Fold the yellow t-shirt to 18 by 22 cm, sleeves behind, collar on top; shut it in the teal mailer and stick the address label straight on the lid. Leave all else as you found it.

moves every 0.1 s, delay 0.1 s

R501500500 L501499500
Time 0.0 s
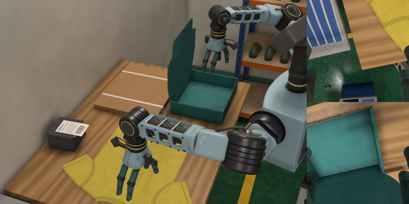C535 R559720631500600500442500418112t519434631i519566631m481566631r481434631e632678651 L487729477500600500558500582112t519566631i519434631m481434631r481566631e553667439

R501497500 L501497500
R501491500e499492500 L501491500e499492500
R501482500e500483500 L501482500e499483500
R502473500e500474500 L502472500e500474500
R502465500e499469499 L502464500e500470501
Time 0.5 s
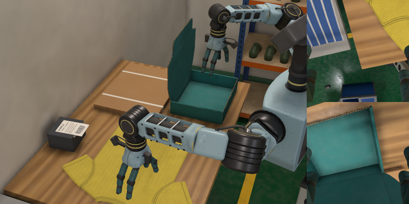C535 R559718631500600500442500418112t519434631i519566631m481566631r481434631e632676651 L486727477500600500558500582112t519566631i519434631m481434631r481566631e553665439

R502465500e499469499 L502465500e500470501
R501468500e499470499 L501467500e499471500
R501470500e499471500 L501470500e499471500
R501471500e500471500 L501470500e499471500
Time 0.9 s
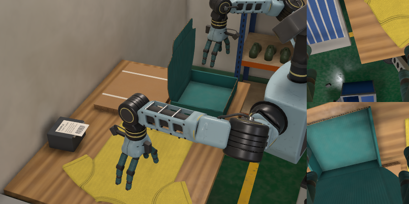C535 R559708631500600500442500418112t519434631i519566631m481566631r481434631e632667651 L487717477500600500558500582112t519566631i519434631m481434631r481566631e553656439

R502471500e500471500 L502471500e499471500
R502473500e500472501 L502473500e499471500
R502479500e500475501 L502479500e498474500
hold
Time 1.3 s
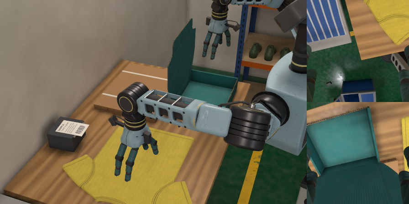C535 R559699631500600500442500418112t519434631i519566631m481566631r481434631e632658651 L487709477500600500558500582112t519566631i519434631m481434631r481566631e553648439

hold
R501498500
hold
hold
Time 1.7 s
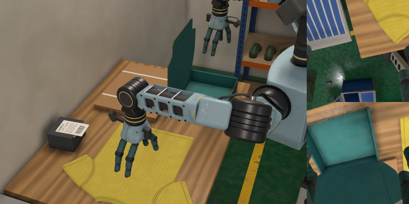C535 R559696631500600500442500418112t519434631i519566631m481566631r481434631e632654651 L487706477500600500558500582112t519566631i519434631m481434631r481566631e553643439

B501502500
B503509500
B507520500
B512532500
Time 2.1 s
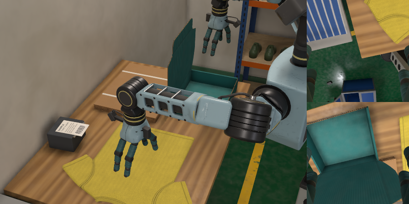C535 R558696630500600500442500418112t519434631i519566631m481566631r481434631e629654649 L485705476500600500558500582112t519566631i519434631m481434631r481566631e549643437

B516543500
B519552500
B521558500
B522561500
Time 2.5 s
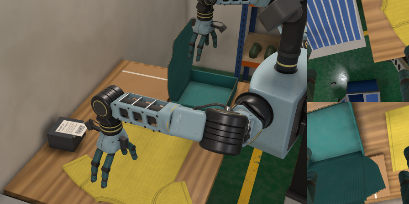C535 R541696619500600500442500418112t519434631i519566631m481566631r481434631e617654641 L469706465500600500558500582112t519566631i519434631m481434631r481566631e537643428

B522561500
B521558500
B520553500
B517545500
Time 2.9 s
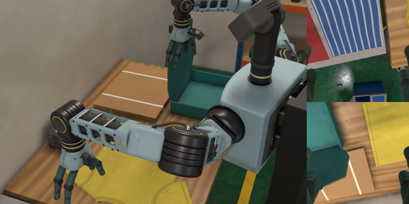C535 R518696602500600500442500418112t519434631i519566631m481566631r481434631e591654623 L445706448501600500558500582112t519566631i519434631m481434631r481566631e511643410

B513535500
B508523500
B504511500
hold
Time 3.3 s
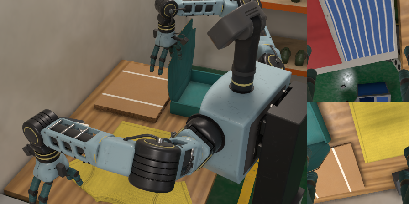C535 R508696596501600500442501418112t519434631i519566631m481566631r481434631e583654617 L435706442501600500558500582112t519566631i519434631m481434631r481566631e503643404

hold
hold
hold
hold
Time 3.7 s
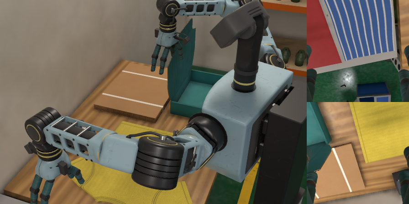C535 R509696596500600500442500418112t519434631i519566631m481566631r481434631e582654616 L436705443500600500558500582112t519566631i519434631m481434631r481566631e502643404

hold
hold
hold
hold
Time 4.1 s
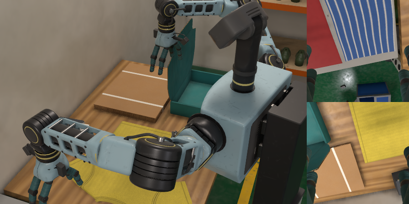C535 R509696596500600500442500418112t519434631i519566631m481566631r481434631e581654616 L436706442500600500558500582112t519566631i519434631m481434631r481566631e502643404

hold
hold
hold
L502502500500499500500
L504511502501495498500e495508496
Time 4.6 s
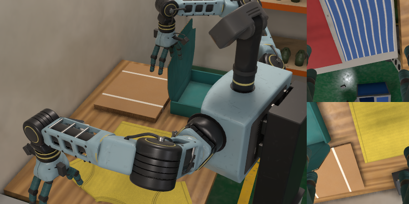C535 R509696596500600500442500418112t519434631i519566631m481566631r481434631e582654616 L436706442500600500558500582112t519566631i519434631m481434631r481566631e502643404

L507526506503490496500e490519492
L512543513504484492500e483532488
L518559524505478489500e477545487
L526572538505474486500e469556490
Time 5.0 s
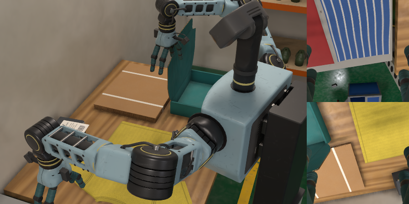C535 R509696596500600500442500418112t519434631i519566631m481566631r481434631e582654617 L438714444505600503548495587112t519566631i519434631m481434631r481566631e500647402

L536580556504472483500e462568495
L548582574502473482500e456576504
L561577591499475482500e450578518
L574567603496478484500e446577533
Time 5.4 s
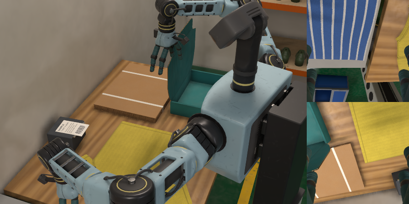C535 R509696596500600500442500418112t519434631i519566631m481566631r481434631e582654616 L448738461521597511520485597112t519566631i519434631m481434631r481566631e490666399

L586554608494481487500e445569549
L595540604493485491500e448561561
L600526593492488496500e452549571
L600516577492491500500e457534578
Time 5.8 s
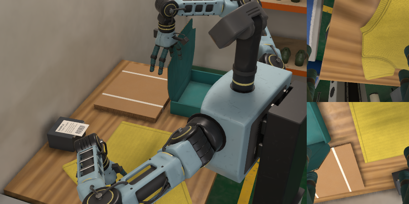C535 R509696596500600500442500418112t519434631i519566631m481566631r481434631e582654616 L476756496532594509497492600112t519566631i519434631m481434631r481566631e470692417

L595509560493492503500e464521579
L585505542495494505500e473512575
L572503527496495506500e481506567
L557502515497496505500e487501554
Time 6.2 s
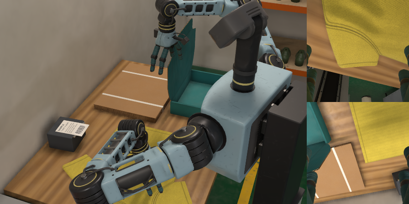C535 R509696596500600500442500418112t519434631i519566631m481566631r481434631e582654616 L503759513528596504490499600112t519566631i519434631m481434631r481566631e460698440

L541502507498497504500e492498541
L526501502
L514500500
hold
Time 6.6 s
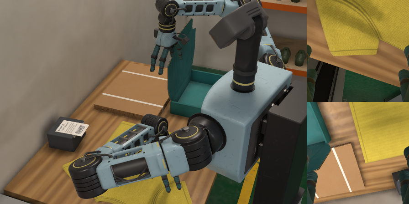C535 R509696596500600500442500418112t519434631i519566631m481566631r481434631e582654616 L513759515524597503488500599112t519566631i519434631m481434631r481566631e457698450

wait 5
L501500499
hold
hold
R501500499500499500500t500508500i500492500m500492500r500508500 Lt500492500i500508500m500508500r500492500
R501502498500497500500t500512500i500488500m500488500r500512500 L501500499500500501500t500488500i500512500m500512500r500488500
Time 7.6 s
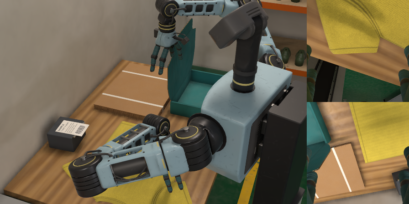C535 R509696596500600500442500418112t519435631i519565631m481565631r481435631e582654616 L513759515525597503488500599112t519566631i519434631m481434631r481566631e457698450

R502505497500494500500t500511500i500489500m500489500r500511500 L502500499t500489500i500512500m500511500r500488500
R502508495500491500500t500511499i500490499m500490499r500510499 L503501499t500489500i500511500m500511500r500489500
R503511494500487500500t500511500i500489500m500489500r500511500 L503501499t500489500i500511500m500511500r500489500
R503514492500483500500t500511500i500489500m500489500r500511500 L504502498t500489500i500511500m500511500r500489500
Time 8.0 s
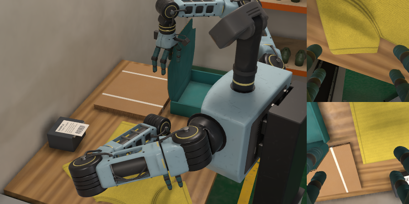C535 R509698595500600500449500414081t519452631i519550631m481550631r481450631e582655617 L514760515524597503488500599082t519548631i519450631m481450631r481550631e457698451

R504517491500479500500t500512500i500488500m500488500r500512500 L505502498t500489500i500511500m500511500r500489500
R504519489500476500500t500512500i500489500m500489500r500511500 L505502498t500489500i500511500m500511500r500489500
R505521489500474500500t500512500i500489500m500489500r500511500 L505503499500499501500t500489500i500511500m500511500r500489500
R505521489500473500500t500505500i500489500m500489500r500511500 L505503499t500494500i500511500m500511500r500489500
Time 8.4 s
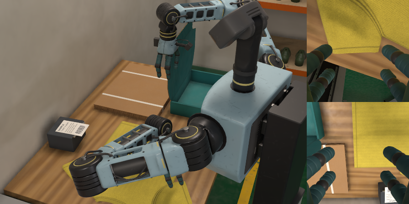C535 R510704593500600500470500405053t519467631i519536631m481536631r481464631e582657618 L515760514524597503487500599055t519534631i519463632m481463632r481537632e458699451

R505522489500473500500t500505500i500495500m500495500r500505500 L505503498t500495500i500505500m500505500r500495500
R505522490500473501500i500495500m500495500r500505500 L506503498t500496500i500505500m500505500r500495500
R506522490500473500500t500508499i500490498m500490498r500510498 L506503498t500495499i500506499m500506499r500494499
R507522491500473500500t500501499i500498499m500498499r500502499 L506503498500499501500t500489497i500517496m500517496r500483496
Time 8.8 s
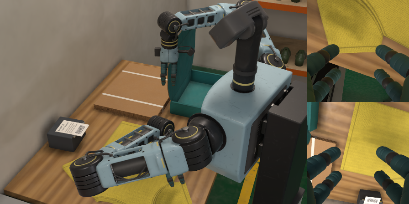C535 R511710590500600500495500400042t519472631i519530631m481530631r481470631e582660619 L516761514523597503487500599043t519529631i519470632m481469632r481530632e458699452

R507522491500472500500t500499500r500500499e502507503 L505503498t500500499i500501500m500501500r500499500
R507522492500472500500i500502501m500502501r500498501 L505503498t500503501
R508521492500473500500 L505503499
R508521493499473500500 L505503499
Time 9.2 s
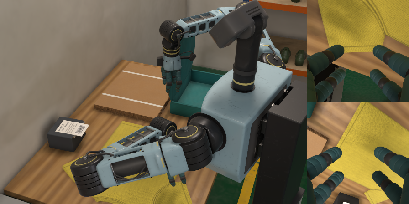C535 R513718587500600500527500404040t519472631i519528631m481528631r481472631e583663620 L518762514522597503486500599038t519528631i519473631m481473631r481527631e458700453

R509521494500473500500 L506503499m500499500
R509521495499473500500 L506503498500499501500
R510521496500473500500 L506503498
R510521495500473500500 L505503498
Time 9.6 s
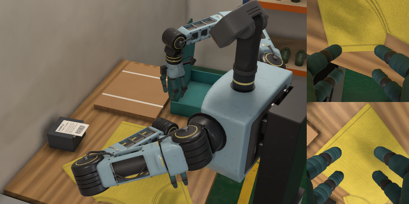C535 R516723586500600500550500413039t519472631i519528631m481528631r481472631e584665621 L519763514522598503485500599040t519528631i519472631m481472631r481528631e458701454

R510521496500473501500 L505503498
R511521495500473500500 L505503498
R511520496500473500500 L505503498500499501500
R511520495500473500500 L505503499
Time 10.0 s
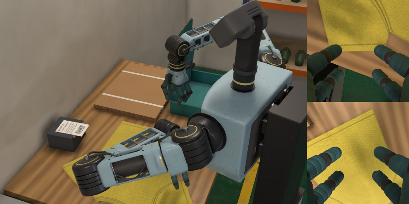C535 R519730585500600500572500431039t519472631i519528631m481528631r481472631e585669621 L520764513521598503485500599040t519528631i519472631m481472631r481528631e458702455

R511520496500473500500e505506501 L505503498
R511521496500473500500 L506503498
R511520496500473500500 L506503498
R512520495500473500500 L506503498500500501500
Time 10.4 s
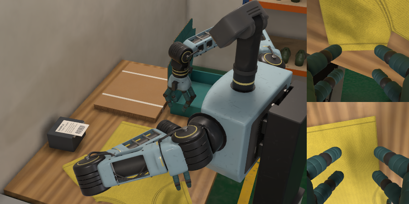C535 R522736584500600500589500454039t519472631i519528631m481528631r481472631e587671622 L522765513521598503484500599040t519528631i519472631m481472631r481528631e459703456

R511520496500473500500 L505503498
R511520496500473500500 L505503498500499501500
R511520496500472500500 L505503499
R510519496500472500500 L505503499
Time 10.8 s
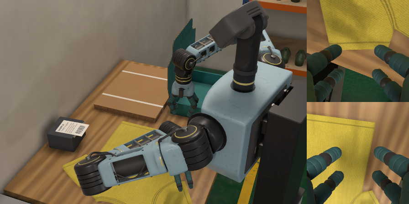C535 R525743583500600500598500481039t519472631i519528631m481528631r481472631e589674622 L523766513520598503484500599040t519528631i519472631m481472631r481528631e459704457

R510519496499473500500 L505503498
R510520496498473500500 L505503498500499501500
R509519497498473499500 L505503498
R509519497497473498500e500506500 L506503498
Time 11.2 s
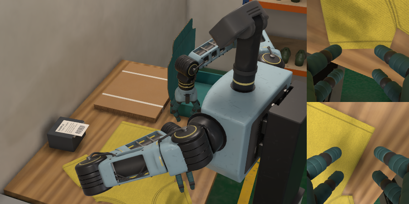C535 R528749582501600499599499513039t519472631i519528631m481528631r481472631e590677623 L525767513519598503483500599040t519528631i519472631m481472631r481528631e460705458

R508519497497473498500e498504500 L506503498
R508519497496473498500 L505503498
R508519496496473498500 L505503498
R508519497497473498500 L505503498500499501500
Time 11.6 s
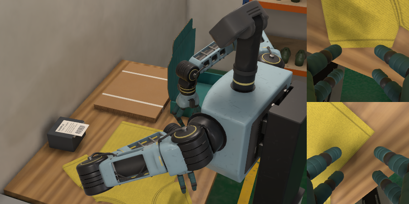C535 R530755582504600496593498537039t519472631i519528631m481528631r481472631e590678623 L526768512519598503483500598040t519528631i519472631m481472631r481528631e460706459

R508519497497474498500 L505503498
R508519497497474498500 L505503498
R508518497496474497500 L505503499
R508518497496473497500 L505503499
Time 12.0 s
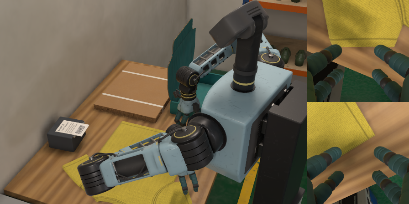C535 R532760581508600494579498562039t519472631i519528631m481528631r481472631e589680623 L527769512518598503482500598040t519528631i519472631m481472631r481528631e461707460

R508518497496473497500 L506503498500500501500
R507518497497473498500 L505503498
R506517497497475498500e491503500 L505503498500499501500
R506515497497477498500 L504503498
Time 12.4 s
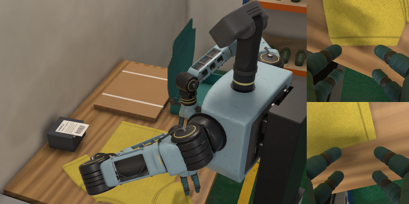C535 R535766580513599493558498581039t519472631i519528631m481528631r481472631e587682623 L529770512517598503482500598040t519528631i519472631m481472631r481528631e461709461

R505513498498481499500 L504502498
R504510498498484499500 L503502498
R503507499499489499500 L503501499
R502505499499492499500
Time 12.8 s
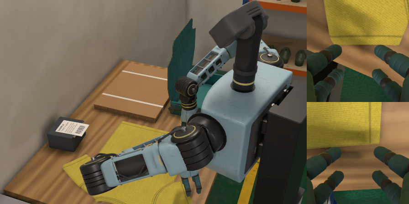C535 R536770580516599493540500591039t519472631i519528631m481528631r481472631e585683622 L530771511517599503481500598040t519528631i519472631m481472631r481528631e462710462

hold
hold
hold
hold
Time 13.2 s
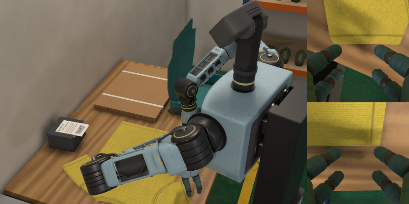C535 R536771580517598494536500593039t519472631i519528631m481528631r481472631e584684622 L530771512517599503481500598040t519528631i519472631m481472631r481528631e462710462

hold
hold
R501499498
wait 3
R500503499 L501503499
R500506499 L501507499
R500511498 L501511499
R500513498500500501500 L500514499
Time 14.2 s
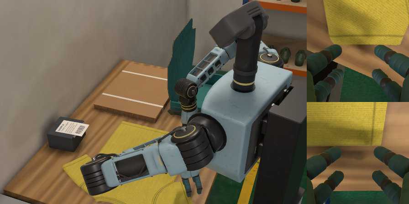C535 R536772580517598494536500593039t519472631i519528631m481528631r481472631e584684622 L530772512517599503481500598040t519528631i519472631m481472631r481528631e462710462

R500513498 L500514499
R501512498 L500513499
R501509498
hold
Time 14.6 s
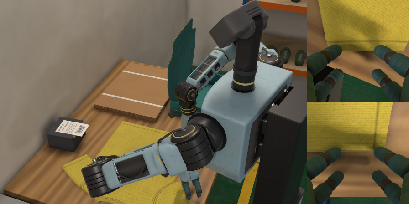C535 R536776579516598494536500593039t519472631i519528631m481528631r481472631e582686622 L530776512517599503481500598040t519528631i519472631m481472631r481528631e463712462

hold
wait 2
L501500499
L501501499
R501501499 L501502499
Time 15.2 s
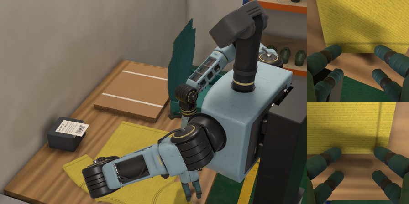C535 R536777579516599494536500593039t519472631i519528631m481528631r481472631e582687622 L530777511517599503481500598040t519528631i519472631m481472631r481528631e463712462

R501502499 L500503499
R501503499 L500503499
R500503500 L500504499
R500503500
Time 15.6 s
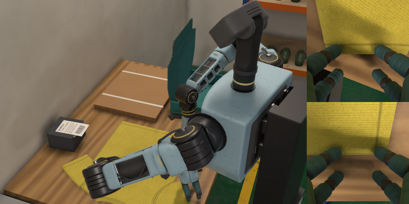C535 R536778579516599494536500593039t519472631i519528631m481528631r481472631e582687622 L530778511517599503481500598040t519528631i519472631m481472631r481528631e463713461

R500503499 L501503499
R501503499 L501503499
hold
hold
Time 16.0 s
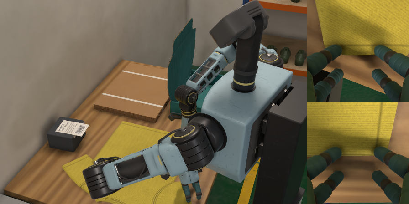C535 R536778579516599494536500593039t519472631i519528631m481528631r481472631e582687622 L530779511516599503481500598040t519528631i519472631m481472631r481528631e463713461

hold
Li500499500
hold
Li500498500
Rt500499500i500501500
hold
Li500498501
Lt500501500
Rt500504501i500496501m500494500r500506500 Lt500495500i500503501m500505500r500494500
R500502498 Li500504501
R500502497t500505500i500495500m500494500r500506500 Li500504500m500505500
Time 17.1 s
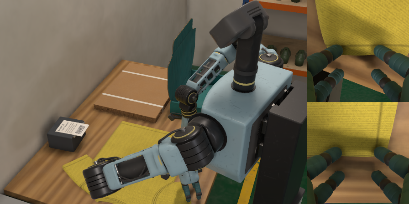C535 R536778579516599494536500593038t519473631i519527631m481525631r481475631e582687622 L530779511516599504481500598036t518526631i519474631m481474631r481525631e463713461

R499502497t500506500i500495500m500494500r500506500 Lt500495500i500505500m500505500r500494500
R499502497t500506500i500494500m500494500r500506500 L500502500t500495500i500505500m500505500r500494500
R499502496t500506500m500494500r500506500 Lm500505500r500494500
R500502496t500506500i500495500m500494500r500506500 Lt500495500i500505500m500505500r500494500
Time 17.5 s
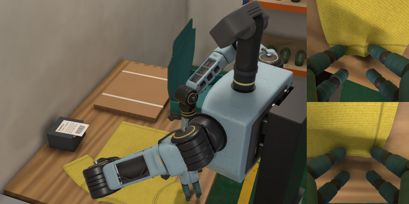C535 R536778578515599494536500593026t518480631i519522631m481517631r481483631e581688621 L530779511516599503481500598026t518520631i519478631m481481631r481518631e463713462

R500502496t500506500i500495500m500494500r500506500 L501501499t500495500m500505500r500494500
R500502496t500506500i500495500m500494500r500506500 L501502499i500504500m500505500r500494500
R499502496t500506500i500495500m500494500r500506500 Lt500495500i500504500m500505500r500494500
R499502496t500506500i500495500m500494500r500506500 Lt500495500i500504500m500505500r500494500
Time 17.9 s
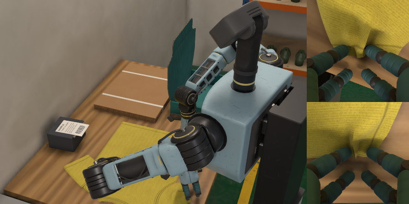C535 R535778577515599494536500593016t518485631i519518631m481511631r481489631e580688621 L530779511516599503481500598019t518516631i519482631m481486631r481512631e463713462

R499502496t500506500i500495500m500494500r500506500 Li500504500m500505500r500494500
R500502496t500506500i500495501m500494500r500506500 Lt500495500i500504500m500505500r500494500
R500502496t500506499i500495500m500494499r500506499 Lt500495500i500504501m500505500r500494500
R500502496t500506500i500495500m500493499r500507499 Lt500495500i500504501m500505500r500494500
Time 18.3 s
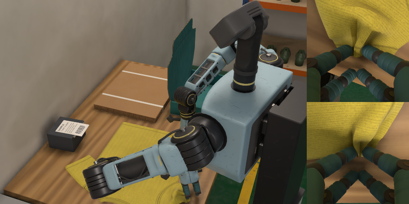C535 R535778576515599494536500593005t518492632i519513631m481507632r481493632e579688621 L530779512516599504481500598009t518511631i519486631m481491631r481505632e463713462

Rt500506500i500494500 Lt500495500i500498500m500506499r500495499
Rt500506497i500491496m500488494r500512494 Lt500495500m500508499
R501502499t500518489i500472485m500470481r500530481 Lt500495500
R501502499t500528481i500459471m500458466r500542466 Lt500495497i500508497m500512494r500488494
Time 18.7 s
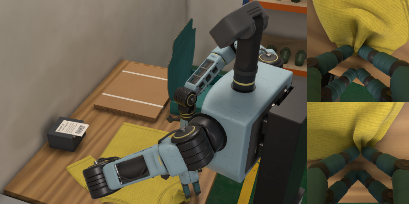C535 R535778576515599494536500593001t518495632i519512632m481506633r481494633e579688621 L530778512516599503481500598005t518506631i519486631m481492633r481505633e463713462

Rt500530478i500457466m500455460r500545460 Lt500484491i500527487m500528482r500471481
L501501498t500476483i500539474m500540467r500459466
Lt500473481i500541470m500543462r500456460
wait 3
R500500499500500499500 L500499499
R500499499 L499496499500501499500
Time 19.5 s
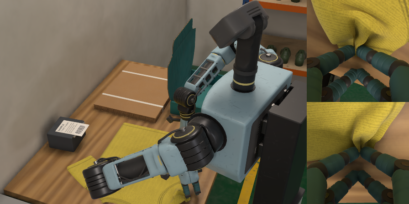C535 R535778576516599494536500593000t518495631i519511631m481504632r481496632e579688621 L530779512517599503481500598000t518505630i519489630m481495632r481504632e463713461

R499497499499500498500 L498491500501503498500
R498495500499500497500 L496486500501505497500
R497492501499500496500 L493480501501507496500
R495489502499500496500 L490476502500509495500
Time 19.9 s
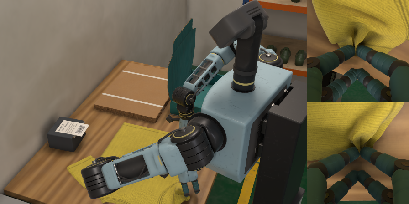C535 R534778576518598493536500593000t518495631i519511631m481504632r481496632e578688621 L529776512519598503484500599000t518505630i519489630m481495632r481504632e462711461

R494488502498500495500 L487473503500511495500
R493487502498500495500 L485472504500511495500
R492488502498500495500 L483472504500512495500
R491488503498500495500 L481472505500511495500
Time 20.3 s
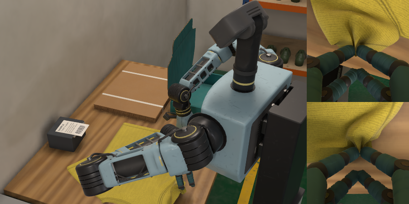C535 R532774576523597491536500593000t518495631i519511631m481504632r481496632e576686621 L525767513525597501496500600000t518505630i519489630m481495632r481504632e459704457

R491488503498500495500 L479473506500511495500
R490488504498500495500 L477475507500511495500
R489489504498500496500 L475477508500512495500
R489490504498500495500 L474479508500512495500
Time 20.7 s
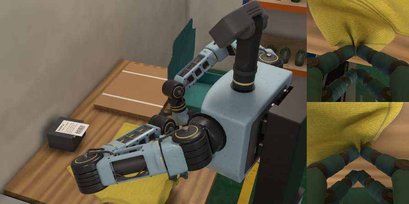C535 R529770578528595489536500593000t518495631i519511631m481504632r481496632e573686620 L518759515530596498508500600000t519505630i519489630m481495632r481504632e457699454

R488491504498500495500 L473481509499512495500
R488492504498500495500 L473483509499511495500
R487493504498500496500 L471485509499511496500
R488494505499500496500 L471487509499511496500
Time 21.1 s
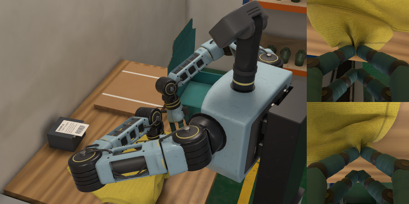C535 R526768579533593487536500593000t518495631i519511631m481504632r481496632e569685619 L510754517534594493520500598000t519505630i519489630m481495632r481504632e457695453

R487495505499500496500 L470490509499511496500
R488495505499500495500 L471493510499511496500
R488497504498500496500 L474496509499510497500
R490497503498500496500 L477498508499509498500
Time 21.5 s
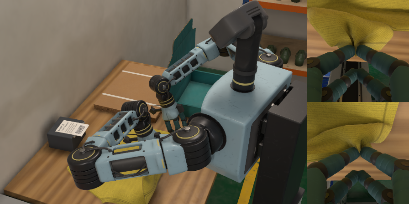C535 R522766580537592486536500593000t518495631i519511631m481504632r481496632e566686618 L502751520537592489530500596000t519505630i519490630m481495632r481504632e456694454

R493499502 L483499506500507499500
R496499502 L488499504500505499500
hold
R499499500
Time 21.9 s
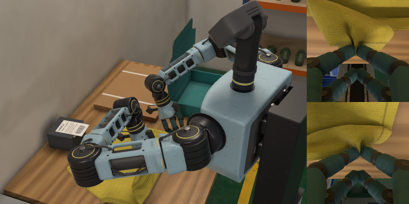C535 R520766581540590485536500593000t518495631i519511631m481504632r481496632e563686616 L496751522538591485537500593000t519505630i519490630m481495632r481504632e456693456

hold
hold
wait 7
R499500500500500499500 L497500500500501499500
R497500501499500497500 L493500502499503498500
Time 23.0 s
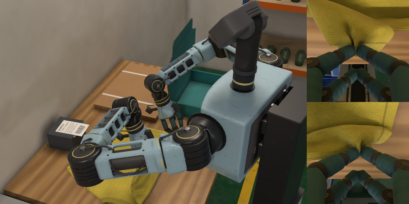C535 R519766581540590485536500593000t518495631i519511631m481504632r481496632e563686616 L495751522538591485537500593000t519505630i519490630m481495632r481504632e456693456

R494500503498500495500 L486502505498505496500
R490500504497500493500 L479504507497508495500e500499515
R488501505497500492500 L474507509497511494500
R486502506497500491500 L471510511497512493500
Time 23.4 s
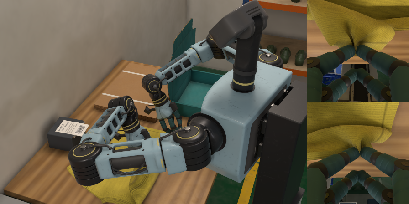C535 R518766582544588483536500593000t518495631i519511631m481504632r481496632e560687615 L492751523540590482541500591000t519505630i519490630m481495632r481504632e456694458

R486503506497500491500 L470513511496513493500
R486505505496499490500 L472516511496513493500
R487506505496499490500 L473519510496513494500
R488507505496500490500 L475522509496513495500
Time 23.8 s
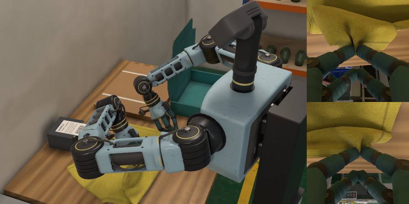C535 R514767584552583480536500593000t518495631i519511631m481504632r481496632e553690610 L483755526544586473553500585000t519505630i519490630m481495632r481504632e457695465

R489508505496500490500 L477525508496513495500
R490509504496500491500 L479527508496513496500
R491510503497500491500 L482527507496513496500
R492509502497500492500 L485527506496512497500
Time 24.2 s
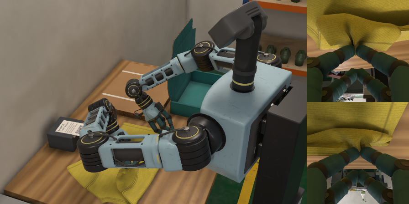C535 R510769585561576476536500593000t518495631i519511631m481504632r481496632e546695603 L475762529545581463563500577000t519505630i519490630m481495632r481504632e460698475

R495507501498500493500 L490522504497510497500
R497505500498500495500 L493517502498508499500
L497510501499505500500
L499505500
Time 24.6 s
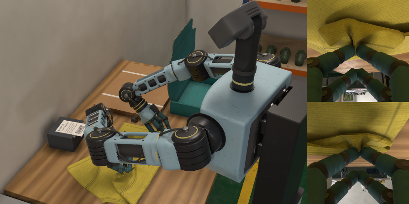C535 R507772586567569474536500593000t518495631i519511631m481504632r481496632e539701594 L471770530544578455572500569000t519504630i519490630m481495632r481504632e464702485

hold
hold
hold
hold
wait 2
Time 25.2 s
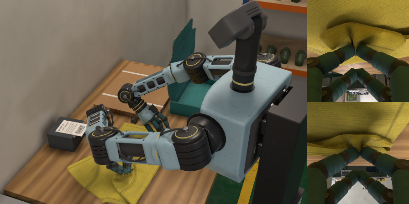C535 R507772586568569474536500593000t518495631i519511631m481504632r481496632e539701593 L471770530543578454573500568000t519504630i519489630m481495632r481504632e465702485

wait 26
L501498499
R502499499 L502497499500499500500
R503497499500500499500 L503494498500498500500
R504496499 L504492498500497500500
R506494498499499498500 L506489497500496499500
R507493497 L508486496499496499500
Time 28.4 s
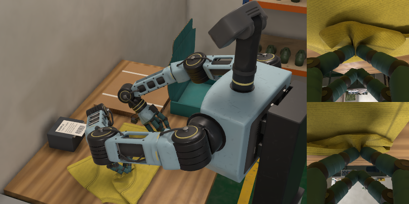C535 R507771586568568474536500593000t518495631i519511631m481504632r481496632e539701594 L471769530543578454572500569000t519504630i519490630m481495632r481504632e464702484

R508491497499500498500 L510484495499495499500
R509491496499500497500 L512483494499494499500
R509491496 L514483494499493499500
R510493496499500497500 L515484493500493499500
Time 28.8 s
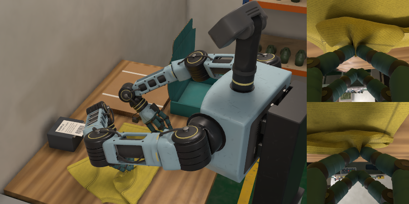C535 R509769586570567474535500594000t518495631i519511631m481504632r481496632e540699596 L474765529546577456569500573000t519504630i519490630m481495632r481504632e462700481

R511494496 L515485493500493499500
R511495496499500498500 L517486492500493499500
R512495495 L519487491499494500500
R513496495 L522488490499494500500
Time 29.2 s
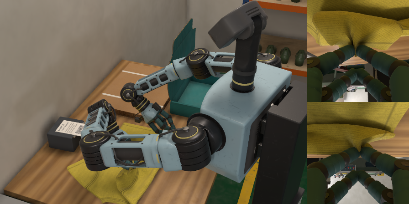C535 R512768584571565473535500594000t518495631i519511631m481504632r481496632e542699598 L478761527550577460563500577000t519504630i519490630m481495632r481504632e460699476

R514497494 L524489489499494500500
R515497494 L523490489500494499500
R513498495 L520492490500494499500
R510498496 L516494492500495499500
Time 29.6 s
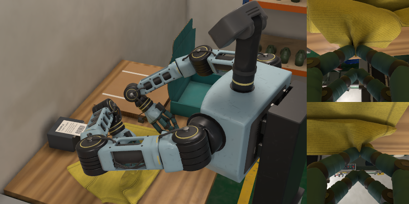C535 R516767583572564473535500594000t518495631i519511631m481504632r481496632e545697602 L485757525552577463558500581000t519505630i519490630m481495632r481504632e459699470

R506500498 L510499495499498499500
R503502499 L504505497499502499500
R501504500 L499512499499505498500
R499506500 L496518499499506498500
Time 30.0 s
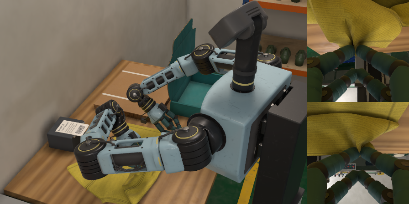C535 R518766582572564473535500594000t518495631i519511631m481504632r481496632e547697604 L488756523554576464556500583000t519505630i519490630m481495632r481504632e458699468

R498507500 L495521500499507498500
R498508500 L495521500498507498500
R498507500 L494520501498506499500
R498506501 L494518502498506499500
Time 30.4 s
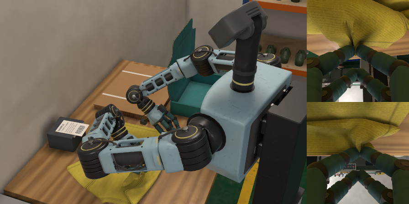C535 R517769582572564473535500594000t518495631i519511631m481504632r481496632e546698602 L487762523553574459561500579000t519504630i519490630m481495632r481504632e460701471

R497505501 L493516502499505499500
R497505501 L493514503499505499500
R498504501 L494512502500504499500
R498504501 L495509502500503499500
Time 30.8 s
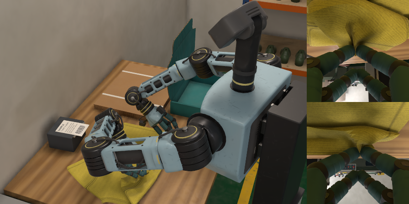C535 R516771583572564473535500594000t518495631i519511631m481504632r481496632e544700600 L484768524552572454566500575000t519504630i519489630m481495632r481504632e462704476

L496507501
L497504501500502500500
R500500500
hold
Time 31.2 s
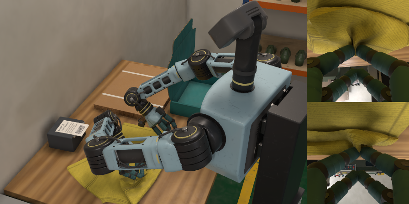C535 R515772583572564473535500594000t518495631i519511631m481504632r481496632e544701599 L483770524551572453568500574000t519504630i519489630m481495632r481504632e463705478

hold
hold
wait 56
L502498499500498500500
L503496498500497501500
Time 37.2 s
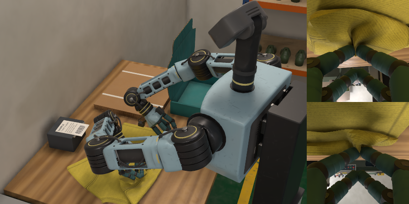C535 R515772583572564473535500594000t518495631i519511631m481504632r481496632e544701599 L482770524551572453568500573000t519504630i519489630m481495632r481504632e463705478

R501499499 L505492498501494501500
R501498499 L507488497501491502500
L510483496502487503500
R501497499 L512480495502483504500
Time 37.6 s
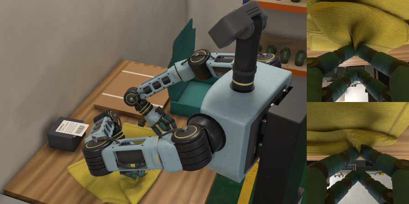C535 R515772583572564473535500594000t518495631i519511631m481504632r481496632e544701599 L484768524553574458562500579000t519504630i519490630m481495632r481504632e461704474

R501496499 L513476494503480504500
R501496499 L515475493503478504500
R502495499 L516474492503478504500e491485463
R502495499 L517474492502479504500e493485465
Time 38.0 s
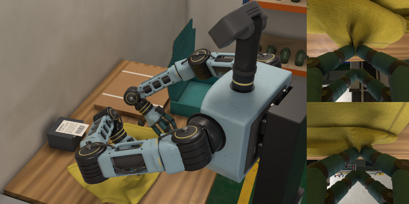C535 R515771583572564473535500594000t518495631i519511631m481504632r481496632e544700599 L488761522556578472544500590000t519505630i519490630m481495632r481504632e458701463

R501495499501501500500 L517474491502481504500
R501495499 L518473491501484503500
R500495499 L517475491501486503500
R500495499500500500500 L515478492501487502500
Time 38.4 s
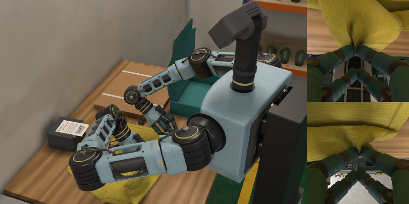C535 R515769583572564473536499593000t518495631i519511631m481504632r481496632e544699600 L493754521557580483529500596000t519505630i519490630m481495632r481504632e457697456

L511485494500489501500
R499497500 L506493496500491499500
R499499500 L499503499499495497500
R498501501 L494512501499498494500
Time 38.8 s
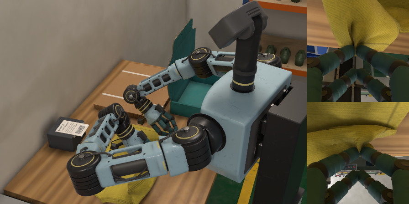C535 R514768583572564473536500593000t518495631i519511631m481504632r481496632e544699600 L496750519558581490517500599000t518505630i519490630m481495632r481504632e457695449

R498502501 L489520503498501493500
R497503502 L486525504498502493500
R497504501 L484526505498503493500
R497504501 L484526505499503494500
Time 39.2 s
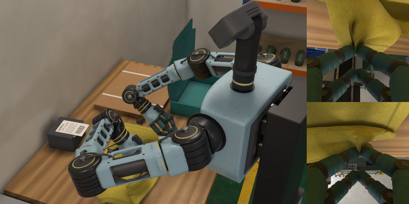C535 R513769583572564473536500593000t518495631i519511631m481504632r481496632e543700598 L492756520564576488518501598000t518505630i519490630m481495632r481504632e458699452

R498504501 L484525505499503495500
R498504501 L484524505499503496500
R498504501 L484523506499504496500
R498504501 L485521506500504497500
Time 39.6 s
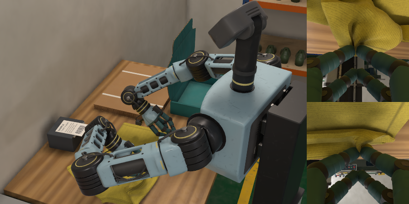C535 R512771584572564473536500593000t518495631i519511631m481504632r481496632e541701596 L486764522568572484522501598000t518505630i519490630m481495632r481504632e459702457

R499504501 L487518506500503497500
R500503501 L489515504500502498500
R500502500 L492511503500502499500
L495507502
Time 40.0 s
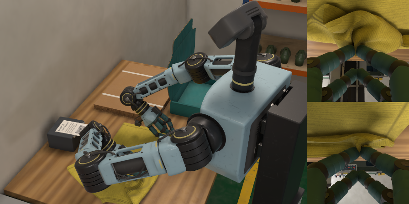C535 R511772584572564473536500593000t518495631i519511631m481504632r481496632e541702595 L483769523570569482525500597000t518505630i519490630m481495632r481504632e460705462

L497504501
hold
R502500500
hold
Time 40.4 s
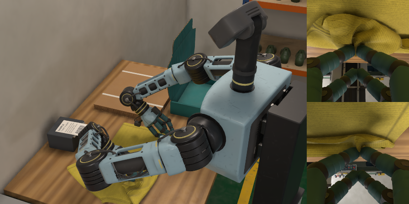C535 R511772584572564473536500593000t518495631i519511631m481504632r481496632e540702594 L482770524570569482525500597000t518505630i519490630m481495632r481504632e460706463

hold
hold
hold
R502499500
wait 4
Rt501526482i500461471m500460466r500540466 Lt500477484i500536474m500538468r500461466
Rt501508493i500480488m500481486r500519486 Lt500494494i500517490m500518487r500482486
Rt501485500i500507499m500512498r500488498 Lt500515501i500492500m500489498r500513498
Rt500478501i500518501m500523499r500477499 Lt500523501i500482501m500478499r500524499
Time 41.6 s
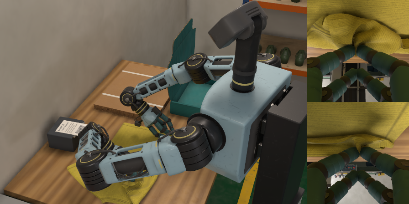C535 R511772584572564473536500593000t518494631i519510631m481505632r481495632e540702595 L481770524570570482525500597000t519506630i519490629m481494632r481504632e460706463

Rt500477501i500522501 Lt500524502i500478503m500479501
Rt500488500i500514501 Lt500512501i500486502
Rt500497500i500505500 Lt500503500i500495500
Lt500499500
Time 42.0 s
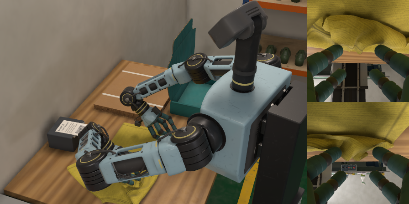C535 R511772584572564473536500593040t519471631i519528631m481525631r481475631e540702595 L481770524569570482525500597041t519530631i519472631m481475631r481525631e460706463

hold
Lt500499500
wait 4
L501498500
R501497500 L501497500
R501495500 L500495500
R500492500 L499493500
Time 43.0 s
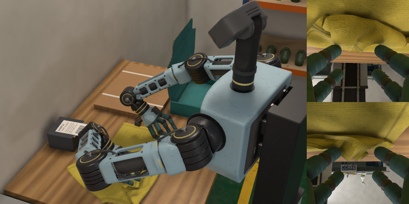C535 R511772584572564473536500593040t519472631i519528631m481528631r481472631e541702595 L481770524569570482525500597041t519528631i519472631m481472631r481528631e460705463

R499490500 L498490500
R498488501 L498488501
R498486501 L498486501
R498484501 L497485501
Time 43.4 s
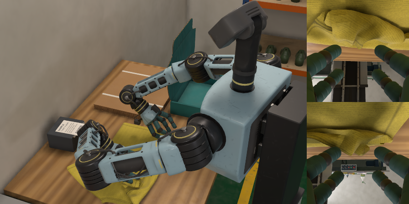C535 R511769585572564473536500593040t519472631i519528631m481528631r481472631e540700595 L481767524569570482525500597041t519528631i519472631m481472631r481528631e459704463

R498484501 L497484501
R498486501 L497486501
R499489501 L498489501
hold
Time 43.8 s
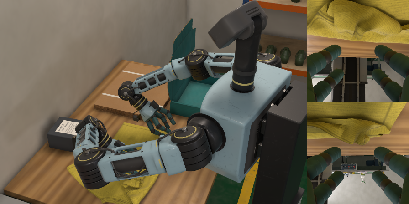C535 R510765585572564473536499593040t519472631i519528631m481528631r481472631e540698596 L479762524569570482525500597041t519528631i519472631m481472631r481528631e459702463

hold
hold
hold
R503499499501501502500t500506500i500494500m500494500r500506500e502495504 L504499500500500502500t500495500i500504500m500505500r500495500
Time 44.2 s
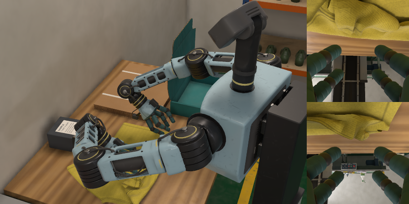C535 R509764585572564473536500593040t519472631i519528631m481528631r481472631e540698596 L479761524569570482525500597041t519528631i519472631m481472631r481528631e459702463

R506499498502501504500t500512500i500488500m500488500r500512500e507491511 L507499499501501504500
R512499497504503509500t500512500i500488500m500488500r500512500 L512499498502502507500t500495500i500504500m500505500r500495500
R517499496506504512500t500511500i500488500m500488500r500512500 L517500497504503511500t500499500i500501500m500501500r500499500
R521499494507505516500t500505499i500494499m500493498r500507498 L521501497505504514500t500494499i500508499m500509498r500492498
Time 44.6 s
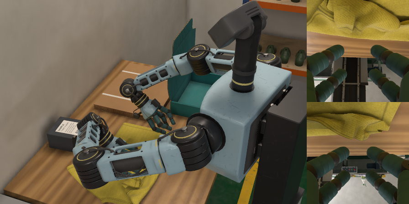C535 R511764585568568474537499593018t519483631i519517631m481517631r481483631e542695600 L481762524566573482526500596032t519523631i519476631m481477631r481523631e458702462

R523499493507506518500t500514494i500480491m500479490r500521490 L523502497506504516500t500499500i500502500m500501500r500499500
R523500492508507519500t500504499i500494498m500494498r500506498 L523503497506504517500t500495499i500507499m500508498r500492498
R523501492508507519500t500510496i500485493m500485493r500515493 L522505496506505517500t500502501i500499501m500497501r500502501
R522502492508507519500t500497502i500504503m500503502r500497502 L521507496506505517500r500503501
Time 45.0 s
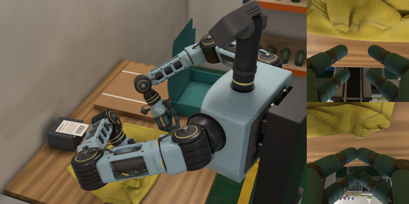C535 R517764583553582477542499591000t519492629i519506628m481507628r481493628e555689611 L487763524552584483531500595023t519519630i519481630m481483630r481518630e458700458

R522503492508507519500t500498501i500502502m500501501r500499501 L520508496506505517500
R521506491509507519500t500496502i500505503m500505503r500495503 L519511496506503517500
R521511490509507518500i500504502 L519515495506502517500
R519517490509506517500 L517521495506501516500
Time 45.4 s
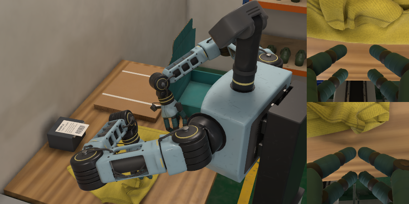C535 R524767581532593483550499587004t519489631i519509631m481510631r481490631e570685619 L493766523533593487535500594027t519522632i519479631m481479631r481522631e457698457

R515522491508506515500 L513525496506501515500e501504503
R509523494506504511500 L508524498505500511500e501504504
R503521497 L503520499
R501515499 L501513500
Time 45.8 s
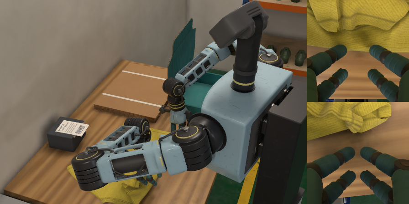C535 R527773579519597488554500584006t519489631i519511631m481511631r481489631e576686621 L496773522521597491536501593028t519522632i519478631m481478631r481522631e458700458

hold
L500503499
hold
hold
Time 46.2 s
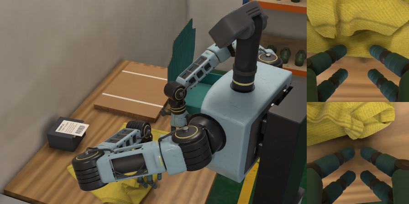C535 R527776579517598488554500584006t519489631i519511631m481511631r481489631e576687620 L496776522520598492535500594028t519522632i519478631m481478631r481522631e458700458

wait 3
R499500499
hold
hold
R500499499
hold
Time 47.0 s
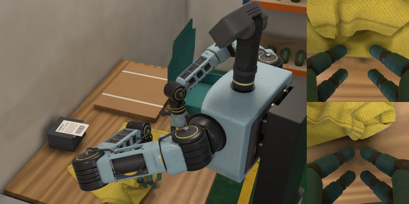C535 R526776579517598488554500584006t519489631i519511631m481511631r481489631e576688620 L496776522520598492535500594028t519522632i519478631m481478631r481522631e458700458

hold
R500499500 L500500500
R499500500 L499500500
R498500501 L497500501
R496500501 L496500501
R495499502 L493500502
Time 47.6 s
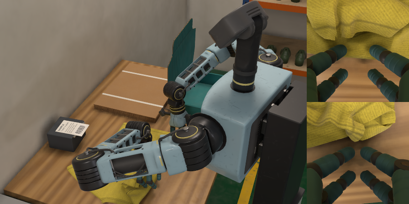C535 R526776579517598488554500584006t519489631i519511631m481511631r481489631e575688620 L495776522520598492535500594028t519522632i519478631m481478631r481522631e458700458

R493499503e492498498 L492500503
R491499504 L489500504501501501500
R490500505 L488500505
R489500506 L486500505
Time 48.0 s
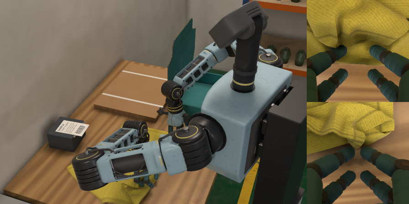C535 R523776581517598488554500584006t519489631i519511631m481511631r481489631e574687620 L492776523520598492536500593028t519522632i519478631m481478631r481522631e458700458

R489499507 L485500505
R490499507 L485499505
R490498507 L485498505
R491496507 L486496505
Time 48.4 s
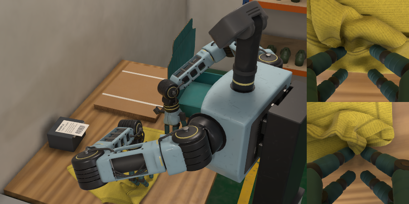C535 R519776583517598488554500584006t519489631i519511631m481511631r481489631e571687619 L487776525519598493536500593028t519522632i519478631m481478631r481522631e458700458

R491494507501501500500 L486495505
R492493508 L486494505
R492493508 L486493505
R492494508 L486493505
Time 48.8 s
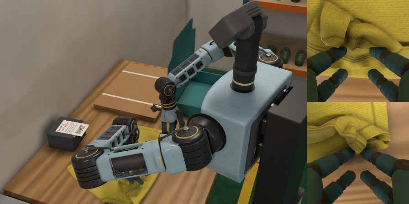C535 R517774585517598489555500584006t519489631i519511631m481511631r481489631e571687619 L483775527519598493536500593028t519522632i519478631m481478631r481522631e457699459

R492494508 L486493505
R492495509 L486493506
R492495509 L486493506
R492496509 L486493506
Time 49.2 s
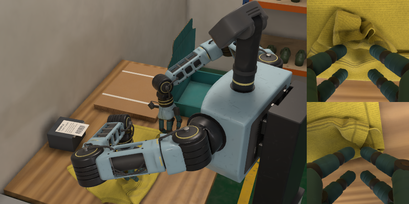C535 R514773588517598489555500584006t519489631i519511631m481511631r481489631e570686619 L479773528519598493536500593028t519522632i519478631m481478631r481522631e457698459

R491497508 L485494505
R491498508500500501500 L485495506
R490499509501500502500 L483497506501500502500
R489500510502500503500 L482499507501500503500
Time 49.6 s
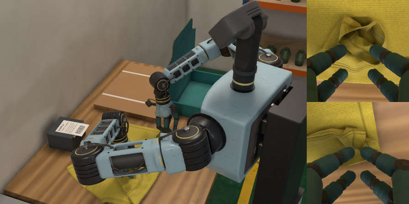C535 R511772590517598489555500584006t519489631i519511631m481511631r481489631e568686618 L474771530519598493536500593028t519522632i519478631m481478631r481522631e457697460

R489501511503500504500 L481501507502500505500
R488502511503500505500 L480502508502500506500
R488502511503500505500 L479503508503500506500
R488503510504500505500 L478503508503500506500
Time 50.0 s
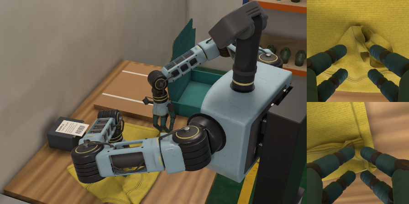C535 R508772594513599491555500584006t519489631i519511631m481511631r481489631e568686618 L468771533515599494536500593028t519522632i519478631m481478631r481522631e457697462

R487502510504500505500 L478502508503500506500
R487502509504500506500 L479502508502500506500
R487501509504500506500 L480502507502500506500
R487501509504500506500 L481502507502500506500
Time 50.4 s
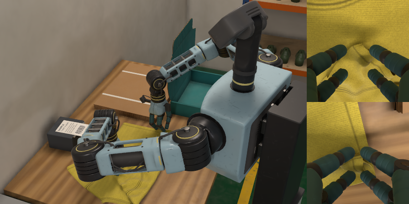C535 R503773597508600495555500584006t519489631i519511631m481511631r481489631e567687618 L461772535509600497536500593028t519522632i519478631m481478631r481522631e457696463

R488501508503500505500 L482501506503500506500
R489500507503500504500 L484501506502500505500
R490500505503500504500 L487501505502500505500
R491500504 L490501504
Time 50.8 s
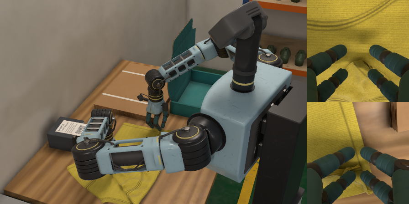C535 R499774600503600498555500584006t519489631i519511631m481511631r481489631e566687617 L455773537504600499536500593028t519522632i519478631m481478631r481522631e457696464

R493500503502500503500 L492500503502500503500
R495500503 L494500502501500502500
L496499501501500502500
hold
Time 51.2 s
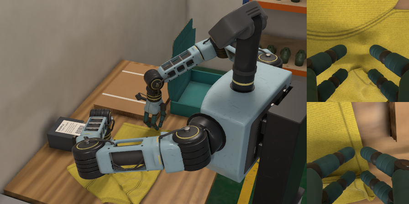C535 R497774601501600500555500584006t519489631i519511631m481511631r481489631e565687617 L452773538501600500536500593028t519522632i519478631m481478631r481522631e457696465

R500499500
hold
hold
R496498500500499501500t500488500i500512500m500512500r500488500 L498499501500501501500t500505500i500494500m500495500r500505500
R491497501501498502500t500484500i500516500m500516500r500484500 L494498502501503501500
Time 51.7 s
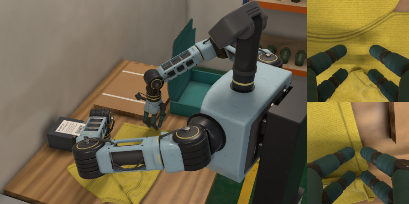C535 R497774601500600500555500584007t519488631i519511631m481511631r481489631e565687617 L452773539500600500536500593028t519522632i519478631m481478631r481522631e457696465

R481496502501496503500e486498494 L487496506501507502500
R471495504502495503500 L480495509502510502500m500498500
R464494505502494504500 L474494512502513503500
R460494506503493504500 L471494513503515504500
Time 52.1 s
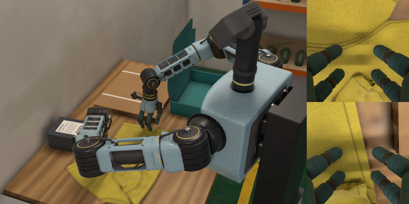C535 R491773602498600501551500586037t519473631i519526631m481526631r481474631e562687616 L448772541498600501542500591038t519527632i519473631m481474631r481527631e457696466

R459494507503492505500 L470495514503516505500
R460495507503492505500 L469496514503516505500
R461496506503492506500 L469497515504516505500
R462498506503492506500 L469498515504516504500
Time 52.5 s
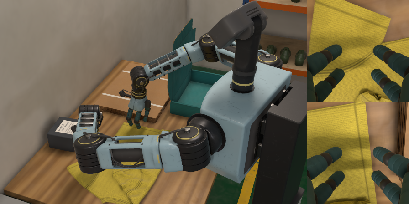C535 R477771605493600503544500590038t519473631i519527631m481527631r481473631e552688609 L437771546494600505559499581038t519527632i519473631m481473631r481527631e458695471

R463498506503492506500 L469498514503516504500
R464500506503492506500 L469500514503516505500
R466505506503494505500 L469505513504515505500
R469511505503495505500 L471512513504514505500
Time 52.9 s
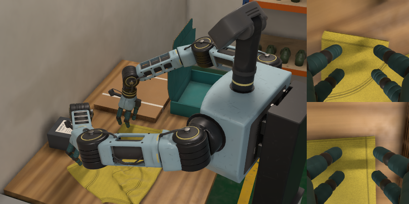C535 R466771606488599504537500593038t519473631i519527631m481527631r481473631e546690605 L428771549492599509570499572038t519527632i519473631m481473631r481527631e459696474

R476514504502497504500 L477515510504511504500
R484513503502497504500 L483514507503508503500
R492509501 L491510503
R497504500501499502500
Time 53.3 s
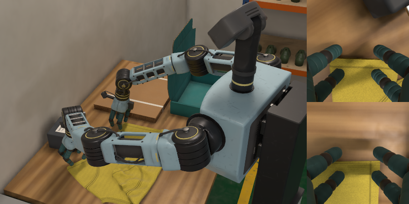C535 R458775608484599506533500594038t519473631i519527631m481527631r481473631e540695596 L421776553490599513578499563038t519527632i519473631m481473631r481527631e461699481

hold
L501500500500501501500
hold
hold
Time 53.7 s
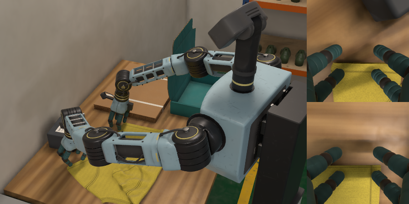C535 R458776608483598506533500594038t519473631i519527631m481527631r481473631e539696596 L420776553489598514579500562038t519527632i519473631m481473631r481527631e462699481

hold
hold
hold
hold
L502498500
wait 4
R502500499 L501501499
R502503499 L501504499
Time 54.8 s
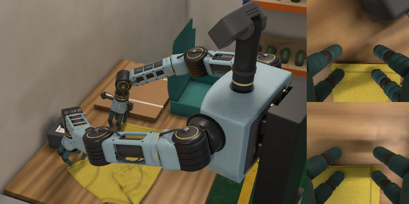C535 R458776608483598506533500594038t519473631i519527631m481527631r481473631e539696596 L420776553489598514579500562038t519527632i519473631m481473631r481527631e462699481

R502505499 L501506499
R502505500 L502506499
R502504500 L502505499
R502503500 L502504499
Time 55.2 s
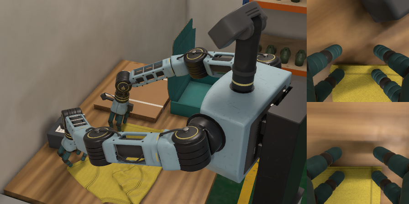C535 R458777608483598506533500594038t519473631i519527631m481527631r481473631e539697595 L420778553489598514579500562038t519527632i519473631m481473631r481527631e462700482

R502503499 L501503499
R502503499 L501503499
R502503499 L501503499r500501500
R502503499
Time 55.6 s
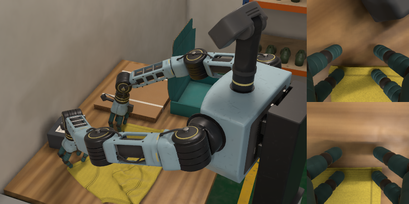C535 R458778608483598506533500594038t519473631i519527631m481527631r481473631e539698595 L420778553489598514579500562038t519527632i519473631m481473631r481526631e463700482

Lm500499500
hold
Lm500499500
Lr500501501
hold
Rm500501500
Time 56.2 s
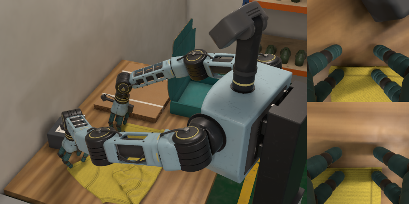C535 R458779608483598506533500594038t519473631i519527631m481527631r481473631e539698594 L420779553490598514579500562038t519527632i519473631m481473631r481527631e463701483

hold
hold
Rr500499500 Lr500502501
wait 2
Rt500505500i500495500m500496501r500504500 Lt500494500i500505500m500504501r500497501
R501502499r500505500 Lr500496501
R501502498t500505500i500495500m500496500 Lt500494500i500505500m500505500r500495500
R500502497t500505500i500495500m500495500r500505500 Lt500494500i500505500m500506500r500494500
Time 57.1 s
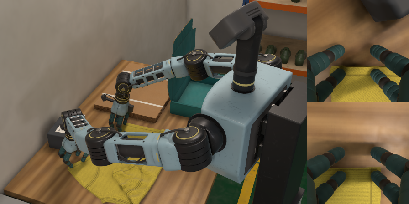C535 R458778608483598506533499594028t519478631i519522631m481525631r481477631e538698594 L420778553490598514579500562028t519521632i519477631m481476632r481525631e463701483

R500502496t500505500i500495500m500495500r500505500 Lt500494500i500505500m500506500r500494500
R500502496t500505500i500495500m500495500r500505500 Lt500494500i500505500m500506500
R500502496t500505500i500495500m500495500r500505500 L501502499t500494500i500505500m500506500r500495500
R499502496t500505500i500495500m500495500r500505500 Lt500494500i500505500m500506500r500495500
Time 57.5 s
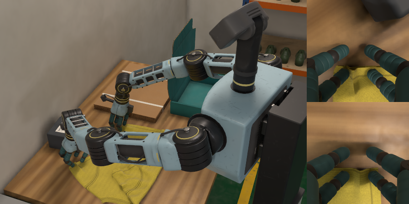C535 R458778607484598506533499594016t519484631i519517631m481521631r481482631e538698594 L420778553490599514579500562015t519514632i519483631m481482631r481520631e463701483

R499502496t500505500i500495500r500505500 Lt500494500i500505500m500505500r500495500
R500502496t500505500i500495500m500496500r500505500 L500502499t500494500i500505500m500505500r500495500
R500502496t500505500i500495500m500496500r500505500 Lt500494499i500505500m500505500r500495500
R500502496t500505500i500495500m500496500r500505500 Lt500494499i500505500m500505500r500495500
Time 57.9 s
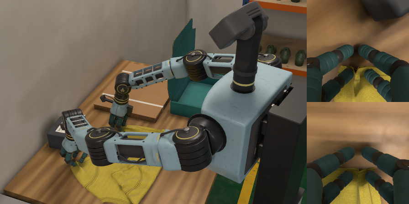C535 R458779606484598506533500594006t519490631i519512631m481517631r481486631e538698593 L420778553489599514579500562003t519507632i519488631m481487631r481516631e463701483

Rt500505500i500495500m500496501r500505500 Lt500494500i500505500m500505500r500495500
R500502497t500505500i500495500m500496501r500505500 Li500506500m500505500r500495500
R500502497t500505500i500495500m500496501r500505500 Li500507499m500505500r500495500
R500503497t500506500i500494500m500495500r500505500 Li500508499m500505500r500495500
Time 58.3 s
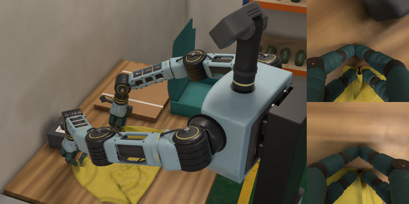C535 R457778606484598506533500594000t519494632i519508632m481513631r481491631e538698593 L420778553489598514579500562000t519503632i519490633m481493631r481512631e463701483

Rt500505499i500492499m500495500r500505500 Li500509499m500505500r500497500
Rm500495500r500506500 L500503499i500509498m500506499r500500499
R501502499m500499500r500506500 Lt500494497i500510496m500506497r500494498
Rt500508497i500489495m500494498r500506497 Lt500484491i500523487m500519489r500479490
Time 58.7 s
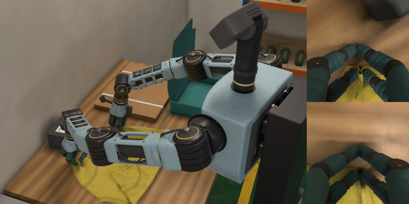C535 R457778605484598506533500594000t519495633i519507634m481512632r481495632e538698593 L420778553489598514579500562000t519504633i519492634m481495632r481512632e463701483

Rt500517491i500475486m500480490r500519488 Lt500475484i500537474m500532477r500465479
Rt500526483i500462472m500466478r500532475 Lt500468476i500545460m500540464r500457466
Rt500532475i500454459m500458466r500541463
Rt500532476r500541464 Lt500470477
Rt500531477
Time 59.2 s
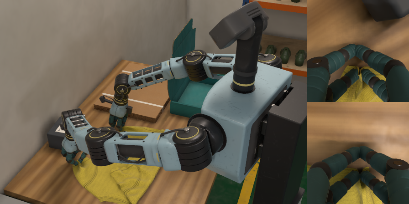C535 R457778605483598506533500594000t519498631i519507633m481510631r481495631e538698593 L420778553489598514579500562000t519501631i519493633m481496631r481511631e463701483

Rt500530478 Lm500540465
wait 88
Lm500539466
hold
hold
hold
hold
hold
hold
hold
hold
hold
hold
hold
R501502499500500501500 L501501499501500501500
R502501499 L502499498
R502499499501500503500 L503495498502499502500
R503497499502500504500 L504491497503498503500
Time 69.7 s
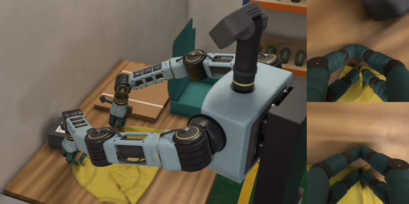C535 R457778605483598506533500594000t519498631i519507633m481510631r481495631e538698593 L421778553489598514579500562000t519501631i519493633m481497630r481511631e462701482

R504495499502500506500 L506485496505498504500
R506492498503500508500 L508479495507497505500
R508489498503500509500 L512475493508497506500
R510487496503500510500 L514471491509496507500
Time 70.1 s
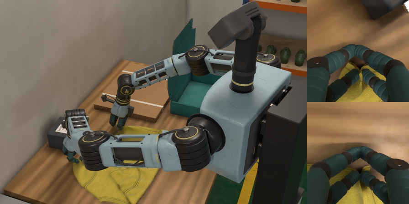C535 R457777605477597509533499594000t519498631i519507633m481510631r481495631e541696598 L422774552484597519577500564000t519501631i519493633m481497630r481511631e460698476

R511486496503500511500 L517471490509496507500
R512487495503500511500 L520471489509496507500
R512488495504500511500 L522472489509495507500
R513489494503500511500 L524474488509495508500
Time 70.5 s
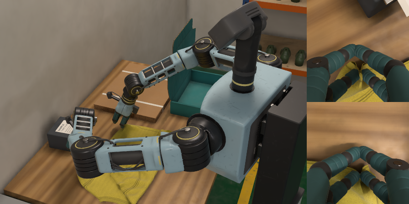C535 R461773604465593513533500594000t519498631i519507633m481510631r481495631e549690607 L427764549474593528574500567000t519501631i519493633m481497630r481511631e456693461

R514489495504500511500 L526476488509495508500
R514490494503500510500 L527479487508496508500
R515491494503500510500e518492512 L528482486508496507500
R515493494503500509500e516493510 L528485486507496507500
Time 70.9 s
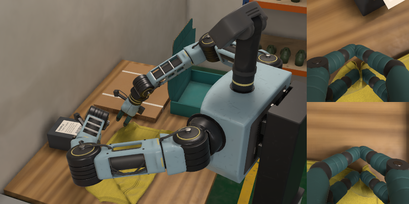C535 R464770603456588516533499594000t519498631i519507633m481510631r481495631e554688611 L434758546466588534571500571000t519501631i519493633m481497630r481511631e456692454

R515494494503500509500 L529489486507495506500
R515495494503499509500 L529493486506495506500
R514497494503499508500 L529496486506495506500
R515498494502500508500 L529499486506496506500
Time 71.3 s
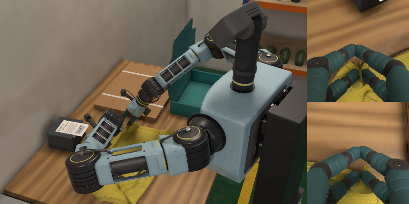C535 R468768601447583519533500594000t519498631i519507633m481510631r481495631e561686615 L443755542457582538567500575000t519501631i519493633m481497630r481511631e457692447

R514500494502500507500 L528502487505496506500
R514501494502500507500 L528505487505496506500
R513502494502500506500 L527508488504495505500
R512503494502500506500 L526512488504495505500e502511501
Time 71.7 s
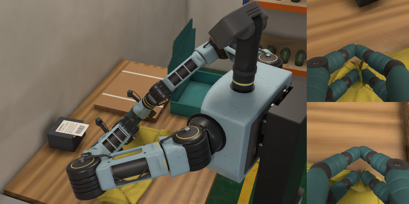C535 R472768599442579520533500594000t519498631i519507633m481510631r481495631e564688617 L450755539452578540564500577000t519501631i519493633m481497630r481511631e457694445

R511504495502500505500 L524515489503495504500
R511506495502500505500 L522517490503495504500
R510507496m500458467 L522520491502496503500e497497518
R509507496501500503500 L519522492502496502500e492477532
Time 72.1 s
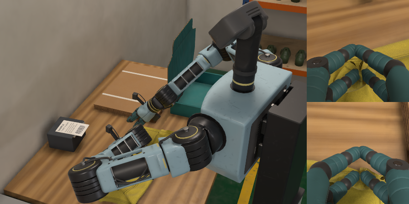C535 R475769598437574522533500594000t519498631i519507633m481510631r481495631e569691618 L458761535446574540559500581000t519501631i519493633m481497630r481511631e458698446

R508507497 L515521493502496502500e490465542
R507507498 L510521493501496502500e492466542
R505507499500500501500 L507518494500496501500e496475537
R504505499 L505515495e499483530
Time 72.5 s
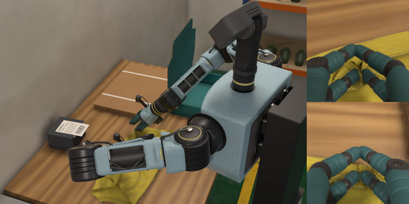C535 R477771597436573522533500594000t519498631i519507633m481510631r481495631e570693618 L462766534443572540557499582000t519501631i519493633m481497630r481511631e456691455

R502504499 L504510496499498500500e500489521
L503507497499498500500e501495515
R501501499
hold
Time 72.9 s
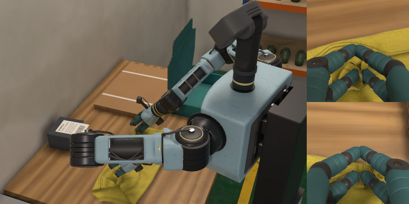C535 R477773597435573522533500594000t519498631i519507633m481510631r481495631e570694618 L463770533442572538555500584000t519501631i519493633m481497630r481511631e455687463

hold
R501500499
hold
hold
hold
hold
R500500500 L500500499
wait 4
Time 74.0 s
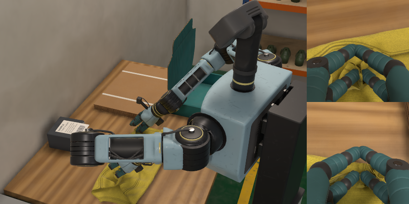C535 R477773597435573522533500594000t519498631i519507633m481510631r481495631e570694618 L462770533442572538554500584000t519501631i519493633m481496630r481511631e455687463

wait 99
R502499499 L502498499
R503498499 L505497499499499499500
R504496498 L508495498499498498500
R505496498500501499500 L511494497498498497500
R506496498 L512495496498497496500
R506497498500500498500 L513496496497497496500
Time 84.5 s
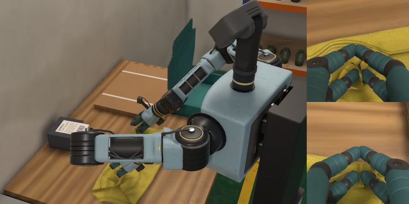C535 R478772597436573522533500594000t519498631i519507633m481510631r481495631e571694618 L464769532442573536553500585000t519501631i519493633m481496630r481511631e455686464

R506498498500500498500 L512499496497497496500
R506500498 L512501496497497496500
R506501498 L511502496498497496500
R505501498499500499500 L509502497
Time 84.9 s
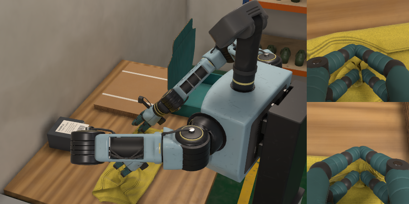C535 R480772597437574522533500594000t519498631i519507633m481510631r481495631e571693618 L468769531444577532550500586000t519501631i519493633m481496630r481511631e456686465

L506502497499498498500
hold
hold
hold
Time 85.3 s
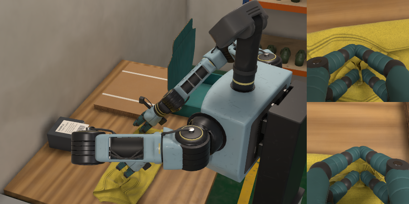C535 R481772596438575522533500594000t519498631i519507633m481510631r481495631e572693619 L470769530446578530548500587000t519501631i519493633m481496630r481511631e456687465

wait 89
Ri500455460m500459468r500540465 Lt500471478i500544462r500458467
Rt500520486i500465473m500468479r500531477 Lt500481486i500534474m500528479r500467478
Rt500500496i500490491m500489494r500507493 Lt500503497i500509492m500503495r500490494
Rt500485499i500510497m500506499r500488499 Lt500518500i500488497m500484500r500509499
Rt500485500i500513499m500510500r500485500 Lt500518501i500485499m500481501r500512500
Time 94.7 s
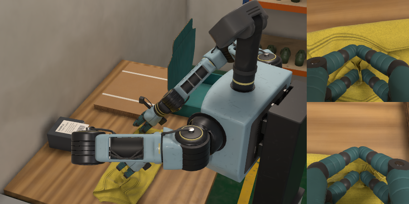C535 R481772596438575522533500594000t519493630i519507630m481510630r481492630e572693619 L470770530446579530548500588000t519508630i519493630m481493629r481511630e456687466

Rm500512502r500485501 Lm500481502r500514501
Rt500495501m500506501r500493501 Li500492501m500491501r500507501
Rr500498500 Lt500502500m500498500r500502500
Rr500501500 Lm500501500
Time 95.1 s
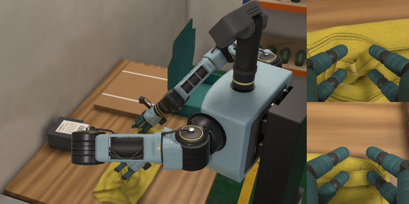C535 R481772596438575522533500594021t519481631i519519631m481520631r481480631e572693619 L470770530446579530548500588027t519522631i519479631m481477631r481523631e456687466

Rm500499500
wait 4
L500499500
R499494500500500498500 L499495501499500499500
R497489502499500496500 L498491502498500497500
R493486503498499492500 L495488504497500494500
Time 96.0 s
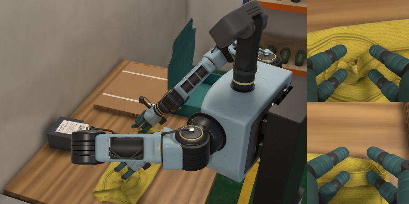C535 R480771597439576522533500594022t519481631i519519631m481519631r481481631e571692619 L469769531446579529548500588028t519522631i519478631m481478631r481522631e456686465

R490486505497498489500 L491487505496499491500
R487489506496497487500 L488489507495497489500e498482494
R485492506496496486500e476478493 L485493507494496488500
R484495507496495485500 L484496508494495487500
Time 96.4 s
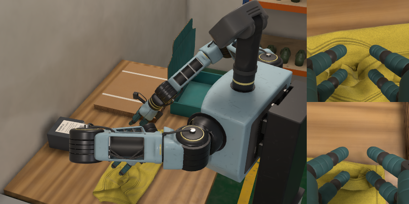C535 R477768598448584518531499595022t519481631i519519631m481519631r481481631e567686618 L466766532454586524546500589028t519522631i519478631m481478631r481522631e455682463

R483497507496494485500 L483499508494495487500
R482498506496494485500 L482500509494494487500
R482499506495494485500 L480501509494494487500
R482500506495494485500 L479502510495494487500
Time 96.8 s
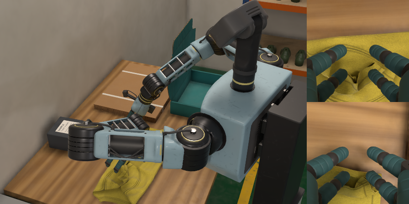C535 R473768600460591512526498597022t519481631i519519631m481519631r481481631e561683615 L462766534464592517542500591028t519522631i519478631m481478631r481522631e455680463

R483501506495495486500 L480503509495495488500
R486502504496495488500 L483504508496496490500
R490501502497497491500 L487503505497497492500
L492502503
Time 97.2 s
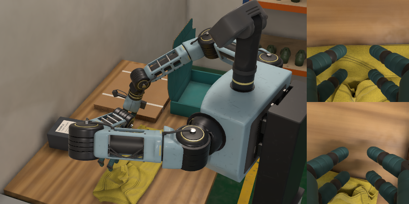C535 R468769602473596506520499598022t519481631i519519631m481519631r481481631e553684610 L456767537475596510537500593028t519522631i519478631m481478631r481522631e455680464

R498500500
R500500500500499499500
R501500500
hold
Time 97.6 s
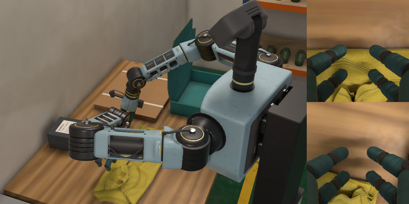C535 R467769602476597505519500598022t519481631i519519631m481519631r481481631e550685608 L454768538478597509536500593028t519522631i519478631m481478631r481522631e455680465

hold
R501500500 L500500499500499500500
R501501500 L500501498500498500500
R501504499 L499504497500496500500
R502506499 L499506496499494500500
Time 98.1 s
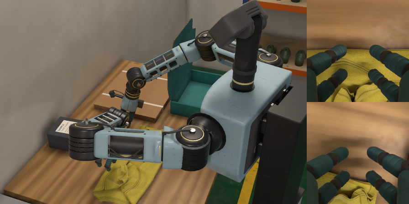C535 R467769602477597505519500598022t519481631i519519631m481519631r481481631e550685608 L454768537478597509535500594028t519522631i519478631m481478631r481522631e455681465

R502509499500500499500 L498509495499492499500
R503511499 L498511494499490499500
R504512498 L497512494500487498500
R505512497500501498500 L498512495500485498500
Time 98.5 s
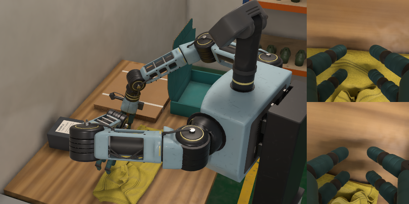C535 R467772602477597505519500598022t519481631i519519631m481519631r481481631e549687608 L453771536478597506527500596028t519522631i519478631m481478631r481522631e455682465

R507509497 L500509496500485499500
R509506497 L503506497499488499500
R513503496 L509503497499492499500
R517502495499500500500 L516501498
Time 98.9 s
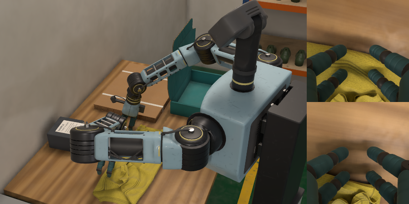C535 R469775601479598505519499598022t519481631i519519631m481519631r481481631e549688607 L453774535479598503513500599028t519522631i519478631m481478631r481522631e456684466

R520501494 L521501498500498500500
R521500494 L524500498
R519499495 L523499498
R517498495 L522498498
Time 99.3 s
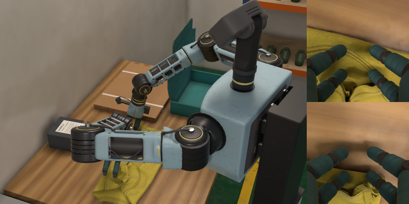C535 R474776600479598504519500598022t519481631i519519631m481519631r481481631e553687610 L459774535479598502510500599028t519522631i519478631m481478631r481522631e456685467

R514496497 L519496498
R513495497 L518495499
R512495498 L517493499
R513495497 L517493499e501496506
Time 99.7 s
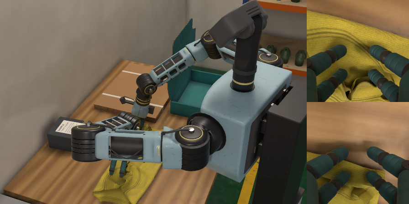C535 R478775599479598504519500598022t519481631i519519631m481519631r481481631e556685612 L465773534479598502510500599028t519522631i519478631m481478631r481522631e456685468

R513495497 L517493498e501496506
R513495497e506493504 L518493498e501495506
R513495496 L518494498
R513495496 L519495498500500499500
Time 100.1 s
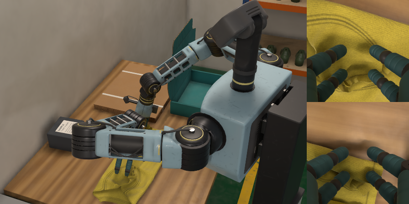C535 R482773598479598504519500598022t519481631i519519631m481519631r481481631e559683614 L470771534479598502510500599028t519522631i519478631m481478631r481522631e456683469

R513496497 L521497498499500496500
R513497497 L523499498499500494500
R513497496 L525500498499500491500
R514497496 L526501497499500490500
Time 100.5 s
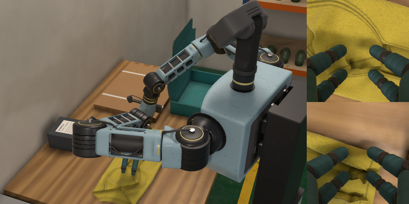C535 R486772598479598504519500598022t519481631i519519631m481519631r481481631e561682615 L476770534482598501510501599028t519522631i519478631m481478631r481522631e456683470

R513497496 L526500497499500490500
R512496496 L525500496499500491500
R511495496 L524499496499500493500
R510494496 L522499496499500494500
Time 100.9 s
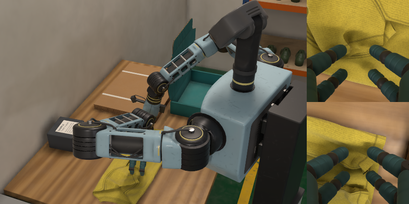C535 R489772597479598504519500598022t519481631i519519631m481519631r481481631e564681617 L484770533492600500510500599028t519522631i519478631m481478631r481522631e456685470

R509494496 L520497497500500495500
R508494497 L518497497500500496500
R506494497 L514497497500500496500
R505495498 L511497497
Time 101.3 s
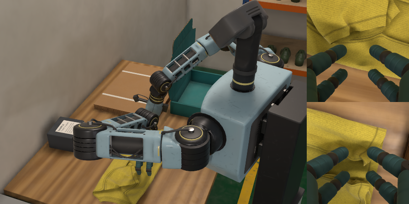C535 R492770596479598504519500598022t519481631i519519631m481519631r481481631e567679618 L490770532498600500510500599028t519522631i519478631m481478631r481522631e456686471

R503496498 L508498498
R503497498 L506498498
L504499499500500499500
hold
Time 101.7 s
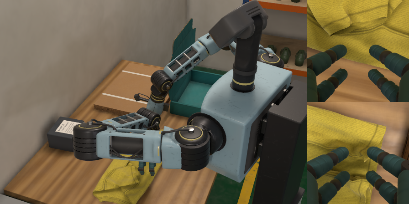C535 R493769595479598504519500598022t519481631i519519631m481519631r481481631e567679618 L492769532499600500510500599028t519522631i519478631m481478631r481522631e456686471

hold
hold
R500499500500500499500t500491500i500509500m500509500r500491500 L501499501500501501500t500506500i500494500m500494500r500506500
R499499500500501498500 L502498505
R498498500499502496500 L504496511501503503500i500495500
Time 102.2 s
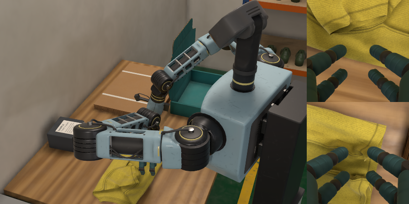C535 R493769595479598504519500598026t519479631i519521631m481520631r481479631e567679618 L492769532500600500510500599030t519523631i519477631m481477631r481523631e456686471

R497497501499503494500 L507495518501505504500
R495497501498504492500 L509493527502507506500
R493496501497505490500m500501500 L511492534502509508500
R492496502497507488500 L513492539503510509500
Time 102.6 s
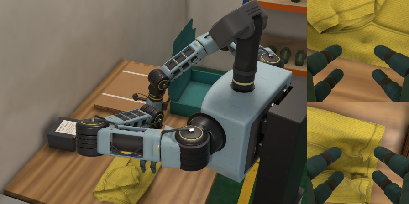C535 R492768596484599503522500598040t519472631i519528631m481527631r481472631e565679617 L494768537496600500514500599039t519528631i519472631m481472631r481528631e458686476

R492496502496507487500 L513493541503511510500
R493497501496507487500 L514494542503511510500
R493498501496507487500 L514494542503511510500e523496541
R493499501497507488500 L514496543504512510500e526496541
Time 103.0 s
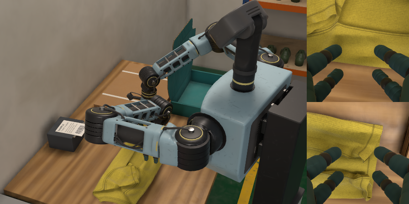C535 R490767597498600500529501596040t519472631i519528631m481528631r481472631e559680614 L497766549487599503525500597040t519528631i519472631m481472631r481528631e463685489

R493499501497506489500 L514497543504511510500
R493499500497504490500 L514499545504511509500
R494500500497502491500 L515500547505511509500
R494502500497501492500 L515502548505511508500
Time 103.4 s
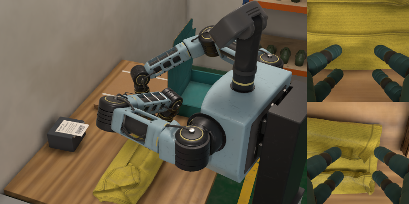C535 R488767597510599496535500594040t519472631i519528631m481528631r481472631e552682610 L500765563478597508536501593040t519528631i519472631m481472631r481528631e470684501

R494503500498500493500 L515503548505511508500
R494505500498500493500 L514504545505510507500
R495505499498500494500 L513505541505510507500
R496506499498500494500 L510506533505509507500
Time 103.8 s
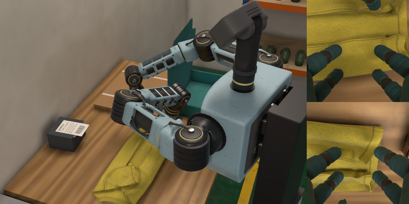C535 R486768598518598493535500594040t519472631i519528631m481528631r481472631e547685606 L504766578471595514546501589040t519528631i519472631m481472631r481528631e480686511

R497507499498500495500 L508508525505508506500
R498509499 L506511518e516515508
R499511499 L504514513e512520504
R500511499 L502516508e509521501
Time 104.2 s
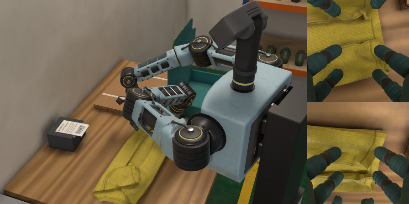C535 R485771598524597491535500594040t519472631i519528631m481528631r481472631e543689601 L507769588466592521554501584040t519528631i519472631m481472631r481528631e489690516

R500511499 L502515504
R500509499 L501512501
R500506499 L501509500
hold
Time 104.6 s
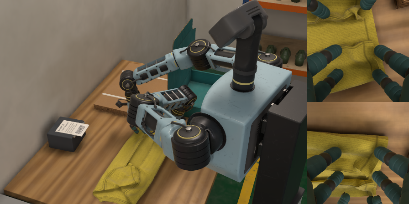C535 R485774598525596491535500594040t519472631i519528631m481528631r481472631e542691600 L508773590466592522554500584040t519528631i519472631m481472631r481528631e490694516

hold
hold
hold
hold
hold
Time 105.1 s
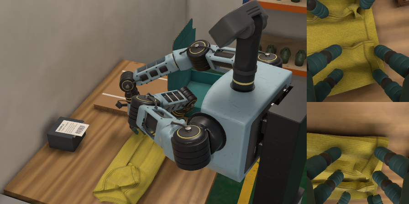C535 R485775598524597491535500594040t519472631i519528631m481528631r481472631e542691600 L507774590466591522554500584040t519528631i519472631m481472631r481528631e491695516

R501499498 L500499498
hold
hold
L500499498
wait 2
L500500498
R501502498 L500503498
R501505498 L500505498
R501506498 L500506499
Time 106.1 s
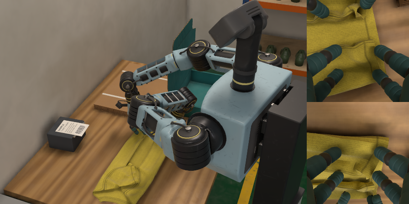C535 R485775598524597491535500594040t519472631i519528631m481528631r481472631e542691600 L507775589466591522554500584040t519528631i519472631m481472631r481528631e491695516

R500505499 L500505499
R500504499 L500504499
R500503499
R501503499 L500503499
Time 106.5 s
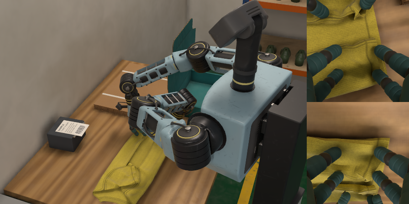C535 R485777598525597491535500594040t519472631i519528631m481528631r481472631e541693599 L507777589466592522554500584040t519528631i519472631m481472631r481528631e491696516

L500503499
R501502499 L500503499
L500503499r500500501
L500503499
hold
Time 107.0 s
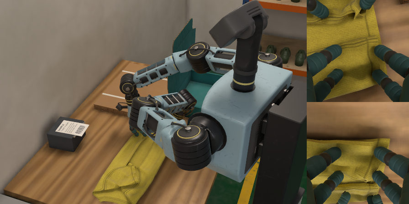C535 R485778598524597491535500594040t519472631i519528631m481528631r481472631e541693599 L507777589466591522554500584040t519528631i519472631m481472631r481528631e492696516

hold
Rt500505500i500495500m500495500r500505500 L500503498t500495500i500505500m500505500r500495500
R500502498 L499503497
R500502497t500505500i500495500m500495500r500505500 L499502496t500495500i500505500
R500502495t500505500i500495500m500495500r500505500 L498502496t500495500i500505500m500505500r500495500
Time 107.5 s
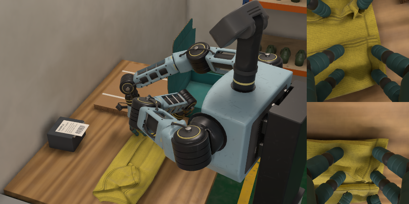C535 R485778597524597491535500594033t518476631i519525631m481524631r481476631e541693599 L507777589467592522554499584030t519523631i519477631m481475631r481526631e491696516

R500502495t500505500i500495500m500495500r500505500 L498502495t500495500i500505500
R499501495t500505500i500495500m500495500r500505500 L497502495t500495500i500505500m500504500r500495500
R499502495t500505500i500495500m500495500r500505500 L497502495t500495500i500505500m500504500r500501500
R499502495t500505500i500495500m500495500r500505500 L497502495t500495500i500505500m500504500
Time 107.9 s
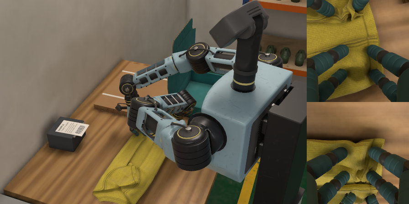C535 R484778596524597491535500594024t518480631i519521631m481519631r481481631e541693598 L507777588467592522554499584020t519517631i519482631m481478631r481524631e490696516

R500502495t500505500i500495500m500495500r500505500 L497502495t500495500i500505500m500504500
R500502495t500505500i500495500m500495500r500505500 L497502495t500495500i500505500m500504500
R500502495t500505500i500495500m500495500r500505500 L498502495t500495500i500505500m500504500r500500501
R500502495t500505500i500495500m500495500r500505500 L498502495t500495500i500505500m500499501r500500501
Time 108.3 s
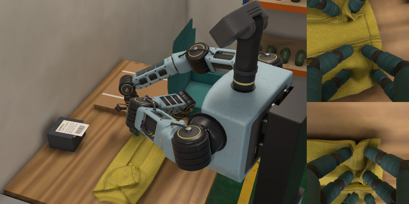C535 R484778595524597491535500594014t518486631i519516631m481513631r481487631e541693598 L506777587467592522554499584008t519511631i519487631m481483630r481527631e489696515

R499502495t500505500i500495500m500495500r500505500 L497502495t500495500i500505500
R499502494t500505500i500495500m500495500r500505500 L497502494t500495500i500505500r500499500
Rt501505500i500494500m500494500r500505500 Lt500494500i500505500
R500502495t501506500i500498500m500493500r500506500 L497502495t500494500i500506500r500499500
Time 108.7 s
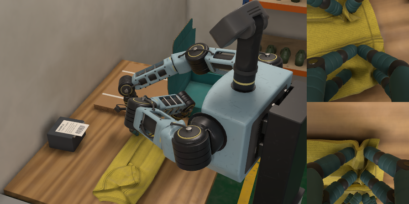C535 R483778594524597491535500594008t518490631i519515632m481510632r481491632e540693597 L506777586467592523554499584000t519506632i519492632m481484631r481530632e488696514

Rt500506500i500498499m500492499r500507500 L498502497t500495499i500507499
Rt500501499m500496498r500508498 Li500505498m500501500r500497499
Rt500508496i500485495m500485493r500513494 Lt500485492i500522488m500518493r500478494
Rt500519489i500468484m500467480r500530481 Lt500475483i500536473m500533481r500462484
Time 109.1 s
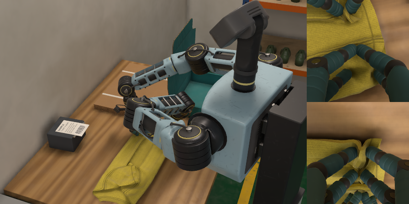C535 R483777593524597491535500594006t518493631i519516632m481510633r481493633e540693597 L506777586467592522554499584000t519504632i519493633m481488630r481526630e487695514

Rt500528482i500456470m500455465r500541466 Lt500468476i500544461m500539472r500456475
Rt501529479i500455465m500453459r500544461 Li500544461m500529478r500468480
Rt501529480m500453460
Ri500456466 Lt500470478
Rm500454460
hold
Lm500528478
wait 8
R501500498 L500498498
R501497497 L499495497
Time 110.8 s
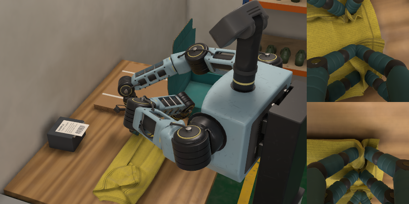C535 R483778593524597491535500594002t518495630i519513631m481509633r481493633e540693597 L505778585466592522554500584000t519502631i519493632m481497626r481514627e487696514

R500492495 L499489496
R499486493 L498484494
R497479490 L497477491501500500500
R497473487501501499500 L496472488
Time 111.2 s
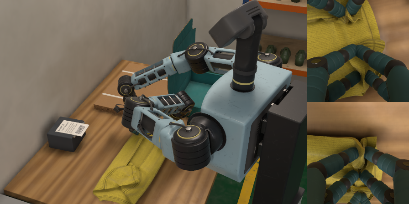C535 R483775592524597491535500594002t518495630i519513631m481509633r481493633e540691598 L505775584466591522554500584000t519502631i519493632m481497626r481514627e485693513

R496471485 L495469485501500500500
R495469483 L494469483501500500500
R494470481502500499500 L494469482502500500500
R493469480 L493470480
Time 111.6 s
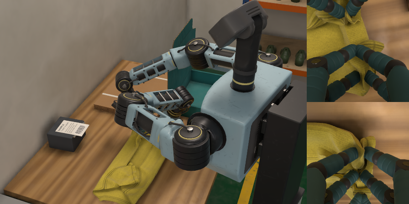C535 R482768589525596492536499593002t518495630i519513631m481509633r481493633e540688598 L504767581466591524554499584000t519502631i519493632m481497626r481514627e481689510

R492470478502500499500 L493470479502500499500
R492471477502500499500 L492471476502500499500
R491472475503500499500 L491472475502500499500
R491474473503500499500 L491474474502500499500
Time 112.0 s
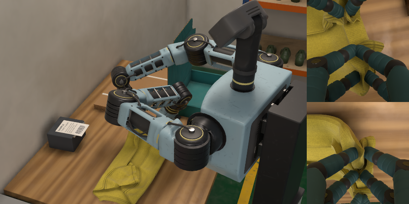C535 R479759583525596494536497593002t518495630i519513631m481509633r481493633e538683597 L502758575467591526555496584000t519502631i519493632m481497626r481514627e474683505

R490476472503500499500 L491476472502499499500
R490478471503500499500 L490479471502499499500
R490481470503500498500 L489481470502498499500
R489482469503500498500 L488483469503497498500
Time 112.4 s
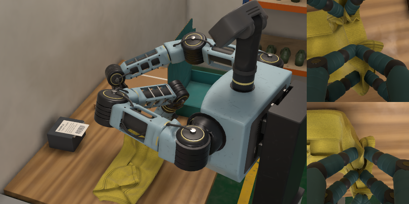C535 R476752575526596497536493593002t518495630i519513631m481509633r481493633e535680592 L499750567468590528554493584000t519502631i519493632m481497626r481514627e468678498

R489484468503500498500 L488485467503496498500
R488486467503500499500 L488486466503496498500
R489489469503500499500 L489489468502496498500
R491492472503501499500 L491492472502497499500
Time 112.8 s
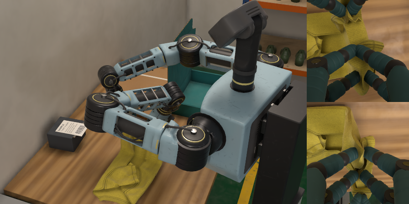C535 R473747566528596500535490593002t518495630i519513631m481509633r481493633e530678584 L495745558468590531552489585000t519502631i519493632m481497626r481514627e462675488

R494494479 L493494479501497499500
R496496485502500500500 L496497485
L498498492
L500499496500499500500
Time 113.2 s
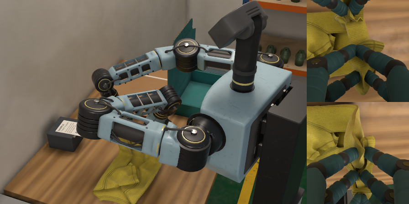C535 R470744558529596502536487593002t518495630i519513631m481509633r481493633e527678577 L492743550469590532549487586000t519502631i519493632m481498626r481514627e459674480

hold
hold
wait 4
R502500501 L502500501
hold
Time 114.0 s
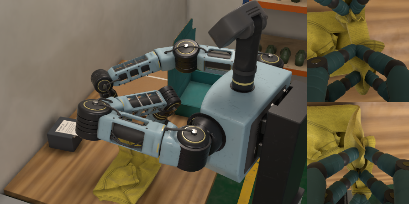C535 R469744558529596503535486593002t518495630i519513632m481509633r481493633e527678576 L492743549469590531548487587000t519502631i519493632m481498626r481514627e459674479

hold
hold
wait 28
R503499501
R503499502500501500500 L502499501500501500500 B500500502
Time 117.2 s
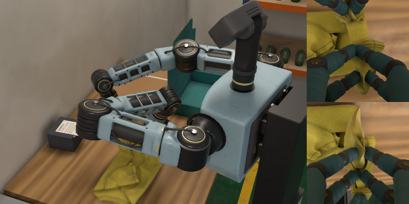C535 R470744558529596503535486593002t518495630i519513632m481509633r481493633e527678576 L492743550469590531548487587000t519502631i519493632m481498626r481514627e459674479

R504499503 L503499503 B500500504
R505499505500502500500 L505499504500502500500 B500500506
R506500507500502500500 L506500505 B500501508
R508500509500503500500 L507500506500502500500 B501501509
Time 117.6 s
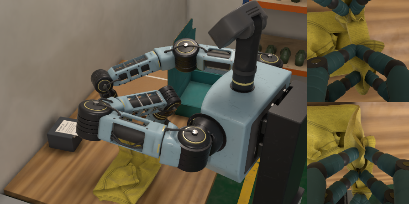C535 R470744558529596503535486593002t518495630i519513632m481509633r481493633e526678577 L492743549469590531548487587000t519502631i519493632m481498626r481514627e459674479

R509500510500503500500 L508500508500503500500 B501501511
R510499512500503500500 L508499509500503500500 B501501513
R511499514500504500500 L510499511500504500500 B500501515
R512499515500504500500 L511499511501504500500 B500501516
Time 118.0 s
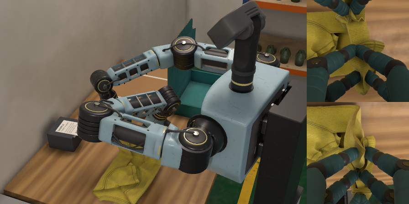C535 R469745557529596503535486593002t518495630i519513631m481509633r481493633e525677579 L492743549468590531548487587000t519502631i519493632m481498626r481514627e460674478

R514499516500505500500 L512499512501505500500 B501501517
R515499518500505500500 L513499514501505500500 B501502519
R515499520500505500500 L513500515500506500500 B501502520
R516500521500506500500 L514500516500506500500 B501502521
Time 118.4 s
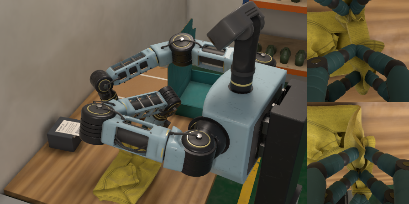C535 R469744557529596503535487593002t518495630i519513631m481509633r481493633e522676584 L491743549468590531547486587000t519502631i519493632m481498626r481514627e462674475

R517499521500506500500e512493522 L515499516500506500500 B501501522
R518499522500506500500 L516499517500506500500 B501501523
R518499523500506500500 L516499518500506500500 B501502524
R519499524500507500500 L517500519500507500500 B501502525
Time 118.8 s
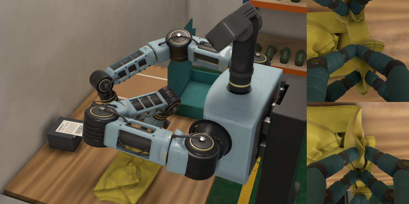C535 R469744557529596503534487593002t518495630i519513631m481509633r481493633e521674587 L492743549468590531547487587000t519502631i519493632m481498626r481514627e464675473

R519500525500507499500 L516500519501507500500 B501502526
R519499525500507499500 L517499519501507500500 B501502526
R520499526500507499500 L518499519501507500500e508500518 B501502526
R520499525500507500500 L518499519500507500500e508498518 B501502526
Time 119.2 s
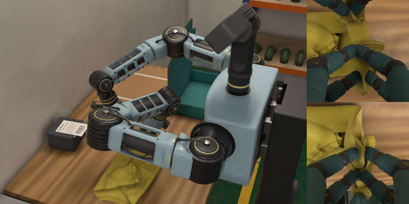C535 R469744557529596503534487593002t518495630i519513631m481509633r481493633e517672592 L491743549468590531547487587000t519502631i519493632m481498626r481514627e468676470

R520499525500507500500 L517499519500507500500 B501502526
R520499525501507500500 L517499519500507500500 B501502526
R519499525501507499500 L517499519500507500500 B501502525
R519499525501507499500 L517500519501507500500 B501502525
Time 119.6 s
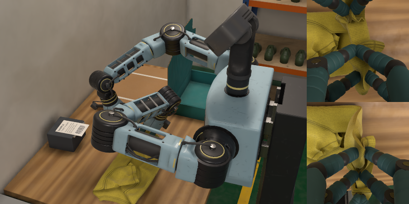C535 R469744557529596503534487593002t518495630i519513631m481509633r481493633e515671595 L491743549468590531547487587000t519502631i519493632m481498626r481514627e470675469

R519500524500507499500 L516500518501507500500 B501502525
R518500523500507500500 L516500518501507500500 B501502524
R518499522500507500500 L516499517500507500500 B501502523
R517499522500506500500 L515499517500506500500 B501502522
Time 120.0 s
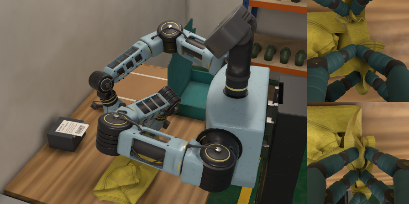C535 R469744557529596503534486593002t518495630i519513631m481509633r481493633e513671598 L491743549468590531547487587000t519502631i519493632m481498626r481514627e474676467

R516499521500506500500 L515499516500506500500 B501501521
R515499520500506499500 L514499515501506500500 B501501520
R515500518500505499500e515496514 L513499514501505500500 B500501519
R514500517500505499500e513497512 L512499513501505500500 B500502517
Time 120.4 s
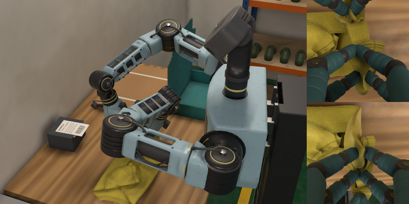C535 R469744557529596503535487593002t518495630i519513631m481509633r481493633e512671600 L492743549468590531548487587000t519502631i519493632m481498626r481514627e477676465

R513499514501504500500 L511499511500504500500 B501501516
R511499513501504500500 L511499510500504500500 B501501514
R510499512501504500500 L509500509500504500500 B501501513
R509499512 L508500508 B500501511
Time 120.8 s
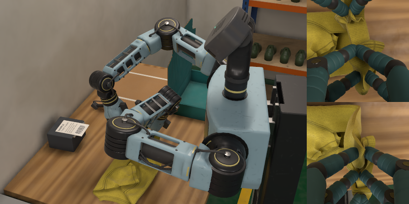C535 R469745558529596503535486593002t518495630i519513631m481509633r481493633e511670601 L492743550469590531548487587000t519502631i519493632m481498626r481514627e480677464

R508499509500503500500 L508499506501503500500 B500501509
R507499507 L506499504 B500501507
R506499505500502500500 L505499504500502500500 B500500505
R504499503 B500500504
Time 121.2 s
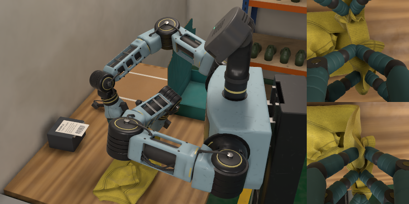C535 R470744558529596503535487593002t518495630i519513631m481509633r481493633e511670602 L492743550469590532548486587000t519502631i519493632m481498626r481514627e481677463

hold
R502500501 L502499500
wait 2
R501499499
hold
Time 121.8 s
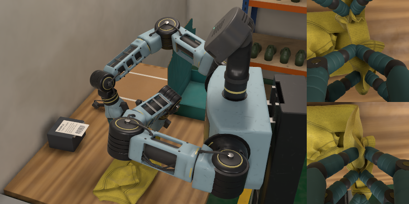C535 R470744558529596503535486593002t518495630i519513631m481509633r481493633e511670603 L492743550469590531548487586000t519502631i519493632m481498626r481514627e481677464

L501500499
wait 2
L501499499
hold
R501499498 L501499498
R500500496 L500499496
R498500492501500500500 L498500492501499500500
R496501487502500499500 L496501486502499499500
R494501481504500499500 L494502481504498498500
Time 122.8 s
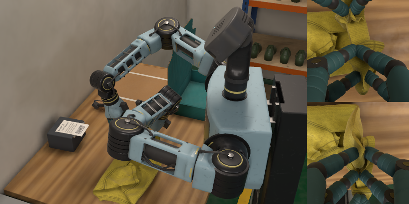C535 R470744558529596503535486593002t518495630i519513631m481509633r481493633e510670602 L492743549469590531548487587000t519502631i519493632m481498626r481514627e481677463

R491503475505500498500 L492504475505498497500
R490504471506500498500 L490506471505497497500
R489506469506500498500 L490508469505497497500
R490507469507500498500 L490509469506497497500
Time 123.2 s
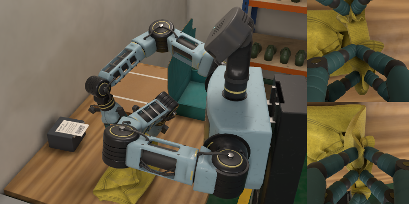C535 R467745552531595507535481592002t518495630i519513632m481509633r481493633e505670596 L490744543470589535546482587000t519502631i519493632m481498626r481514627e478678455

R490509471507500498500 L491510471506497497500
R491510473508500498500 L491511473507497496500
R492512475509500498500 L492513475508497496500
R493514477509500497500 L492515476509497495500
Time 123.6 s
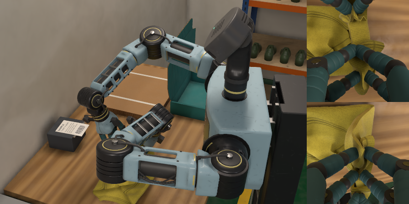C535 R464748543534593514534474590002t518495630i519513632m481509633r481493633e497671586 L487747535472587540543475587000t519502631i519493632m481498626r481514627e476680444

R493517478510500497500 L493517478510498495500
R493519480510500497500 L494519479510498495500
R493521480511500497500 L494521480510498495500
R494522481510500497500 L494522480510497495500
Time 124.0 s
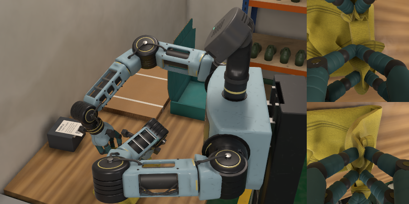C535 R462753537537590523533464587002t518495630i519513632m481509633r481493633e491675575 L484752528475584547539464585000t519502631i519493632m481498626r481514627e475685432

R494523480510500497500 L494523479509497495500
R494523480508500497500 L494524479508497496500
R494524479507499498500 L494525479507498496500
R494524481506500499500 L495525480505498497500e509515473
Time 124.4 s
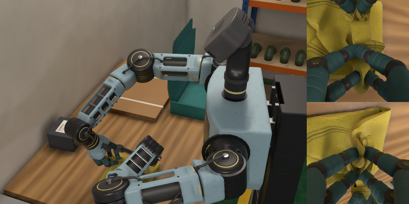C535 R459760530541585533531453582002t518495630i519513632m481509633r481493632e488684558 L482760522478580555534453582000t519502631i519493632m481498626r481514628e478693419

R495522482505500499500 L495523481504498497500e508511477
R496518486504500499500 L496519484503498498500
R497514489 L497514489503499498500
R498509493 L498509493
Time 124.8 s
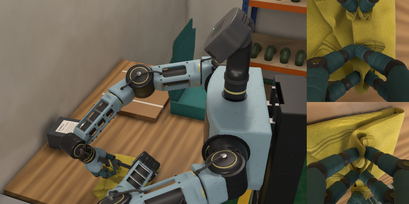C535 R457767525543582538530448580002t518495630i519513632m481509633r481493632e488691548 L480767516479578559531448580000t519502631i519493632m481498626r481514628e480696413

hold
hold
hold
L501500500
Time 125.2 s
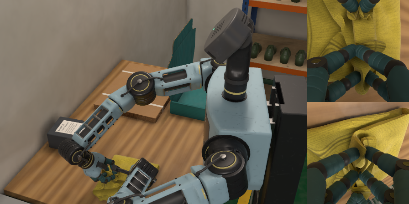C535 R457769524543582538530447579002t518495630i519513632m481509633r481493632e489692546 L480768515479577560530447579000t519502631i519493632m481498626r481514628e481697412

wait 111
R501501499502500500500 L500501497501500500500
R500502498 L499502494502499499500
R499503496503500499500 L498503490504499499500
R499503495503500499500 L497503489504499498500
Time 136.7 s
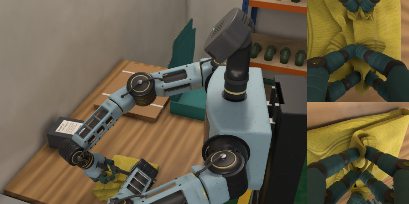C535 R456769523543581539530446579002t518495630i519514632m481509633r481493632e489693543 L479769514480577561530446579000t519502631i519493632m481498626r481514627e482698410

hold
R501501498 L499502495
hold
hold
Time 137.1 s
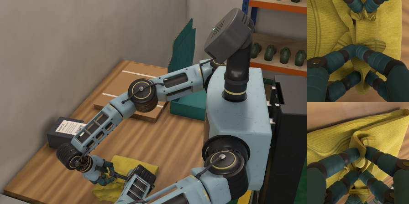C535 R456770522544580541530444577002t518495630i519514632m481509633r481493632e490695540 L478769511480575563529443577000t519502631i519493632m481498626r481514627e483698407

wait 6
Rr500543462 Li500544462m500527479r500469481
Rt501518488i500465477m500464473r500533474 Lt500480486i500534475m500518488r500477488
Rt501496498i500490494m500492492r500506493 Lt500505497i500506493m500495501r500496499
Rt500478501i500513499m500517498r500481499 Lt500521500i500481499m500476505r500513503
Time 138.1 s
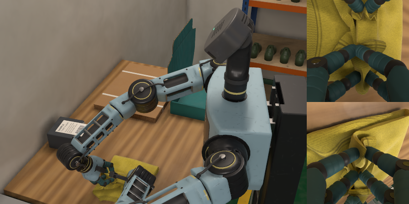C535 R456770522544580541530444577002t518495630i519514632m481509633r481493632e490695540 L478770511480575563529443577000t519502631i519493632m481498626r481514628e483698407

Rt500475502i500518500m500522499r500476500 Lt500525501i500476500m500472505r500517504
Rt500478501i500521501m500524500r500475500 Lt500520501m500476503r500517503
Rt500492500i500510500m500512500r500488500 Lm500489501r500508501
Rt500499500i500503500m500503500r500497500
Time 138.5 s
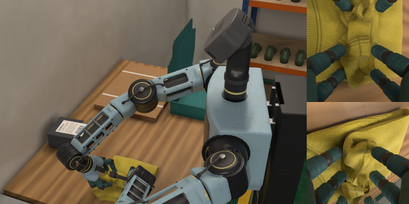C535 R456770522544580541530444577041t518470631i519527631m481527631r481473631e490695540 L478770511480575563529443577036t519527631i519474631m481473631r481528631e483698407

Rt500502500r500501500
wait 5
L501499501
R502497501499500501500 L501497501499500501500
R502495501497500502500 L501495501497500502500
R502492501495500503500 L501492501494501503500
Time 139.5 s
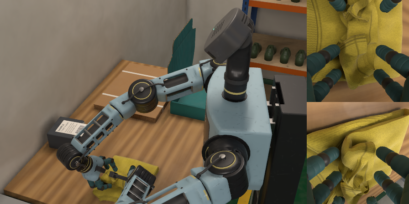C535 R456770522543580541530444577045t518470631i519530631m481530631r481469631e490695541 L478769511480575563529443577044t519530631i519470631m481469631r481530631e483698407

R502489501492500503500 L502489502492501504500
R501486502490500504500 L502486503490501504500
R502485502489500504500 L502485502489500504500e489479520
R502484501489500504500 L501485502488500504500
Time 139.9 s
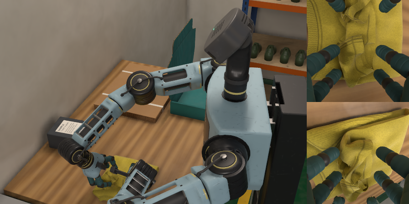C535 R456768522541584536531450581045t518470631i519530631m481530631r481469631e488691547 L478767511478579558531449580044t519530631i519470631m481469631r481530631e481695410

R502485501489500504500 L501486502488500505500
R502486501490500503500 L502487501489500504500
R502489501492500503500 L502489501491500504500
R501492500
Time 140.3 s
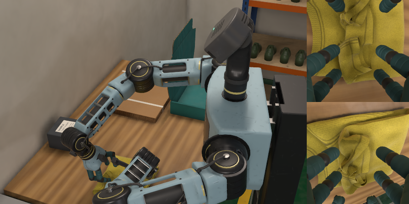C535 R456763522537589526533461586045t518470631i519530631m481530631r481470631e488685556 L478763512475584548533461586044t519530631i519470631m481469631r481530631e478689416

hold
L501498500
hold
hold
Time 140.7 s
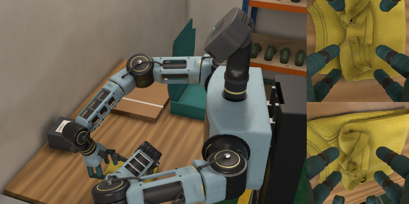C535 R456762522535591522533465588045t518470631i519530631m481530631r481470631e488683559 L478761512473586544534466588044t519530631i519470631m481469631r481530631e477687418

hold
R502499502t500502500i500496500m500496500r500504500e501495500 Lt500511500i500489500m500490500r500511500
R502498503499500501500t500509498i500486497m500486497r500514497e501495504 L502499501499499499500t500513500i500488500m500488500r500512500
R503495506498500502500t500505499i500493499m500493499r500507499 L502498502498498498500
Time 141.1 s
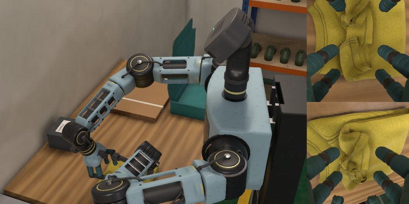C535 R456762522535591522534465588041t518471631i519528631m481528631r481472631e488683559 L478761512473586544534466588055t519536631i519465632m481465631r481535631e477687418

R503493509498500503500t500499500i500502500m500502500r500498500 L502497504496496498500
R505490514497500503500t500496501 L503497506495494497500
R506488517496499504500i500505501r500495501 L503496507493492496500
R507485522495499505500 L503496509492490495500i500499500r500501500
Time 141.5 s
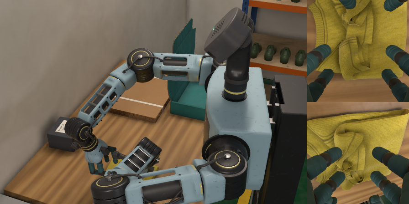C535 R457760525533592520534468588038t518472631i519526630m481526631r481474631e488680563 L479761513474588539529468590068t519542631i519458631m481458631r481542631e477686421

R509483525494499506500 L503495510490488494500
R510481528494499507500 L503495511489486493500
R512480530493499508500 L503495512488485493500
R513480531493499508500 L503495513488485493500
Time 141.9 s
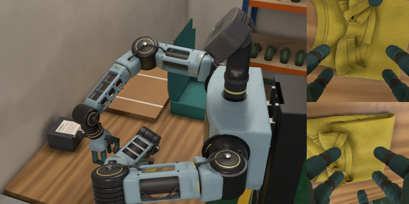C535 R459755532526595515535476591039t518472631i519527631m481527631r481472631e492675575 L479759515475593527515476596069t519543631i519458631m481458631r481542631e475685429

R514480531493499508500 L503495514488485493500
R515480531494498507500 L503496514487485492500
R517481531495496506500 L503497513487485492500
R519482531496495506500 L503498513489484492500
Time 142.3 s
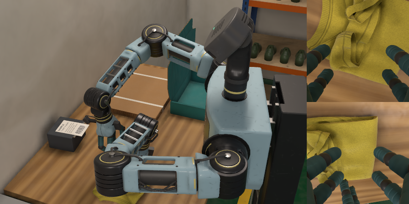C535 R463748543517598507535487593039t518472631i519528631m481527631r481472631e502669593 L480758520481598509496490599069t519543631i519458631m481458631r481542631e476685442

R522482530497495506500e535490535 L503498513491483492500
R525483530497495505500 L501499513495481492500
R527483529497495505500 L500499513499479492500
R528484528497495505500 L499501514502477492500
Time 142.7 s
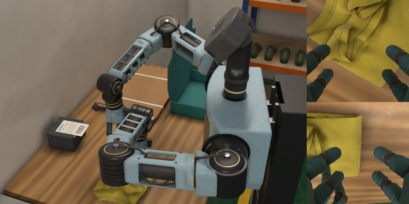C535 R468744551511599505531492595039t518472631i519528631m481527631r481472631e510667602 L480758523488599499480499598069t519543631i519458631m481458631r481542631e477686449

R528484528498495505500 L498501515504476493500
R529486527498495505500 L498502516505476493500
R529487526498495505500 L497503515505476493500
R528488524498495504500 L496504515505476493500
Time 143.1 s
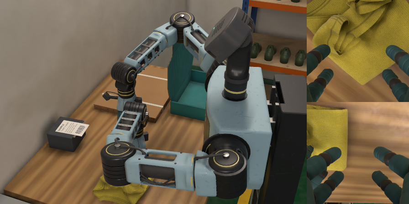C535 R476739560504600502526497596039t518472631i519528631m481527631r481472631e524668612 L480759528496600500456498590069t519543631i519458631m481458631r481542631e478689452

R526489522498495504500 L495504515505476493500
R525490521499496502500 L495505513505476493500
R524491520500496501500 L494505511505475493500
R523491519500496500500 L495506509505476493500
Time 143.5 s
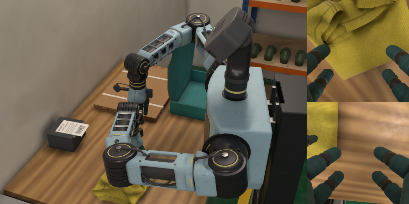C535 R484736567500600500522501598039t518472631i519528631m481527631r481472631e539672618 L478760533503600505435498576069t519543631i519458631m481458631r481542631e479692454

R523491518500496499500 L495506507505477493500
R523491518500496499500 L495507504505480495500
R523492517 L496509502504483496500
R523493516501497499500 L496511501504486498500
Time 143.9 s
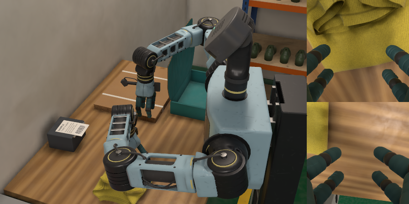C535 R490734573500600499518501598039t518472631i519528631m481527631r481472631e550677620 L476762535508599511419500558069t519543631i519458631m481458631r481542631e479695454

R522493515501497499500 L497513501503488498500
R522494514501496500500 L497514501503489499500
R520495512 L497514501503489499500
R519496510500497500500 L498514500503490499500
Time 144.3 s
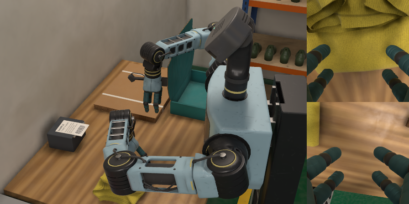C535 R498731579499600500514501599039t518472631i519528631m481527631r481472631e562683621 L475767536508598516411500546069t519543631i519458631m481458631r481542631e480699453

R516497508500497499500 L498513500502491499500
R514497506 L499511499502493499500
R511498505 L499509499502494499500
R508498503 L500507499
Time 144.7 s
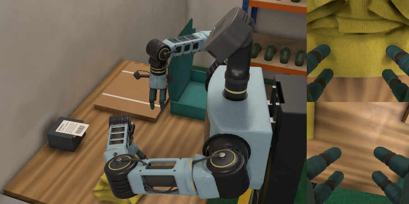C535 R501731581500600499511501599039t518472631i519528631m481527631r481472631e566686620 L474770537508598518408500539069t519543631i519458631m481458631r481542631e480700452

R506499501501499500500e503506498 L500504499501497500500
R504499500 L500502499
hold
hold
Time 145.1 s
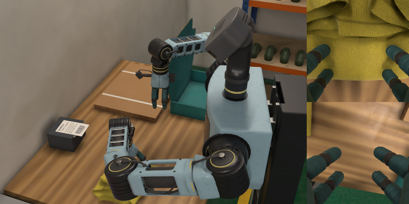C535 R503731582500600500510500599039t518472631i519528631m481527631r481472631e569688619 L474772537508598520407500536069t519543631i519458631m481458631r481542631e480701451

R501499499500500500500 L501500499
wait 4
R500499498
R500499497 L501499498
hold
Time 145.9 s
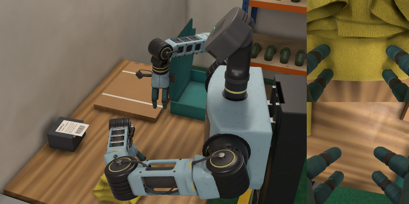C535 R503731582500600500510500599039t518472631i519528631m481527631r481472631e569688619 L474772537508598520407500536069t519543631i519458631m481458631r481542631e480702451

hold
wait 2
L500500498
L499500496
L498501494
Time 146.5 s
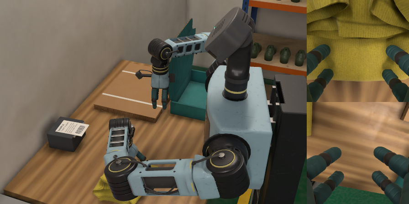C535 R503730582500600500510500599039t518472631i519528631m481527631r481472631e568688619 L474772536508598520407500536069t519543631i519458631m481458631r481542631e480702451

L498502491
L497502488
L495501485
L494500481
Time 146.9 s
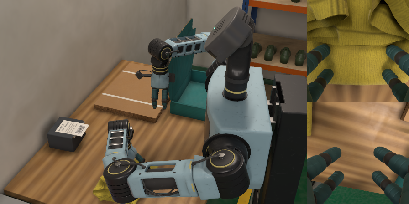C535 R503730582500600500510500599039t518472631i519528631m481527631r481472631e568688619 L473773533507598520407500536069t519543631i519458631m481458631r481542631e480702448

L492499479
L492497477
L492494478
L493490478
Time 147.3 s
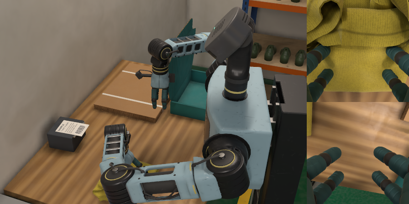C535 R503730582500600500510500599039t518472631i519528631m481527631r481472631e568688619 L471772528507598520407500536069t519543631i519458631m481458631r481542631e479701444

L493488479
L493487479
L493487479
L493489478499500500500
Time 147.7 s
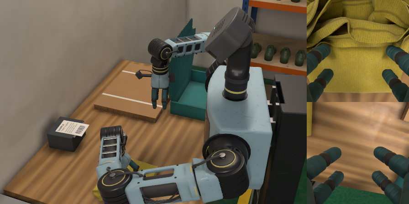C535 R503730582500600500510500599039t518472631i519528631m481527631r481472631e568688619 L468768521507598520407500536069t519543631i519458631m481458631r481542631e477699436

L492492477
L492496477497500501500
L492500477496500501500
L492503477495500502500
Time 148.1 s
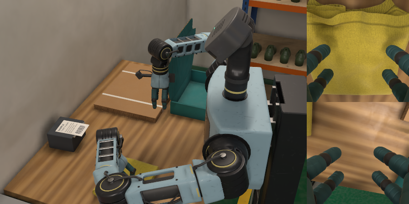C535 R503730582500600500510500599039t518472631i519528631m481527631r481472631e568688619 L466767515507598518407500536069t519543631i519458631m481458631r481542631e477698432

L492504477495500502500
L492506477494500503500
L492506478493500503500
L492507478492500503500
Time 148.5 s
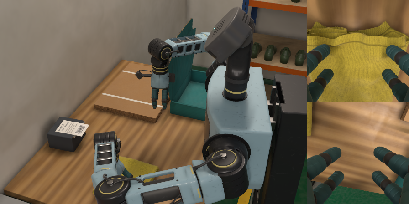C535 R503730582500600500510500599039t518472631i519528631m481527631r481472631e568688619 L463768508505599513407500536069t519543631i519458631m481458631r481542631e477697428

L492507478492500503500
L493506477493500503500e499494496
L493504478494500502500
L493501478495500502500
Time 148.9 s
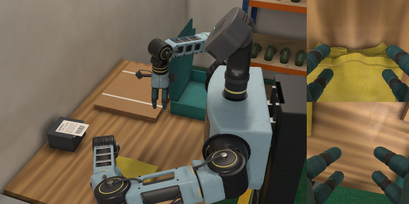C535 R503730582500600500510500599039t518472631i519528631m481527631r481472631e568688619 L461770502502600505407500536069t519543631i519458631m481458631r481542631e477696427

L493500480
L494498482497500501500
L496498485498500501500
L497498489
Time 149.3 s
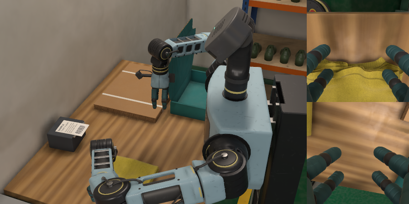C535 R503730582500600500510500599039t518472631i519528631m481527631r481472631e568688619 L459770496500600501407500536069t519543631i519458631m481458631r481542631e477694424

L498499492
hold
hold
hold
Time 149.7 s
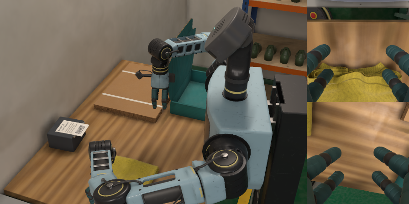C535 R503730582500600500510500599039t518472631i519528631m481527631r481472631e568688619 L458770494500600501407500536069t519543631i519458631m481458631r481542631e477693422

hold
L501499499e501507501
Le505520497
Le509532496
Le512540497
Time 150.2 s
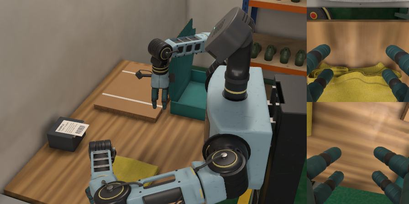C535 R503731582500600500510500599039t518472631i519528631m481527631r481472631e568688619 L458770494500600501407500536069t519543631i519458631m481458631r481542631e478698422

Lt500494500i500505500m500506500r500494500e514540499
L501499500500501500500t500496500m500505500r500495500
L502498502499503501500t500486498i500521497m500522497r500478497
L504495506500506501500t500495500i500505500m500505500r500495500
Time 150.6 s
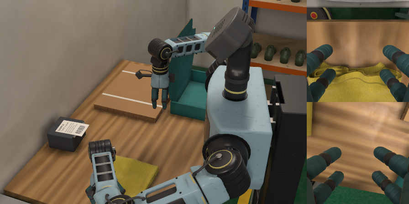C535 R503730582500600500510500599039t518472631i519528631m481527631r481472631e568688619 L458770494500600500407500536060t519538631i519462631m481462631r481538631e481706421

L506492510500509501500t500497501i500503500m500503500r500497500
L508488516500513500500t500500501m500497501r500503501
L510485521500517500500i500499500
L511483525500520500500m500499500r500501500
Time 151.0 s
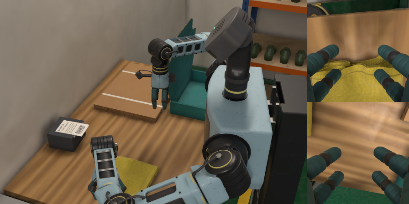C535 R503730582500600500510500599039t518472631i519528631m481527631r481472631e568688619 L459768497500600500411500545048t519532631i519469631m481469631r481531631e481707423

L512484527500523500500
L513486527500524500500
L513489528500525500500
L513492528500525500500
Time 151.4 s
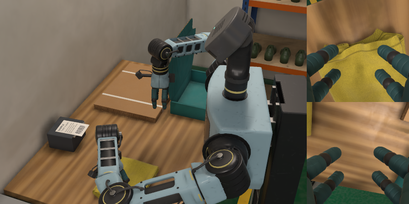C535 R503731582500600500510500599039t518472631i519528631m481527631r481472631e568688619 L463763507500600500426500567048t519532631i519468631m481468631r481532631e479704432

L513495527500525500500
L513498527500525500500
L512499526500525500500
L512500526501525500500
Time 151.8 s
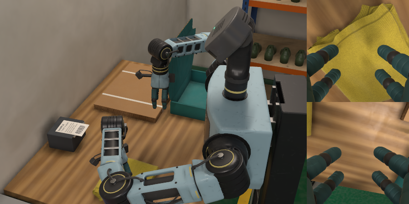C535 R503730582500600500510500599039t518472631i519528631m481527631r481472631e568688619 L466762514500600499443501582048t519532631i519468631m481468631r481532631e479703438

L511501525501525501500
L512501525501525501500
L512502524501525501500
L511502524501525500500
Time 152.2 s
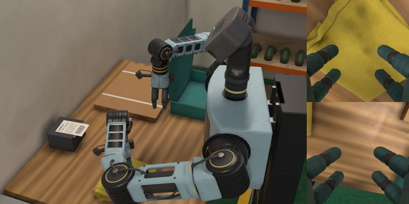C535 R503730582500600500510500599039t518472631i519528631m481527631r481472631e568688619 L470762523500600500470500595048t519532631i519468631m481468631r481532631e480702448

L511502524500525500500
L511503524500525500500
L511504524500525500500
L511506524500524500500
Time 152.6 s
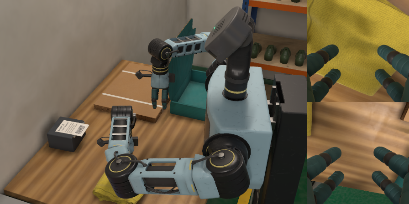C535 R503730582500600500510500599039t518472631i519528631m481527631r481472631e568688619 L472763530500600499492501600048t519532631i519468631m481468631r481532631e481701453

L511509524499524501500
L511515523498523501500
L510520521497522502500
L509523518496519502500
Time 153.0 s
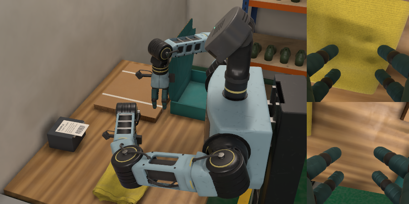C535 R503730582500600500510500599039t518472631i519528631m481527631r481472631e568688619 L475767537500600498517503598048t519532631i519468631m481468631r481532631e484701462

L507522514497515502500
L506517510498511501500
L504512507499508501500
hold
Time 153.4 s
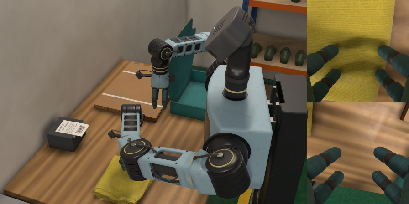C535 R503731582500600500510500599039t518472631i519528631m481527631r481472631e568688620 L477773542498600494533506594048t519532631i519468631m481468631r481532631e489703470

hold
hold
L501500499500500500500
hold
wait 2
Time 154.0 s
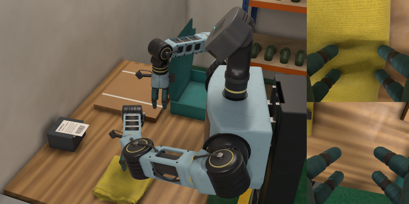C535 R503730582500600500510500599039t518472631i519528631m481527631r481472631e568688620 L477774543497600494536507593048t519532631i519468631m481468631r481532631e491703472

L501500499
L501504498
L501509498
L501510498
L501508498
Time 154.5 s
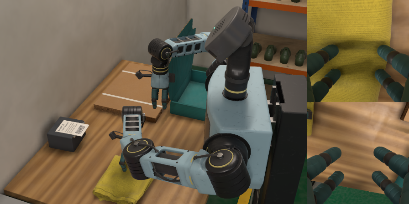C535 R503730582500600500510500599039t518472631i519528631m481527631r481472631e568688620 L477776543497600493536507593048t519532631i519468631m481468631r481532631e491704472

L501506498
L500504498
L500503499
hold
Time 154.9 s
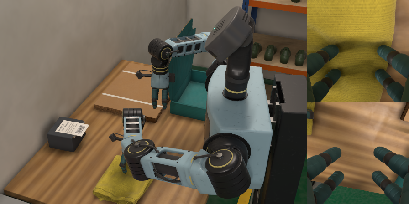C535 R503730582500600500510500599039t518472631i519528631m481527631r481472631e568688620 L477778542497600494536507593048t519532631i519468631m481468631r481532631e491705472

hold
L501502498
Lt500501500
Lm500499500
Lm500499501r500500501
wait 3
Lm500499500
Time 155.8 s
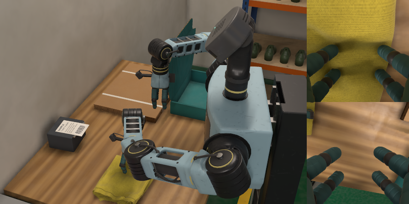C535 R503730582500600500510500599039t518472631i519528631m481527631r481472631e568688620 L477778543498600494536506593048t519532631i519468631m481468631r481532631e492705472

Li500500501
hold
L500502498t500495500i500505500m500505500r500495500
L500502497
L499502495i500506500m500505500r500495500
L499503494t500495500i500505500m500506500r500495500
L499502494i500505500m500506500r500495500
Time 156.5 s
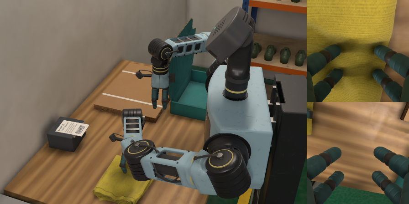C535 R503730582500600500510500599039t518472631i519528631m481527631r481472631e568688620 L477778542497600494536507593040t519528631i519472631m481472632r481529631e491705472

L499502494t500495500i500506500m500506500r500495500
L499502494t500495501i500506500m500506500r500495500
L499503494i500506500m500506500r500495500
L499503495t500495500i500506500m500506500r500495500
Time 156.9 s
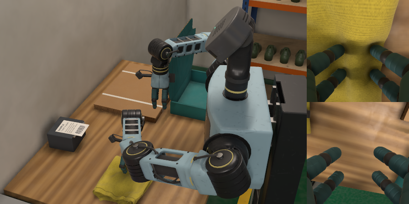C535 R503730582500600500510500599039t518472631i519528631m481527631r481472631e568688620 L477778541497600494536507593030t519522632i519476632m481477632r481524631e491705471

L499503495t500493500i500506500m500507500r500495500
L499502495t500493499i500506499m500507499r500495499
L498502494t500493499i500507499m500507499r500494500
L498503494t500493499m500507499
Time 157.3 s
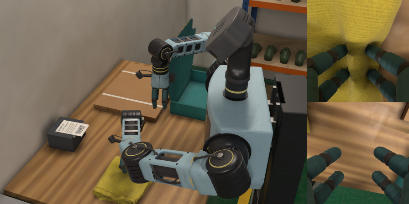C535 R503730582500600500510500599039t518472631i519528631m481527631r481472631e568688620 L476778540497600494536507593019t518516631i519481631m481482632r481520631e490705470

L498503494i500506500r500495500
L499503494t500494500i500506500m500506500r500494500
L499503494t500499500m500506500
L499503495i500507499m500506499r500494499
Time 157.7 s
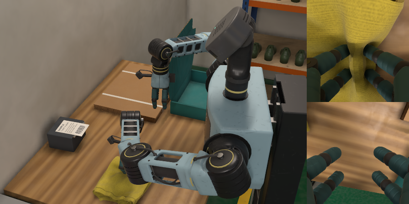C535 R503730582500600500510500599039t518472631i519528631m481527631r481472631e568688620 L476778539497600494536507593013t518513632i519484632m481485632r481517632e489705469

L499503496i500502499m500507499r500493499
Lm500502499r500493499
Lt500491497i500510496m500510496r500490496
L500503497t500480490i500527486m500527485r500473485
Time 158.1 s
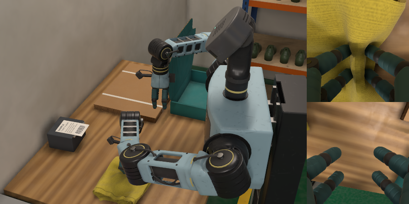C535 R503730582500600500510500599039t518472631i519528631m481527631r481472631e568688620 L475778538497600494536507593012t518514632i519486631m481487632r481514632e489705468

L500502497t500471483i500540473m500540472r500461473
Lt500471481i500542468m500542467r500460469
Li500541469r500461470
hold
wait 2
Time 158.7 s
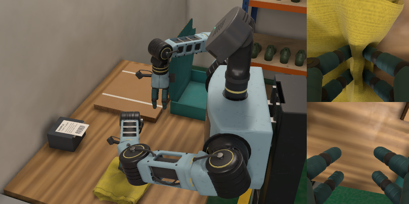C535 R503730582500600500510500599039t518472631i519528631m481527631r481472631e568688619 L475778538497600493536507593006t518510630i519489630m481490631r481511630e488705468

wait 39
L500499498
L500496498
L500489497501500500500
L499482496
L499475494502500499500
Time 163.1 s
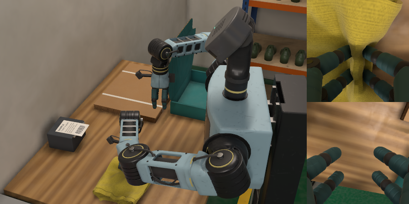C535 R503731582500600500510500599039t518472631i519528631m481527631r481472631e568688620 L475776538497600494536507593005t518510630i519489630m481490631r481511630e488704467

L499471493502500499500
L499469491502500499500
L498469491502500499500
L498469490502500499500
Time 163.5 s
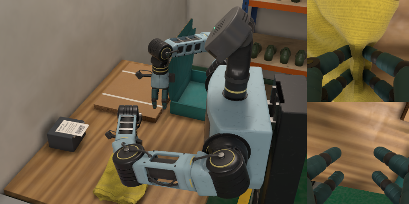C535 R503730582500600500510500599039t518472631i519528631m481527631r481472631e568688619 L475768536498600496536505593005t518510630i519489630m481490631r481511630e485701463

L498470489
L499470488502500499500
L499470486
L500471485501500499500
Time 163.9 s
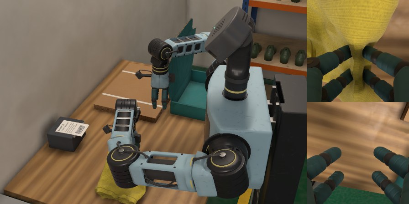C535 R503730582500600500510500599039t518472631i519528631m481527631r481472631e568688619 L474759533498600498536503593005t518510630i519489630m481490631r481511630e481697458

L500471483501500499500
L500473482501500499500
L501475483
L501481486501500499500
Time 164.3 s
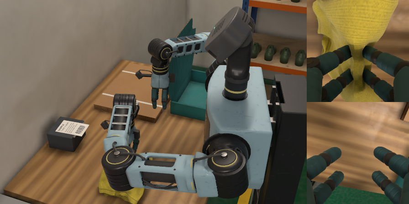C535 R503730582500600500510500599039t518472631i519528631m481527631r481472631e568688619 L474751528499600499536501593005t518510630i519489630m481490631r481511630e479694453

L501486489
L501492493
hold
hold
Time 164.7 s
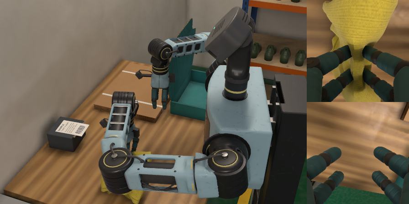C535 R503730582500600500510500599039t518472631i519528631m481527631r481472631e568688619 L474746525499600500536500593005t518510630i519489630m481490631r481511630e477692449

hold
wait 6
R501497499 L501497499
R501491499e499493500 L501491499e501495501
R501483499e499484500 L501483499e501486501
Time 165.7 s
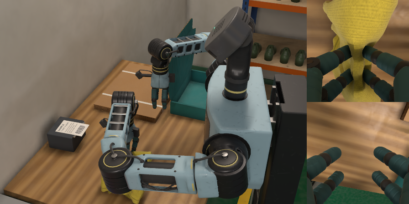C535 R503730582500600500510500599039t518472631i519528631m481527631r481472631e568688619 L474746525500600500536500593005t518510630i519489630m481490631r481511630e477692449

R501474498e499474500 L501474499e501476501
R501467498e499468500 L501467499e500469501
R501462498e498466501 L501461499e500465501
R501461499e498466501 L501461499e500465501
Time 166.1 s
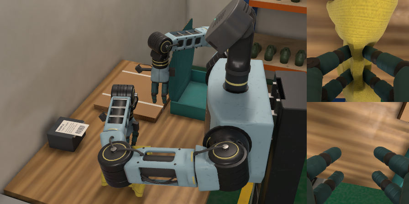C535 R503721582500600500510500599039t518472631i519528631m481527631r481472631e568679620 L474737525500600500536500593005t518510630i519489630m481490631r481511630e477684449

R501464499e499467500 L501464499e500467501
R501466499e499468500 L501466499e500468501
R501467499e499468500 L501467499e500468501
R501469499e500469500 L501469499e500469501
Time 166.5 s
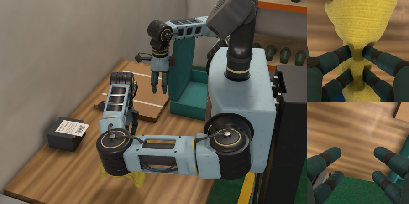C535 R503712582500600500510500599039t518472631i519528631m481527631r481472631e568672620 L474727525500600500536500593005t518510630i519489630m481490631r481511630e477676449

R501470499e500469500 L501470499e500470500
R501471499e500470500 L501470498e500471500
R501472499e500471500 L501472498e500472500
R501477499e501472500 L501477498e501474500
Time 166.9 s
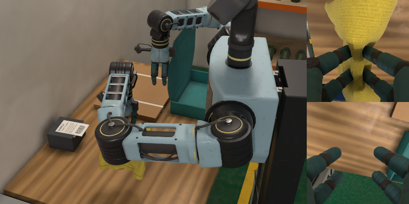C535 R503702582500600500510500599039t518472631i519528631m481527631r481472631e568660620 L474717525500600500536500593005t518510630i519489630m481490631r481511630e477665449

R501484499e501479500 L501485499
hold
hold
R501498498
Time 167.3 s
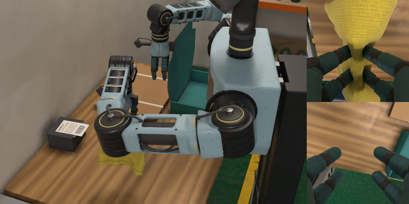C535 R503698582500600500510500599039t518472631i519528631m481527631r481472631e568656619 L474714525500600500536500593005t518510630i519489630m481490631r481511630e477660449

hold
hold
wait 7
B499499499
B494493493
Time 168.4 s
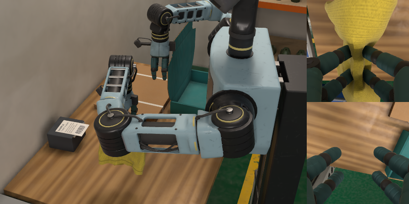C535 R503698582500600500510500599039t518472631i519528631m481527631r481472631e568655620 L474714525500600500536500593005t518510630i519489630m481490631r481511630e478660449

B484484482
B473473469
B463465459
B457459453
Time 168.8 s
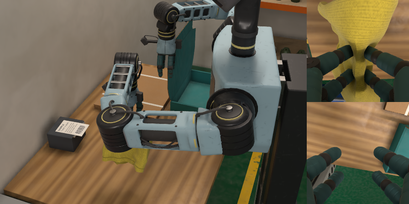C535 R512698588501600500515499599039t518472631i519528631m481527631r481472631e581656624 L480714533500600500540500592005t518510630i519489630m481490631r481511630e482660458

B455457450
B456458451
B461462456
B469469465
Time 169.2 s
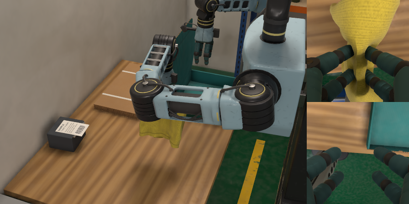C535 R548698611500600499528501596039t518472631i519528631m481527631r481472631e618656636 L509714561499600499552501585005t518510630i519489630m481490631r481511630e498660484

B479479476
R497499497 B490490488
B497495497
B501492500
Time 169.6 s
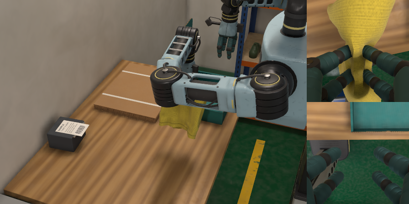C535 R568698620499600500536501593039t518472631i519528631m481527631r481472631e639655641 L525713573499600500558501581005t519510630i519489630m481490631r481511630e508660498

B501485501
L503499503 B500478500
B500471500
L505498502500501500500 B500465500
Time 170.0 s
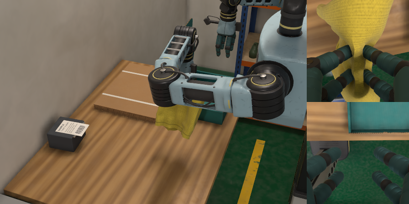C535 R567698624500600500535500594039t518472631i519528631m481527631r481472631e641655645 L525714577500600500558500582005t519510630i519489630m481490631r481511630e510660503

L502499500 B500459500
B500455500
B500450500
B500446500
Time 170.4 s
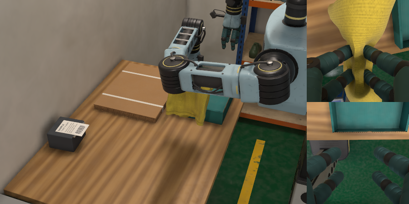C535 R574698640500600500535500594039t518472631i519528631m481527631r481472631e647655660 L531714593500600500558500581005t519510630i519489630m481490631r481511630e516660518

B500442500
B500440500
B500438500
B500437500
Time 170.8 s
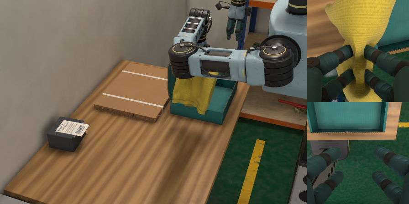C535 R582698661500600500535500594039t518472631i519528631m481527631r481472631e655655681 L540714614500600500558500581005t519510630i519489630m481490631r481511630e524660539

B500437500
B500438500
B500439500
B500440500
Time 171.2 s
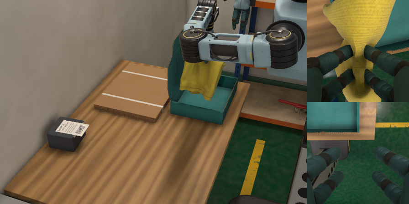C535 R592698688500600500535500594039t518472631i519528631m481527631r481472631e666655711 L550714641500600500558500581005t519510630i519489630m481490631r481511630e535660569

B500443500
B500447500
B500452500
B500456500
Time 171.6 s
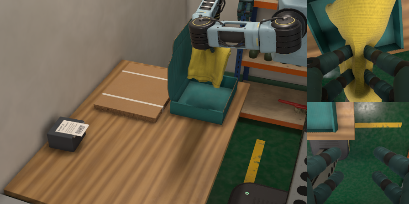C535 R600698708500600500535500594039t518472631i519528631m481527631r481472631e672655727 L557714661500600500558500581005t519510630i519489630m481490631r481511630e541660585

B500461500
B500467500
B500474500
B500480500
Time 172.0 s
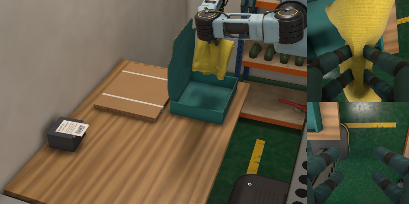C535 R605698723500600500535500594039t518472631i519528631m481527631r481472631e678655743 L563714676500600500558500581005t519510630i519489630m481490631r481511630e547660600

B500487500
B500494500
hold
hold
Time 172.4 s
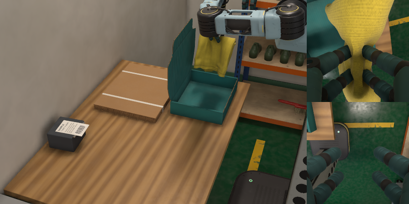C535 R608698728500600500535500594039t518472631i519528631m481527631r481472631e680655748 L565714681500600500558500581005t519510630i519489630m481490631r481511630e549660605

hold
hold
hold
hold
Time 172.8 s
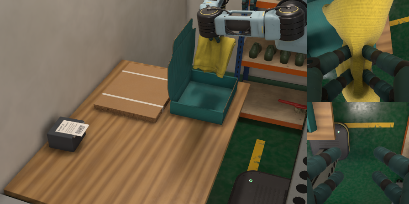C535 R607698728500600500535500594039t518472631i519528631m481527631r481472631e680655748 L565714681500600500558500581005t519510630i519489630m481490631r481511630e549660606

hold
hold
hold
hold
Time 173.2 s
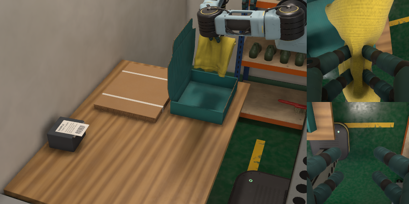C535 R607698728500600500535500594039t518472631i519528631m481527631r481472631e680655748 L565714681500600500558500581005t519510630i519489630m481490631r481511630e549660606

hold
hold
hold
hold
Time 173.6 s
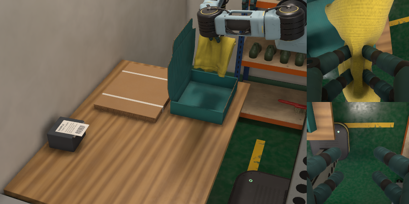C535 R607698728500600500535500594039t518472631i519528631m481527631r481472631e680655748 L565714681500600500558500581005t519510630i519489630m481490631r481511630e549660606

hold
hold
hold
hold
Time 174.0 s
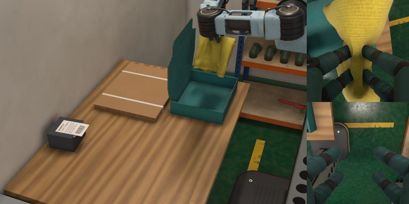C535 R607698728500600500535500594039t518472631i519528631m481527631r481472631e680655748 L565714681500600500558500581005t519510630i519489630m481490631r481511630e549660606

hold
hold
hold
hold
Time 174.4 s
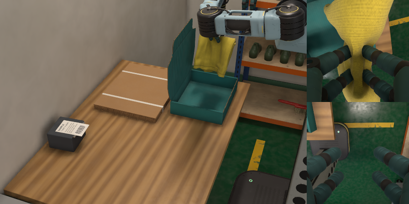C535 R607698728500600500535500594039t518472631i519528631m481527631r481472631e680655748 L565714681500600500558500581005t519510630i519489630m481490631r481511630e549660606

hold
hold
hold
hold
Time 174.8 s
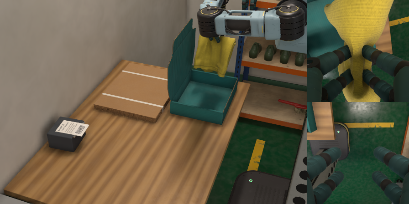C535 R607698728500600500535500594039t518472631i519528631m481527631r481472631e680655748 L565714681500600500558500581005t519510630i519489630m481490631r481511630e549660606

hold
hold
hold
hold
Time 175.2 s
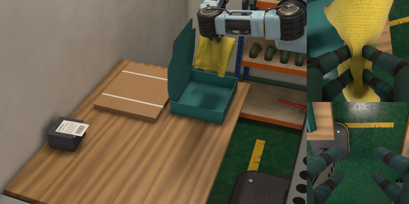C535 R607698728500600500535500594039t518472631i519528631m481527631r481472631e680655748 L565714681500600500558500581005t519510630i519489630m481490631r481511630e549660606

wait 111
L502499501501500500500
L503499503502499499500
L504500509505497498500
L506500513507495496500
L507502518510493495500
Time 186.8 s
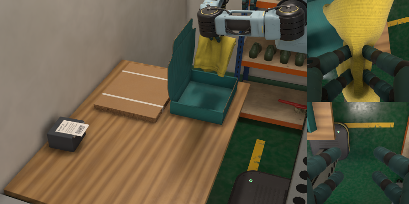C535 R607698728500600500535500594039t518472631i519528631m481527631r481472631e680655748 L565714682501600502557498582005t519510630i519489630m481490631r481511630e549660606

L508502520511492495500
L508504521512492494500m500540468
L508505521512492494500
L508506520513492494500
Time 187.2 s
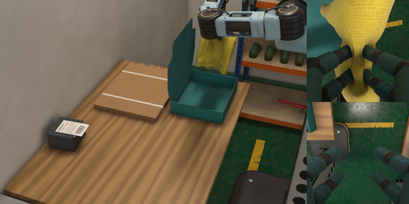C535 R607698728500600500535500594039t518472631i519528631m481527631r481472631e680655748 L567714688505599512551487585005t518510630i519489630m481490631r481511630e550663607

L508508520513491494500
L508513520513492494500
L507519519513492493500
L506526516512493493500
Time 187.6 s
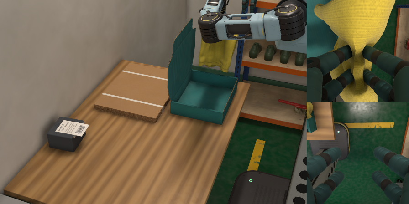C535 R607698728500600500535500594039t518472631i519528631m481527631r481472631e680655748 L570717695510596525542474587005t518510630i519489630m481490630r481511630e551667606

L504532512512494493500
L502535505510496495500
L500536498508498496500
L499530494506499498500
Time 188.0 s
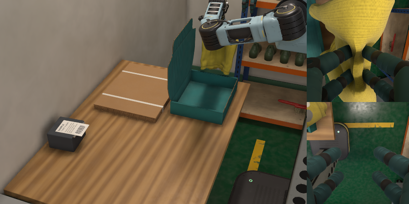C535 R607698728500600500535500594039t518472631i519528631m481527631r481472631e680655748 L571726701514592536534461586005t518510630i519489630m481490630r481511630e552674604

L499523492
L499513494
hold
L500502498
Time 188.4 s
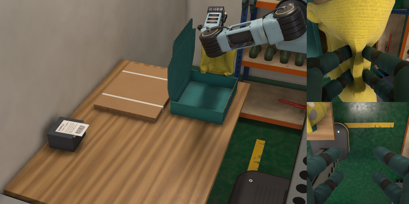C535 R607698728500600500535500594039t518472631i519528631m481527631r481472631e680655748 L571734699516590541532456584005t518510630i519489630m481490630r481511630e553678601

hold
hold
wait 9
L502498501502499499500
L503495504503499499500
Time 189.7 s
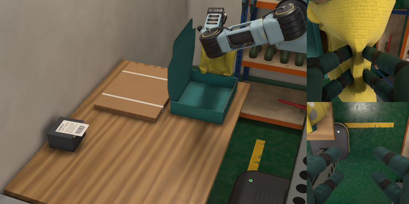C535 R607698728500600500535500594039t518472631i519528631m481527631r481472631e680655748 L571734699516590541532456584005t518510630i519489630m481490630r481511630e553679601

L505492510505499498500
L508491516507500497500
L510493522509500496500
L511496525510500496500
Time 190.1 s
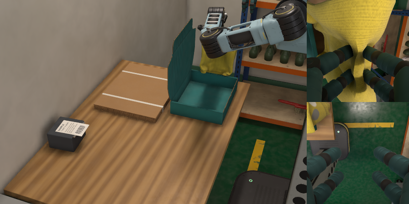C535 R607698728500600500535500594039t518472631i519528631m481527631r481472631e680655748 L572733702517588544531453582005t518510630i519489630m481490630r481511630e554679601

L512502526510500496500
L510508523509500497500
L507517514508500497500
L502522502507499498500
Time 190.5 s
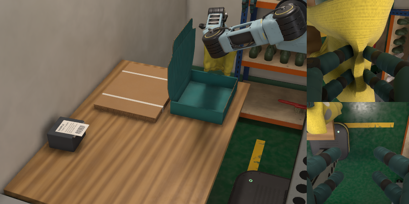C535 R607698728500600500535500594039t518472631i519528631m481527631r481472631e680655748 L575733710520583552529444578005t518510630i519489630m481490630r481511630e557681605

L498524491506499498500
L494521483
L492516477
L491512475
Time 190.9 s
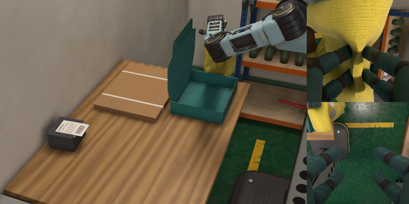C535 R607698728500600500535500594039t518472631i519528631m481527631r481472631e680655748 L575739710522579557528439574005t518510630i519489630m481490630r481511630e558685603

L493507477
L494504482
L496501488
L499500493
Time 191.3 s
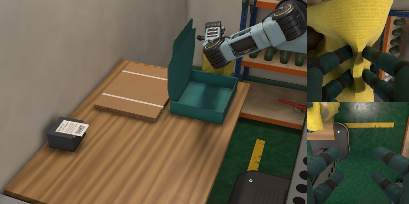C535 R607698728500600500535500594039t518472631i519528631m481527631r481472631e680655748 L572742704522579558527438574005t518510630i519489630m481490630r481511630e556687596

hold
hold
hold
hold
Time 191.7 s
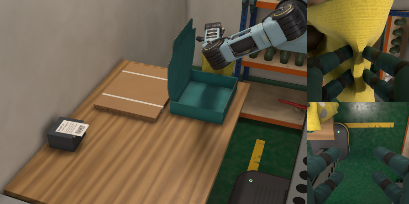C535 R607698728500600500535500594039t518472631i519528631m481527631r481472631e680655748 L572743702522579558527438574005t518510630i519489630m481490630r481511630e556687595

hold
hold
hold
hold
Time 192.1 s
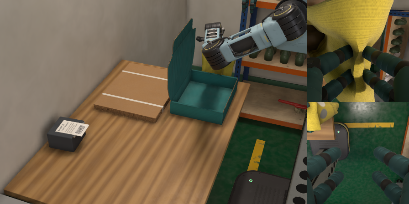C535 R607698728500600500535500594039t518472631i519528631m481527631r481472631e680655748 L572743702522579558527438574005t518510630i519489630m481490630r481511630e556687595

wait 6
L500499497
L499500496501501500500
L498500493
L497501491
L496501487502500499500
L494503483
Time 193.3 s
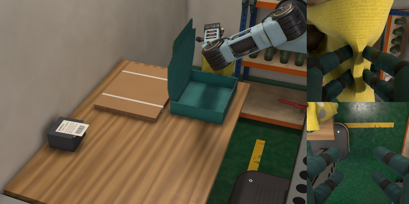C535 R607698728500600500535500594039t518472631i519528631m481527631r481472631e680655748 L571743701522578558528438573005t518510630i519489630m481490630r481511630e555687592

L493504479503500499500
L492506477503500499500
L491507475503501499500
L491508475503501499500
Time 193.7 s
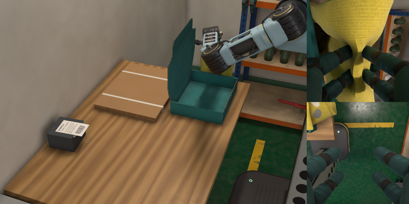C535 R607698728500600500535500594039t518472631i519528631m481527631r481472631e680655748 L569744696523577560527436572005t518510630i519489630m481491630r481511630e555688587

L491508474503501499500
L491509474503500499500
L491511474503500499500
L491512475503500499500
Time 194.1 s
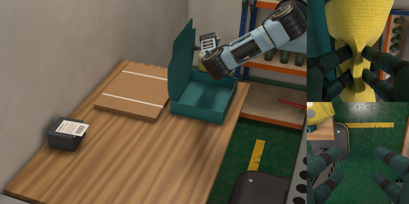C535 R607698728500600500535500594039t518472631i519528631m481527631r481472631e680655748 L566747688524575562527434570005t518510630i519489630m481491630r481511630e554689579

L491514476503500499500
L492515477
L492516477502500499500
L492516477502500499500
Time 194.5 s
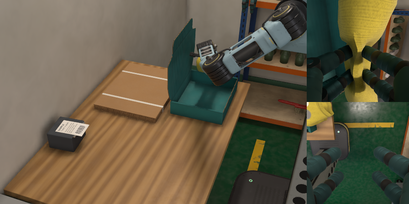C535 R607698728500600500535500594039t518472631i519528631m481527631r481472631e680655748 L564751681524573564527432568005t518510630i519489630m481491630r481511630e555690572

L492517477503500499500
L492517477
L492517477502500499500
L492516477
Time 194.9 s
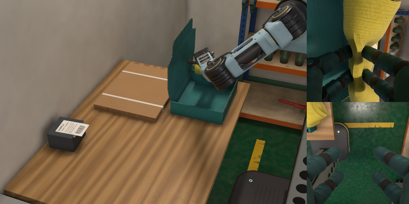C535 R607698728500600500535500594039t518472631i519528631m481527631r481472631e680655748 L561756675525571565526430566005t518510630i519489630m481491630r481511630e557691567

L492516477501500499500
L492516477
L492516477502500500500
L492516477
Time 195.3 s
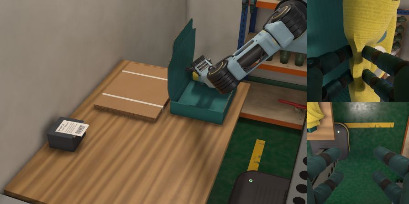C535 R607698728500600500535500594039t518472631i519528631m481527631r481472631e680655748 L558761668526570566525429566005t518510630i519489630m481491630r481511630e559693562

L492516477
L492515477i500539470
L492515477
L492514477m500539469
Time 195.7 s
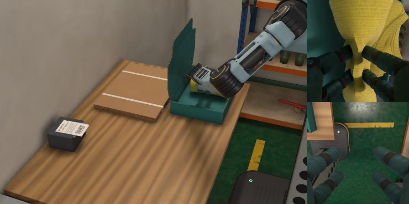C535 R607698728500600500535500594039t518472631i519528631m481527631r481472631e680655748 L556766662526570567525428565005t518510630i519490630m481491630r481511630e561693559

L493513478
L493511481
L494509484
L496507487
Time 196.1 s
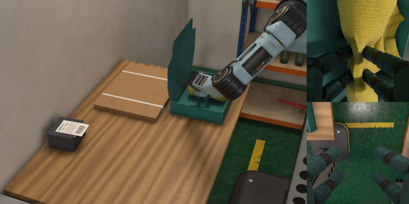C535 R607698728500600500535500594039t518472631i519528631m481527631r481472631e680655748 L554770656525570567525428565005t518510630i519490630m481491630r481511630e562694555

L497505490
L498503493
hold
hold
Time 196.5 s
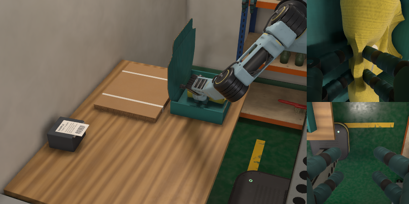C535 R607698728500600500535500594039t518472631i519528631m481527631r481472631e680655748 L553772652525570567526428565005t518510630i519490630m481491630r481511630e563695554

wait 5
L501499500
hold
hold
hold
L501500498501500499500
L500500497
L499501494
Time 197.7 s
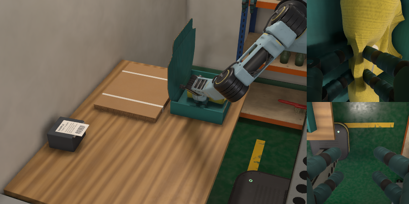C535 R607698728500600500535500594039t518472631i519528631m481527631r481472631e680655748 L553772652526569567525428565005t518510630i519490630m481491630r481511630e564695554

L498501493
L498501492
L498501491
L498501491
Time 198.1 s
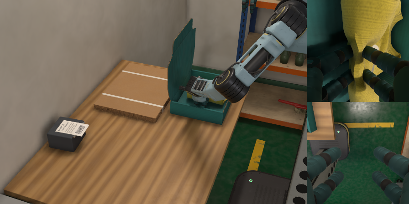C535 R607698728500600500535500594039t518472631i519528631m481527631r481472631e680655748 L552772651526569567525428564005t518510630i519490630m481491630r481511630e564695553

L498502491
L498501492
L498501494
L499500496
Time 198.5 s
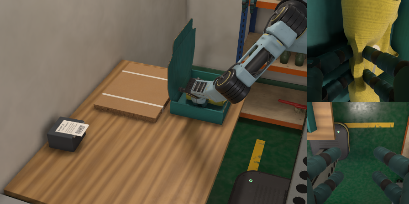C535 R607698728500600500535500594039t518472631i519528631m481527631r481472631e680655748 L551773648526569567525428564005t518510630i519490630m481491630r481511630e564695552

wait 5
Lt501473483m500539470r500461471
Lt501482489i500529481m500529481r500471481
Lt501500498i500506496m500505496r500494496
Lt500514501i500487501m500486501r500512501
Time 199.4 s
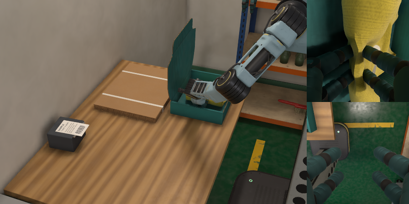C535 R607698728500600500535500594039t518472631i519528631m481527631r481472631e680655748 L551773647526569567525428564005t518511630i519490630m481490630r481512630e565694552

Lt500515502i500483502m500483501r500515501
Lt500514501i500483501m500483501r500515501
Lt500506500i500492500m500492500r500508500
Lt500501500i500498500m500498500r500502500
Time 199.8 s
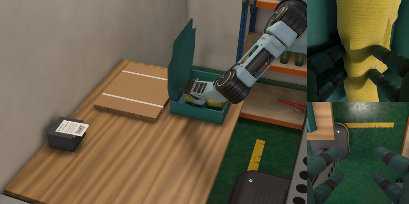C535 R607698728500600500535500594039t518472631i519528631m481527631r481472631e680655748 L551773647526569568525428564034t518526631i519475631m481476631r481524631e565695552

L501500499i500502500m500502500r500498500
Lt500494499i500510498m500510498r500490498
Lt500489497i500518495m500518495r500482495
Lt500488497i500518495m500518495r500482495
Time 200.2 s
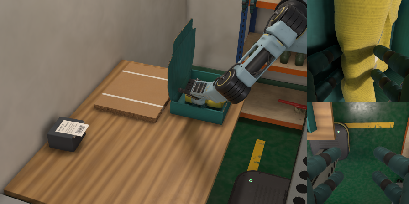C535 R607698728500600500535500594039t518472631i519528631m481527631r481472631e680655748 L551773647526569568525428564030t518524630i519478630m481478630r481522630e565695552

Lt500493499i500509498m500509498r500491498
Lt500498501i500502501m500502501r500498501
L500499499t500500501i500498502m500500501r500500501
L500497497499500500500t500500501m500500501r500500501
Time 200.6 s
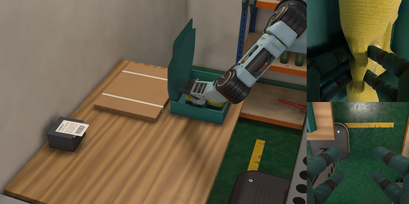C535 R607698728500600500535500594039t518472631i519528631m481527631r481472631e680655748 L551773647526569568525428564013t518516630i519487629m481486629r481513629e565695552

L499495495498500501500i500498501m500500501r500500501
L498490492497500501500t500500501m500499501r500500501
L497486489495500502500i500499501
L497483490493500502500
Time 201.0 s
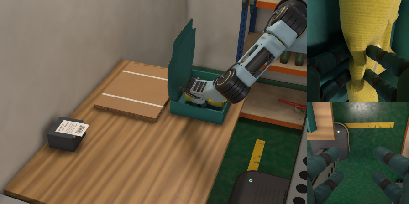C535 R607698728500600500535500594039t518472631i519528631m481527631r481472631e680655748 L550772646526571566525429566015t518517631i519485630m481485630r481514630e564693551

L498482492492500503500
L499482496491500503500
L500484498491500504500t500505501i500493501m500493501r500508501
L501484500491500504500t500509501i500489501m500489501r500512501
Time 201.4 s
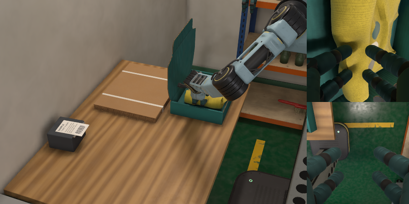C535 R607698728500600500535500594039t518472631i519528631m481527631r481472631e680655748 L549766644523577559527437572018t518518631i519484631m481484631r481515631e560688548

L501485500491500504500t500508500
L501485501491500504500i500494500m500494500
L501486501490500503500
L502487502490500503500
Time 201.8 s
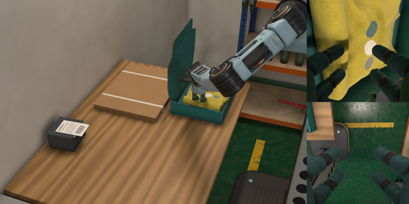C535 R607698728500600500535500594039t518472631i519528631m481527631r481472631e680655748 L550763644520583552530444577035t518525631i519475631m481475631r481525631e558685548

L502489503491500504500
L503491503491500504500
L502492504491500504500
L502493504491500503500
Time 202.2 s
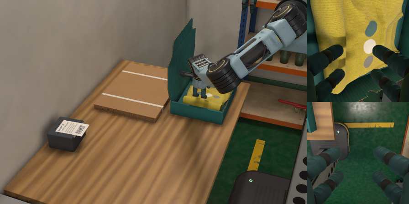C535 R607698728500600500535500594039t518472631i519528631m481527631r481472631e680655748 L550759645516589543531454583036t518526631i519474631m481474631r481526631e555683551

L502495505492500503500
L502497504494500503500
L502498502496500502500
hold
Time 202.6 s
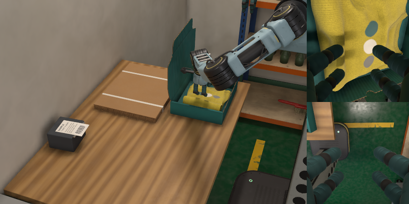C535 R607698728500600500535500594039t518472631i519528631m481527631r481472631e680655748 L550758646514592537533461586036t518526631i519474631m481474631r481526631e554683554

hold
L501500499499500500500
hold
hold
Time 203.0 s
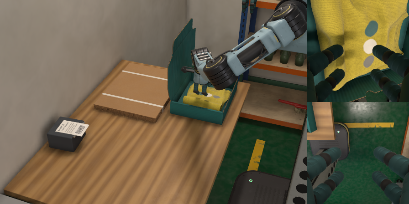C535 R607698728500600500535500594039t518472631i519528631m481527631r481472631e680655748 L551758646514593535533462587036t518526631i519474631m481474631r481526631e554683555

hold
L501499500500499500500t500506500i500494500m500495500r500506500
L501499500500498500500t500518500i500482500m500483500r500518500
L502499501499496500500t500528500i500472500m500472500r500528500e498498503
L503499502498494499500t500531500i500467500m500467500r500533500
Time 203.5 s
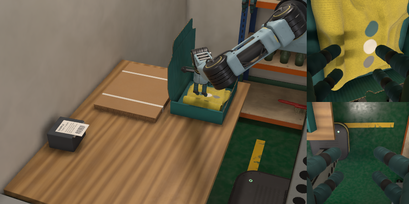C535 R607698728500600500535500594039t518472631i519528631m481527631r481472631e680655748 L551758646514593535532463587049t518533631i519468631m481469631r481532632e554683555

L503498504497492499500t500520500i500475499m500474499r500525499
L504498505497490498500t500512499m500485499
L505497507496487498500
L506497508495484498500
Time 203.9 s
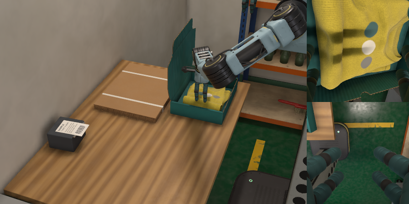C535 R607698728500600500535500594039t518472631i519528631m481527631r481472631e680655748 L551758647512593533525465590112t518564632i519436631m481436631r481564632e553682557

L507497509494481497500
L507497510493480497500
L508498511493478496500
L508498511492478496500
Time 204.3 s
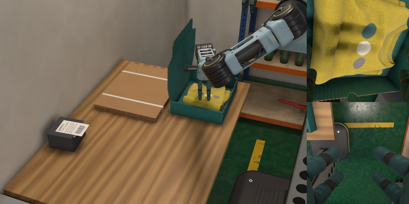C535 R607698728500600500535500594039t518472631i519528631m481527631r481472631e680655748 L553757650509595530508469595112t518566631i519434631m481434631r481566631e553684560

L508499511492477496500
L508499512492477496500
L508499512493477497500
L508499512493477497500
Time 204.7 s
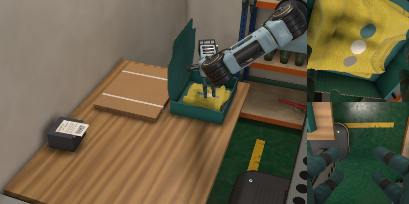C535 R607698728500600500535500594039t518472631i519528631m481527631r481472631e680655748 L555757654507597524484478596112t518566631i519434631m481434631r481566631e553686566

L508499511493477497500
L508499511493478497500
L509499511494478498500
L509500511495479499500
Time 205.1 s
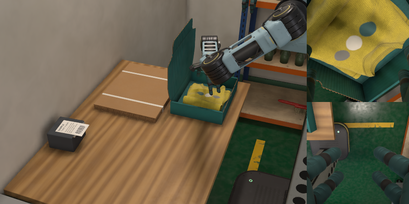C535 R607698728500600500535500594039t518472631i519528631m481527631r481472631e680655748 L557757658506598518460486591112t518566631i519434631m481434631r481566631e554688572

L510501512496479500500
L510502513496479501500
L511502513496479501500
L510503513496479502500
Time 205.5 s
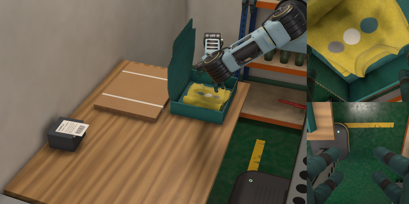C535 R607698728500600500535500594039t518472631i519528631m481527631r481472631e680655748 L560757661503599514441491580112t518566631i519434631m481434631r481566631e555690578

L510504513496479502500
L510504513496479502500
L510505512496479502500
L509505511496480501500
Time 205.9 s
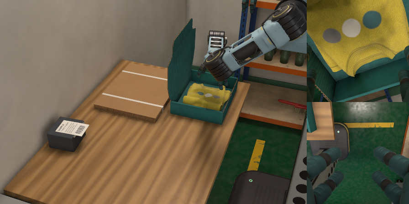C535 R607698728500600500535500594039t518472631i519528631m481527631r481472631e680655748 L562758666499600509425493566112t518566631i519434631m481434631r481566631e558693585

L508506509496480501500
L507506507497480501500
L505507504497482502500
L505508503498485501500
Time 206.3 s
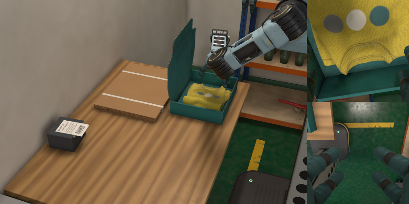C535 R607698728500600500535500594039t518472631i519528631m481527631r481472631e680655748 L565761669496600504411495546112t518566631i519434631m481434631r481566631e562695592

L503510501498490501500
L502511501
L501514500
L501516500
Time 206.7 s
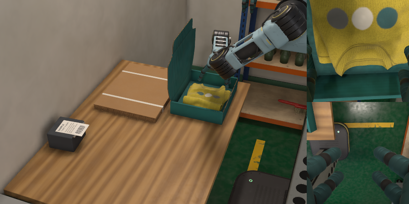C535 R607698728500600500535500594039t518472631i519528631m481527631r481472631e680655748 L565763670495600501407495536112t518566631i519434631m481434631r481566631e563696593

L502517499
L501516499
L501515499
L500514499
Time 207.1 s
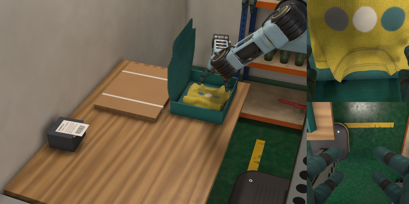C535 R607698728500600500535500594039t518472631i519528631m481527631r481472631e680655748 L566768670495600501407495536112t518566631i519434631m481434631r481566631e565697595

L501512499
L501510499
hold
L501504499
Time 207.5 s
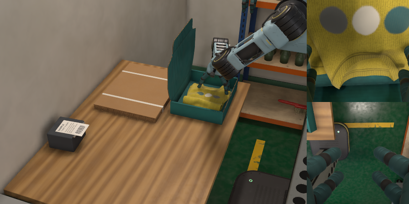C535 R607698728500600500535500594039t518472631i519528631m481527631r481472631e680655748 L566772670495600501407495536112t518566631i519434631m481434631r481566631e566698595

hold
hold
hold
L500500498
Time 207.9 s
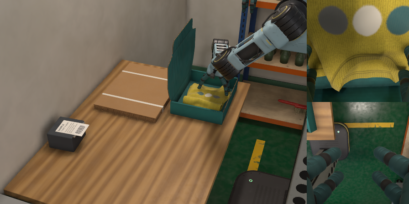C535 R607698728500600500535500594039t518472631i519528631m481527631r481472631e680655748 L566773670495600501407495536112t518566631i519434631m481434631r481566631e567698596

hold
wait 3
L501502499
L501507499
L501509499
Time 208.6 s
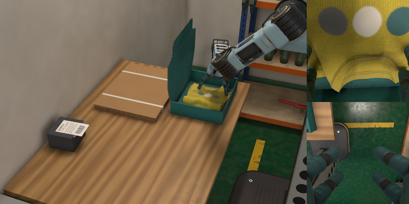C535 R607698728500600500535500594039t518472631i519528631m481527631r481472631e680655748 L566774670495600501407495536112t518566631i519434631m481434631r481566631e567698595

L500508499
L500505499
hold
L501502499
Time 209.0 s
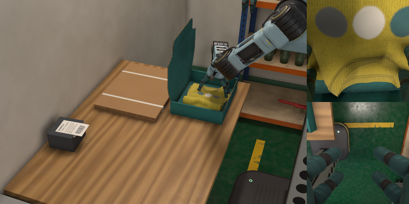C535 R607698728500600500535500594039t518472631i519528631m481527631r481472631e680655748 L566776670495600501407495536112t518566631i519434631m481434631r481566631e568699596

hold
hold
L500501499
hold
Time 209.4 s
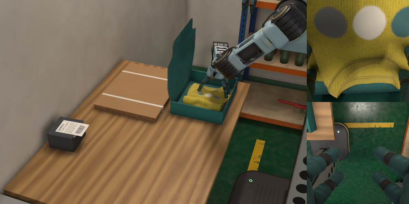C535 R607698728500600500535500594039t518472631i519528631m481527631r481472631e680655748 L566777670495600501407495536112t518566631i519434631m481434631r481566631e568699596

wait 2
Lt500495500i500505500m500505500r500495500
L500500499
L499500499t500495500i500505500
L498500500t500496500i500504500m500504500r500496500
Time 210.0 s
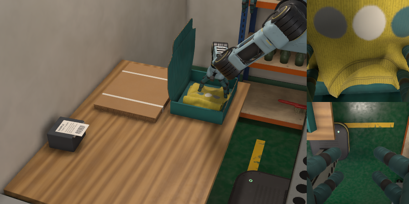C535 R607698728500600500535500594039t518472631i519528631m481527631r481472631e680655748 L566777670495600501407495536109t518562631i519437631m481437631r481562631e568699596

L497500500t500487502i500519503m500519503r500481503
L497500501t500474502i500539501m500539502r500461501
L497500500t500473501i500542499m500541499r500459499
L497501500t500485499i500523497m500523497r500478497
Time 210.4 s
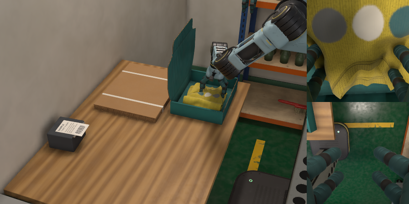C535 R608698728500600500535500594039t518472631i519528631m481527631r481472631e680655748 L565777671495600501407495536077t518548633i519455634m481454634r481544634e568699597

Lt500480494i500520492m500520492r500481492
Lt500481495i500514494m500513494r500487494
Lt500488498i500507498m500506498r500494498
L501499499i500500501m500499501r500500501
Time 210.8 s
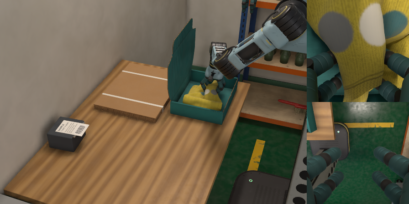C535 R607698728500600500535500594039t518472631i519528631m481527631r481472631e680655748 L564778671495600501407495536019t518521629i519485628m481485628r481515628e568699597

Li500498502
Lt500500501i500498501m500498501r500502501
Li500498501m500498501r500502501
Lm500498501
Li500499501r500502501
Li500499501
Lm500499501
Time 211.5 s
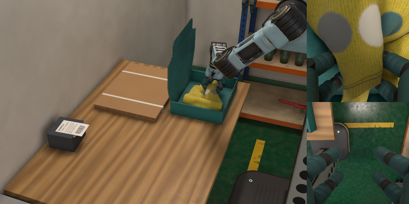C535 R607698728500600500535500594039t518472631i519528631m481527631r481472631e680655748 L564777671495600501407495536020t518518630i519482631m481482631r481518630e568698597

hold
L501501499m500499500
L501503499
L501504499
L500505499
hold
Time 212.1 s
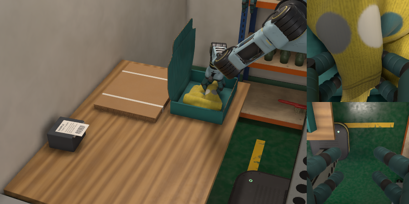C535 R607698728500600500535500594039t518472631i519528631m481527631r481472631e680655748 L564778671495600501407495536020t519518630i519482631m481481630r481518630e568699597

Li500499500
hold
L500502499
Lt500500501
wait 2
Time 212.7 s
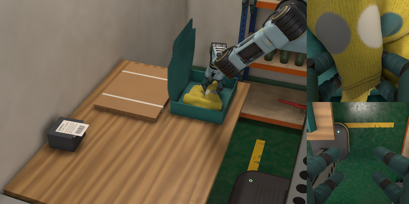C535 R608698728500600500535500594039t518472631i519528631m481527631r481472631e680655748 L564778671495600501407495536020t519518631i519482630m481481630r481518630e568699598

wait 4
L501502498t500502500i500498501m500497501r500503501
L501502498500500499500t500512501i500489501m500489501r500512501
Lt500521501i500479501m500479501r500521501
Lt500523500i500477500m500478500r500522500
L500502498500500499500t500519499i500478499m500480499r500519499
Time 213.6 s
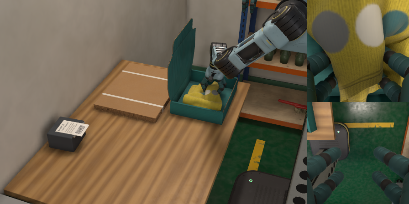C535 R608698728500600500535500594039t518472631i519528631m481527631r481472631e680655748 L564778671495600501407495536044t519531632i519472631m481470631r481531632e568699598

L500502498500500498500t500513499i500482499m500484499r500514499
Lt500509499i500486499m500488499r500507499
Li500490499r500501500
Lt500501500i500500501m500500501r500497501
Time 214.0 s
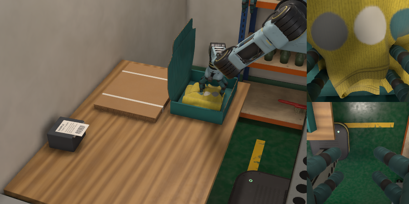C535 R607698728500600500535500594039t518472631i519528631m481527631r481472631e680655748 L564778671497600501407497536081t519548630i519452630m481452630r481546630e568699598

Lt500490501i500517501m500516501r500485501
Lt500480500i500531498m500530498r500473498
Lt500473497i500541492m500540492r500463492
Lt500479496i500529493m500529493r500473493
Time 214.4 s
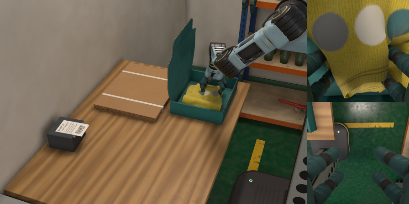C535 R608698728500600500535500594039t518472631i519528631m481527631r481472631e680655748 L564778671497600501407497536037t519530630i519478629m481478629r481523630e568699598

L501502498t500485497i500515496m500515496r500486496
Lt500493500i500503501m500503501r500497501
Lt500497501i500498503m500499502r500500502
Lt500499502i500497503m500499502r500501502
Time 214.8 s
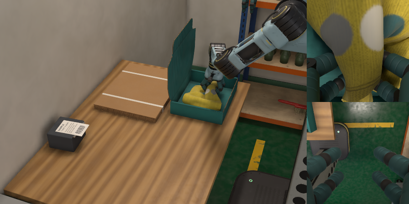C535 R607698728500600500535500594039t518472631i519528631m481527631r481472631e680655748 L564778671497600501407497536013t519518629i519489627m481487628r481513628e568699598

Lt500500501i500497502m500498501r500502501
Lt500500501m500498501r500502501
Li500498501m500498501r500502501
Lt500513501i500492502m500492502r500508502
Lt500520502i500485503m500484503r500516503
Lt500518501i500483503m500482503r500516502
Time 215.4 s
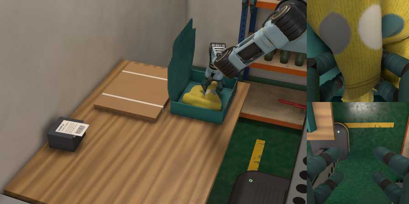C535 R608698728500600500535500594039t518472631i519528631m481527631r481472631e680655748 L564778671497600501407497536020t519521630i519485630m481483630r481516630e568699598

Li500483502m500483502r500515501
Li500484501m500485500r500512500
Li500485500m500486499
Li500486499m500488499
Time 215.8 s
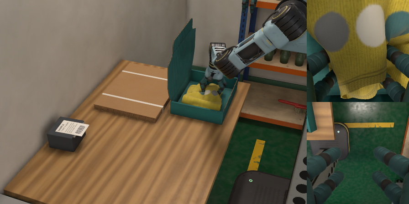C535 R607698728500600500535500594039t518472631i519528631m481527631r481472631e680655748 L564778671497600501407497536051t519537631i519470632m481467632r481533632e568698598

hold
hold
hold
hold
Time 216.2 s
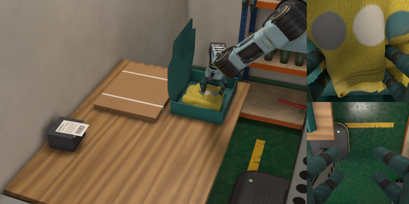C535 R608698728500600500535500594039t518472631i519528631m481527631r481472631e680655748 L564778671497600501407497536063t519538631i519459631m481458631r481537631e568699598

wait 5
Lt500518500i500491500m500491500r500514499
Li500494501m500494501r500513500
Lt500517500i500495501m500495501r500511500
Lt500510500i500495501m500495501r500508500
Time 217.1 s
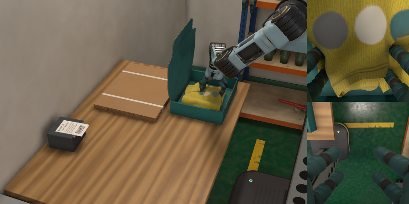C535 R608698728500600500535500594039t518472631i519528631m481527631r481472631e680655748 L564778671497600501407497536080t519550632i519454631m481453631r481546631e568699598

Li500494501m500495501r500507500
Lm500494500r500507500
Li500493500m500493500r500506500
Li500493500m500493500r500506500
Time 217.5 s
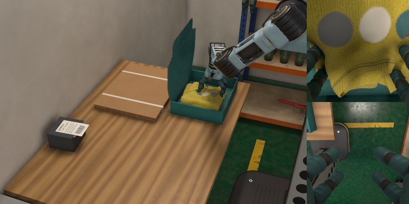C535 R607698728500600500535500594039t518472631i519528631m481527631r481472631e680655748 L564778671498600501407498536092t519560632i519451632m481450632r481555631e568698598

Li500493500m500493500
Li500493500m500493500
Li500493500m500493500
Li500492499m500493499
L501503498500500501500i500492499m500492499
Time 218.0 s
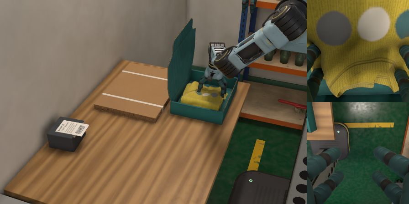C535 R607698728500600500535500594039t518472631i519528631m481527631r481472631e680655748 L564778671498600501407498536098t519560632i519446633m481443633r481560631e568698598

Li500491499m500491498
Li500492498m500492498
Li500492498m500494498
hold
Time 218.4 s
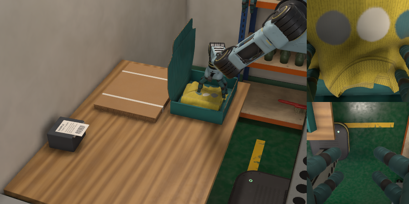C535 R608698728500600500535500594039t518472631i519528631m481527631r481472631e680655748 L564778671498600500407498536106t519560632i519438632m481437632r481560631e568698598

hold
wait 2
L502501498500500500500
L504501497500500499500
L505501497
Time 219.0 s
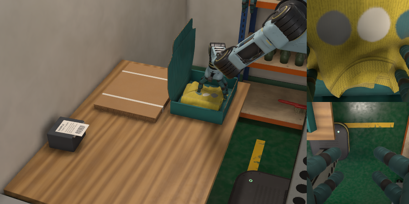C535 R607698728500600500535500594039t518472631i519528631m481527631r481472631e680655748 L564778671498600501407497536112t519560631i519432631m481435631r481560631e568699598

L506501496499500499500
L506501496
L506501496
L506501497
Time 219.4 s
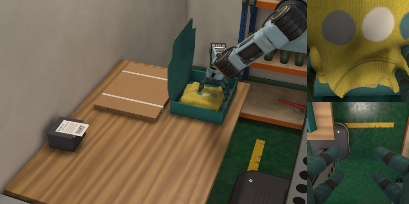C535 R607698728500600500535500594039t518472631i519528631m481527631r481472631e680655748 L566778670498600500407498536112t519562631i519432631m481433631r481561631e568699597

L506500496
L506500496
L506500496
hold
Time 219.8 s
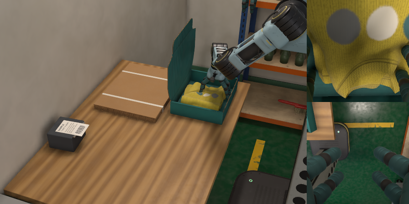C535 R607698728500600500535500594039t518472631i519528631m481527631r481472631e680655748 L567778670498600500407498536112t519562631i519432631m481433631r481562631e568699597

hold
hold
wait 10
L501498499
L501494499
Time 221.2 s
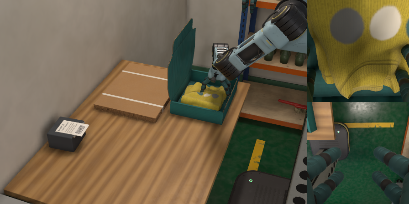C535 R607698728500600500535500594039t518472631i519528631m481527631r481472631e680655748 L568778669498600500407498536112t519562631i519432631m481433631r481562631e569699596

L500488499
L499482500
L496479500500500499500
L494478501
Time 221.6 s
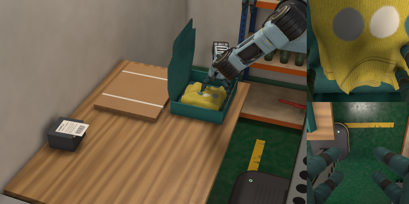C535 R607698728500600500535500594039t518472631i519528631m481527631r481472631e680655748 L568775669499600500407499536112t519561631i519432631m481433631r481561631e567699596

L489481502500500498500
L490486502
hold
hold
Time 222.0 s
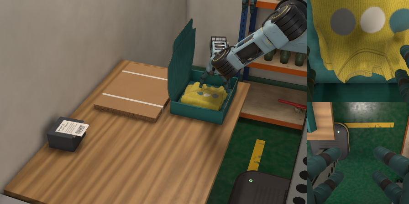C535 R607698728500600500535500594039t518472631i519528631m481527631r481472631e680655748 L565770670500600500407500536112t519561631i519432631m481433631r481561631e565697595

L499498500
hold
hold
hold
L501502499
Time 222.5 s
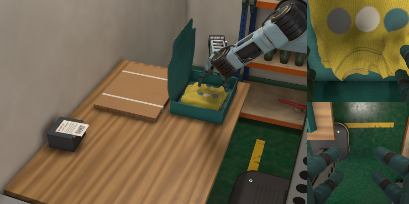C535 R607698728500600500535500594039t518472631i519528631m481527631r481472631e680655748 L564769671500600500407501536112t519561631i519432631m481433631r481561631e565697596

L501505498
L501506498
L501505499
L500504499
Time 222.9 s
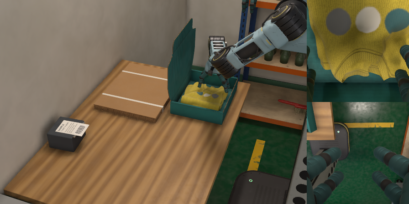C535 R607698728500600500535500594039t518472631i519528631m481527631r481472631e680655748 L565770670500600500407501536112t519561631i519432631m481433631r481561631e565697596

L500503499
L500503498
hold
L501502499
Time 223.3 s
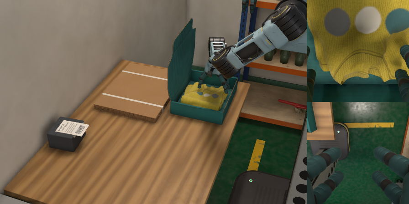C535 R607698728500600500535500594039t518472631i519528631m481527631r481472631e680655748 L564772670500600500407500536112t519561631i519432631m481433631r481561631e566697596

L501502499
L501502499
hold
hold
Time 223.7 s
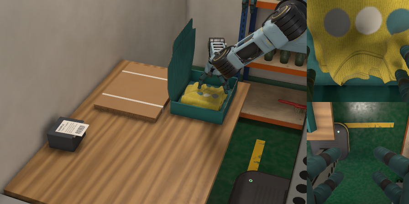C535 R607698728500600500535500594039t518472631i519528631m481527631r481472631e680655748 L565772671500600500407500536112t519561631i519432631m481433631r481561631e566697596

hold
L498496500
L494492501
L488488503500500499500
L483486504
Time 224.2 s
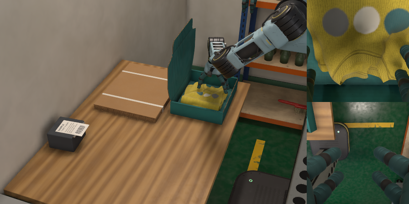C535 R607698728500600500535500594039t518472631i519528631m481527631r481472631e680655748 L564771671501600500407501536112t519561631i519432631m481433631r481561631e566697597

L479488505499500498500
L477493507
L475500508
L475507508
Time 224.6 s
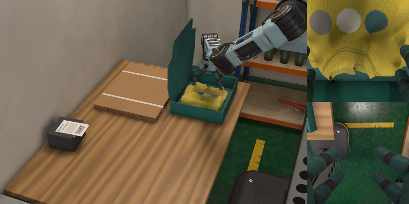C535 R607698728500600500535500594039t518472631i519528631m481527631r481472631e680655748 L557768673502600499407503536112t519561631i519432631m481433631r481561631e564694599

L480513506
L486516504
L492517502
L496515500
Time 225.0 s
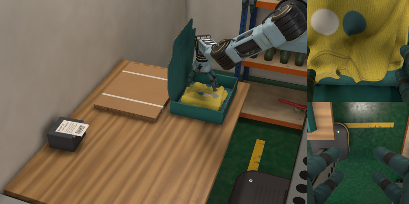C535 R607698728500600500535500594039t518472631i519528631m481527631r481472631e680655748 L551772675503600498407503536112t519561631i519432631m481433631r481561631e565693604

L499510499
hold
hold
hold
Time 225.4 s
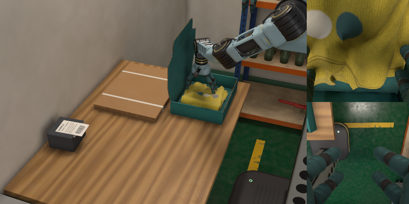C535 R607698728500600500535500594039t518472631i519528631m481527631r481472631e680655748 L551775675503600499407503536112t519561631i519432631m481433631r481561631e567693606

hold
L501500499
L501503499
L501506499
L500506498
L500505498
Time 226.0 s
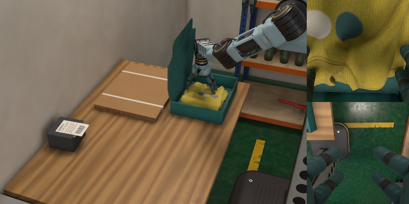C535 R607698728500600500535500594039t518472631i519528631m481527631r481472631e680655748 L551776675503600499407503536112t519561631i519432631m481433631r481561631e568693607

L500503498
hold
hold
L501501499
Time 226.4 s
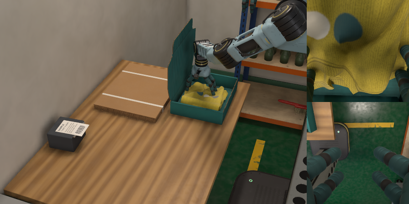C535 R608698728500600500535500594039t518472631i519528631m481527631r481472631e680655748 L550778675503600499407503536112t519561631i519431630m481432630r481561631e568693607

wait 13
L500501499
hold
hold
hold
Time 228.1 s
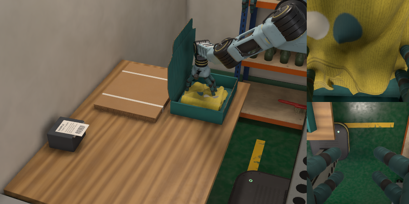C535 R608698728500600500535500594039t518472631i519528631m481527631r481472631e680655748 L550778675503600499407503536112t519561631i519431630m481432630r481561631e568693608

hold
Lt500487500r500492501
Lt500486500r500491501
Lt500486499r500491501
Lr500491500
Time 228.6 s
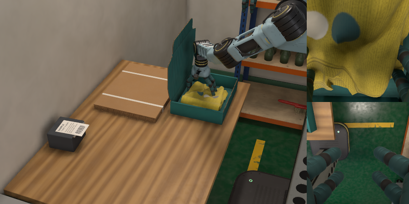C535 R607698728500600500535500594039t518472631i519528631m481527631r481472631e680655748 L550778675503600499407503536101t519547631i519431630m481432630r481554632e568693608

Lr500491500
Lt500498500r500492500
Lr500492499
hold
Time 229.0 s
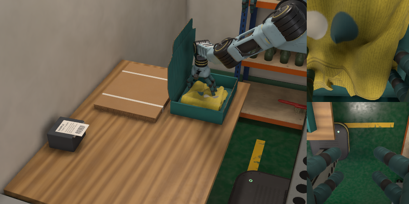C535 R608698728500600500535500594039t518472631i519528631m481527631r481472631e680655748 L550778675503600499407503536097t519544631i519431630m481432630r481547632e568693608

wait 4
L500499499
L499498499501500502500
L497497500502500503500
L497496500502500504500
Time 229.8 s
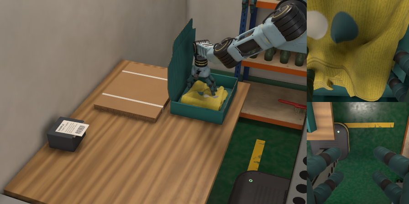C535 R607698728500600500535500594039t518472631i519528631m481527631r481472631e680655748 L550778675503600499407503536097t519543631i519431630m481432630r481542631e568693608

L496494500502500505500
L497493500502500506500
L498492500503500506500
L499490500502500505500
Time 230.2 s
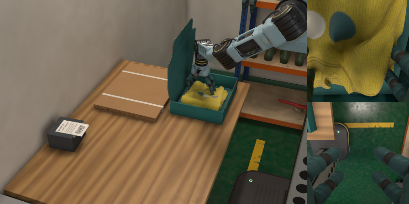C535 R607698728500600500535500594039t518472631i519528631m481527631r481472631e680655748 L549776676497600501407497536096t519543631i519431630m481432630r481542631e567693605

L499488499
L500484498501500502500
L500482497
L500480497
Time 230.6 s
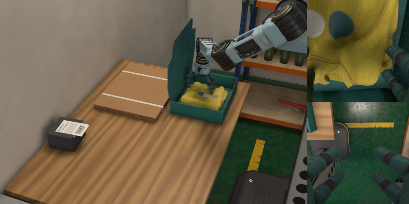C535 R607698728500600500535500594039t518472631i519528631m481527631r481472631e680655748 L549773676494600502407493536096t519543631i519432630m481432630r481542631e565693603

L501480497
L501485497
L501491498
hold
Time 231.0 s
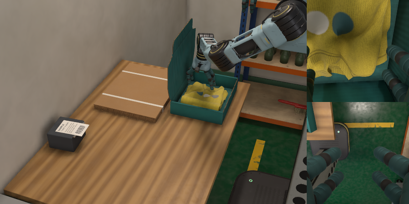C535 R607698728500600500535500594039t518472631i519528631m481527631r481472631e680655748 L548768675493600503407492536096t519543631i519432630m481432630r481542631e563692600

hold
R500500499500501500500 L501498498t500497500i500505501m500504501r500497500
R498501499499502500500 L501495496501500500500t500488500i500514501m500514501r500487500
R495502500498504499500 L502490494t500488500
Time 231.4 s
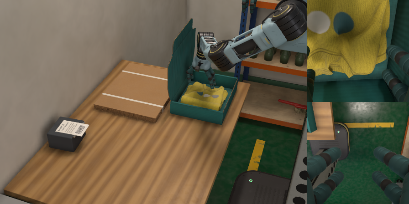C535 R607698728500600500535500593039t518472631i519528631m481527631r481472631e680655748 L549767675493600503407493536094t519542631i519433631m481433631r481542631e562692600

R492503502497507499500 L503485491502500499500t500489500i500511499m500511499r500490500
R489505503496510498500 L504480488503500498500t500495500i500510499m500510499
R485507504495513498500 L503476484504500498500t500497500i500511500m500511500
R481510504493516497500 L501472480505500497500i500512500m500512500
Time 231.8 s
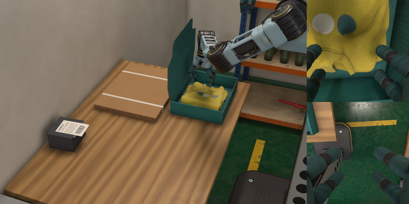C535 R605699729501600497541502591039t518472631i519528631m481527631r481472631e678654749 L549763673494600504407492536065t519529631i519448631m481448631r481529631e560692596

R478511504492518497500 L497470476506500497500i500512500m500512500
R476512504492520496500 L493471472507501496500i500512500m500512500
R474513504492521496500 L490472469508501495500i500512500m500512500
R474514503491521496500 L488473466508501495500t500497500i500504500m500504500r500495500
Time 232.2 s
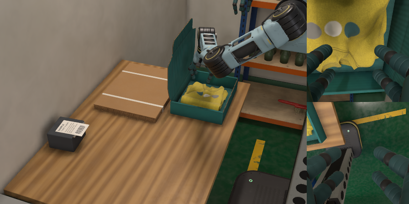C535 R599702730504599489556507582039t518472631i519528631m481527631r481472631e672650752 L549755667496599510407493535050t519528631i519462631m481462631r481529631e556691585

R473514502491521497500 L486474463508500495500t500488497i500516497m500516497r500481495
R473515501491521497500 L484476461508500495500t500498499i500505499m500505499r500496499
R473515501491521497500 L483478459509500495500t500504501i500502500m500502500r500505501
R473515500491522497500 L483480457509501495500t500507502r500510502
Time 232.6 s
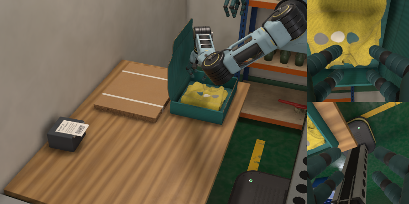C535 R590707731505597477575512565039t518472631i519528631m481527631r481472631e662645754 L544746656501598520407494535032t519522630i519474630m481474630r481519629e554688567

R473515500491522497500 L483482457509501495500t500504501m500498501
R472515499491522497500 L483483457509501495500
R472516498491521497500 L482485458509500495500
R472517498491521497500 L481486457509500494500
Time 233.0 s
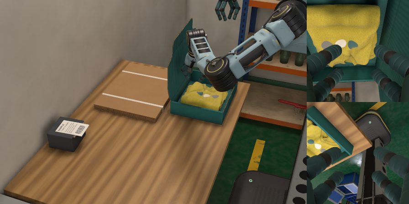C535 R581712731503594467588513545040t518472631i519528631m481527631r481472631e654644755 L539740643506595530407495535040t519528631i519472631m481472631r481527631e556684551

R472517497491521497500 L479488455509500494500
R472517497491522497500 L477488455510501495500
R472517497491522497500 L475489455510501495500
R472517497491522496500 L474490456510501495500
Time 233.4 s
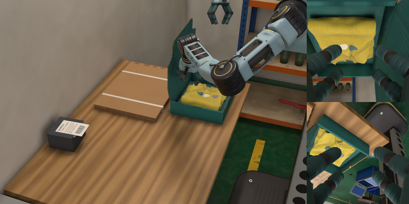C535 R574717730499591459596513527040t518472631i519528631m481527631r481472631e648644754 L534737632511592538406497535040t519528631i519472631m481472631r481528631e559680541

R472517496491521496500 L473491458509500495500
R471518494491521496500 L473492462509500495500
R471519492491521497500 L472494467509500495500
R470519490491522497500 L472495474509500496500
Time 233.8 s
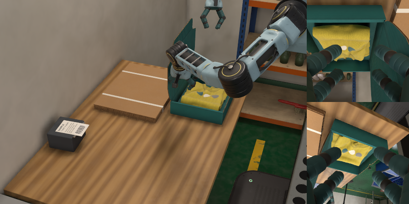C535 R564723729493586450600509501040t518472631i519528631m481527631r481472631e638647753 L525734618517586548406499535040t519528631i519472631m481472631r481528631e563675532

R470519490492521497500 L471497481508500496500
R472518489492520497500 L469498489507500497500
R475516489493518497500 L467499495505500497500
R479514490494515498500 L469499500504500498500
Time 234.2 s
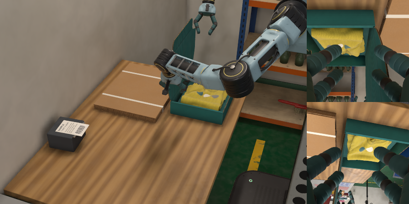C535 R555728726486583445598505482040t518472631i519528631m481527631r481472631e633650752 L517733613520582554407499535040t519528631i519472631m481472631r481528631e563675533

R483511492495513499500 L473499503503500499500
R488508494496509499500 L481499503
R492505496497507500500 L487499502501500500500
hold
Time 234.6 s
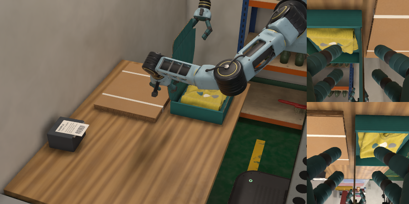C535 R549732723480580443595501467040t518472631i519528631m481527631r481472631e628653751 L508733613522579557407500536040t519528631i519472631m481472631r481528631e559677539

R499501498
hold
R501499499500500500500
L501500500
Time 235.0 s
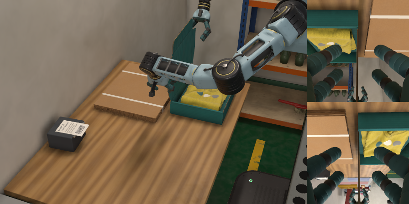C535 R548733723478579442593500464040t518472631i519528631m481527631r481472631e628653750 L507733613522579557407500536040t519528631i519472631m481472631r481528631e558677540

hold
Rt500505500i500495500m500495500r500505500 L501500501t500495500i500505500m500506500r500495500
R500500496t500510500i500490500m500491500 L503499503i500510500m500510500r500490500
R498500492t500504500i500495500m500496500r500505500 L504499507t500495500i500504500m500505500r500496500
R496500487t500504500i500495500m500496500r500505500 L507499513t500495500i500505500m500505500r500496500
R494499482t500503500i500497500m500497500r500505500 L509499518t500497500i500501500m500501500r500499500
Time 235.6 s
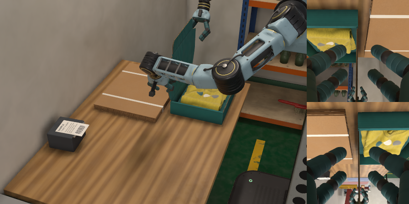C535 R547733722478579442593500464026t518479631i519521631m481521631r481477631e628653750 L507733614522579557407500536029t519523631i519479631m481479631r481521631e558678541

R493499479t500502499i500496499m500497499r500504499 L510499521t500492497i500512496m500513496r500488496
R492499478t500511496i500483494m500483494r500517494 L510500522t500498500i500502500m500502500r500498500
R492499477t500503499i500494498m500495498r500506498 L510500523t500492497i500512496m500512496r500488496
R492499477t500509497i500486494m500486495r500515494e485496494 L511500522t500502501i500497501m500498501r500503501
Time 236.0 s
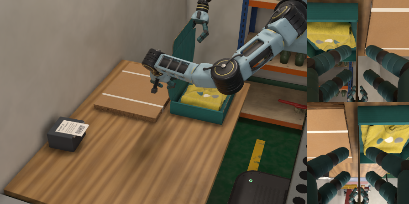C535 R545733716478579442593500464015t518484629i519515629m481516629r481484630e625653749 L509733620522579557407500536016t519517630i519485629m481486629r481515629e558679542

R494499480t500495502i500508503m500507503r500493503e488497495 L510499520501500500500i500496502m500496502r500504502
R495499484t500495503m500508504 L508499516t500504502
Rt500494503m500511504r500489504 L505499510t500501501m500496501
R499499494m500505502r500495502
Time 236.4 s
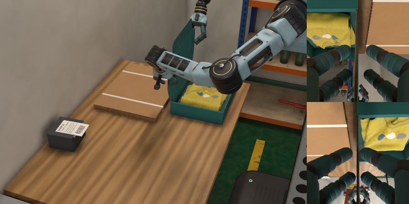C535 R543733710478579442593500464015t518483631i519515630m481515630r481485630e622652748 L512733627522579558407500536020t519518631i519483631m481483631r481517631e557680545

Rm500501500
hold
hold
hold
hold
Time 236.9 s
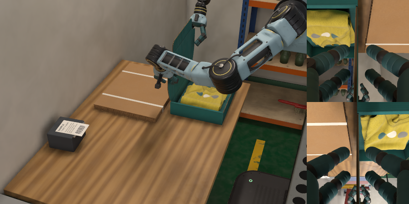C535 R542733709478579442593500464019t518482631i519517631m481518631r481482631e622652748 L512733628522578558407500536020t519518631i519482631m481482631r481518631e557680545

R501500500
R502500501
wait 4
Rt500505500i500496500m500496500r500506500 Lt500495500i500505500m500505500r500495500
hold
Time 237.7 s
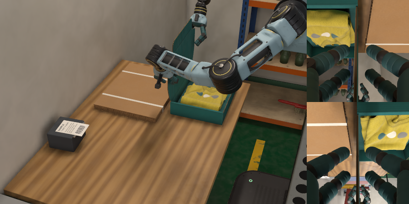C535 R543733709478579442593500464019t518482631i519517631m481518631r481482631e622652748 L512733628522578558407500536020t519518631i519482631m481482631r481518631e557680545

Rt500505500i500496500m500496500r500506500 Lt500495500i500505500m500505500r500495500
Rt500505500i500496500m500496500r500506500 Lt500495500i500505500m500505500r500495500
Rt500505500i500496500m500496500r500506500 Lt500495500i500505500m500505500r500495500
Rt500505500i500496501m500496501r500506500 Lt500495500i500505500m500505500r500495500
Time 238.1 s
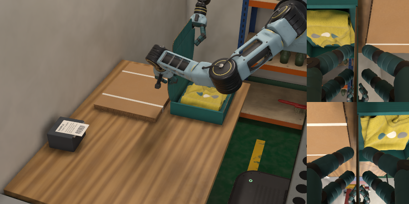C535 R543733709478579442593500464008t518488631i519513631m481513631r481488631e622652748 L512733628522578558407500536008t519512631i519488631m481488631r481512631e557680545

Rt500505499i500496500m500496500r500506499 Lt500495500i500506500m500505500r500495500
Rt500504500i500495500m500495500 Lt500496500i500506500m500505500r500495500
Rt500501499i500498499m500498499r500502499 Lt500497498i500505497m500504498r500496498
Rt500504498i500492497m500492497r500508497 Lt500494496i500511494m500510495r500490495
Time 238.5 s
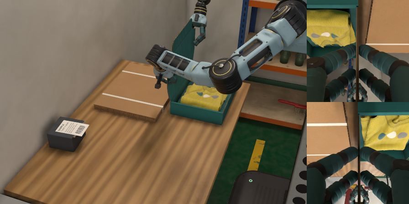C535 R543733709478579442593500464000t518493632i519509632m481510632r481493632e622652748 L512733628522578558407500536000t519507632i519491632m481492632r481508632e557680545

Rt500509495i500487493m500487493r500514493 Lt500490494i500516491m500515491r500485491
Rt500511495i500483492m500484492r500517491 Lt500490495m500515492r500485492
Ri500484492
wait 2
R501499499 L502499499
R501499499501501500500 L502499498499498500500
R502498498501503500500 L503499498499496500500
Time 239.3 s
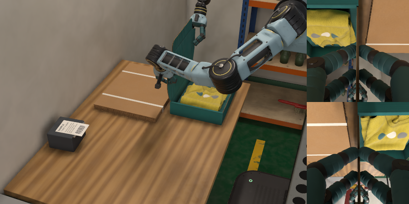C535 R542733709478579442593500464000t518494630i519508631m481508631r481494631e622652748 L512733628522579558407500536000t519506630i519493631m481493630r481507631e557680545

R503498498500506500500 L504499498500493500500
R505498497500510500500 L505499498500490500500
R506499497500513500500 L506499498500487500500
R507499497500517500500 L507499498500484500500
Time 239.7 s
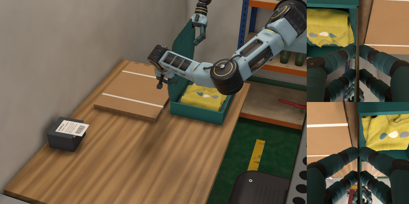C535 R543733709475579444592500460000t519494631i519508631m481508631r481495631e623651748 L513733627519579559405500530000t519507630i519493631m481493630r481507631e558680543

R507499496500520500500 L508499498500481500500
R508499495500522500500e513491506 L509499498500478500500
R508499494500524500500e512490504 L510499499500476500500e507495487
R508499493500524500500e509488503 L510499499500476500500e510493482
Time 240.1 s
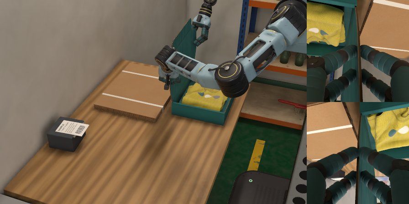C535 R544733708465579450582500443000t519494631i519508631m481509631r481495631e627649750 L514733627508579561401500513000t519507631i519493631m481492631r481506630e561678537

R507499493500525500500e502482500 L511499500500475500500
R506499492500524500500i500487493r500514492e491475495 L511499501501476500500
R506499492499523500500e488471493 L510499502501477500500i500512494r500487493
R506500490498521500500 L509499503501478499500
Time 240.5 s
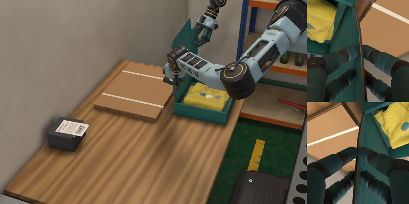C535 R546733707453580463563501423000t519493631i519506630m481509631r481495631e628641750 L517733627490579560401499484000t519508631i519494630m481492631r481506630e565675531

R506500489498522500500 L509499504501478499500
R505500489499523500500 L510499505501477500500
R503500491500525501500i500488494e521542509 L511499506501476500500e504505499
R501500493500526502500e516541505 L510499507501476500500e505511503
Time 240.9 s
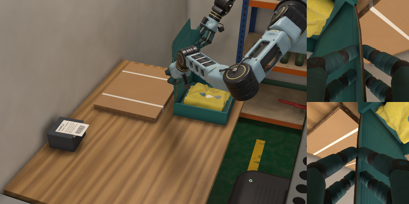C535 R548733704447580473545499411000t519493631i519507630m481508630r481494631e632646752 L519733627477579556408500462000t519508631i519494630m481493630r481507630e567676529

R500500493500526502500e509537502 L509500507501475500500e504515507
R499500493500526502500e501531498 L508500508501475500500
R499499492500525501500e496528496 L508500508501475500500
R500499492500525501500e492527494 L508499508501475500500
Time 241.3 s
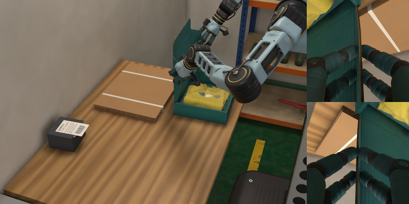C535 R548733702441580486523500403000t519493631i519507630m481508630r481494631e634653752 L521733628465579549418500442000t519508631i519494630m481493630r481507631e568679530

R500499491500525501500e490528493 L507499508501475500500
R500499491500525502500e487527491 L507499508501475500500
R500499490500525501500e484529488 L506499508501475501500
R499499490500525501500e483531486 L507499508500475501500e497522526
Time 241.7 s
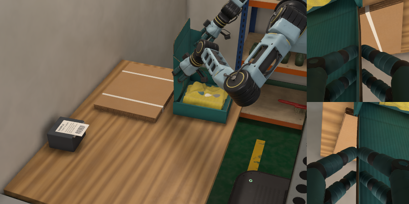C535 R548733700439579503494500400000t519493631i519507630m481508630r481494631e630663750 L522733630452579538438500422000t519508631i519494630m481493630r481507630e569687536

R498499490500525501500e487541482 L506499509500475500500e482505527
R498500490501524501500e492550478 L505499509500476500500e471490528
R498500491500523500500e496553474 L504499508500477500500e468484528
R499500493500520500500e498550473 L503499507500480501500e473487527
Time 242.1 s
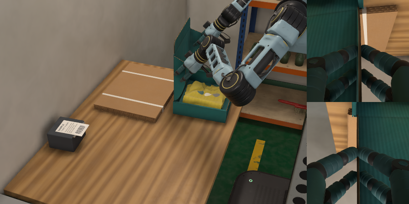C535 R547733698442579519470500405000t519493631i519507630m481507630r481493631e627676744 L524733632444579525460500408000t519508631i519494630m481493630r481507630e563687544

R499500494500517499500e498541475 L502499505500483500500e482494524
R500500496500514499500e497531479 L502498504499487500500e489501520
R500499497500510499500t500511494i500487494m500487493r500517491e496521484 L501498503499490499500e495504515
R500499499500507499500
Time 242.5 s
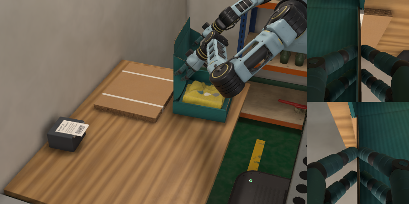C535 R547732696446579527455500411000t519493631i519507630m481507630r481494631e627685739 L524733634441579516475500403000t519508631i519494630m481493630r481507630e559686549

L500499501
hold
hold
Rt500511495m500485493r500515493
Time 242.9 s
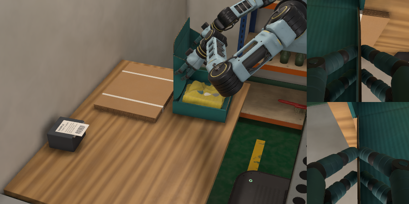C535 R546732696448580530450500414000t519494630i519507630m481508630r481495630e626688736 L524732634441579512480500402000t519508631i519494630m481493630r481507630e558687551

Lt500488495i500511495
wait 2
Lt500489495m500514493
Lt500495498i500506498m500507497r500493497
Lt500501500i500499500m500499500r500501500
Lt500503500i500498500m500498500r500503500
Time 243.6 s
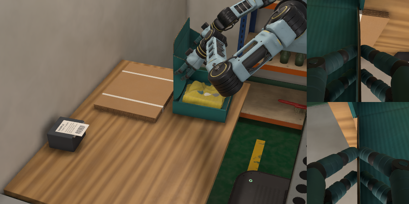C535 R546732696448580531449500414000t519494630i519507630m481508630r481495631e626688736 L524732634441580512480499402000t518508631i519493631m481492630r481507630e558687551

Lt500504500i500496500m500496500r500504500
Lt500510499i500488500m500488500r500512500
Lt500520498i500479500m500479500r500520500
Lt500520498m500479500
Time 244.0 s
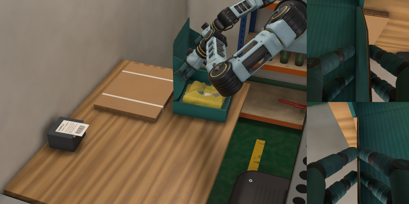C535 R547732696448580531449500414000t519494630i519507630m481508631r481495631e626688736 L524732634441580512480500402018t518519631i519486631m481485630r481515631e558687551

Lt500515498i500488500m500481500r500511500
R501499499 Lt500508499m500487499
Lt500503500i500502500m500498500r500498500
Lt500493500i500509498m500511499r500491498
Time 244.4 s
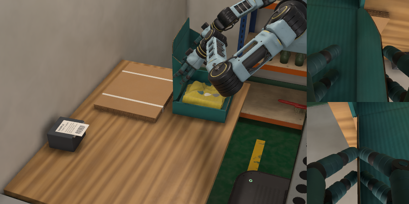C535 R547732696448580530450500414000t519494630i519507630m481509631r481495631e626688736 L524732634441580512480500402052t518539629i519471631m481465630r481529631e558687551

Lt500487500i500516497m500520498r500485497
Lt500485499i500516495m500520496r500484495
Li500511497r500489497
Lt500500502i500485503m500489503r500515503
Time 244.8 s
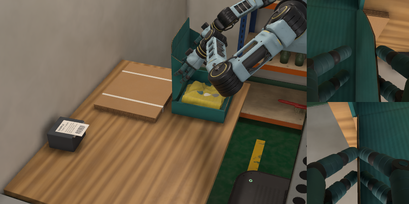C535 R547732696448580531449500414000t519494630i519507630m481508631r481494631e626688736 L524732634441580512480500402025t518528630i519486628m481483628r481516628e558687551

Lt500504502i500482504m500485504r500520504
Lt500504502
Lr500506501
Lr500499499
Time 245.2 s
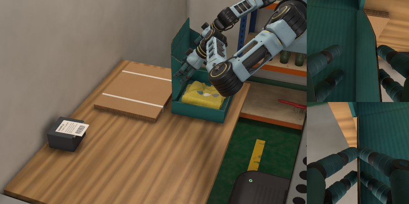C535 R547732696448580530449500414000t519494630i519507630m481508631r481495631e626688736 L524732634441580512480500402045t518532632i519471631m481471631r481533632e558687551

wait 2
Lt501498499r500499500
Lt501497499
L504499499501503501500
L507499498501506501500e499492491
L511499497501510502500t500497499e497486486
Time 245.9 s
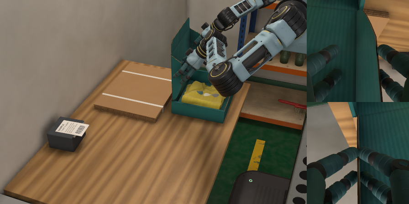C535 R547732696448580530449500414000t519494630i519507630m481508631r481495631e626688736 L524732634440579513479500402045t519531631i519470631m481470631r481530631e558686550

L512500497501513502500e497483484
L513500496501516501500t499499500e499483480
L513500496501519500500t499501501
L513500496500521500500
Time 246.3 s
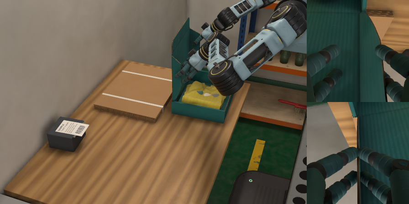C535 R547732696448580530450500414000t519494631i519507630m481509631r481495631e626688736 L527732634441578520468500405043t519529631i519470631m481470631r481531631e558682546

L512500496500523500500t500501500
L511500495500523500500r500497500
L509499495500524500500
L508499494500524500500r500495500
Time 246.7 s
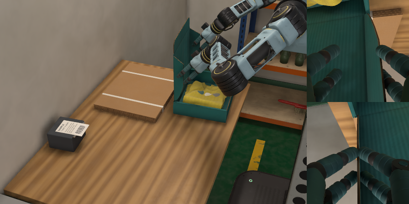C535 R547732696448580531450500414000t519494631i519507630m481509631r481495631e626688736 L530733633447578533448500415044t518530631i519470631m481470631r481533631e559678539

L507499494500524500500r500495499
L506500494500524500500r500494499
L505500494500524500500
L504500494500524499500r500493499
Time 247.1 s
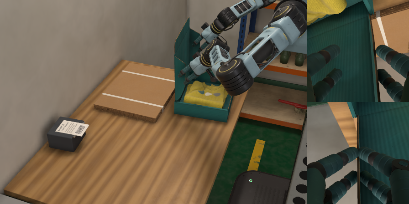C535 R546732696448580531450500414000t519494631i519507630m481509631r481495631e626688736 L532732631456578545428500430044t519530631i519470631m481470631r481533631e562672532

L504499494500524499500
L503499494501523500500r500493499
L502499494501523500500e501481492
L500499494500523500500e500484494
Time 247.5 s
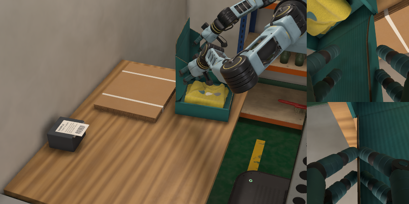C535 R547732696448580531449500414000t519494631i519508630m481509631r481495631e626688736 L534733630469579554413500450044t519530631i519470631m481470631r481531631e564667528

L499499494500524500500e498485497
L499499494500524500500r500494500
L499499495500524500500
L498499495500524500500
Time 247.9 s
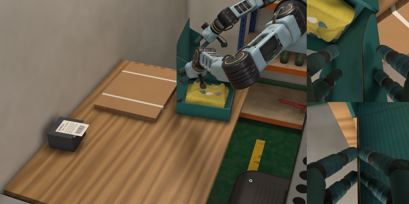C535 R546732696448580531449500414000t519494630i519508630m481508631r481495631e626688736 L534733628483578560404501472044t519530631i519470631m481470631r481529631e564663526

L498499495500524500500r500496500
Ri500488495r500516492 L498499496500524500500r500497500
L498499496500524500500r500498500
L498499497500525500500
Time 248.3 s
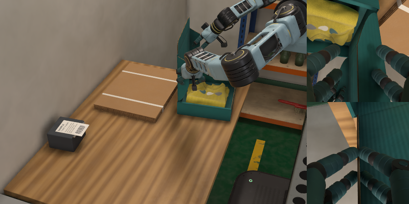C535 R546732696448580531449500414000t519494630i519508631m481508631r481494631e626688736 L533733626498578562400501496044t519530631i519470631m481470631r481528631e563661526

L497499497500525500500r500499500
Ri500487494r500516491 L497499497500524500500
L497499498501523500500r500500499
L498499498500521500500
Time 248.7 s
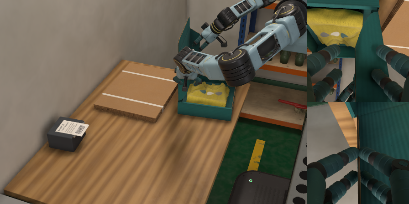C535 R546732696448580531449500414000t519494630i519508631m481508631r481494631e626688736 L532732624513578561402500521044t519530631i519470631m481470631r481527631e561662529

L498499499500519500500r500502500
L499500499500516500500
L499500500500513500500r500503501
L500500500500509500500r500503501
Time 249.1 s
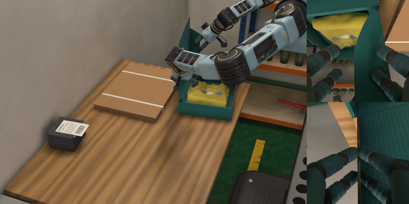C535 R546732696448580531449500414000t519494630i519508631m481508631r481494631e626688736 L531732623526578557409500541044t519530631i519470631m481470631r481527630e558664533

L501500501499506500500r500504501
Lr500504501
Lr500505501
hold
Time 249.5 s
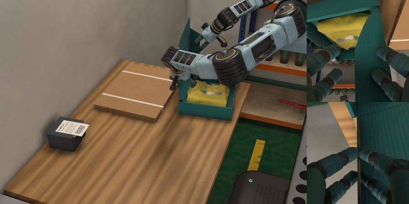C535 R546732696448580531449500414000t519494630i519508631m481508631r481494631e626688736 L530732623529578555411500546044t519530631i519470631m481470631r481528631e557664534

L503500501500501500500r500505501
Lr500505501
Lr500506501
hold
R502499498500499500500 L502500501
R503500498501496501500 L501500502
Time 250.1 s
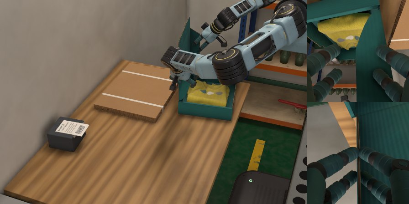C535 R546732697448580531449500414000t519494630i519508631m481507630r481493631e626688736 L530732623530578555412500547044t519530631i519470631m481470631r481529631e557664534

R504501498501493502500e504492508 L499500503
R504502499501491503500e504489510 L496499504r500505501
R504501500500492502500e504488511 L494499505
R504501500500493502500t500510495i500486493m500488494r500519490e504490509 L492499506
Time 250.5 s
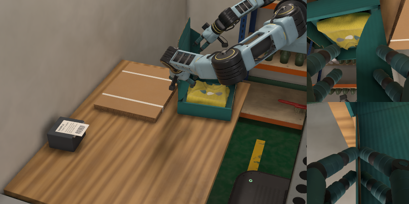C535 R547733696445579529454500411000t519495630i519508631m481506630r481492631e628685739 L529732623530578555412500547044t519530631i519470631m481470631r481530631e556665535

R503501500500493501500 L492500506
R503501499500493501500 L491500506
R503501500500493500500 L492499506
R502500500500494500500 L493499506
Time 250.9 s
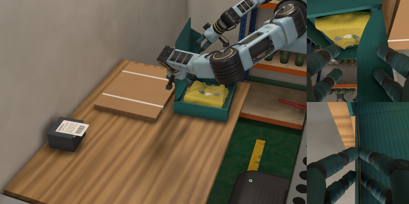C535 R548733697443578525459500409000t519495630i519508631m481506630r481492632e629683741 L526733624530578555412500547044t519530631i519470631m481470631r481531631e555665537

L495499506r500504500
R501500499
hold
hold
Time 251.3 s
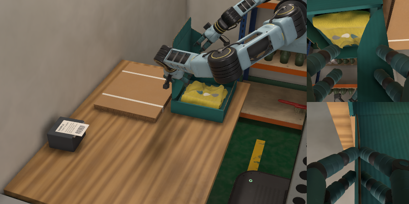C535 R548733697442578523463499407000t519495630i519509631m481506630r481492632e630682742 L524732626530578555412500547044t519530631i519470631m481470631r481531631e554666539

Lr500503501
hold
hold
Rt500509496i500485493m500490495
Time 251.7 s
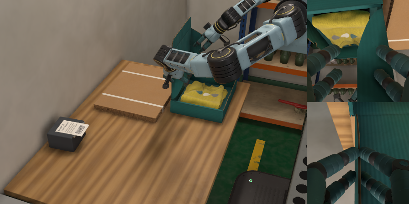C535 R548733697442578523463499407000t519495630i519509631m481506630r481492632e630682742 L523732626529578555412500547044t519530631i519470631m481470631r481531631e554666539

Lm500505500
Lm500506499r500502500
Lm500507499
Lm500507499
Lm500507498
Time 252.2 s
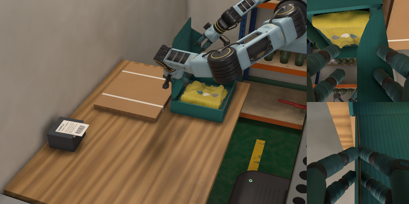C535 R548733697442578523463499407000t519495630i519508631m481506630r481492632e630682742 L523732626529578555412500547044t519530631i519470631m481475631r481530631e554666539

Lm500507498
Rr500521489 Lm500507498r500501500
Lm500506498
Lm500506498
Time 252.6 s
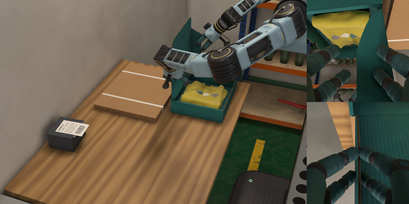C535 R548733697442578523463499407000t519495630i519508631m481506630r481492632e630682742 L523732626529578555412500547044t519530631i519470631m481483629r481530631e554666539

Lm500506498
Lm500506498
Lm500506497
Lm500506497
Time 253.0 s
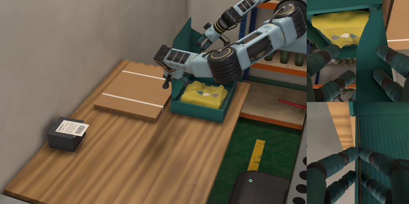C535 R548733697442578523463499407000t519495630i519508631m481506630r481492632e630682742 L523732626529578555412500547044t519530631i519470631m481490627r481529630e554666539

Lm500506497
Lm500506497
Lm500504499
Lm500506497r500501500
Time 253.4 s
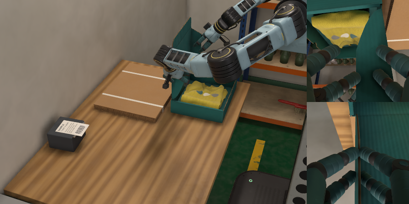C535 R548733697442578523463499407000t519495630i519508631m481506630r481492632e630682742 L523732626529578555412500547044t519530631i519470631m481497623r481529630e554666539

Lm500506496
Lm500506496
Lm500505496
Lm500505496
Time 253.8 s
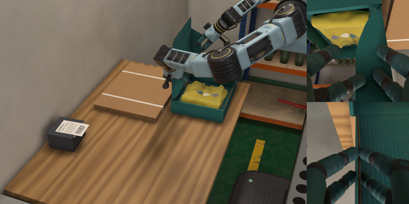C535 R548733697442578523463499407000t519495630i519508631m481506630r481492631e630682742 L523732626529578555412500547044t519530631i519470631m481504620r481528630e554666539

Lm500505496
Lm500505496
Rm500491496r500521488 Lm500504496
Lm500503497
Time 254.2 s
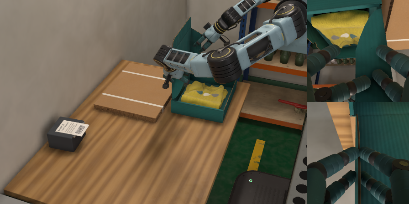C535 R548733697442578523463499407000t519495630i519508631m481506630r481492631e630682742 L523732626529578555412500547044t519530631i519470631m481509615r481528630e554666539

hold
Lr500501500
hold
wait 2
Lm500496504r500502500
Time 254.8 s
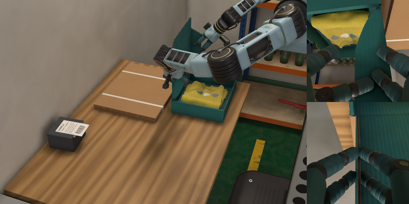C535 R548733697442578523463499407000t519495630i519509631m481506630r481492631e630682742 L523732626529578555412500547044t519530631i519470631m481512613r481527630e554666539

Lm500495504r500504500
Lm500495504r500505500
Lm500495504r500506501
Lm500495504r500506501
Lm500495504r500505501
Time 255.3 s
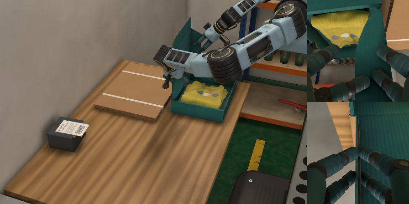C535 R548733697442578523463499407000t519495630i519509631m481506630r481492631e630682742 L523732626529578555412500547044t519530631i519470631m481507617r481529629e554666539

Lm500495504r500504501
Lm500494503r500503501
Lm500494503r500502501
Lm500494503r500501501
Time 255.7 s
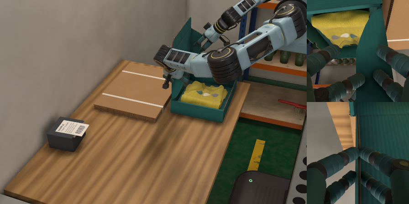C535 R548733697442578523463499407000t519495630i519509631m481506630r481492631e630682742 L523732626529578555412500547044t519530631i519470631m481500622r481529629e554666539

Lm500494503r500500501
Lm500494503
Lm500494503
Lm500494503r500503501
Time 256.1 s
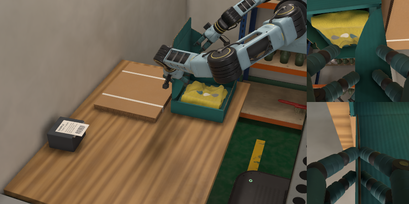C535 R548733697442578523463499407000t519495630i519508631m481506630r481492631e630682742 L523732626529578555412500547044t519530631i519470631m481493625r481527630e554666539

Lm500494502r500504500
L502500500m500494502r500506500
L501500498m500494502
L499499495m500494502r500506501
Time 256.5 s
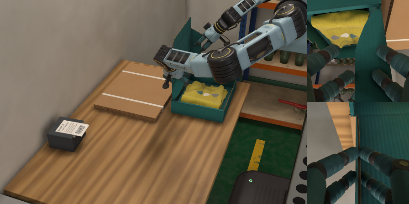C535 R548733697442578523463499407000t519495630i519509631m481506630r481492631e630682742 L523732626529578555412500547044t519530631i519470631m481487628r481528629e554666539

L498499493m500493502r500504501
L495499492m500493502r500502501
L494500492m500493501
L494500491m500494501r500502500
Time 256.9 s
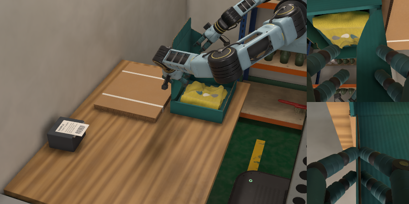C535 R548733697442578522463499407000t519495630i519508631m481507631r481493631e630682742 L522732624529578555412500547044t519530631i519470631m481479630r481532630e554666538

L496500490m500494500r500502500
Rt500508496i501484492m501488494r500520488 L498500488m500495500
L501500488m500496500
L502500489
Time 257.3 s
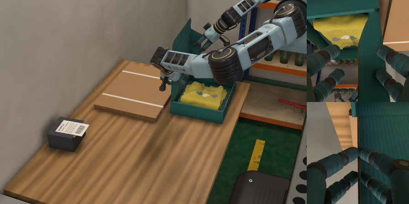C535 R548733697442578522464499407000t519494630i519508631m481508631r481494630e630682742 L520732621530578555412500547044t519530631i519470631m481473631r481533630e555666538

Rt500509496i501485493r500519490 L503499492
L503499495
hold
hold
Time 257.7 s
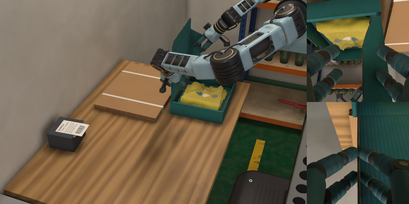C535 R548733697442578522464500407000t519494631i519508630m481509631r481495630e630682742 L521732618530578555412500547044t519530631i519470631m481471631r481534630e556665536

hold
hold
R501500500500498500500t500507497i500489495m500490496r500514493
R501500501500497500500t500502499i500496499m500496499r500505498
R502499503500494500500t500499500i500501500m500501500r500499500
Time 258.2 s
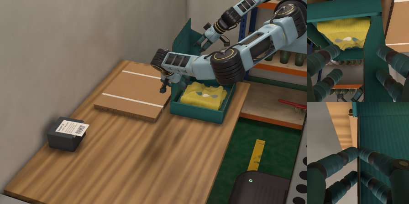C535 R548733697441578522465500407000t519494631i519508631m481509631r481495631e630682742 L521732618530578555412500547044t519530631i519470631m481471631r481534630e556665536

R502499504500491500500t500497500i500503500m500503500r500497500
R502499506500488500500t500495500i500505500m500505500r500496500
R502499507500484499500t500483499i500517500m500518499r500481499
R502499508500482499500t500475499i500519500m500519500r500478500
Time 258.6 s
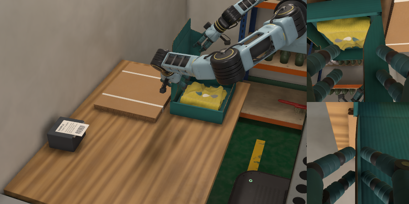C535 R548733698440578516473500404008t519488631i519512631m481513631r481490631e633681744 L521732618530578555412500547044t519530631i519470631m481471631r481534630e556665536

R502499508500480499500t500481499m500514500
R501499508500479500500t500493500i500508500r500491500
R501499508500479500500t500501501
R500499509500479500500e512481510
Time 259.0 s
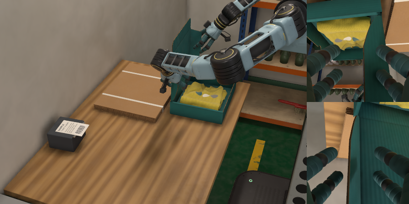C535 R548733700439579504494500400045t519468630i519529631m481529631r481471631e637676747 L521732618530578555412500547044t519530631i519470631m481471631r481534630e556665536

R500500509500479500500
R501499508500478500500t500501500
R502499507500478500500
R504499507500478500500
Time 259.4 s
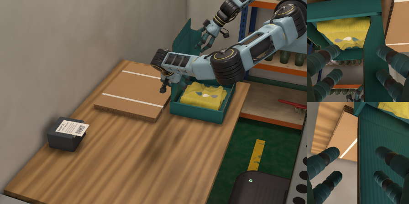C535 R548733702439579490516500401044t519470631i519530631m481530631r481470631e641671750 L521732618530578555412500547044t519530631i519470631m481471631r481534630e556665536

R506499507500479501500
R508499507499479501500
R509499507499479501500
R510499506499479500500
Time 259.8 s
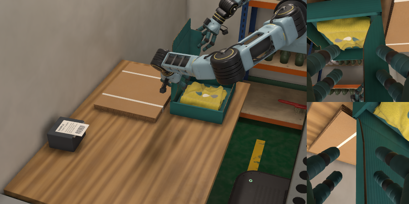C535 R549733704443579477538500407044t519470631i519530631m481530631r481470631e644667752 L521732618530578555412500547044t519530631i519470631m481471631r481534630e556665536

R510499506500479500500
R509499505500479500500
R508499506500478500500
R508499505500478500500
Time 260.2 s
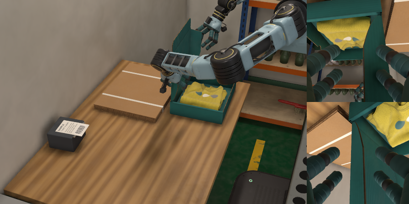C535 R552733705449579465557500418044t519470631i519530631m481530631r481470631e647664753 L521732618530578555412500547044t519530631i519470631m481471631r481534630e556665536

R507499505500478500500
R506499505500478501500
R504499505500478501500
R504499505500478501500e489500499
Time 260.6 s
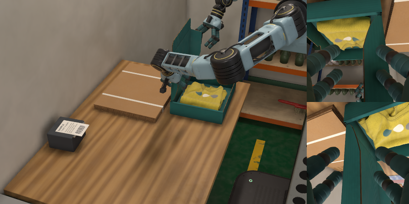C535 R554733707459579455574500433044t519470631i519530631m481530631r481470631e646663753 L521732618530578555412500547044t519530631i519470631m481471631r481534630e556665536

R504499505500478500500e489500499
R504498505500479500500
R503498505499479500500
R503498505499479500500
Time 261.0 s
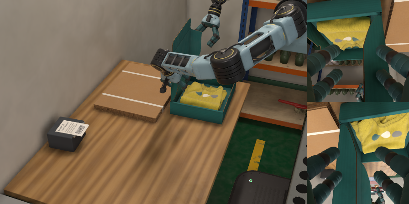C535 R555733708470579446587500451044t519470631i519530631m481530631r481470631e644664753 L521732618530578555412500547044t519530631i519470631m481471631r481534630e556665536

R503498504500480500500
R502498504500482500500
R502498503500485500500
R501499502500489500500
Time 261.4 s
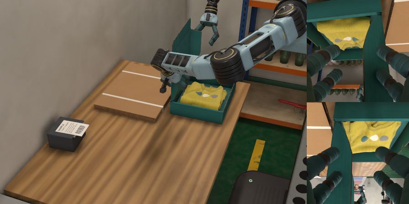C535 R556732710481579441595500470044t519470631i519530631m481530631r481470631e639665752 L521732618530578555412500547044t519530631i519470631m481471631r481534630e556665536

R501499501500493500500
hold
hold
hold
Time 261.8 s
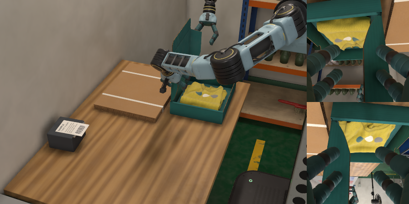C535 R556732710486578440597500478044t519470631i519530631m481530631r481470631e637665751 L521732618530578555412500547044t519530631i519470631m481471631r481534630e556665536

hold
R501500499 L502500499
R501500498 L503500499
R501499496 L506500498
R501499495 L508499498
R502499493 L510499498
R502499493 L510499498
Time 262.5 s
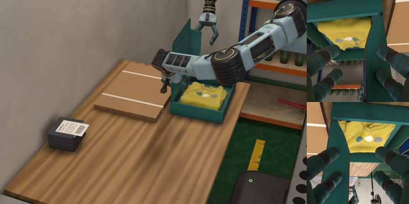C535 R556732710486579440597500478044t519470631i519530631m481530631r481470631e637666751 L522733618530578555412500547044t519530631i519470631m481471631r481534630e556665535

R503500492 L510499499
R503500492 L510499501
R503500491 L510500503r500501500
R502499491 L510500505r500502501
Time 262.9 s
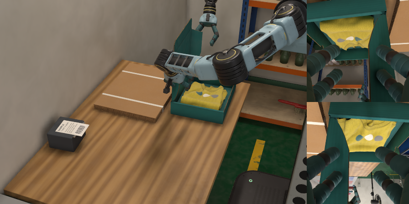C535 R557732707486579440597500478044t519470631i519530631m481530631r481470631e637666751 L525732618530578555412500547044t519530631i519470631m481471631r481534630e558665533

R502499491 L509500507e497498503
R501499491 L508499508
R500499491 L508499508r500501500
R500500492 L507499508r500501500
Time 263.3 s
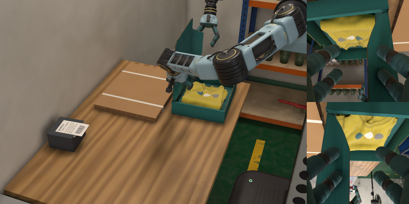C535 R557732705486579440597500477044t519470631i519530631m481530631r481470631e637666751 L527733619530578555412500547044t519530631i519470631m481471631r481536631e558664534

R500500492500499501500 L506499508r500502500
R500500492 L506499509
R500500493r500499500
L504499506
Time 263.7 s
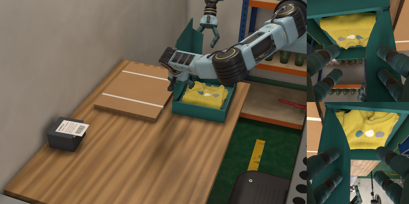C535 R557732703486579440597500478044t519470631i519530631m481530631r481471631e636666751 L528732621530578555412500547044t519530631i519470631m481471631r481537631e557664534

R500499496
hold
Rr500498501
hold
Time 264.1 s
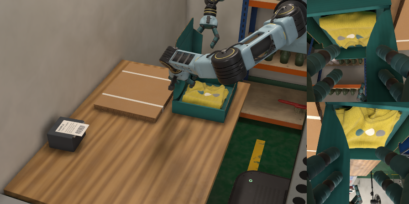C535 R556732702486578440598500478044t519470631i519530631m481530631r481471631e636666751 L529732623530578555412500547044t519530631i519470631m481471631r481537631e557664535

hold
hold
Lr500502501
R501500499
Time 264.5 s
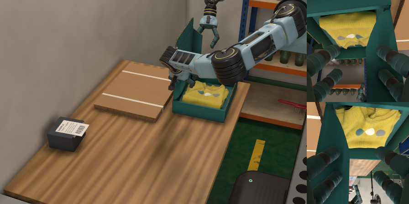C535 R556732702486578440598500478044t519470631i519530631m481530631r481470631e636666751 L529732623530578555412500547044t519530631i519470631m481471631r481537631e557664535

R502500499 L503500500
R504501498r500498500 L505500500r500501500
R507501497 L508501499
R510502496 L511502498
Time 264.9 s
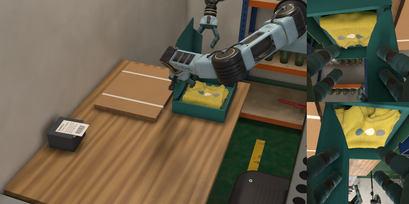C535 R557732702486578440598501478044t519470631i519530631m481530631r481470631e636666751 L530733623530578555412500547044t519530631i519470631m481471631r481538631e557664534

R512503495 L513503497
R514504494 L515503496
R515505494 L516504496
R516506493 L517505495
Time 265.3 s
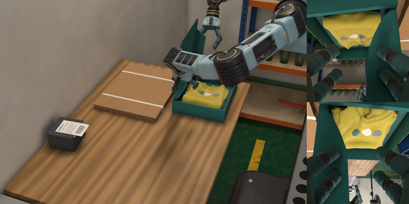C535 R560733701486578440598501478044t519470631i519530631m481530631r481469631e638666751 L533733622529578555412500547044t519530631i519470631m481471631r481539631e558664533

R516507494 L517506495
R516507494 L517507495r500501500
R515508494 L516507495
R515508494r500500501 L516507496
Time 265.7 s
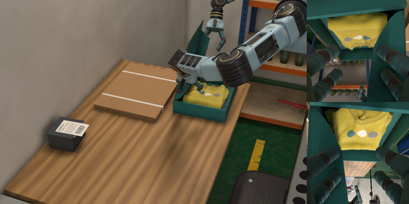C535 R564735699486578440598501478044t519470631i519530631m481530631r481469631e641666752 L537735620529578555412500547044t519530631i519470631m481471631r481540631e560664530

R515509494 L515508496r500500501
R514509495 L515508495r500501500
R514509494 L515509495
R514510495 L514509495r500501500
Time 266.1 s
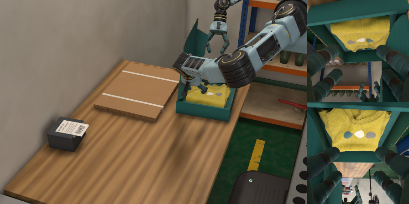C535 R569738697486578440598501478044t519470631i519530631m481530631r481470632e644666752 L542737619530578555412500547044t519530631i519470631m481471631r481542631e562664529

R513510495r500500499 L514510495r500501500
R513510496 L514510495
R513511496 L513510496r500501500
R512510496 L512510496r500502500
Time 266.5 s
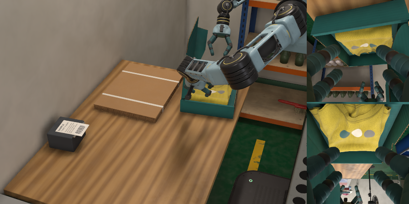C535 R573742696486578440598501478044t519470631i519530631m481530631r481470631e646666752 L546741618530578555412500547044t519530631i519470631m481471631r481543631e563664527

R510510496 L510509497
R508508497 L508507497
R506506498 L507505497
L504503498
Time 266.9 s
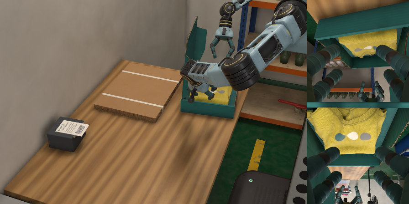C535 R575744695486578439598500478044t519470631i519530631m481530631r481470631e647667752 L548743617530578555412500547044t519530631i519470631m481471631r481545631e564665527

hold
hold
R501500500
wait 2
R502499502t500505500i500495500m500495500r500505500 L501499499t500497500i500502500m500502500r500488500
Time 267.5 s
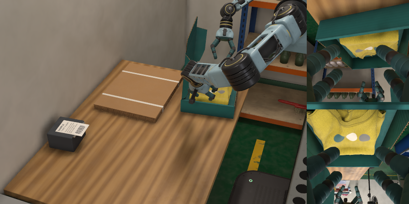C535 R576745695486578440598501478044t519470631i519530631m481530631r481470631e647667752 L549744617530578555412500547044t519530631i519470631m481471631r481545631e564665527

R503499504 L501499498
R505498510500499500500t500505500i500495500m500495500 L499498496500500501500t500498500i500502500r500488500
R506498515500498499500i500497499r500503499 L498497494t500499500i500502500r500499500
R506497521500497499500t500506498i500491498m500491498r500509498 L495496492500501502500t500495499i500508499m500507499r500496500
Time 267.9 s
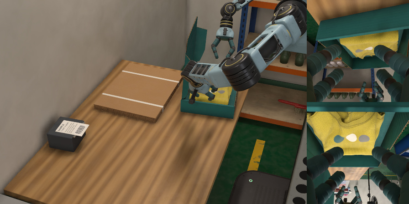C535 R576745697486578440598501479034t519475631i519525631m481525631r481474631e648667752 L549744616530578555412500547040t519528631i519472631m481472631r481533631e565665526

R506496526500497499500t500501500i500499500m500499500r500502500 L492494491500501502500t500499500i500501500m500500501r500495500
R505495529500496500500t500499500 L490493491500501503500t500501500i500499500m500499500
R504494529501496500500r500497501 L489492492500501503500r500496500
R501493527501496500500 L488491494500501503500
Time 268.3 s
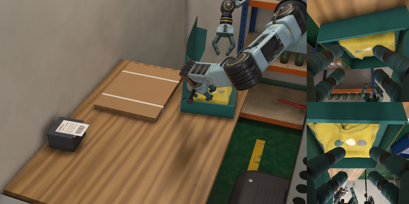C535 R578744704489579439598500482029t519477631i519522631m481523631r481477630e650665753 L546742613528579555412498548037t519526631i519474631m481474631r481529631e565663525

R498492525501495500500i500501500 L487491497500501503500m500499500
R493491524501493501500i500501500 L485490500500502503500
R487490524501490502500 L483488503500504503500
R480489524501488503500 L479486506500506503500
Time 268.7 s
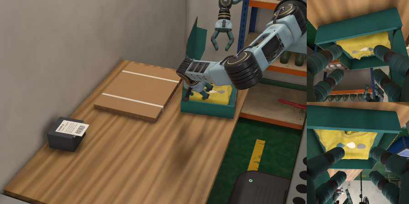C535 R577741712492579439599500488031t519476631i519524631m481523631r481476631e650664753 L542739612527580554413496549038t519527631i519473631m481473631r481528631e565662525

R474488525501487504500 L475484509500507503500
R469487525502487504500e465504495 L472484510500506503500
R466487524502487504500e461503493 L471484511501506503500
R467487521502487504500e460502492 L472486510501506503500
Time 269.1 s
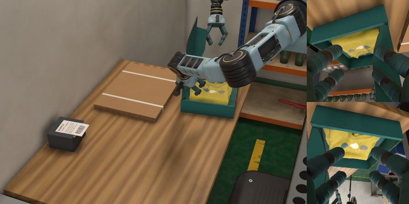C535 R567738721498579439600504503032t519476631i519524631m481523631r481476631e640666751 L533734615528581552417493556038t519527631i519473631m481473631r481528631e561663529

R469487517502487504500 L476488510500506502500
R471488510502489503500 L481490510500505502500
R473488502502491502500 L486492511
R472489492502493502500 L490494514
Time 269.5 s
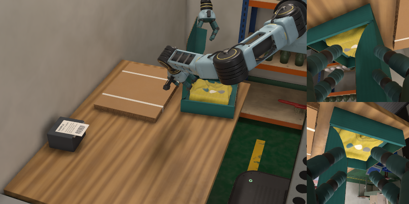C535 R558734725503580440599507515032t519476631i519524631m481523631r481476631e629667748 L526731618530581551421491560038t519527631i519473631m481473631r481528631e557664534

R471489484501494502500 L494495517e489499515
R472490478501494501500 L497497519
R474491476501495501500 L499497520
R479493478501495501500 L501498519
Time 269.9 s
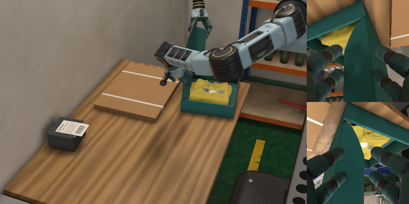C535 R550731721506581441597508521032t519476631i519524631m481523631r481476631e622667745 L524730623530581551421491561038t519527631i519473631m481473631r481528631e555664537

R486495481501496501500 L503498516
R493497486 L506498513
R498498490 L508499509
R502499492 L509499507
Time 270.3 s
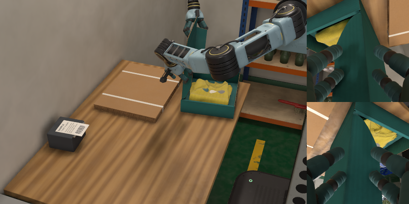C535 R546730715508581442596509525032t519476631i519524631m481523631r481476631e616667742 L525730628529581551421491561038t519527631i519473631m481473631r481528631e553664541

R503499493 L510500506
R504499493 L510500506
R503499493 L509500507
R502499493 L508500507
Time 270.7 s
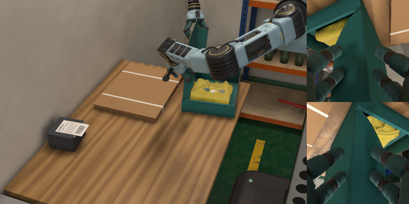C535 R546730713508581443596509525032t519476631i519524631m481524631r481476631e617667742 L527730630529581551421491561038t519527631i519473631m481472631r481528631e553664541

R501500493 L507499508
R501500493 L506499508
R500500493 L505499508
R500499493 L504500508
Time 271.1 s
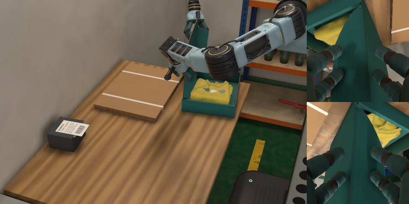C535 R546730711508581442596509525032t519476631i519524631m481525631r481476631e617667742 L529730633529581551421491561038t519527631i519473631m481471631r481528631e552665542

R500499494 L504500508
R500499494 L503500507m500502500
L503499506
R501500496
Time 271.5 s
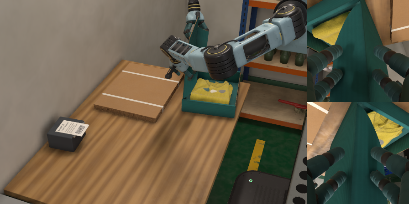C535 R546730710508581442596509525032t519476631i519524631m481525631r481476631e617667742 L530730635530581551421491561038t519527631i519473631m481471631r481528631e551665543

L502500503m500504500
Rm500498500
hold
Lm500505500
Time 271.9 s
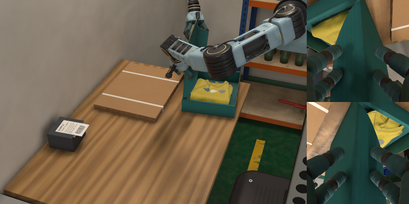C535 R546730709508581442596509525032t519476631i519524631m481524631r481476631e617667742 L530730635530581551421491561038t519527631i519473631m481471631r481528631e551665543

hold
hold
hold
R502500498 L502500500m500505499
R503500498500500501500 L503500500500499501500
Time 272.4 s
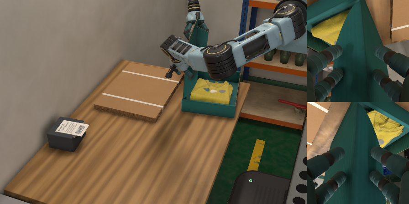C535 R546730709508581442596509525032t519476631i519524631m481524631r481476631e617667742 L530730635530581551421491561038t519527631i519473631m481472632r481528631e551665544

R506501498501500502500 L506501500500499502500
R509502497501500503500 L509502499501499503500
R513503497501500504500 L513504499501500504500
R515504496501500504500 L516506499501500505500
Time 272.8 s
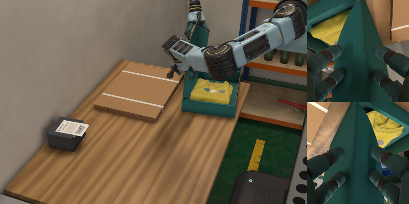C535 R547731709506582443596510526032t519476631i519524631m481523631r481476631e618667743 L531730635528581551421489561038t519527631i519473631m481473631r481528631e552665543

R516505496501500505500 L517507499501500505500
R517506496501500505500 L517507499501500505500
R517507496501500505500 L517507498502500505500m500502500
R516507496501500505500 L516507497502500505500
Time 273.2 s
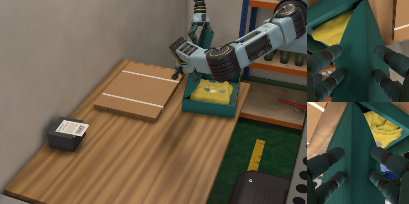C535 R552732708502583444595515526032t519476631i519524631m481523631r481476631e624667746 L536732635524582552422485561038t519527631i519473631m481474631r481528631e553665540

R516507495501500505500m500501500 L517508496502500505500m500501500
R516507495501500505500r500501500 L517508496501500505500
R516507495501500506500 L516508497501499506500
R516508496501501506500 L516509497501499506500m500499500
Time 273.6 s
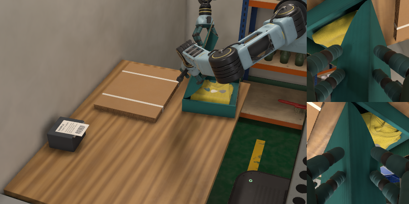C535 R556734707498583445594520526032t519476631i519524631m481525631r481475631e630667748 L540735634520582553423480560038t519527631i519473631m481474631r481528631e555665537

R516508496501500505500 L515510497501500505500r500499500
R515509496501500505500m500499499r500502500 L515510497501500505500r500498500
R514509496501500505500 L514510497501500505500
R514510496501500505500m500498500 L514510497502500505500
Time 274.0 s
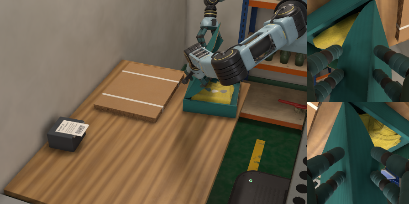C535 R561737706492584446593525526032t519476631i519524631m481526631r481475631e636667750 L545738633514583554424474560038t519527631i519473631m481473631r481528631e557666534

R512509496501500505500 L512509497502500505500
R511508497501500504500m500497500r500502500 L511508497
R509507497501500503500 L509507498501500503500r500498499
Rm500496500 L506505499
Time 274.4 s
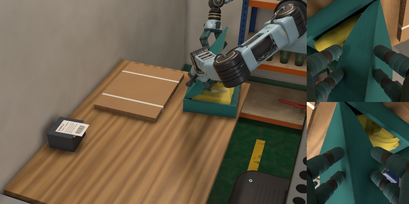C535 R564740705489584447592529526032t519476631i519524631m481525631r481475631e640667751 L547740632511583555426470560038t519527631i519473631m481472631r481528631e559666533

Rr500503500
hold
R501501499 L502501500r500498500
Rm500496499
Rm500495499
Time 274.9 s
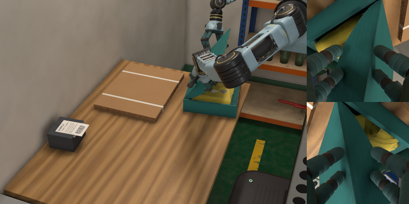C535 R565740705488584447592530527032t519476631i519524631m481525631r481475631e641667751 L548742632510583555426469560038t519527631i519473631m481472631r481528631e559667533

hold
R501500499
R502501499500500501500r500503499 L502501500500500501500
R503502499m500495499 L503502500
R504503498501501502500 L504503499500499502500m500502500r500497500
R506504498501501502500m500495499 L505504499500499502500
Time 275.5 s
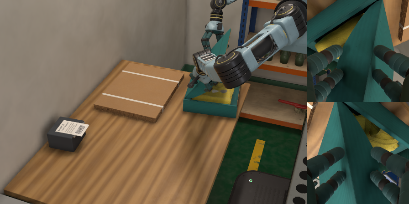C535 R565741705487584447591531527032t519476631i519524631m481525631r481476631e641667751 L549742632510583555426468560038t519527631i519473631m481472631r481528631e559667533

R506505497501500503500 L506505499501499503500
R507506498501500503500 L506506499501500503500m500503500
R506506498501500503500m500495499r500503500 L506506498501500503500
R507506498 L506507498501500503500
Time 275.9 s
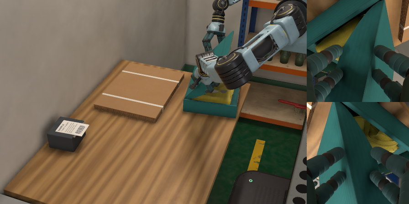C535 R566742704485584448590533527032t519476631i519524631m481524631r481476631e643667752 L550743632507583556427466559038t519527631i519473631m481471631r481527631e560667532

R506506498500500503500m500495499 L506507498m500504500
R506506498 L506507499500500503500r500498500
R506507498501500503500 L506507499
R506507498501500503500 L506507499500500503500
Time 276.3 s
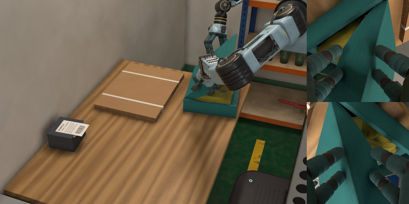C535 R568744704483584448590535527032t519476631i519524631m481524631r481476631e645667752 L552745631505582557428463559038t519527631i519473631m481471632r481527631e561668532

R506507497 L506507499501500503500m500505499
R506507498501500503500 L506507499
R506507498r500503499 L506507499501499503500
R505507498501500503500 L505507499
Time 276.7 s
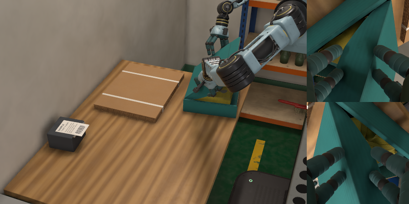C535 R570746704480584449588538527032t519476631i519524631m481524631r481476631e647667752 L553747631502582557429461559038t519527631i519473631m481472632r481527631e561669531

R505507498 L505507499501500503500
R505507498501501503500 L505507499
R505507498m500496498 L505508499500500503500
R505507498501501503500r500503500 L505508499e500503502
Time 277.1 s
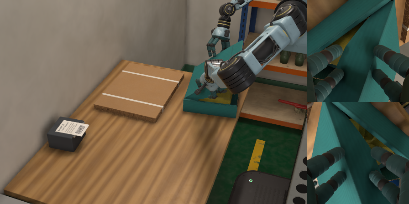C535 R571748703478583449587540528032t519476631i519524631m481524631r481476631e648668752 L554749631500582558430459559038t519527631i519473631m481472631r481528631e562670531

R505507498501500503500 L505507500500499503500e500503502
R505508498501500503500m500496499 L505508500501500503500
R504508498 L504508500501500503500
R504508498501500502500r500502500 L504508499501500503500
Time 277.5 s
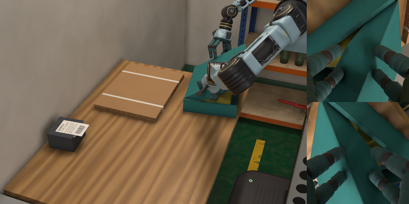C535 R572751703475583450586543528032t519476631i519524631m481523630r481477631e649668752 L555752631497581558432456558038t519527631i519473631m481472631r481527631e563672531

R504508498501500503500m500497500 L504508499
R504508498 L504508499501500503500
R504508498501500503500 L504508500
R504508499r500501500 L503508500500500503500
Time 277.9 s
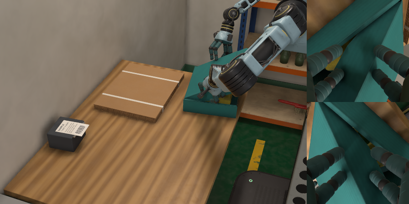C535 R573753703473583451585545528032t519476631i519524631m481524631r481477631e650668752 L556754630495581559433454558038t519527631i519473631m481473631r481527631e563673531

R504508499500500503500 L503508500500499503500m500504498
R503508499500501503500 L503508500r500498500
R503508499501501503500 L503508500501499502500
R502507499 L503507500501500502500m500504499
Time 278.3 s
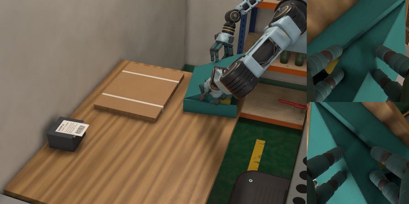C535 R574755703470582451583547528032t519476631i519524631m481524631r481477631e651669751 L557757630492580559434451558038t519527631i519473631m481473630r481527631e565675531

R502505499501500502500 L502505500m500504500
R501503499r500500501
hold
L501501500
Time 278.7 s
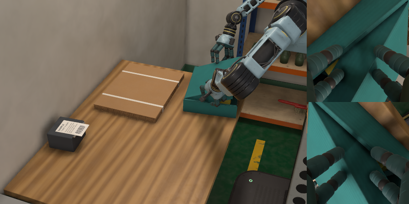C535 R574757703469582451583549529032t519476631i519524631m481524631r481476631e651669751 L557758630492580560435450557038t519527631i519473631m481473631r481527631e565676531

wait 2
R500500498r500501499 L500500500m500503500
L499500500
R499500496500501500500 L497500499500500500500
R498500495500502500500 L495500497r500499500
R497500493 L492501496500501500500
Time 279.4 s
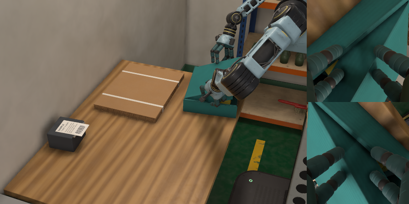C535 R574757702468582452582549529032t519476631i519524631m481524631r481476631e651670751 L557758630492580560435450558038t519527631i519473631m481473631r481527631e565676531

R496500492500503500500 L490501495500502500500
R495500491 L489501495500502500500
R495500491500503500500 L489500494500503500500
R495500491500503500500 L488500495
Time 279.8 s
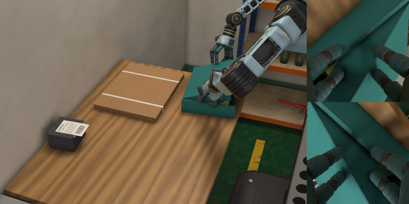C535 R573757701468582452583549527032t519476631i519524631m481524631r481476631e650670751 L555758629493580560436450559038t519527631i519473631m481473631r481528631e564674531

R495500491500503500500 L488500494500502500500m500503500
R495500491500503500500m500496499 L488500494500502500500
R495500491500503500500 L488500494500503500500
R496500490500503500500 L488500495
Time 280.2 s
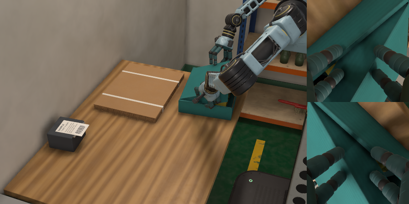C535 R572757699466582453584549525032t519476631i519524631m481524631r481476631e649671751 L551758627495580560438450560038t519527631i519473631m481473631r481527631e563672531

R496500491500503500500 L488501495500502500500
R495499491500503500500e492502499 L488500495500502501500
R495500491500503500500m500496500r500500501e492501499 L488501494500503501500e492491504
R495499490500503500500 L488500494m500502499
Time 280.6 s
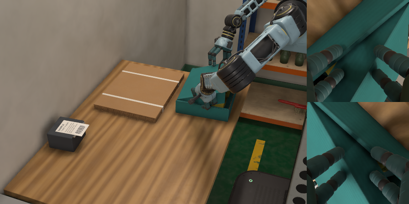C535 R570757696465582454585549522032t519476631i519524631m481524631r481476631e647672750 L547758625496580560440450562038t519527631i519473631m481473631r481528631e561669531

R495500490500503500500 L488500494500503500500
R495500491500503500500 L488500495
R495500491500503500500 L489500495500502500500
R496500492m500496499r500501500 L490500496500502500500
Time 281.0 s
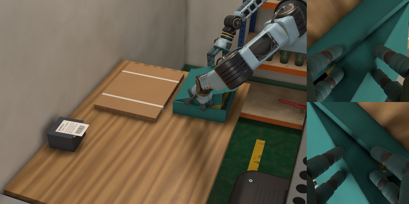C535 R569757694464582455585549520032t519476631i519524631m481524631r481475632e646672750 L544758624498580560442450564038t519527631i519473631m481472631r481527631e560667532

R496500492500502500500 L491500496
R497500494500502500500 L493500497
Rr500501499 L495500498500501500500
Lm500503500
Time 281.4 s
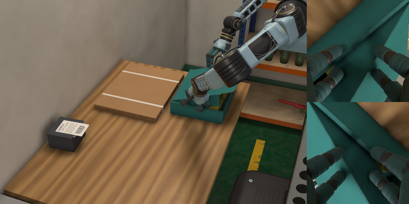C535 R567757692463582456585549518032t519476631i519524631m481524631r481475632e645673750 L541759622499580560443450565038t519527631i519473631m481472631r481527631e559666533

hold
R500499498r500502500
hold
Rm500497499
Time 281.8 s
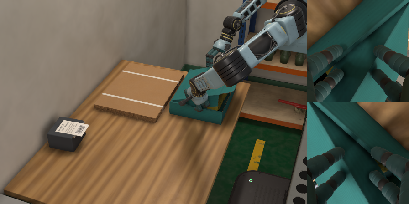C535 R567757692462582456586549517032t519476631i519524631m481524631r481475631e644674749 L540759622500580560443450566038t519527631i519473631m481472631r481527631e559665533

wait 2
L500499498t500506500i500493500m500497500r500506500
R501499500 L499497494t500518500i500481500m500483500r500520499
R501499501r500502500 L498494489t500521500i500478500m500474499r500526499
R502499503 L497490484m500478499r500517499
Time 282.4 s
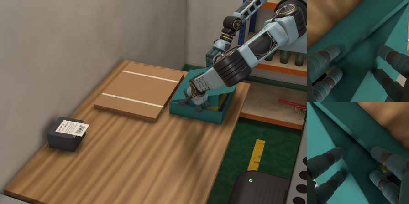C535 R567757691462582456586549517031t519476631i519524631m481524631r481475631e644674749 L540758622500580560443450566052t519534631i519466631m481468631r481534631e559665533

R502499504m500497499 L499484486497497500500t500507500m500490500r500507500
R502498504r500503499 L502478491495494499500m500498500
R502499503m500499499 L505472497492491499500t500501500m500501500
Rm500502500 L506468501491489499500
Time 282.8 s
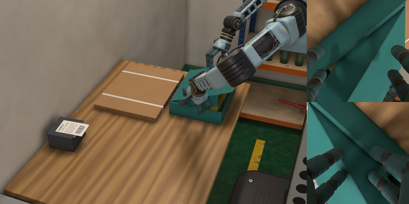C535 R567757692462582456586549517032t519476631i519524631m481522630r481476631e645673750 L540755617499581559442451565083t519550631i519451631m481448631r481550631e561662529

Rm500503501 L507466504490488499500m500501500
L507467505489487499500e498489499
Rr500501500 L509470507489487499500
L511475509489486499500
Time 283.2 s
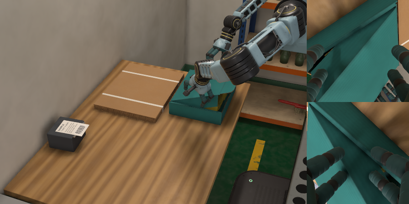C535 R567757693462582456586549517032t519476631i519524631m481524631r481477631e645673750 L541745618493586550434459563084t519550631i519450631m481450631r481550631e563659526

L515480514489487499500
L520482520490487499500
Rr500501500 L524484526490487500500
Rr500501500 L529486531490487500500
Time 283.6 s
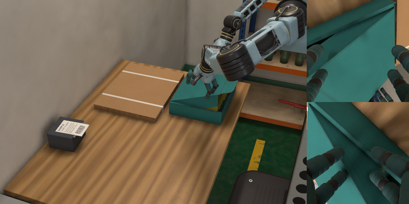C535 R567757693462582456586549517032t519476631i519524631m481524631r481477631e645673750 L546738622488592537424467556084t519550631i519450631m481450631r481550631e557659532

Rr500500501 L532487535489487500500
Rr500499500 L535489536489487499500e468509561
L536490534490487499500
L537491531490488499500
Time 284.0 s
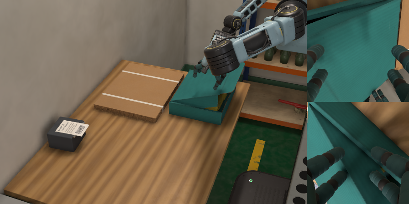C535 R567757693462582456586549517032t519476631i519524631m481524631r481476631e645673750 L553734631485595526417473549084t519550631i519450631m481450631r481550631e550661544

L540492527491488499500
Rr500501500 L543492523491489499500
L544494519492490499500
L542495517493491499500
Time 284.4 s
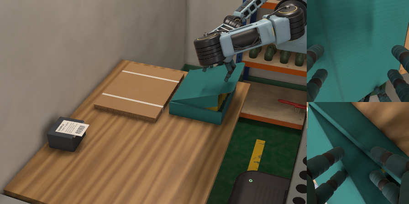C535 R567757693462582456586549517032t519476631i519524631m481524631r481476631e645673750 L565732640483598514411479541084t519550631i519450631m481450631r481550631e544664563

L536500515495494499500
L529503513496496499500
L521506510
L513506507
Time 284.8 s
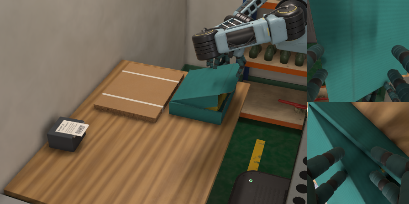C535 R567757693462582456586549517032t519476631i519524631m481524631r481476631e645673750 L576732645483598507408482535084t519550631i519450631m481450631r481550631e544669578

hold
hold
hold
hold
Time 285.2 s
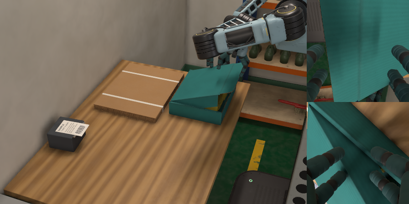C535 R567757693462582456586549517032t519476631i519524631m481524631r481476631e645673750 L579733647484599505408483534084t519550631i519450631m481450631r481550631e545670582

hold
hold
L501500498
R500499498
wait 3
L499502499
L498504499
L498505499
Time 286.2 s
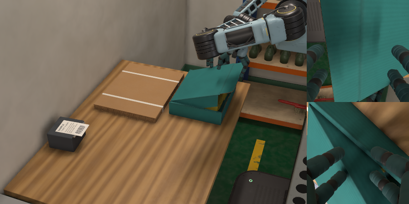C535 R567757693462582456586549517032t519476631i519524631m481524631r481476631e645673750 L579733647484599505408483534084t519550631i519450631m481450631r481550631e545670582

Rr500499500 L498506500
R500498501 L498506500
R500495504 L498506500
R497492508500501499500
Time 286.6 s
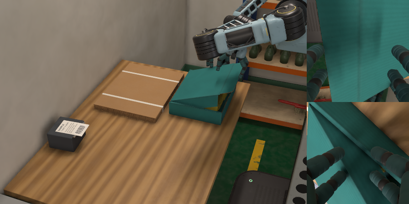C535 R567757693462582456586549517032t519476631i519524631m481524631r481476631e645673750 L578735647484599505408483535084t519550631i519450631m481450631r481550631e545671581

R493490509500503498500
R486490509501506497500
R479491507502509495500r500501500 L499501499
R471491504503512494500
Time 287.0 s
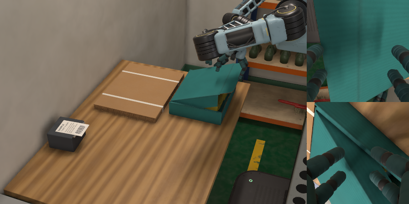C535 R566755696463582457587547515032t519476631i519524631m481524631r481475631e645672750 L578736647484599505408483535085t519550631i519449631m481449631r481550631e545671581

R466492502504514493500 Li500501501m500502501
R464494499504515493500
R462495498504515493500 Li500502501
R462497495504515493500 Lm500503500
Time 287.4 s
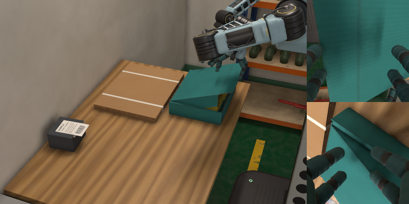C535 R555752697463587466592540504032t519476631i519524631m481524631r481476631e636674748 L578736647484599505408483534085t519550631i519449631m481449631r481550631e545671581

R461498494504515493500e459507483 Li500503500
R459500490504515493500 Lm500503500
R457503487504515493500
R456506483504515493500
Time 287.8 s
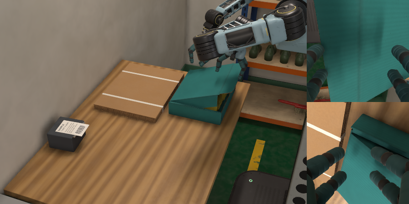C535 R543752695466590474594533490032t519476631i519524631m481524631r481476631e623676742 L578736647484599505408483534084t519550631i519450631m481450631r481550631e545671581

R456508479505515492500
R457509476505515493500
R459510473504515493500
R462512469504513494500
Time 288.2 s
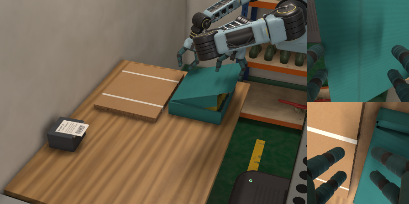C535 R531755691470594482594526479032t519476631i519524631m481524631r481476631e612679734 L578736647484599505408483534083t519550631i519450631m481450631r481550631e545671581

R465513466503510496500 Li500501500
R469516465503507497500
R473518466502506498500
R481520471
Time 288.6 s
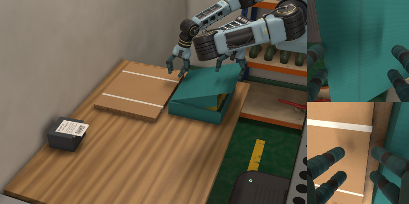C535 R519760680474596489592521468032t519476631i519524631m481524631r481476631e598682714 L578736647484599505408483534083t519550631i519451631m481450631r481550631e545671581

R489519477501503500500
R497517485 L501500500i500500499
R501513491 Li500500499
R502508495 Li500499500m500501501
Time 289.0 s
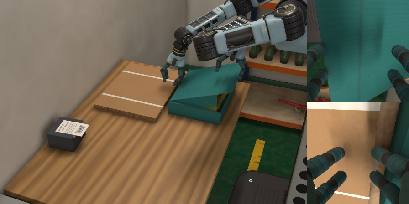C535 R515765673475596491591520465032t519476631i519524631m481524631r481476631e595683704 L577736647484599505408483534083t519550631i519451631m481450631r481550631e545671581

R502504497
hold
hold
Lm500501500
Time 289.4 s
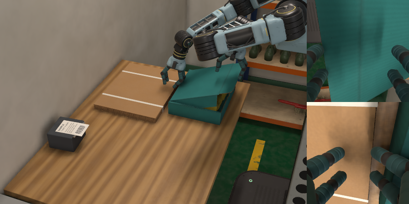C535 R515767673475596491591521465031t519476631i519524631m481524631r481476631e595684703 L578736647484599506408483535084t519550631i519450631m481450632r481550631e545671581

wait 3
Ri500501501
R502500501 L501500501
hold
Ri500502500 Lm500501499
hold
hold
L502501500
L502503500501500501500
L502506500m500500501
R502499500500500500500i500503501 L502507500i500501500
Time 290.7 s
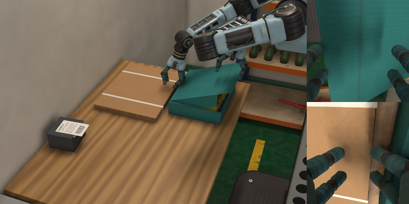C535 R515767673475596491591521465031t519476631i519523631m481524631r481476631e595684703 L578737647484598506408483535085t519550631i519449631m481450630r481550631e545672581

L501508500
Ri500504501 L501508499
L502509499i500502501m500503501
L502508499
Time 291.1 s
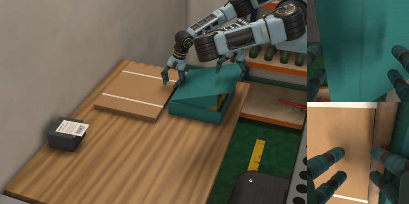C535 R515767673475596491591520465031t519476631i519523631m481524631r481476631e595684703 L578739647483598506408482534085t519550631i519449631m481448631r481550631e546673581

Ri500504500 L502508499m500501500
L502507500
L502508499
L502508500
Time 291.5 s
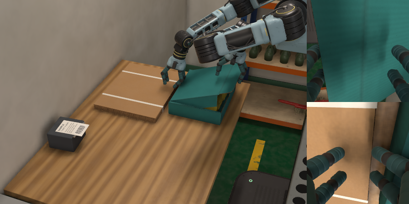C535 R515767673475596491591520465033t519476631i519525631m481524631r481476631e595684703 L578742647483598506408482534084t519550631i519450632m481450631r481550631e546674581

L502508500
Ri500501500 L501508500
L501508500
L500508500
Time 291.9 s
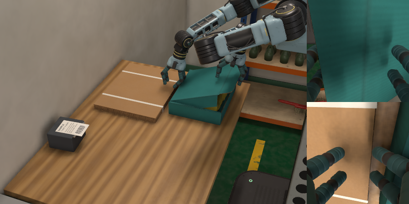C535 R515767673475596491591520465033t519476631i519525631m481524631r481476631e595684703 L578744647483598506408482534083t519550631i519450632m481450631r481550631e547675581

L500508500500500501500
Ri500500501 L500507500
L500507500
L499507500501500501500e500499501
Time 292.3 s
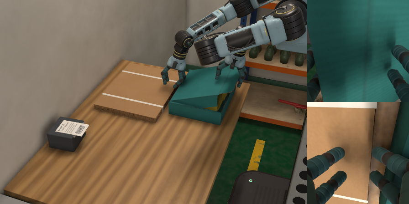C535 R515767673475596491591520465033t519476631i519525631m481524631r481476631e595684703 L578747647482598506408481534083t519550631i519450632m481450631r481550631e547676582

Ri500499500 L499508501
L498507501501500501500
Ri500499499 L498507501
L498507501
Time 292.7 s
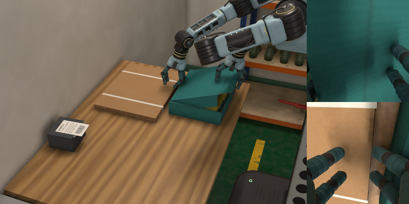C535 R515767673475596491591520465032t519476631i519525632m481524631r481476631e595684703 L577749647482598507408481534083t519550631i519450632m481450631r481550631e547676582

R501499500 L497507501500500501500
L497508501500500501500
L497507501501500501500
L496507501501500501500i500499499
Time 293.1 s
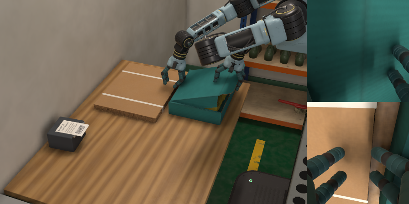C535 R515767673475596491591521465032t519476631i519524631m481524631r481476631e595684703 L577751648481598507408479534084t519550631i519450632m481450631r481550631e547677582

L495507502501500501500
L494506502500500501500
Ri500502501 L495505502500500501500i500501500
Ri500504501
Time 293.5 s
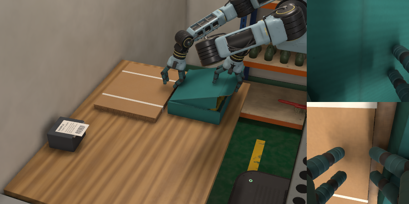C535 R515767673475596491591521465029t519476631i519521630m481524631r481476631e595684703 L576753648479597508409478534086t519550631i519449630m481449631r481550631e548677582

Ri500506501
Li500502501m500503500
Ri500508502
Ri500509502
Li500503501m500503501r500499500
Ri500510502 L497502501500500501500
L496503501501500505500i500504501
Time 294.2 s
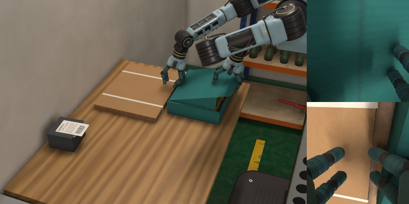C535 R515767673475596491591520465028t519476631i519521631m481524631r481476631e595684703 L575753648479597508409477534086t519550631i519448631m481449630r481550631e548677582

Ri500511501 L496504501503500508500m500503501
L496504501504500510500i500505501m500504501
Ri500512501 L496503502504500511500
Ri500513502 L496503502505500512500
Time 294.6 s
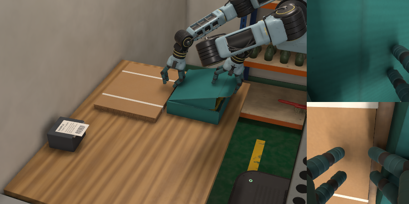C535 R515766673475596491592520465028t519476631i519520630m481524631r481476631e595683703 L575754648471595511411469534085t519550631i519449631m481449630r481550631e548679583

Ri500514502 L495503503505500512500m500505502
Ri500515502 L494503503505499512500
L493502503504499512500i500505502
Ri500516502 L492501504504499511500
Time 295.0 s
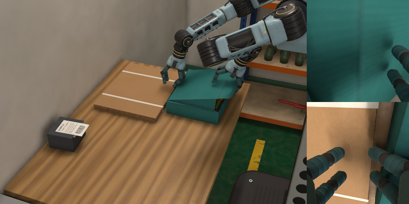C535 R515766673475596491592520465028t519476631i519520630m481524631r481476631e595683703 L574754648462591515415459533085t519550631i519449631m481449631r481550631e549680585

Ri500517502 L491501504504499511500
Ri500518502 L490501505504499510500m500506501
Ri500520503 L489501504504500509500i500505501
Ri500521503 L487501505503500508500m500506501
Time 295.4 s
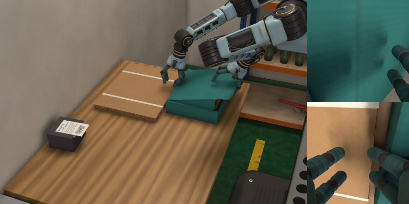C535 R515766673475596491592520466027t519476631i519519630m481523631r481476631e595683702 L573754649452586518420449531085t519550631i519449631m481449631r481550631e550681587

Ri500523503 L486501505503500507500
Ri500525503m500503501 L486501506502499507500
R500501500500500500500i500526503m500504501 L501500500499500498500i500506501m500506502
Ri500528503m500506501 L503501499499500497500
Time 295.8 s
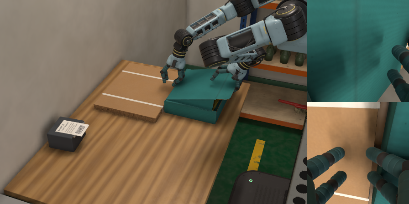C535 R515765673475596491592521466024t519476631i519517629m481520630r481476631e595683702 L571754650447582521424443530085t519550631i519449631m481449631r481550631e551682587

Ri500530503m500507501 Lm500507502
Ri500529502m500506501 Li500504501
Ri500527501 L501500500
Rm500502501 Li500501500m500502500
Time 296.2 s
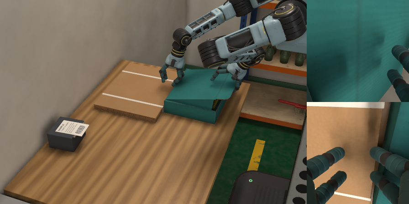C535 R514765674476597491592520466032t519476631i519524631m481526631r481476631e594682702 L572754649450584520422446530081t519550631i519453632m481453632r481550631e551682587

Rm500500501
Rm500498500 Li500499500m500501500
Ri500522501 Li500499500m500500499
Ri500521501m500498499 Li500498500
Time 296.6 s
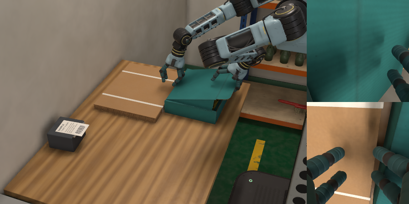C535 R514764674476597491592520466034t519476631i519527631m481526632r481476631e594682702 L573754649450584521422446530082t519550631i519452632m481452632r481550631e551682587

Lm500499500
Ri500520501 L500500500500499500500
R505504498 L501500500499499499500i500499499
Ri500519501 L503499499499499498500m500499500
R506504498 L504498499498500497500
R507504498i500517501 L506498498498500496500
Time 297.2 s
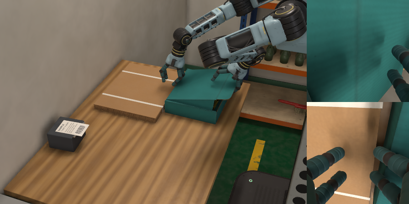C535 R514764674476597491592520466035t519476631i519527631m481524631r481476631e594682703 L573754649451585520421447530084t519550631i519450631m481450631r481550631e551682587

R507503497 L507497497497499495500
R507504497i500514501 L509497497497499494500i500501501
R508504497i500512501 L509497497497499493500m500502501
R508505497i500509501 L509497497497499493500
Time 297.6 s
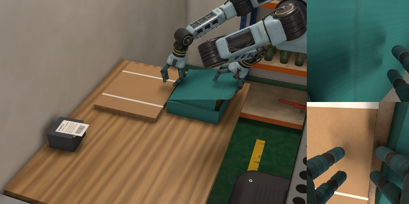C535 R515765673476597491592520466039t519476631i519531632m481524631r481476631e595683704 L575753648455587517418451531085t519550631i519450631m481449631r481550631e551682586

R508506497i500507501 L508497497497499493500
R508507497i500505500 L507497497497500493500
R507507497i500503500 L507497497497500493500m500502500
R506507497i500503500 L507497497497500492500m500501500
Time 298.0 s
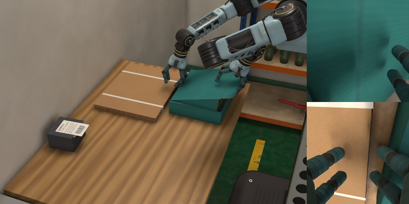C535 R517765673476597491592520466038t519476631i519531632m481524631r481476631e596683705 L578753647461591515415458532084t519550631i519450631m481450632r481550631e550682585

R505507498i500504501 L507497498497500492500m500499500
L506497498497500492500
L505497498497500492500
Ri500507502 L505497498497500493500i500499500
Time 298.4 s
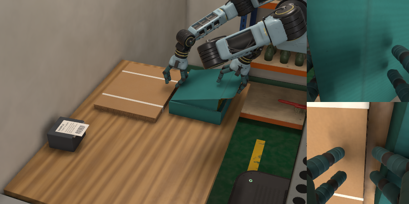C535 R518766672476597491592519466032t519476631i519525631m481524631r481476631e596683706 L580752647469594512412466533084t519550631i519450631m481450632r481550631e550681584

L505497498497500493500
L505496498497500493500
L504495498497500492500
L503493498497500492500e496492498
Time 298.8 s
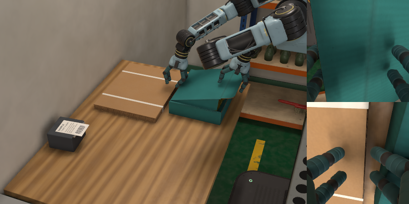C535 R518766672476597491592519466031t519476631i519523631m481524631r481476631e596684706 L581751646476597509410474534084t519550631i519450631m481450632r481550631e549681583

Ri500509502 L503489499497500492500e496492498
L503486499497500493500
L502484499497500494500
Ri500510502 L501485499498500495500
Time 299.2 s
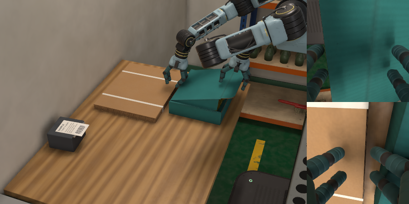C535 R518766672476597491592519466031t519476631i519523631m481524631r481476631e596684706 L582748646484599506408483535084t519550631i519450631m481450632r481550631e548678582

L501487500498500496500
L501490500499500497500
L501494500499500498500
hold
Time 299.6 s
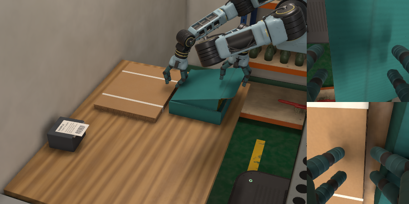C535 R518766672476597491592519466031t519476631i519523631m481524631r481476631e596684706 L583744645489599504407488535084t519550631i519450631m481450632r481550631e547677581

Ri500511502
hold
hold
L499499501
L497499501
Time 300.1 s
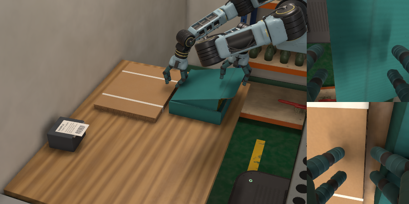C535 R518766672476597491592519466031t519476631i519523631m481524631r481476631e596684706 L583744645490599503407489535084t519550631i519450631m481450632r481550631e547677581

L495498502500501499500
Ri500511502 L494498503
L493498503
Ri500512502 L493498503500501499500
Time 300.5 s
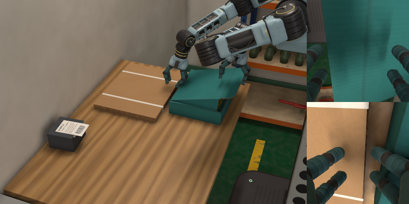C535 R518766672476597491592519466031t519476631i519523631m481524631r481476631e596684706 L581743646490599503407490536084t519550631i519450631m481450632r481550631e547676580

L493499503
L493499503499501499500
L493499503
L494499503500501499500
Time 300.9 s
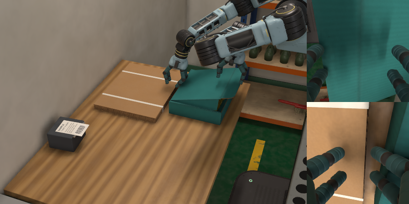C535 R518766672476597491592519466031t519476631i519524631m481524631r481476631e596684706 L579743647492600503407491537085t519550631i519450631m481449632r481550631e547675580

L495501503500501499500
L497504502
L498507501499500499500
L499508500
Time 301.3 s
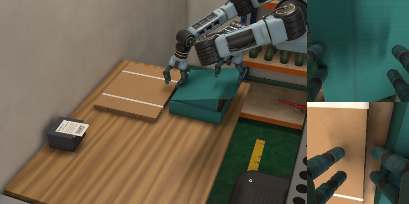C535 R518766672476597491592519466031t519476631i519524631m481524631r481476631e596684706 L577743648493600503408492537085t519550631i519450631m481449631r481550631e546675580

Ri500512502 L500508500
L501508499m500501500
L502508499500500500500
L503508499m500502499
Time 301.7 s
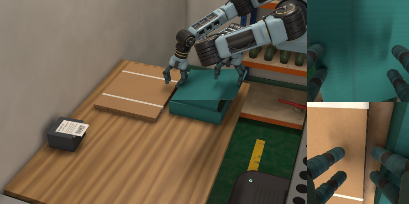C535 R518766672476597491592519466031t519476631i519524631m481524631r481476631e596684706 L577746648493600502408493537085t519550631i519450631m481449631r481550631e547676580

L503508499
L503508499
L503508499m500499500
R503505499 L502508499
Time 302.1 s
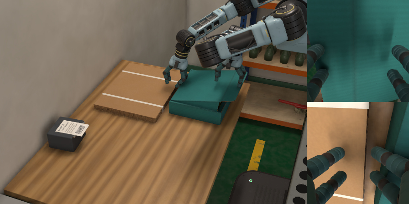C535 R518766672476597491592519466032t519476631i519524631m481524631r481476631e596684706 L578748647494600502408493538084t519550631i519450631m481451631r481550631e547677580

Ri500513501 L502509499
L502509499i500500499
L502508499
Ri500513502 L502508499
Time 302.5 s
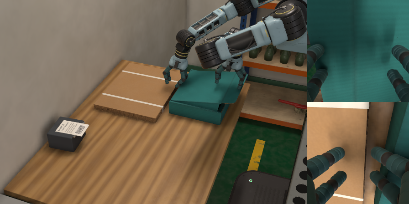C535 R518766672476597491592519466031t519476631i519524631m481524631r481476631e596684706 L578751647494600502408493537084t519550631i519450631m481450631r481550631e548678580

L502508499
L503508499
L503508499i500500501
L502508499m500501501
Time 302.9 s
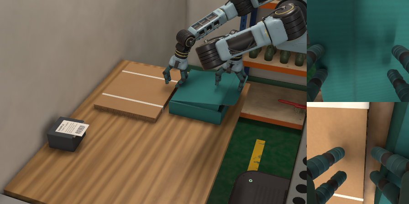C535 R518766672476597491592520466032t519476631i519524631m481524631r481476631e596684706 L579753647494600502407493537084t519550631i519450631m481450631r481550631e549680580

L502508500
L502508500
Ri500513503 L502508500
L502508500
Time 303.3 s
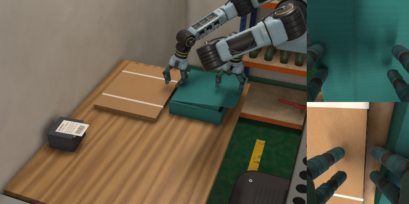C535 R518766672476597491592520466032t519476631i519524631m481524631r481476631e596684706 L579755647494600502408493537084t519550631i519450631m481450631r481550631e549680580

L501508499
L501509499
L501509499m500499500
L502509499
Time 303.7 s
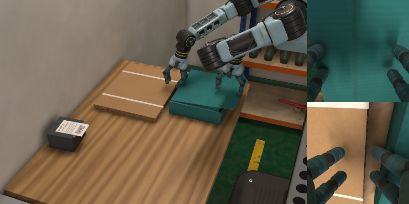C535 R518766672476597491592519466032t519476631i519524632m481524631r481476631e596684706 L579758647494600502408493537084t519550631i519450631m481450631r481550631e550681580

L502508500
L502508500
Ri500513501 L501508500
L501508500501500501500m500499499
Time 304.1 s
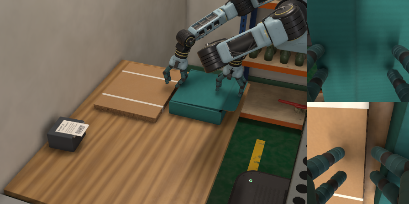C535 R518766672476597491592519466032t519476631i519524632m481524631r481476631e596684706 L580760647494600502408493538084t519550631i519450631m481450631r481550631e550683581

L501508499501500502500
L502509499502500504500e501501503
L502509499503500507500
L502508499504500509500m500501500
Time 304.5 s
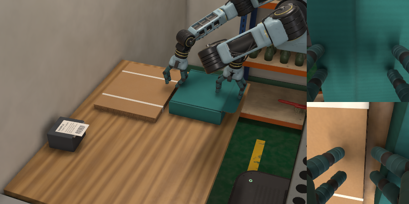C535 R518766672476597491592520466032t519476631i519524631m481524631r481476631e596684706 L580763647492600503408491537084t519550631i519450631m481449631r481550631e551684581

L501507499504500511500i500500499
L501508499505500512500
L500508500505500512500
Ri500514502 L499508500506500513500m500500501
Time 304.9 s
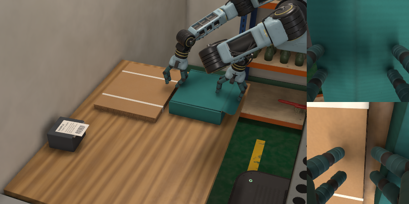C535 R518766672476597491592520466031t519476631i519524631m481524631r481476631e596684706 L580764647482598507409480537084t519550631i519450630m481450630r481550631e552684582

L498507500506500513500
L498507501506500514500i500500501
L497506501505500514500i500500501
L497505501505500513500m500501501
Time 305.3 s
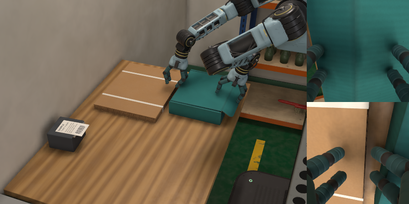C535 R518766672476597491592520466031t519476631i519524631m481524631r481476631e596684706 L579766647470595512412468535085t519550631i519450630m481449631r481550631e553686583

L496505502504500512500
L494505502504500510500
L494504502504500509500i500501501m500502501
L493504502504500509500e502501507
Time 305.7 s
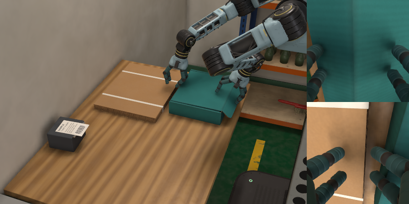C535 R518766672476597491592520466031t519476631i519523631m481524631r481476631e596684705 L579766647461591516416458534085t519550631i519449631m481449631r481550631e554688584

R500500500500500500500i500515502 L500500500500500499500e500500500
L501500500i500503501m500504501
hold
Li500503501
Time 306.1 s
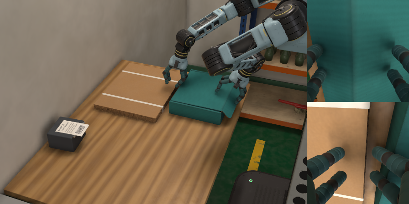C535 R517766672477597491592519466034t519476631i519526632m481524631r481476631e596683705 L579766647462591516416458534085t519550631i519449631m481449631r481550631e554688585

Lm500504500
Ri500510500 Li500503501
Ri500509500
Ri500508500
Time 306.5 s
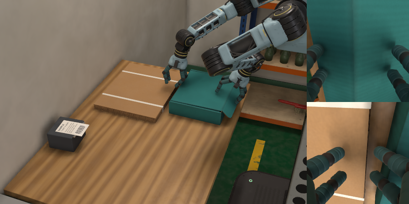C535 R517765672476597491592520466035t519476631i519528632m481524631r481476631e596683705 L579766647462591516416459535085t519550631i519450631m481450631r481550631e554688584

Ri500507500
L501499500500499501500i500503500
Ri500506500 L503497499499499500500
Ri500505501 L505495498499499499500
L506493498499500498500
Ri500504501 L506491497499500498500
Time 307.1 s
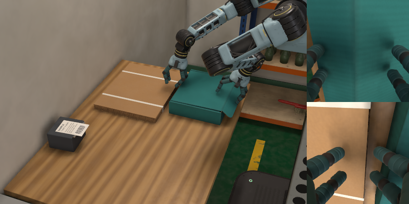C535 R517765672476597491592520466035t519476631i519527631m481524631r481476631e596683705 L580765647463592515415460534084t519550631i519450631m481450631r481550631e554688584

L507490497499500498500
Ri500503501 L509491496499500498500
L511493496i500501500m500501500
Ri500502500 L512497495500500500500i500499500m500499500
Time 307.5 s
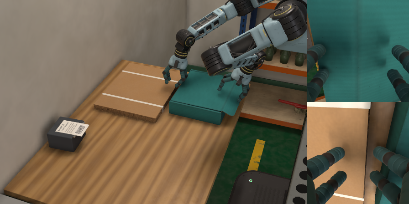C535 R518765672476597491592519466035t519476631i519527631m481524631r481476631e596683706 L582763646465593514414462535082t519550631i519452631m481452631r481550631e554688584

L512500496501500502500i500498500m500498500
Ri500501500 L508502497
hold
Ri500501501 L503501499
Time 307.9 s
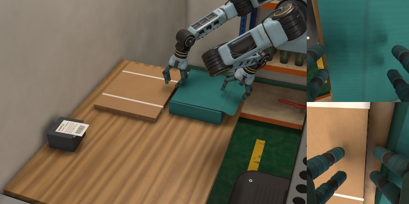C535 R518766672476597491592519466034t519476631i519526631m481524631r481476631e596683706 L585762645464592514414461535083t519550631i519451631m481451631r481550631e555689584

hold
Ri500500501
hold
L501501500
L501505500501500503500
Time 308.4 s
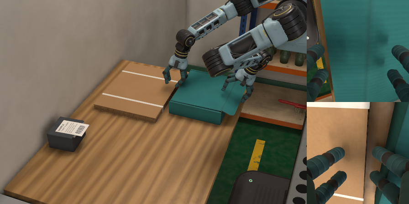C535 R518766672476597491592519466033t519476631i519525632m481524631r481476631e596683706 L585762645464592514415461535084t519550631i519450631m481451631r481550631e555689584

R502501500i500501500 L501510499502500505500e505504506
R502502500i500501500 L502513499504500508500e504500516
L501513499504500510500e502494524
R502502499i500501500 L496511501504500510500e500491524
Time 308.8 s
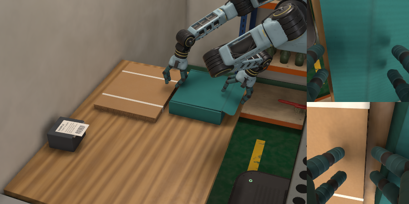C535 R518766672476597491592520466031t519476631i519524631m481524631r481476631e596683705 L585765645459590516417456534084t519550631i519450631m481451631r481550631e556689588

R502502499 L491506503503500507500e498491518
Ri500502500 L489497504501500502500e494489507
R502502499i500503500 L490488504499500497500e489485499
L492478503497500492500
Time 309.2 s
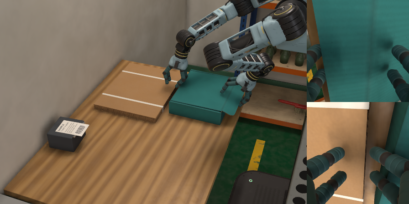C535 R518766672476597491592519466030t519476631i519522631m481524631r481476631e596684705 L583767645453586519420449532084t519550631i519450631m481450631r481550631e556687592

Ri500504501 L493471503495500489500
Ri500505501 L492465503494500486500i500501500
Ri500506501 L490461504493500484500
L488459505493500483500i500503500
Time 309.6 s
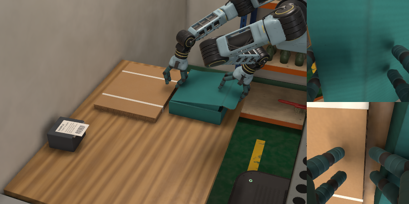C535 R518766672476597491592519466029t519476631i519521630m481524631r481476631e596684705 L581760646461591515416458534086t519550631i519448631m481448631r481550631e551681589

Ri500507501 L486459506493500483500i500504500m500503500
Ri500508502 L486462506493500484500m500504500
Ri500509502 L487466506494500486500i500505501m500505501
L495477503496500490500m500506501
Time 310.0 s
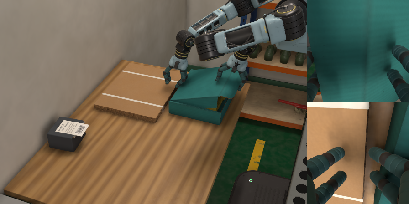C535 R518766672476597491592520466029t519476631i519521630m481524631r481476631e596684705 L578747647480598507409479537087t519550631i519447630m481447630r481550631e545672583

Ri500509502 L504486499i500506501e496491497
Ri500510502 L511491496499500497500i500506501m500506501
L513489495
L509484497i500502500m500502500
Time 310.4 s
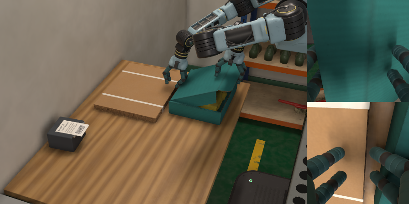C535 R518766672477597491592519466032t519476631i519524631m481524631r481476631e596684705 L578742647487599505408486537083t519550631i519451631m481451631r481550631e545670583

L505481498i500499500m500499500
Ri500504500 L502485499i500498500m500498500
Ri500503500 Li500497500m500497500
Ri500502500
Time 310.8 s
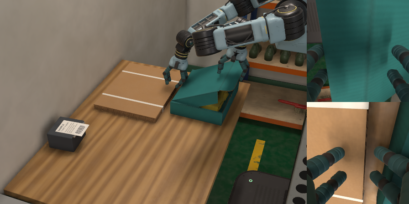C535 R518767672476597491592519466036t519476631i519528632m481524631r481476631e596684705 L580737647487599505408486537082t519550631i519452631m481452631r481550631e544668583

Ri500501500
Ri500501500
Ri500499500
Ri500499500 L501499500
Ri500498500 L500498500
L499495501
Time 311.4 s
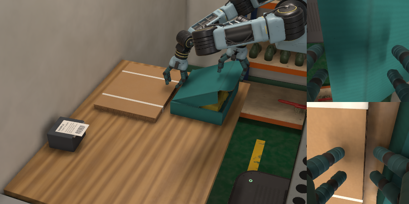C535 R518767672476597491592519466034t519476631i519527632m481524631r481476631e596684705 L580736647487599505408486537084t519550631i519450631m481450631r481550631e544667583

L498494501
Ri500498499 L497494501
L496496502
L497500502
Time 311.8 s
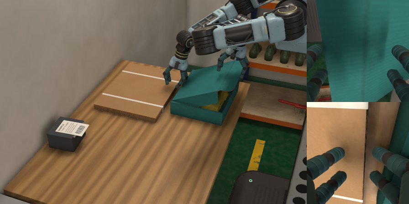C535 R518767672476597491592520466032t519476631i519524631m481524631r481476631e596684705 L579735647487599505408486537085t519550631i519449631m481449631r481550631e544667583

L498503502i500501500m500501500
L499506501501500501500
L500507500
L500508500501500502500m500502500
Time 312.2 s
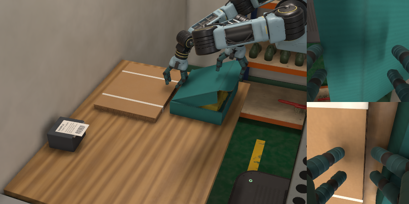C535 R518767672476597491592520466031t519476631i519524631m481524631r481476631e596684705 L578736647487599505408486537086t519550631i519449631m481448631r481550631e544667583

Ri500501501 L500509500i500502500
L500509500i500503500m500503500
L500509500501500502500
L500509500i500504500m500504500
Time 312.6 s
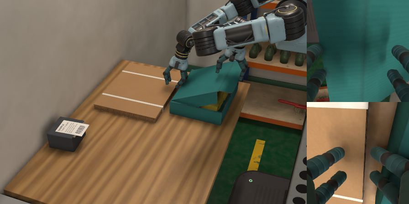C535 R518767672476597491592520466031t519476631i519523631m481524631r481476631e596684705 L578738647486599506408485537086t519550631i519448631m481448631r481550631e544668583

L500509500m500505501
L499509500501500502500i500505501
L499508501
Ri500503500 L498508501i500506501m500506501
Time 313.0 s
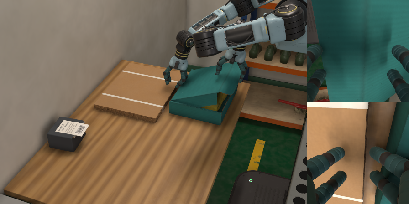C535 R518766672476597491592520466030t519476631i519522631m481524631r481476631e596684705 L578741647485599506409484537086t519550631i519448630m481448631r481550631e545669583

Ri500504500 L498508501501500502500
Ri500505501 L498509501m500507501
Ri500506501 L497509501501500502500i500507501
Ri500507501 L497509501501500502500m500508501
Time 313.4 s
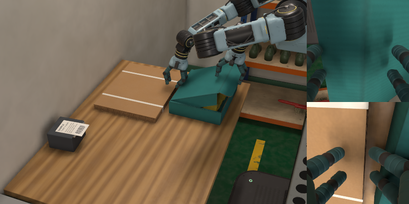C535 R518766672476597491592520466029t519476631i519521630m481524631r481476631e596684705 L578743648484598507409483537086t519550631i519448630m481448631r481550631e545670583

L496509501501500503500i500508501
Ri500508501 L497508501i500507501m500507501
L496508501
Ri500508502 L496508502501499502500
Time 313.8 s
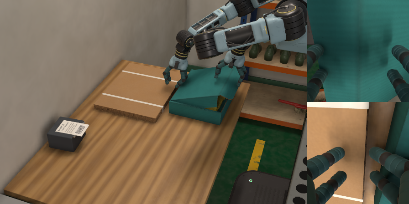C535 R518766672476597491592520466029t519476631i519522630m481524631r481476631e596684705 L577746648483598507409481537085t519550631i519449631m481449631r481550631e545671583

Ri500509502 L495508502501499503500
L495508502
Ri500510501 L494508502501500503500m500508501
Ri500510501 L495508502i500507501m500507501
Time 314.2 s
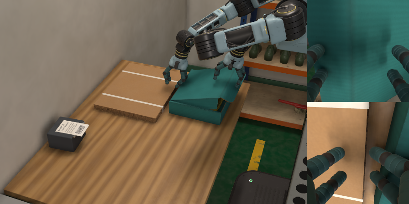C535 R518766672476597491592519466030t519476631i519523631m481524631r481476631e596684705 L576748648481598508409479536082t519550631i519452631m481452631r481550631e546672583

Ri500509501 L497507501501500502500i500503501
L498506501501500502500i500499500m500501500
L498506501501500502500i500496500m500499500
L497506502501500502500i500495499m500498500
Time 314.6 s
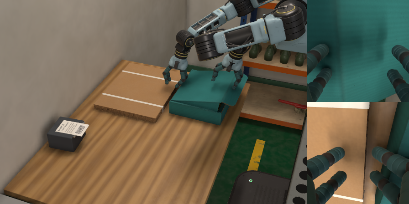C535 R518766672476597491592519466033t519476631i519525631m481524631r481476631e596684705 L574750649479597508410478537079t519550631i519455632m481455632r481550631e546673584

L496505502501500502500i500496499m500497500
R502501500 L497504501i500497499e500498503
Ri500506501 Lm500498500
L500501500
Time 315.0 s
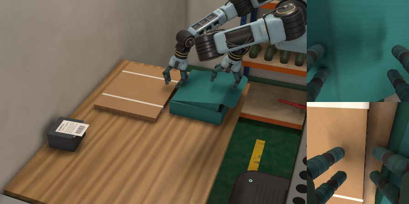C535 R518766672476597491592519466033t519476631i519525631m481524631r481476631e596684705 L573751649478597509410476536084t519550631i519450631m481451632r481550631e546674584

Ri500505501 Lm500500499
hold
hold
hold
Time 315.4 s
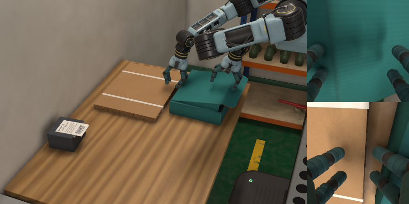C535 R518766672477597491592519466033t519476631i519525631m481524631r481476631e596684705 L573752649478597509410476536084t519550631i519450631m481450631r481550631e546673584

Ri500504501 L508499497
L515499494
L523500491
L527503490
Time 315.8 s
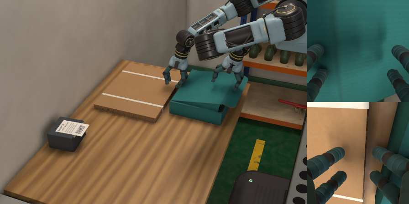C535 R518766672477597491592519466033t519476631i519525631m481524631r481476631e596684705 L576752648477597509410475536084t519550631i519450631m481450631r481550631e547674585

Ri500503501 L527507490500500501500
L525511491500500502500
Ri500499500 L519514493501500504500
L512516495502500506500
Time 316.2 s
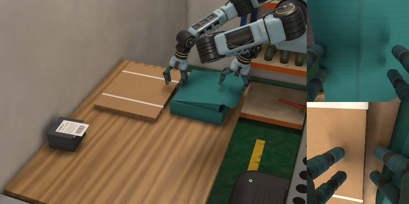C535 R518767672476597491592519466035t519476631i519527632m481524631r481476631e596684705 L583754646476597509410474536084t519550631i519450631m481450631r481550631e548677586

Ri500499500 L505515498503500507500
Ri500499499 L498513500503500507500m500500501
Ri500498499 L493508502503500506500m500500501
L490502504502500505500
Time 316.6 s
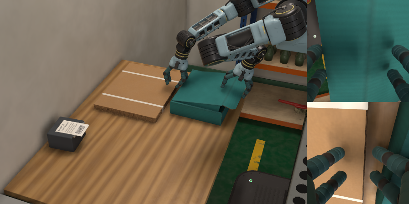C535 R518767672476597491592520466032t519476631i519525631m481524631r481476631e596684705 L584758645469594512413467535085t519550631i519449631m481448631r481550631e550681588

L490493504i500501501
L491484504500500500500i500502501m500503501e493487499
L491476504498500495500i500504501
Ri500504501 L491471504496500491500m500505501
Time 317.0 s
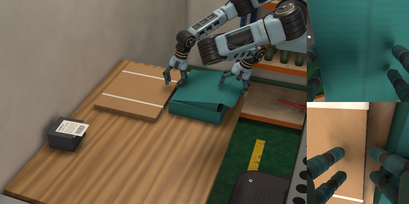C535 R518767672476597491592520466029t519476631i519521630m481524631r481476631e596684705 L581756646468594513413465535086t519550631i519448631m481448631r481550631e550680588

Ri500505501 L489467505495500488500i500504500
Ri500506501 L488467505495500487500m500505500
L488471505495500488500
Ri500507502 L491476504496500490500i500505501m500506500
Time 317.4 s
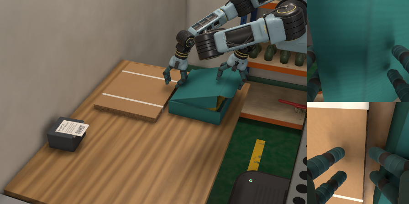C535 R518766672476597491592520466029t519476631i519521630m481524631r481476631e596684705 L579747647479597508410477537085t519550631i519449631m481448631r481550631e546673585

Ri500508502 L499481501498500495500
L506486498500499500500
Ri500508501 L507495497502500504500m500505501
Ri500508501 L503504499503500507500
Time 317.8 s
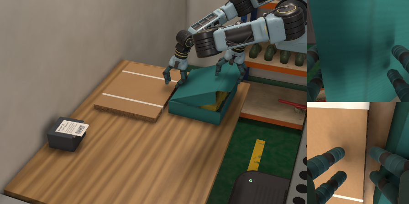C535 R518766672476597491592519466031t519476631i519523631m481524631r481476631e596684705 L578741647484598507409482537082t519550631i519452632m481452631r481550631e545670583

Ri500508501 L498512501503500508500i500498500m500499500
L494515503503500509500
L493514503503500507500
Ri500506501 L494512502502500506500m500499500
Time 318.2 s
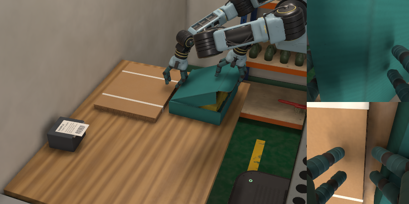C535 R518766672476597491592519466033t519476631i519525631m481524631r481476631e596684705 L577745648475596509411474536083t519550631i519451632m481451631r481550631e546671585

hold
Ri500505501 L498504501501500502500i500499499
hold
hold
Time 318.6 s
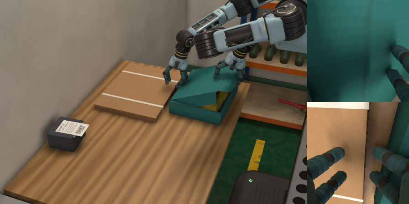C535 R518766672476597491592519466033t519476631i519525631m481524631r481476631e596684705 L576747648473596510411471536084t519550631i519450631m481450631r481550631e546672585

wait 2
Ri500504501 L500501500501500501500
L499502500502500503500
L498504500502500504500
L498504501502499505500e501500505
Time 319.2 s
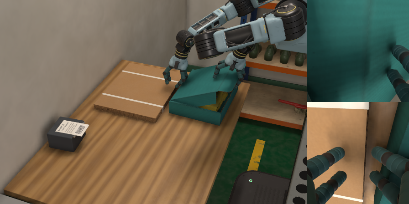C535 R518766672476597491592519466032t519476631i519525631m481524631r481476631e596684705 L575747648471595512412469536085t519550631i519449631m481450631r481550631e546672585

L497505501502499506500i500501501m500500501
L496506502503500507500
Ri500504500 L496506502503500507500m500502501
L495506502503500508500
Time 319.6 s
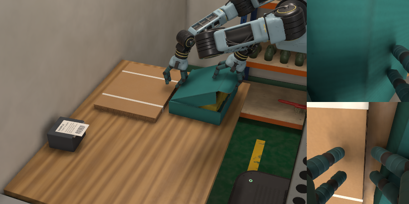C535 R518766672476597491592520466031t519476631i519523631m481524631r481476631e596684705 L575749649466593514414463535085t519550631i519449631m481447631r481550631e546673586

L495506502503500508500m500504501
L494506502503500508500i500502500
Ri500507501 L494506503503500507500m500505501
Ri500508501 L493506503503500507500i500503500
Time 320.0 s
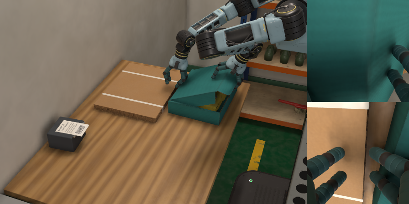C535 R518766672476597491592520466029t519476631i519521630m481524631r481476631e596684705 L573750649459589517417455534085t519550631i519449631m481447631r481550631e547674588

Ri500509502 L493506503503499506500m500506501
L493505502502499506500i500502501
Ri500511502 L494504502
Lr500501500
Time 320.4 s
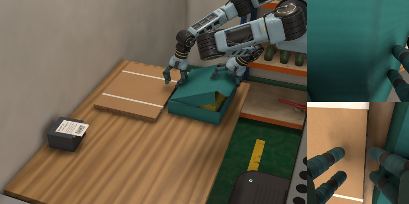C535 R518766672476597491592520466029t519476631i519521630m481524631r481476631e596683705 L572751650453586519420449532084t519550631i519450631m481449631r481550631e548676589

Ri500512502 Lm500506501
Ri500513502
hold
Ri500514502
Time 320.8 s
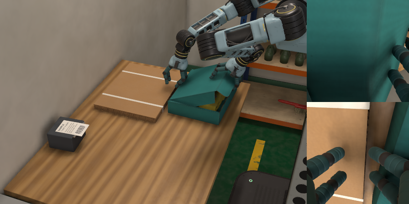C535 R518766672476597491592520466029t519476631i519521630m481524631r481476631e596683705 L571752650452586519421448532085t519550631i519450631m481450631r481551631e548676589

L498501501
Ri500515502 L496502502501500501500
L494502503501500502500i500503500
Ri500516502 L492503503501501503500
L492503504501501503500
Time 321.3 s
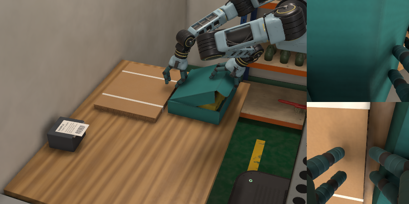C535 R518766672476597491592520467029t519476631i519521631m481524631r481476631e596683705 L571752650451585520421447532084t519550631i519450631m481451631r481551631e548676589

Ri500517502 L491504504501500504500r500499500
L492504503502500504500m500503502
L492505503502500504500i500501501
Ri500517501 L492505503502500503500t500499501
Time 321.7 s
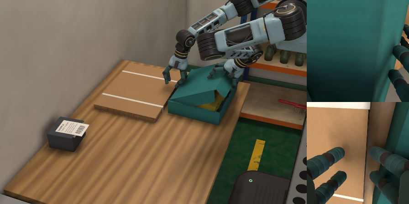C535 R518766672476597491592520467030t519476631i519523631m481524631r481476631e596683705 L569753651448582522424443531084t519551631i519451631m481450631r481551631e549676590

L492505503501500503500i500500501
Ri500517501 L492504503
Ri500517501 L492503503501500502500t500498500i500503500m500502500r500496500
L492503503501499502500t500494500i500510500m500508500r500490501
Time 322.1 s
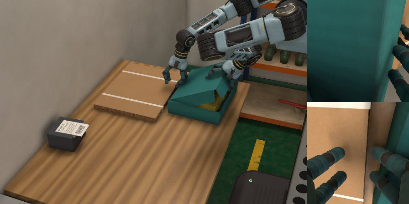C535 R518766672476597491592519467032t519476631i519524631m481524631r481476631e596683705 L566754652445581523426441531084t519551632i519450632m481450632r481550631e549677590

L491503503
L491503503i500507500
L492503503500500500500i500502501
L492503503t500499500i500499500m500501500r500496500
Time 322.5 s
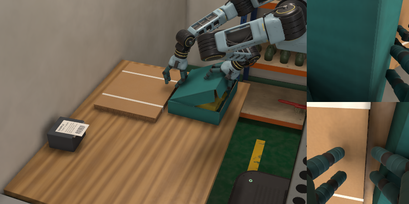C535 R518766672476597491592520467032t519476631i519524631m481524631r481476631e596683705 L564755653443579523427439530074t519547631i519457631m481455631r481546631e549677590

L492502503t500501500i500497500m500498500r500498500
L492502502i500497500m500497500r500500501
L494501502t500502500m500497500r500501500
Lt500502500i500496500m500498500r500504500
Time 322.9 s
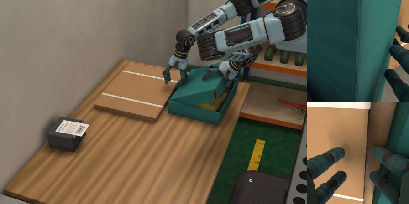C535 R518766672477597491592519467033t519476631i519525631m481524631r481476631e596683705 L562755654444579523427439530078t519548631i519454631m481452631r481546632e549677590

Ri500515502 Lt500502500i500496500m500498500
Li500496500
L498501500
hold
Ri500514501
L502500498i500501500m500502501e499497502
L506498496
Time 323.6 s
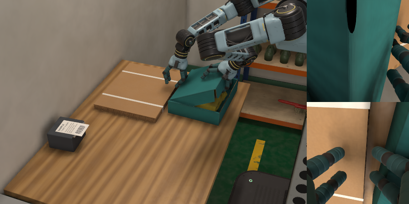C535 R518766672476597491592519467033t519476631i519525631m481524631r481476631e596683705 L562755654444579523427439530086t519550631i519448631m481448631r481549631e549676590

L511496494499499500500i500502500
L514493493
Ri500512501 L516491493499500498500i500502500m500503501
L517490493498500496500i500501500
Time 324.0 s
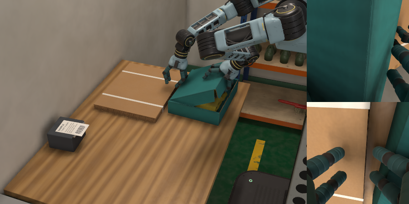C535 R518766672477597491592519466034t519476631i519526631m481524631r481476631e596683705 L564754653444579523426439530085t519550631i519449631m481449631r481549631e549676591

Ri500511501 L516490494497500494500m500503500
L516489494496500492500
Ri500510501 L515488494496500490500
Ri500509501 L515487494495500488500
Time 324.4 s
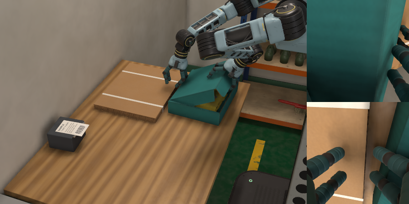C535 R518766672477597491592519466035t519476631i519527631m481524631r481476631e596683705 L569751651448583521424444531084t519550631i519450631m481451631r481550631e548675590

L515486494494500487500
Ri500508501 L514486495494500485500
Ri500504501 L512486495493500484500
Ri500501501 L511487496493500483500
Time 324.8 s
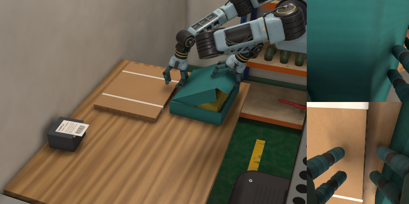C535 R518766672477597491592519466039t519476631i519531632m481524631r481476631e596684705 L573748649459590517417455534084t519550631i519450631m481451631r481550631e547673587

Ri500499500 L509487497493500483500m500500501
Ri500497500 L507487498494500484500m500499500
Ri500496500 L505490499495500488500
Ri500495499 Lm500501500
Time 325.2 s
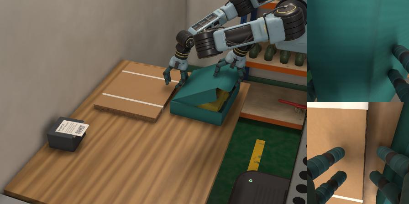C535 R518767672476597491592519466039t519476631i519531632m481524631r481476631e596684705 L576744648475596510411473537085t519551631i519450631m481450631r481550631e545671584

Ri500495499
Ri500496499
hold
hold
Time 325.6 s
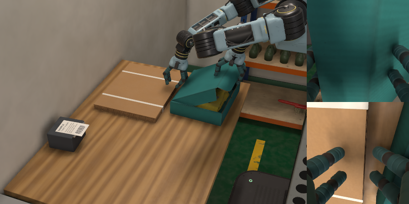C535 R518767672476597491592520466032t519476631i519525631m481524631r481476631e596684705 L577742648481598508409479537085t519551631i519450631m481449631r481550631e545670583

L504499498500499500500t500499500m500502500
L506499497
L508500497499499497500e500499501
L508501497498499494500t500498499m500501500r500499499
L507501498497500492500m500499500
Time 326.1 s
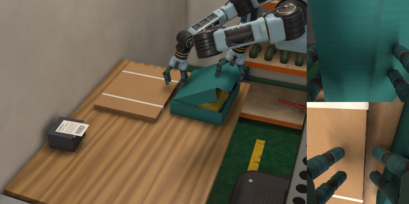C535 R518767672476597491592520466032t519476631i519525631m481524631r481476631e596684705 L578742647482598507409480537085t519551631i519450631m481451631r481550631e545670583

L505501498497500492500
L503501499497500492500t500499500
L502501500497500493500t500499501r500500501
L501501500
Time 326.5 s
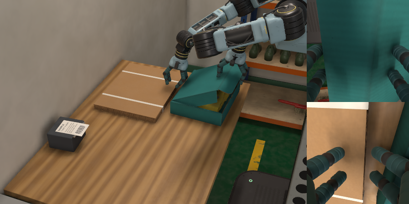C535 R518767672476597491592520466032t519476631i519525631m481524631r481476631e596684705 L580743647489599504408488537084t519550630i519450631m481450631r481550630e545670583

hold
hold
hold
hold
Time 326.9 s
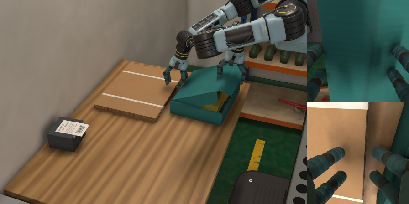C535 R518767672476597491592520466032t519476631i519525631m481524631r481476631e596684705 L580743647493600503407492537084t519549631i519450631m481449631r481550631e545670582

L501500500500500499500m500501500
L501499500499501497500t500500501
L500498501499501496500
L498499502
L496500502500500499500
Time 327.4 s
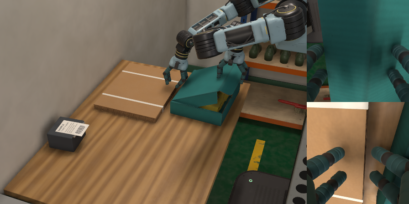C535 R518767672476597491592520466032t519476631i519525631m481524631r481476631e596684705 L580743647496600502408495538084t519550632i519450631m481449631r481550631e545670582

L495502503501500503500
L495504502502500505500t500500499
L496505502503500507500m500502500
L496506502503500507500
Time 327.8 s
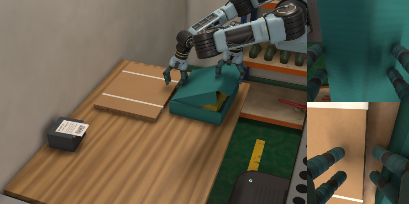C535 R518767672476597491592520466032t519476631i519525631m481524631r481476631e596684705 L578743648493600503408492538084t519550631i519450631m481449631r481550631e545670582

L496506501503500508500
L496506501503500508500
L497507501503500507500m500503500
L497507501503500507500
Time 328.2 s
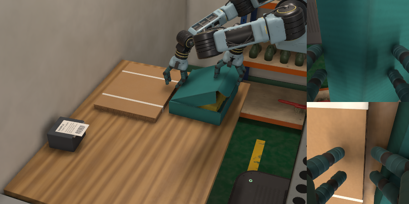C535 R518767672476597491592520466031t519476631i519524631m481524631r481476631e596684705 L577745648485599506409484537085t519550631i519449631m481449631r481550631e545671583

L497507501503500507500
L497507501503500506500i500502501m500504501
L497508501503500506500
L497508501502500506500r500500499
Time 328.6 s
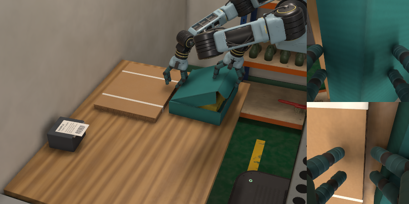C535 R518767672476597491592520466031t519476631i519523631m481524631r481476631e596684705 L575747648478597509410476537085t519550631i519449631m481449631r481550631e546672584

Ri500501500 L497508501502500506500t500500501i500502500
L497508501502500505500
L498508501502500505500i500502500m500504501
Ri500502500 L498507501502500505500r500500501
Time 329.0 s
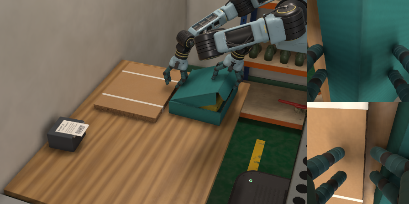C535 R518767672476597491592520466031t519476631i519523631m481524631r481476631e596684705 L574749649473596511412471536085t519551631i519450631m481449631r481550630e546673585

L497507501502500504500
L497507501502500504500
L497508501502500504500
Ri500503500 L497508501502500504500
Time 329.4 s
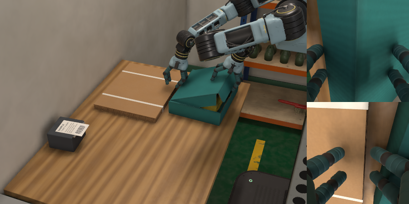C535 R518767672476597491592520466031t519476631i519523631m481524631r481476631e596684705 L573752649468594513413466536085t519551632i519450631m481449631r481551631e547675585

L497507502t500499499e501501504
L496507501501500503500
L496507502501500503500m500505500
Ri500504501 L496507501501500503500i500502500
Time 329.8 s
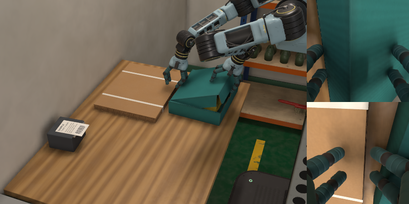C535 R518767672476597491592520466031t519476631i519523630m481524631r481476631e596684705 L572754650465593514414463535084t519550631i519450631m481450631r481551631e547675586

L496508501
L496508501501500502500
Ri500504501 L495508502501500502500r500499500
L495507502t500499501
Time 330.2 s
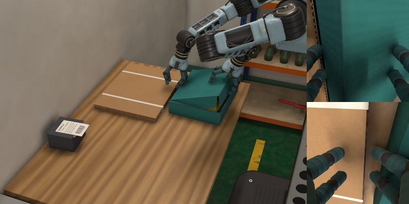C535 R518767672476597491592520466031t519476631i519523631m481524631r481476631e596684705 L571756650463592515415461535085t519550630i519450631m481449631r481551631e548676587

L495507502
Ri500505501 L495506502r500498500
L496505502i500503500
L497504501
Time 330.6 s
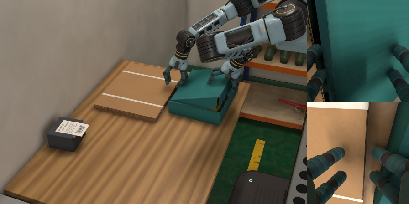C535 R518767672476597491592520466031t519476631i519523631m481524631r481476631e596684705 L570758651462591516416459535085t519551631i519449631m481449631r481550631e548677587

L498503501m500506501
Ri500505501 L498502500500500500500
hold
L499501500
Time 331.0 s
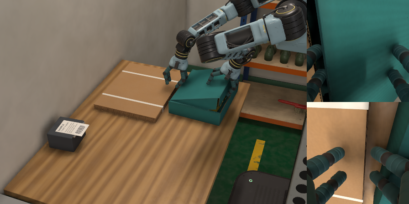C535 R518767672476597491592520466031t519476631i519524631m481524631r481476631e596684705 L569758651462591516416459535085t519550631i519450631m481449631r481550631e548677587

Lt500498500m500506501
hold
Ri500505501 L499501500499500499500i500503501
L498503501498500496500
L497504501497499494500m500506501
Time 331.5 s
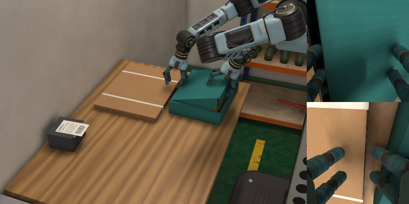C535 R518767672476597491592520466032t519476631i519524631m481524631r481476631e596684705 L569758651462591516416459535084t519550631i519450631m481450631r481550631e548677587

L496504501497499492500
L496504501497499492500m500507501r500498500
L497505501497500492500i500504500r500497500
Ri500506501 L498504501497500492500t500498501m500508501
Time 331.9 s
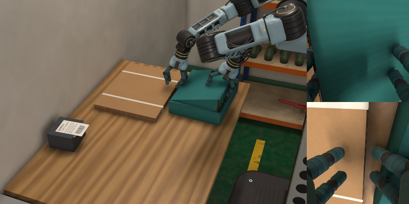C535 R518766672476597491592520466031t519476631i519524631m481524631r481476631e596684705 L568759651469594513413466536085t519550631i519449631m481449631r481550631e548676586

L499504500497500492500i500504500
L501503500497500491500r500498501
L503503499496500491500i500504500m500508500
L505503498496500491500
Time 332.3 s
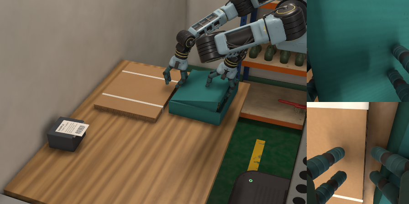C535 R518766672476597491592520466032t519476631i519524631m481524631r481476631e596684705 L569760651476596510411474537084t519550631i519450631m481450631r481550631e548676585

L506503498497500492500
L507503497497500492500
L508503497497500492500t500496501i500503501
L509504497497500492500
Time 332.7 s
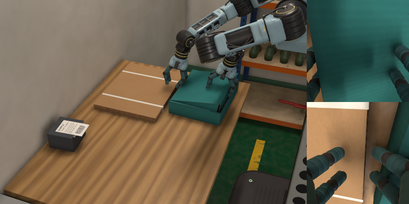C535 R518766672476597491592520466032t519476631i519524631m481524631r481476631e596684705 L570761651481598507409480537087t519553631i519450631m481450631r481553631e547676585

L509504497497500492500t500494501
Lt500493500r500494501
Lr500494501
Ri500504500 L503501499499500497500i500499499
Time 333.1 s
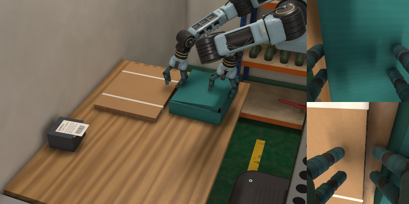C535 R518766672476597491592519466033t519476631i519525632m481524631r481476631e596684705 L572762650488599505408487538081t519550631i519453632m481453631r481551631e548677585

Li500497500m500503501e499497502
Ri500503500 Li500497500m500502501
Li500498500m500501500
hold
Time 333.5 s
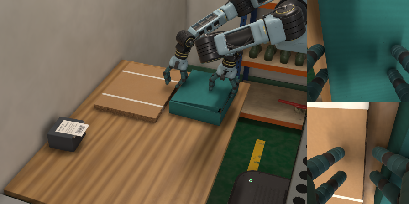C535 R518767672476597491592519466033t519476631i519525631m481524631r481476631e596684705 L572762650489599505408488538082t519549631i519450632m481453632r481550631e547676585

Ri500502500 Lt500498501m500500499
hold
L503502499498500497500m500499500
Ri500502501 L504503498497500494500t500499500m500498500
L504503498496500491500
L503503499496500491500m500498500
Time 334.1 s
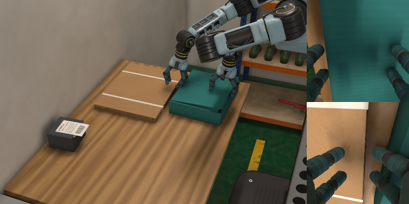C535 R518767672476597491592519466033t519476631i519525631m481524631r481476631e596684705 L573762649492600503408491538083t519548631i519450631m481452631r481549631e548676585

Ri500501500 L502502500497500491500r500498500
Ri500501500 L501503500497500492500t500501500
L501503500497500493500
L501503500497500494500
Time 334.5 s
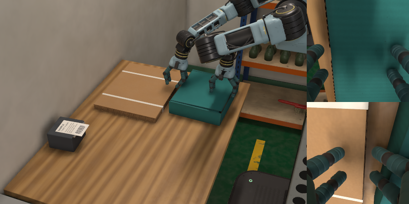C535 R518767672476597491592519466032t519476631i519525631m481524631r481476631e596684705 L573763649500600500408500538083t519549631i519450631m481450631r481549631e548676585

L501503500498500495500
L501503500498500496500
Ri500501500 L501503499499500496500t500501500
L501503499r500498500
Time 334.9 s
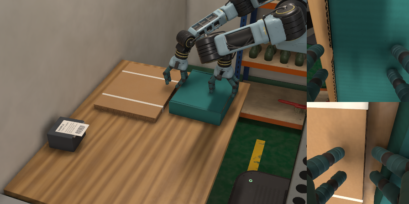C535 R518767672476597491592520466032t519476631i519525631m481524631r481476631e596684705 L573763649505600498408505538083t519549631i519450631m481450631r481549631e548677585

L501503499499500497500
Ri500501501 Lr500499500
Lr500499501
Ri500501501
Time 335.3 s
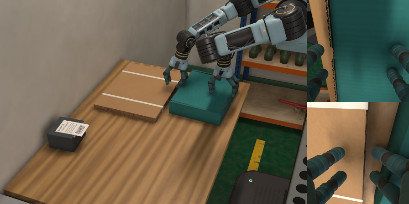C535 R518767672476597491592520466032t519476631i519524631m481524631r481476631e596684705 L573763649506600498408506538084t519549631i519450631m481450631r481549631e548677585

hold
Lt500501501
Ri500501500 Lt500497500i500502500m500504500r500496500
R499498501 L501501499t500489500i500511500m500512500r500488500
R498494501 L501497499t500489500m500512500
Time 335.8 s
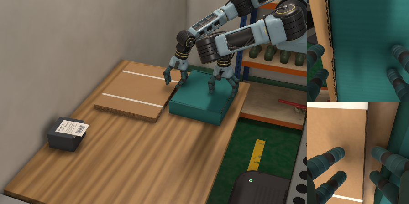C535 R518767672476597491592520466032t519476631i519524632m481524631r481476631e596684705 L573763650506600498408506538079t519547631i519453631m481454631r481548631e548677585

R497488503 L502489498t500488500i500511500m500512500r500488500
R497482505i500500499 L502481497t500488500i500511500m500512500r500488500
R502477510 L498474495501500502500t500488500i500511500m500512500r500488500
R509474516i500499500 L493471493502499506500t500488500i500512500m500512500r500488500
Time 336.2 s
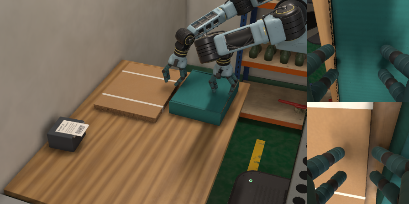C535 R517762674476597491592520466032t519476631i519525631m481524631r481476631e596682708 L573759649507600497408507538049t519531631i519466632m481469631r481533631e547675584

R517473525 L483472488503499509500t500495500i500510500m500505500r500494500
R524473533 L472474483504499511500t500496500m500505500r500495500
R530476538 L463477477505499512500t500497499i500504499m500504499r500496499
R534479541 L455480473505499513500t500492498i500509497m500511497r500490497
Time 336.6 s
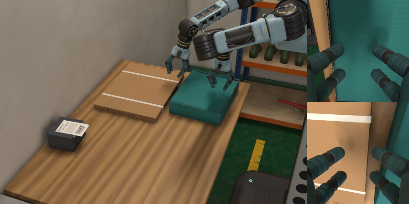C535 R522755682475597491592520466032t519476631i519524631m481524631r481476631e601679721 L566751645497600501407496537032t519524631i519476631m481476631r481525631e544669576

R536483540500500500500 L453484471505499513500t500499500i500501500m500501500r500498500e496478460
R536487538500500501500 L453487470505499513500m500498501e499480461
R536490536501500502500 L455491471505499512500i500497501
R536493534501500503500 L457493471504499512500
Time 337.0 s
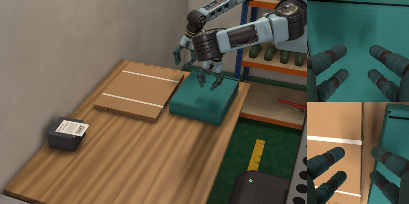C535 R531750693475596492592521466032t519476631i519524631m481524631r481476631e609677731 L553747637485599506408484536028t519522631i519478631m481479631r481522631e543664567

R537494533501500503500 L458494471504500511500
R539495532501500503500 L459495470503500510500
R540495531501500504500 L460496470503500510500
R542496531501500504500 L460496469503500510500
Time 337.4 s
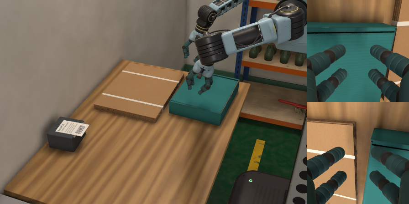C535 R543748704470595493590526466032t519476631i519524631m481524631r481476631e624674743 L538745627473596510411471534030t519523631i519477631m481477631r481523631e546660553

R543496530501500504500 L460497468503500510500e512492468
R544497529501500503500 L460497467504500510500e513491470
R545497528502500503500 L460498467504500510500
R544498527502500503500 L461498467504500509500
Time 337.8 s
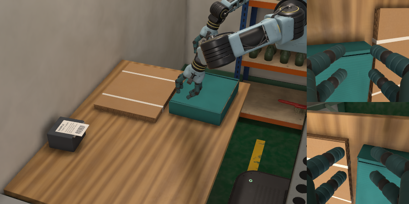C535 R554747712466594494589530466032t519476631i519524631m481524631r481476631e635671749 L527744619465593513414462533030t519523631i519477631m481477631r481523631e549658545

R541499524501500503500 L465499470503500508500
R536499520501500503500 L470499474502500507500
R528499515 L477499480502500506500
R520499511 L484499486
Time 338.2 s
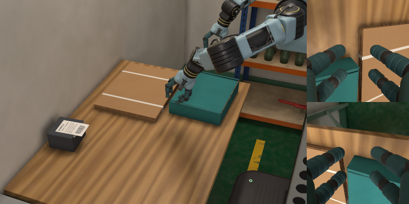C535 R567747720463593496588534467032t519476631i519524631m481524631r481476631e651665753 L516744609457589517417454532030t519523631i519477631m481477631r481523631e554656536

R512500506500500501500 L491500491501499503500
R507500503
hold
hold
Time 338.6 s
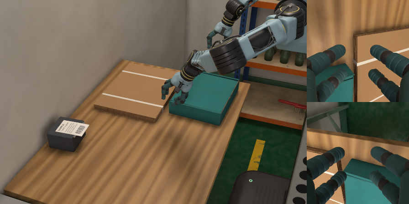C535 R570747722462592496588534467032t519476631i519524631m481524631r481476631e654663753 L513744607455588517418452531030t519523631i519477631m481477631r481523631e555656535

hold
L501499499
hold
hold
R500499499
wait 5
Re499501501 L501499500e499500500
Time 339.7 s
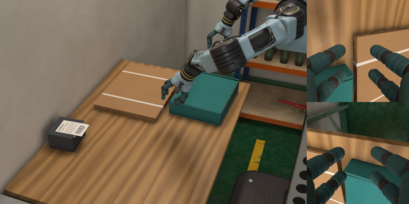C535 R570747722462592496588534467032t519476631i519524631m481524631r481476631e654663753 L513744607455587517418452531030t519523631i519477631m481477631r481523631e555656534

Le499502501
R501499499e501505501 Le501504498
Re502507501 Le502506497
Re503509501 Le502508496
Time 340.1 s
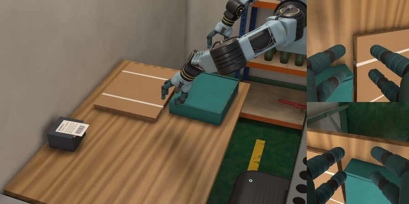C535 R570747722462592496588534467032t519476631i519524631m481524631r481476631e654664753 L513744607455587517418452531030t519523631i519477631m481477631r481523631e555657534

Re503510501 Le503510496
R501499500e504512501 Le503511495
Re504513501 L500499499e504513494
Re504515501 Le504514494
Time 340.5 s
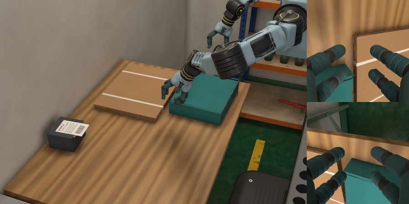C535 R570747722462592496588534467032t519476631i519524631m481524631r481476631e655666753 L513744607455587517418451531030t519523631i519477631m481477631r481523631e556659533

Re505516501 Le504516494
Re505518501 Le505517494
Re505519501 Le505519494
Re505521500 L501499500e505520494
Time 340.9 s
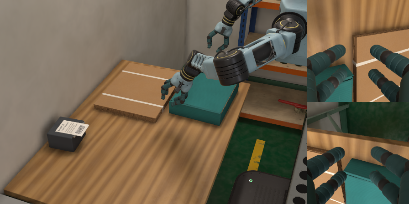C535 R570747722462592496588534467032t519476631i519524631m481524631r481476631e657671754 L513744607455587517418452531030t519523631i519477631m481477631r481523631e557664531

Re505521500 Le505521494
Re504521500 Le505520494
Re504521500 Le505521495
Re503521500 Le504521495
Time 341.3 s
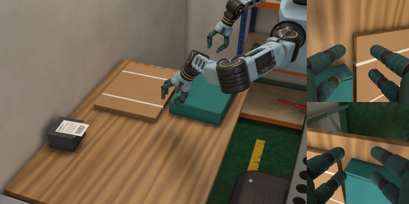C535 R570747722462592496588534467032t519476631i519524631m481524631r481476631e659677754 L513744607455587517418451531030t519523631i519477631m481477631r481523631e559670529

Re503521500 Le504520496
Re502521500 Le503520497
Re502521500 Le503520497
Re501520500 Le503520497
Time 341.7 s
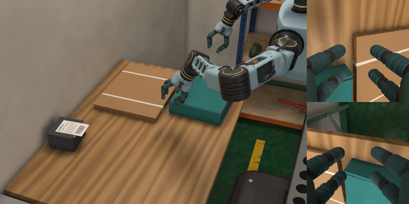C535 R570747722462592496588534467032t519476631i519524631m481524631r481476631e660683754 L513744607455587517418452531030t519523631i519477631m481477631r481523631e561676527

Re501520500 Le503519498
Re500520500 Le502519498
Re500520500 Le502519498
Re499520500 Le502518499
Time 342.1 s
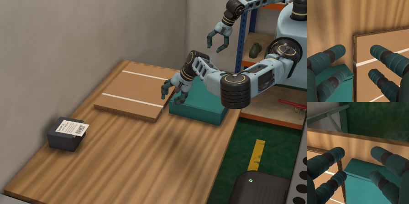C535 R570747722462592496588534467032t519476631i519524631m481524631r481476631e661689754 L513744607455587517418451531030t519523631i519477631m481477631r481523631e562682526

Re499521500 Le502519499
Re499523500 Le502520499
Re498525501 Le502522499
Re497526501 Le501524500
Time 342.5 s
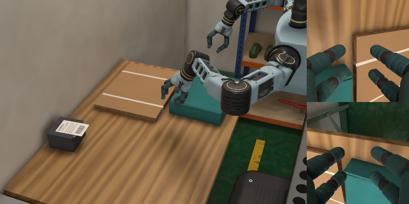C535 R570747722462592496588534467032t519476631i519524631m481524631r481476631e661697754 L513744607455587517418451531030t519523631i519477631m481477631r481523631e563689526

Re496527501 Le501524500
Re496525501 L501500500e500522501
Re496523501 Le500519501
Re496519501 Le500516501
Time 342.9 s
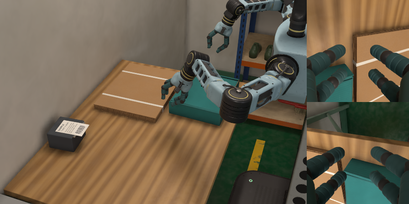C535 R570746722462592496588534467032t519476631i519524631m481524631r481476631e661703754 L513744607455587517418451531030t519523631i519477631m481477631r481523631e563695525

Re496517501 Le500514501
R501501499
Re496513500 Le499511501
hold
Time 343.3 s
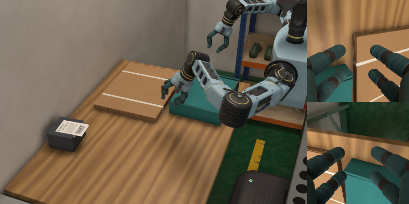C535 R570747722462592496588534467032t519476631i519524631m481524631r481476631e660708754 L513744607455587517418451531030t519523631i519477631m481477631r481523631e563699526

Re497510500 Le499509501
hold
hold
hold
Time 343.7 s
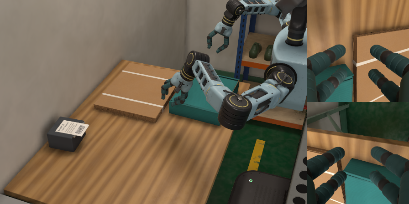C535 R570747722462592496588534467032t519476631i519524631m481524631r481476631e659711754 L513744607455587517418452531030t519523631i519477631m481477631r481523631e563702526

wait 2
L501502502501502499500
L499505508504506498500
L496509519508513495500
L491513532515520494500e495511503
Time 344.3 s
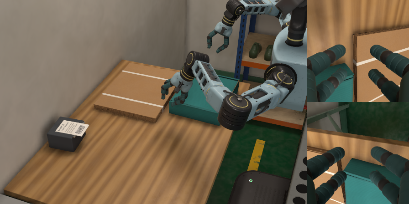C535 R570747722462592496588534467032t519476631i519524631m481524631r481476631e659711754 L513745609456588520419452533030t519523631i519477631m481477631r481523631e563702526

L484514544523526495500e493517504
L473511550532528499500e492524505
L457505548540525507500e494527503
L436499535545517518500e497531503
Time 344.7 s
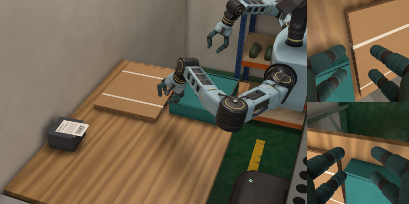C535 R570747722462592496588534467032t519476631i519524631m481524631r481476631e659712754 L509748620468584543424450541030t519523631i519477631m481477631r481523631e561706528

L414497511544503529500e500535501
L395500479539488538500e502536500
L385509442528472543500e505537499
L387521409515460543500e506534499
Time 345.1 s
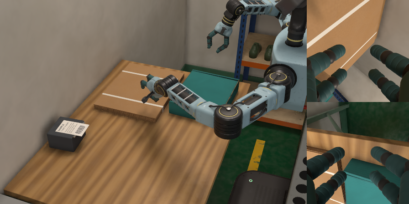C535 R570747722462592496588534467032t519476631i519524631m481524631r481476631e659712754 L488747629462549578443421522030t519523631i519477631m481477631r481523631e559715529

L400532385502452539500e509532498
L422538376492451531500e509528498
L445539382487456523500e507522499
L466534403487464515500e506516499
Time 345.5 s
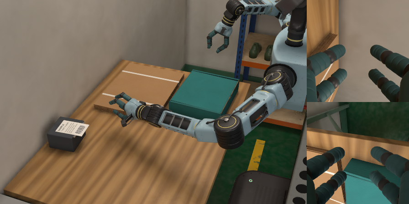C535 R570747722462592496588534467032t519476631i519524631m481524631r481476631e659712754 L455753601420517558477403496030t519523631i519477631m481477631r481523631e562725528

L482523435490476509500e504511500
L492512464
L497505484497493502500
hold
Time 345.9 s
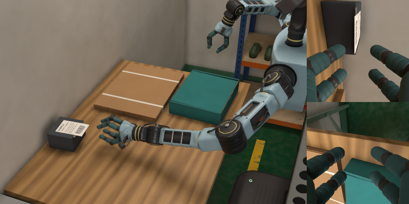C535 R570747722462592496588534467032t519476631i519524631m481524631r481476631e659712754 L447761576405511530489401502030t519523631i519477631m481477631r481523631e563729528

hold
hold
hold
hold
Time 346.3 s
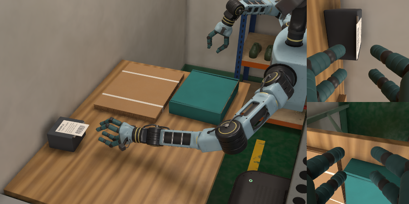C535 R570747722462592496588534467032t519476631i519524631m481524631r481476631e659712754 L446762575404511527490401503030t519523631i519477631m481477631r481523631e563729528

hold
hold
L502498500
hold
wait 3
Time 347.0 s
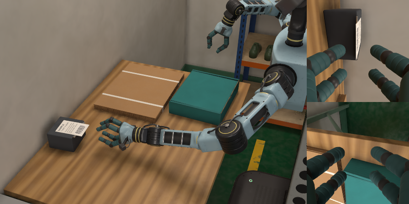C535 R570747722462592496588534467032t519476631i519524631m481524631r481476631e659712754 L446762575404510527490401503030t519523631i519477631m481477631r481523631e563729528

L498500500
L495501501501500501500
L490503503501500503500
L486505505501500504500
L482505505501500505500
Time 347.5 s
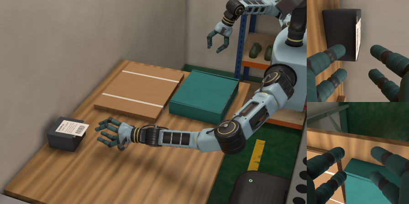C535 R570747722462592496588534467032t519476631i519524631m481524631r481476631e659712754 L444762575404509527491400502030t519523631i519477631m481477631r481523631e563730529

L481506506501500505500
L480505506502499505500
L479504506502499504500
L479502506501499503500
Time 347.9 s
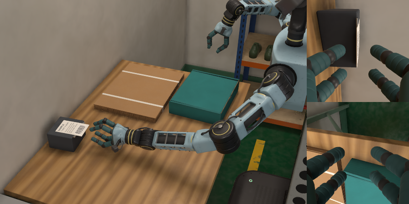C535 R570747722462592496588534467032t519476631i519524631m481524631r481476631e659712754 L437764577404503527497400501030t519523631i519477631m481477631r481523631e558737537

L479501507501500502500
L479501507500500502500
L479501507
L483500505
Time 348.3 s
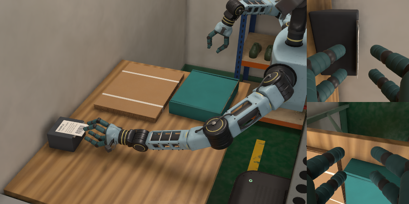C535 R570747722462592496588534467032t519476631i519524631m481524631r481476631e659712754 L431765579404501528499400500030t519523631i519477631m481477631r481523631e555738543

L487499504
hold
hold
hold
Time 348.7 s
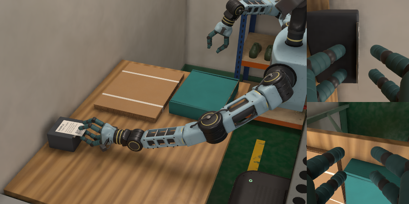C535 R570747722462592496588534467032t519476631i519524631m481524631r481476631e659712754 L427765580404501527499400500030t519523631i519477631m481477631r481523631e551737551

hold
L501499500
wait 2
Lt500495500i500505500m500505500r500495500
hold
Lt500495500i500505500m500506500r500495500
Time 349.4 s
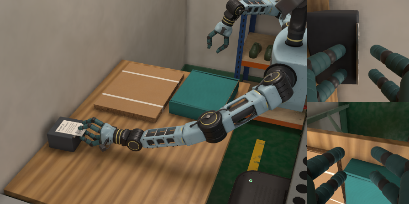C535 R570747722462592496588534467032t519476631i519524631m481524631r481476631e659712754 L427765580404501527499400500026t519520631i519479631m481479631r481521631e550737551

Lt500495500i500505500m500506500r500495500
Lt500495500i500505500m500506500r500495500
Lt500495500i500505500m500506500r500495500
Lt500495500i500505500m500506500r500495500
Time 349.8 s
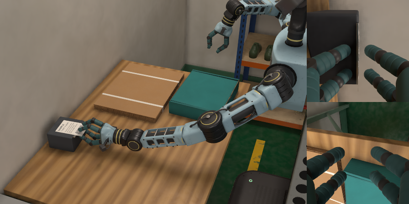C535 R570747722462592496588534467032t519476631i519524631m481524631r481476631e659712754 L427765580404501527499400500015t519515631i519484631m481485631r481516631e550737551

Lt500495500i500505500m500506500r500495500
Lt500495500i500505500m500506500r500495500
Lt500495500i500505500m500506500r500495500
Lt500495500i500505500r500495500
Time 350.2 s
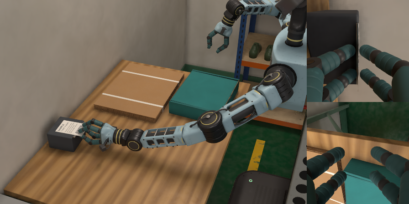C535 R570747722462592496588534467032t519476631i519524631m481524631r481476631e659712754 L427765580404501527499400500003t519509631i519490631m481492631r481510631e550737551

Lt500499499i500502499m500502499r500498499
Lt500495497i500507496m500509495r500491496
Lt500490494i500514492m500516491r500485492
L502499500501500501500t500487494i500517491m500519489r500482490
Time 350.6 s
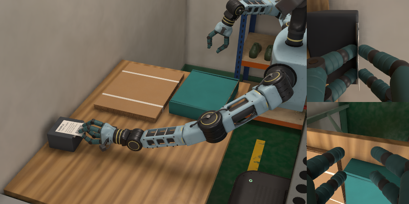C535 R570747722462592496588534467032t519476631i519524631m481524631r481476631e659712754 L427765580404501527499400500000t519507631i519493631m481494631r481508631e550737552

Lt500488494
Li500515492
L502499500500500500500
hold
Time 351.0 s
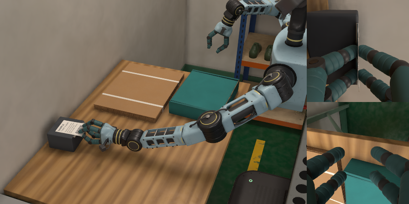C535 R570747722462592496588534467032t519476631i519524631m481524631r481476631e659712754 L427765580404500527500400500000t519506630i519495630m481495631r481506630e550737552

L503497499
L505495499
L506493499
L506492498
L506492499
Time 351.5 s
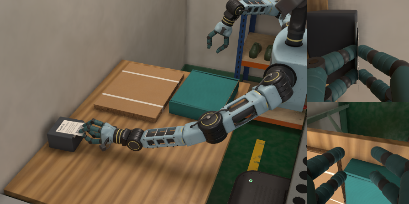C535 R570747722462592496588534467032t519476631i519524631m481524631r481476631e659712754 L427764580404500527500400500000t519506630i519494630m481495631r481507630e551737550

L505492499
L505493499
L505492499
L506492499
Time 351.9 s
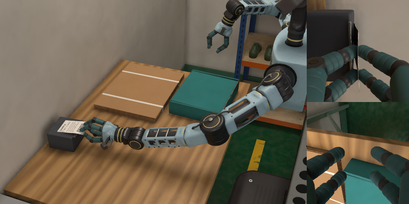C535 R570747722462592496588534467032t519476631i519524631m481524631r481476631e659712754 L428762580404500527500400500000t519506630i519495630m481495631r481507630e552737547

L506492499
hold
hold
hold
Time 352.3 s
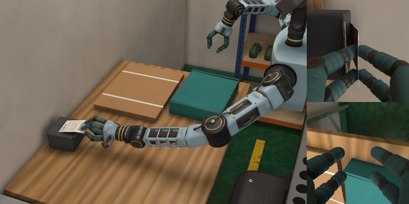C535 R570747722462592496588534467032t519476631i519524631m481524631r481476631e659712754 L430760579404500527500400500000t519506630i519495630m481495631r481507630e554737545

hold
hold
L502497500
L502494500500500499500
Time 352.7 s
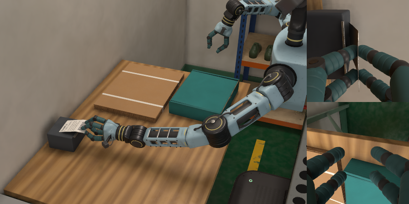C535 R570747722462592496588534467032t519476631i519524631m481524631r481476631e659712754 L430760579404500527500400500000t519506630i519495630m481495631r481507630e554737545

L503488499499500497500
L503482499499500496500
L505475500498500494500
L507469503498500493500i500514493
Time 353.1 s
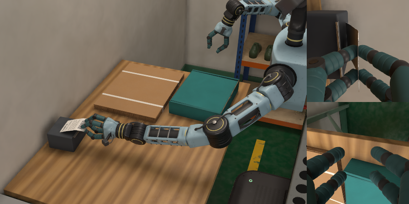C535 R570747722462592496588534467032t519476631i519524631m481524631r481476631e659712754 L430756579404504527496400501000t519506630i519495630m481495631r481507630e554735542

L511463504497501491500
L514460505496501489500
L520457507496501488500
L526457511496502487500
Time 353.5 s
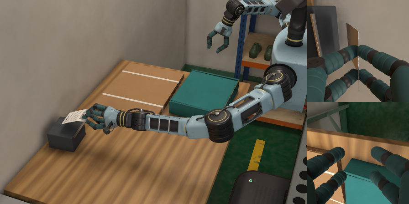C535 R570747722462592496588534467032t519476631i519524631m481524631r481476631e659712754 L433745581405512528489401504000t519506630i519494630m481495630r481507630e554724537

L532461516496502486500
L536468521496502486500
L537477526497502489500
L537486530498502492500e508480494
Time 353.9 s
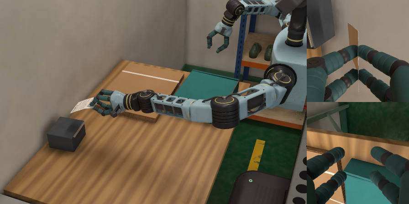C535 R570747722462592496588534467032t519476631i519524631m481524631r481476631e659712754 L442734586407525528477403508000t519506630i519494630m481495630r481507630e557706532

L537491534498502494500e505491496
L537493537499502496500e503494498
L537493540499502497500e500495501
L538493543499502498500
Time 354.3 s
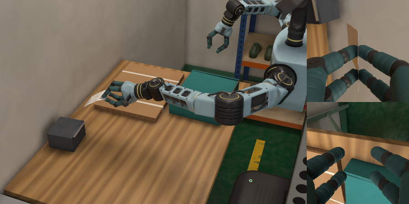C535 R570747722462592496588534467032t519476631i519524631m481524631r481476631e659712754 L452731596410531529471405510000t519506630i519494630m481495630r481507630e559701530

L538494545499502498500
L539496546499502498500
L539496546500502498500
L539497547500502497500m500519489r500482490
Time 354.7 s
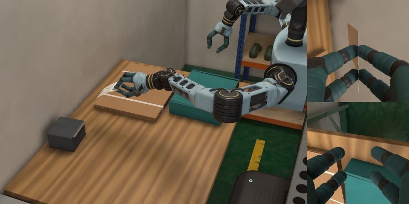C535 R570747722462592496588534467032t519476631i519524631m481524631r481476631e659711754 L464730610411533531469406511000t519506630i519494630m481495630r481507630e558700532

L539497546499502497500
L539498546e487487523
L539498545499502498500e487486526
L539498544499502498500
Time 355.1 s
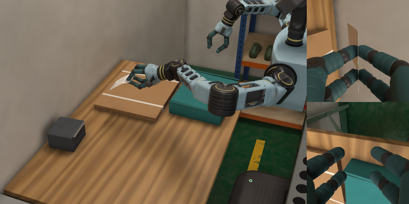C535 R570747722462592496588534467032t519476631i519524631m481524631r481476631e659711754 L476729626412536532466407513000t519506630i519494630m481495630r481506630e554696538

L539499543
L539500543500502498500
L538500542
L538501542500502499500
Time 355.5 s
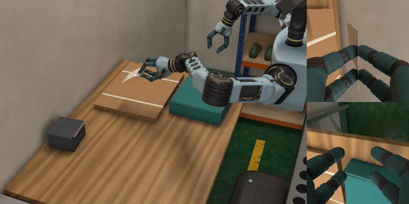C535 R570747722462592496588534467032t519476631i519524631m481524631r481476631e659712754 L486729638413538533465407514000t519506630i519494630m481495630r481506630e551694545

L538501542
L539502542499502499500e490490541
L539502542e492490543
L539502541500502499500e494491544
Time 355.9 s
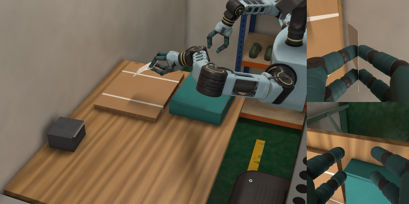C535 R570747722462592496588534467032t519476631i519524631m481524631r481476631e659712754 L497730651414539534464408515000t519506630i519494630m481495630r481506630e547691556

L537502539500502499500
L535502536500502499500
L531502532
L527503528500501499500
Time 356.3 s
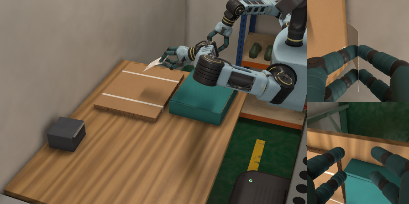C535 R570747722462592496588534467032t519476631i519524631m481524631r481476631e659712754 L508731663415540535464408515000t519506630i519494630m481495630r481506630e545689569

L522502523500501499500
L519502518i500513494
L514501512
L510500508500501500500
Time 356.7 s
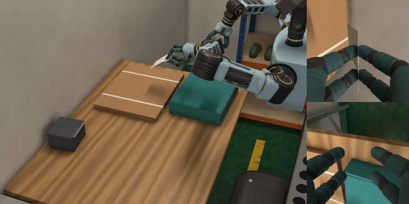C535 R570747722462592496588534467032t519476631i519524631m481524631r481476631e659712754 L515732670416540536463409516000t519505630i519494630m481495630r481506630e545689578

L505500504
hold
hold
hold
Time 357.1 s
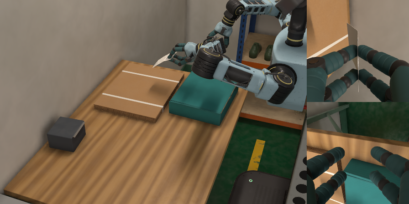C535 R570747722462592496588534467032t519476631i519524631m481524631r481476631e659712754 L516732672416540536463409516000t519505630i519494630m481495630r481506630e545689580

hold
hold
L501500498
L500500497
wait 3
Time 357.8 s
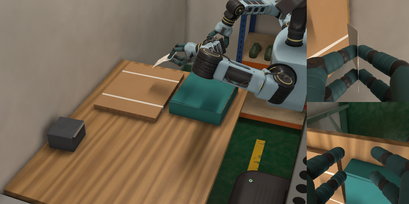C535 R570747722462592495588534467032t519476631i519524631m481524631r481476631e659712754 L516732672416540537463409516000t519505630i519494630m481495630r481506630e545689580

hold
L501499499 B499500500
B492500500
B480500500
B465500500
B452500500
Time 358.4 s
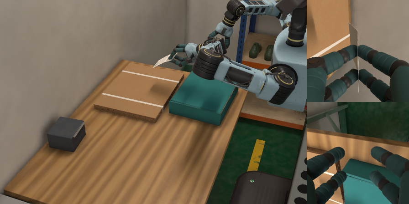C535 R572747721463593495588534467032t519476631i519524631m481524631r481476631e663712753 L518733671416541536463409517000t519505630i519494630m481495630r481506630e548689579

B442500500
B437500500
B437500500
B440500500
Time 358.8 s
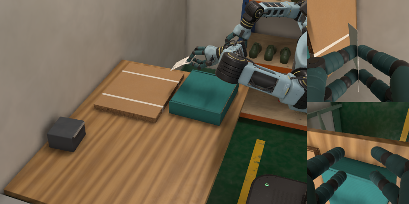C535 R594747713462592496588535467032t519476631i519524631m481524631r481476631e683712745 L540731663416540537463408516000t519505630i519494630m481495630r481506630e569688571

B448500500
Lt500490495r500481489 B459500500
B473500500
hold
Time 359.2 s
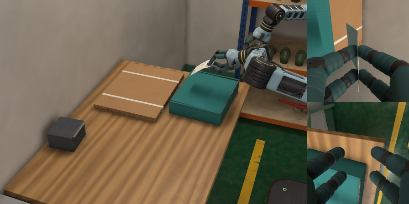C535 R614746705462592496588535467032t519476631i519524631m481524631r481476631e703712738 L561731655416540537463408516000t519505630i519494630m481495630r481506630e589689564

hold
hold
hold
hold
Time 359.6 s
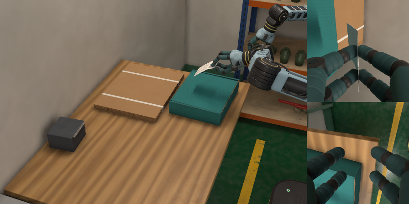C535 R616747705462593495588534467032t519476631i519524631m481524631r481476631e706712737 L562732654416541536463409517000t519505630i519494630m481495630r481506630e592689562

hold
hold
hold
hold
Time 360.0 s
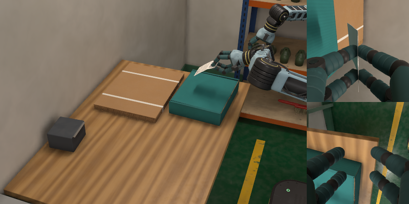C535 R616747704462592496588534467032t519476631i519524631m481524631r481476631e706712737 L563732654416540537463409516000t519505630i519494630m481495630r481506630e592689562

hold
hold
hold
L502500498 B502500500
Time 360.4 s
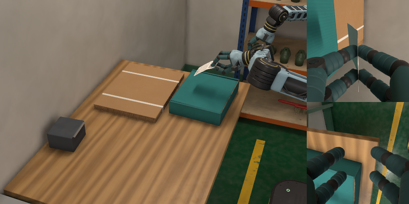C535 R616747704462592495588534467032t519476631i519524631m481524631r481476631e706712737 L563732654416540537463409516000t519505630i519494630m481495630r481506630e592689562

L505500497 B504500500
L508500496 B508500500
L511500494 B510500500
L514499493 B513500500
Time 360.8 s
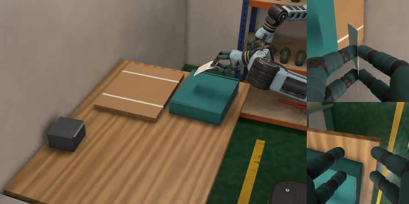C535 R615747705462592496588534467032t519476631i519524631m481524631r481476631e704712737 L563732654416540537463409516000t519505630i519494630m481495630r481506630e590689563

L517499492 B514500500
L519499492 B515500500
L519500492 B515500500
L519499492 B515500500
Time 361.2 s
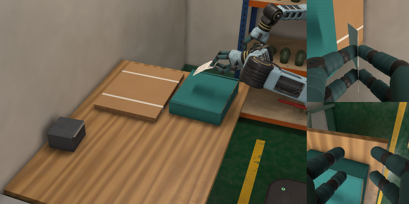C535 R610747707462592495588534467032t519476631i519524631m481524631r481476631e699712739 L562732654416540537463409516000t519505630i519494630m481495630r481506630e585688564

L517499492 B513500499
L515499493 B511500499
L512499494 B508500500
L509500495 B505500500
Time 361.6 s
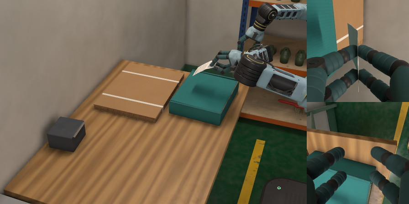C535 R605747709462592495588534466032t519476631i519524631m481524631r481476631e694712741 L562732655416540537463409516000t519505630i519494630m481495630r481506630e580687567

L505500497
hold
hold
hold
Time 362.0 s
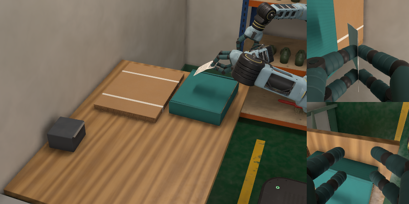C535 R604747709462592496588534466032t519476631i519524631m481524631r481476631e693712741 L563732654416540537463409516000t519505630i519494630m481495630r481506630e579687567

hold
R496500497500500499500t500508500i500494500m500492500r500505500 L500501499
R491500495500500498500t500510500m500490500 L500503498
R481500491499501496500t500504500i500494500m500495500r500505500 L500507498
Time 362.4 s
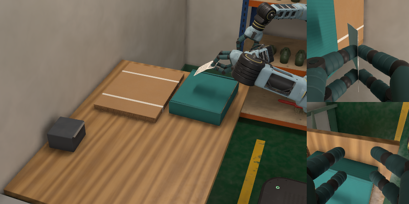C535 R604747709462593496588534466029t519478631i519523631m481523631r481477631e693712741 L563732654416540537463409516000t519505630i519494630m481495630r481506630e579687567

R471501487499501494500t500504500i500494500m500495500r500505500 L499511498
R463501483499502492500t500502500r500505500 L498515498
R458502481499502491500i500496499m500496499r500503499 L498516498
R456501480498502490500t500506498i500491497m500491497r500508497 L498518497
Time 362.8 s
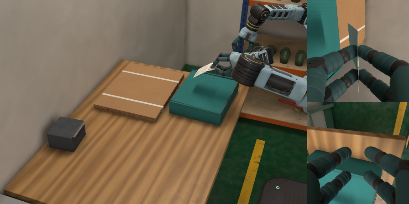C535 R597747707468594495589529465014t519485631i519515631m481515631r481484631e681713742 L563735654416540537463409516000t519505630i519494630m481495630r481506630e579689568

R456502479498502490500t500501500i500499500m500500501r500501500 L499518497
R456502479498501490500t500499501m500502501r500500501 L499517497
R455502479498501490500 L498517497
R455502479499502490500 L498518497
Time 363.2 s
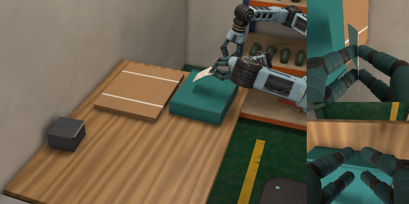C535 R583748701478597493591518463008t519487631i519512631m481512631r481487630e661714738 L562740654416540537463408516000t519505630i519494630m481495630r481506630e578691569

R455502480499502491500i500501500 L498518498
R457502480499502491500i500501500 L498517498
R460501482499502492500 L499516498500500499500
R468501485499501493500 L499513498
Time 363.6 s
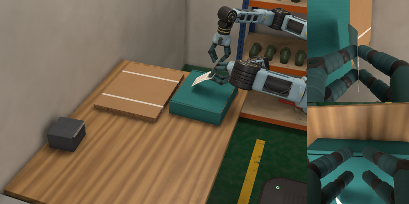C535 R568749694491599491592505461011t519486631i519514631m481514631r481486631e641713725 L561746653416540537463409516000t519505630i519494630m481495630r481506630e577695570

R476501488499501496500 L500509498
R486500493
L501502499
hold
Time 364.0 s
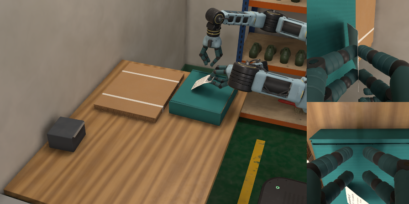C535 R561750691496599490592500460011t519486631i519514631m481514631r481486631e635712719 L560749653416541537462409516000t519505630i519494630m481495630r481506630e577696570

hold
R501500499500500500500
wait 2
R501499499 L501500500
L501502500
L502504500
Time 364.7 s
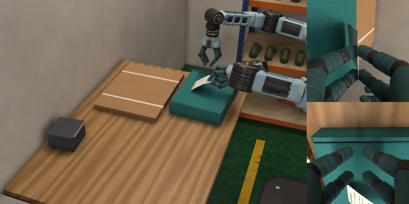C535 R561750690496599490592500460011t519486631i519514631m481514631r481486631e634712719 L560750653417541537462409516000t519505630i519494630m481495630r481506630e577696570

L502506499501499501500
L503508498
L505509498500500500500
L506509497499500499500
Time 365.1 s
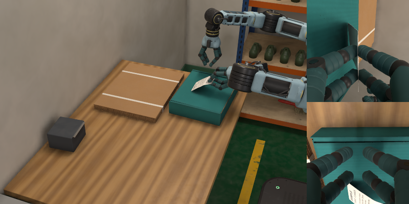C535 R561750690496599490592500460011t519486631i519514631m481514631r481486631e634712719 L561752653416540536463409516000t519505630i519494630m481495630r481506630e576698571

L507509497499500498500
L507509496
L506510497499500498500
L506510497499500498500
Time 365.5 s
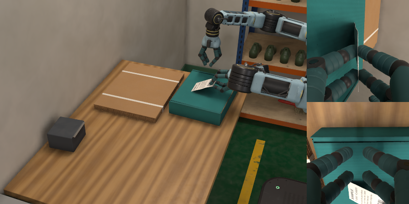C535 R561750690496599490592500460011t519486631i519514631m481514631r481486631e634712719 L563755652417542536461409516000t519505630i519494630m481495630r481506630e576699571

L505510497499500498500
L505510497499500498500
L504510498499500498500t500491496
L504510498499500498500
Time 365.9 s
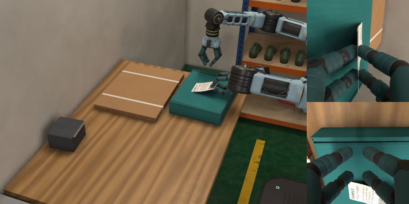C535 R561750690496599490592500460011t519486631i519514631m481514631r481486631e634712719 L564758652418544536459410518000t519505630i519494630m481495630r481506630e576701572

L503510499499500498500
L502508499
hold
L501503499500500499500
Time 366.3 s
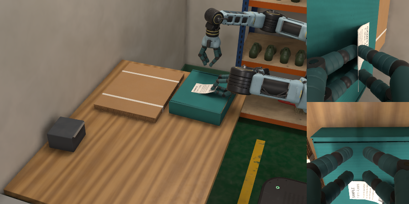C535 R561750690496599490592500460011t519486631i519514631m481514631r481486631e634712719 L565761651418546535458411518000t519506630i519494630m481495630r481506630e576702572

hold
hold
hold
hold
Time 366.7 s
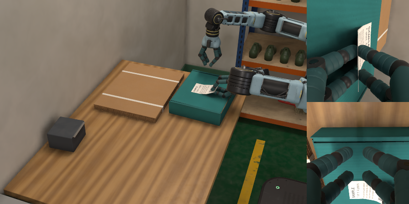C535 R561750690496599490592500460011t519486631i519514631m481514631r481486631e634712719 L565761651419547535457412518000t519506630i519494630m481495630r481506630e576702572

hold
hold
L501499500
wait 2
R498501494501500500500
R495502487502500499500
R490505476503500499500 L501500499
R486507467505500498500 L501500498500501500500
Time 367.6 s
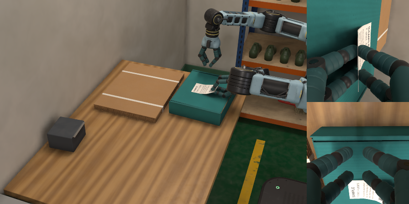C535 R560750689496600491592500460011t519486631i519514631m481514631r481486631e633712718 L565761652419547535457412518000t519506630i519494630m481495630r481506630e576702572

R483510460506500498500
R482512457506501498500
R482514456505501498500 L500499499500501500500
R482515457505500499500 L500499499
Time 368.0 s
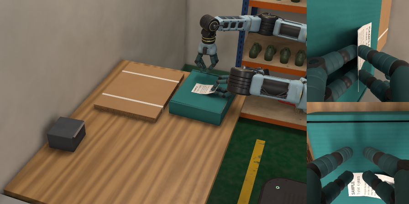C535 R555753677499600497592499460011t519486631i519514631m481514631r481486631e625711705 L565761651419547536457412519000t519506630i519494630m481495630r481506630e576702572

R483517458 L500499499500502500500
R484518460
R486516466
R490513474
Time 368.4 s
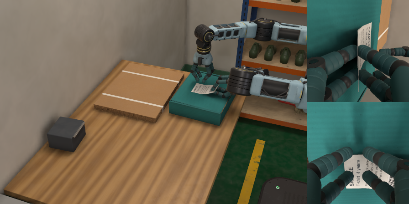C535 R550758666501600500592499460011t519486631i519514631m481514631r481486631e620711695 L565761651420547537457412519000t519506630i519494630m481495630r481506630e576702571

R494508484
hold
hold
R501500499
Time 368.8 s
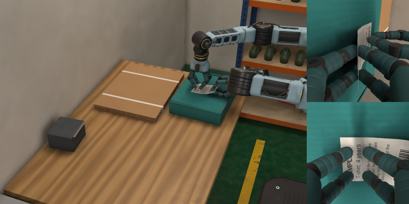C535 R547761660500600500592500460011t519486631i519514631m481514631r481486631e618712688 L565761651420547537457412520000t519506630i519494630m481495630r481506630e576702571

hold
hold
R502502500
R502506500 Li500513494m500520488r500480488
R502509500
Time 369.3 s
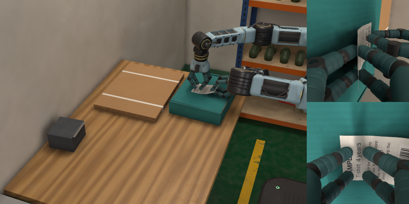C535 R547762659500600500592500460011t519486631i519514631m481514631r481486631e618713688 L565761651420547537457412520000t519506630i519494630m481495630r481506630e576702571

R501509500
R501508500
Rt500499500
hold
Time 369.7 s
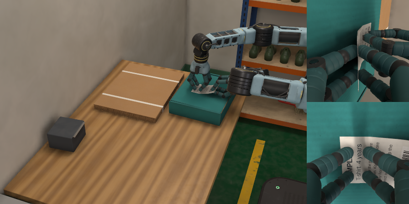C535 R547763659499600500592501460011t519487631i519514631m481514631r481486631e618713688 L565761651420547537458412520000t519506630i519494630m481495631r481506630e576702571

R501504500
hold
Rt500498501m500501500r500499501
R501503500
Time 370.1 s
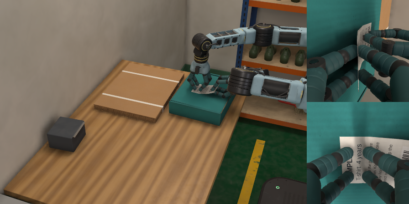C535 R547763659499600500592501460011t519487631i519514631m481514631r481487631e618713688 L565761651420547537457412520000t519506630i519494630m481495630r481506630e576702571

hold
hold
Rt500497501
hold
Rr500498501
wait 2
Rt500496501 L501499500t500495498i500506498m500510495r500490495
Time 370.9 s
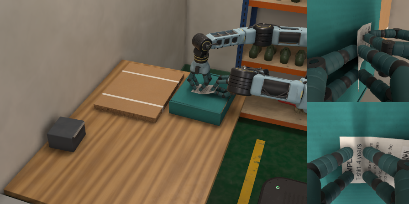C535 R547763659499600500592501460011t519487631i519514631m481514631r481486631e618713688 L565761651420547537457412520000t519506630i519494630m481495630r481506630e576702571

L501498500t500501500i500501500m500500499r500499500
L501496500t500502500i500498500m500498500r500502500
Rt500497502r500498502 L501496499t500504500i500496500m500496500r500504500
Rt500497502 L503496499t500507500i500492500m500491500r500508500
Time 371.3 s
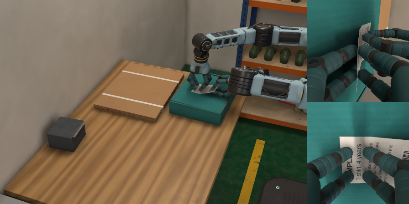C535 R547763659499600500592501460012t519486631i519514631m481514631r481486631e618713688 L565761651420547537457412519000t519508631i519492631m481493631r481508630e576701571

L505497497t500507500i500492500m500491500
L509498496i500495500m500492499e501496502
Rt500496501r500497501 L514498494
L518498492
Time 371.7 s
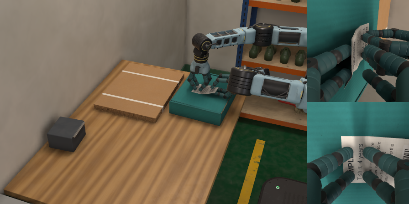C535 R547763659499600500592501460011t519487631i519514631m481514631r481488631e618713688 L565760650420547537458412519014t519515631i519485631m481482632r481515631e576701571

Rr500495501 L519499492
R501503501r500494502 L518498492m500501499
L515499494
Rr500496501 L510499496m500501500
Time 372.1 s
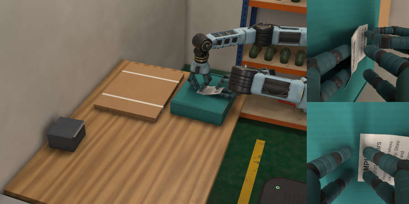C535 R547763659500600501592501460013t519485631i519514631m481514631r481487631e618713688 L571759648420547537457412519015t519515631i519485631m481482630r481515631e576700571

R501504501t500498501
Rr500495501 Lm500502500
R501503501 Lm500502500
Lm500502500
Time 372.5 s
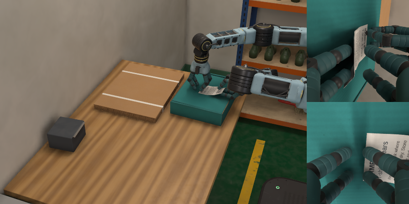C535 R547763659500600501592501460013t518485631i519514631m481514631r481485631e618713688 L573759647420547537457412519015t519515631i519485631m481483631r481515631e576700572

L501500500
Rr500497501
Rt500499501m500500501 Lm500501500
hold
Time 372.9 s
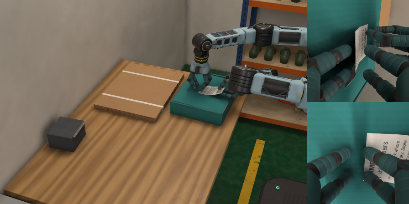C535 R547763659500600501592501460012t518485631i519514631m481514631r481485631e618713688 L573759647420547537457412519015t519515631i519485631m481484631r481515631e576700572

Rr500498501 L501500501
Rt500499500
Rm500499500
Rr500499501
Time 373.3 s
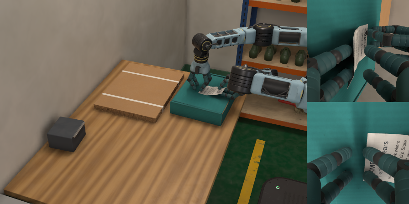C535 R547763659500600500592501460012t518485631i519514631m481514631r481485631e618713688 L573759647420547537457412519015t519515631i519485631m481485631r481515631e576700572

hold
hold
R500501501 L500501500t500496500i500504500r500496500
R500498502r500499500
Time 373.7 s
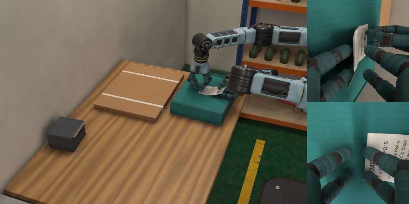C535 R547763659499600500592500460012t518485631i519514631m481514631r481485631e618713688 L573759647420547537457412519014t519515631i519485631m481485631r481515631e576700572

R500494503r500499500 L500502500t500496500i500504500m500499500
R499490504t501500500r500499500 Lt500496500i500504500r500496500
R500486503t500501500r500501500 L501502500t500496500i500504500m500499500r500496500
R500484503 Lt500496500i500504500r500496500
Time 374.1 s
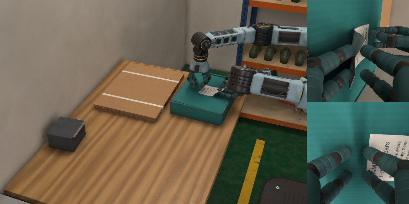C535 R546762660500600500592500460013t519485631i519514631m481514631r481484631e618713688 L572760648420547537457412520004t519510631i519490631m481485631r481510631e576701572

R500484503m500501500 L502502500t500496500i500499500r500496500
R499485503 Lt500496500r500496500
R499489503 L501502500t500499500i500503499m500502500r500499500
R500492502 Lt500497498i500509497m500506498r500495497
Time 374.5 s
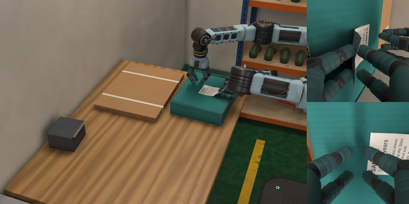C535 R546757661500600500592500460012t518486631i519514631m481514631r481486631e618710686 L573760647420547537457412519000t519505631i519490631m481487630r481506631e576701572

Lt500496497i500512495m500507497r500493496
Li500509497m500505498
Lt500494498i500509497
hold
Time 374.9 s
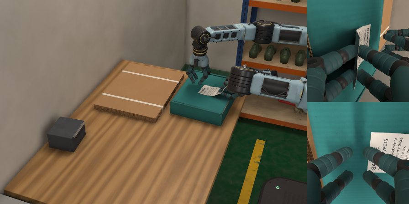C535 R546756662500600500592500460012t518486631i519514631m481514631r481486631e618709686 L573761647420547537457412520000t519506630i519493630m481490629r481504629e576701572

hold
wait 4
R502499501
hold
hold
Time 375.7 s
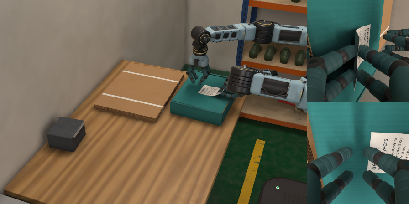C535 R546756662500600500592500460012t518486631i519514631m481514631r481486631e618709686 L573761647420547537457412520000t519505631i519493631m481490629r481504629e576701572

hold
hold
L500498500
L500496500
L500494500
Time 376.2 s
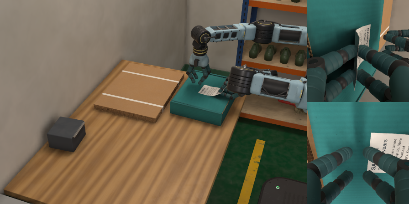C535 R546756662500600500592500460012t518486631i519514631m481514631r481486631e618709686 L573761647420547537457412520000t519505631i519493631m481490629r481504629e576701572

L500492500
L500492501
L500491501
L500492501i500510495m500503499r500495498
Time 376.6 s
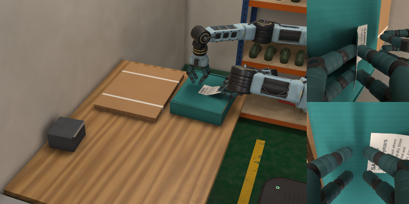C535 R546756662500600500592500460012t518486631i519514631m481514631r481486631e618709686 L572759648420547537457412520000t519505630i519493631m481490629r481504629e576700572

R502500500 L500491501
L500491500
L499491500
L499491501
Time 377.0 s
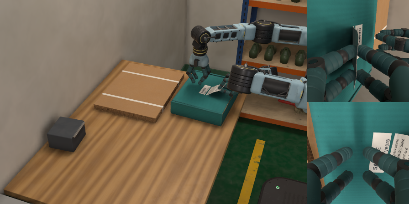C535 R546756662500600500592500460012t518486631i519514631m481514631r481486631e618709687 L572756648420547537457412519000t519505631i519493631m481490629r481504629e576699571

L498492501
L498492501
L498492501
L498492502
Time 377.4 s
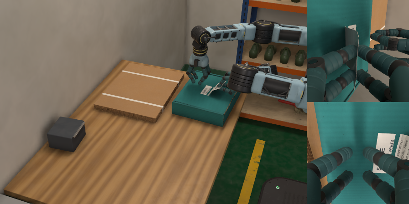C535 R546756662500600500592500460012t518486631i519514631m481514631r481486631e618709687 L571754648420547537457412520000t519505631i519493631m481490629r481504629e576697570

L498492502
L498492502
L498492501500500501500
L498492501
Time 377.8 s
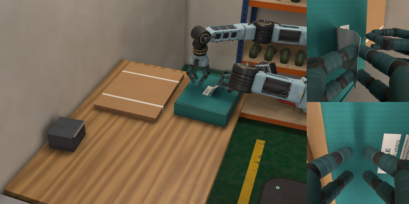C535 R546756662500600500592500460012t518486631i519514631m481514631r481486631e618709687 L570752649420547537457412520000t519505631i519492631m481490629r481504629e577696569

L497492501
L497492502
L496493502
L496493502
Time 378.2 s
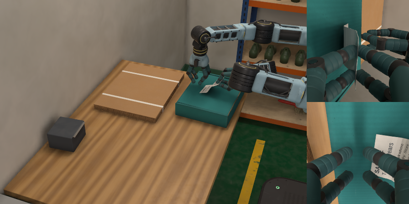C535 R546756662500600500592500460012t518486631i519514631m481514631r481486631e618709687 L569750649420547537458411520000t519505631i519493630m481490629r481503629e577695568

L497494502
hold
hold
hold
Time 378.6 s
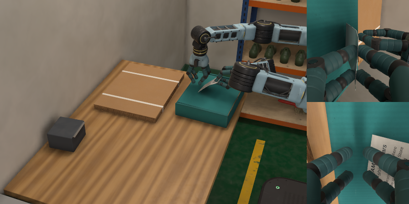C535 R546756662500600500592500460012t518486631i519514631m481514631r481486631e618709687 L568748650420547537458411520000t519505631i519493630m481490629r481503629e577694568

hold
Rt500495500i500505500m500505500r500495500 L501500500
L501501499
L502503499500499499500
L503505498
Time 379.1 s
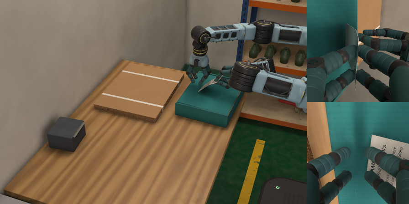C535 R546756662500600500592500460020t518482631i519518631m481518631r481482631e618709687 L567748650420546537458411520000t519505631i519493630m481490629r481503629e577695568

L504508498499498498500
R502499499500501501500 L505510498499498497500
L506511498498498497500
R503499499 L507511497498499496500
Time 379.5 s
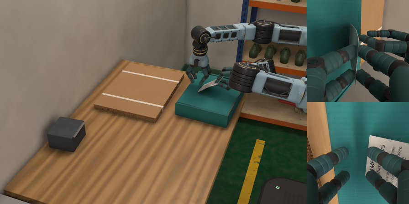C535 R546756662500600500592500460022t518481631i519519631m481519631r481481631e618709687 L568750649420548536456412519000t519505631i519493630m481490629r481503629e577695568

L507511497498499496500
R504500499 L506510497498499496500
R504500498 L505510498498499496500
R504500498 L504509498498500496500
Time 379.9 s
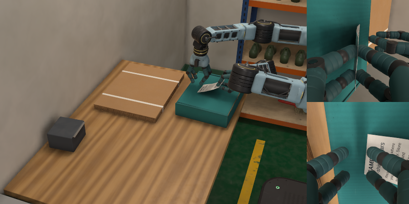C535 R546756661499600500591501459022t518481631i519519631m481519631r481481631e618709688 L570754648421552534452415520000t519505631i519493630m481490629r481503629e576697569

R504499498500500501500 L504509499498500496500
R504499498 L503507499498500496500
R505500497 L502507500498500495500
R506502497 L502506500498500495500t500494497m500502500
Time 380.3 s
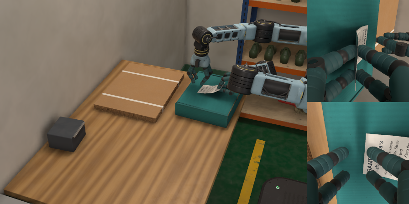C535 R547756661498600500591502459022t518481631i519519631m481519631r481481631e619710689 L571757648424556532448417522000t519505631i519493630m481490629r481503629e576698569

R507503496 L502505500498500495500
R508504496 L501505499498500496500
R509505495 L501504500498500496500
R509506494 L501504500498500496500m500504499r500497499
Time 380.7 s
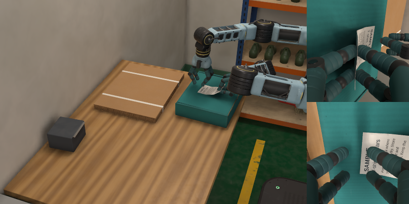C535 R548757660498600500591502459022t518481631i519519631m481519631r481481631e619710691 L571758648427560531444420524000t519505630i519493630m481489630r481503629e576699569

R510506494 L501504500498500495500
R509506494 L501504500498500495500
R509506494 L501504500
R508505494 L501503500499500497500
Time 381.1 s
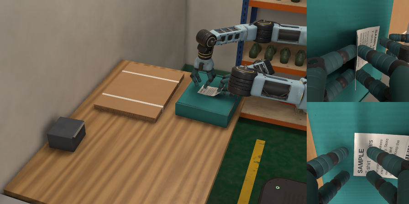C535 R551759658498600501591502459022t518481631i519519631m481519631r481481631e620712693 L571760648429564530441423525000t519505630i519493630m481490630r481504630e576699568

R507504496 L501502500499500498500
hold
R503501499 Li500509496r500495498
hold
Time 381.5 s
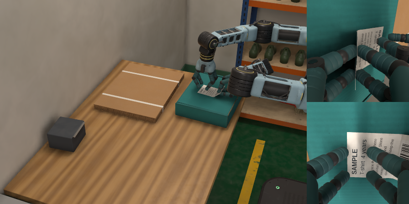C535 R552760657498600500591502459022t518481631i519519631m481519631r481481631e620713694 L571761648431567529439425526000t519505630i519493630m481490630r481504630e576700568

R502500499
hold
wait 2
L501499500500500499500
L501499500501499499500
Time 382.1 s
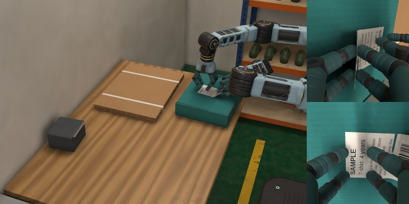C535 R553760656498600500591502459022t518481631i519519631m481519631r481481631e620713694 L571761648431567529439426526000t519505630i519493630m481490630r481503630e576700568

L501499500502498499500
L501499501503498499500
L500499501503497499500
L500499501503498499500
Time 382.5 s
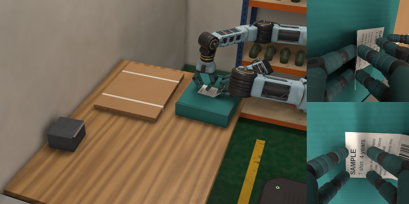C535 R553760656498600500591502459022t518481631i519519631m481519631r481481631e620713694 L571761648432567529437426523000t519505630i519493630m481490630r481503630e576700567

L500499501502498499500
L501499500502498499500
L501500500
L501500500
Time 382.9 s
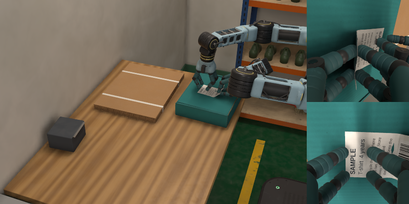C535 R553760656498600500591502459022t518481631i519519631m481519631r481481631e620713694 L571761648432567529436426520000t519505630i519493630m481489630r481503630e576701567

hold
hold
R496499503t500503499i500498499m500496499r500504499 Lm500505497r500497498
R491499505t500506498i500492498m500491497r500509497
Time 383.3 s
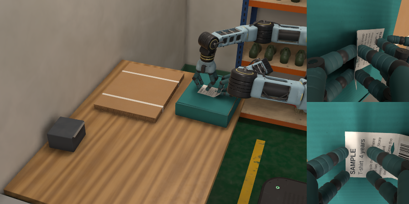C535 R553760657498600500591502459021t518482631i519519631m481519631r481481631e620713694 L571761648432567529436426520000t519505630i519493630m481489630r481503630e575701567

R484499508t500502499i500498499m500497499r500503499
R480499510t500503499i500495498m500495498r500505498
R477501511501500500500t500499501i500501501m500500501r500500501
R477502511t500502499i500496499m500496499r500504499
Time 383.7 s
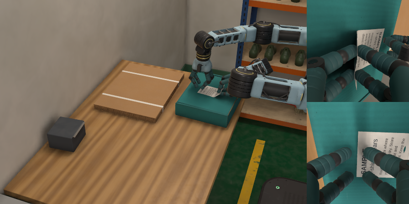C535 R548760659499600500591501459012t518485630i519514629m481513629r481487629e619712690 L571761648432567529436426520000t519505630i519493630m481489630r481503629e575701567

R479504510t500504499i500493498m500493498r500507498
R483505509t500500501i500501501m500501501r500499501
Rt500502500i500498500m500498500r500502500
R496503504t500498501i500504502m500505502r500495502
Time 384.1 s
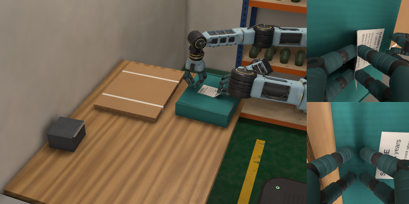C535 R541762662499600500591501459008t518487630i519511629m481510629r481490629e617710679 L571761648432567529436426520000t519505630i519493630m481489630r481503629e575701567

hold
R501500501
hold
hold
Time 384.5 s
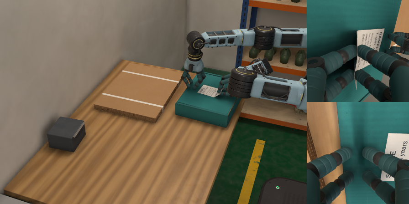C535 R540762662499600501591501459012t518486631i519514631m481514631r481486631e617710674 L571761648432567529436426520000t519505630i519493630m481489630r481503629e575701567

hold
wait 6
R503501500
R503505500
R503507501
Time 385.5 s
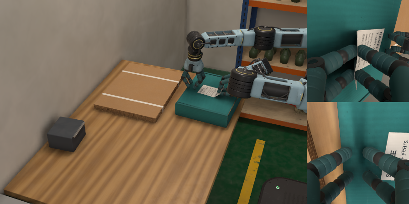C535 R540762662499600501591502459012t518486631i519514631m481514631r481486631e617710673 L571761648432567529436426520000t519505630i519493630m481489630r481503629e575701567

R503508501
R503507500
hold
R503505501
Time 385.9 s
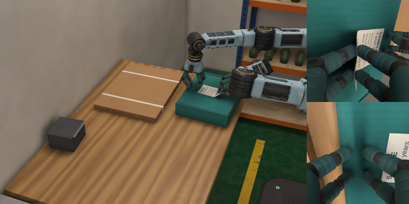C535 R540763662498600501591502459012t518485631i519514630m481514631r481486631e617711674 L571761648432567529436426520000t519505630i519493630m481490630r481503629e575701567

hold
R503504501t500503499i500495498m500495498r500505498
Rt500506498i500491497m500491497r500509497
hold
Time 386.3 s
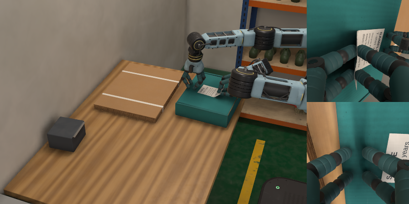C535 R540763662498600501591502459010t518486630i519512630m481512630r481487630e617711675 L571761648432567529436426520000t519505630i519493630m481490630r481503629e575701567

R503503500
Ri500499500m500499500
Rt500495503i500509503m500508503r500493503
hold
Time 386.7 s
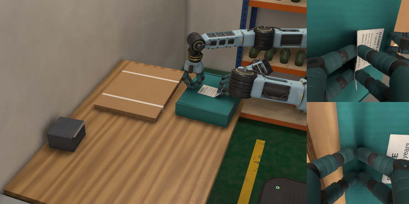C535 R540764662498600502591502459000t518489629i519506628m481507628r481493628e617711675 L571761648432567529436426520000t519505630i519493630m481490629r481503629e575701567

Rt500494503
Rt500494503m500507502r500494502
R501503501r500494502 L500499501t500497498i500505498m500502499r500498499
Rt500494502m500506502r500494502 L500498501t499500500i500501500m500499500r500499500
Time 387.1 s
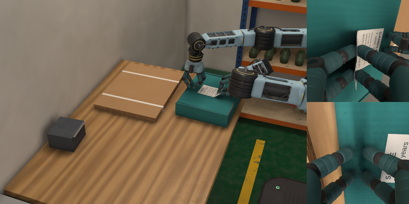C535 R540763662498600501591502459010t519488631i519514631m481512630r481488630e617711675 L571761648432567529436426520000t519505630i519493630m481490629r481503629e575701567

Rt500493502m500505502r500494502 L500497501t500502500i500498500m500498500r500502500
Rm500505502 L499496501t500504500i500495500m500496500r500505500
Rt500493502r500494502 L499496501t500513500i500489500m500489501r500513501
L499495501t500516500i500483500m500487501r500517501
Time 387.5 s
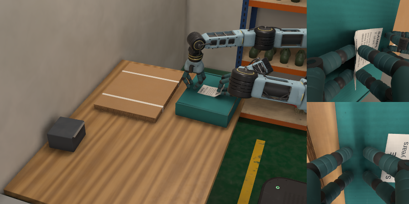C535 R540763662498600501591502459012t519486631i519514631m481514631r481486631e617711674 L571760648432567529436426520007t518511630i519488631m481484630r481508630e576700567

L499495501i500483500m500492501r500514501
L499495501t500506500i500486499m500498500
Rr500494502 Li500490499
L501496500m500500501r500502500
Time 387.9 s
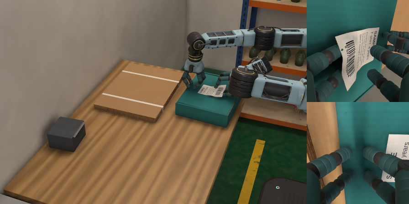C535 R540763662498600501591502459013t519485631i519514631m481515631r481486631e617711674 L570758648432567529436426520036t518523630i519471630m481477631r481522631e576700567

Li500498500
Rr500495501 Li500501500
Li500503501
Li500504501
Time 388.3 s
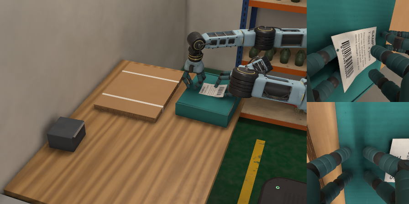C535 R540763662498600501591502459013t519485631i519514631m481515631r481485631e617711674 L570758648432567529436426520037t518523631i519470630m481477632r481523631e576699567

Li500504501m500500499
Li500504500
Rt500496501 Li500504500
Rr500497501 Li500504500
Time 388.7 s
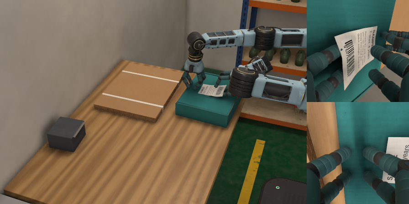C535 R540763662498600501591502459013t519485631i519514631m481515631r481484631e617711674 L570758648432567529436426520033t518523631i519474631m481477631r481523631e576699567

hold
hold
hold
R502503500t500497501r500498501
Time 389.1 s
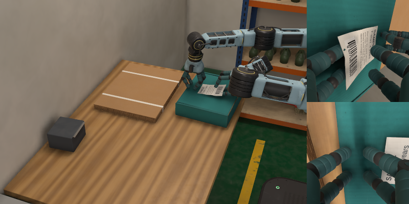C535 R540763662498600501591502459014t519485631i519514631m481515631r481484631e617711674 L570758648432567529436426520029t518523631i519478631m481477631r481523631e576699567

R502502500m500503501
R503499500
R504496500
R507494499499500500500r500499501
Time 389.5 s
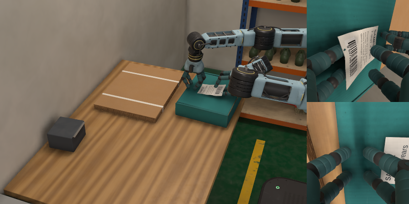C535 R540763662498600501591502459014t519484632i519514631m481516631r481484631e617711675 L570758648432567529436426520029t518523631i519478631m481477631r481523631e576699567

R513492499t501500500m500501500 Li500499500
R519493499t500503499m500498499r500502499
R524495499
R526497499m500498499r500502499
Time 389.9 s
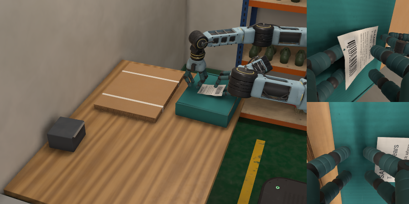C535 R543761662498600501591502459014t519484632i519514631m481517632r481484632e617711683 L570758648432567529436426520030t518523631i519477631m481477631r481523631e576699567

R525500498 Li500499500
R524503497m500499500 Li500499501
R520505497
R516506497
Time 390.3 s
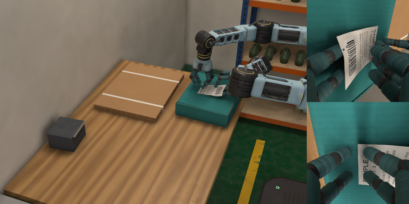C535 R551762661498600501591502459013t519485631i519514631m481515631r481485631e620713695 L570758648432567529436426520031t518523631i519476632m481477631r481523631e576699567

R511505498
R507503499
Li500501499
hold
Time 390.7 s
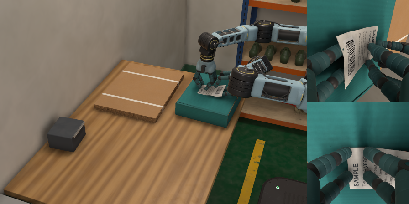C535 R553763661498600500591502459013t519485631i519514631m481515631r481485631e621714698 L570758648432567529435426520031t518523631i519476632m481477631r481523631e576699567

R502500500
hold
hold
hold
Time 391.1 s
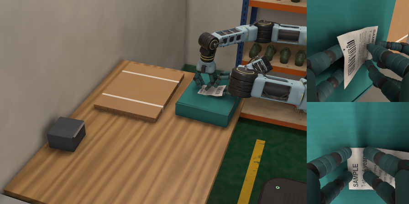C535 R554763661498600500591502459013t519485631i519514631m481515631r481485631e621714698 L570758648432567529436426520030t518523631i519477631m481477631r481523631e576699567

R501502500
R501506500
R501509500
R501510500
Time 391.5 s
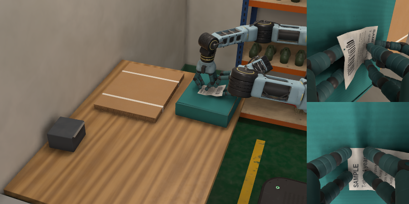C535 R554763661498600500591502459013t519485631i519514631m481515631r481485631e621714698 L570758648432567529436426520030t518523631i519477631m481477631r481523631e576699567

R501509500
R501508500t500501500
R501506500i500501501r500501500
hold
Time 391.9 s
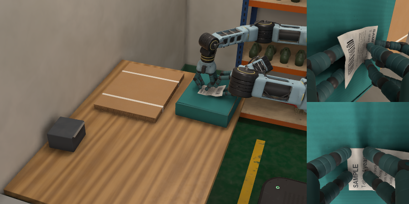C535 R554763661498600500591502459013t519485631i519514630m481514631r481485631e621715698 L570758648432567529436426520030t518523631i519477631m481477631r481523631e576700567

hold
Rt500502500
R501505500m500500501
hold
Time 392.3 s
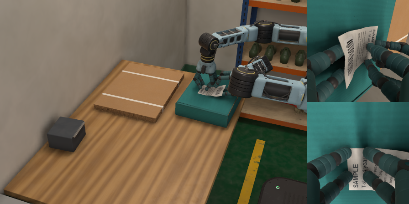C535 R554763661498600500591502459013t519485631i519514631m481515631r481485631e621715698 L570758648432567529436426520030t518523631i519477631m481477631r481523631e576700567

Ri500502501r500501500 Li500499500
hold
hold
Ri500502502
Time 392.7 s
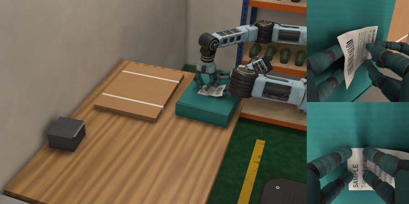C535 R554763661498600500591502459012t519485631i519514631m481514631r481486631e621715698 L570758648432567529436426520031t518523631i519476631m481477631r481523631e576699567

hold
Rm500501501
Ri500503501
Rt500501500
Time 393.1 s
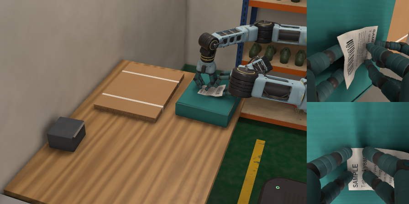C535 R554763661499600500591501459011t519486631i519513631m481514631r481485631e621714698 L570758648432567529436426520031t518523631i519476631m481477631r481523631e576699567

Ri500504501 Li500500501
R500503500
R499500499 Li500501500
R498497497501501500500i500504502
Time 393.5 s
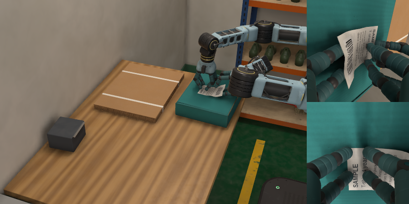C535 R554763661499600500591501459012t519486631i519514631m481514631r481486631e621714698 L570758648432567529436426520031t518523631i519476632m481477631r481523631e576699567

R496495492m500501501
R495494488t500499500
R495495484i500501500m500500499
R495497484i500498499m500499499
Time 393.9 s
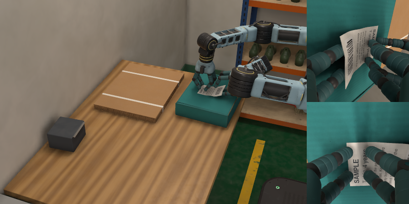C535 R552762658499600501591501459015t519486631i519517633m481515632r481486631e620713694 L570758648432567529435426520030t518523631i519477631m481477631r481523631e576699567

R495500485
R496502489i500498499
hold
hold
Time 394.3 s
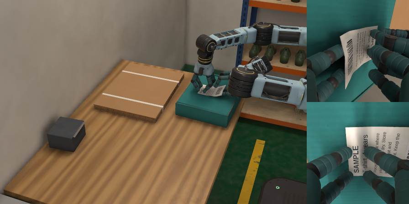C535 R550762654499600501591501459014t519486631i519515632m481515631r481486631e619713690 L570758648432567529436426520030t518523631i519477631m481477631r481523631e576699567

R501500499
hold
hold
hold
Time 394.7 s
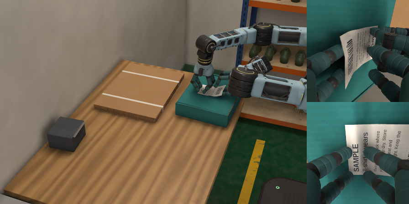C535 R550763654499600501591502459013t519486631i519515631m481515631r481486631e619713689 L570758648432567529436426520030t518523631i519477631m481477631r481523631e576699567

Li500499500
R500499500
hold
hold
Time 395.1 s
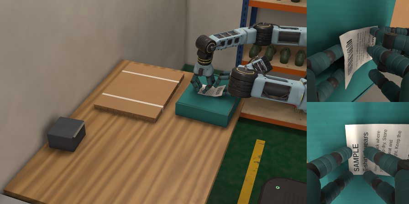C535 R550763654499600501591502459013t519486631i519515631m481515631r481486631e618713689 L570758648432567529436426520031t518523631i519476631m481477631r481523631e576699567

hold
hold
R502502499
R503505499 Li500500499
R504508499
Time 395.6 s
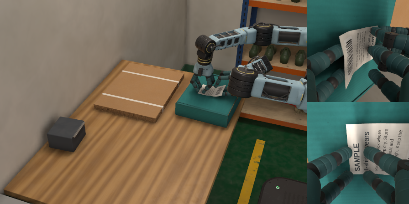C535 R550763654499600501591502459013t519486631i519515631m481515631r481486631e618713689 L570758648432567529436426520031t518523631i519476631m481477631r481523631e576699567

R503509499
R502509500 Li500501500
hold
R501507500
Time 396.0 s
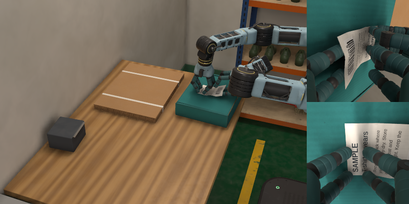C535 R550763653498600501591502459012t519485631i519514631m481514631r481485631e619714689 L570758648432567529436426520030t518523631i519477631m481477631r481523631e576699567

hold
R501506500i500502501m500502501
hold
Li500499501
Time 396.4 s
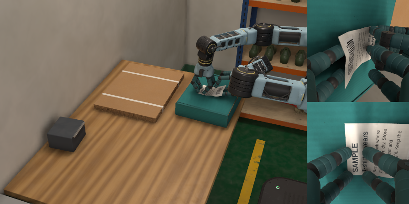C535 R550763653498600501591502459012t519485631i519514630m481514630r481485631e619714689 L570758648432567529436426520030t518523631i519477631m481477631r481523631e576700567

hold
Ri500503501
hold
Rm500503501
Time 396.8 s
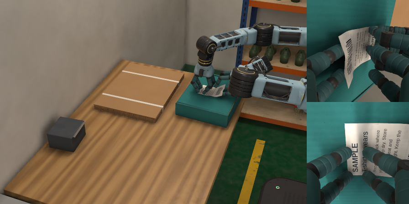C535 R550763653498600501591502459012t519485631i519514630m481514630r481485631e619714689 L570758648432567529436426520031t518523631i519476631m481477631r481523631e576699567

Ri500503502m500503502
R501505500
hold
Rt500501500i500504502m500504502
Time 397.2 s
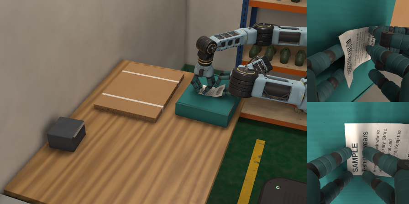C535 R550763653498600501591502459012t519485631i519513631m481513631r481485631e619714689 L570758648432567529436426520031t518523631i519476631m481477631r481523631e576699567

hold
hold
Ri500505502 L501500500
Rm500505502r500501500 L502500499
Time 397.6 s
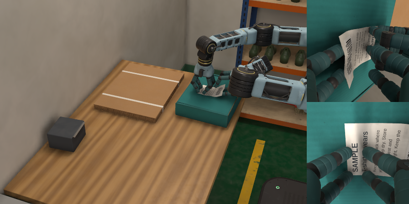C535 R550763653499600501591502459012t519486631i519513631m481513631r481485631e618714689 L570758648432567529436426520031t518523631i519476631m481477631r481523631e576699567

L504500499i500500499e501497502
L505500498
Ri500506502 L507500498
Rm500505502 L508500496
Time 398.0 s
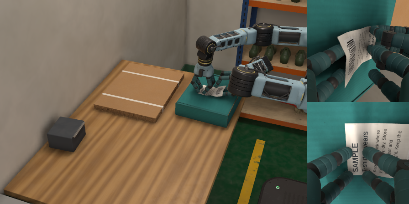C535 R550763653499600501591501459012t519486631i519514631m481514631r481486631e618714689 L571758648432567529436426520030t518523631i519477631m481477631r481523631e576699567

Rt500499500m500505502 L500499500
hold
Rm500506502
Ri500506502
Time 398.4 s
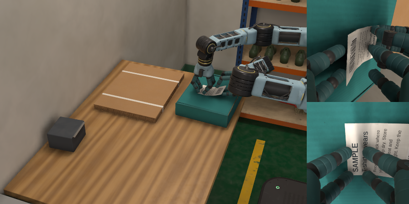C535 R550763653499600501591502459012t519485631i519514631m481514631r481486631e618714689 L571758648432567529436426520031t518523631i519477631m481477631r481523631e576699567

hold
Ri500507502
hold
Rm500507502 L502500499
R501506500 L504499498
Ri500507502r500499500 L506499497
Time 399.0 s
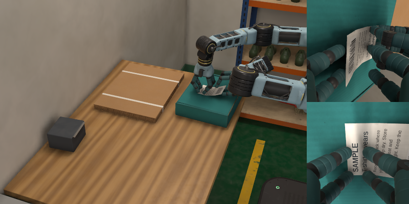C535 R550763653499600501591502459012t519485631i519514631m481514631r481486631e618714689 L571758648432567529436426520031t518523631i519477631m481477631r481523631e576699567

L507499497
L507499497
Ri500508502 L508499497
L508499497
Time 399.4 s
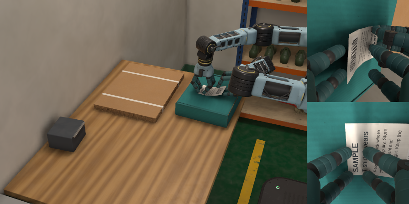C535 R550763653499600501591502459013t519485631i519514631m481514631r481486631e618714689 L573758647432567529436426520031t518523631i519477631m481477631r481523631e576699567

Rm500507502 L508499497
L507499497
L506499497
hold
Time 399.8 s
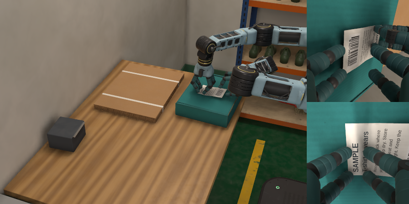C535 R550763653499600501591502459013t519485631i519514631m481514631r481486631e618714689 L575757646432567529436426520031t518523631i519477631m481477631r481523631e576698567

Rm500507503
Ri500507503
Rr500498501
Rm500508503r500499501
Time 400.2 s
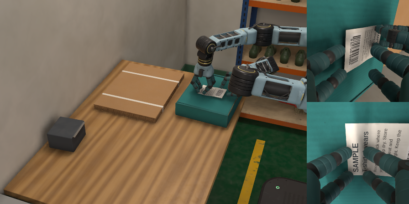C535 R550763653499600501591502459013t519485631i519515631m481514631r481486631e618714689 L576757646432567529436426520031t518523631i519477631m481477631r481523631e576698567

hold
L500498499500501500500
L500496498499503499500
Rr500499500 L498492495497506498500
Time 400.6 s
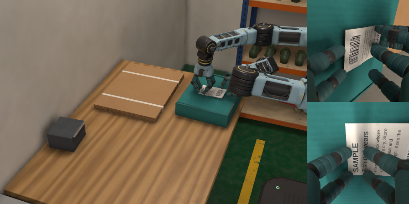C535 R550763653499600501591502459013t519485631i519515631m481514631r481486631e618714689 L576757646432567529436426520031t518523631i519477631m481477631r481523631e576698567

L497488491495508497500
L495487487494511496500
L494489484493512495500
L489492480493513494500
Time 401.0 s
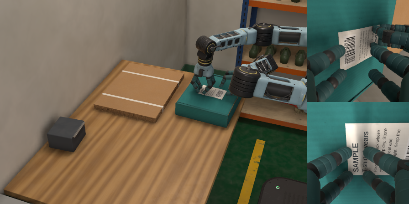C535 R550763653499600501591501459013t519485631i519515631m481514631r481485631e618714689 L575755643436570531435429527031t518523631i519477631m481477631r481523631e576696561

L485495477493513493500
L480497475494513492500
L476499474494513492500
Rr500501500 L473500475494513492500
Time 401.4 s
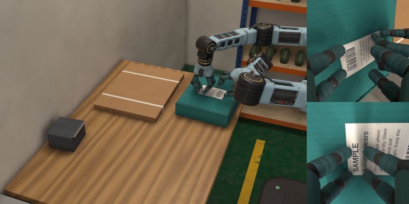C535 R550763653499600501591501459013t519485631i519514631m481514631r481485631e618714689 L571753636447577535435437543031t518523631i519477631m481477631r481523631e579696544

Ri500508502m500509502r500501500 L471501476494513492500
Rr500501500 L470507480494512493500
Rr500500499 L470515484495512493500
Rr500499500 L475519489496510495500
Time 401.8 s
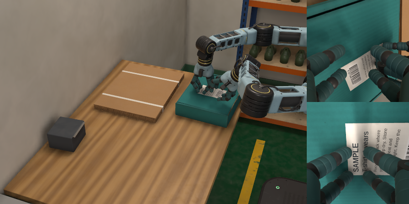C535 R550763653499600501591502458013t519485631i519515631m481515631r481486631e618714689 L563753630457583536437444553031t518523631i519477631m481477631r481523631e582697535

L481518493497508496500
Ri500507503m500508503 L489512496
L494506498
hold
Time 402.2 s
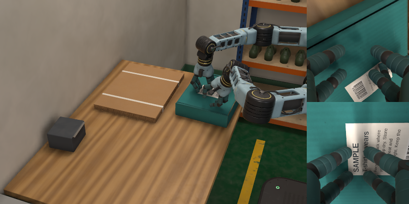C535 R550763653499600501591502458013t519485631i519515631m481515631r481486631e618714689 L557759627465586536439449561031t518523631i519477631m481477631r481523631e583700531

hold
hold
L501501501
L501504501
L501508501
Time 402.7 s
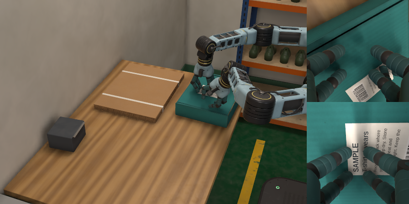C535 R550763653499600501591501458013t519485631i519515631m481514631r481485631e618714689 L556759626465586536440450562031t518523631i519477631m481477631r481523631e583701531

L500510501
L500510500
L500509500
L500509500i500499501
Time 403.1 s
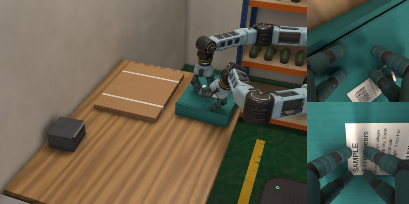C535 R550763653499600501591502458013t519485631i519514631m481514631r481485631e618714689 L556762626465586536440450562029t518523631i519478630m481478630r481523631e583702531

Rm500509503 L500507501i500498502m500498502
Li500496502m500496502
Li500494503
L498505502500500500500i500493503m500493502
R501507500i500509503 Li500492504m500493503
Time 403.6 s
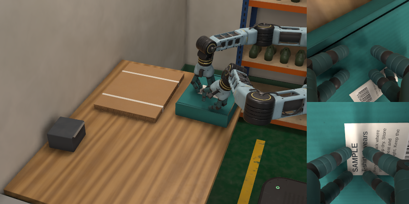C535 R551763653499600501591502458012t519485631i519514631m481514631r481485631e618714689 L557762626465587536440450562026t518523631i519481629m481481630r481523631e583702532

Li500491503m500492503
Rm500510503 Li500491503m500492503
Li500490503m500491503
Li500489503m500490503
Ri500510503
Li500488503m500490503
Lm500489503
R500506501m500511503 Li500487503
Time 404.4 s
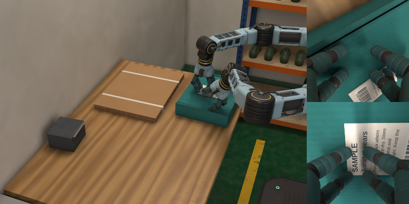C535 R551763653499600501591502458012t519485631i519514631m481514631r481485631e618714689 L557762626465587536440450562028t518523631i519480631m481479631r481523631e583702532

R500505501i500511503 Lm500488502
R501504501 Li500486502
R504504501 L499506501m500487502
R508504502
R511504503 L500505501i500486503
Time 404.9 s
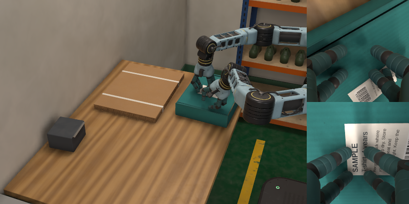C535 R551763653499600501591502458014t519485631i519516632m481516632r481485631e618714689 L556762626465587536440450562028t518523631i519479631m481478631r481523631e583702532

R513504504 Li500486503
R514504504m500507502 Li500485503m500487503
R514504504i500506501m500506502 Lm500487502
R515504502m500505501
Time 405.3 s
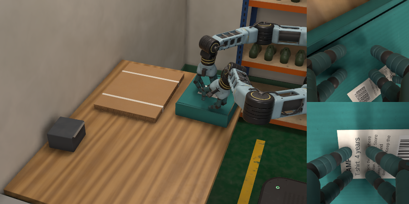C535 R554763654498600501591502458016t519485631i519518632m481518632r481485631e620714693 L556761626465586536440450562029t518523631i519478631m481477631r481523631e583702532

R516504499i500504501m500504501 L500505500
R517503496i500503501m500503501 Li500485502
R517503495i500502501m500503501
R517504494i500502501m500502501
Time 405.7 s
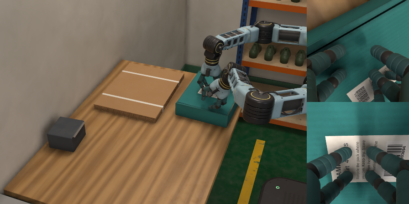C535 R558763654498600501591502458017t519485631i519518632m481517632r481485631e621715697 L556761627465586536440450562030t518523631i519477631m481477631r481523631e583702532

R517504493i500501501
R517503493i500501500m500502501
R517503493
R517503493i500502501m500503501
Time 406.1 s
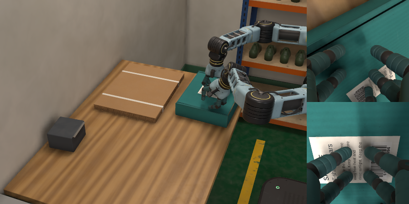C535 R563763652498600501591502459014t519485631i519516631m481515631r481485631e622715700 L556761627465586536440450562031t518523631i519477631m481476631r481523631e583701532

R517503493i500501501 Lm500489502
R516503493
R516503494m500504501
R512503495
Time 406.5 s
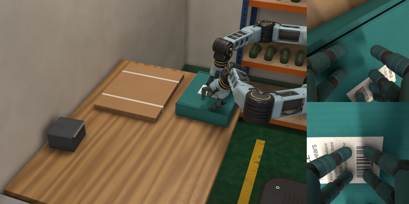C535 R568764650498600501591502459013t519485631i519514631m481514631r481485631e623716703 L556761627465586536440450562031t518523631i519477631m481476631r481523631e583701532

R508503497i500503501
Lm500490502
Li500487502
Rr500501500
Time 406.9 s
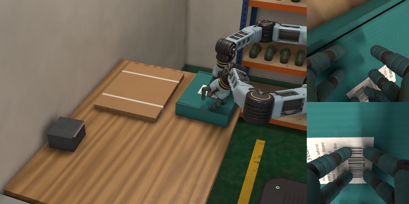C535 R570764649498600501591502458012t519485631i519514631m481515631r481485631e624716703 L556761627465586536440450562031t518523631i519477631m481476631r481523631e583701532

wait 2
R503503503
R504504506i500504500
R506504509
R506504511 Lm500490502
R501504511
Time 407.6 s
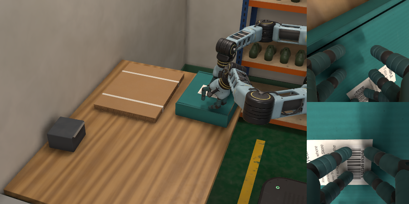C535 R571764650498600501591502459015t519485631i519516631m481515631r481486631e625717705 L556761627465586536440450562030t518523631i519477631m481477631r481523631e583702532

R495505510m500503501 Lm500491502
R489505509
R486505509i500499500 Lm500491501
R484505510t500502500i500497499m500495499r500503499
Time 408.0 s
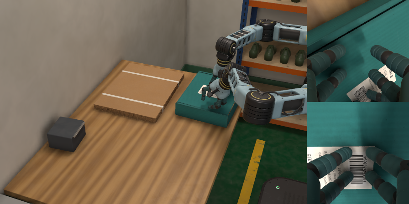C535 R570764653499600500591501459016t519485631i519518631m481521632r481486631e625717705 L556761627465586536440449562030t518523631i519477631m481477631r481523631e583702532

R483505510501500501500t500505498i500492497m500486496r500508497
R483505510t500506498i500490497m500482495r500510497 L501506500
R483504509r500507497
R483503508i500496499m500492498r500502499
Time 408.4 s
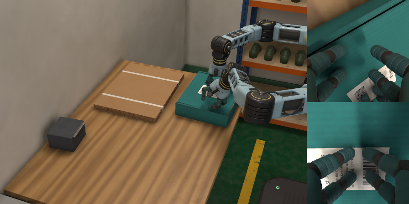C535 R566764655499600500591501459004t519491629i519511629m481514630r481492629e624716704 L556761627465586536440450562030t518523631i519477631m481477631r481523631e583702532

R483503508t500497501i500500501m500499500r500498500
R484503508t500495502i500502501m500501501r500496501 Li500486502
R484504509i500503502m500502502r500496502
R484504509t500495502m500503502r500496502
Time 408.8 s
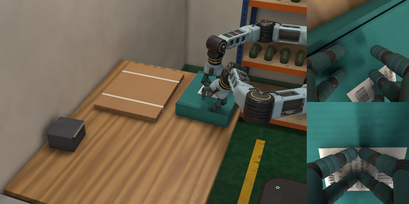C535 R561764657499600501591501459000t519492628i519509629m481508628r481493628e623716702 L556761627465586536440450562030t518523631i519477631m481477631r481523631e583702532

R483505509i500503502
R483505509i500502501m500502501r500497501
R483505509m500502501
R485505503t500497501 L500506500
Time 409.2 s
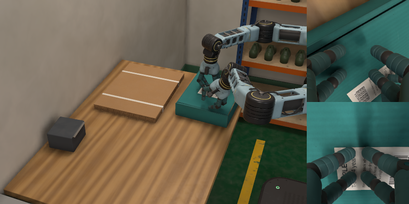C535 R557764659499600500591501459007t519490629i519513630m481511630r481490629e622715699 L556761627465586536440449562030t518523631i519477631m481477631r481523631e583702532

R488505497r500497501
R490506491i500500501
R491505488i500499500m500498500
R491505486m500498500r500499500 Li500485501
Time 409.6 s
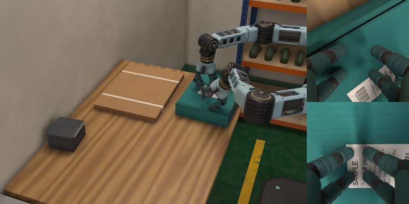C535 R553763659499600500591501459009t519488630i519513630m481514630r481488630e620714695 L556761627465586536440450562030t518523631i519477631m481477631r481523631e583702532

R493505485 Lm500491502
R498504486m500501501
R505504488t500498501i500503501m500504501r500496501 Li500485502
R511504490t500498501i500504502m500505502r500496502
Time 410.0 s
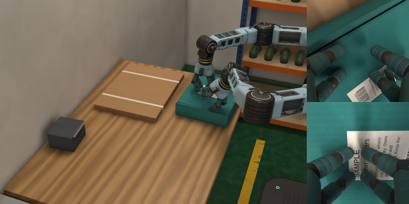C535 R551764655498600501591502459008t519487630i519511630m481510630r481489630e619714690 L556761627465586536440450562031t518523631i519477630m481477631r481523631e583702532

R515504490i500505502m500506502r500496502
R517505490 Li500486503
R518505490t499507499r500500501
R518505489t499512498r500501500 L501505500
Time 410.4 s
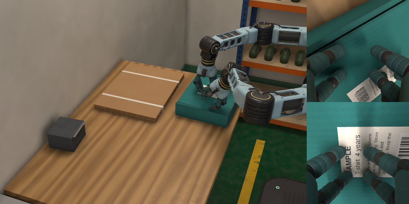C535 R554763653497600502591504459023t519476633i519515631m481515631r481485631e620714693 L556761627465587536440450562031t518523631i519477631m481477631r481523631e583702532

R519505489
R518505490t498518496i500499500 Lm500493502
R518505490t498520495 L499506502i500488502
R518505490t498522494m500499500 L498506502i500490502m500495502
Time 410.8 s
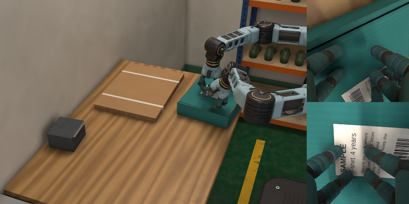C535 R559763650496600502591504459025t519474634i519516632m481516631r481485631e621715697 L557761626465587535440451563034t518523631i519474631m481473631r481523631e583701532

R518505490t498522493 L498505502m500497502
R517504492t500501500i500501500r500500499 L498505501i500492502
R517504494t501492503 Li500493502m500498502
R517504494t501491503 Lm500498501
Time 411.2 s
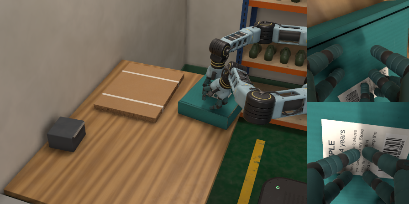C535 R564763648497600501591503459002t518495628i519513631m481513631r481485631e621715698 L557761626466587535440451562034t518523631i519473632m481474632r481523631e583701532

R516504494i500503501m500503501r500501500 Li500494501m500499500
R512504495i500504501m500504501 Li500495501m500499500
Rt500499500 Li500496501m500499500
Rm500504501 Li500497501m500501500
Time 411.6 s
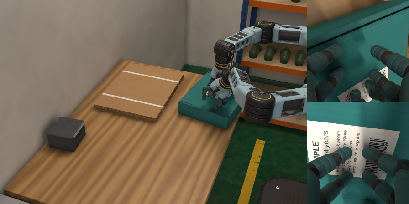C535 R568764646497600501591503459012t518485631i519513631m481513631r481485631e622716700 L557761626466587535439451562034t518523631i519473632m481474632r481523631e583701532

Ri500503501
Li500498502
Rt500502500m500504501 Li500498502
Ri500504501 Lm500500499
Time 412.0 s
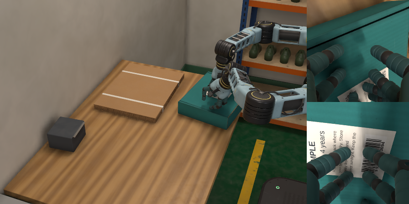C535 R569764646498600501591503459014t518484631i519514631m481514631r481486631e622716700 L557761626465587535439451562031t518523631i519476632m481476632r481523631e583701532

Rt500502501 L499505502i500497501m500500499
Lt500505501i500491501m500495500r500505501
R502503500t500502500i500503501 L499501501t500517501i500476500m500483500r500517501
R502502500i500501501m500502501 L498495499t500524500i500464498m500471499r500524500
R502498500499500499500m500501501 L498486495i500461496m500468498
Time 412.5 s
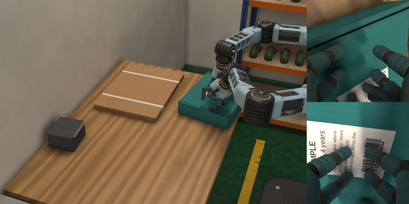C535 R569763646498600501591503459016t519484632i519517631m481516631r481486631e622716700 L556761626465587536440450562039t518530632i519475631m481474631r481528632e583701532

R502494500t500502500i500500501 L497477490i500461495m500468497
R501492500 L494470484500498500500i500468494m500475496
R501491500t500499500i500499500m500499500 L489465478500496500500i500480494m500494499
R502493500t500499500i500498499m500498499 L482463471499494499500i500502500m500508502
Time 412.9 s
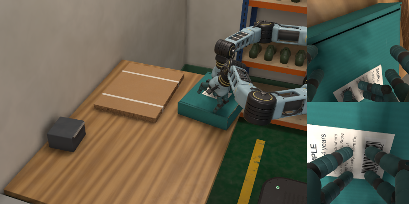C535 R569763645499600501591502459014t519487631i519517632m481517632r481486631e622716700 L555756624465587536439450562094t518548631i519438628m481442629r481547631e584700529

R503496500 L477466466499493499500i500516504m500512503r500501500
R503498500 L472470462499493499500i500519505
R504499500500501499500 L470474460498493499500
R505500499500502499500 L470478458498493498500e514499482
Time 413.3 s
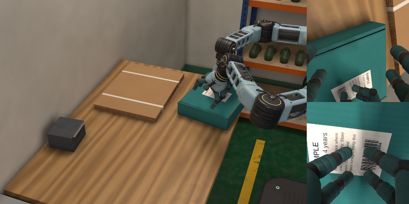C535 R569761645498600501591502459013t519486631i519515631m481515631r481486631e622715700 L548744613464587533434451558085t518548631i519447630m481450631r481548631e590699521

R505500498499504500500 L471481458498493498500
R505501498499505500500 L471483457498493498500i500502500
R506501497500505500500 L472485457498492498500
R506501497500505500500 L472486456498493499500
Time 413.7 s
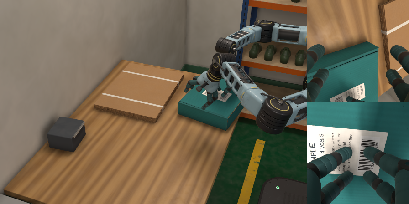C535 R570761645499600500590501455013t519486631i519515631m481515631r481486631e622715701 L538738600464589529429454554081t518548631i519451631m481451631r481548631e594699516

R507501496500505500500 L472488455498493499500
R507501496500505500500 L473491456498493499500
R507501496500505500500 L476494460498494499500
R506501497 L481496468499495499500
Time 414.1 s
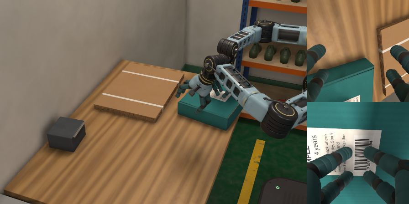C535 R572761644499600500587501451013t519486631i519515631m481515631r481486631e622715701 L531735588463590525425456550080t518548631i519452631m481451631r481548631e596701514

R504501498 L487498477
R503501499500502500500 L493498486499498500500
hold
L500499498499499500500
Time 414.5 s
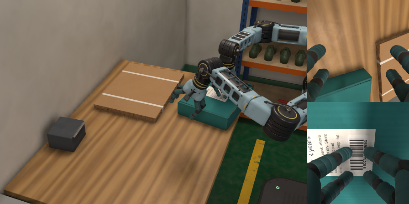C535 R573762643499600501586501448013t519486631i519515631m481515631r481486631e622716701 L525735579463590523423457547080t518548631i519452631m481451631r481548631e598702513

hold
hold
R501499500
hold
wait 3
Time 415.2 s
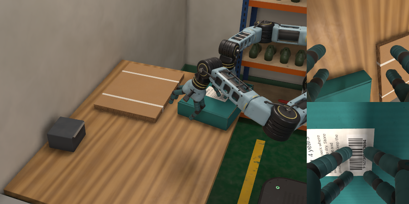C535 R573762642499600501585501448013t519486631i519515631m481515631r481486631e622716701 L525735579463590522423457547080t518548631i519452631m481451631r481548631e597702513

R501502501
R501506501
R501510501
R502510501
R502508500
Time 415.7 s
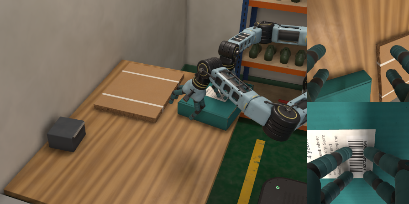C535 R573764642499600501585501448013t519486631i519515631m481515631r481486631e622716701 L525735579463590522423457547080t518548631i519452631m481451631r481548631e597702513

R502508500
R502506500 L501499501
L501499501
R501505500
R501504501
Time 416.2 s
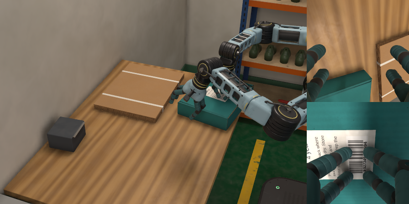C535 R573764642499600501585502448013t518485631i519514631m481515631r481486631e622716701 L525734579463590522423457547080t518548631i519452631m481451631r481548631e597702513

Rr500500501
hold
Rr500499501
hold
R502504500t500499501m500499501
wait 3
R501501501t500495500i500504500m500505500r500494500
R501496501t500481500i500516500m500519500r500480500
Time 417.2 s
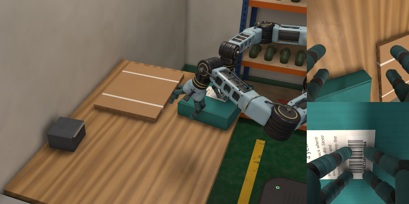C535 R573764642499600501585502448013t518485631i519515631m481514631r481485631e622716701 L525734579463590522423457547080t518548631i519452631m481451631r481548631e597702513

R501489501499499500500t500465498i500527500m500536498r500464498
R501483501499497500500t500452495i500535500m500545496r500451495
R502482500500492500500t500463497i500538499m500538498r500461497
R504486500500487500500t500482500i500527499m500522500r500479500
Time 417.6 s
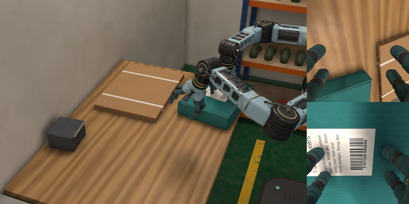C535 R573761643499600500586501449086t518443629i519545632m481551631r481446630e623716701 L525734579463590522423457547080t518548631i519452631m481451631r481548631e597702513

R506490499500482500500t500497502r500494501
R508492499500478500500
R510493499500476499500
R513494498500474499500r500501501
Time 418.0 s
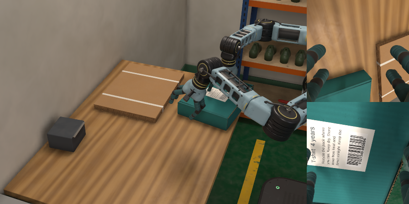C535 R574758642499600500594501466112t518433631i519566631m481567631r481433630e623714701 L525734579463590522423457547080t518548631i519452631m481451631r481548631e597702513

R515495498500474499500
R517496498500474500500
R518496498500474500500
R519497497500474499500
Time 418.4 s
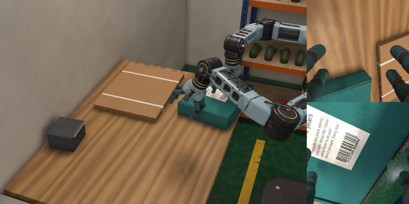C535 R578756642500600500600500492112t518434631i519566631m481567631r481434631e623713702 L525734579463590522423457547080t518548631i519452631m481451631r481548631e597702513

R520498497500473499500
R520498497500474499500
R520499497499474499500
R520499497499474499500
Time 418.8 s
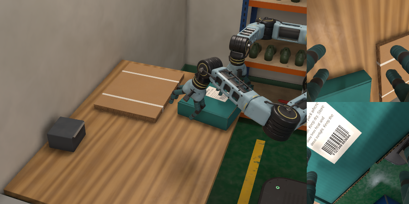C535 R584756641500600500598500520112t518434631i519566631m481567631r481434631e624713704 L525734579463590522423457547080t518548631i519452631m481451631r481548631e597702513

R521500496500474500500
R523500496500474500500
R524501495500474500500
R525502495500474499500
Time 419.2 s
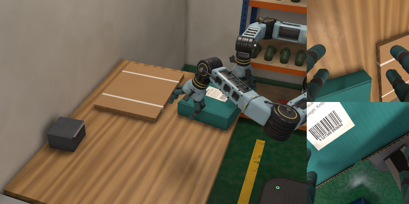C535 R590756639500600500589500546112t518434631i519566631m481567631r481434631e625714706 L525734579463590522423457547080t518548631i519452631m481451631r481548631e597702513

R526503495500473499500
R527503495500473499500
R527504495500473500500
R526505495500474500500
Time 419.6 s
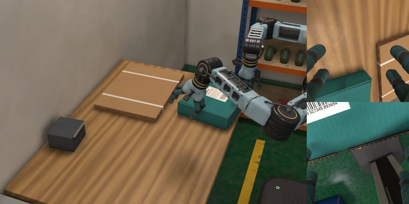C535 R598756638501600500573499569112t518434631i519566631m481567631r481434631e626714707 L525734579463590522423457547080t518548631i519452631m481451631r481548631e597702513

R523506495500474500500
R521508496500475500500
R518514497500478500500
R514521498500482500500
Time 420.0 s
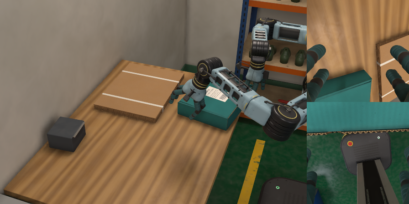C535 R605759636500600501549499587112t518434631i519566631m481567631r481434631e626716708 L525734579463590522423457547080t518548631i519452631m481451631r481548631e597702513

R511529499500486499500
R508534500500490499500
R506530500499493500500
R504523500499496500500
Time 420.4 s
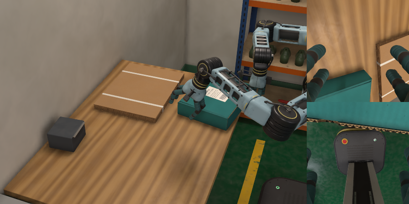C535 R607767636501600501538499592112t518434631i519566631m481567631r481434631e627719709 L525734579463590522423457547080t518548631i519452631m481451631r481548631e597702513

R503514500
R502507500500499500500
hold
hold
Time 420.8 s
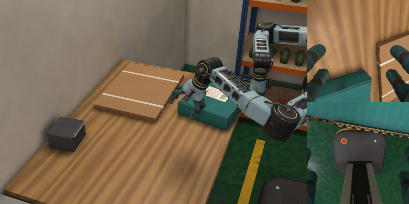C535 R608772636501600500536499593112t518434631i519566631m481567631r481434631e628722709 L525734579463590522423457547080t518548631i519452631m481451631r481548631e597702513

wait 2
R500499501
R499499502
R496499503
R493500505
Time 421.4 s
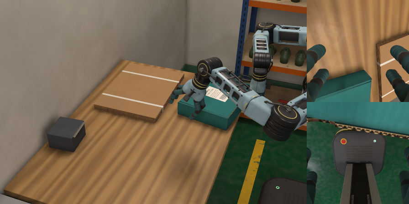C535 R608772636501600500535499594112t518434631i519566631m481567631r481434631e628722709 L525734579463590522423457547080t518548631i519452631m481451631r481548631e597702513

R489500506
R487500507
R486499507
R486499507
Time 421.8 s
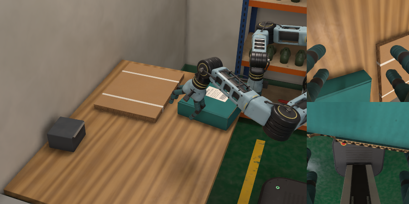C535 R604772638501600500536499593112t518434631i519566631m481567631r481434631e628721710 L525734579463590522423457547080t518548631i519452631m481451631r481548631e597702513

R485499507
R485500508
R485500508
R485500508
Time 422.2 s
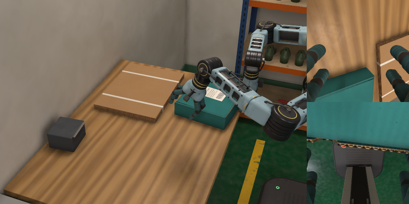C535 R599772640501600500536499593112t518434631i519566631m481567631r481434631e628721710 L525734579463590522423457547080t518548631i519452631m481451631r481548631e597702513

R485499507
R485499507
R485499507
R485499508
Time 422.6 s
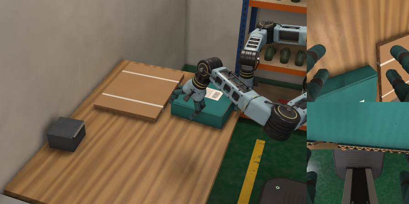C535 R594772642501600500536499593112t518434631i519566631m481567631r481434631e628721710 L525734579463590522423457547080t518548631i519452631m481451631r481548631e597702513

R486500507i500500501
R488500506
R491500505
R494499504
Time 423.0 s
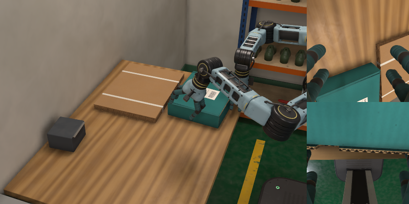C535 R590772643501600500536499593112t518434631i519567631m481567631r481434631e628720709 L525734579463590522423457547080t518548631i519452631m481451631r481548631e597702513

Ri500499500
hold
R500500501
Ri500500499
hold
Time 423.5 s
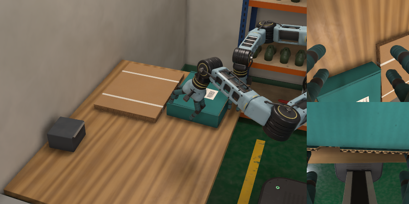C535 R589772644501600500536499593112t518434631i519566632m481567631r481434631e628720709 L525734579463590522423457547080t518548631i519452631m481451631r481548631e597702513

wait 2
R505498499i500501500
R508496498
R511490497
R513483497
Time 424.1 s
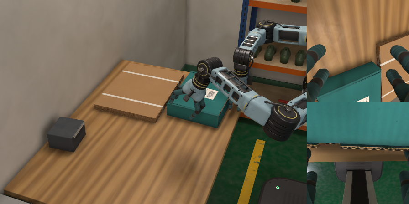C535 R590771644501600500536499593112t518434631i519566631m481567631r481434631e628720709 L525734579463590522423457547080t518548631i519452631m481451631r481548631e597702513

R513470501
R513458506
R512451512
R512450518e510469514 Le499499501
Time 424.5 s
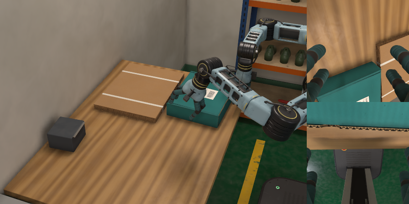C535 R593762644500600500536500593112t518434631i519566631m481567631r481434631e628717711 L525734579463590522423457547080t518548631i519452631m481451631r481548631e597702513

R512456526e515471520
R512462533e520474524
R512468541e527474528
R512472548e533476531
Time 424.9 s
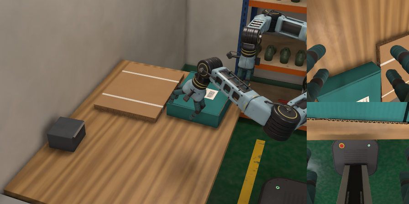C535 R596749651500600500535500593112t518434631i519566631m481567631r481434631e632709716 L525734579463590522423457547080t518548631i519452631m481451631r481548631e597701513

R512475554
R513477559
R513480562
R512482564
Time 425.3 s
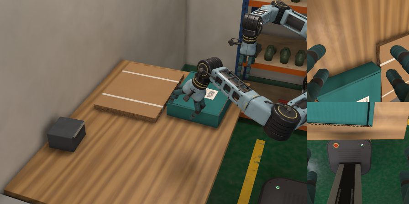C535 R599742667500600500535500594112t518434631i519566631m481567631r481434631e642703726 L525734579463590522423457547080t518548631i519452631m481451631r481548631e597701513

R512484564
R511486563
R510487561
R509488559
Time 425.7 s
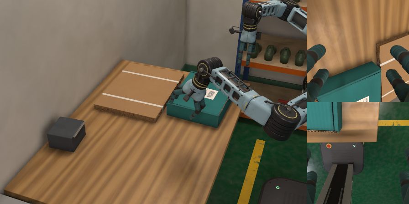C535 R602737686500600500535500594112t518434631i519566631m481567631r481434631e655703734 L525734579463590522423457547080t518548631i519452631m481451631r481548631e597701513

R508490558
R507491556
R506493551
R504495543
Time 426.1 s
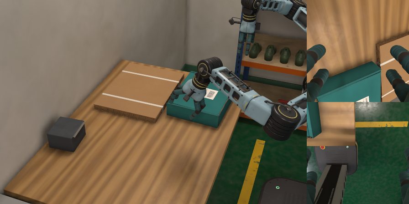C535 R604734703501600500535500594112t518434631i519566631m481567631r481434631e665704738 L525734579463590522423457547080t518548631i519452631m481451631r481548631e597701513

R503497532
R502498522
R502499513
hold
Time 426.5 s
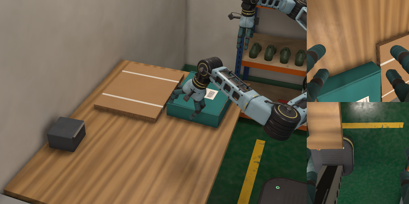C535 R604733714501600500535500594112t518434631i519566631m481567631r481434631e670705740 L525734579463590522423457547080t518548631i519452631m481451631r481548631e597701513

hold
hold
hold
hold
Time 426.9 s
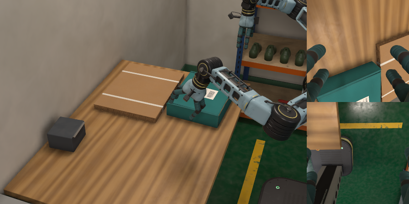C535 R604733714501600500535499594112t518434631i519566631m481567631r481434631e671705740 L525734579463590522423457547080t518548631i519452631m481451631r481548631e597701513

hold
hold
hold
hold
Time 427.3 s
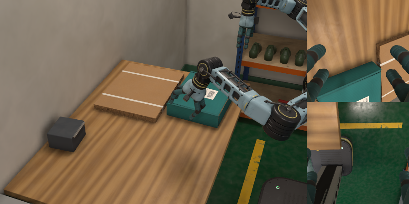C535 R604733714501600500535499593112t518434631i519566631m481567631r481434631e671705740 L525734579463590522423457547080t518548631i519452631m481451631r481548631e597701513

hold
hold
hold
hold
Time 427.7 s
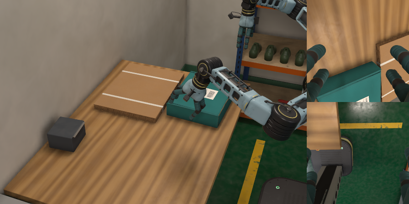C535 R604733714501600500535499593112t518434631i519566631m481567631r481434631e671705740 L525734579463590522423457547080t518548631i519452631m481451631r481548631e597701513

done
